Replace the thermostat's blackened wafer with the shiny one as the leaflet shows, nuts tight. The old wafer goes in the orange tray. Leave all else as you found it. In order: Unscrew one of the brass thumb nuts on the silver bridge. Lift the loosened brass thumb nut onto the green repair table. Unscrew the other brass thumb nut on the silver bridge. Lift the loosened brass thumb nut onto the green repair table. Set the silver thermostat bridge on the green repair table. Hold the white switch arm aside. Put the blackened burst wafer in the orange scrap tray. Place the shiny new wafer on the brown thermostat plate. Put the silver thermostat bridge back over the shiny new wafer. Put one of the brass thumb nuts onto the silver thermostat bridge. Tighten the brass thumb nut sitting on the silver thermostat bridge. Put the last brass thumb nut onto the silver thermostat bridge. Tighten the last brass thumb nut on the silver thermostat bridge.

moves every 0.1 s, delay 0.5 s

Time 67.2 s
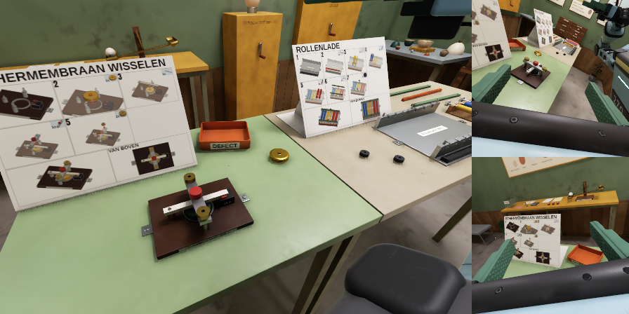C537 R524500331427507568568498573110e619547308 L413542263574507567567485428110e395604193

hold
B500502497
B501507488
B503514476
B505521464
B506526454
B507530447
B507532443
B507533442
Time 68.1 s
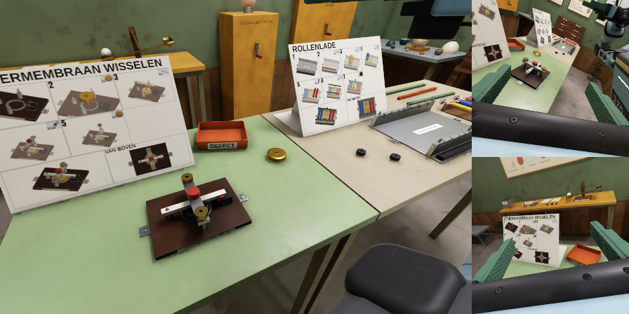C537 R524500331427507568568498573110e618547309 L413542263574507567567485428110e395604192

B508533443
B507531446
B506527452
B505522460
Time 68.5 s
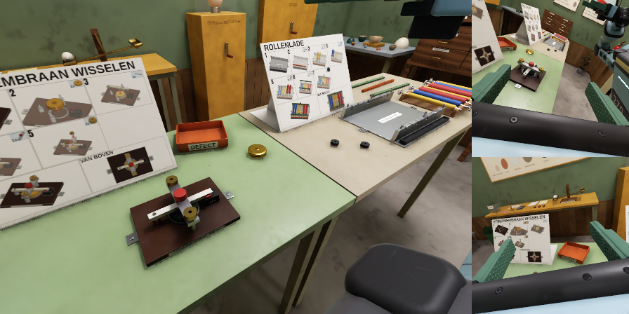C537 R524500331427507568568498573110e618547311 L413542263574507567567485428110e397604191

B504516471
B502509483
hold
hold
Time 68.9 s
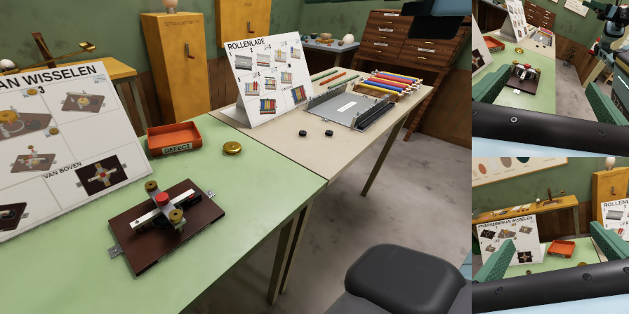C537 R524499331427507568568498573110e619547311 L413542263574507567567485427110e397604192

hold
hold
hold
hold
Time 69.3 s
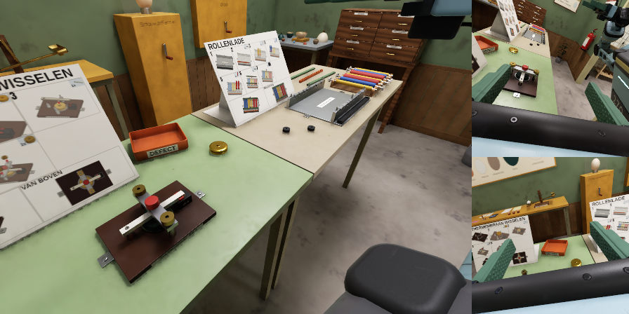C537 R524499331427507568568498573110e619547308 L413542263574507567567485427110e396604193

hold
hold
Re497503504
Re494505507
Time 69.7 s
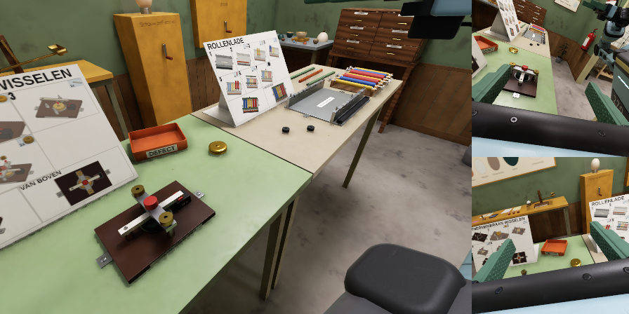C537 R524500331427507568568498573110e619547308 L413542263574507567567485428110e395604193

Re492506509
Re490506510
Re488508512
Re485509514
Re482510516
Re479510517
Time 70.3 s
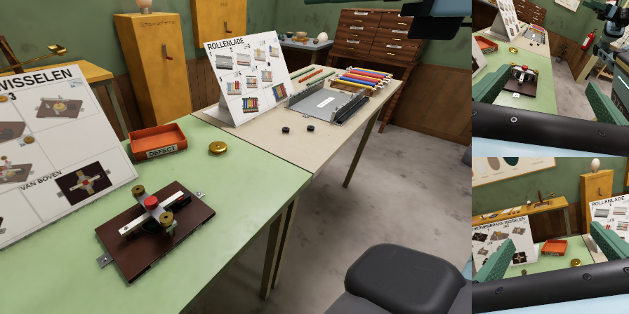C537 R524500331427507568568498573110e618548310 L413542263574507567567485428110e395604193

Re477510517
Re473510518
Re471510518
R497501500498500500460e475503514
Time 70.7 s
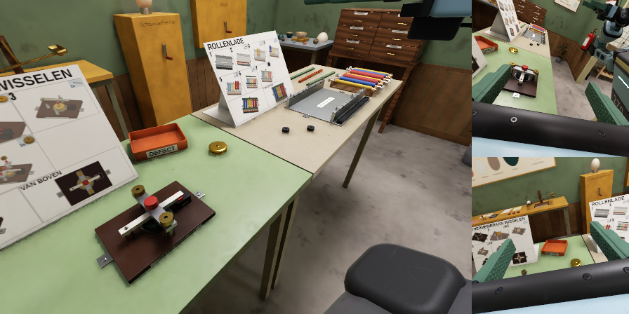C537 R524500331427507568568498573110e612552315 L413542263574507567567485428110e395604193

R485504498489501501460e482485512
R472508495480502501460e480468513
R463516493473505501460e466466518
R458525492469507501460e456471518
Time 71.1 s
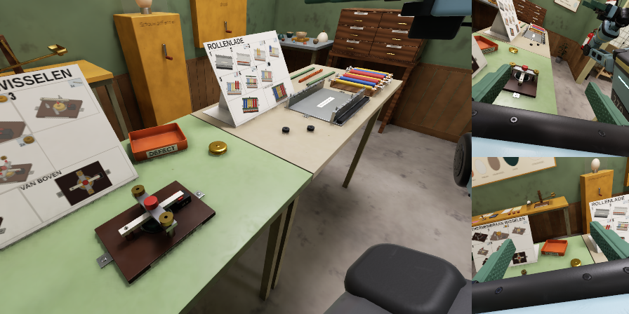C537 R524500331427507568568498573110e602556322 L413542263574507567567485428110e395604193

R457532491466509501500e463472512
R459537490465511500500e475471506
R461541490465514499500e480473502 Le501500499
R463544490466516499500e482476501
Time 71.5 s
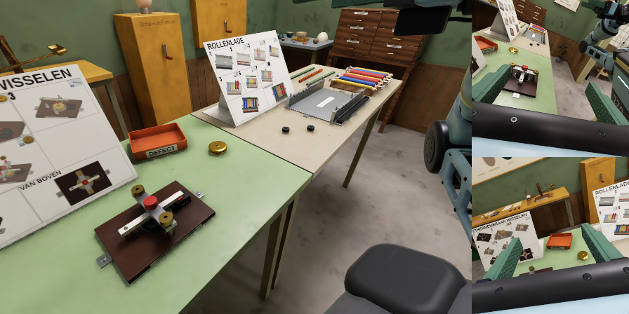C537 R515502330429521567570514570073e587547331 L413542263574507567567485428110e395604193

R465546491467518498500e481479500
R466546490468520497500e479480500
R468548490469522495500e474482499
R470548490471523494500e469493501
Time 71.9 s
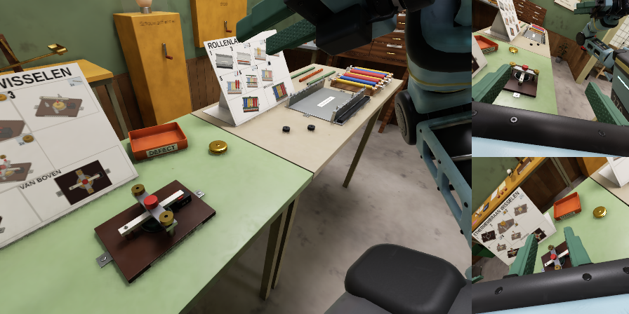C537 R499514326437549560577541548040e576537334 L413542263574507567567485428110e395604193

R472549491473525492500e463505503
R474550491474526491500e459513502
R475550490476527489500e462511500
R477549491479527487500e465509498
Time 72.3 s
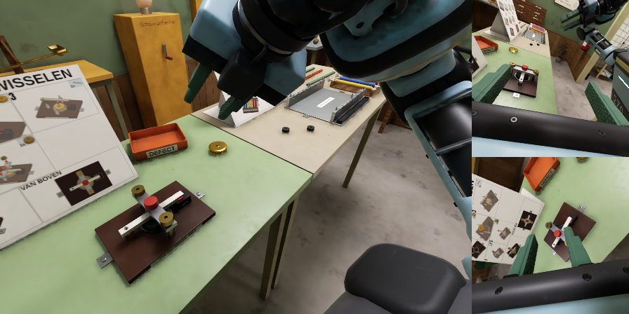C537 R482537322456579542586551494040e564526334 L413542263574507567567485428110e395604193

R482540492484524488500e469510497
R487531494488518491500e478513498
R493517497494510495500
R498507499498504498500
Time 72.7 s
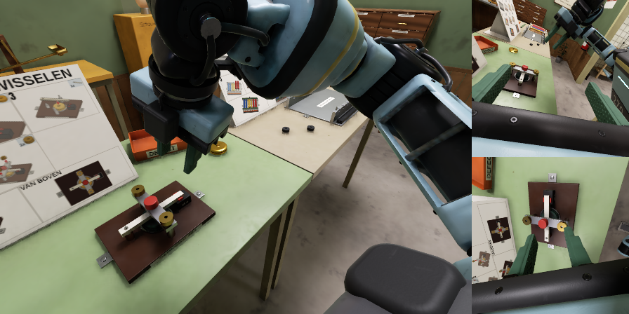C537 R471555318477595523581532451040e551528335 L413542263574507567567485428110e395604193

hold
hold
R502510501
R504520502500499500500
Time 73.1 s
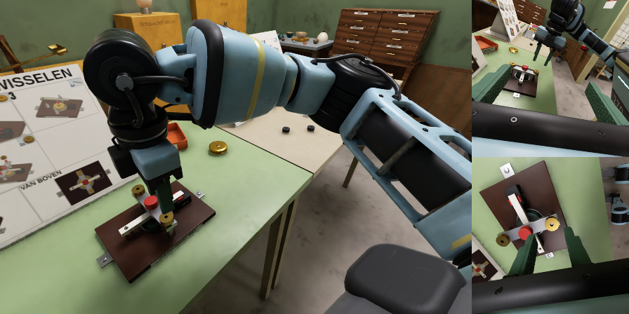C537 R464573315498600502561502420040e538532333 L413542263574507567567485428110e395604193

R503524502
R501521500
R500513499
hold
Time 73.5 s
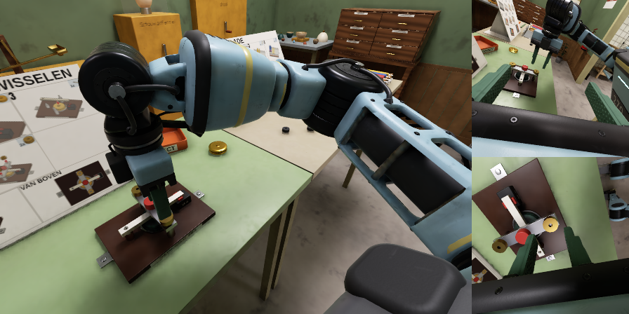C537 R463575315500600500558500418040e536533333 L413542263574507567567485428110e395604193

hold
R500500500500500500477
hold
hold
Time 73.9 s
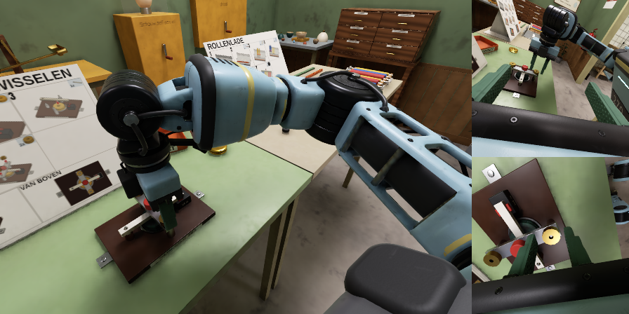C537 R464584315501600500558500419040e538538334 L413542263574507567567485428110e395604193

hold
hold
hold
R500500501500477500490
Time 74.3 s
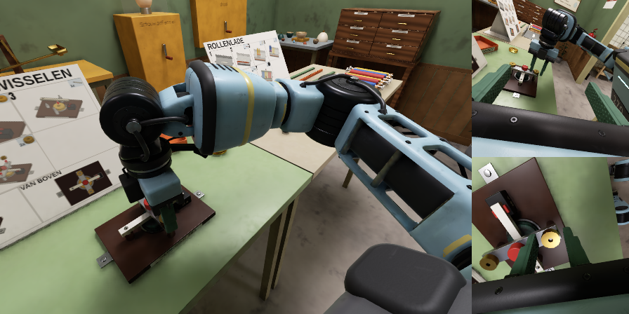C537 R464585315501600500558500419030e538539334 L413542263574507567567485428110e395604193

R500499501500454500500
R500499501500446500500
R500499501500446500500
R500499501500446500500e500500500
R500499501500446500500
R500499501500446501500
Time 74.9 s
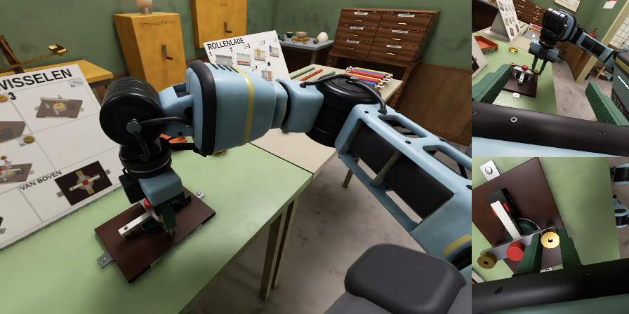C537 R464585315501600500576500434025e538539334 L413542263574507567567485428110e395604193

R500499501500445501500
R500499501500445500500
R500499501500446500500
R500499501500446500500e500500500
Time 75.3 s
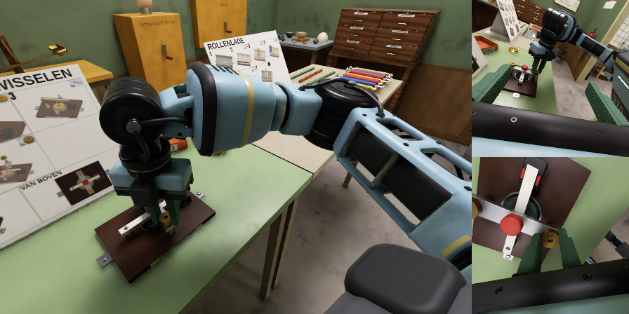C537 R464585315501600500600499500024e538540334 L413542263574507567567485428110e395604193

R500499501500446500500
R500499501500446500500
R500499501499445500500
R500499501499445500500e500500500
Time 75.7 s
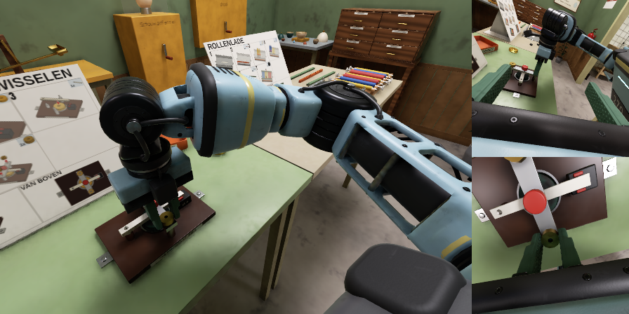C537 R464585315501600500560499580024e537542334 L413542263574507567567485428110e395604193

R500500501500446500500
R500500501500446500500
R500499501500446500500
R500499501500445500500
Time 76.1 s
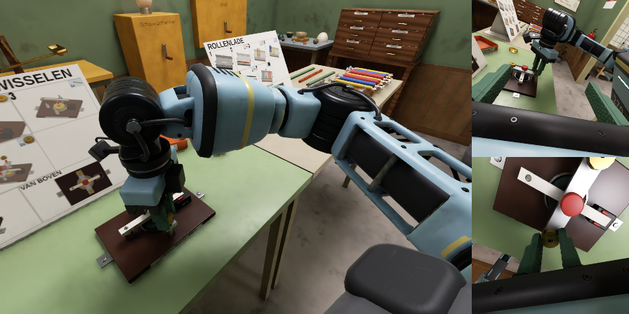C537 R464585315501600500494500600024e537542335 L413542263574507567567485428110e395604193

R500499501500445500500e500499500
R500499501499446500500
R500500501499446500500
R500499501500446501500
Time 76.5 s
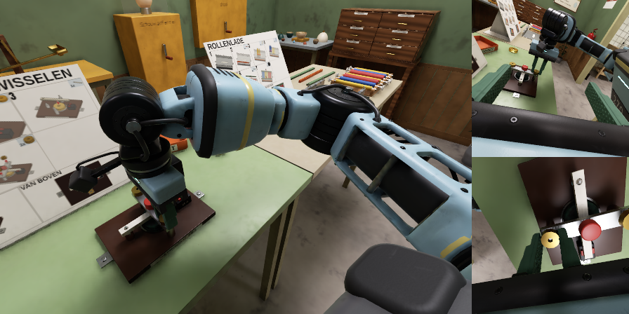C537 R464585315501600500423500563024e537543335 L413542263574507567567485428110e395604193

R500499501500445501500
R500500501500445501500e500499500
R500500501500446501500
R500500501500446500500
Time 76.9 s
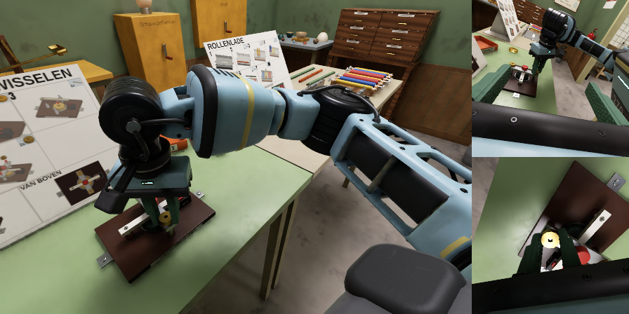C537 R464585315501600500401501486024e537543334 L413542263574507567567485428110e395604193

R500500501500449500500
R500500501500468500500
hold
hold
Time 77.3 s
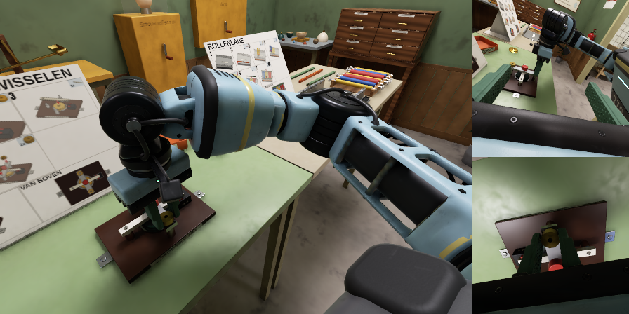C537 R464585315501600500443500418024e537544334 L413542263574507567567485428110e395604193

hold
R500500501500500500510
hold
hold
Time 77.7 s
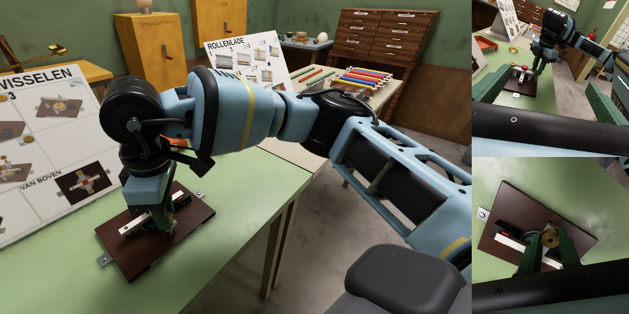C537 R464585315501600500507500400024e537545334 L413541263574507567567485428110e395604193

hold
R499499499500513500500
R499500499500535500500
R500500500500550500500
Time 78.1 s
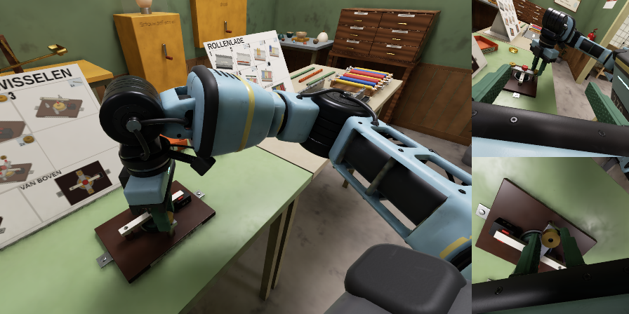C537 R464585315501600500509500400034e537545334 L413541263574507567567485428110e395604193

R501500500500555500500e501495500
R500500500500556500500
R500500500500556500500
R500501500500555500500
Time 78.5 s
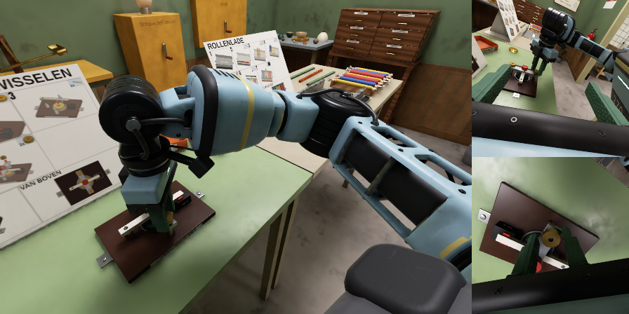C537 R464585315501600500494500400034e537545334 L413541263574507567567485428110e395604193

R500500500500555500500
R500500500500556500500
R500500500500556500500
R500500500500555500500e500497500
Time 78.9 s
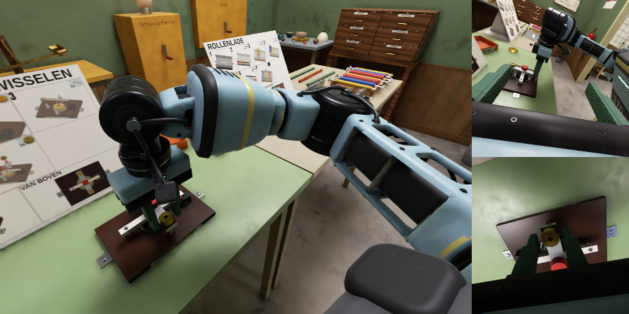C537 R464585315500600500422500437034e537544334 L413542263574507567567485428110e395604193

R500500500500555500500
R500500500500556500500
R500500500500556500500
R500500500500555500500e501496500
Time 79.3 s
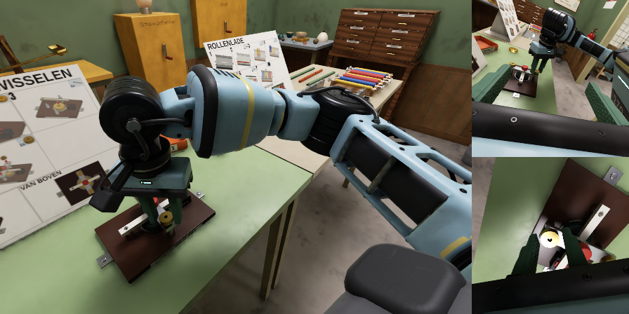C537 R464585315500600500401500515034e537544334 L413542263574507567567485428110e395604193

R500499500500555500500
R500499500500556500500
R500501500500556500500
R500501500500555500500
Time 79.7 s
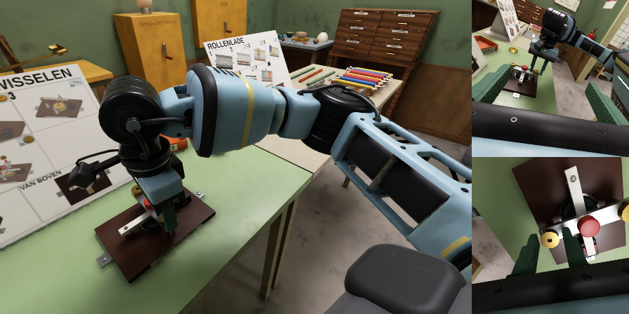C537 R464585315501600500445500584034e537543334 L413541263574507567567485428110e395604193

R500500500500555500500
R500500500500555500500e501495500
R500500500500556500500
R500499500500543500500
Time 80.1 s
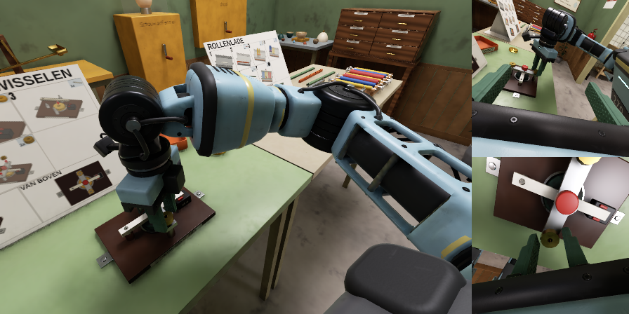C537 R464585315501600500526500597034e537542334 L413542263574507567567485428110e395604193

R500500500500521500500
hold
hold
R500500500500499500488
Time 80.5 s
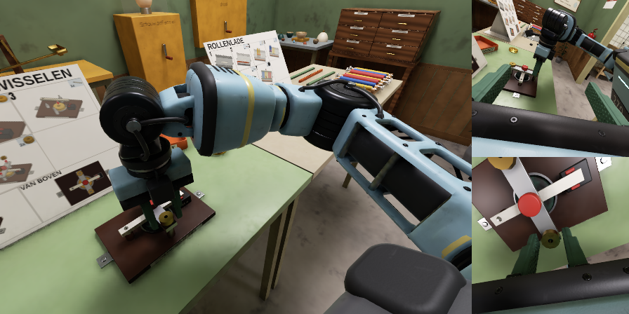C537 R464585315500600500589500546034e538541334 L413542263574507567567485428110e395604193

hold
hold
hold
R500500500500488500500
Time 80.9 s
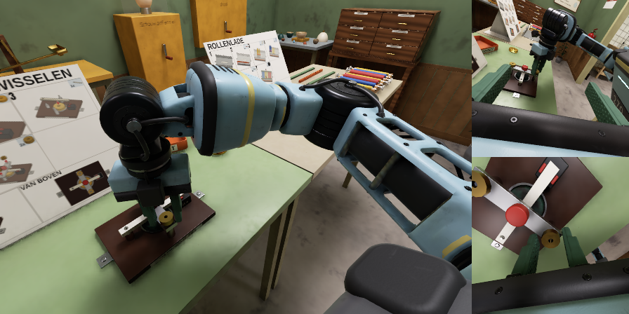C537 R464585315500600500598500518034e538540334 L413542263574507567567485428110e395604193

R500500500500465500496
R500500500500450500500
R500500500500445500500
R500500500500445500500e500500500
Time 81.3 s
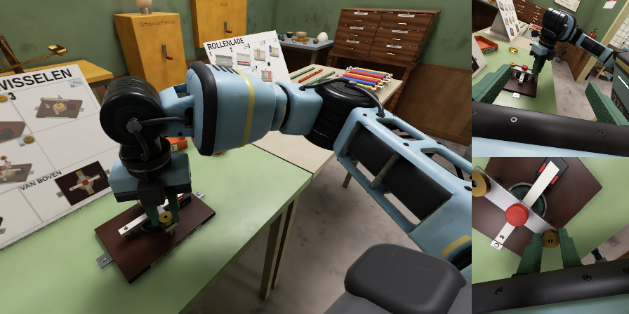C537 R464585315500600500598500519025e538540334 L413542263574507567567485428110e395604193

R500500500500445500500
R500500500500444500500
R500500500500444500500
R500500501500444500500
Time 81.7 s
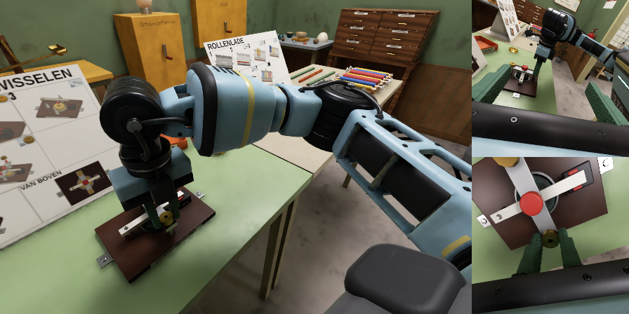C537 R464585315500600500574500567025e538541334 L413542263574507567567485428110e395604193

R500500501500445500500
R500500501500445500500e500499500
R500500501500444500500
R500500501500444500500
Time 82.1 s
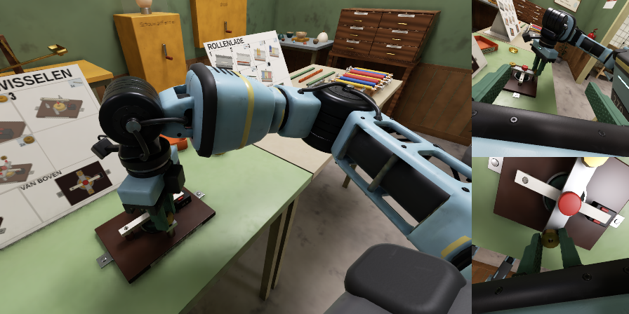C537 R464585315501600500489500599025e537542334 L413542263574507567567485428110e395604193

R500500501500445500500
R500500501500445500500
R500500501500444500500
R500500501500444500500e500499500
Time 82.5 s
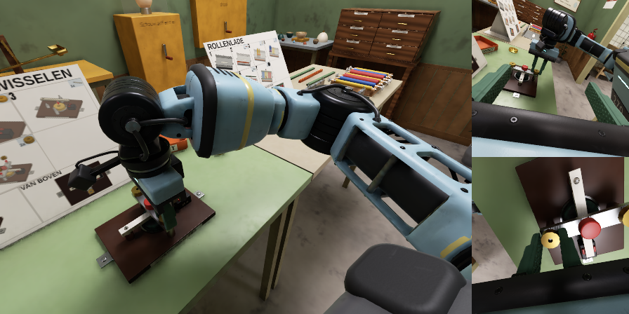C537 R464585315501600500425500567025e537543335 L413542263574507567567485428110e395604193

R500500501500445500500
R499500501500445500500
R499499501500444500500
R499500501500444501500
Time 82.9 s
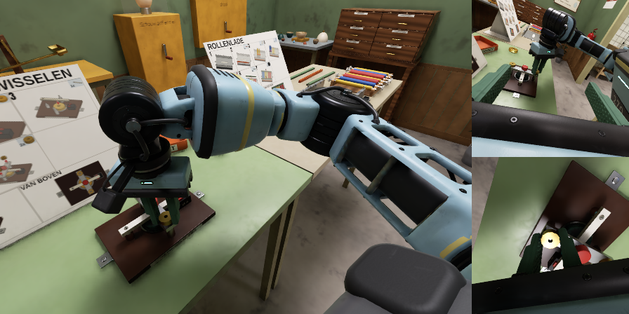C537 R464585315501600500401501489025e537544334 L413542263574507567567485428110e395604193

R499500501500445501500
R499500501500457500500
R499500501500479500500
hold
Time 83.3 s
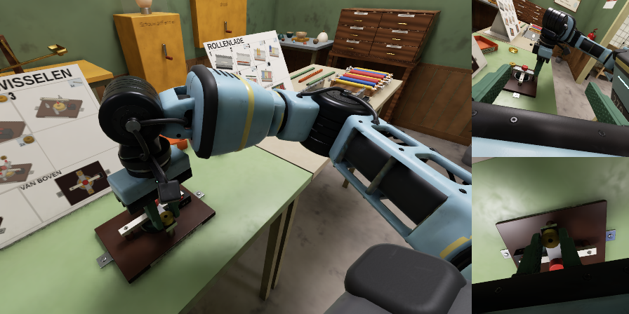C537 R464585315501600500441501419025e537544334 L413542263574507567567485428110e395604193

hold
R499500501500500500510
R499500501500500500509
hold
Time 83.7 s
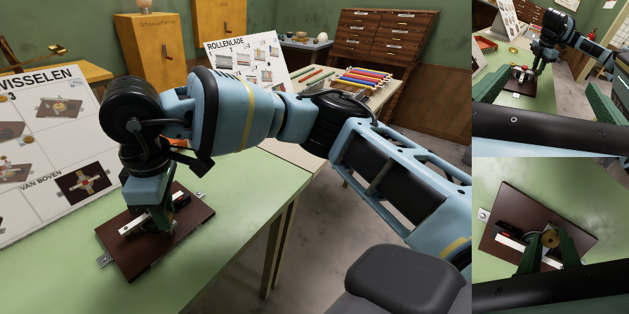C537 R464585315501600500507500400025e537545334 L413542263574507567567485428110e395604193

hold
R500500499500505501500e501496500
R500500500500524500500
R500499500500544500500
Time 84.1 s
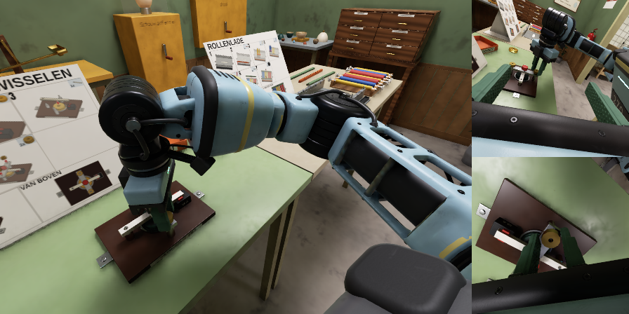C537 R464585315501600500509500400035e537545334 L413542263574507567567485428110e395604193

R500500500500553500500
R500500500500555500500
R500500500500556500500
R500500500500556500500
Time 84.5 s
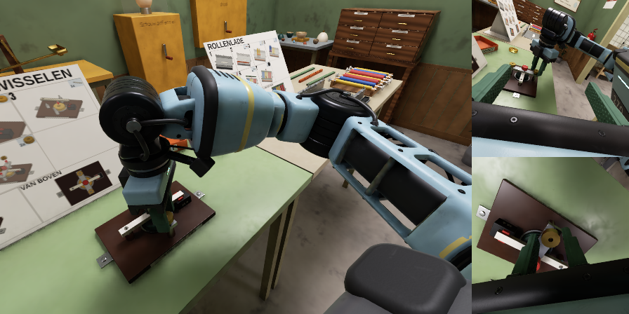C537 R464585315500600500501500400034e537545334 L413542263574507567567485428110e395604193

R500500500500555500500e500495500
R500500500500555500500
R500499500500556500500
R500500500500556500500
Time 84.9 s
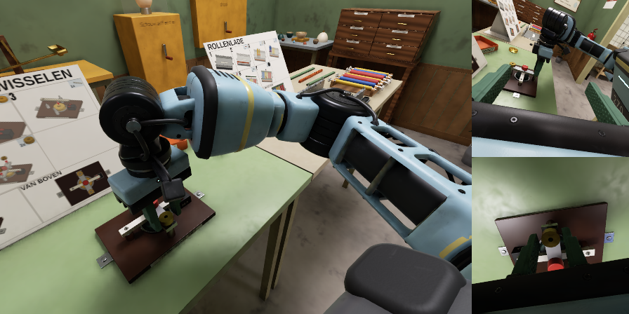C537 R464585315501600500422501437034e537544334 L413542263574507567567485428110e395604193

R500500500500555500500
R500500500500555500500
R500500500500556500500
R500500500500556500500e501495500
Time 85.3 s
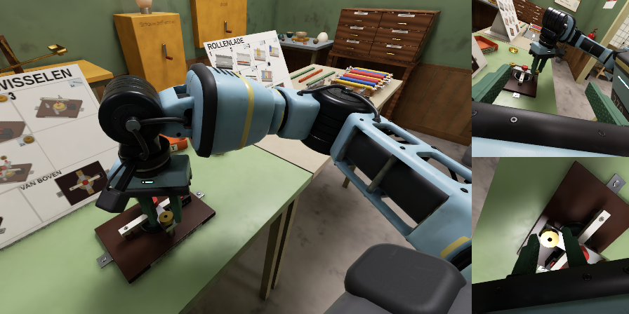C537 R464585315501600500400501505034e537543334 L413542263574507567567485428110e395604193

R500500500500555500500
R500500500500555500500
R500501500500556500500
R500500500500556500500
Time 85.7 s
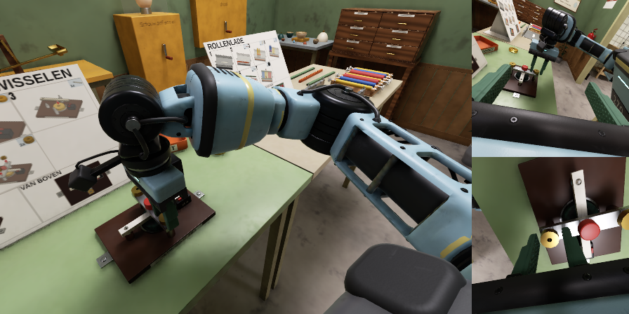C537 R464585315501600500437500577034e537543334 L413542263574507567567485428110e395604193

R500500500500555500500
R500500500500555500500
R500500500500555499500e501495500
R500500500500552499500
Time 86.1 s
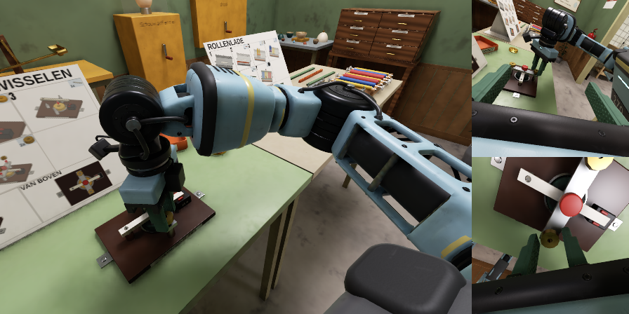C537 R464585315500600500515500599034e537542334 L413542263574507567567485428110e395604193

R500500500500533500500
hold
hold
R500500500500500500488
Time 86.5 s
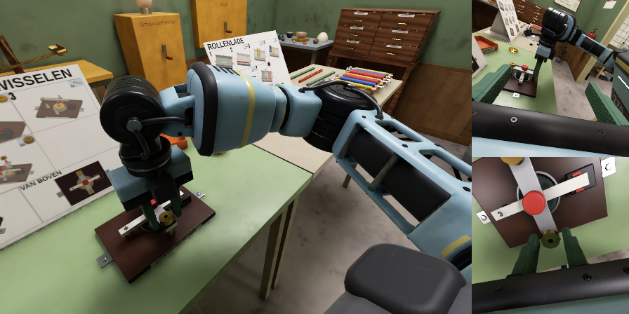C537 R464585315500600500583500555034e538541334 L413542263574507567567485428110e395604193

hold
hold
hold
R500500500500496500496
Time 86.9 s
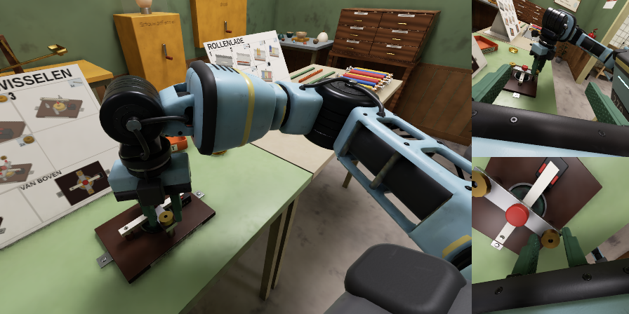C537 R464585315500600500598500519034e538540334 L413542263574507567567485428110e395604193

R500500500500476500500
R500500500500456500500
R500500500500447500500
R500500500500445500500
R500500500500444500500e500500500
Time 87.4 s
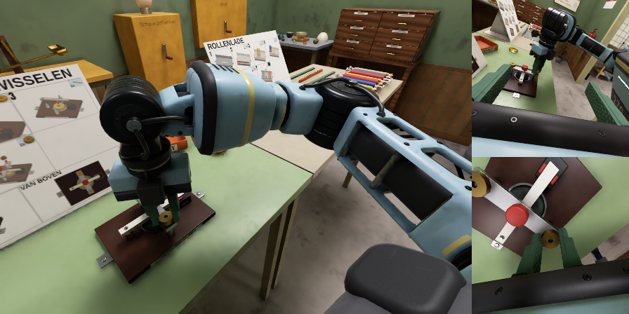C537 R464585315500600500598500518025e538540334 L413542263574507567567485428110e395604193

R500500500500444500500
R500500500500444501500
R500500500500445501500
R500500501500445500500
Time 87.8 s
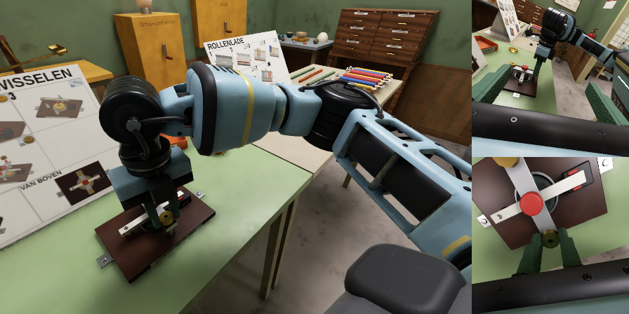C537 R464585315501600500574500567025e537541334 L413542263574507567567485428110e395604193

R500500501500444500500
R500500501500444500500e500499500
R500500501500445500500
R500500501500445500500
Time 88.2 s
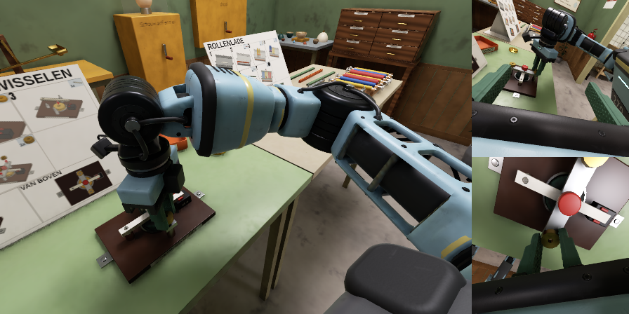C537 R464585315500600500499500600025e537542334 L413542263574507567567485428110e395604193

R500500501500444500500
R500500502500444500500
R500500502500445500500
R500500502500445501500e500500500
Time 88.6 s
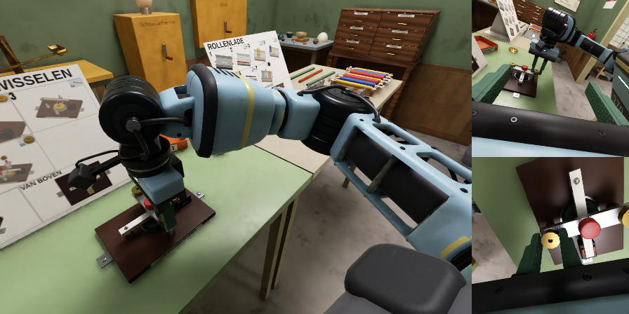C537 R464585315500600500425500566025e537543335 L413542263574507567567485428110e395604193

R499500502500445501500
R499499501500445501500
R499499501501444501500
R499499501500444501500
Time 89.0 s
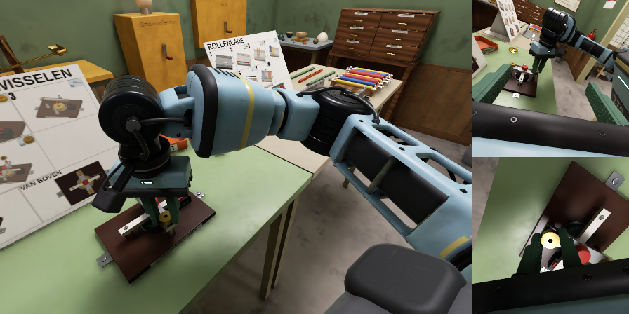C537 R464585315501600500401501489025e537544335 L413542263574507567567485428110e395604193

R499500501500448501500e500498500
R499500501500468500500
R499500501500489500500
hold
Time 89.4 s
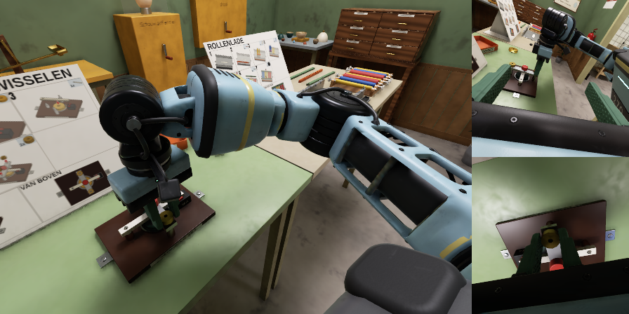C537 R464585315501600500450500414025e537545334 L413542263574507567567485428110e395604193

hold
R499500501501500501510
R499500501501500501509
hold
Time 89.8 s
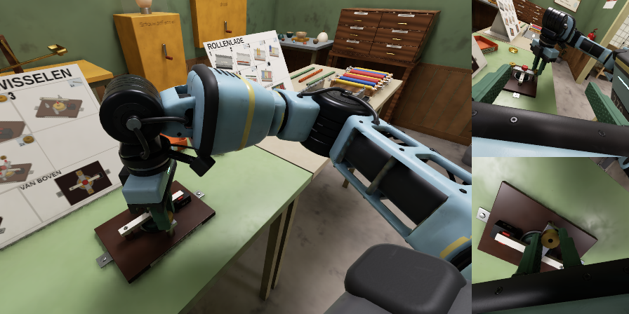C537 R464585315501600499506499400025e537544334 L413541263574507567567485428110e395604193

hold
R500499499500504500500
R500500500500524500500
R500500500500544500500
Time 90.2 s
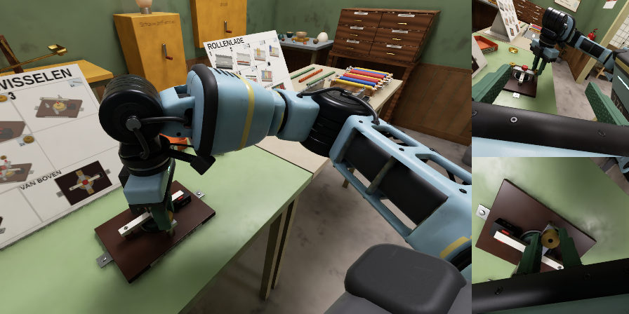C537 R464585315500600500509500400035e537544334 L413541263574507567567485428110e395604193

R500500500499553500500
R500500500499555500500
R500500500500556500500
R500500500500556499500
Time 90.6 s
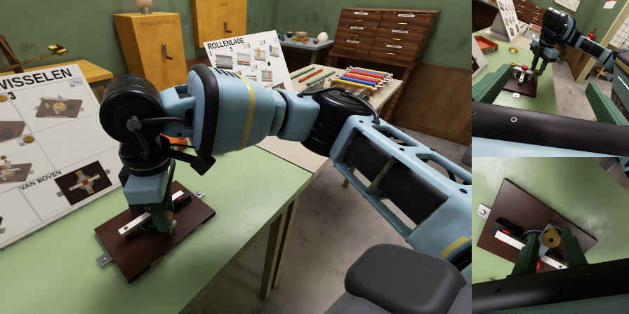C537 R464585315500600500501500400034e537544334 L413541263574507567567485428110e395604193

R500500500500556500500e501495500
R500500500500555500500
R500500500500555500500
R500501500500556500500
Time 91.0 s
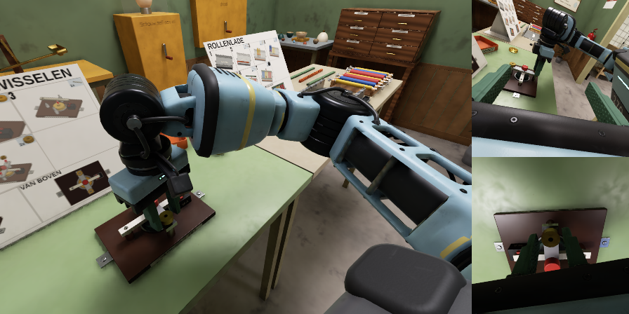C537 R464585315500600500438500422034e537544334 L413541263574507567567485428110e395604193

R500500500500556500500
R500500500500555500500
R500500500500555500500
R500500500500556500500e501494500
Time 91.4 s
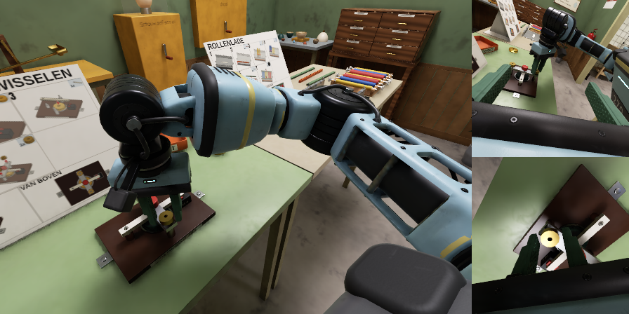C537 R464585315500600500400500494034e537543334 L413542263574507567567485428110e395604193

R500500500500556500500
R500499500500555500500
R500500500499555500500
R500500500500556500500
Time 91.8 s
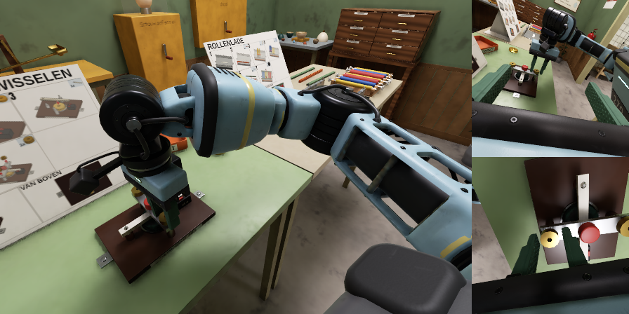C537 R464585315500600500429500570034e537543334 L413542263574507567567485428110e395604193

R500500500500556500500
R500500500500555500500
R500500500500555499500
R500500500500552499500e501495500
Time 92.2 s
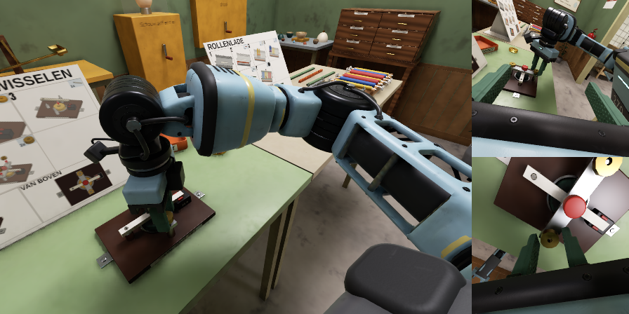C537 R464585315500600500505500600034e537541334 L413542263574507567567485428110e395604193

R500500500500532500500
R500500500500511500500
R500500500500502500500
R500500500500500500487
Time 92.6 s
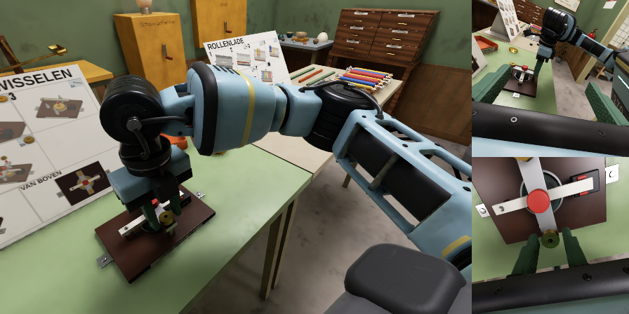C537 R464585315500600500577500564034e538541335 L413542263574507567567485428110e395604193

hold
hold
hold
R500500500500496500495
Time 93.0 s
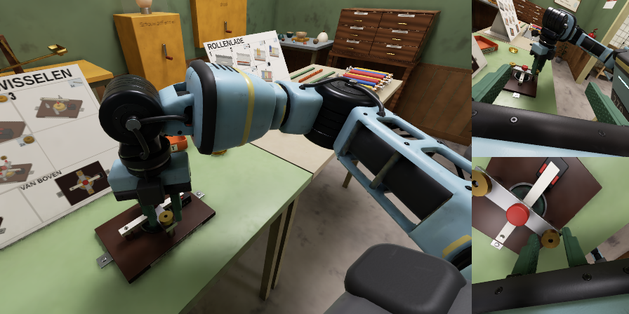C537 R464585315501600500598499519034e538540334 L413542263574507567567485428110e395604193

R500500500500477500500
R500500500500456500500
R500500500500446500500
R500499500500445500500
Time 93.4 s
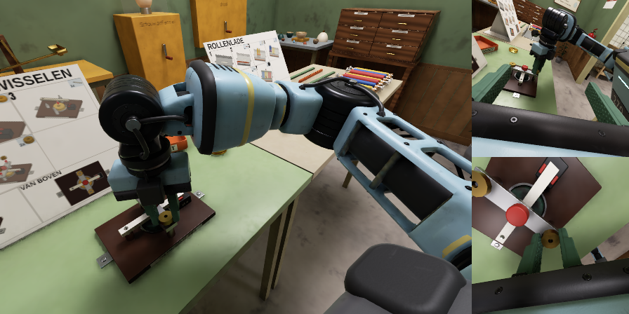C537 R464585315501600500598499519025e538540334 L413542263574507567567485428110e395604193

R500499500500445500500
R500499500500445500500e500500500
R500499500500444500500
R501499500500444500500
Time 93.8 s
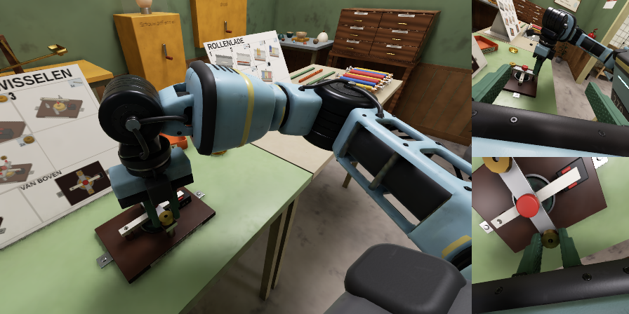C537 R464585315501600500581499559025e537541334 L413542263574507567567485428110e395604193

R501499501499444500500
R501499501499445500500
R500499501500445501500e500500500
R500499501500444501500
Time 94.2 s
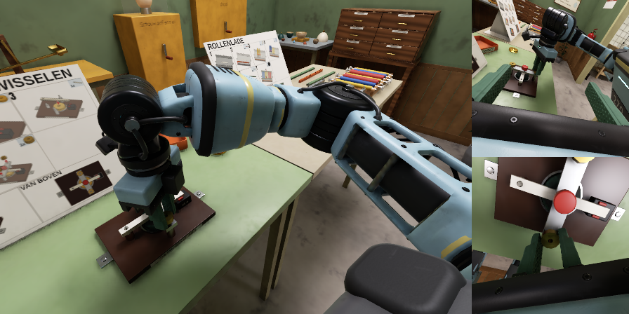C537 R464585315501600500500500600025e537542334 L413542263574507567567485428110e395604193

R500499501500444500500
R500499502501445500500
R500499502501445501500
R500499502500445501500e500499500
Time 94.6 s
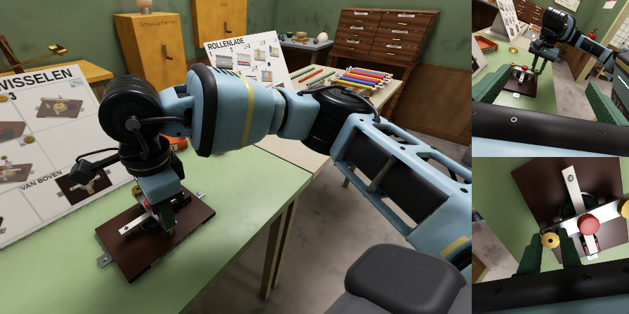C537 R464585315500600500426501567025e537543334 L413542263574507567567485428110e395604193

R500499502500445500500
R499498501501444500500
R500498501501444501500
R500498501500445501500
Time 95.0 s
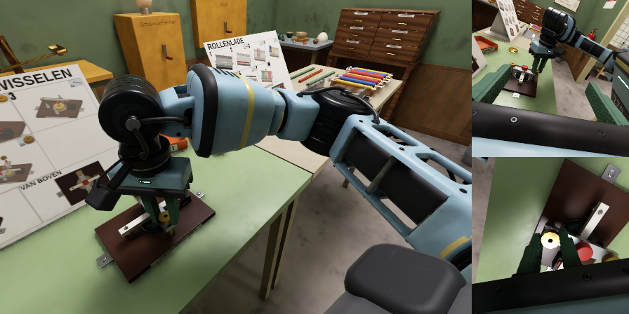C537 R464585315501600500400501500025e537544335 L413542263574507567567485428110e395604193

R500498501500445500500e500498500
R500499500500448500500
R500500500500467500500
hold
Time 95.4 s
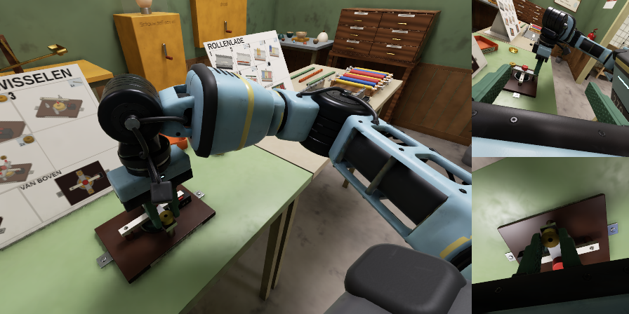C537 R464585315501600500433501425025e537544334 L413542263574507567567485428110e395604193

hold
hold
R500492500
R501484502501502500500e503483500
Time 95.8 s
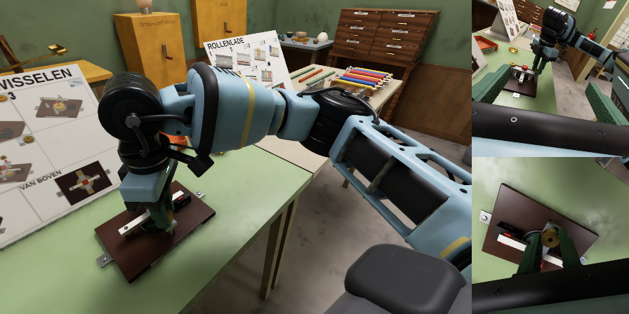C537 R464584315500600500507500400025e537544334 L413542263574507567567485428110e395604193

R507484507500515500500e510478501
R513488514500530500500e516483502
R519494522500542500500
R523498526500548500500
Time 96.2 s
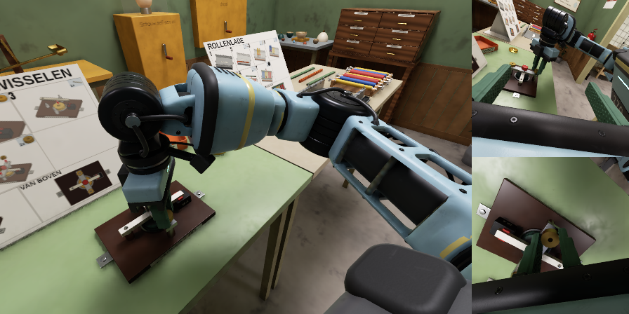C537 R464584315501600500508500400025e537544334 L413542263574507567567485428110e395604193

R525500527500551500500
R525501527500552500500
R524503527500552500500
R524505528500552500500e527498500
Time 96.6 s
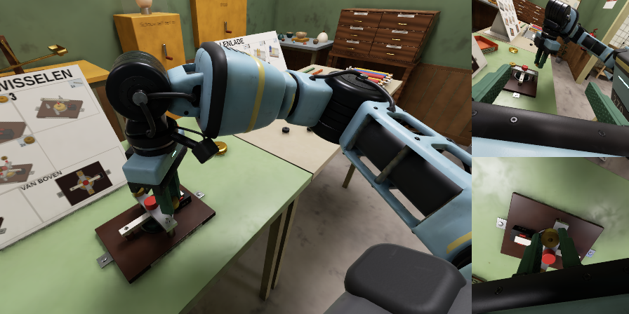C537 R468578320500600500477500403025e540538335 L413542263574507567567485428110e395604193

R524507528500552500500
R524507527500552500500
R524510526500552500500
R523510526500552500500
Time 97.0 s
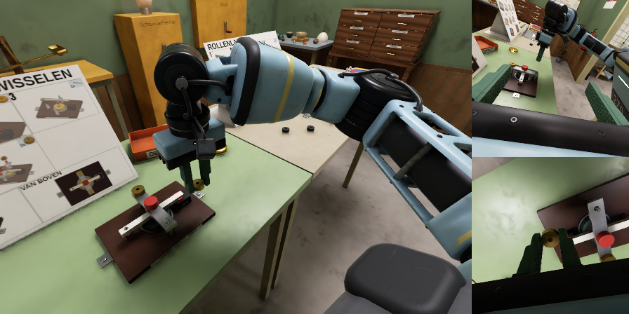C537 R479578331500600500416500446025e552538336 L413542263574507567567485428110e395604193

R522513525500551500500
R522515525500551499500e518503497
R521519523500552500500
R517521520500551500500
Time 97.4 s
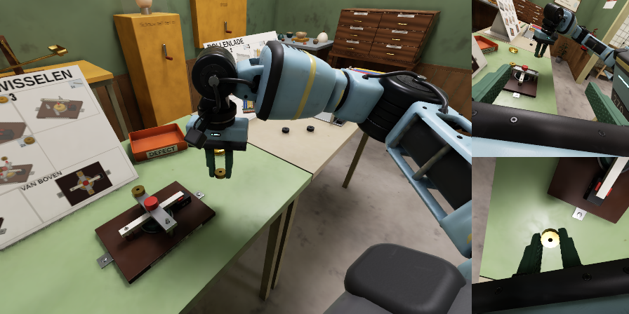C537 R489582343500600500402500522025e564539336 L413542263574507567567485428110e395604193

R512523514500543500500
R507521509500533500500
R503517504501518500500
R501513501
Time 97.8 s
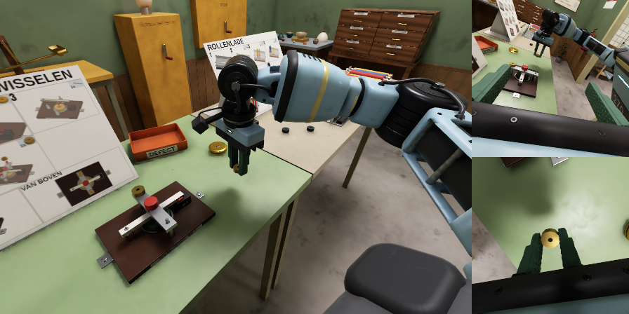C537 R499588354501600500446501584025e572541335 L413542263574507567567485428110e395604193

R500507499500500500500
hold
R500502500
hold
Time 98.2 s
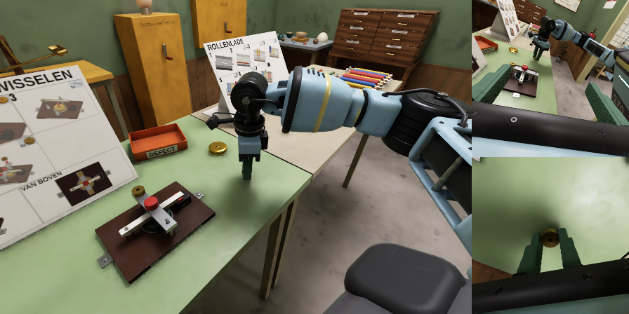C537 R504598360500600500502500600025e576545334 L413542263574507567567485428110e395604193

R500500500
hold
hold
hold
R500500500500500500513
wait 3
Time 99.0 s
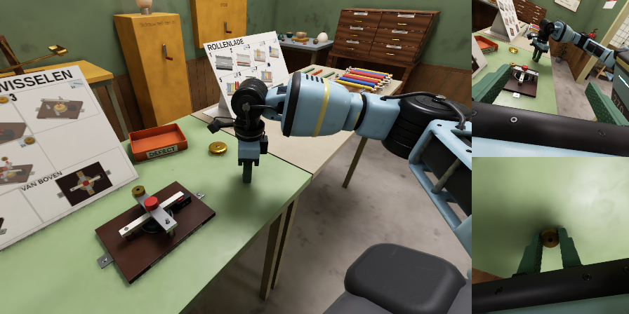C537 R504600360501600500503500600025e576546334 L413542263574507567567485428110e395604193

hold
R500495500
R500488500500501500500
R496480498500512500500
R492474496500526500503
R483470492500537500500
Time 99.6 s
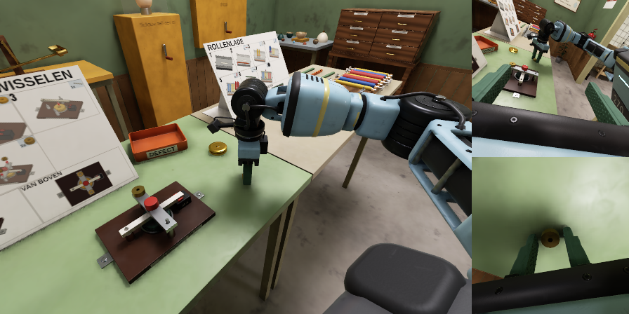C537 R504600360501600500503500600038e576546334 L413542263574507567567485428110e395604193

R475470488500545500500
R469474486500549500500e471485504
R465478485499549500500e467485503
R462482482499549500500e465480501 Le500500499
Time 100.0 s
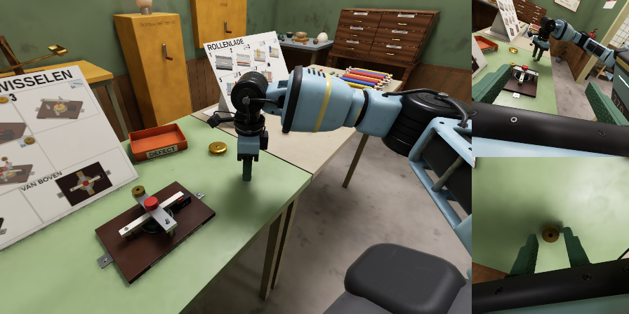C537 R503595360501600500511500599038e576545334 L413542263574507567567485428110e395604193

R460486481500551499500e464478498
R459489481500552499500
R458491481500552500500
R457494481500552500500
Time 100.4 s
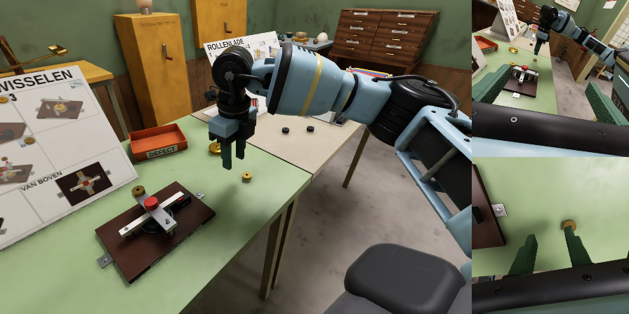C537 R493582355500600500568500573041e567539336 L413542263574507567567485428110e395604193

R457496481500552500500
R457499481500551500500
R458501481500551500500
R463504483500545500500
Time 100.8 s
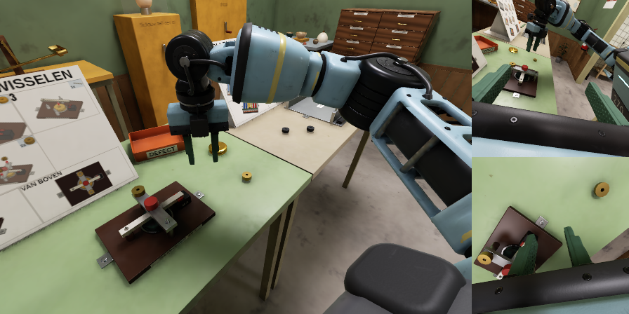C537 R476576347501600500600499507041e551532335 L413542263574507567567485428110e395604193

R472505487500536500500
R483505492500522500500
R493502497500509501500
hold
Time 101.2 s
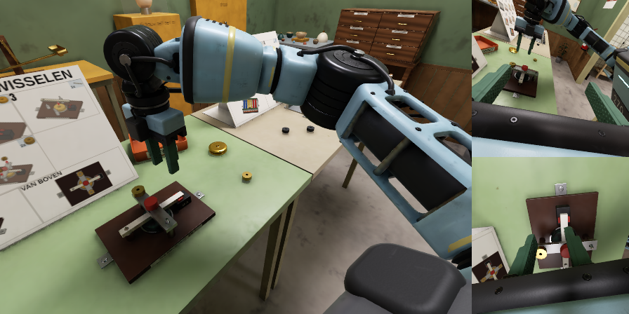C537 R455574338501600500569499428041e528529330 L413542263574507567567485428110e395604193

R501500500500500500500
R500500500
R500507500
R500517501501501500500
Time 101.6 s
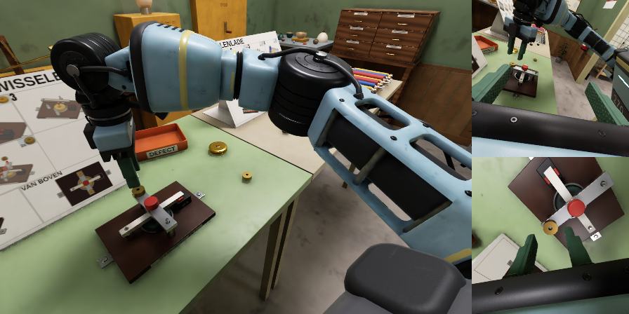C537 R445576333501600500532499405041e521529327 L413542263574507567567485428110e395604193

R501523501e504508503
R501523501501501501500e503507503
R501517500
hold
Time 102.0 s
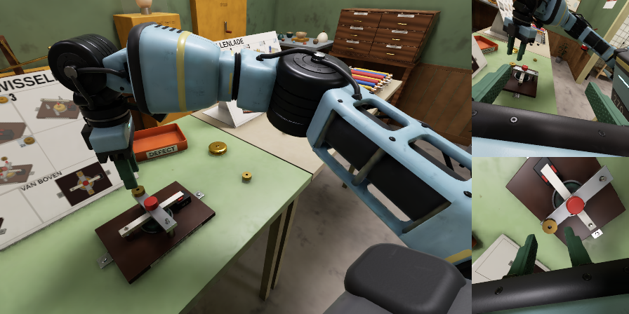C537 R444576333501600500530499405041e520529327 L413542263574507567567485428110e395604193

hold
R500500500500500500476
hold
hold
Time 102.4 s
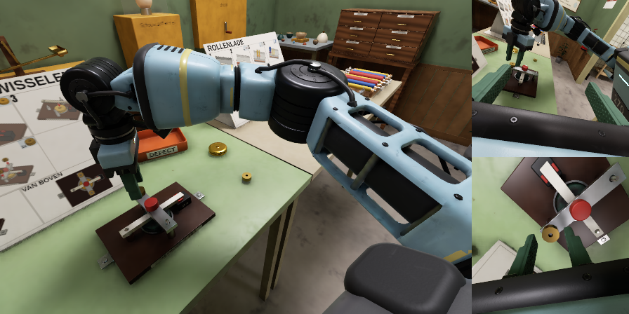C537 R445585334500600501528501404041e522533328 L413543263574507567567485428110e395605193

hold
hold
hold
R500500500500477500500
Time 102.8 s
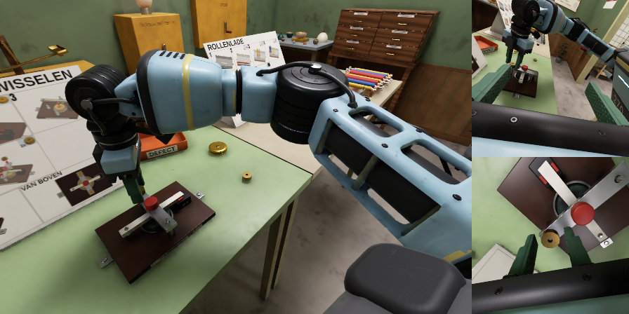C537 R445586334500600501528501404034e522533328 L413542263574507567567485428110e395604193

R500500500500454500500
R500500500500446499500
R500500500500446499500
R500500500500446500500
R500500500500445500500
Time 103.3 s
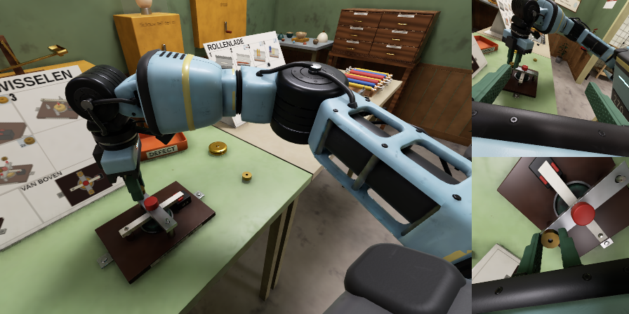C537 R445586334500600501532501405025e522533328 L413542263574507567567485428110e395604193

R500500500500445500500
R500500500500446500500
R500500500500446500500
R500500500501445500500
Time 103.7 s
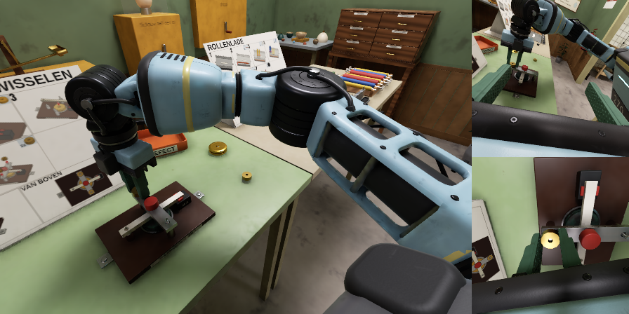C537 R445586334500600501591500458025e522534328 L413542263574507567567485428110e395604193

R500500500501445500500e500499500
R500500500500445500500
R501500500500445500500
R501500500501446500500
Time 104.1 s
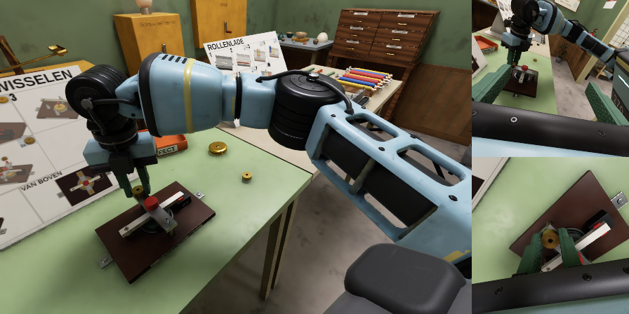C537 R445586334500600500588500547025e521536329 L413542263574507567567485428110e395604193

R501500500501446500500
R500500501501445500500
R500500501501445499500
R501500501501445500500
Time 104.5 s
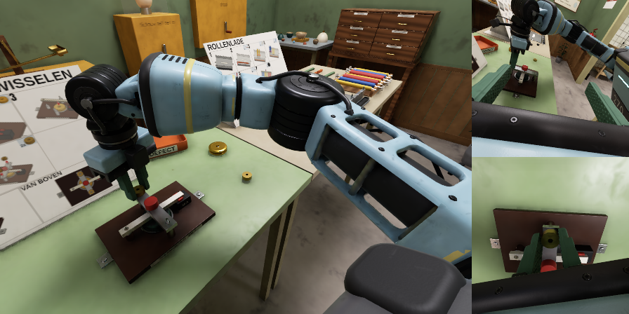C537 R445586334500600501535500594025e521536329 L413542263574507567567485428110e395604193

R501500501501445500500
R501500501501446500500e499496500
R500500501501446500500
R500500501501446500500
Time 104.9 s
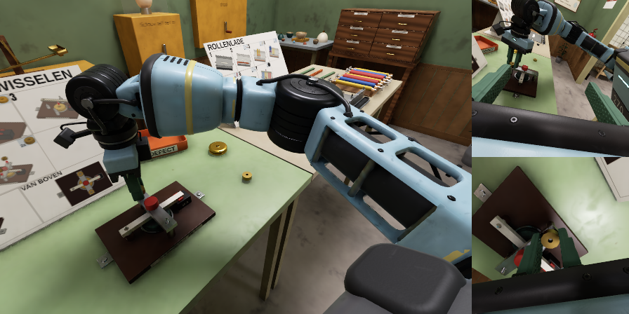C537 R445586333500600500455500590025e521537329 L413542263574507567567485428110e395604193

R500500501500445500500
R500500501500445500500
R500499501501446500500
R500499501501445500500
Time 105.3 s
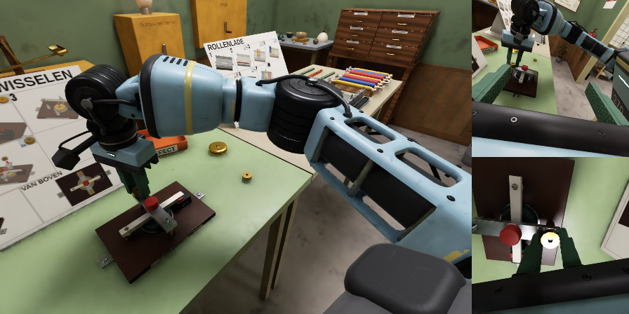C537 R445586333500600501404500528025e521538329 L413542263574507567567485428110e395604193

R500500501501445500500
R500500501501449500500
R500500501500469500500
R500500501500489500500
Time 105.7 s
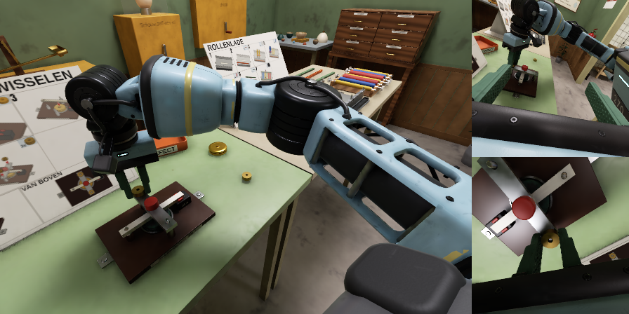C537 R445586333500600500414500449025e521538329 L413543263574507567567485428110e395604193

hold
hold
R500500501500501500510
R500500501500501500509
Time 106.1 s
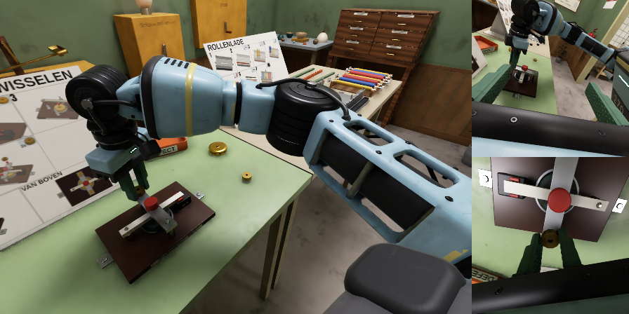C537 R445586334500600500473501404025e521539329 L413543263574507567567485428110e395604193

R500500500500500500500
hold
R499500499500504500500
R499500499500524500500
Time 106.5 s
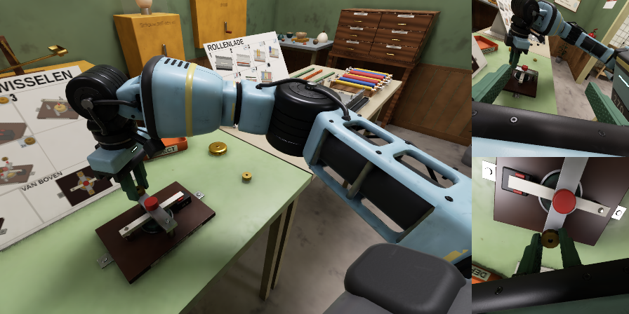C537 R445586334500600501477501403026e521539329 L413543263574507567567485428110e395604193

R500500500500544500500
R500500500500553500500
R500500500500555500500
R500500500500556500500e502497500
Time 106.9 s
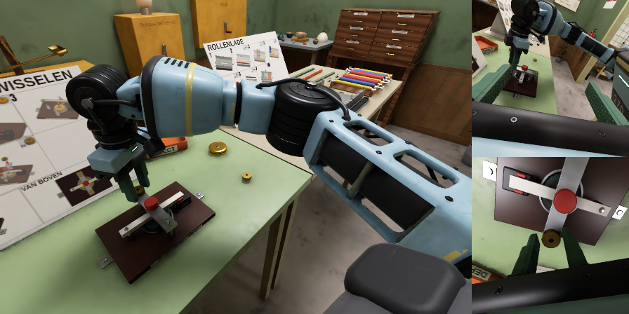C537 R445586334500600501476501403034e521539329 L413543263574507567567485428110e395604193

R500500500500556500500
R500500500500555500500
R500499500500555501500
R500500500500556501500
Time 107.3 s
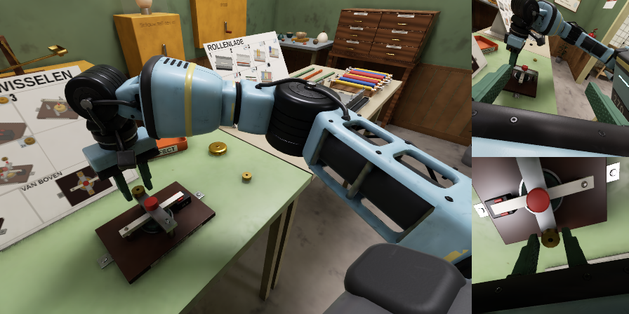C537 R445586334500600501423501437034e521539329 L413543263574507567567485428110e395604193

R500500500499556500500
R500500500499555500500
R500500500500555500500e502496500
R501500500500556500500
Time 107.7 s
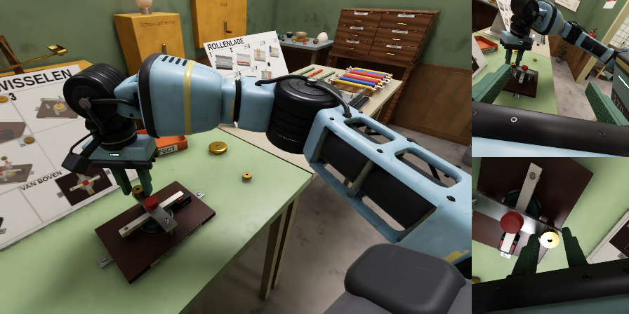C537 R445586333500600501401500515034e521538329 L413542263574507567567485428110e395604193

R500500500500556500500
R499499500500555500500
R500500500500555500500
R500500500500555500500
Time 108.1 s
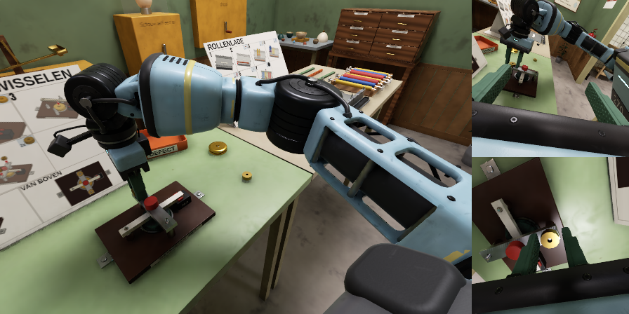C537 R445586333500600501445500584034e521537329 L413542263574507567567485428110e395604193

R500500500500556500500
R500500500500556500500
R500500500500555500500
R500501500500555500500
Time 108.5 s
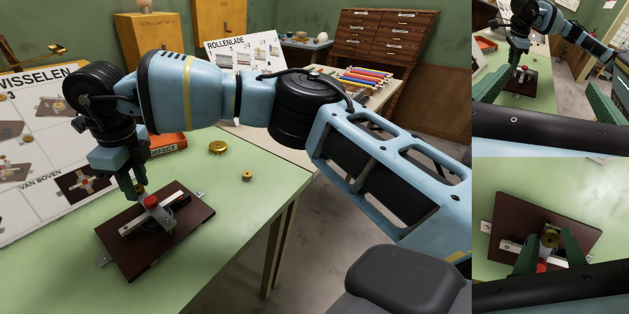C537 R445585333500600501525499597034e521535328 L413541263574507567567485428110e395604193

R500500500500552500500e501494499
R500500500500532500500
R500500499500511500500
R501503499500502500500
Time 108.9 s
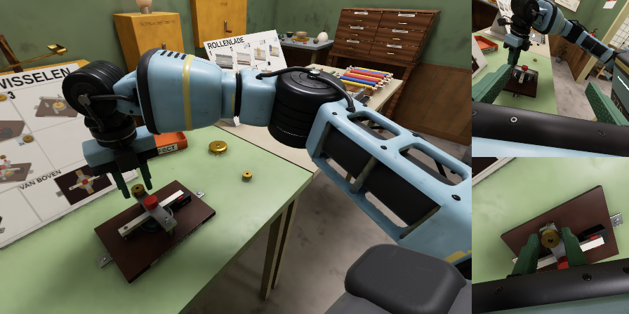C537 R445585333500600501593499536034e521534328 L413541263574507567567485428110e395604193

R500499500500500500488
hold
hold
R500500500
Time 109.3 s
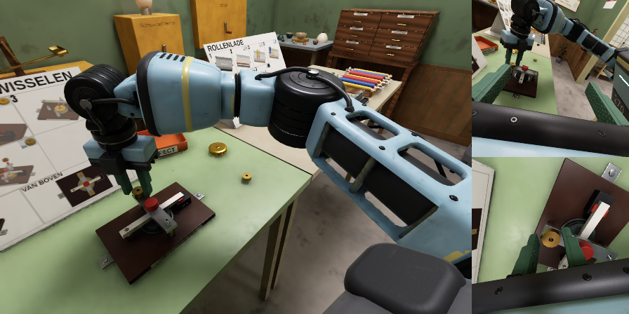C537 R445587334500600501599500488034e521534328 L413543264574507567567485428110e395605193

R500500500500496500500
R500500500500477500496
R500500500500456500500
R500500500500446500500
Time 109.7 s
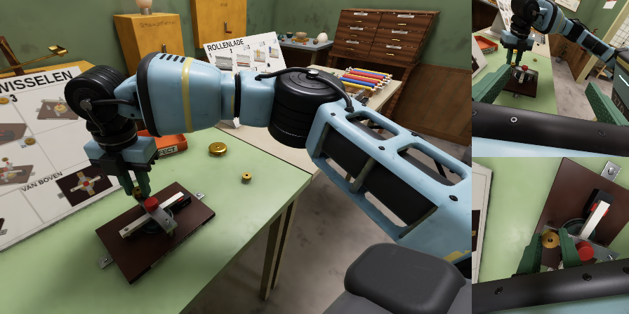C537 R445586334501600501599500487025e521535328 L413543263574507567567485428110e395605193

R500500500500445500500
R500500500500445500500
R500500500500444500500
R500500500500444500500
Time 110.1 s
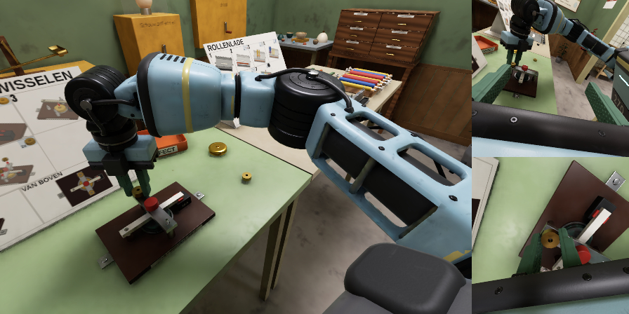C537 R445586334500600501599499511025e521535328 L413543263574507567567485428110e395605193

R500500500500444500500
R500500500500445500500
R500500500500445500500
R500500500501444500500
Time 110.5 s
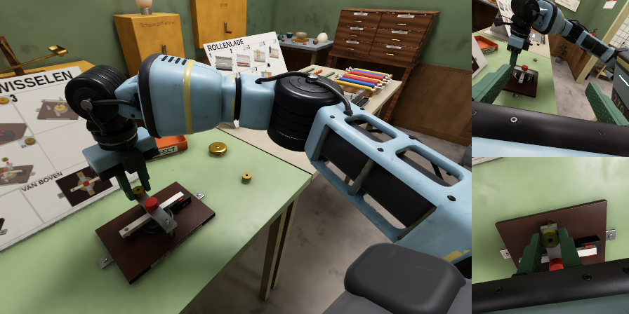C537 R445586334500600501559499581025e521536329 L413543263574507567567485428110e395605193

R500500500501444500500
R500500500500445500500
R500500500500445500500e500497500
R500500500500444500500
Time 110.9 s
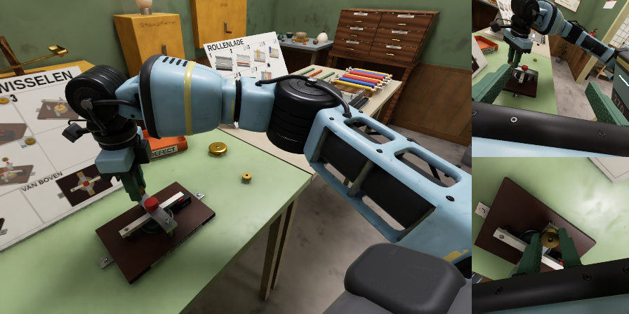C537 R445586334500600501479500598025e521538329 L413543263574507567567485428110e395605193

R500500500500444500500
R500500500500445500500
R500500500500445500500
R500500500501444500500
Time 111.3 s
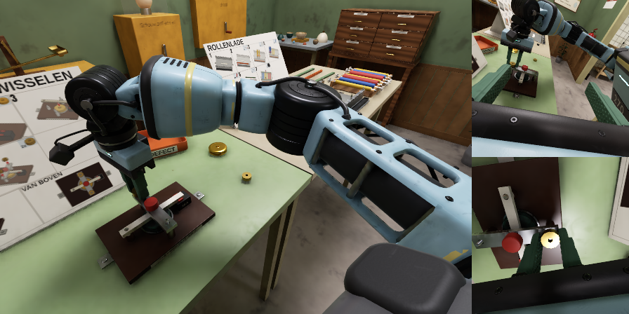C537 R445586333500600501409500541025e521538329 L413543263574507567567485428110e395605193

R500500500501444500500
R500500500500444500500
R500500500500448499500
R500500500500468500500
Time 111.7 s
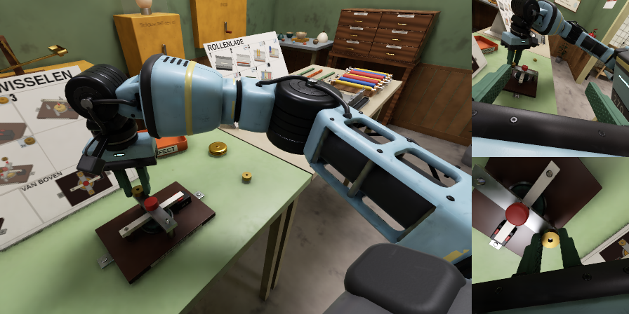C537 R445586333500600501405500470025e521538329 L413543263574507567567485428110e395604193

R500500500500489500500
R500500500500498500500
hold
R500500500500500500510
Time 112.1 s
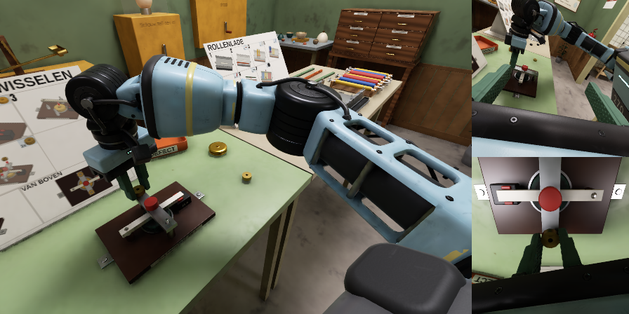C537 R445586333500600501467501406025e521539329 L413543263574507567567485428110e395604193

R500500500500500500509
hold
hold
R500500500500504500500
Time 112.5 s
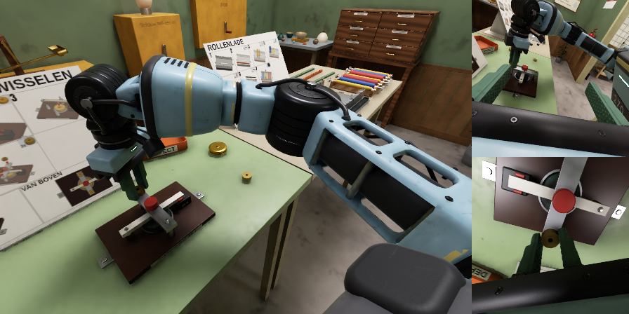C537 R445586333500600501477501403025e521539329 L413543263574507567567485428110e395604193

R500500500500523500500
R500500500500544500500
R500500500500554500500
R500500500500555500500e501497500
R500500500500555500500
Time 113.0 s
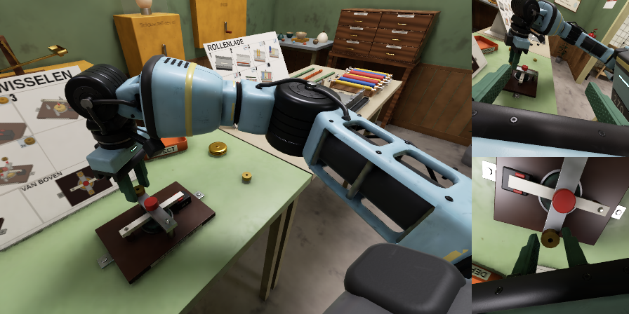C537 R445586333500600501477501403034e521539329 L413543263574507567567485428110e395604193

R500500500500556500500
R500499500500556500500
R500500500500556500500
R500500500500555501500
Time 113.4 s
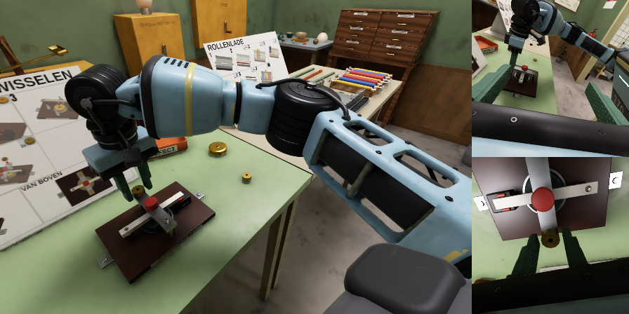C537 R445586334500600501429501429034e521539329 L413543263574507567567485428110e395604193

R500500500500555501500
R500500500499556500500e500496499
R500500500499556500500 Le501500500
R500500500500555500500e501497500
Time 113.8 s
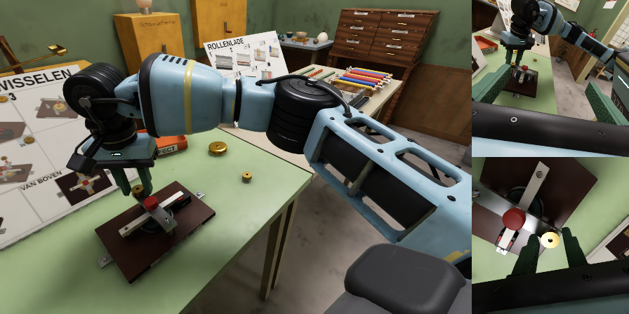C537 R445585333501600501400501505034e521537329 L413542263574507567567485428110e395604193

R501502500500555500500
R499497501501556501500
R500501500500556500500
R500500500499555500500
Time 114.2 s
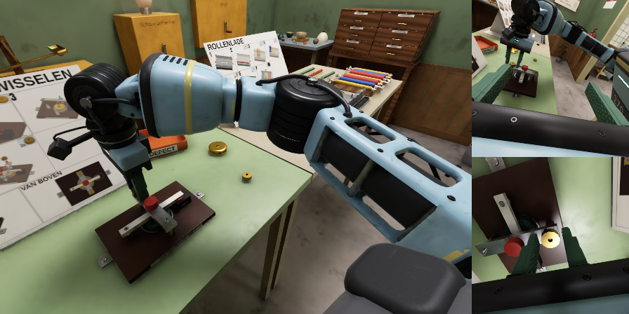C537 R444587334500600501446500584034e521538329 L413543264574507567567485428110e395605193

R500500500499555500500
R500500500500556500500
R500500500500556500500
R500500499500555500500
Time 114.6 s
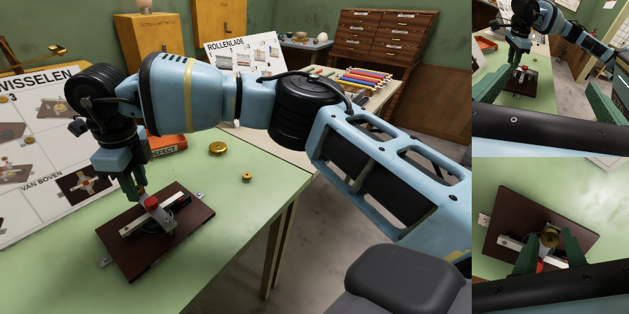C537 R445586334500600501515499599034e521536329 L413542263574507567567485428110e395604193

R500500500500551500500e499493499
R500500500500532500500
R500500500500512500500
hold
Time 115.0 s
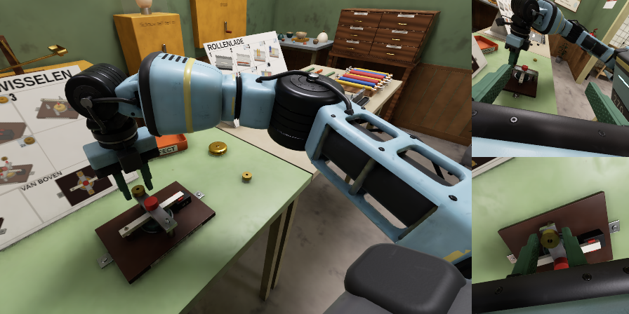C537 R445586334500600501584500555034e521536329 L413542263574507567567485428110e395604193

R500499500500500500488
R500499500
hold
hold
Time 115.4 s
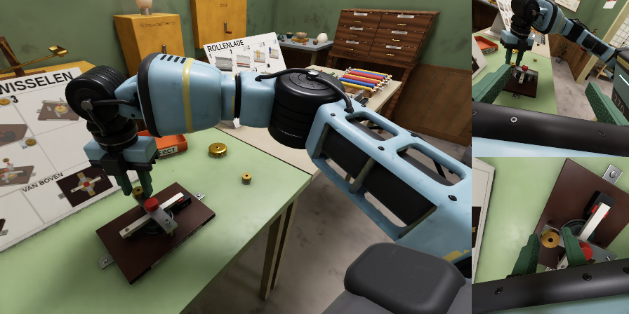C537 R444587334500600501599500489034e521535329 L413543264574507567567485428110e396605193

R500500500500496500500
R500500500500476500496
R500500500500456500500
R500500500500446500500
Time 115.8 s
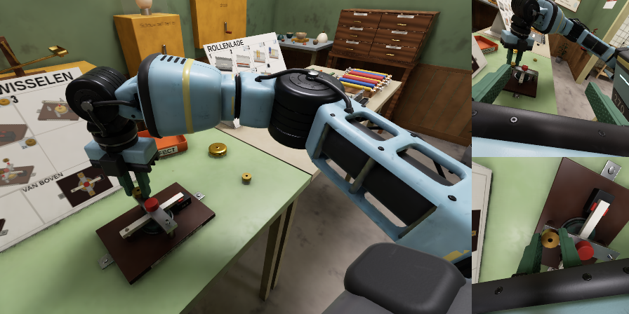C537 R445587334500600501599500487025e521535329 L413544264574507567567485428110e396605193

R500500500500444500500
R500500500500445500500
R500500500501445500500
R500500500501444500500
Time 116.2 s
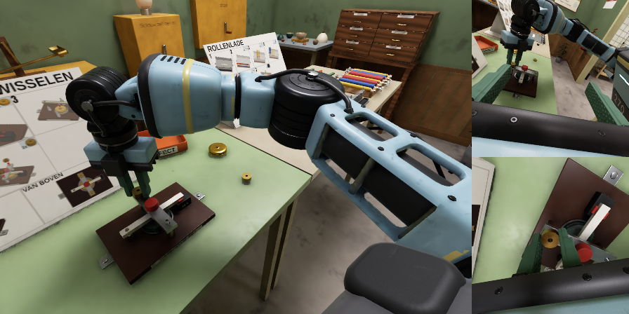C537 R445587334500600501600500502025e521535329 L413544264574507567567485428110e396605193

R500500500500444500500
R500500500500445500500
R500500500500445500500
R500500500500444500500
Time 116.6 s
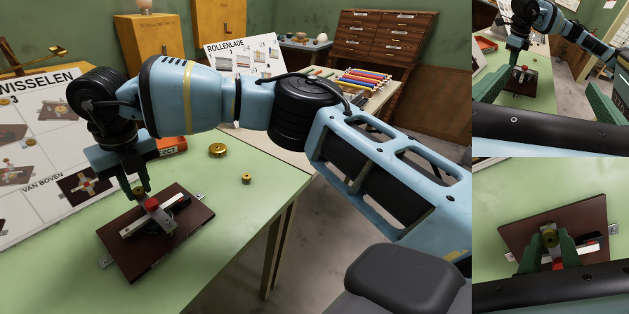C537 R445587334500600500567499574025e521537329 L413544264574507567567485428110e396605193

R500500500501444500500
R500500500501444500500
R500500500500444500500
R500500500500445500500
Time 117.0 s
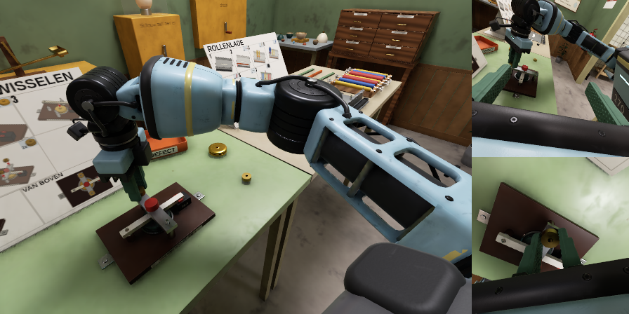C537 R445587334500600501479499598025e521538329 L413544264574507567567485428110e396605193

R500500500501445500500
R500500500501444500500
R500500500500444500500
R500500500500445500500
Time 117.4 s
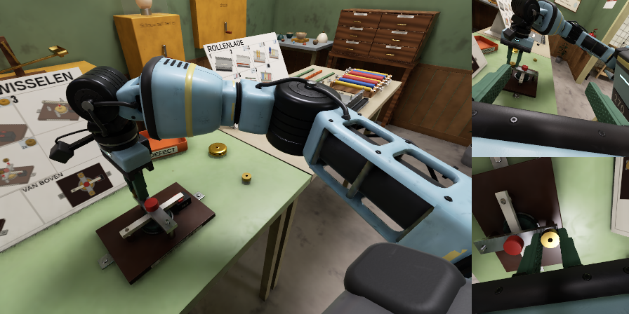C537 R445587334500600501419500558025e521539329 L413544264574507567567485428110e396605193

R500500500500445500500
R500500500500444500500
R500500500501448500500
R500500500501468500500
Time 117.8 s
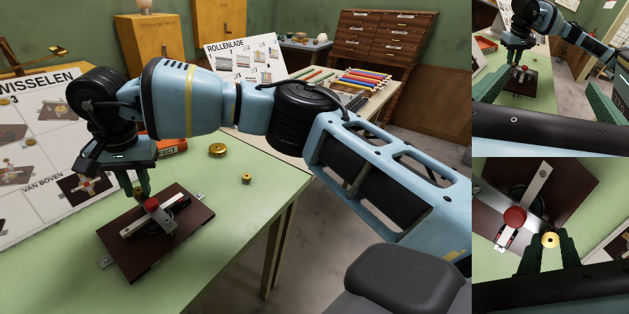C537 R445587334500600501402500479025e521539329 L413544264574507567567485428110e396605193

R500500500500489500500
hold
hold
R500500500500500500510
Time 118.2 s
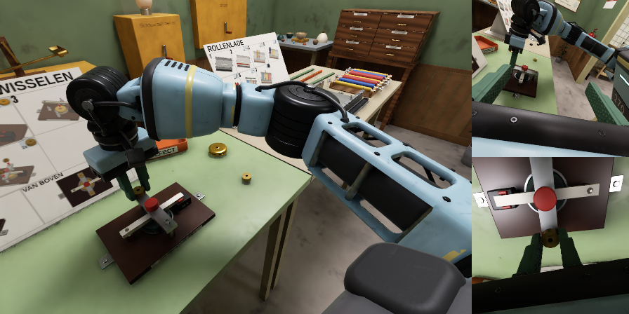C537 R444587334500600501459500409025e521540329 L413544264574507567567485428110e396605193

hold
hold
hold
R500500500500504500500
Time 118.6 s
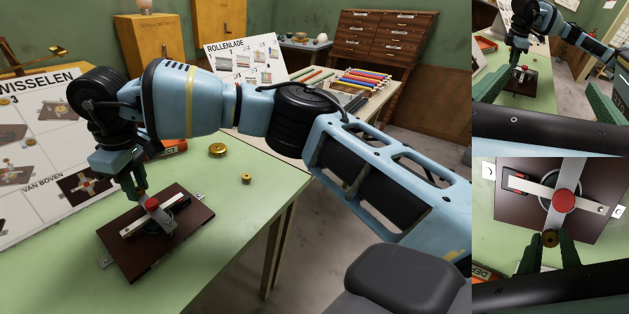C537 R444587334500600501476501403025e521540329 L413544264574507567567485428110e396605193

R500500500500523500500
R500500500500544500500
R500500500500553500500
R500500500500555500500
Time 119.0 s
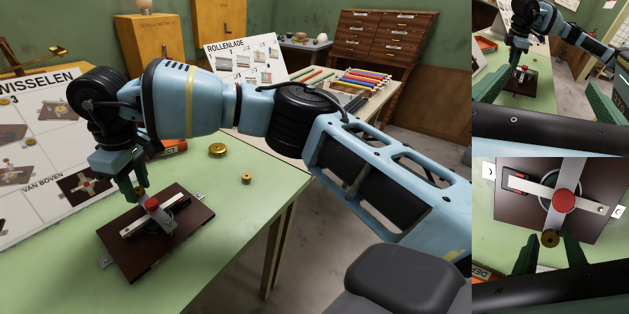C537 R444587334500600501477501403035e521540329 L413544264574507567567485428110e396605193

R500500500499556500500
R500500500499556500500
R500500500500555500500
R500500500500555500500
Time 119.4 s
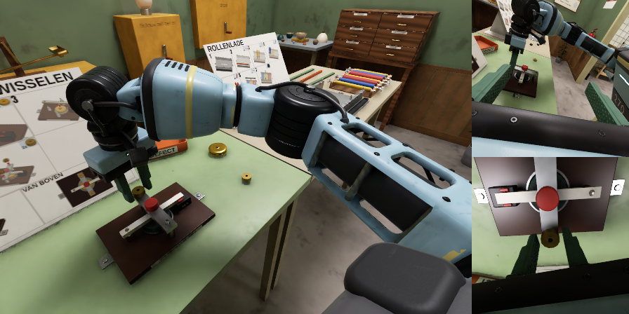C537 R444587334500600501437501422035e521540329 L413544264574507567567485428110e396605193

R500500500500555500500
R500500500500556500500
R500500500500556500500
R500500500500555501500
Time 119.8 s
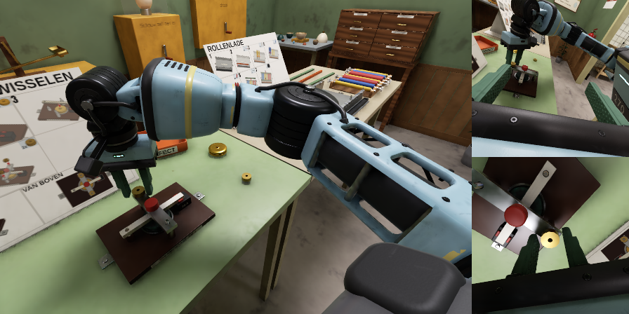C537 R444587334500600501400500495035e521540329 L413544264574507567567485428110e396605193

R500500500500555501500e503498501
R501500500499556500500
R500500500499556500500
R500499500500555500500
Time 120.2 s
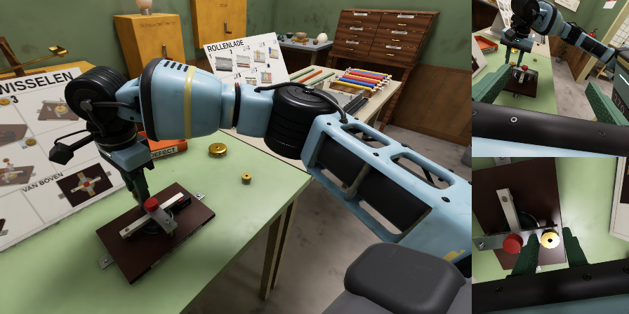C537 R444587334501600501429500571035e521540329 L413544264574507567567485428110e396605193

R500500500500555500500
R500500500500556500500
R500500500500556500500
R500500500500555500500
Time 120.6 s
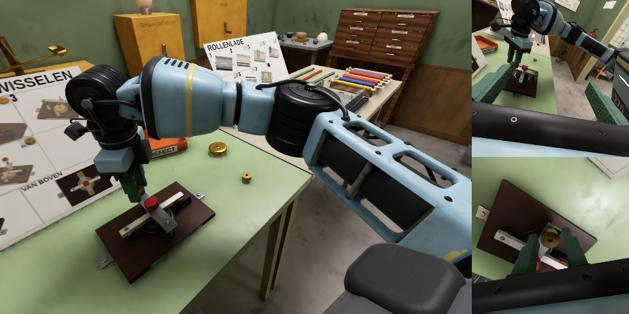C537 R445586334500600500516500599035e521539329 L413543263574507567567485428110e395605193

R500500500500555500500
R500500500500552500500
R500500500500532500500
R500500500500511500500
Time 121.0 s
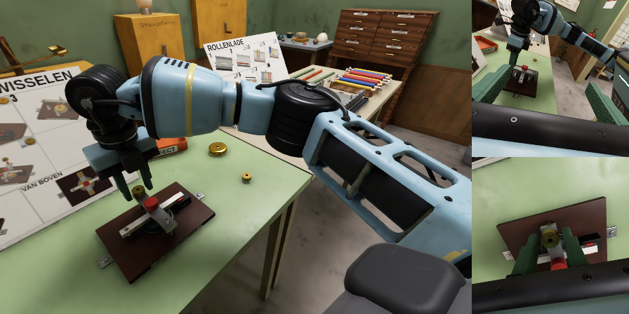C537 R445586334500600501578499563035e521539329 L413543263574507567567485428110e395605193

R500500500500502500500
R500500500500500500486
hold
hold
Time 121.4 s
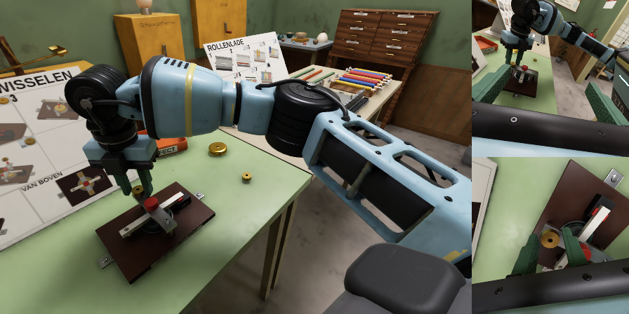C537 R445586334500600501599500489035e521539329 L413543263574507567567485428110e395605193

hold
R500500500500496500500
R500500500500477500495e501498500
R500500500500456500500
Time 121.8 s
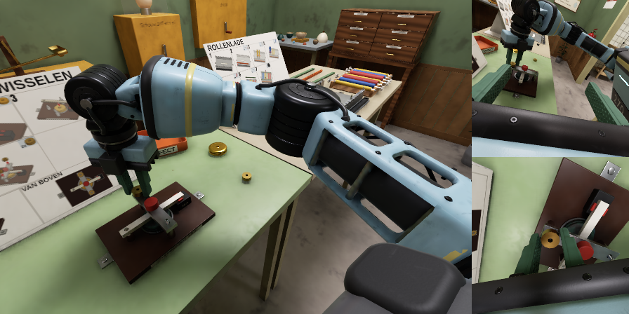C537 R445586334500600501599500487025e521539329 L413543263574507567567485428110e395605193

R500500500500446500500
R500500500500445500500
R500500500500445500500
R500500500500444500500
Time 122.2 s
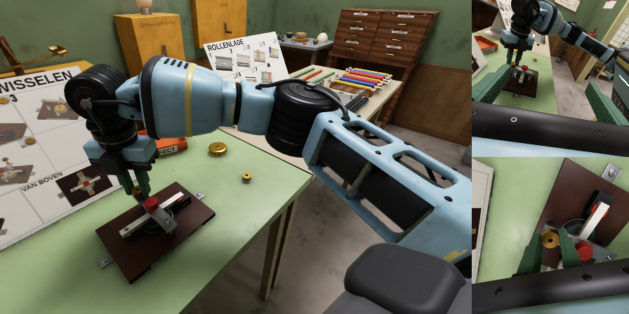C537 R445586334500600501600500494025e521539329 L413543263574507567567485428110e395605193

R500500500500444500500
R500500500501445500500
R500500500501445500500
R500499500500444500500
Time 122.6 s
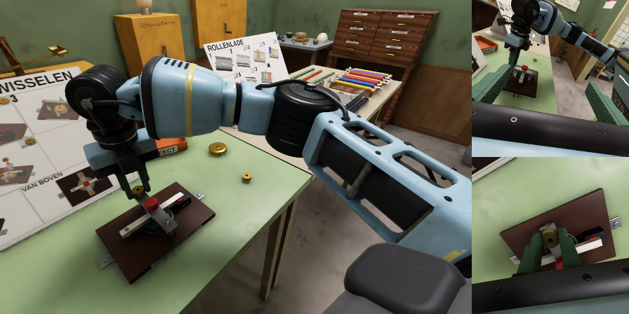C537 R445586334500600501574500567025e521539329 L413543264574507567567485428110e396605193

R500499500500444500500e500497500
R500499500501444500500
R500499500501444500500
R500499501501445500500
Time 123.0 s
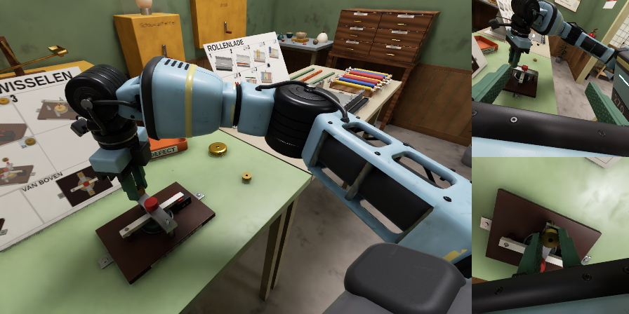C537 R445586334500600501500499600025e521540329 L413543264574507567567485428110e396605193

R500499501500445500500
R500499501500445500500
R500499501501444500500
R500499501501444500500
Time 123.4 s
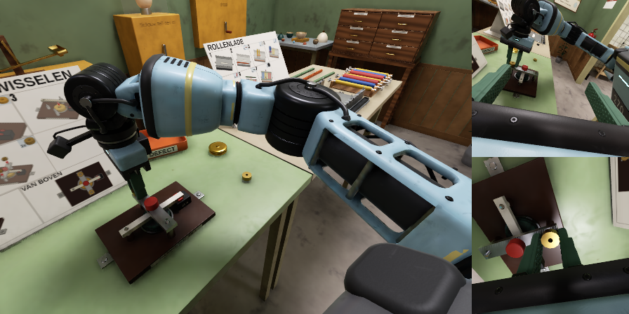C537 R445586333500600501419500558025e521539329 L413543263574507567567485428110e395604193

R500499501500444500500
R500499501500445500500
R500499501501445500500e501497500
R500499500501448500500
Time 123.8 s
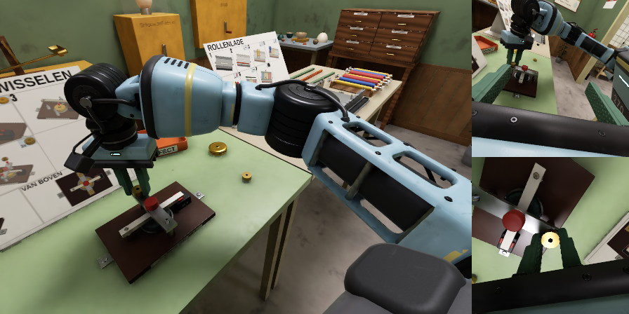C537 R445586333500600501402500479025e521540329 L413543263574507567567485428110e395605193

R500499500500468500500
R500500500500489500500
hold
hold
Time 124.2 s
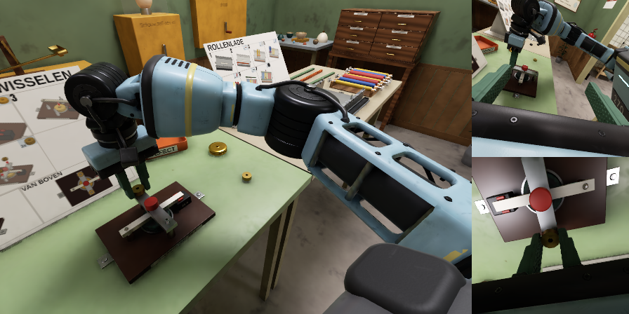C537 R445585334500600501450501413025e521540329 L413543263574507567567485428110e395605193

R500492500
R501485501500502500500
R503484504500512500500
R506489509500525500500
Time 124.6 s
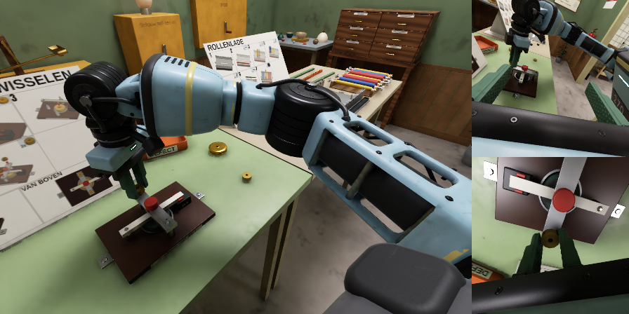C537 R445585334500600501477501403025e521539329 L413543263574507567567485428110e395605193

R510493516500537500500
R513497521499545500500
R514500522499549500500
R514503522500549500500
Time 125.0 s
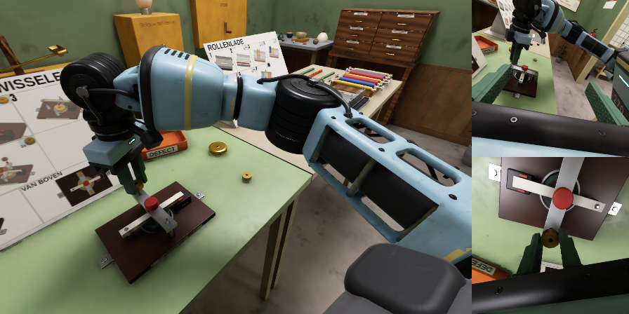C537 R445581334500600501473501404025e521538329 L413543263574507567567485428110e395605193

R514505522500549500500
R514506522500549500500
R513507521500549500500
R513509521500549500500
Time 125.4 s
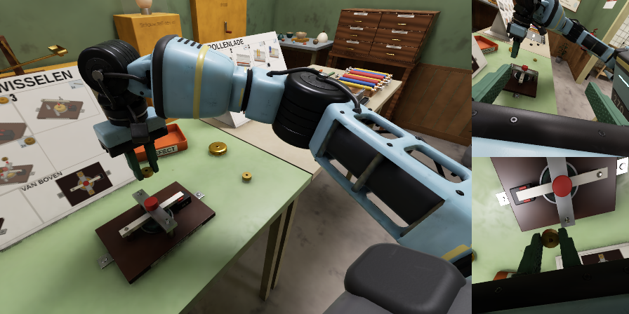C537 R450579341500600500424500435025e524536330 L413543263574507567567485428110e395605193

R513511520500549500500e510502503
R513512519500549500500
R511514518500549501500
R511518517500549500500
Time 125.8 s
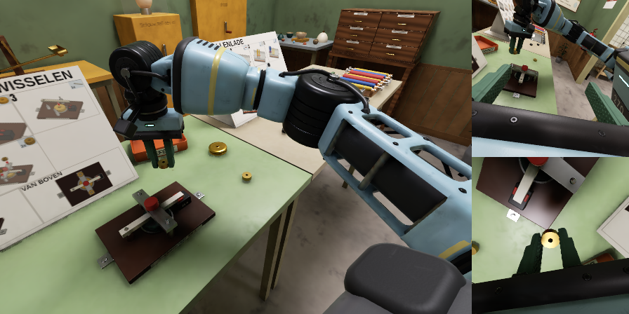C537 R456581351500600501400500503025e529537332 L413543263574507567567485428110e395605193

R509520514500549500500
R507521511500547500500
R504519507500539500500
R502515504500528500500
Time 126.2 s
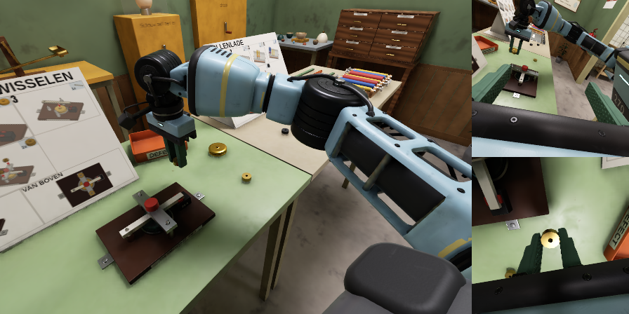C537 R462588360500600500435500576025e534540334 L413543264574507567567485428110e396605193

R501514501500515500500
R500512501
R500507500500501500500
hold
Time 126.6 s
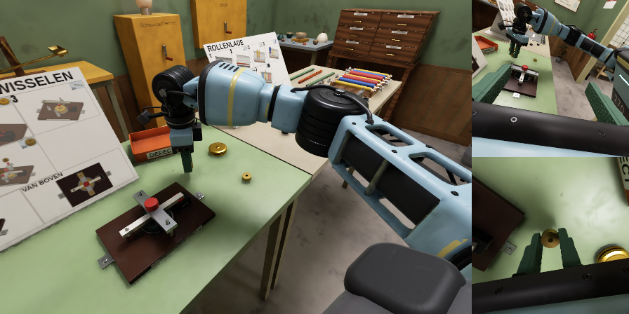C537 R465595365500600501492499600025e535544334 L413543264574507567567485428110e396605193

hold
R500502499500500500513
hold
R500501500
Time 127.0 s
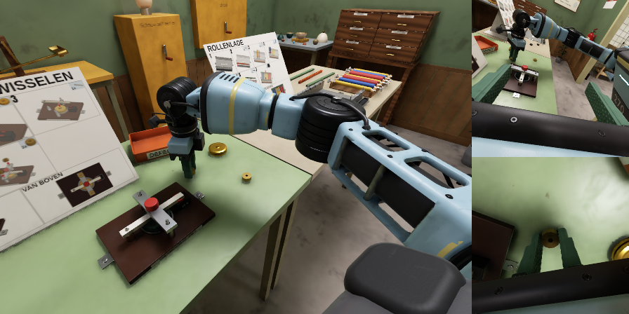C537 R465601366500600501511499599025e536547334 L413543264574507567567485428110e396605193

hold
R500498500
R500493500
R500486500
R499479498503503504500
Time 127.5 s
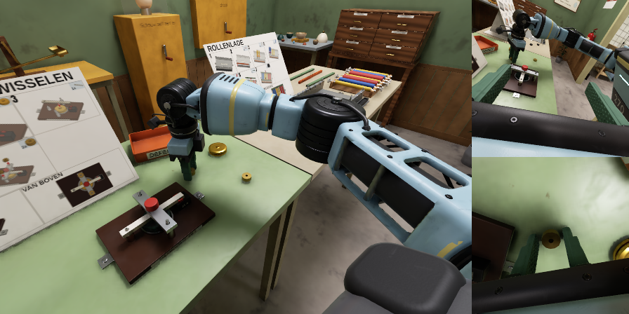C537 R465601366500600501512499599038e536547334 L413543264574507567567485428110e396605193

R497474494507508508500
R494469485510512513500
R491466475511515516506
R490469467511516518500
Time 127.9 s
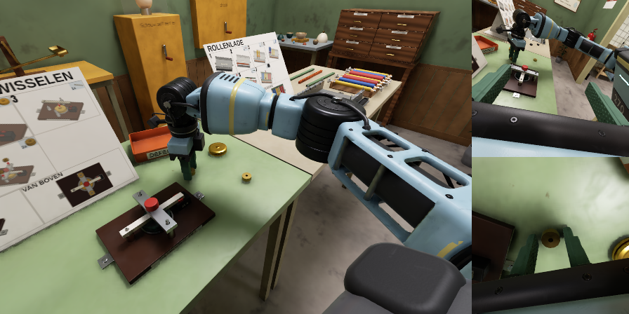C537 R465600366500600501512499599038e536547334 L413543264574507567567485428110e396605193

R489476462511516520500
R488483459510515521500
R488487457509514522500e508499500
R488493456507514522500
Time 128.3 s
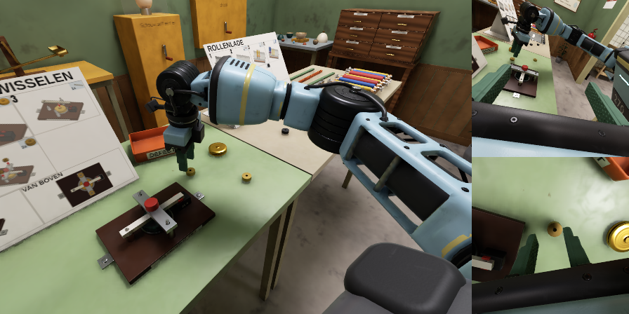C537 R464589362489599511522492597038e543543336 L413543264574507567567485428110e396605193

R489497458506513522500
R491503466505510518500
R493505476503507514500
R496503487
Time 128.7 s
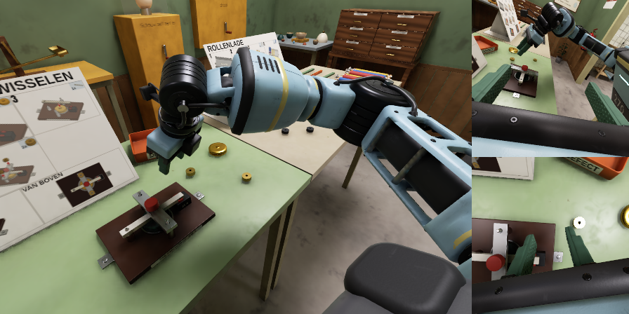C537 R459578347466588532548486587044e553541337 L413543264574507567567485428110e396605193

R499501496500501502500
hold
hold
R499511500
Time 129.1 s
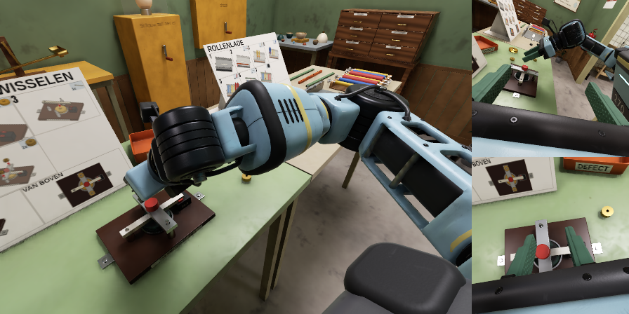C537 R454576329449571549565496576044e551544337 L413544264574507567567485428110e396605193

R499521500
R499524500
R499521500e501509500
R499513500
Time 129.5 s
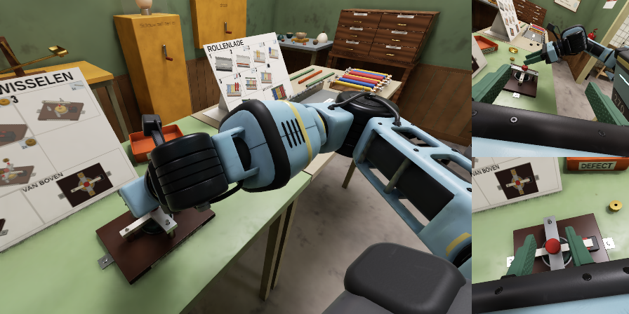C537 R453577326445567551568500573044e549546337 L413543264574507567567485428110e396605193

hold
hold
R500500500500500499473
hold
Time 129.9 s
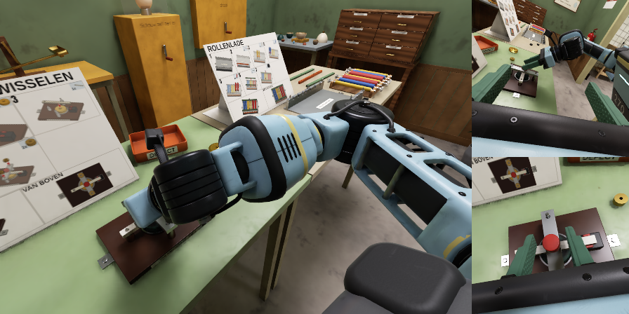C537 R453585326446567551568499573044e549551336 L413544264574507567567485428110e396605193

hold
hold
hold
hold
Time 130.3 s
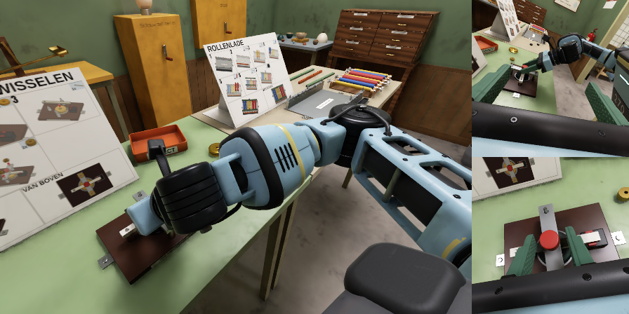C537 R453588326446567551568499573044e549552336 L413544264574507567567485428110e396605193

hold
R500500500500500500490
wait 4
R500490500
R501481500
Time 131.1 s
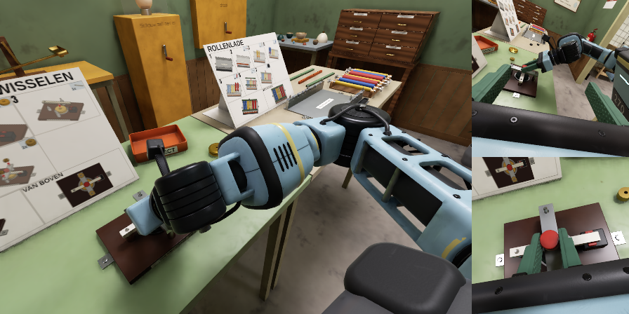C537 R453588326446567551568499573025e549551336 L413544264574507567567485428110e396605193

R502477500
R505478503
R517484514e525490502
R530491525e544494501
R538500531e555500498
R541506532e556504493 L501500500500500500460
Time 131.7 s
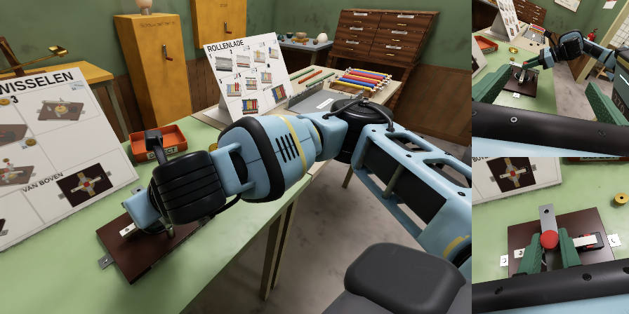C537 R453581326446567551568499573025e549548337 L413544264574507567567485428110e396605193

R541513532e555507489 L500500500500500500460
R540517532e554507486 L500500500500500500460
R537525530e547509484 L500500500500500500460
R532530526e539510484 L500500500500500500460
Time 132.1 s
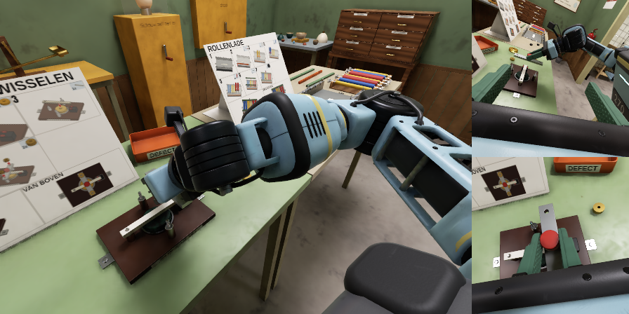C537 R462577333446567551568499574025e559546337 L413544264574507567567485428110e396605193

R522531518e526510488 L500500500500500500467
R513530510e513509493
R505523505e506507497
R502515502e501505499
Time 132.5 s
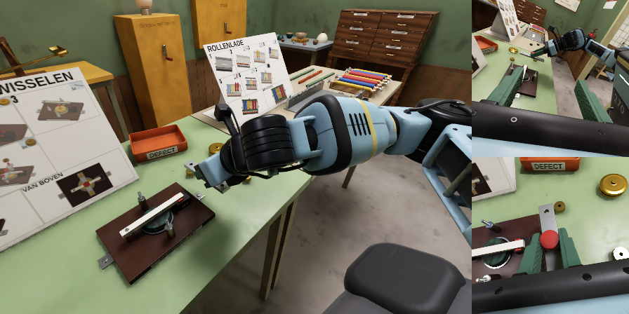C537 R480583347446567551568499573025e583548332 L413543264574507567567485428068e396605193

R500507500e500502500
hold
hold
hold
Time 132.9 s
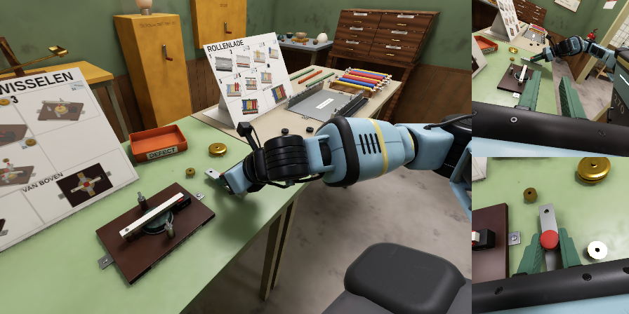C537 R488596354446567550568499574025e595552327 L413544264574507567567485428028e396605193

L500500501
L501500503
L503500507499501500500
L505499511
L508499516498501500500
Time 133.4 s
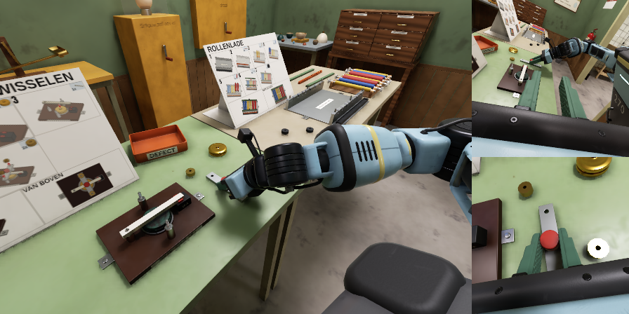C537 R489599354446567551568499574025e595554327 L413544264574507567567485428028e396605193

L511500520497502500500e495493510
L513501524497502501500e494491511
L515502528496502502500e494490514
L519503531496502502500e495489516
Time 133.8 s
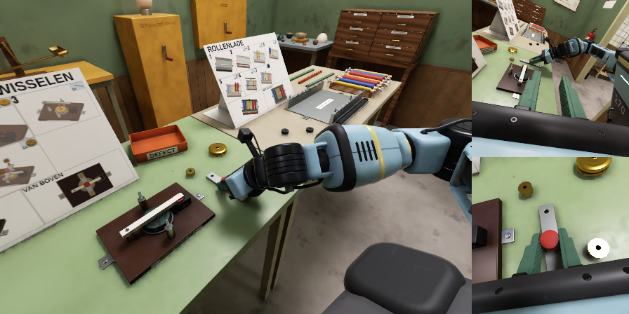C537 R489599354446567551568499573025e595554327 L414544266574507566567484427028e396605194

L522505533495501502500e495488517
L524507534495501503500e495486518
L526510534495501505500e495484519
L527513534494501506500e495483519
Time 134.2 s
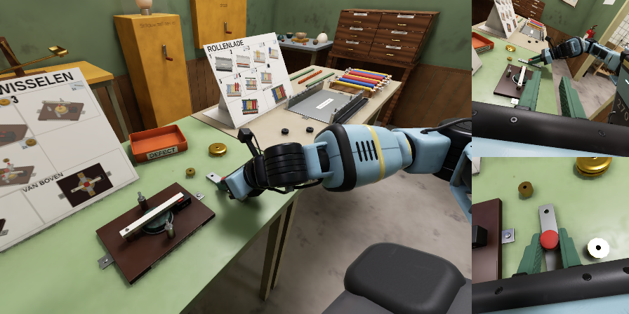C537 R489599354446567551568499573025e595554327 L419544275576511564565482426028e394602198

L528516534494500507500e495482519
L527518533494500508500e496481518
L525521531495499509500e496480517
L523524528495499510500e496481515
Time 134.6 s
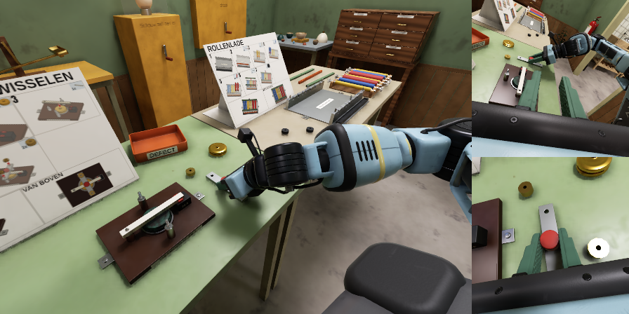C537 R489599354446567551568499573025e595554327 L429546289577519561563479425028e392596206

L520526525496498510500e497481514
L517526523496498511500e497481513
L514527521497498511500e498481512
L510526518497498510500e498482511
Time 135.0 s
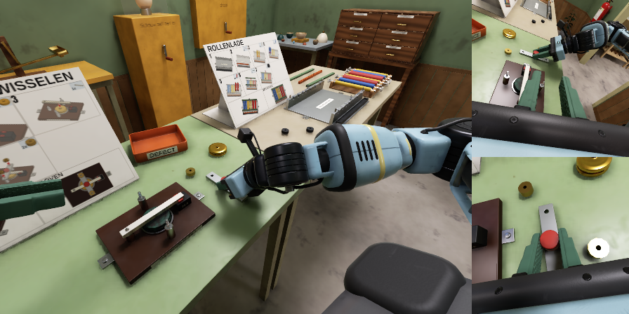C537 R488599354446567551568499573025e595554327 L441553304575533557565480427028e390589215

L506524515498498510500e498484509
L503523513498498510500e499486508
L502519511499499508500e499487506
L501516509499499507500e499489505
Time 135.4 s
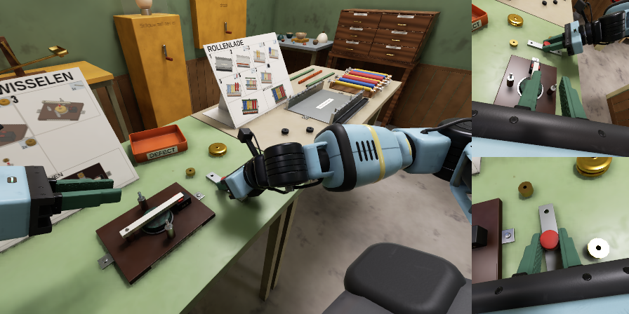C537 R489599354446567551568499574025e595553327 L450565315567548556569486429028e389580221

L499513506499499506500e499491504
L499509504500499504500e499494502
L499506503500499502500
hold
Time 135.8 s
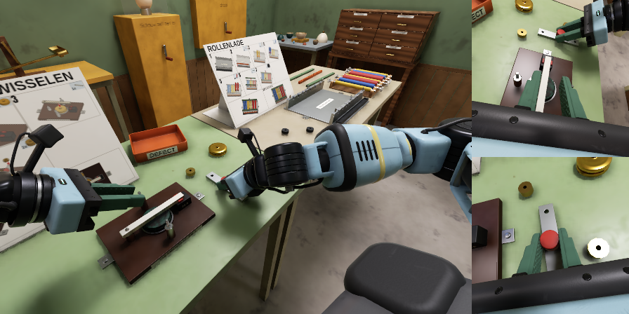C537 R489599354446567551568499574025e595554327 L453575321558559556572494431028e388573225

hold
hold
L507508502500501501500
L514517504500502502500
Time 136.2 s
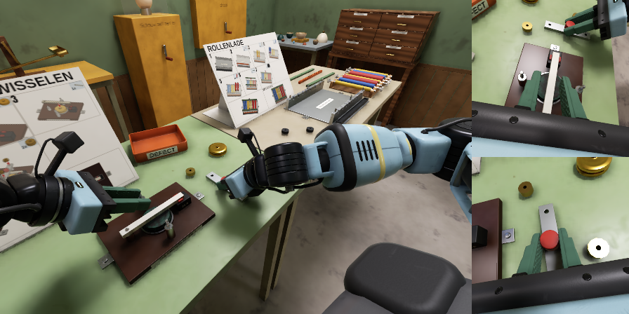C537 R489599354446567551568499574025e595553327 L452580324553563557574500432028e388569227

L512522503
L506520502
L501513500
L500504500
hold
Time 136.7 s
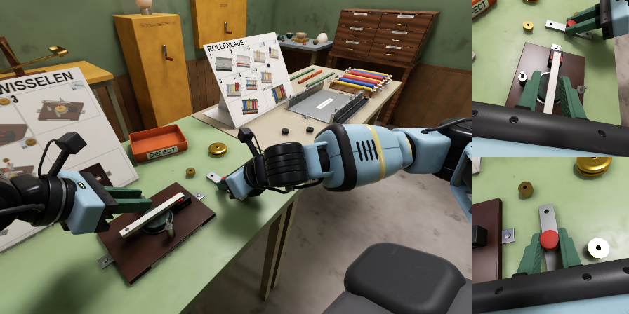C537 R489599354446567551568499573025e595554327 L454582324552564557573500432028e389570228

L500500500499500500481
hold
L500500500500500500500
hold
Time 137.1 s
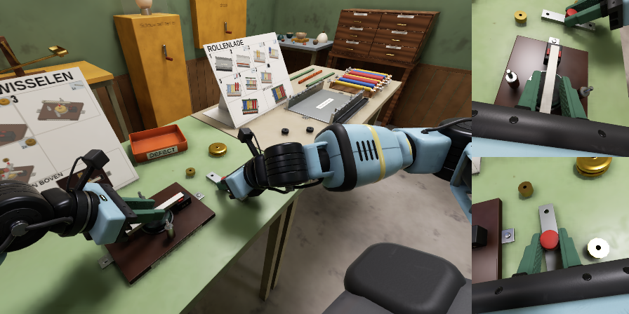C537 R489599354446567551568499574025e595553327 L457589325552564556572501431028e391573229

hold
L500500500500500500496
L500500500500500500504
hold
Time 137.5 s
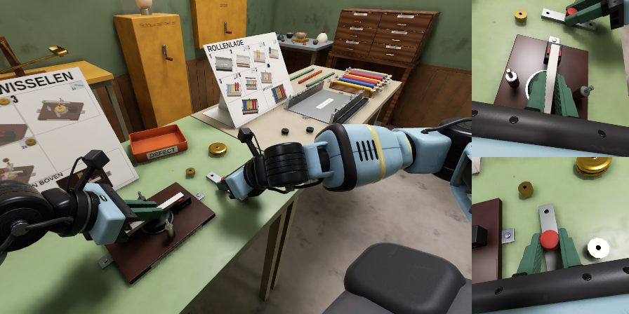C537 R489599354446567551568499574025e595553327 L457589325552565556572500431013e391573229

hold
R500501500500500500516 L500491501
R500499500 L499482500
R500492500 L497477496
R499483500 L493476491
R498478498 L483477480
R495475496 L474480470
R486473488e486488508 L469486463
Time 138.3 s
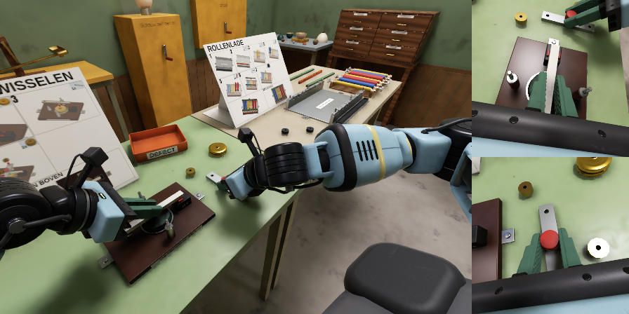C537 R489599354446567551568499574032e595553327 L457587325552564556573501431013e391573229

R477471480500500500524 L468491461
R470476473 L467496461e480496455
R466483470 L467498461
R464489469 L467502461
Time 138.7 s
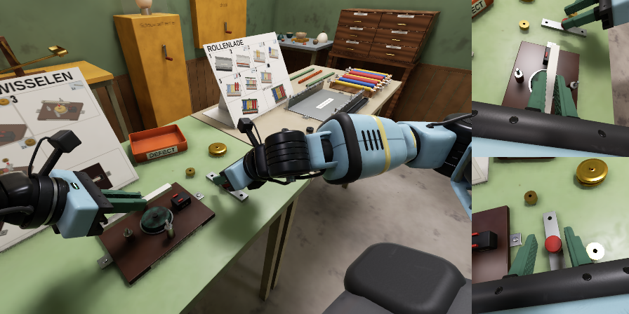C537 R488590353446567551568499573041e594551327 L450576317552565556573501431013e384567223

R464494468 L469506462
R464498468 L475507469
R465502470e449501504 L482507478
R472506476e459500501 L491505489
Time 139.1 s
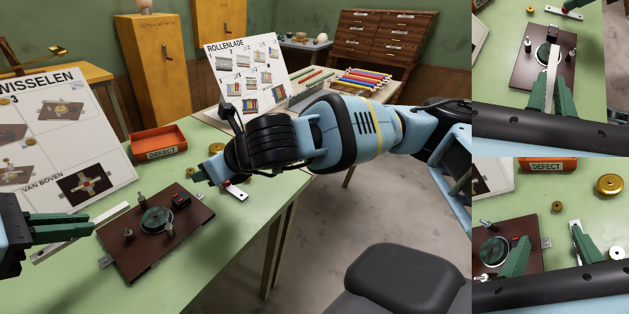C537 R477581344446567551568499573065e585547332 L437574302552564556573501431013e377567209

R480507483 L497502497500500501500
R490505491
hold
hold
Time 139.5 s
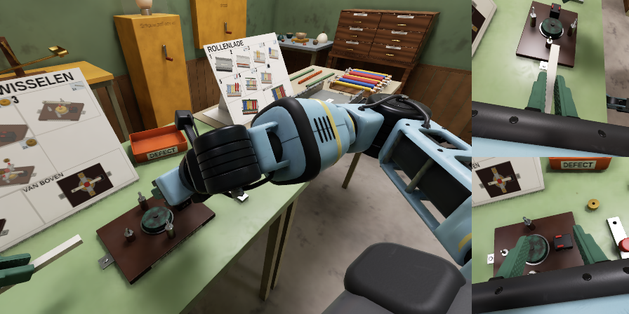C537 R462579331446567551568499573065e563547337 L425576288552564556573501431013e373566189

hold
R497509502499499499500
R495519504
R495524504
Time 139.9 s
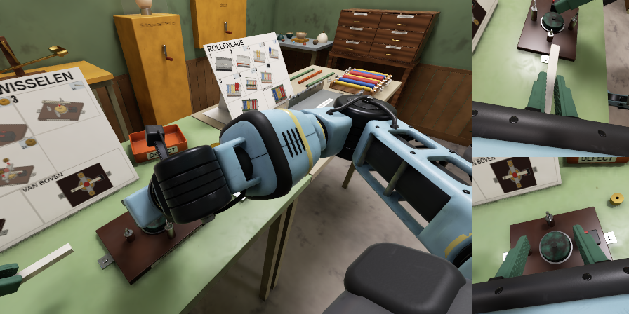C537 R454581324446567551568499573065e549548337 L423577286552565556573501431013e372566185

R497524503
R499522501
R500518501e500507499
R500510500
R500503500
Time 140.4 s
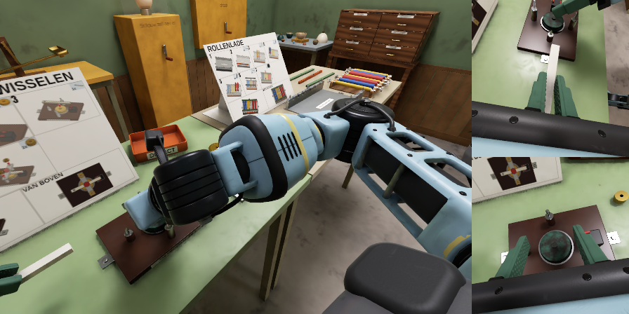C537 R453585325446568550567499574065e549550337 L423577286552565556573501431013e372566185

hold
R500500500500500500489
hold
hold
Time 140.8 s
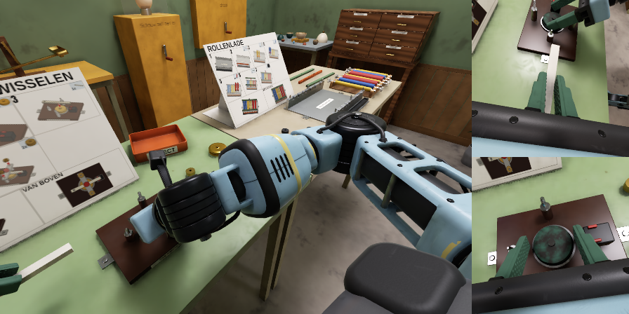C537 R452594326446568550567499574065e549555336 L423577286552565556573501431013e372566185

hold
hold
R500500500500500500495
hold
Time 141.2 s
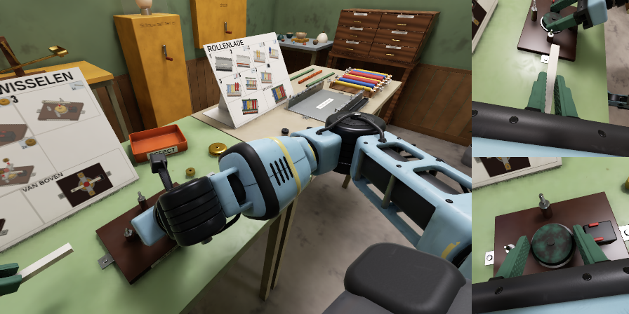C537 R452595326446568550567499574057e549555336 L423577286552565556573501431013e372566185

hold
R500491500
R500481501
R499473507500502500500
R497470516499503499500
R494471529499504499500e501481501
R491474540500505500500e502483501
R490479547500506501500e500489500
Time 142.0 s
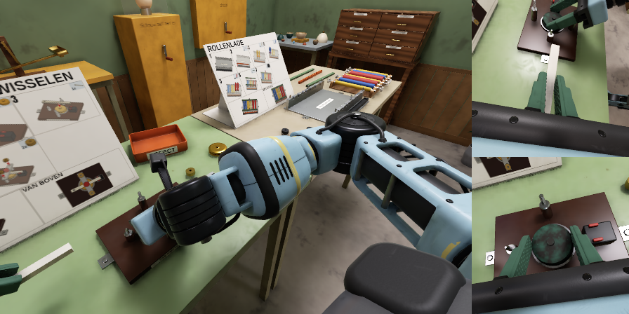C537 R452594326446568550567499574057e549555336 L423577286552565556573501431013e372566185

R489485550500506500500e497494500
R488490551501505500500e492494499
R488494551501505500500
R488496552500505501500
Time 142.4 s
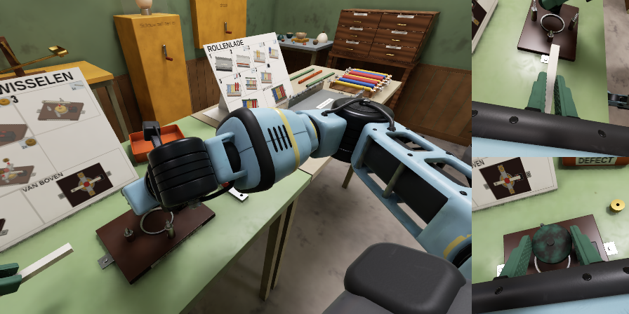C537 R451582333449569551570499571057e549548337 L423577286552565556573501431013e372566185

R488501552500506500500
R489505552501506500500
R488508551501505501500
R489512550501505501500
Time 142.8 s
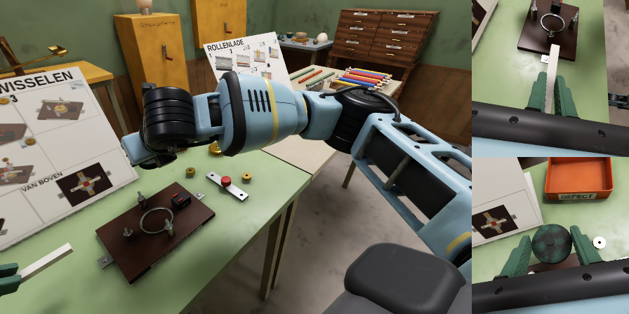C537 R446574354454569556576499565057e547544336 L423576286552565556573501431013e372566185

R489515547501505500500
R491517538501505500500
R493515526
R497509513
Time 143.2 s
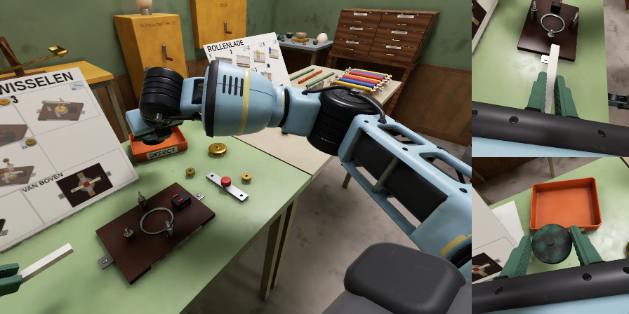C537 R441574377459569559581499558057e540544335 L423577286552565556573501431013e372566185

R499503504501501500500
hold
R499501499500500500500
R500503499
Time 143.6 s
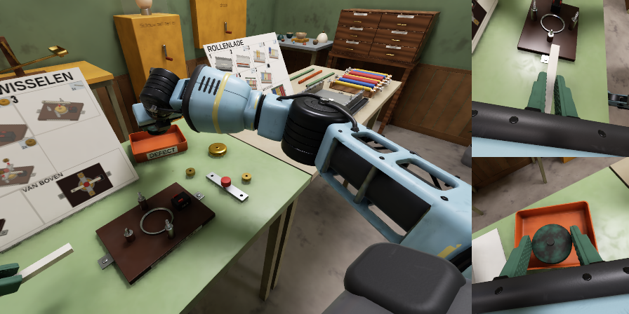C537 R437580397463569563585499552057e528547332 L423577286552565556573501431013e372566185

R502512500
R503523502
R503528502
R501526501
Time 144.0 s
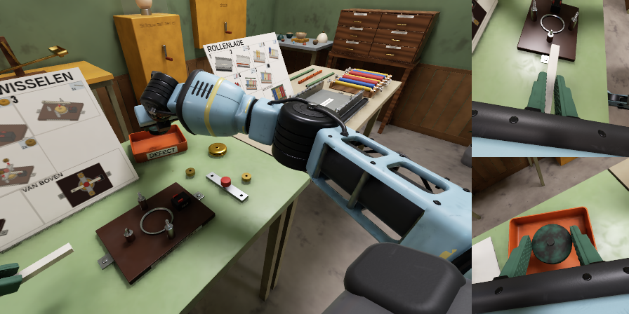C537 R436582401464568564586498551057e525548331 L423577286552565556573501431013e372566185

R500520500
R500513500500500500510
R500507500500500500507
hold
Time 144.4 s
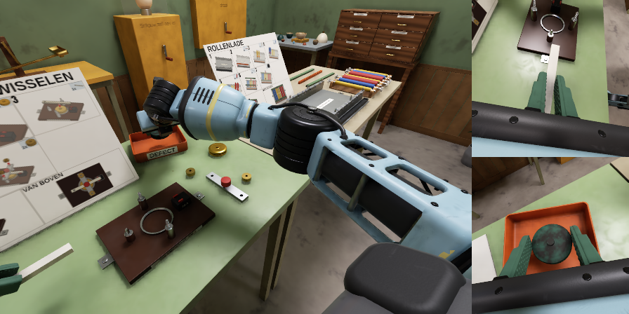C537 R437588401464568564586498551057e525551331 L423577286552565556573501431013e372566185

hold
hold
hold
R500490500
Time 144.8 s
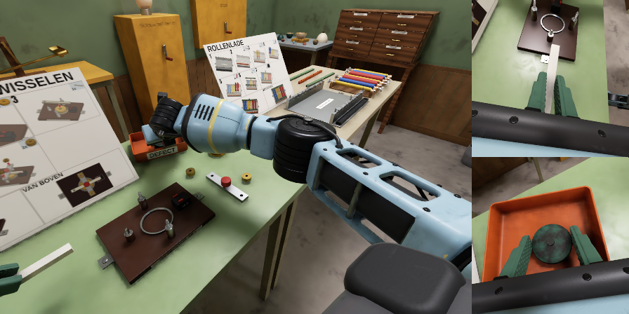C537 R437596401463568564586498551058e525555330 L423577286552565556573501431013e372566185

R502481500
R508476498500498500500e513485507
R517476497500495500500
R532479496500492501500
R544485494500490501510
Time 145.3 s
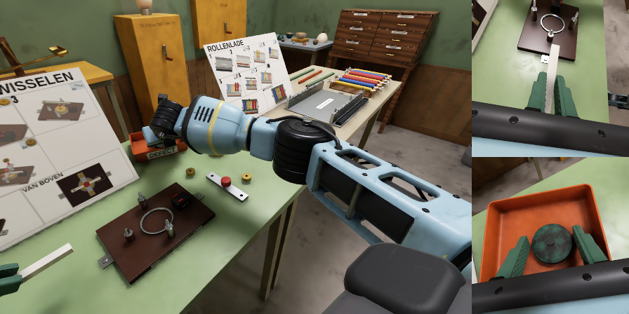C537 R437597401463568564586498551064e525555330 L423577286552565556573501431013e372566185

R551491493501490501500
R551496492501490501500
R551501491501489501500
R549505492500489501500
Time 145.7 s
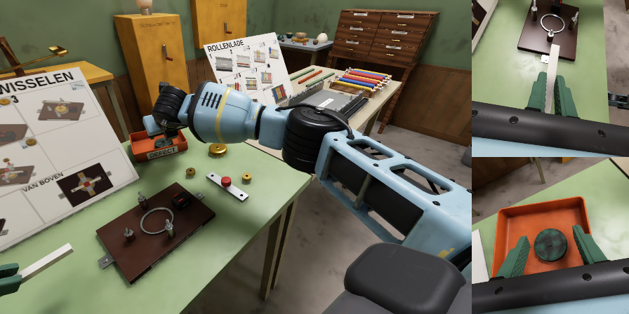C537 R441588401461568563584498554064e532550333 L423577286552565556573501431013e372566185

R540507494500491501500
R528508495501494501500
R515506497500497500500
hold
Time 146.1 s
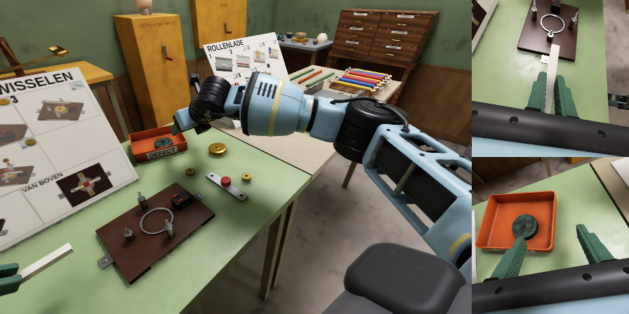C537 R461583397452566557576499565074e559550337 L423577286552565556573501431013e372566185

hold
hold
R502513500e502502499
R504524500e502506499
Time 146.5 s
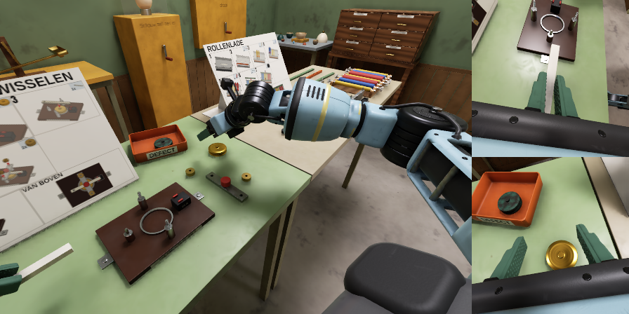C537 R478586394444565551567499575074e579552333 L423577286552565556573501431013e372566185

R503528500e501509499
R501524500e501508499
R500514499
R500504500
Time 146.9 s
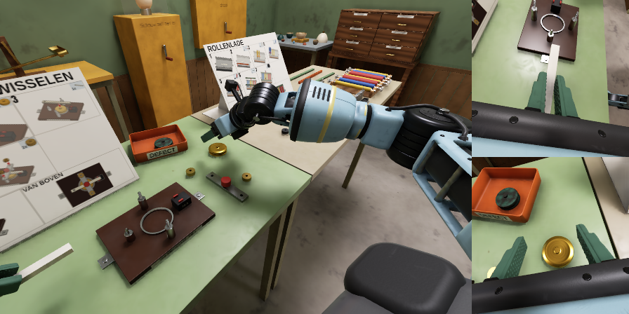C537 R480586394443566550566499575074e580552333 L423577286552565556573501431013e372566185

hold
R500500500500500500479
R500500500
hold
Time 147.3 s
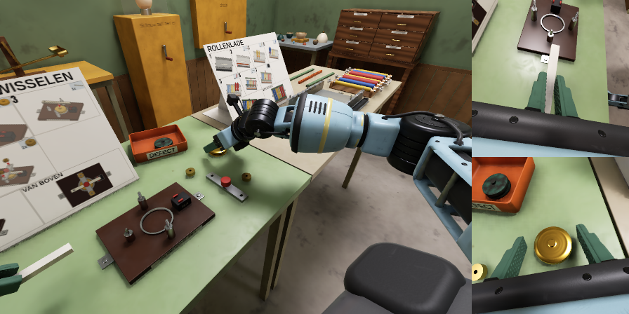C537 R481597394444566550566499575074e581555333 L423577286552565556573501431013e372566185

hold
hold
R500500500500500500495
hold
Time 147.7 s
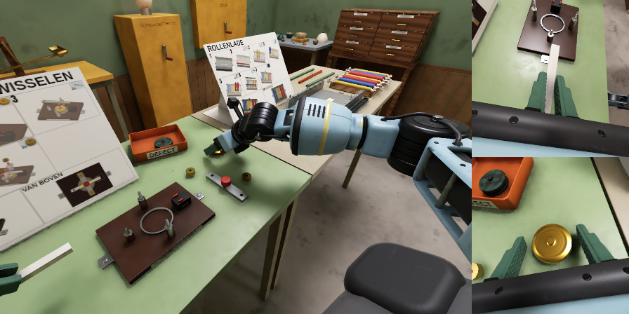C537 R481598394443565550566499575064e581555333 L423576286552565556573501431013e372566185

hold
R499492498
R497484493
R492479481
R487479469
R484482460
R482486455
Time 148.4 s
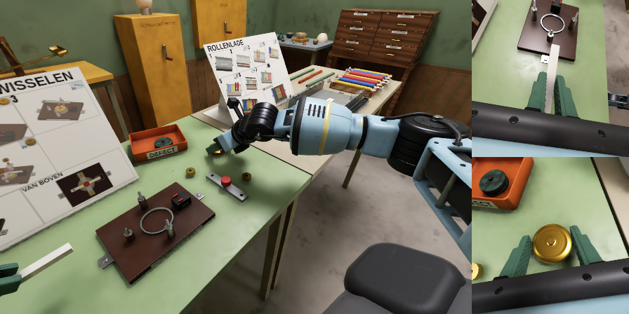C537 R481598394443566550566499575057e581555332 L423576286552565556573501431013e372566185

R481490453500501500500e490497503
R480493453e486497504
R480495453e481498505
R480497453
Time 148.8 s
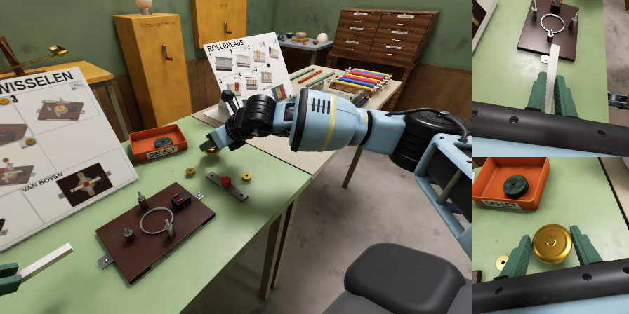C537 R476588381443565550566499575057e581553333 L423576286552565556573501431013e372566185

R480497453
R480498453
R480500453500501499500
R481502454e462502502
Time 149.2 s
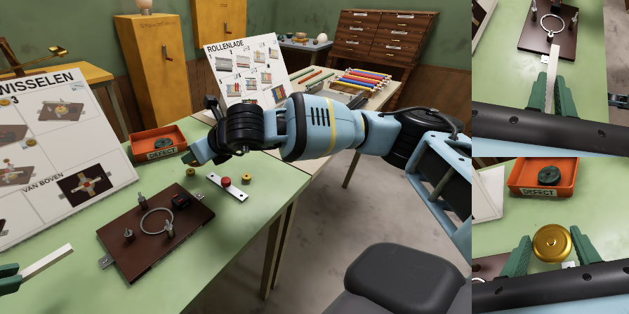C537 R468585364444565551567499574057e577552334 L423577286552565556573501431013e372566185

R483507458e465503500
R486511466e470506498
R492517480e483510498
R497518494
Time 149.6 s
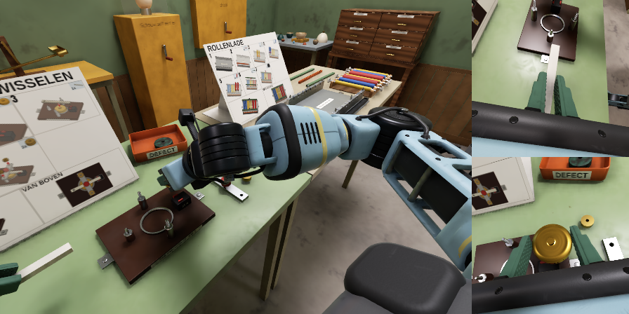C537 R460584343444565551567499574057e566553336 L423576286552565556573501431013e372566185

R500512500
R500504500
hold
R500500500
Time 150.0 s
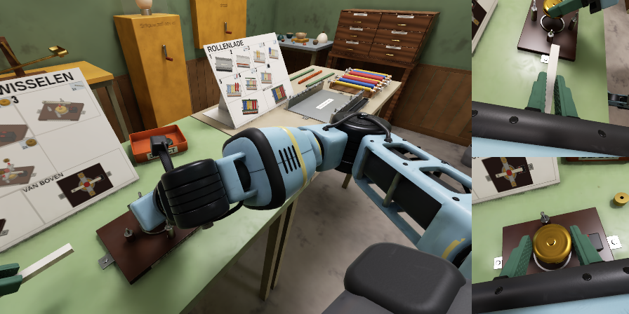C537 R453587326445565551567499574057e551555336 L423577286552565556573501431013e372566185

hold
R501501500
R501503500
R500505500
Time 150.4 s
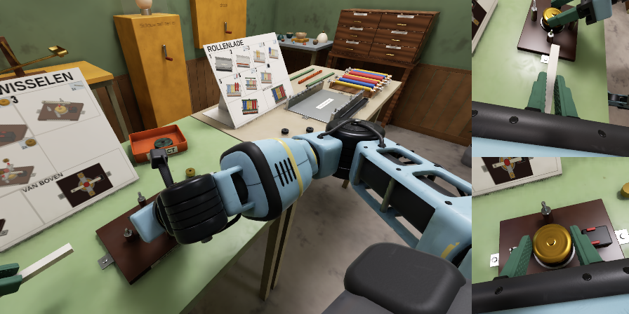C537 R452592326445566551567499574057e550558336 L423577286552565556573501431013e372566185

R500505500
R500505499
R500506500
R500506500
R500504500
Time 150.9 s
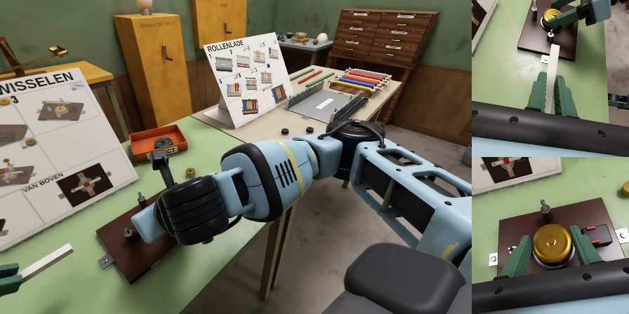C537 R453593326445566551567499574057e550559336 L423577286552565556573501431013e372566185

R500500500
hold
hold
hold
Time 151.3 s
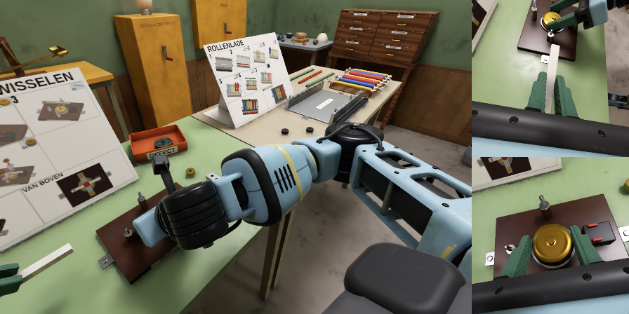C537 R452595326445565551567499574057e550560335 L423577286552565556573501431013e372566185

hold
hold
R500500500499500500510
R500500500499500500508
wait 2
R500498500
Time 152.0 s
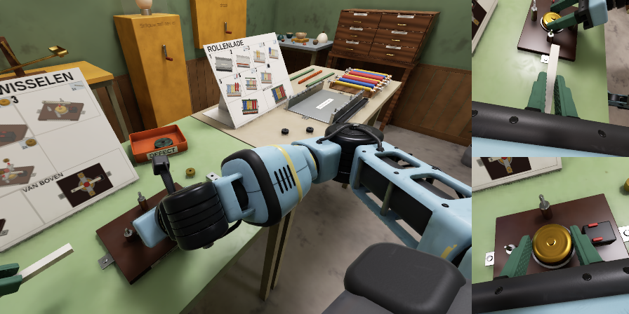C537 R452595326445566551567499574057e550560335 L423577286552565556573501431013e372566185

R500490500
R501483500 L502499503
R502480501 L510496512
R507481505 L519494522
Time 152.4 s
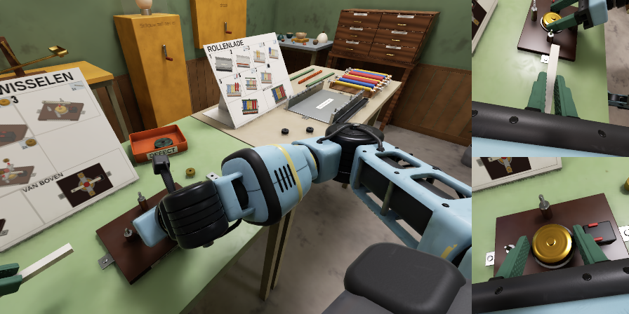C537 R452595326445566551567500574065e550560335 L423577286552565556573501431013e372566185

R518485515 L527493532
R529490523500500499480e538490501 L531495538
R535494528e546491498 L534497539
R537498529499500499500e550493495 L534500539
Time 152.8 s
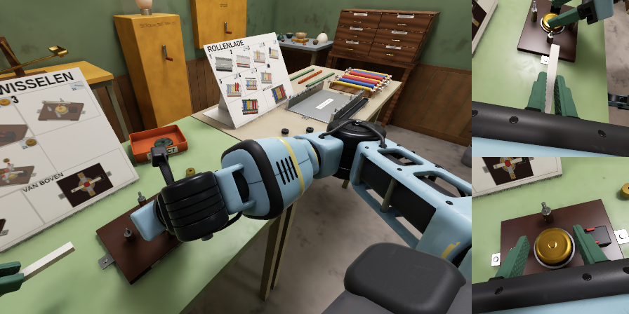C537 R453590326445566551567500574065e550559336 L424576287552565556573501431013e372566186

R538502529e550496491 L533504539
R537503529e549496488 L532509538
R537507529499500499500 L530515536
R534509527 L525520530
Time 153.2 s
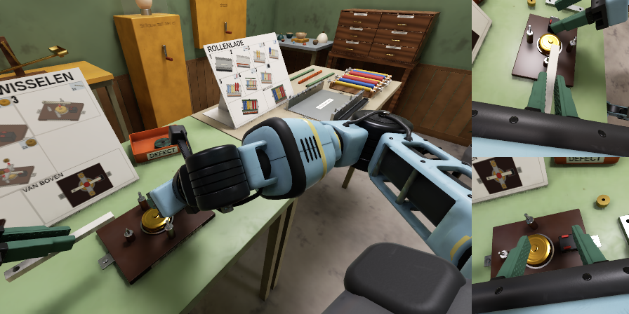C537 R462584333445566551567499574055e559555336 L436574301552565555572501431013e375567203

R526509521 L515523518
R517508513 L506521508
R508504506 L501512502
L500504500500500499500
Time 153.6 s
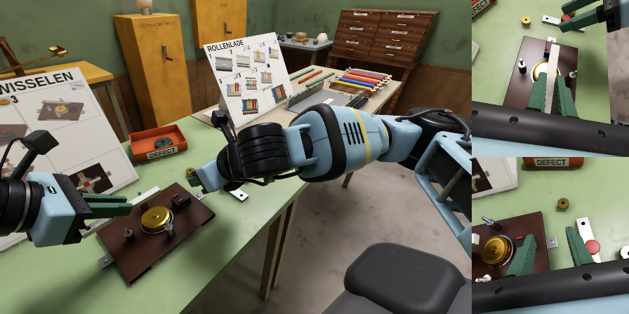C537 R478585346446567550567499574045e581552333 L451577318552565555572501431013e384567222

hold
hold
hold
R500500500 L500501500
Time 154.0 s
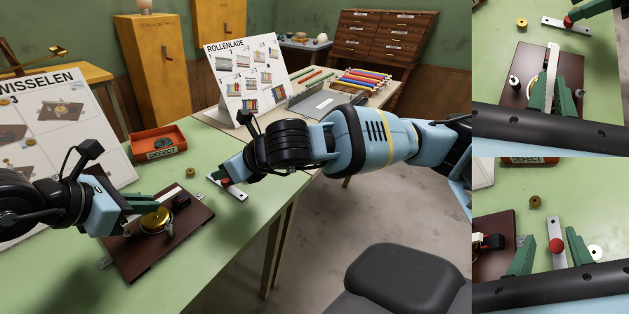C537 R488588354446568549567500574045e595552327 L457585325552565556573501431013e390571230

L500503500
L500505500
L500506500
L500506500
L499506499
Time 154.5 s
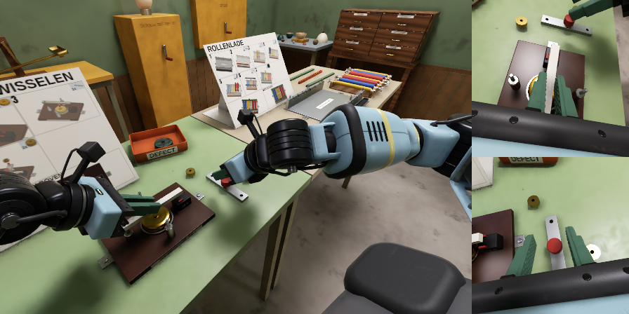C537 R489589354446568550567499574045e595552327 L457586325552564556573501431013e391572229

L499506499
L500505500
L500503500
hold
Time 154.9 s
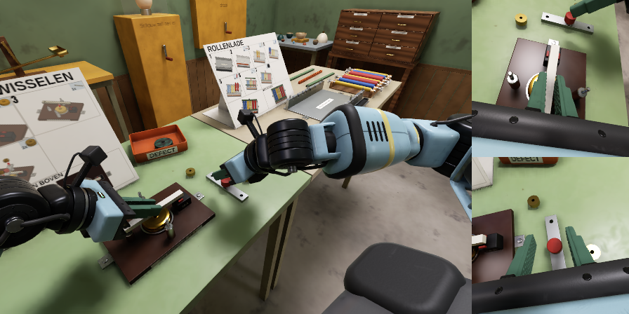C537 R489589354446568550567499574045e595552327 L457588325552564556573501431013e391573229

hold
R500511501
R500521501
R499525501
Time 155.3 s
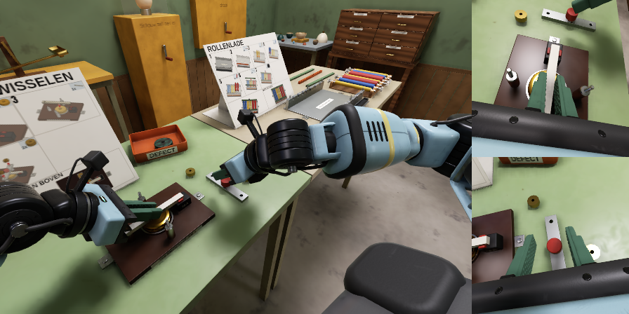C537 R489589354446568550567499574045e595552327 L457590325552564556573501431013e391574229

R499522501
R500513500e498502500
R501504500e499498500
hold
R500500500500500500473
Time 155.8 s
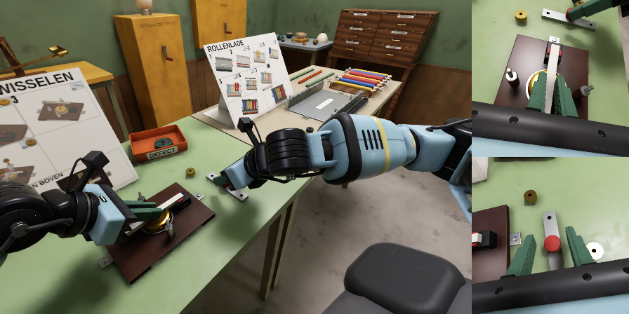C537 R489594354446568550567499574045e595554327 L457590325552564556573501431013e391574229

hold
hold
hold
hold
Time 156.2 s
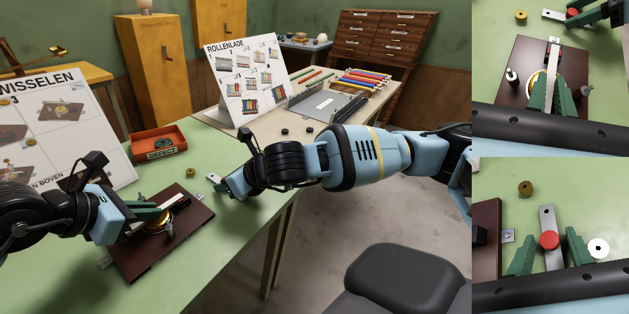C537 R489599354446568550567499574045e595555327 L457590325552564556573501431013e391574229

hold
R499492500500500500490 L500501500500500500512
R497483498 L500500500
R491474493 L500492500
R485469487 L499483498500499500500
R477469481 L495473494500498500500
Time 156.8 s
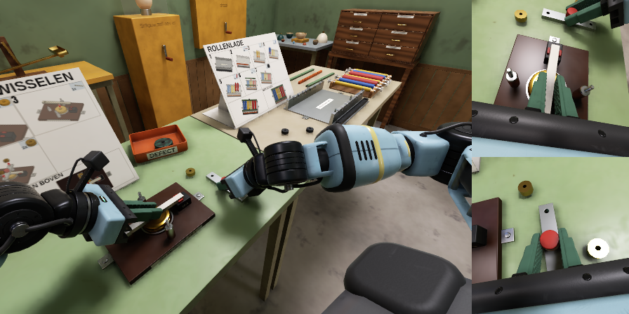C537 R489599354446568550567499574025e595555327 L457590325552564556573501431013e391574229

R470473476e464491515 L490467487500498500535
R465479472e456491515 L483465477500497500500
R464484471e452495513 L477468468500497500500
R463488471501500501500e450497510 L472474462500497500500
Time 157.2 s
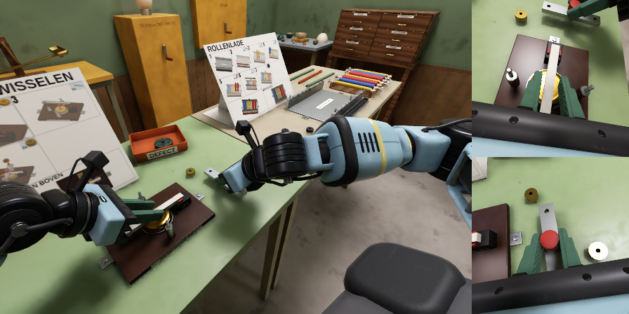C537 R487593353446568550567499574025e593554328 L457589325552565556573501431025e391574229

R463493471e450498507 L470481459499497500500
R465497472e452499503 L470486457499496500500e478490454
R469502475e456502500 L469492456500496500500
R479509483e472506499 L468496456500497500500
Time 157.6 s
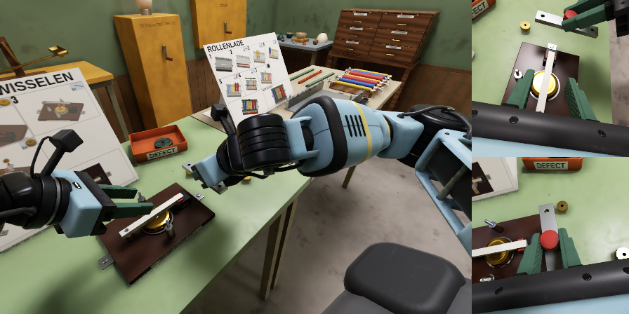C537 R472580341446568550567499574025e573550335 L451574317550565558575501434059e383566222

R490514492500500501500e489508499 L469501457499497500500
R497510497 L475504465
L483506475500498500500
L491505487
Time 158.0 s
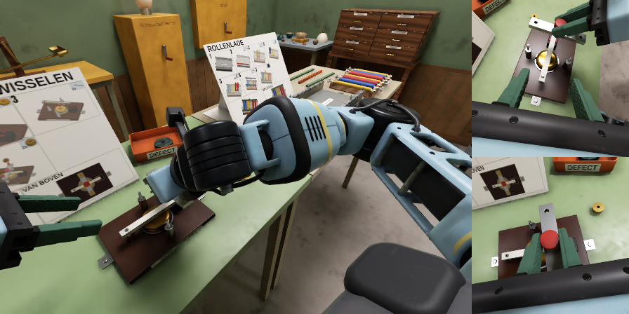C537 R459577331446567550568499574025e557549337 L440567302547565560579501438060e376563208

hold
R500500501 L500501500
hold
hold
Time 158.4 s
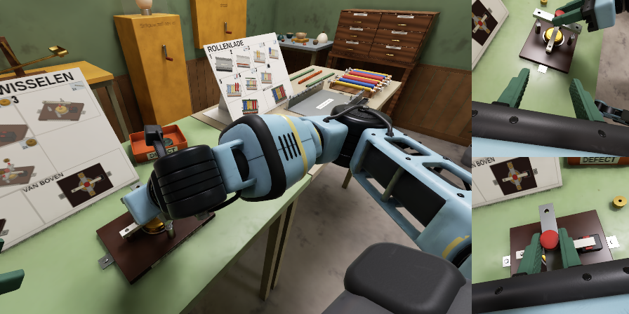C537 R453582326445567551568500574025e549552336 L427566284544565562582501442060e371561186

R500501500
R500503500
R500505500
R500505500
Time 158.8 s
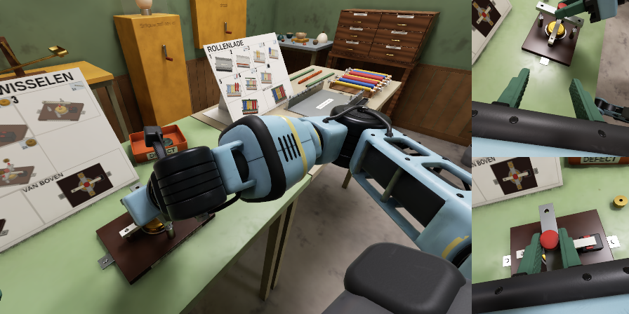C537 R453582326445567550567500574025e549552336 L424568281543565563582501443060e371561180

R500505500
R501505500
R501506500
R500506500
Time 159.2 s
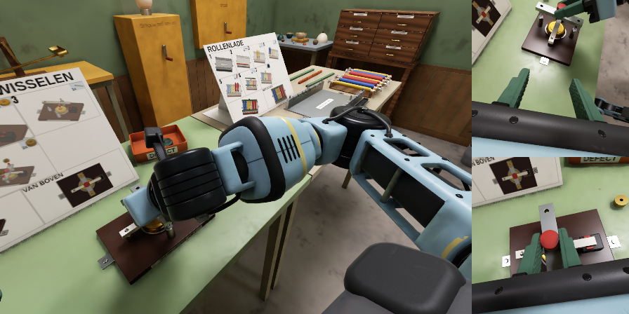C537 R452583326445567550567500574025e549552336 L424568281543565563582501443060e371561180

R500505500
R500505500
R500505500
hold
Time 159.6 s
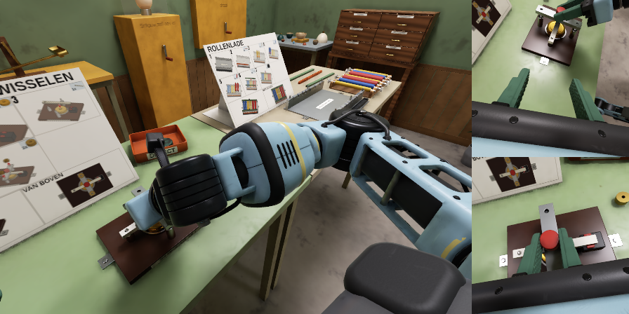C537 R453585326445567550567500574025e549554336 L424568281543565563582501443060e371561180

hold
R500501500500500500516
hold
hold
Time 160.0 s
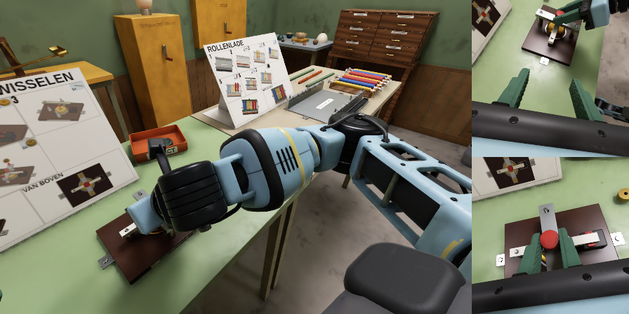C537 R453588326445567550567499574025e550555336 L424568281543565563582501443060e371561180

hold
R500499500
R500493500
R500485500
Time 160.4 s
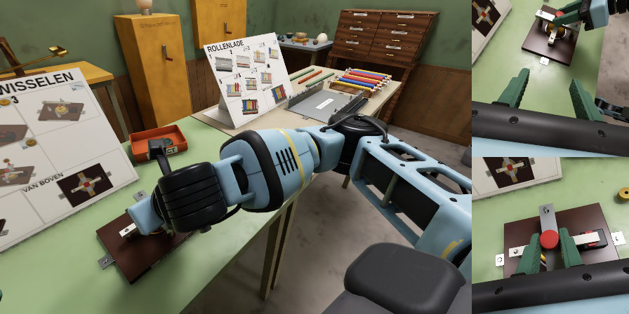C537 R453588326445567550567499574035e550556336 L424568281543565563582501443060e371561180

R501480502500498496500
R502479505500494491500
R504482517500487483500
R508487531500480475500e509470501
R511494538499476473500e509470500
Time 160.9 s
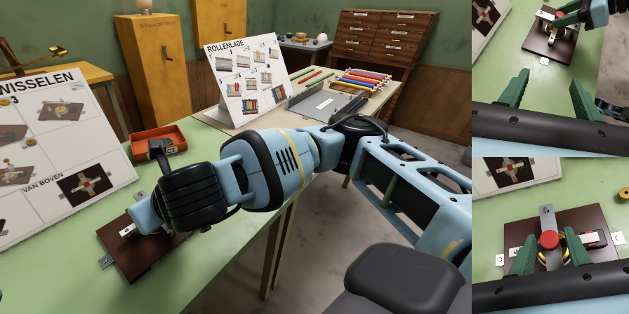C537 R453587326445567550567500574041e550555336 L424568281543565563582501443060e371561180

R512501540498474473500e501479499
R511507540496473474500e494491499
R511511539494471476500e485497499
R511517538492470478500e481500498
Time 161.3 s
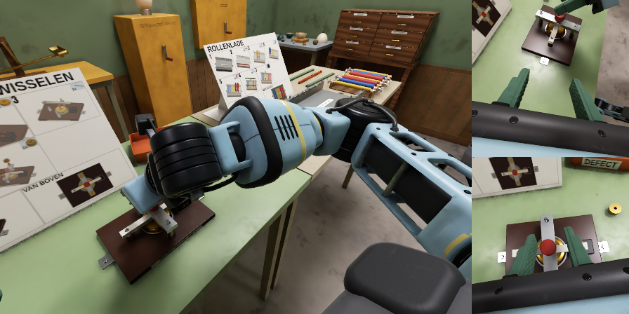C537 R454579330451574545559490580041e550548337 L424568281543565563582501443060e371561181

R511521536491470479500e474499496
R510522531491472482500e468500495
R507520522492478487500
R504514514494485492500
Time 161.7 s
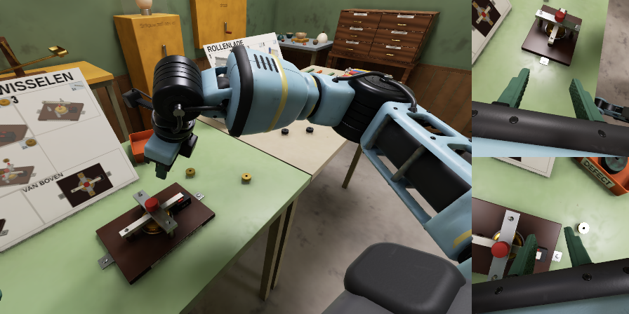C537 R458578347471592527518478596041e551538336 L424568281543565563582501443060e371561180

R503507506
R501502502
R500500501501500500500
hold
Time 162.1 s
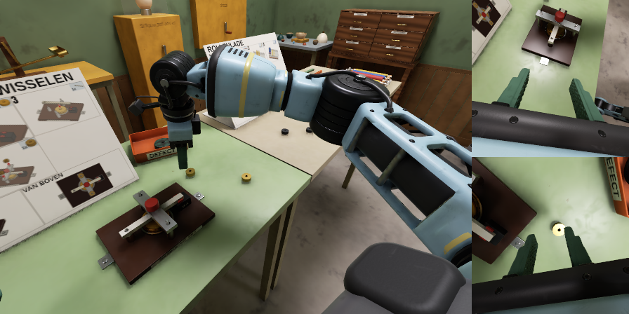C537 R464588363496600504467495594041e537539334 L424568281543565563582501443060e371561180

R500500500
R500505500
R501515501
R501523501
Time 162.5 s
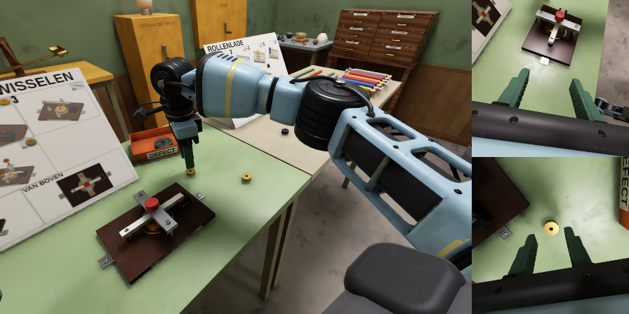C537 R465590366501600499458501591041e534540334 L424568281543565563582501443060e371561180

R501524501
R501519500
R501509500
hold
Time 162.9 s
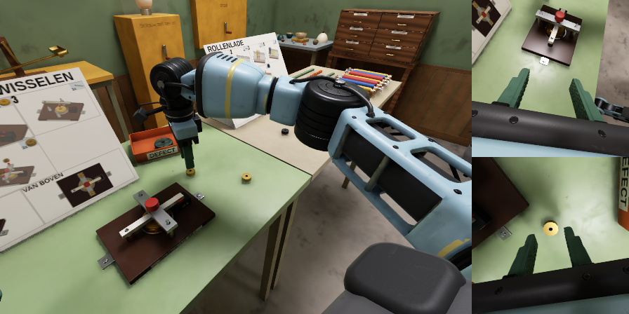C537 R465591366501600500458500591041e534540334 L424568281543565563582501443060e371561180

hold
R500500500500500500481
hold
hold
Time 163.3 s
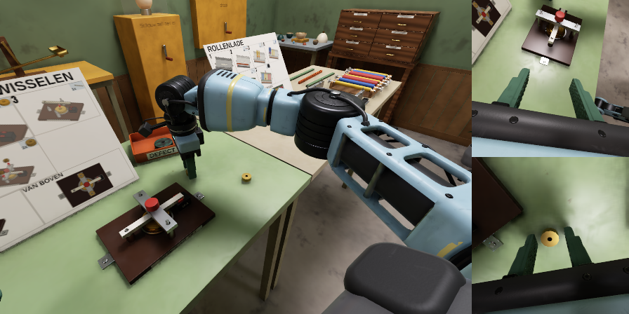C537 R465600366501600500458501591041e535545334 L424568281543565563582501443060e371561180

hold
hold
R500500500500500500495
hold
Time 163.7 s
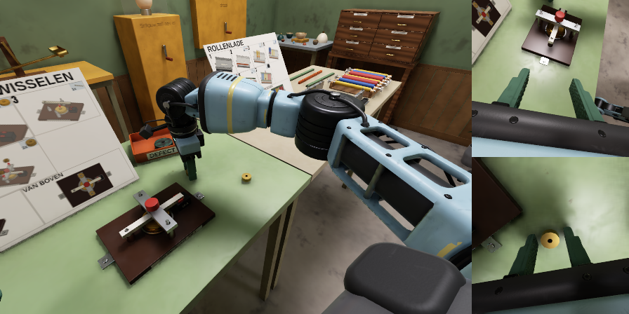C537 R465601366501600500458500591032e535545334 L424568281543565563582501443060e371561180

hold
R500493500500495500500
R499485498500488500500
R496478495500475500500
R494475490500462500500
R491475485500454500500
R488478481500452500500
R486481478500451500500
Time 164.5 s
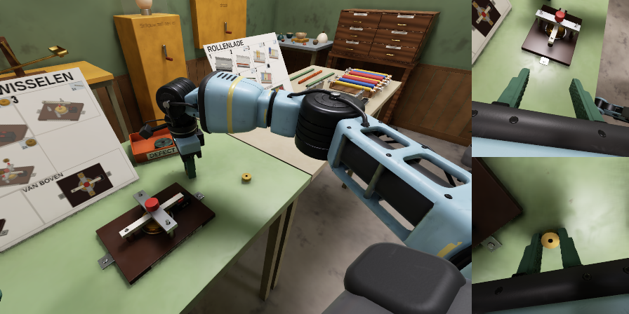C537 R465600366501600500455501589025e535545334 L424568281543565563582501443060e371561180

R485484476500450500500
R484487474500450500500
R484489473500451500500
R483492473499451500500e487495495
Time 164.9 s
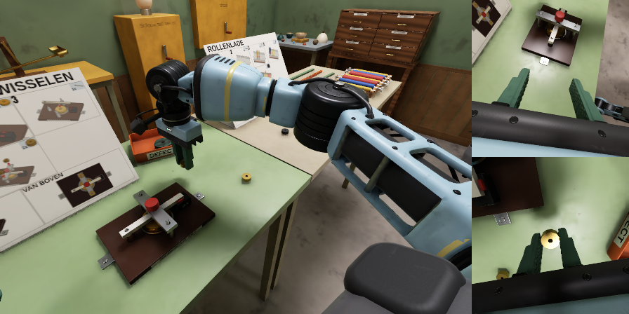C537 R463590362501600500417501556025e534540334 L424568281543565563582501443060e371561180

R483495473499451500500e487495494 Le500499500
R483498473500451500500
R483500475500453501500
R488508480500462500500
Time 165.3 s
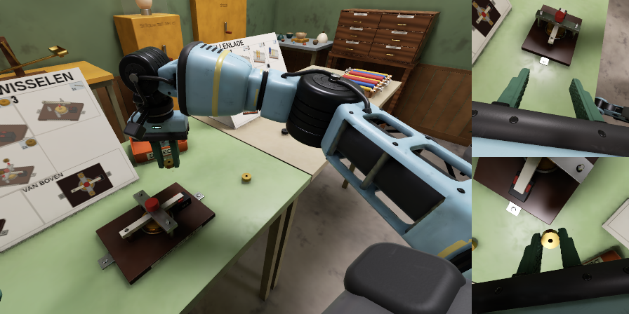C537 R456583352501600501401501484025e530537332 L424568281543565563582501443060e371561180

R492508487500474500500
R496506494500486500500
hold
R500500500
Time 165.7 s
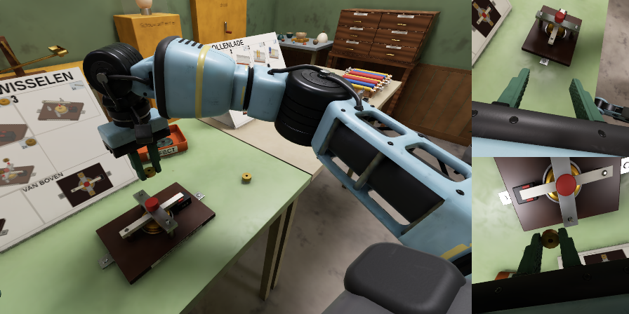C537 R449580340500600501438501422025e524535330 L424567281543565563582501443060e371561180

hold
hold
R500501500
R500503500
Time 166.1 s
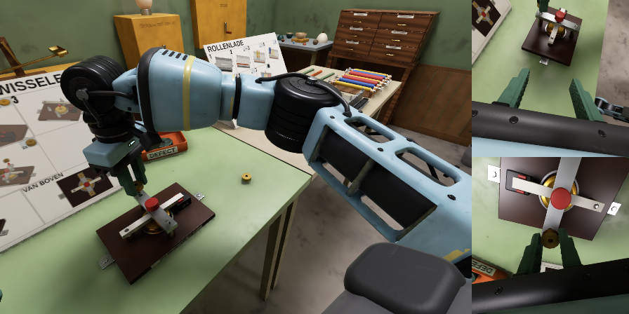C537 R445583334501600501476501403025e521537328 L424568281543565563582501443060e371561180

R500505500
R501505501
R501505500
R500506500
R499506500
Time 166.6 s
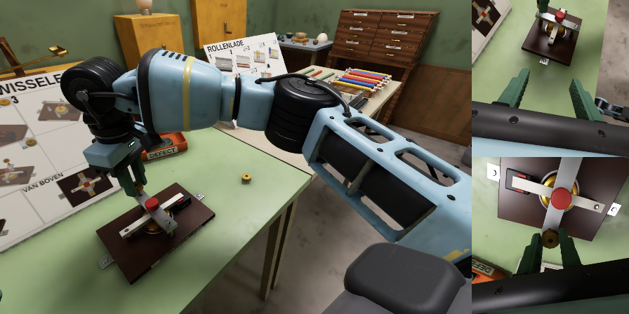C537 R444584334500600501476501403025e521537329 L424568281543565563582501443060e371561180

R500505500
R500500500
hold
hold
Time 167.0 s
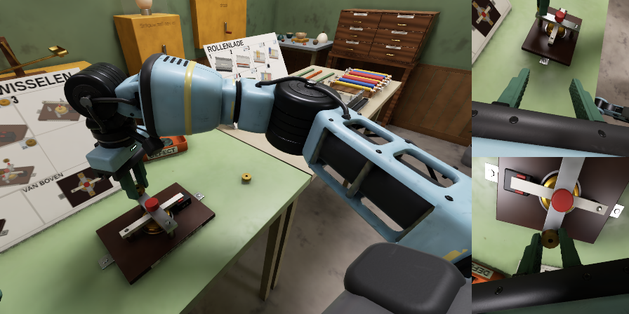C537 R445586334501600501476501403025e521538329 L424568281543565563582501443060e371561180

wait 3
R500500500500503500500
R500500500500522500500
R500500500500543500500
R500500500500552500500
R500500500500553500500
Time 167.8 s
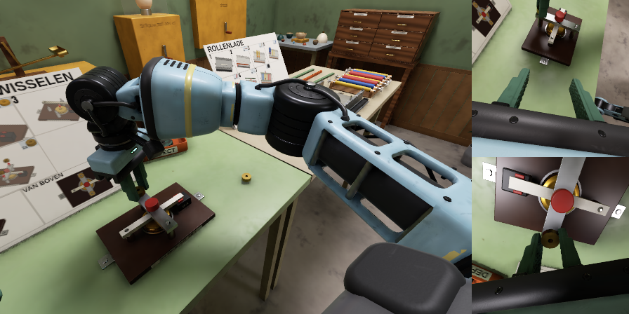C537 R445587334500600501476501403025e521539329 L424568281543565563582501443060e371561180

R500500500500553500500
R500500501500553500500
R500500501500553500500
R500500501500554500500
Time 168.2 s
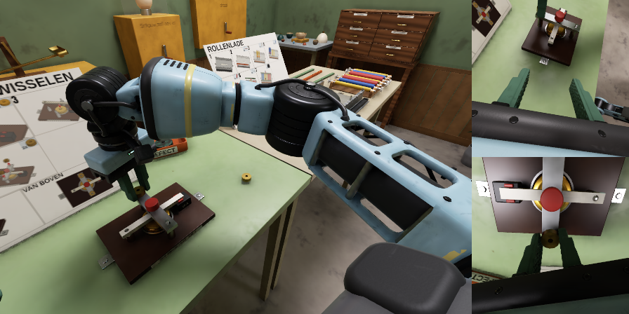C537 R445587334500600501446501416025e521539329 L424568281543565563582501443060e371561180

R500500501500554500500
R500500501500553500500
R501500501500553500500e500495500
R501500500500554500500
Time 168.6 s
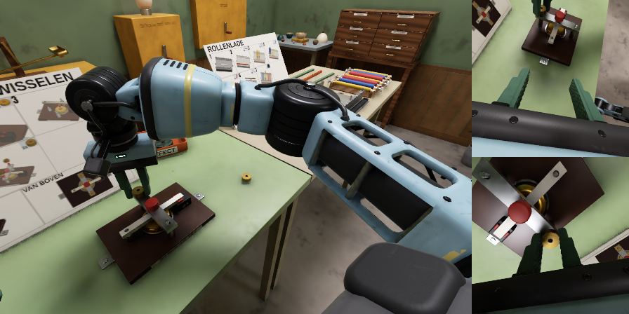C537 R445587334500600501402501480025e521539329 L424568281543565563582501443060e371561180

R501500500500554500500
R501500500500553500500
R501500500500553500500
R501500500500554500500
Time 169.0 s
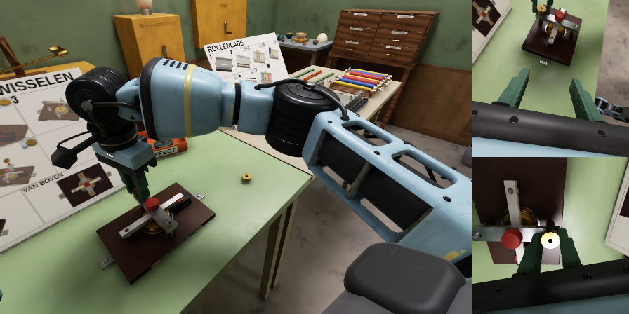C537 R444587334500600500418500557025e521539329 L424568281543565563582501443060e371561180

R501500500500554500500
R501500500500553500500
R501500500500553500500
R501500500500554500500
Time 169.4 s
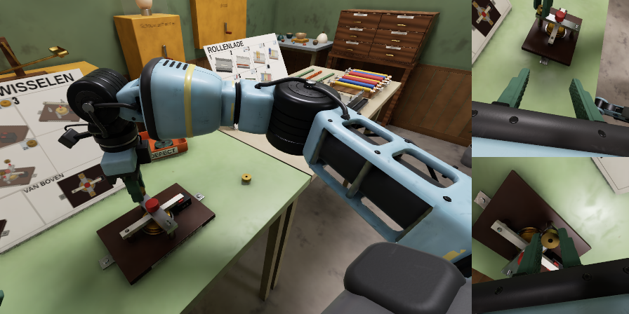C537 R444588334500600501484499599025e521538329 L424569281543565563582501443060e371561180

R501500500499554500500
R501500500499553500500e500496500
R500500500499553500500
R500500500500553500500
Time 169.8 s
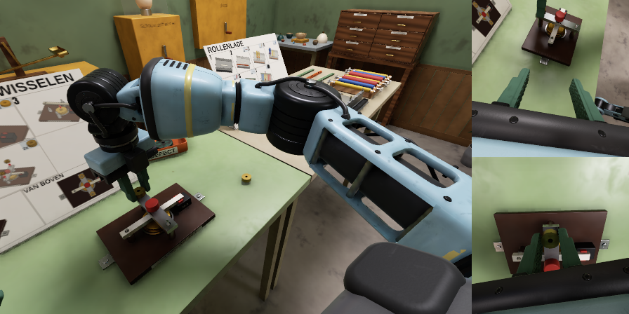C537 R444588334500600501560499580025e521538329 L424568281543565563582501443060e371561180

R500500500500554500500
R500500500500554500500
R500500500500553500500
R500500500500549500500
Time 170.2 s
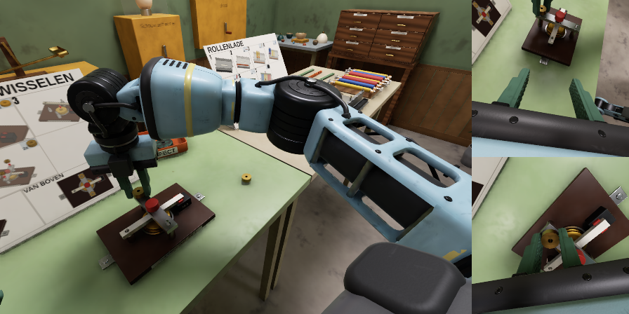C537 R445587334500600501599500512025e521537329 L424568281543565563582501443060e371561180

R500500500500531500500
R500500500500511500500
R500500500500502500500
hold
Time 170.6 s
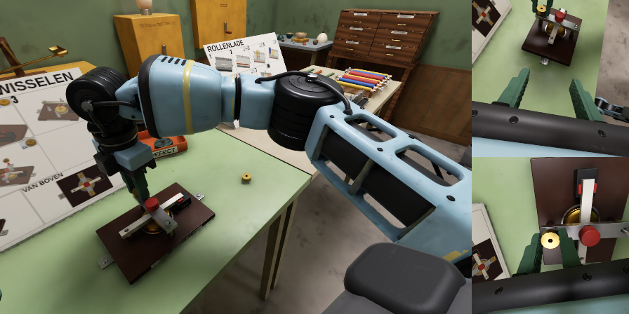C537 R445587334500600501577500436025e521536329 L424568281543565563582501443060e371561180

R500500500500500500510
hold
hold
hold
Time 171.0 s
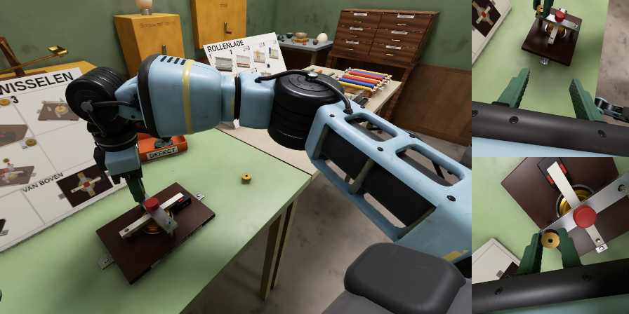C537 R445587334500600501539501408025e521536329 L424568281543565563582501443060e371561180

R500500500500496500500
R500500500500477500500
R500500500500456500500
R500501500500447500500
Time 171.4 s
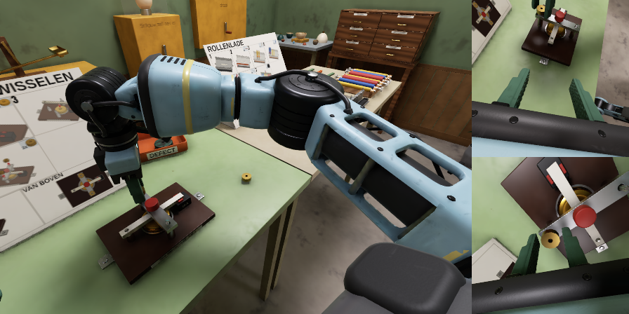C537 R445587334500600501539501408035e521536329 L424568281543565563582501443060e371561180

R500501500500445500500
R500500500500444500500e500499500
R500500500500444500500
R500500500500445500500
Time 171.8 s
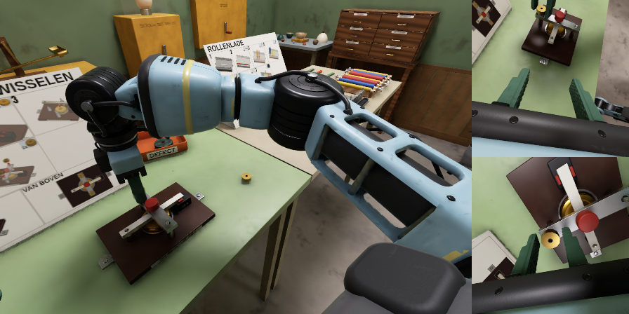C537 R445587334500600501568501426035e521536329 L424568281543565563582501443060e371561180

R500500500500445500500
R500500500500444500500
R500500500501444500500
R500500500501445500500
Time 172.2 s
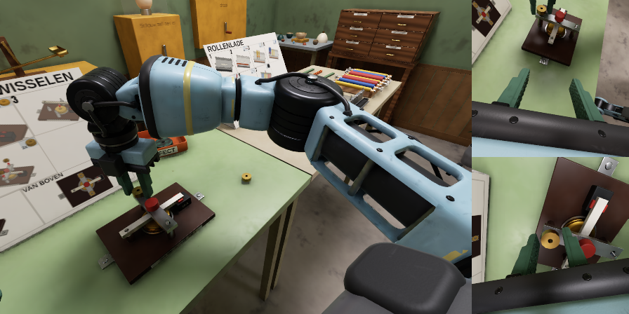C537 R445587334500600501600500490035e521537329 L424568281543565563582501443060e371561180

R500500500500445500500
R500500500500444500500
R500500500500444500500
R500500500500445500500
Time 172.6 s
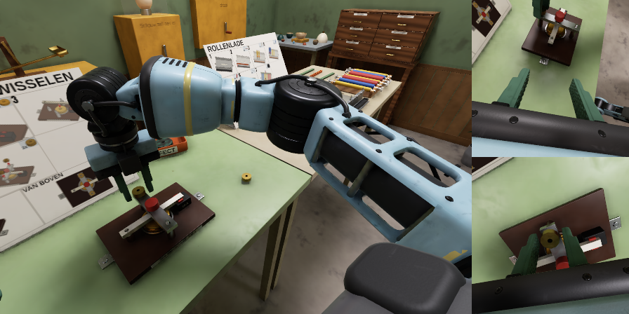C537 R445587334500600500574499568035e521537329 L424568281543565563582501443060e371561180

R500500500500445500500e500499500
R500500500500445500500
R500500500500445500500
R500500500500444500500
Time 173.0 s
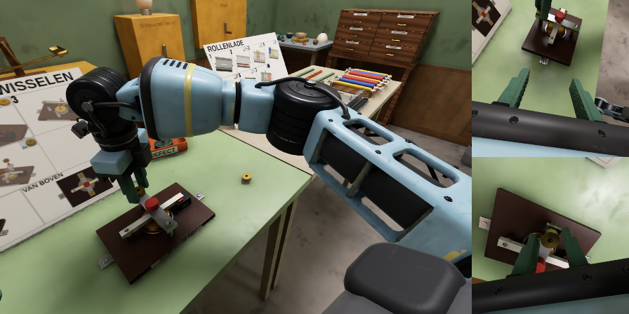C537 R445587334500600501499499600035e521538329 L424568281543565563582501443060e371561180

R500500500500444500500
R500500500500445500500
R500500500500448500500
R500500500500467500500
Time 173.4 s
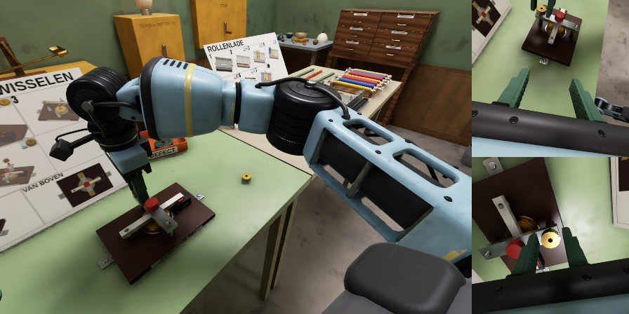C537 R445587334500600501419500559035e521539329 L424568281543565563582501443060e371561180

hold
hold
R500500500501500500487
hold
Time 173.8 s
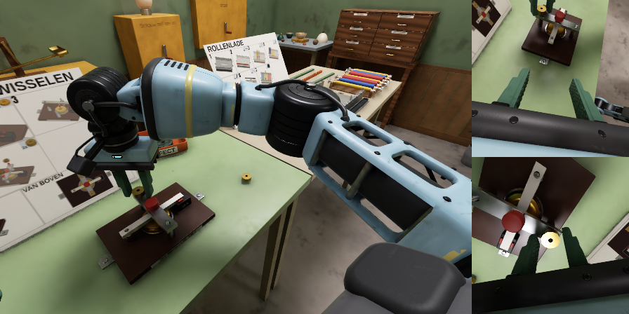C537 R445587334500600500400500490035e521539329 L424568281543565563582501443060e371561180

hold
hold
R500500500499504500500
R500500500499524500496
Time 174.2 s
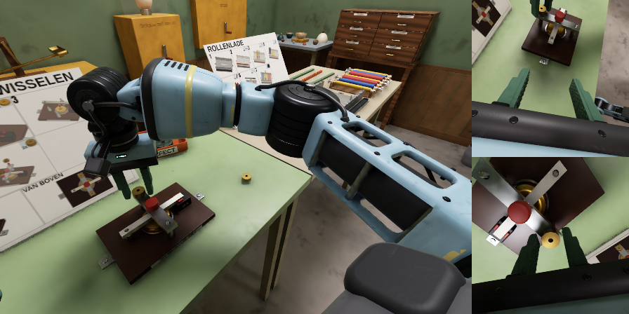C537 R445587334500600500404500471035e521540329 L424568281543565563582501443060e371561180

R500500500500544500500
R500500500500553500500e502496500
R500500500500555500500
R500500500500556500500
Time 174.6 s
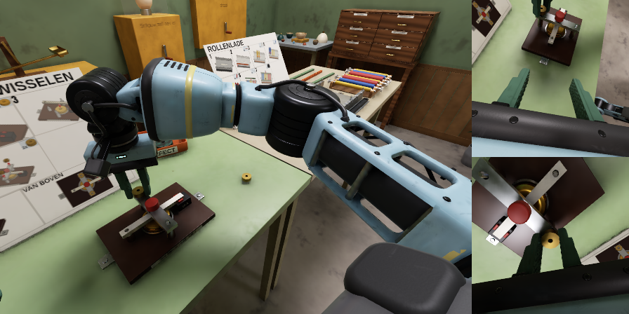C537 R445587334500600501404500472025e521540329 L424568281543565563582501443060e371561180

R500500500500556500500
R501500500500555500500
R501500500500555500500
R500500500500556500500
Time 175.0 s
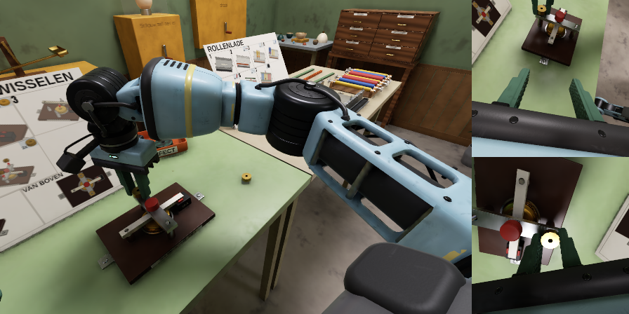C537 R445587334500600501406500535025e521539329 L424568281543565563582501443060e371561180

R500500500500556500500
R500500500500556500500
R501500500500556500500e501496500
R501500500500555500500
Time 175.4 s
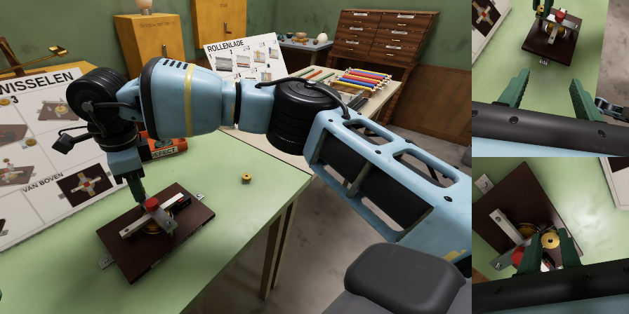C537 R445587334500600501463499593025e521538329 L424568281543565563582501443060e371561180

R500500500500555500500
R500500500500556500500
R500500500500556501500
R500500500500555501500
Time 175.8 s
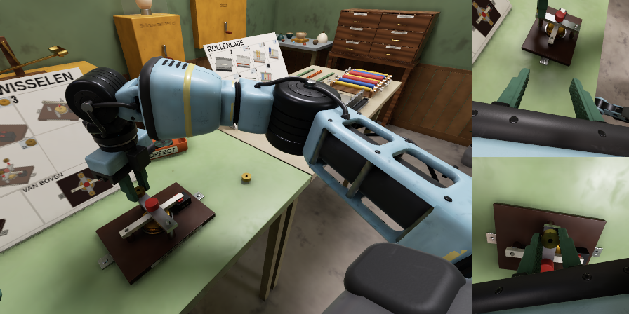C537 R445587334501600501554499584025e521538329 L424568281543565563582501443060e371561180

R500500500500555500500
R500500500500556500500
R500500500500556500500e502496500
R500500500500555500500 Le500501500
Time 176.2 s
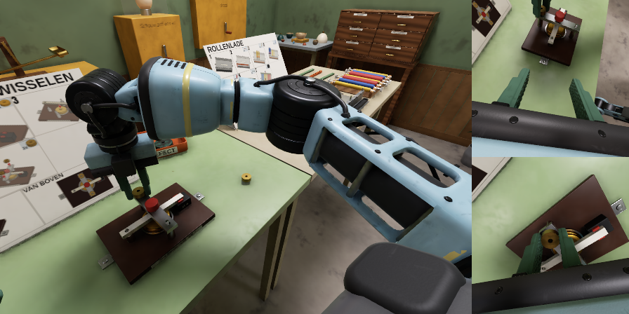C537 R444588334501600501596499526025e521537329 L424568281543565563582501443060e371561180

R500500500500552500500
R500500500500533501500
hold
hold
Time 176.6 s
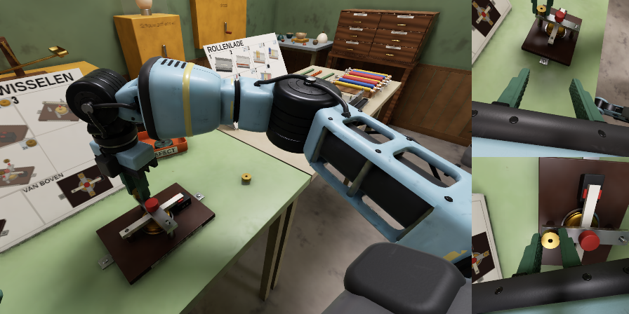C537 R445587334501600501578500438025e521535328 L424567281543565563582501443060e371561180

R500500500500500500500
R500500500500500500510
hold
hold
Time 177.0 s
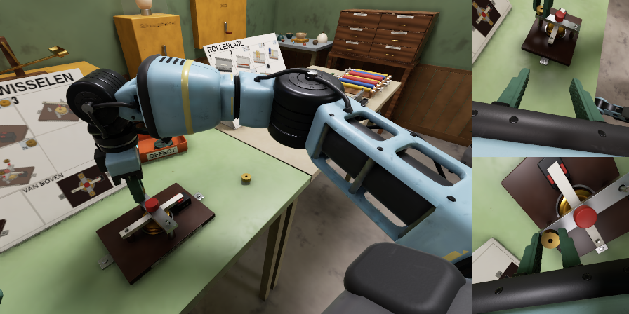C537 R445588334500600501539501408025e521535329 L424568281543565563582501443060e371561180

hold
R500500500500496500500
R500500500500477500500
R500500500500456500500
R500500500500446500500
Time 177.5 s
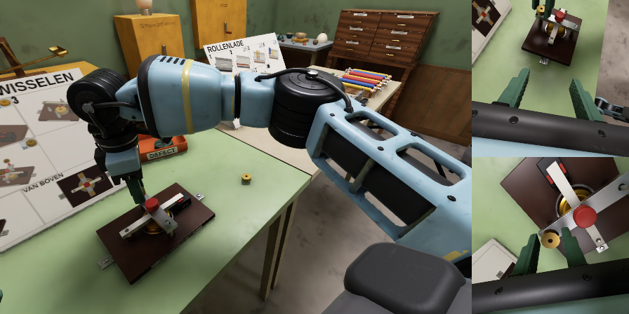C537 R445588334500600501539501408035e521535329 L424568281543565563582501443060e371561180

R500500500500445500500
R500500500500445500500
R500500500500444500500
R500500500501444500500
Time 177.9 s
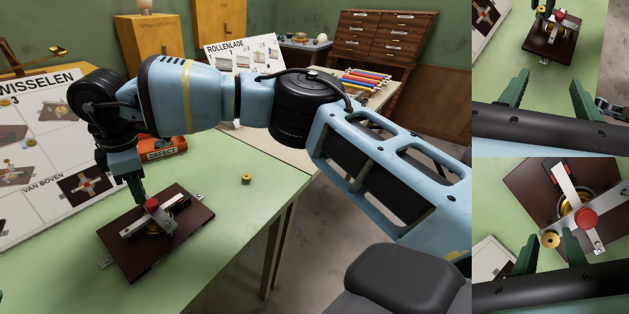C537 R445588334500600501552501415035e521535329 L424568281543565563582501443060e371561180

R500500500501445500500
R500500500500445500500
R500500500500444500500
R500500500500444500500
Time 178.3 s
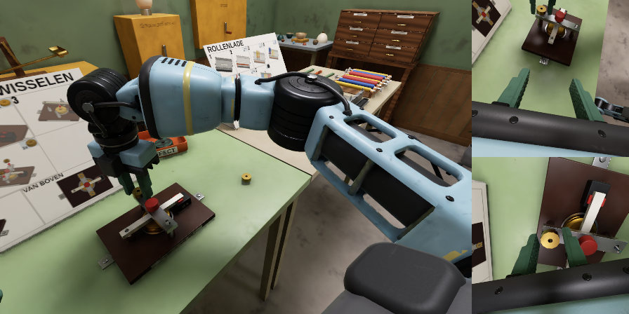C537 R445588334500600500598500480035e521537329 L424568281543565563582501443060e371561180

R500500500500445500500
R500500500500445500500
R500500500500444500500
R500500500500444500500
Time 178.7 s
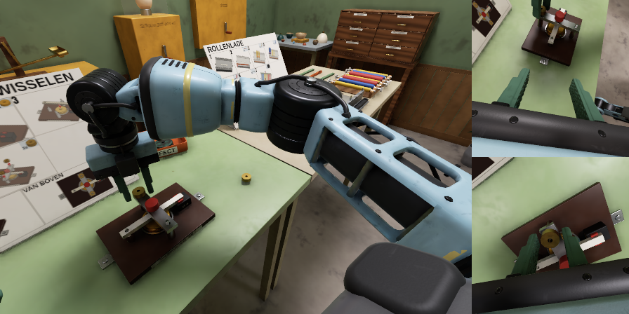C537 R445588334500600501581499559035e521538329 L424568281543565563582501443060e371561180

R500500500500445500500
R500500500500445500500
R500500500500445500500
R500500500500444500500e500498500
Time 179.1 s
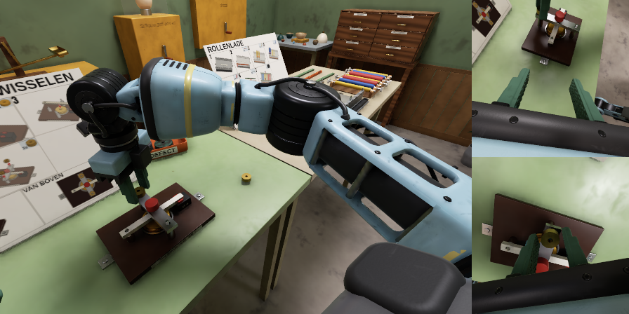C537 R445588334500600501510499599035e521539329 L424568281543565563582501443060e371561180

R500500500500444500500
R500500501500445500500
R500500500500449500500
R500500500500468500500
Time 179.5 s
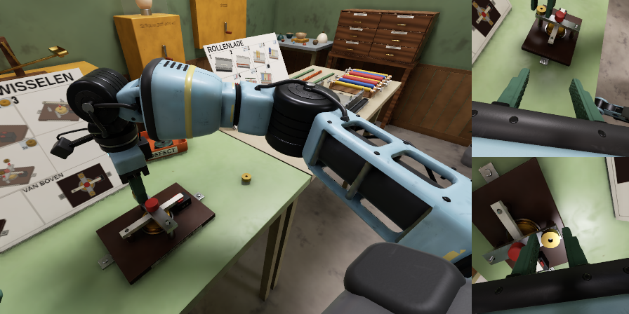C537 R445588334500600501433500574035e521539329 L424568281543565563582501443060e371561180

R500500500500488500500
hold
R500500500500500500487
hold
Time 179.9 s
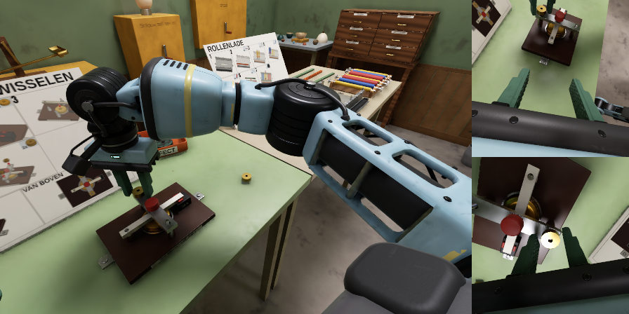C537 R445587334500600501400500500035e521539329 L424568281543565563582501443060e371561180

hold
hold
R500500500500504500500
R500500500500524500496
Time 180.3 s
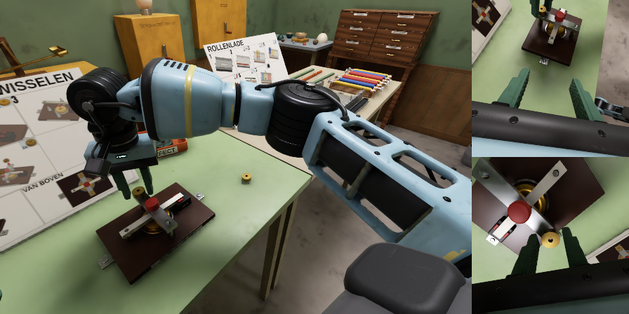C537 R445587334500600500404500471035e521539329 L424568281543565563582501443060e371561180

R500500500500544500500
R500500500500553500500
R500500500500555500500
R500500500500556500500
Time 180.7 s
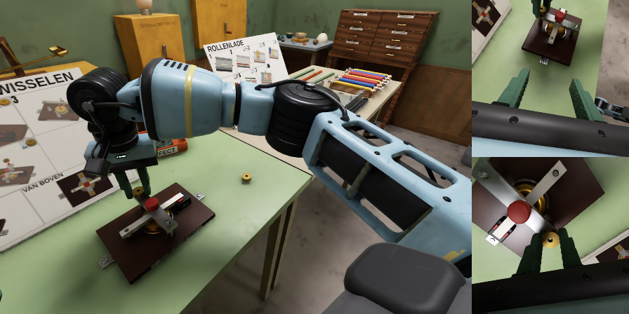C537 R445587334500600500404500471025e521539329 L424568281543565563582501443060e371561180

R500500500500556500500e502497500
R500500500500556500500
R500500500500556500500
R500500500500555500500
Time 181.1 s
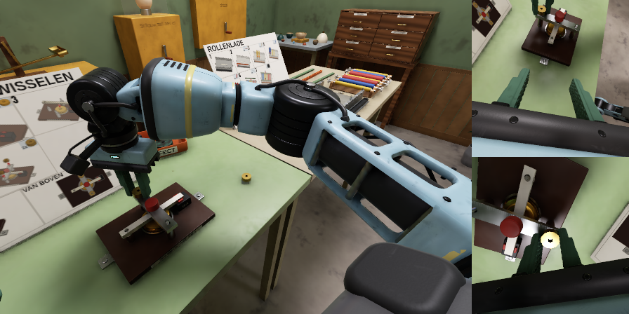C537 R445587334500600501403500525025e521539329 L424568281543565563582501443060e371561180

R500500500500555500500
R500500500500556500500
R500500500500556500500
R500500500500555500500e502497500
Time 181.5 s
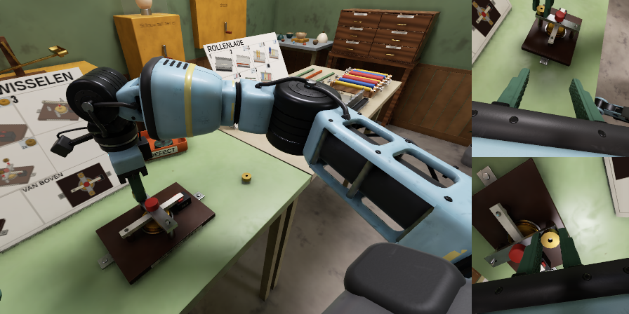C537 R445587334500600501454499589025e521538329 L424568281543565563582501443060e371561180

R500500500500555500500 Le500499499
R500500500500556500500
R500500500500556501500
R500500500500556500500
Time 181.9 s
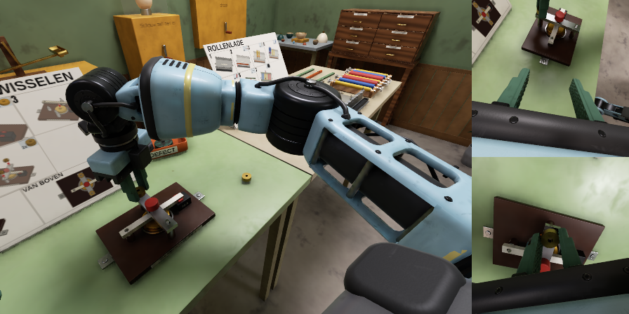C537 R445587334501600501535499594025e521538329 L424568281543565563582501443060e371561180

R500500500500555500500
R500500500500555500500
R500500500500556500500
R500500500500556500500
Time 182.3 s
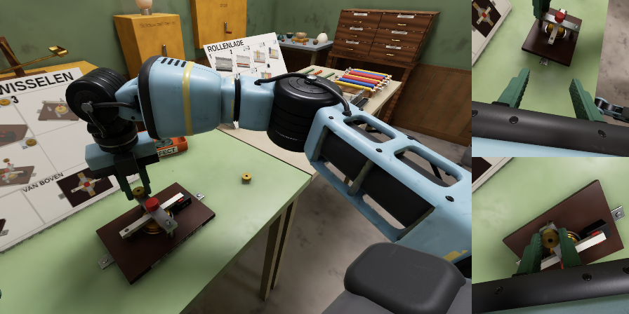C537 R445588334501600501593499537025e521537329 L424568281543565563582501443060e371561180

R500500500500552500500
R500500500500532500500
R500500500500511500500
hold
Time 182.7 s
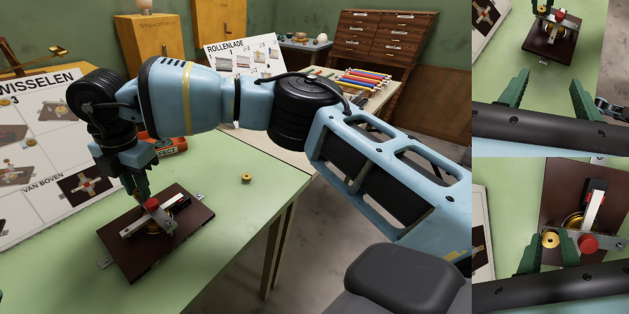C537 R445588334501600501584500446025e521536329 L424568281543565563582501443060e371561180

hold
R501500500500500500510
R501500500500500500509
R500500500
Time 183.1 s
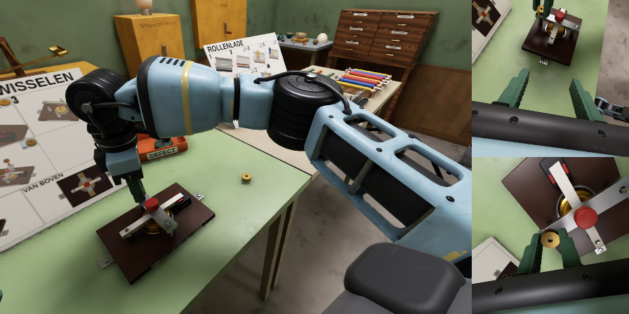C537 R445588334501600501541501409025e521536329 L424568281543565563582501443060e371561180

hold
R500500500500496500500
R500500500500477500500
R500500500500456500500
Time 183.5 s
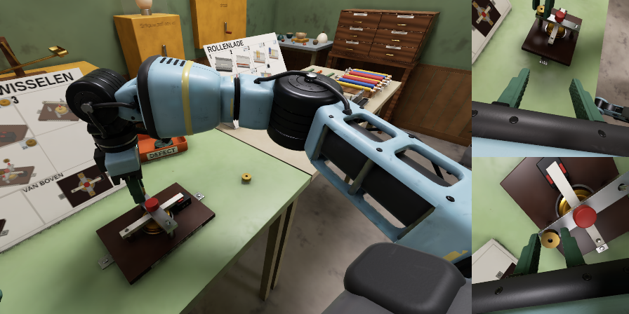C537 R445588334501600501539500408034e521536329 L424568281543565563582501443060e371561180

R500500500500447500500
R500500500500445500500
R500501500500444500500
R500500500500444500500
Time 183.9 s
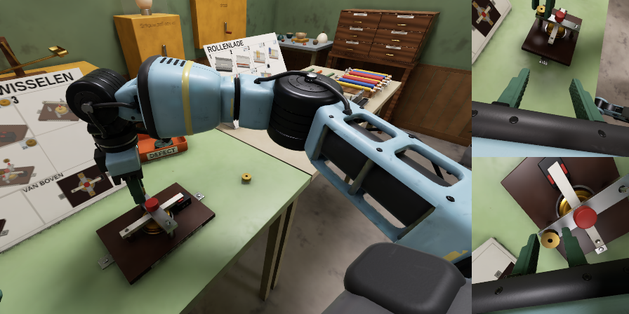C537 R445588334501600501545500411034e521536329 L424568281543565563582501443060e371561180

R500500500500445500500
R500500500500445500500
R500500500500444500500
R500500500500444500500e501498500
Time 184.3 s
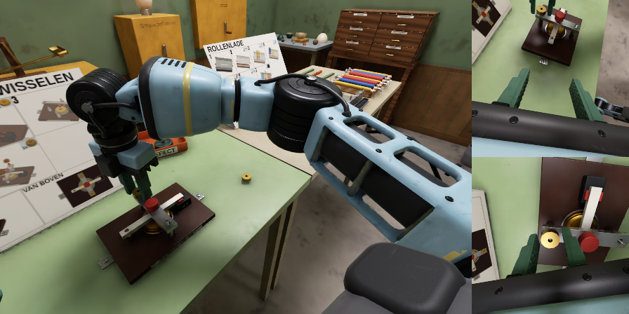C537 R445588334500600501595500470034e521537329 L424568281543565563582501443060e371561180

R500500500500445500500
R500500500500445500500
R500500500500444500500
R500500500500444500500
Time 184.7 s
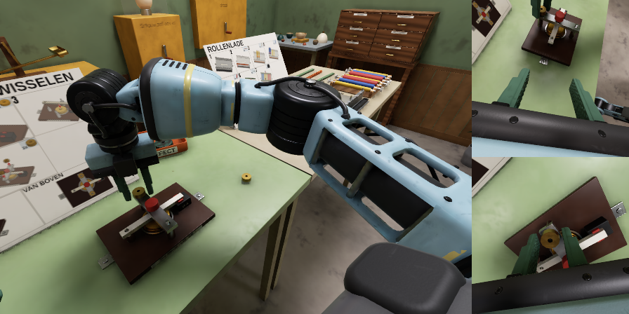C537 R445588334501600501586499550034e521538329 L424568281543565563582501443060e371561180

R500500500500445500500
R500500500500445500500
R500500500500444500500
R500500500500444500500
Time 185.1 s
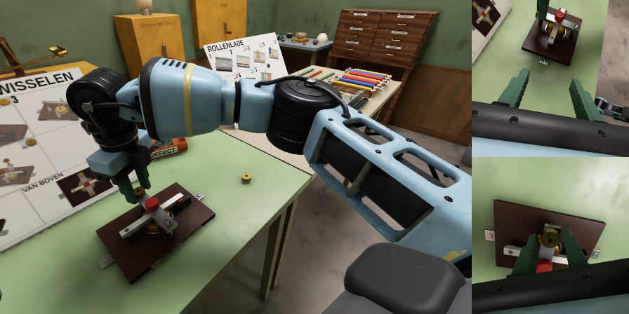C537 R445588334501600501520499598034e521538329 L424568281543565563582501443060e371561180

R500500501500445500500
R500500501500445500500
R500500500500445500500
R500500499500448500500e501498500
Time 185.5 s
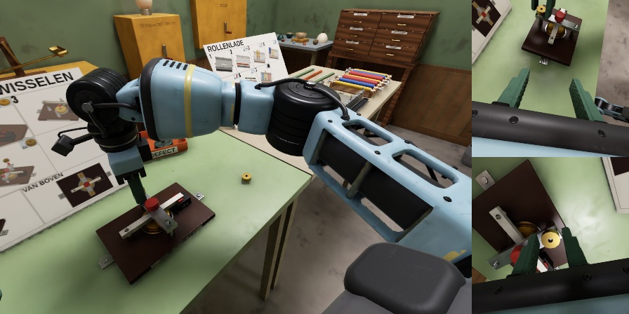C537 R445587334500600501441500581034e521539329 L424568281543565563582501443060e371561180

R500500500500467500500
hold
hold
R500500500500500500478
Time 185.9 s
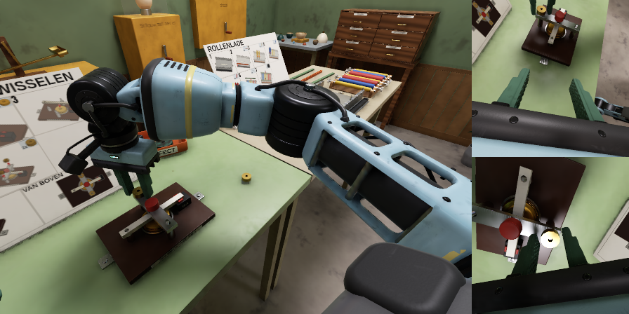C537 R445587334500600501401500510034e521540329 L424568281543565563582501443060e371561180

hold
hold
hold
R500500500500504500500
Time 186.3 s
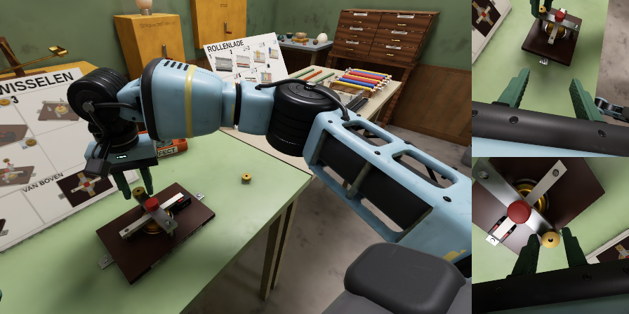C537 R445587334500600501404500471034e521539329 L424568281543565563582501443060e371561180

R500500500500523500500
R501500500500544500500
R501500500500554500500
R500500500500556500500
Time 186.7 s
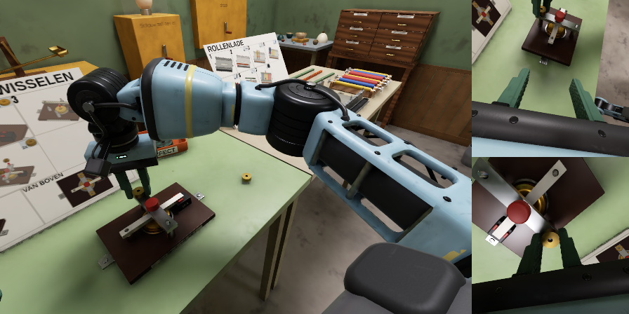C537 R445587334500600501404500471025e521539329 L424568281543565563582501443060e371561180

R500500500500556500500
R500500500500555500500
R500500500500555500500
R500500500500556500500
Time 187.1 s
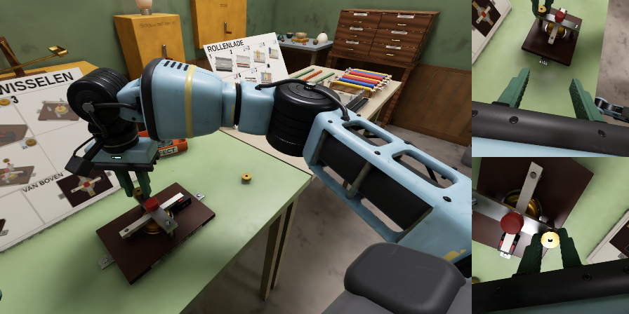C537 R445588334500600501403500525025e521539329 L424568281543565563582501443060e371561180

R500500500500556500500e501497500
R500500500500555500500
R500500500500555500500
R500500500500556501500
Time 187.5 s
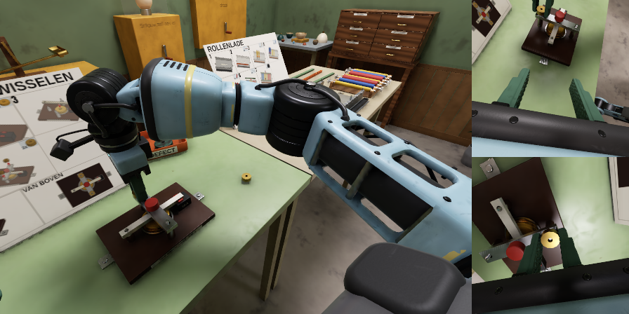C537 R445588334500600501445499583025e521539329 L424568281543565563582501443060e371561180

R500500500500556501500
R500500500500555500500
R500500500499555500500
R500500500499556500500
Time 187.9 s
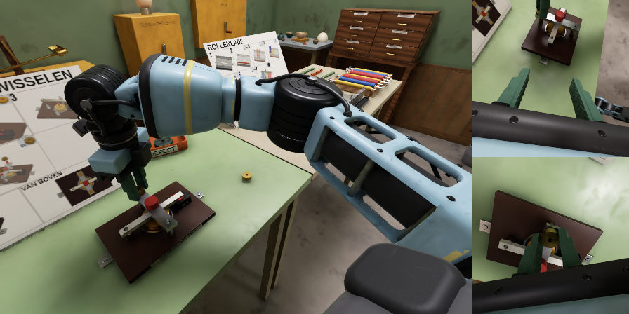C537 R445586334501600501525499597025e521537329 L424567280543565563582501443060e371561181

R500500501500556500500e500495499
R500500501500555500500
R500500501500556500500
R500500501500556500500
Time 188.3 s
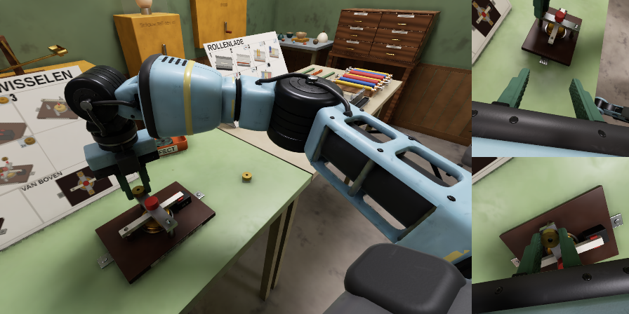C537 R445586333501600501589499546025e521537329 L424567280543565563582501443060e371561181

R501500500500555500500
R501500500500552500500
R501500500500533500500
R500500500500512500500
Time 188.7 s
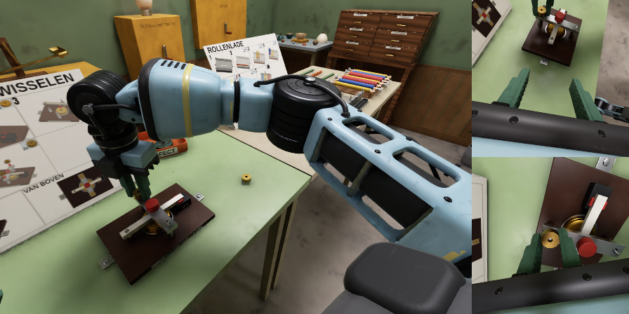C537 R444588334501600501594500465025e521537329 L424568281543565563582501443060e371561180

hold
hold
R500500500500501500510
hold
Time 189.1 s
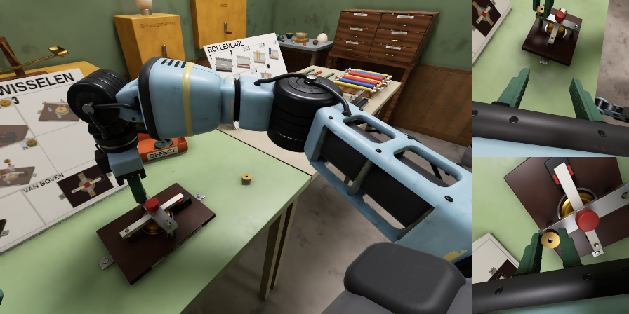C537 R445588334501600501541500409025e521537329 L424568281543565563582501443060e371561180

R500500500500500500500
hold
R500500500500489500500
R500500500500471500500
R500500500500458500500
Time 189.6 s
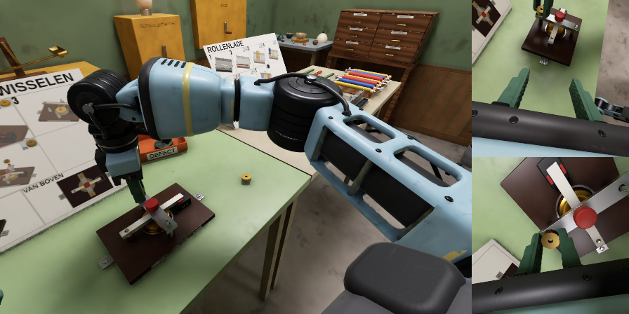C537 R445588334501600501539500408027e521537329 L424568281543565563582501443060e371561180

R500500500500454500500
R500500500500464500500
R500500500500483500500
hold
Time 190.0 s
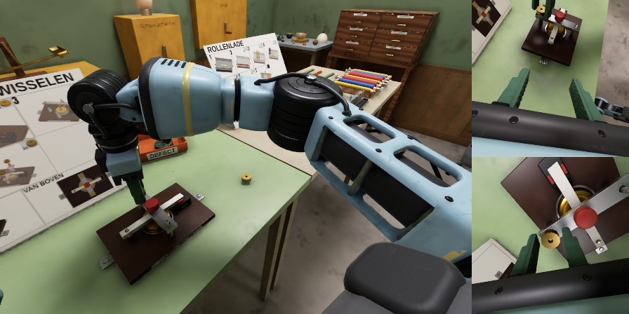C537 R445588334501600501545500411035e521537329 L424568281543565563582501443060e371561180

hold
R500500500500500500478
hold
hold
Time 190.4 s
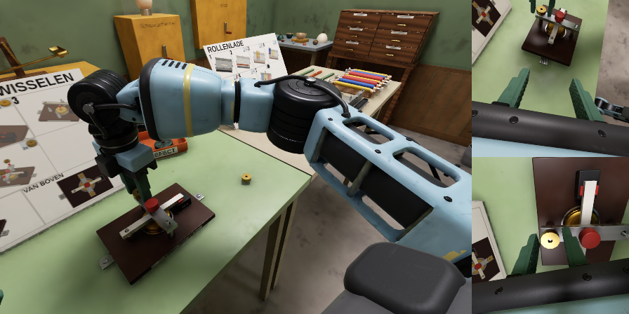C537 R445588334501600501587500452035e521538329 L424568281543565563582501443060e371561180

hold
R500500500500511500500
R500500500500529500500
R500500500500542500500
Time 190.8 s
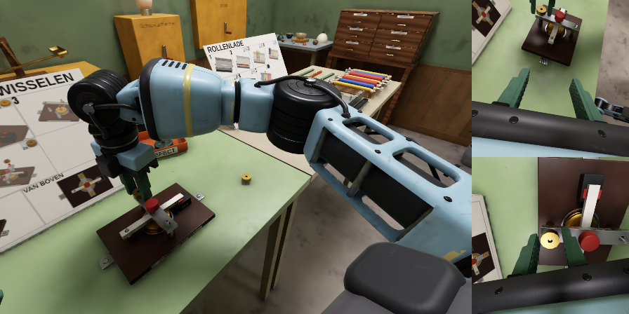C537 R445588334501600501589500455026e521538329 L424568281543565563582501443060e371561180

R500500500500547500500e502496500
R500500500500537500500
R500500500500519500500
R500500500
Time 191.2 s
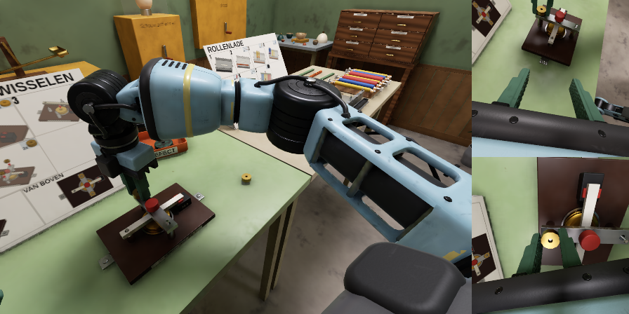C537 R445588334501600501586500450025e521538329 L424568281543565563582501443060e371561180

hold
hold
R500500500500501500513
hold
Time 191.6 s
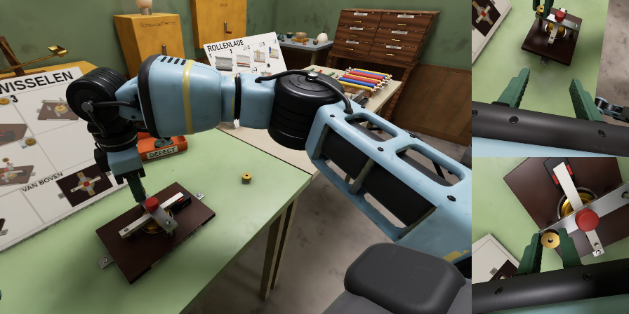C537 R445587334500600501544501410025e521535329 L424567281543565563582501443060e371561180

hold
hold
R500496500
R500487500
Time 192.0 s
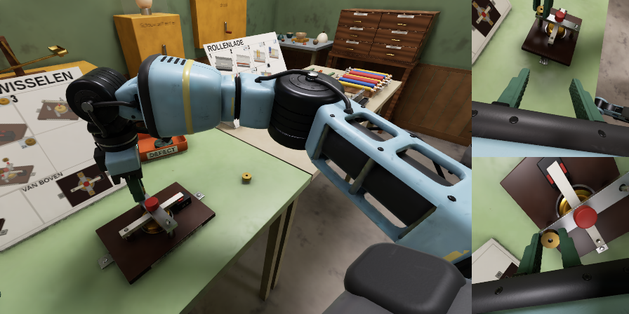C537 R445587334500600501540501408025e521535329 L424567281543565563582501443060e371561180

R506483502500493500500
R516486506500480500500
R526491512500467500503
R534495516500459500500
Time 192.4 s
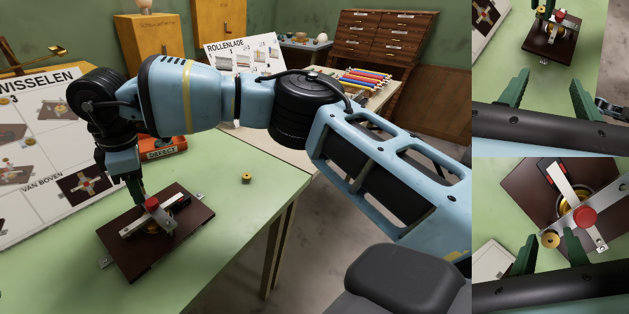C537 R445587334500600501539500408038e521535329 L424567281543565563582501443060e371561180

R538498518500455500500
R539501518500453500500
R539503517500453499500e537501508
R539504517500453499500
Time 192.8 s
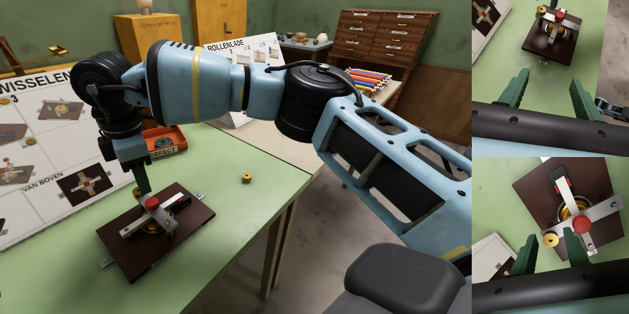C537 R449581336500600501557501418038e524533330 L424567281543565563582501443060e371561181

R538504517500453500500
R538506517500453500500
R538507518501453500500
R538508517501453500500
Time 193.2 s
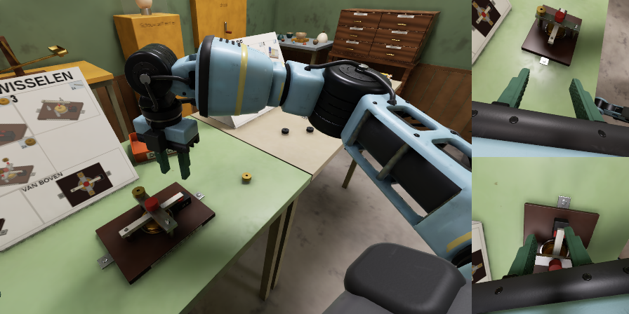C537 R466581343500600501596500472041e540534334 L424567281543565563582501443060e371561180

R538510517500453499500
R537512517500454499500e531506496
R532512515500459499500e528502495
R525511511500467500500e521505496
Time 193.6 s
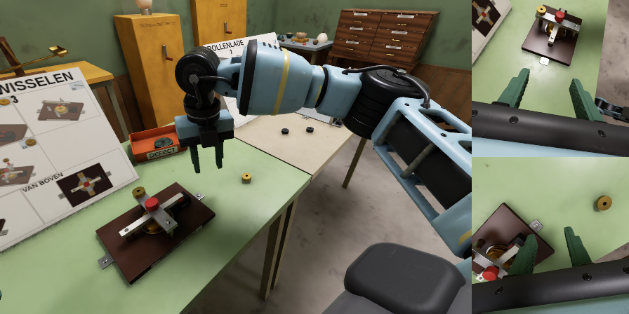C537 R482583350500600501591500541041e556537336 L424568281543565563582501443060e371561180

R515508507500478500500e514505497
R507503503
hold
hold
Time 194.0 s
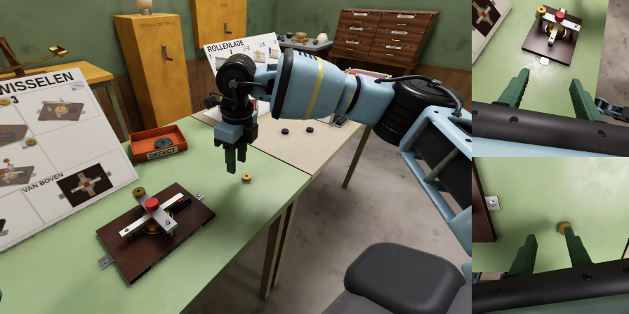C537 R499588358500600501544499590041e570541335 L424568281543565563582501443060e371561180

hold
R499511500
R498521500
R498525500
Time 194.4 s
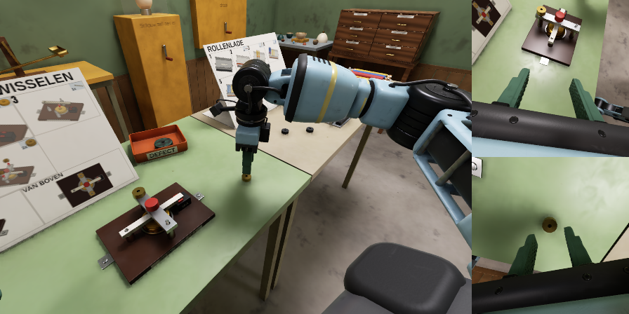C537 R505590360500600501519499598041e577542334 L424568281543565563582501443060e371561180

R498522500
R499513500
hold
R500500500
R500500500500500500480
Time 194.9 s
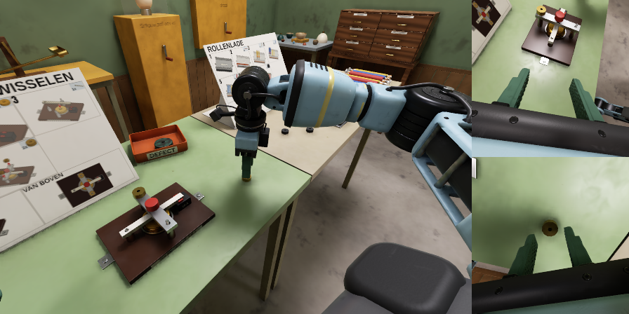C537 R504595360500600501519499598041e577543334 L424568281543565563582501443060e371561180

hold
hold
hold
hold
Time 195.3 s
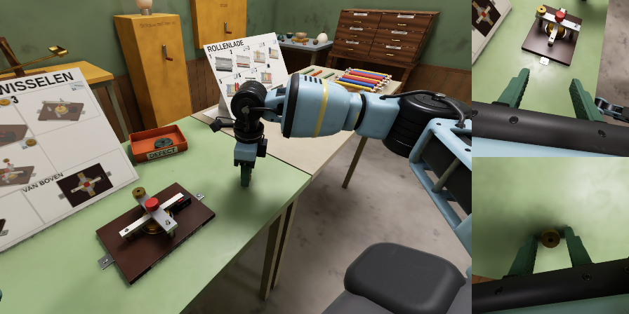C537 R504601360500600501519499598041e576546334 L424568281543565563582501443060e371561180

R500500500500500500494
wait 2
R499492499500494500500
R498484498500486500500
R493478493500472500500
R489476487500459499500
R484477482500451499500e489490502
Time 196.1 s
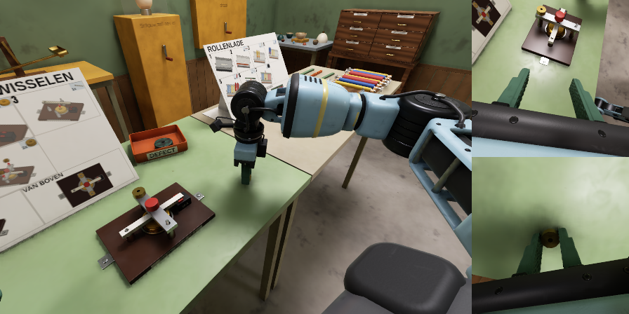C537 R504601360500600501519499598025e576546334 L424568281543565563582501443060e371561180

R481480479500449500500e487488502
R480484476500448500500
R479487475500448500500
R478489475500448499500
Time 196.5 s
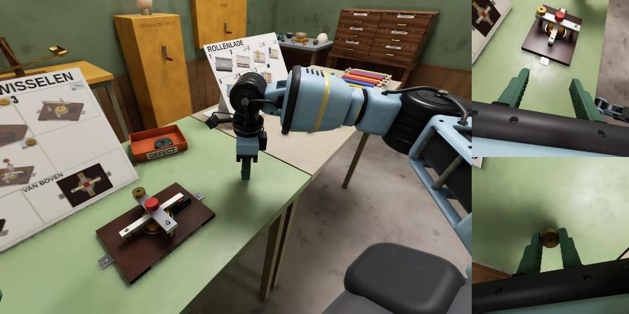C537 R502595359500600500497500600025e575544335 L424568281543565563582501443060e371561180

R478490475500448499500
R477492474499449500500e479494501
R477494474499449500500
R477495474500448500500
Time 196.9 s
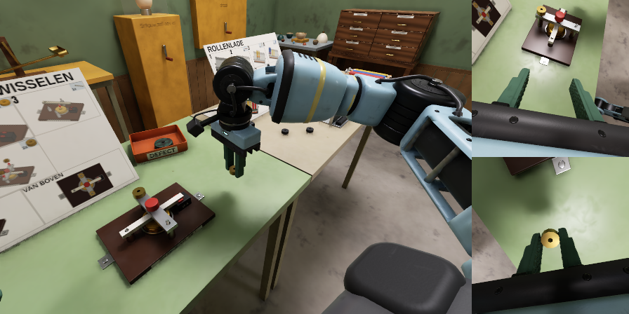C537 R495586350500600501429500570025e570540336 L424568281543565563582501443060e371561180

R477497474500448500500
R477497474499448500500
R477498474499448500500
R477500474500449500500e474498497
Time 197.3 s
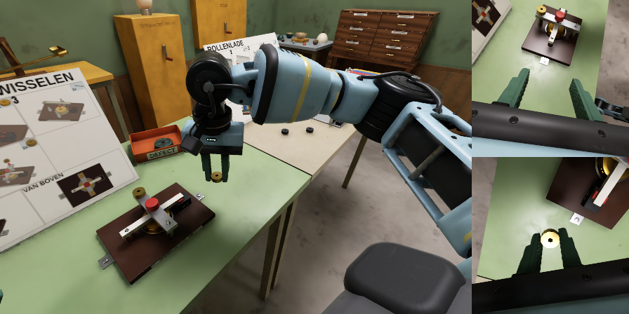C537 R485583339501600500400501499025e561539337 L424568281543565563582501443060e371561180

R478503475500451500500
R482506480500460500500
R488507487500471500500
R494506494500484500500
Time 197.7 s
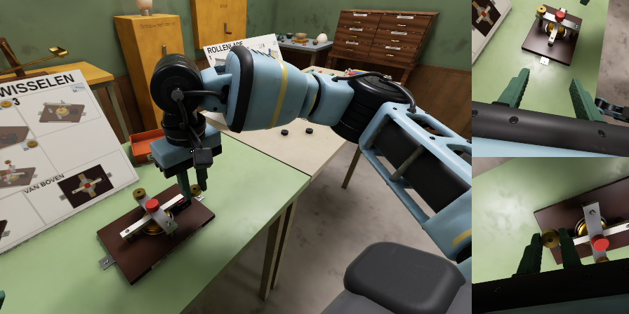C537 R474581328501600500430500429025e549539336 L424569281543565563582501443060e371562180

hold
R500500500
hold
hold
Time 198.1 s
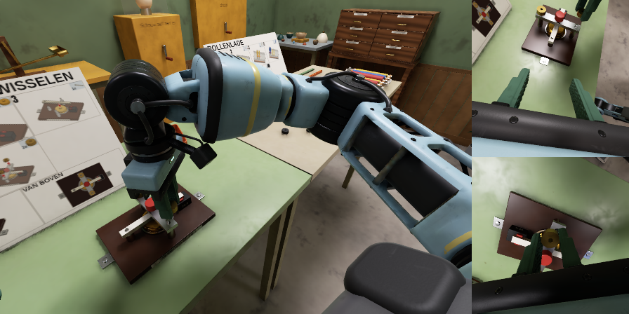C537 R465581317501600500493500400025e539538335 L424567281543565563582501443060e371561181

R500502500
R500503500
R500504500
R500505500
R500506500
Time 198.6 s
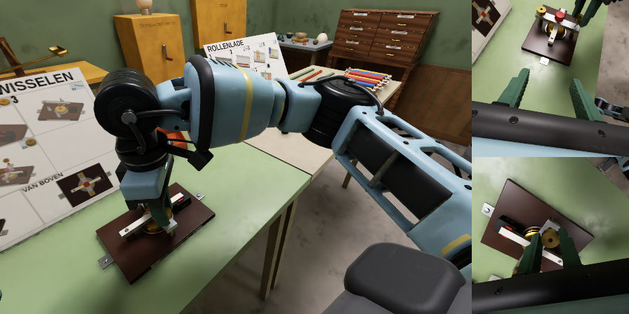C537 R464583316501600500507500400025e537539334 L424568281543565563582501443060e371561180

R500506501
R500506501
R500505500
hold
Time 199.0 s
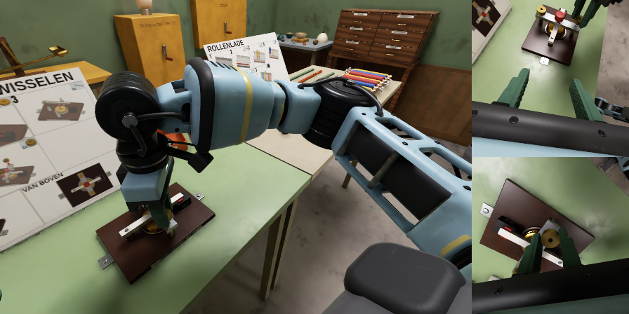C537 R464584315501600500507500400025e537540334 L424568281543565563582501443060e371561180

R500500500
hold
hold
hold
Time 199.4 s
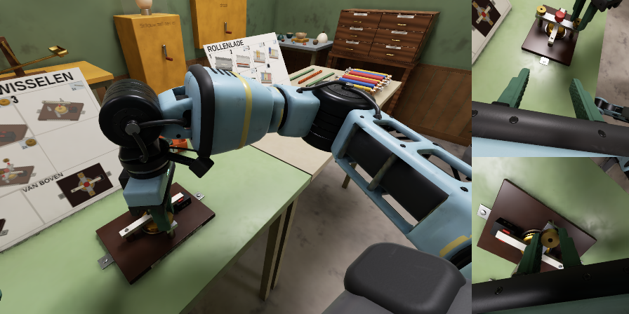C537 R464587316501600500507500400025e537541335 L424568281543565563582501443060e371561180

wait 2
R500500501500522500500
R500500501500545500500
R500500501500553500500
R500500501500553500500
R500500501501553500500
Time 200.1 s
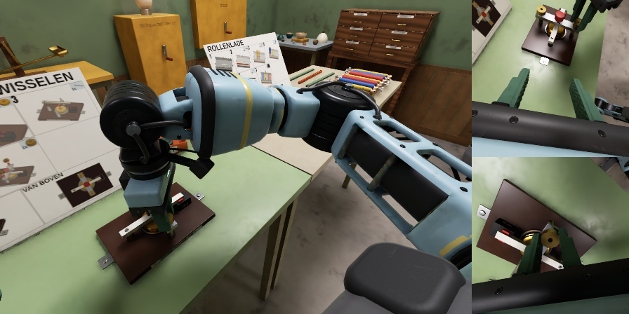C537 R464587315501600500507500400025e537542335 L424568281543565563582501443060e371561180

R500500501501554500500e501496500
R500500501500554500500
R500500501500553499500
R500500501500553499500e501496500
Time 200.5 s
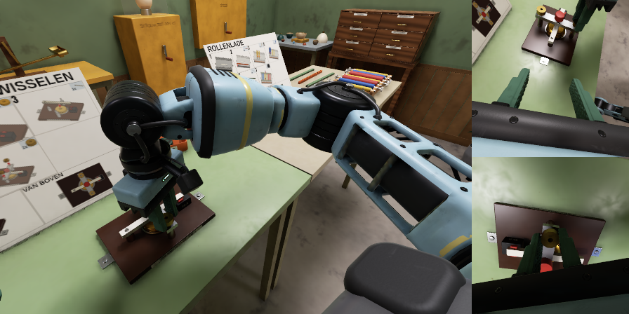C537 R464587316501600500456500410025e537542335 L424568281543565563582501443060e371561180

R500500500501554500500
R500500500501554499500
R500500500500553499500
R500500500500553500500e501496500
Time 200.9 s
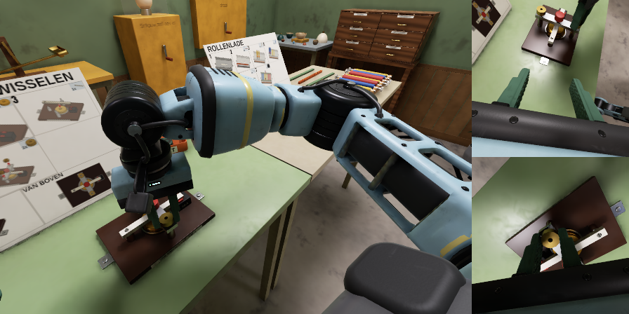C537 R464587316501600500402500479025e537541335 L424568281543565563582501443060e371561180

R500500500500554500500
R500500500500554500500
R500500500500553500500
R500500500500553499500e499493499
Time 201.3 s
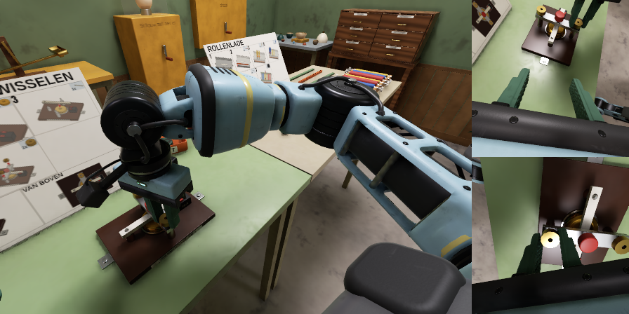C537 R464587315501600500412501548025e538539335 L424568281543565563582501443060e371561180

R500500500500554499500
R500500500500554500500
R500500500501553500500
R500500500501553499500
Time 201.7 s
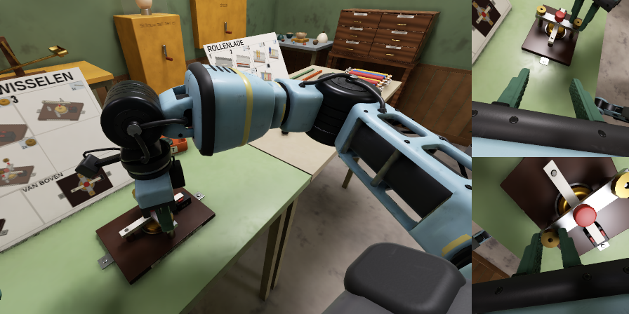C537 R464587315501600500474500596025e538538335 L424568281543565563582501443060e371561180

R500500500500553499500
R500500500500553499500
R500500500501554499500e500493500
R500500500501554499500
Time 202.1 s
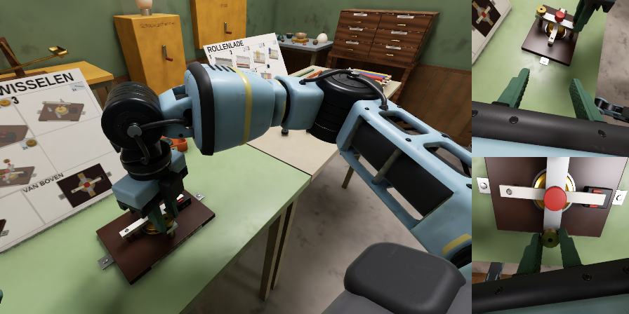C537 R464587316501600499551500586025e538537334 L424568281543565563582501443060e371561180

R500500500501553499500
R500500500500553499500
R500501500500550499500
R500500500500531500500
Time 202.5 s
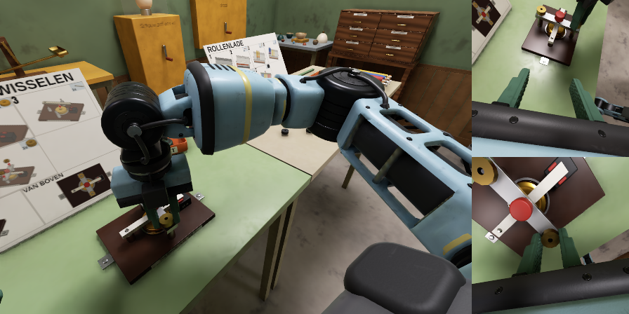C537 R464587316501600500597499523025e538536334 L424568281543565563582501443060e371561180

R500500500500511500500
hold
hold
R500501500500500500510
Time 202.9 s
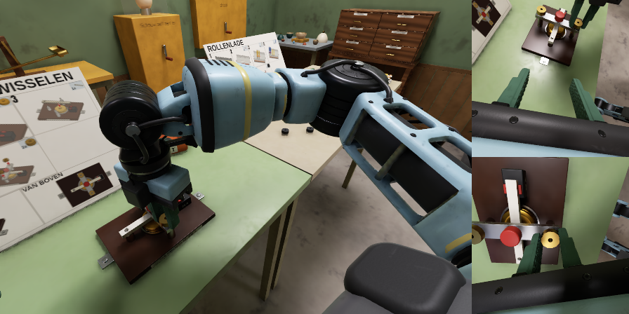C537 R464587315501600500578499438025e538533334 L424567281543565563582501443060e371561180

R500501500500500500509
hold
hold
R500500500500496500500
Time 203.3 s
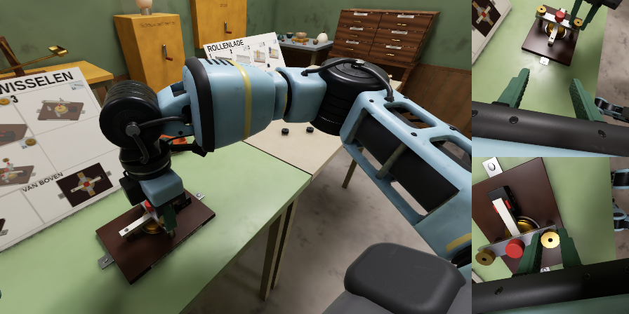C537 R464587315501600500566499425025e538533334 L424567281543565563582501443060e371561180

R500500500500477500500e501499500
R500500500500456500500
R500499500499447500500
R500500500499445500500
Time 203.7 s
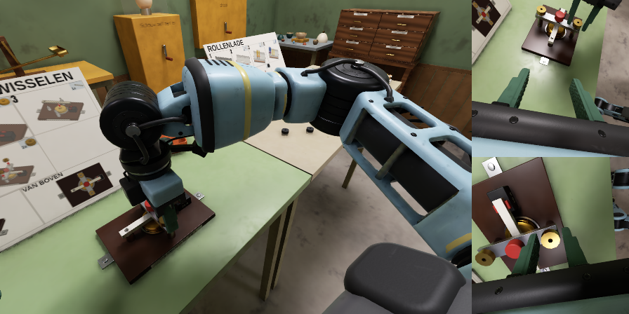C537 R464587316501600500566499425034e538533334 L424567281543565563582501443060e371561180

R500500500500444501500e499502500
R500500500500444501500
R500500501500445500500
R500500501500445500500
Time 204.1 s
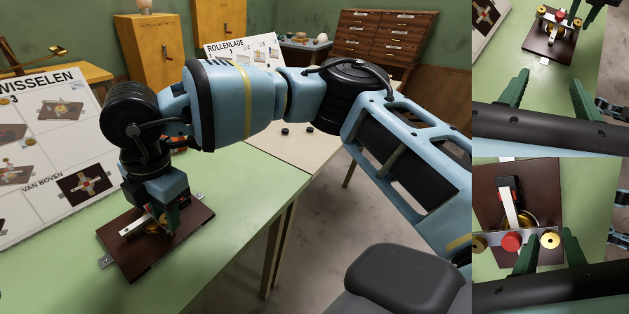C537 R464587316501600500587499451034e538533334 L424567281543565563582501443060e371561180

R499500500500445501500
R500500500499444500500e499502500
R500500500500444500500
R500500500500445501500
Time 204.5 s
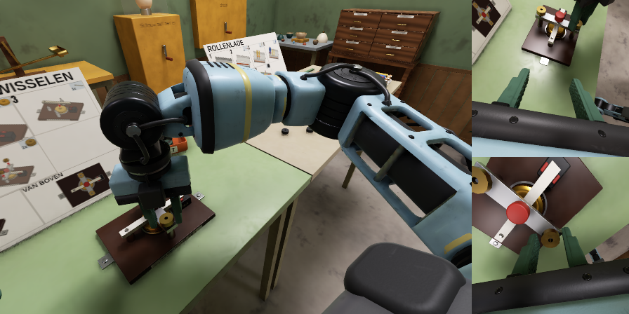C537 R464587315501600500595499532034e538535334 L424568281543565563582501443060e371561180

R500500500499445500500
R500500500500444500500
R500500500500444500500e500500500
R500500500500445500500
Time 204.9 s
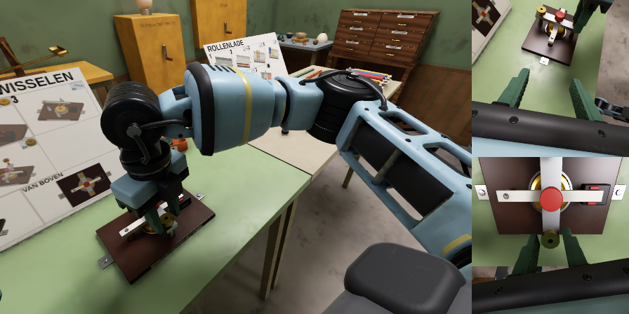C537 R464587316501600500540500592034e538537334 L424568281543565563582501443060e371561180

R500500500500445500500
R500500500499445500500
R500500500499444500500
R500500500500444500500e500500500
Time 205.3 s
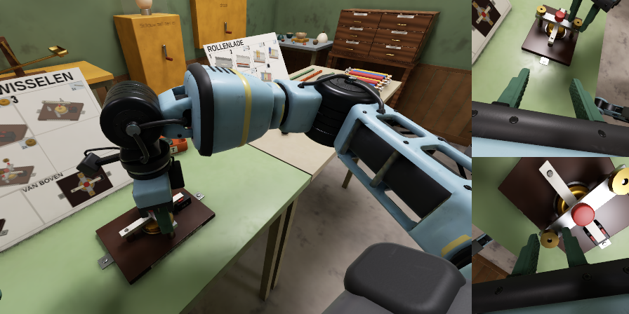C537 R464587316501600500449500586034e538539334 L424568281543565563582501443060e371561180

R500500500500445501500
R500500500500449500500
R500500500500468500500
R500500500500488500500
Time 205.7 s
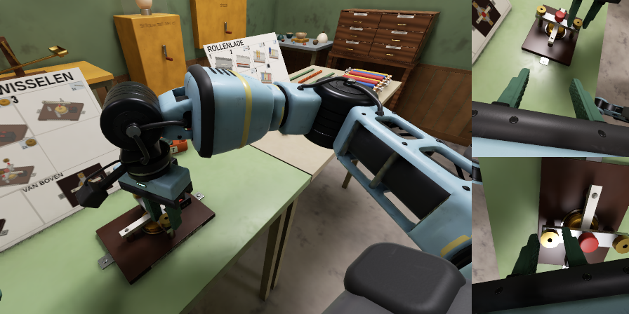C537 R464587316501600500405501531034e537540335 L424568281543565563582501443060e371561180

hold
R500500500500500500488
R500500500
hold
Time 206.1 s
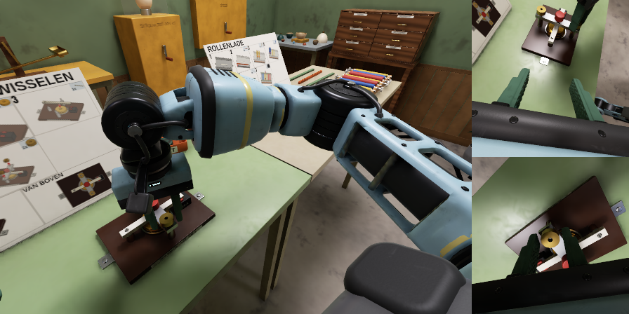C537 R464587316501600500412501452034e537541335 L424568281543565563582501443060e371561180

hold
R500500500500504500496
R500500500500524500500
R500500500500544500500
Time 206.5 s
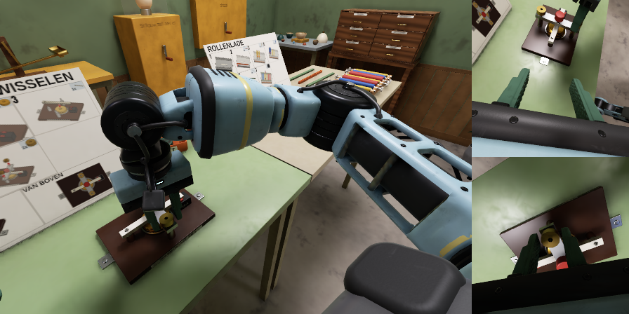C537 R464587316501600500418501443026e537541335 L424568281543565563582501443060e371561180

R500500500500553500500e501495500
R500500500500555500500
R500500500500556499500
R500500500500556499500
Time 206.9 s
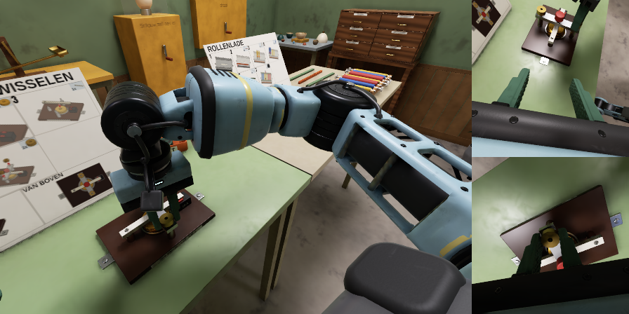C537 R464587316501600500414501449025e537541335 L424568281543565563582501443060e371561180

R499500500500556500500
R499500500500555500500e501496500
R499500500500555500500
R499500500501556500500
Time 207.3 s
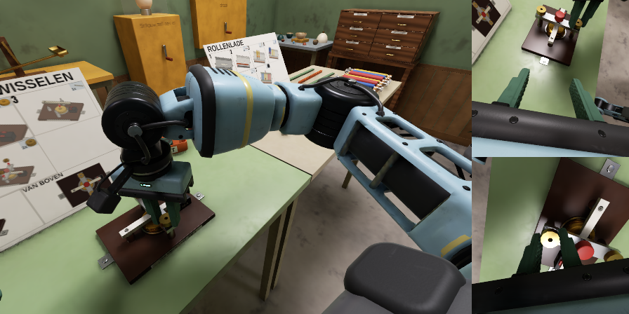C537 R464587316501600500403501525025e538540335 L424568281543565563582501443060e371561180

R499500500501556500500
R499500500500555500500e499493499
R499500500500555500500
R499500501500556500500
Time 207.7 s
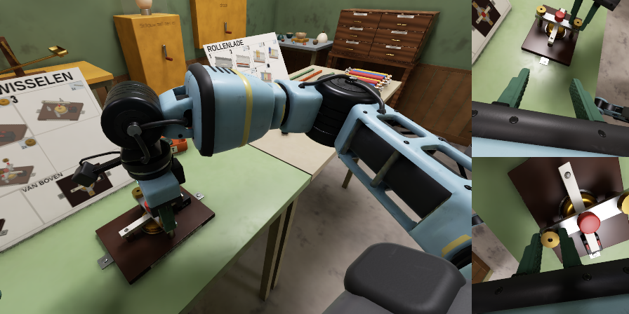C537 R464587316501600500454501589025e538539335 L424567281543565563582501443060e371561180

R499500501500556500500
R499500501501556499500
R499500501501556499500
R499500501501555500500
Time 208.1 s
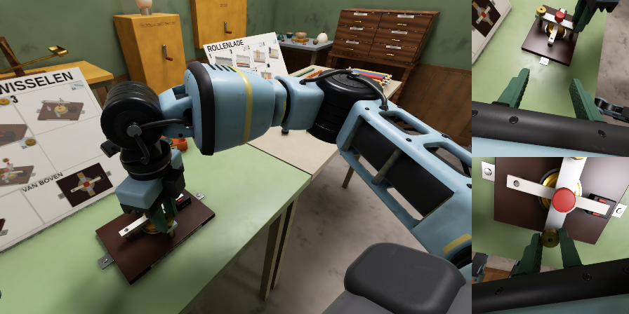C537 R464587315501600500535500594025e538537334 L424567281543565563582501443060e371561181

R499500501501555500500e501493500
R500500501500556500500
R500500501500556500500
R500500501501552499500
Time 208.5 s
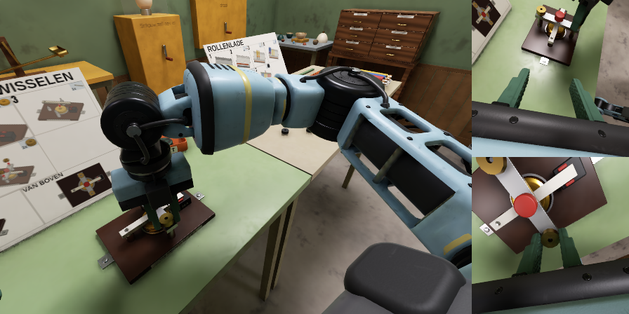C537 R464587315501600500593499537025e538536334 L424568281543565563582501443060e371561180

R500500501501532499500
R500500501500512500500
hold
hold
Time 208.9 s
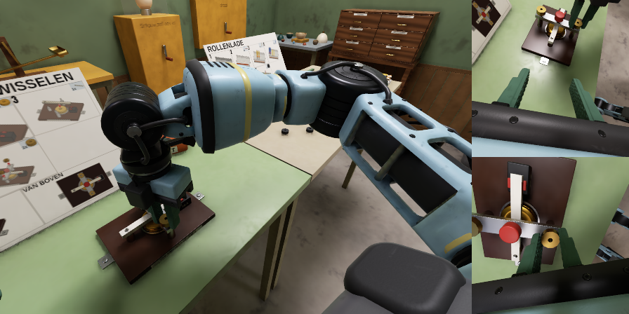C537 R464587316501600499589499455025e538534334 L424568281543565563582501443060e371561181

R500500501500499500510
R500500501500499500509
R500500500
hold
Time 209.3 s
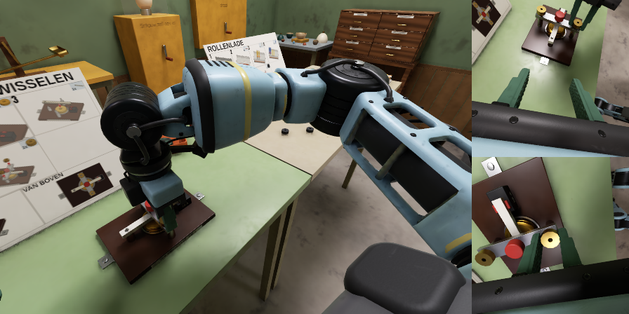C537 R464587316501600500565499424025e538533334 L424568281543565563582501443060e371561181

R500500499500496500500
R500500500500477500500
R500500500500456500500e499502500
R500500500500446500500
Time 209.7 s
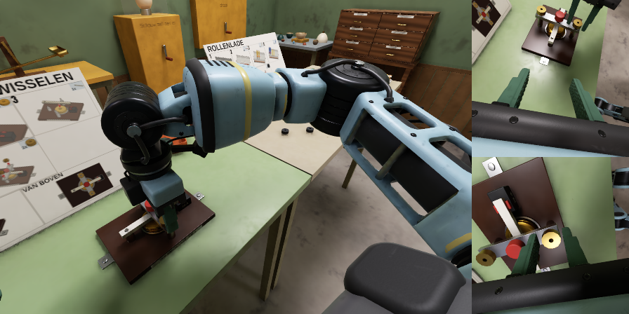C537 R464587316501600500565499424034e538533334 L424568281543565563582501443060e371561180

R500500500500445500500
R500500500500445500500
R500500500500444500500e499501500
R500500500500444501500
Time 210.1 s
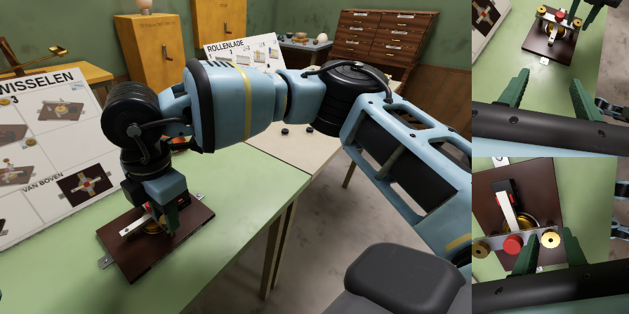C537 R464587316501600500581499442034e538533334 L424568281543565563582501443060e371561180

R500500500499445501500
R500500500499445500500
R500500500500444500500
R500500500500444500500e499503500
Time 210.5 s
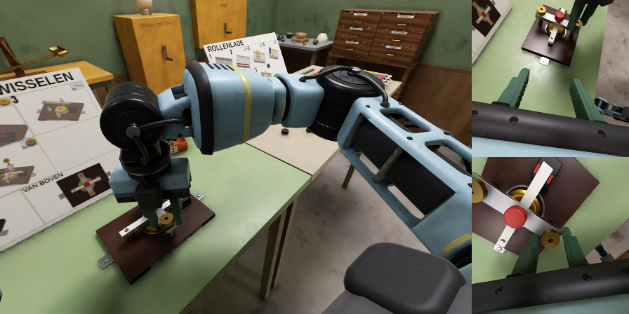C537 R464587316501600500598499521034e538535334 L424568281543565563582501443060e371561180

R500500500500445500500
R500500500500445501500
R500501500500444501500e500500500
R500500501500444500500
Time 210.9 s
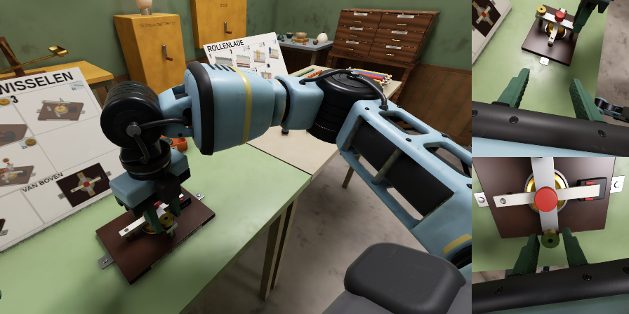C537 R464587316501600500550500587034e538537334 L424568281543565563582501443060e371561180

R500499500500445500500
R500500500499445500500
R500500500499444500500
R500500500500444500500
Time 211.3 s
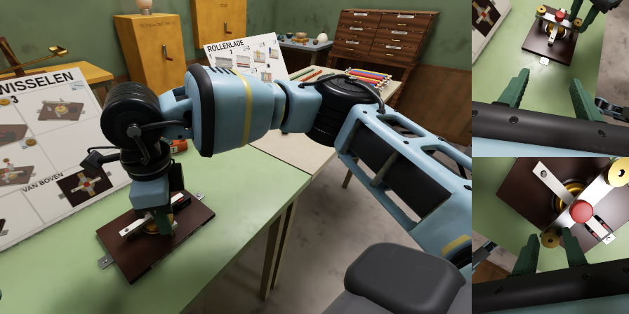C537 R464587315501600500469500595034e538539335 L424568281543565563582501443060e371561180

R500500500500445500500e500500500
R500500500500445500500
R500500500500448500500
R500500500500468500500
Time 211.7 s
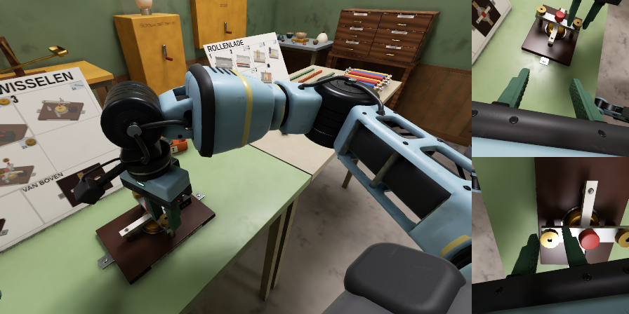C537 R464587316501600500405501530034e538540335 L424567281543565563582501443060e371561180

R500500500500489500500
hold
R500501500500500500488
hold
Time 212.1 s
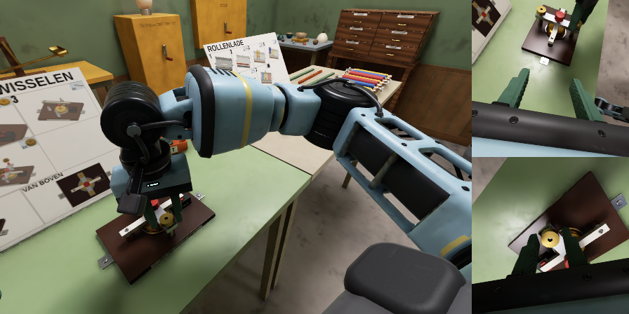C537 R464587316501600500408501460034e537540335 L424568281543565563582501443060e371561180

R500500500
hold
R500500500500504500500
R500500500500523500496
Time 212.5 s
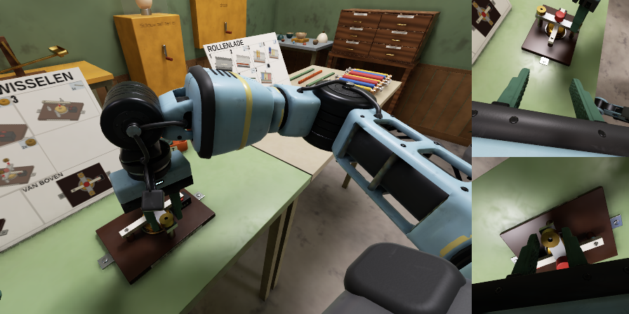C537 R464587316501600500418501443034e537541335 L424568281543565563582501443060e371561180

R500500500500544500500
R500500500500554500500e501496500
R500500500500555500500
R500500500500555500500
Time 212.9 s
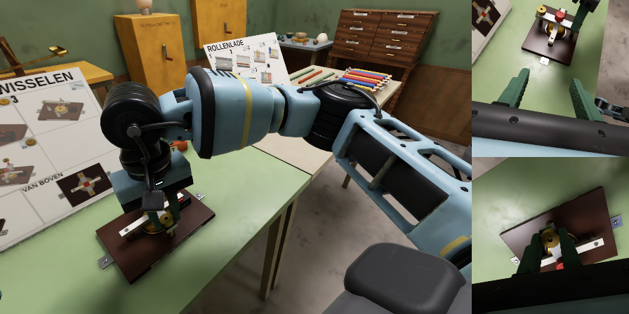C537 R464587316501600500417501444025e537541335 L424568281543565563582501443060e371561180

R500500500500556500500
R499500500500556499500e501496500
R499500500500555499500
R499500500501555500500
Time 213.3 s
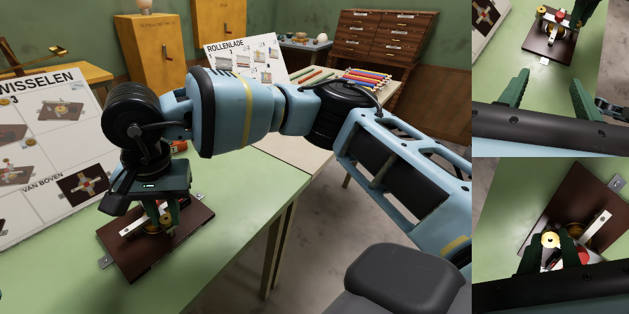C537 R464587316501600500400501505025e537540335 L424568281543565563582501443060e371561180

R499500500501556500500
R499500500500556500500e502495500
R499500500500556500500
R500500500500556500500
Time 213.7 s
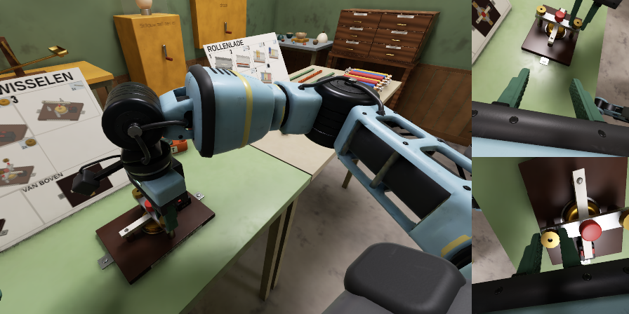C537 R464587316501600500445501583025e538539335 L424568281543565563582501443060e371561180

R499500500500555500500
R500500500500555499500
R499500500500556499500e499492499
R500500500501556500500
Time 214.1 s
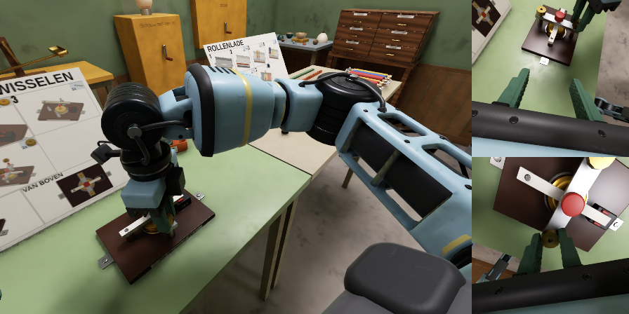C537 R464587316501600500515500599025e538538335 L424568281543565563582501443060e371561180

R500500500501555500500
R500500500500555499500
R500500500500556499500
R500500500500556499500
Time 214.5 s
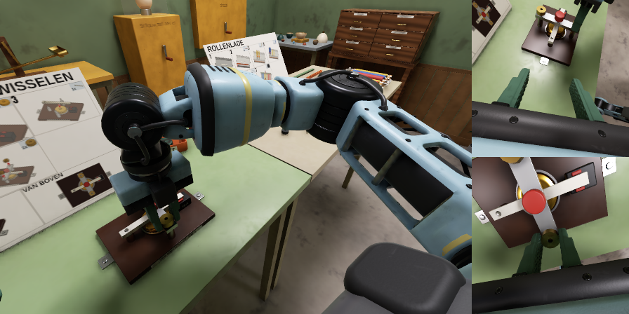C537 R464587315501600499589499546025e538536334 L424568281543565563582501443060e371561180

R500500500500552499500
R500500500500532500500
R500500500500511500500
hold
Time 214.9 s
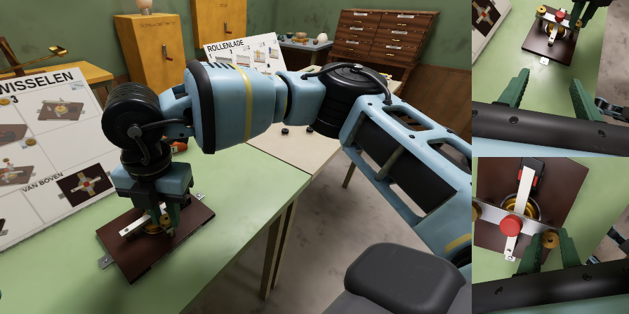C537 R464587315501600500597499475025e538534334 L424567281543565563582501443060e371561180

hold
R500500500500500500510
hold
hold
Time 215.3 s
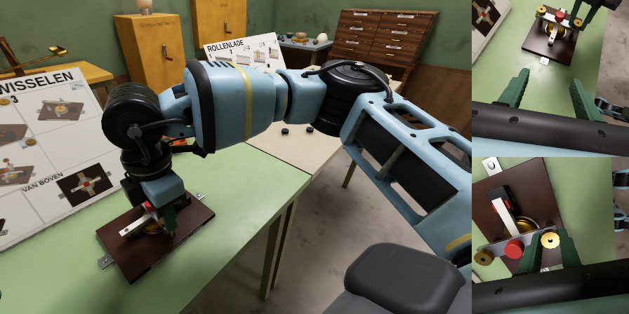C537 R464587316501600500566499425025e538533334 L424568281543565563582501443060e371561180

hold
R500500500500487500500
R500500500500465500500e499501500
R500500500500450500500
R500500500500446500500
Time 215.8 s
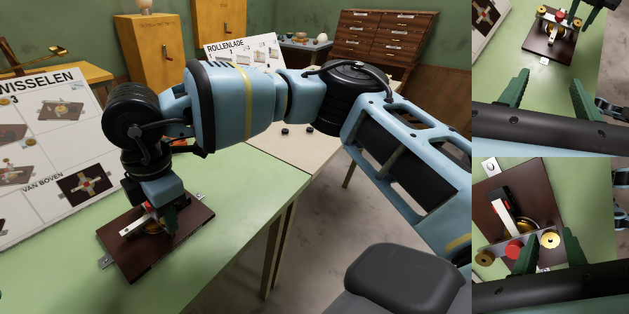C537 R464587316501600500565499424035e538533334 L424568281543565563582501443060e371561180

R500500500500445500500
R500500501500444500500e499502500
R500500500500444500500
R499499500500445501500
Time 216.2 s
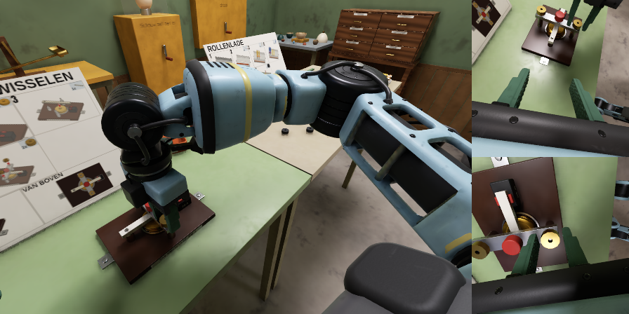C537 R464587316501600500587499451035e538534334 L424568281543565563582501443060e371561180

R500500500499445500500
R500500500499444500500
R500500500500444500500e499502500
R500500500500445501500
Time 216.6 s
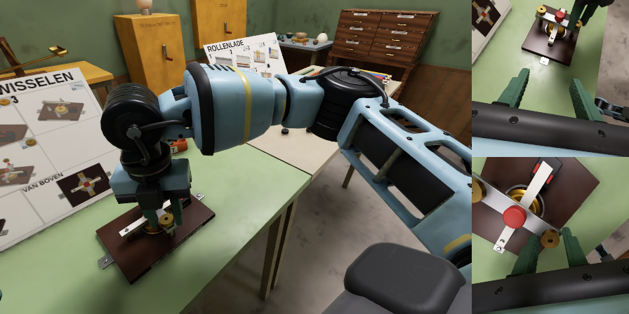C537 R464588316501600500598499521035e538536334 L424568281543565563582501443060e371561180

R500500500500445501500
R500500501500445500500e500500500
R500500500500444500500
R500500500499444500500
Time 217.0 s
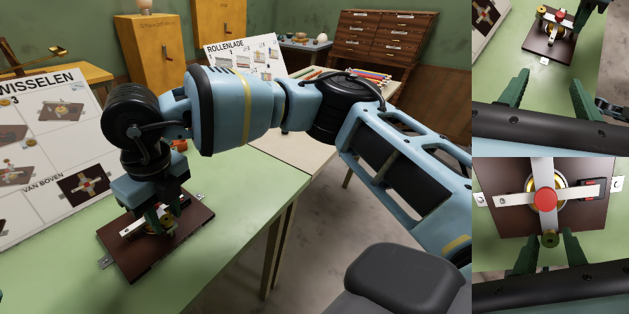C537 R464588316501600499550500587035e538538334 L424568281543565563582501443060e371561180

R500500500499445500500
R500500500500445500500
R500500500500444500500
R500500500500444500500e500500500
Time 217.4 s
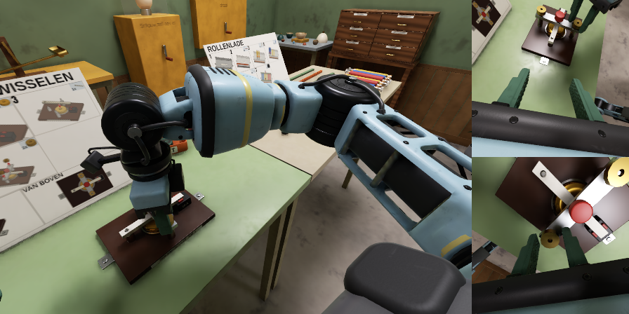C537 R464587316501600500469500595035e538538334 L424568281543565563582501443060e371561180

R500500500500445501500
R500500500500445500500
R500500500500457500500
R500500500499479500500
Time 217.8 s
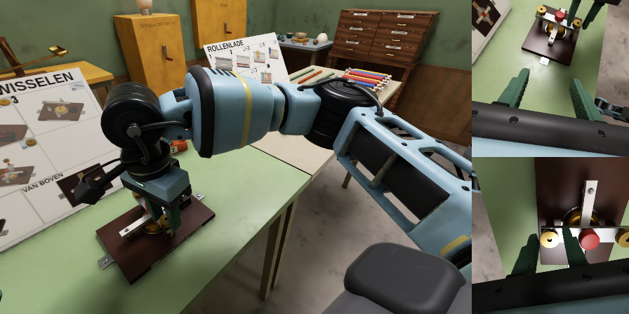C537 R464587316501600500405501531035e537541335 L424568281543565563582501443060e371561180

hold
hold
R500500500500500500477
hold
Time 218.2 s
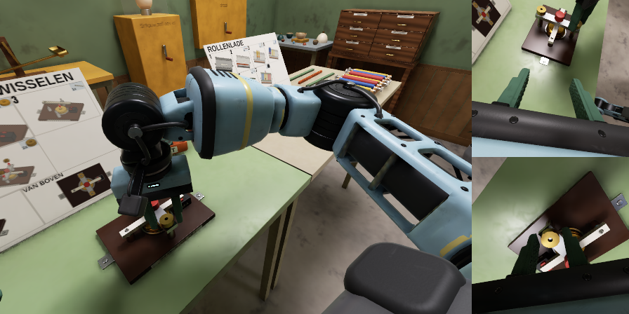C537 R464587316501600500409501459035e537541335 L424568281543565563582501443060e371561180

hold
hold
R500500500501513500500
R500500500501535500500
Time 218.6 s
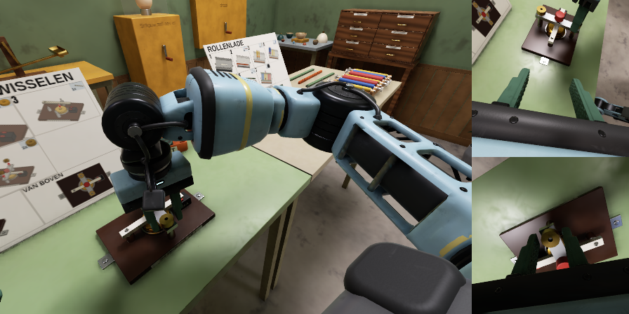C537 R464587316501600499418500443035e537542335 L424568281543565563582501443060e371561180

R500500500500550500500e501495500
R500500500500555499500
R500500500500556499500
R500500500500556500500
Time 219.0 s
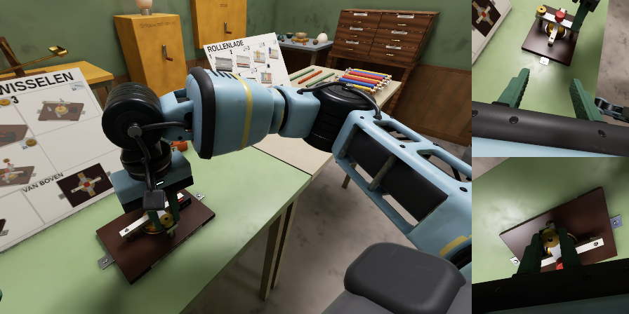C537 R464587316501600499418500443025e537542335 L424568281543565563582501443060e371561180

R500500500500555500500
R499500500500555499500e501496500
R499500500500556499500
R499500500500556500500
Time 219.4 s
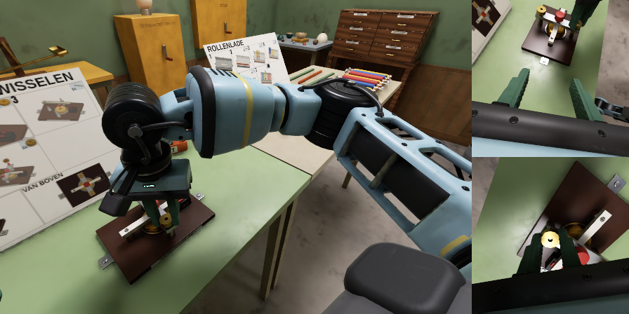C537 R464587316501600500400501505024e538540335 L424568281543565563582501443060e371561180

R499500500500555500500
R499500500500555500500e501496500
R499500500500556500500
R499500501500556500500
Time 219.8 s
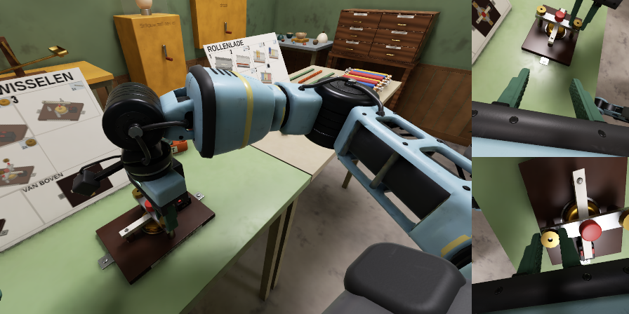C537 R464587316501600500445501583024e538539335 L424568281543565563582501443060e371561180

R499500501500556499500
R499500501501556499500e499494499
R499500501501556499500
R499500501501555500500
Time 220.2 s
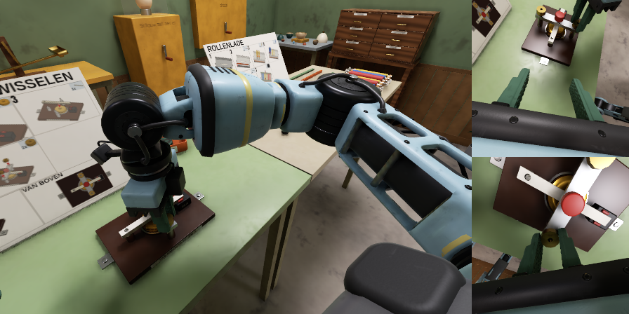C537 R464587315501600500515500599024e538538334 L424567281543565563582501443060e371561180

R499500501501555500500
R499501501501556499500e500492500
R500501501500556499500
R500501501500556499500
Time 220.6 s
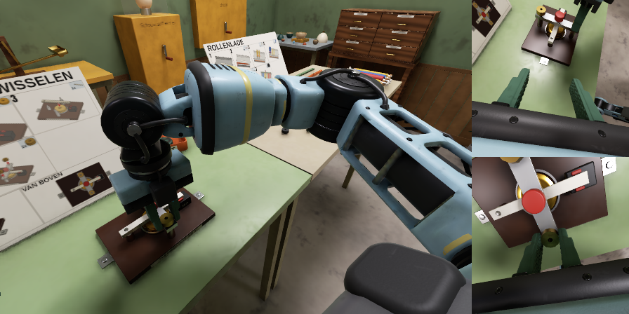C537 R464587315501600499583500555024e538536334 L424567281543565563582501443060e371561181

R500500501500544499500
R500500501500522499500
hold
hold
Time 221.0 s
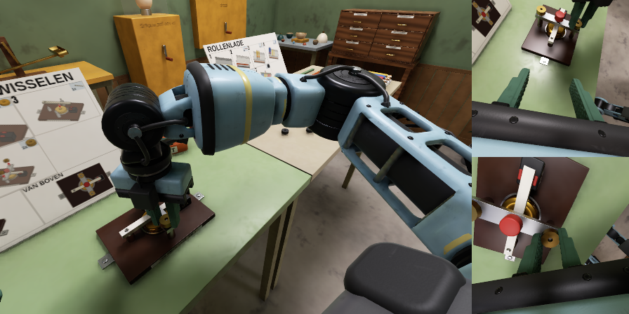C537 R464587315501600500597499475024e538534334 L424568281543565563582501443060e371561180

R500500500500501500514
hold
R500500500500501500500
hold
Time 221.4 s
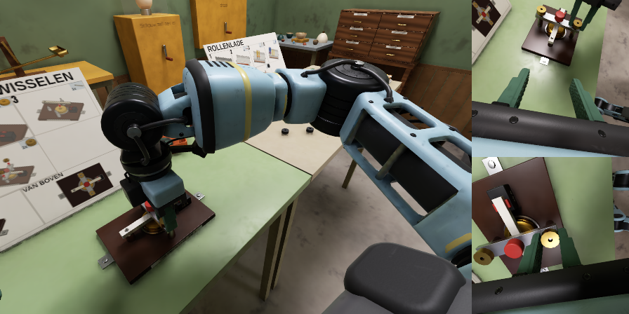C537 R464587316501600500567499426025e538533334 L424568281543565563582501443060e371561180

R500499500
R500493500
R500485500500499501500
R501482502501491503500
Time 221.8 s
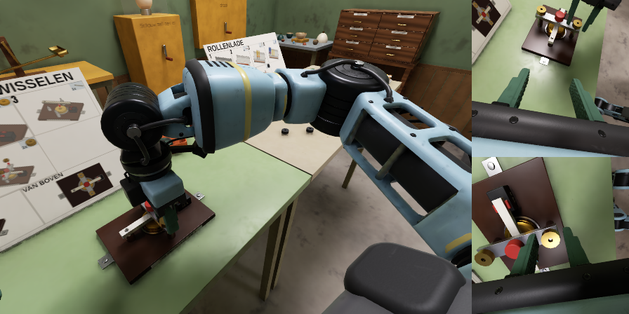C537 R464587316501600500566499425039e538533334 L424568281543565563582501443060e371561180

R502481506503482506500
R505480512505474510500
R509480517506468512532
R512483521508465512500
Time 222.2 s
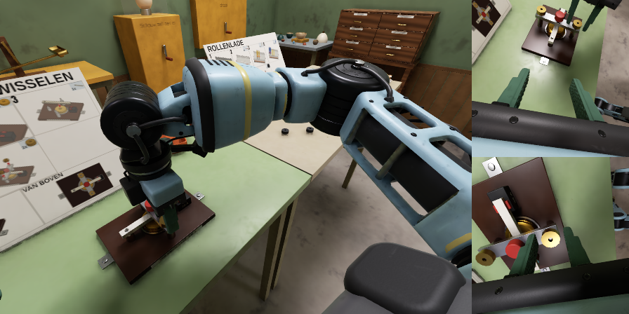C537 R464586316501600500566499424039e538532334 L424568281543565563582501443060e371561180

R513486524511465512500e540503502
R513489525513466512500
R514491525514466511500
R515493525516467510500
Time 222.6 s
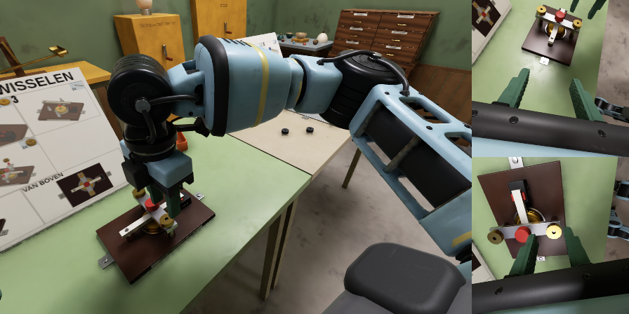C537 R465577319489599503585511448039e548530335 L424568281543565563582501443060e371561180

R514493526518468510500
R514495526520469509500
R515496526521469509500e538509491
R515497525523470509500
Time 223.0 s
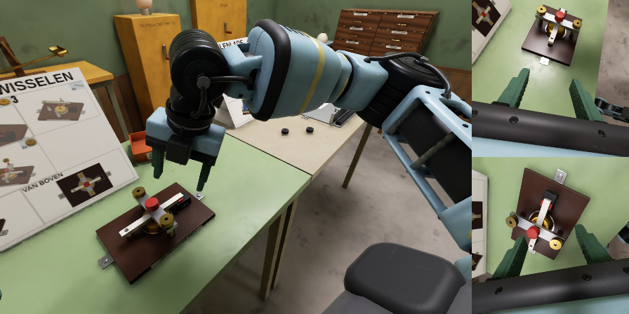C537 R471571330468594509595532500071e566533335 L424568281543565563582501443060e371561180

R515498526524472509500
R515501526525473508500
R514503524526475507500
R512503519522480506500
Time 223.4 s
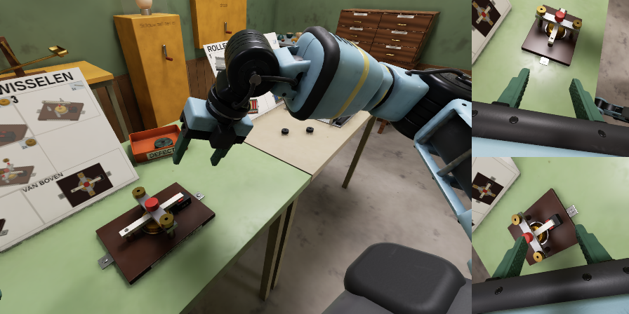C537 R477568339452587513580537547071e578538334 L424568281543565563582501443060e371561180

R509503514516486504500
R504502508509493502500
hold
hold
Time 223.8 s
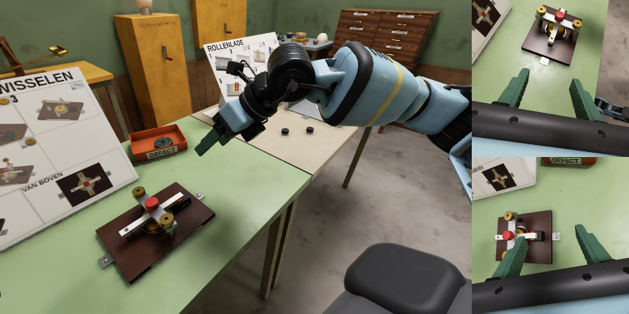C537 R483568350435574517547521586071e593542328 L424567281543565563582501443060e371561180

R500500499500500500500
hold
hold
hold
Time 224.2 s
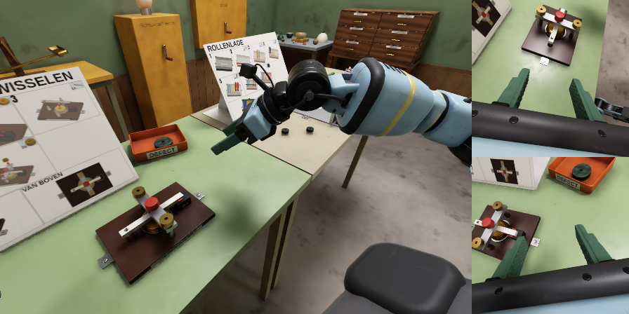C537 R487569357427565519526500597071e600545324 L424567281543565563582501443060e371561180

hold
hold
hold
hold
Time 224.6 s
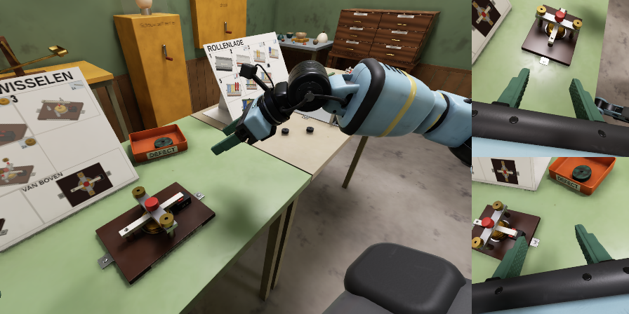C537 R487569357427565519525500597071e600545324 L424567281543565563582501443060e371561180

hold
hold
hold
hold
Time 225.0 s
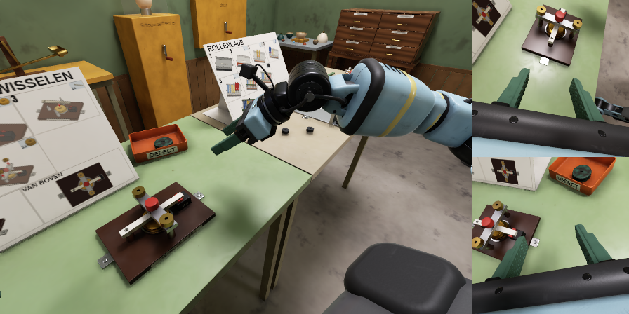C537 R487569357427565519525500597071e600545324 L424567281543565563582501443060e371561180

hold
hold
hold
hold
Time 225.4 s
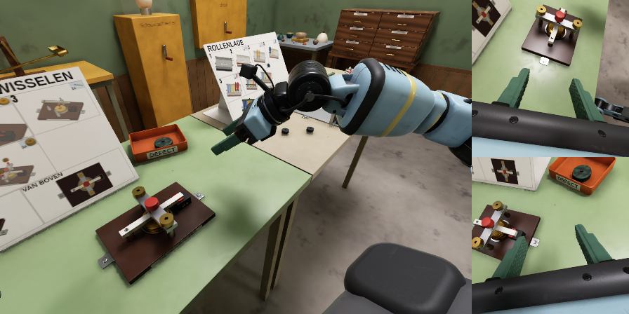C537 R487569357427565519525500597071e600545324 L424567281543565563582501443060e371561180

done
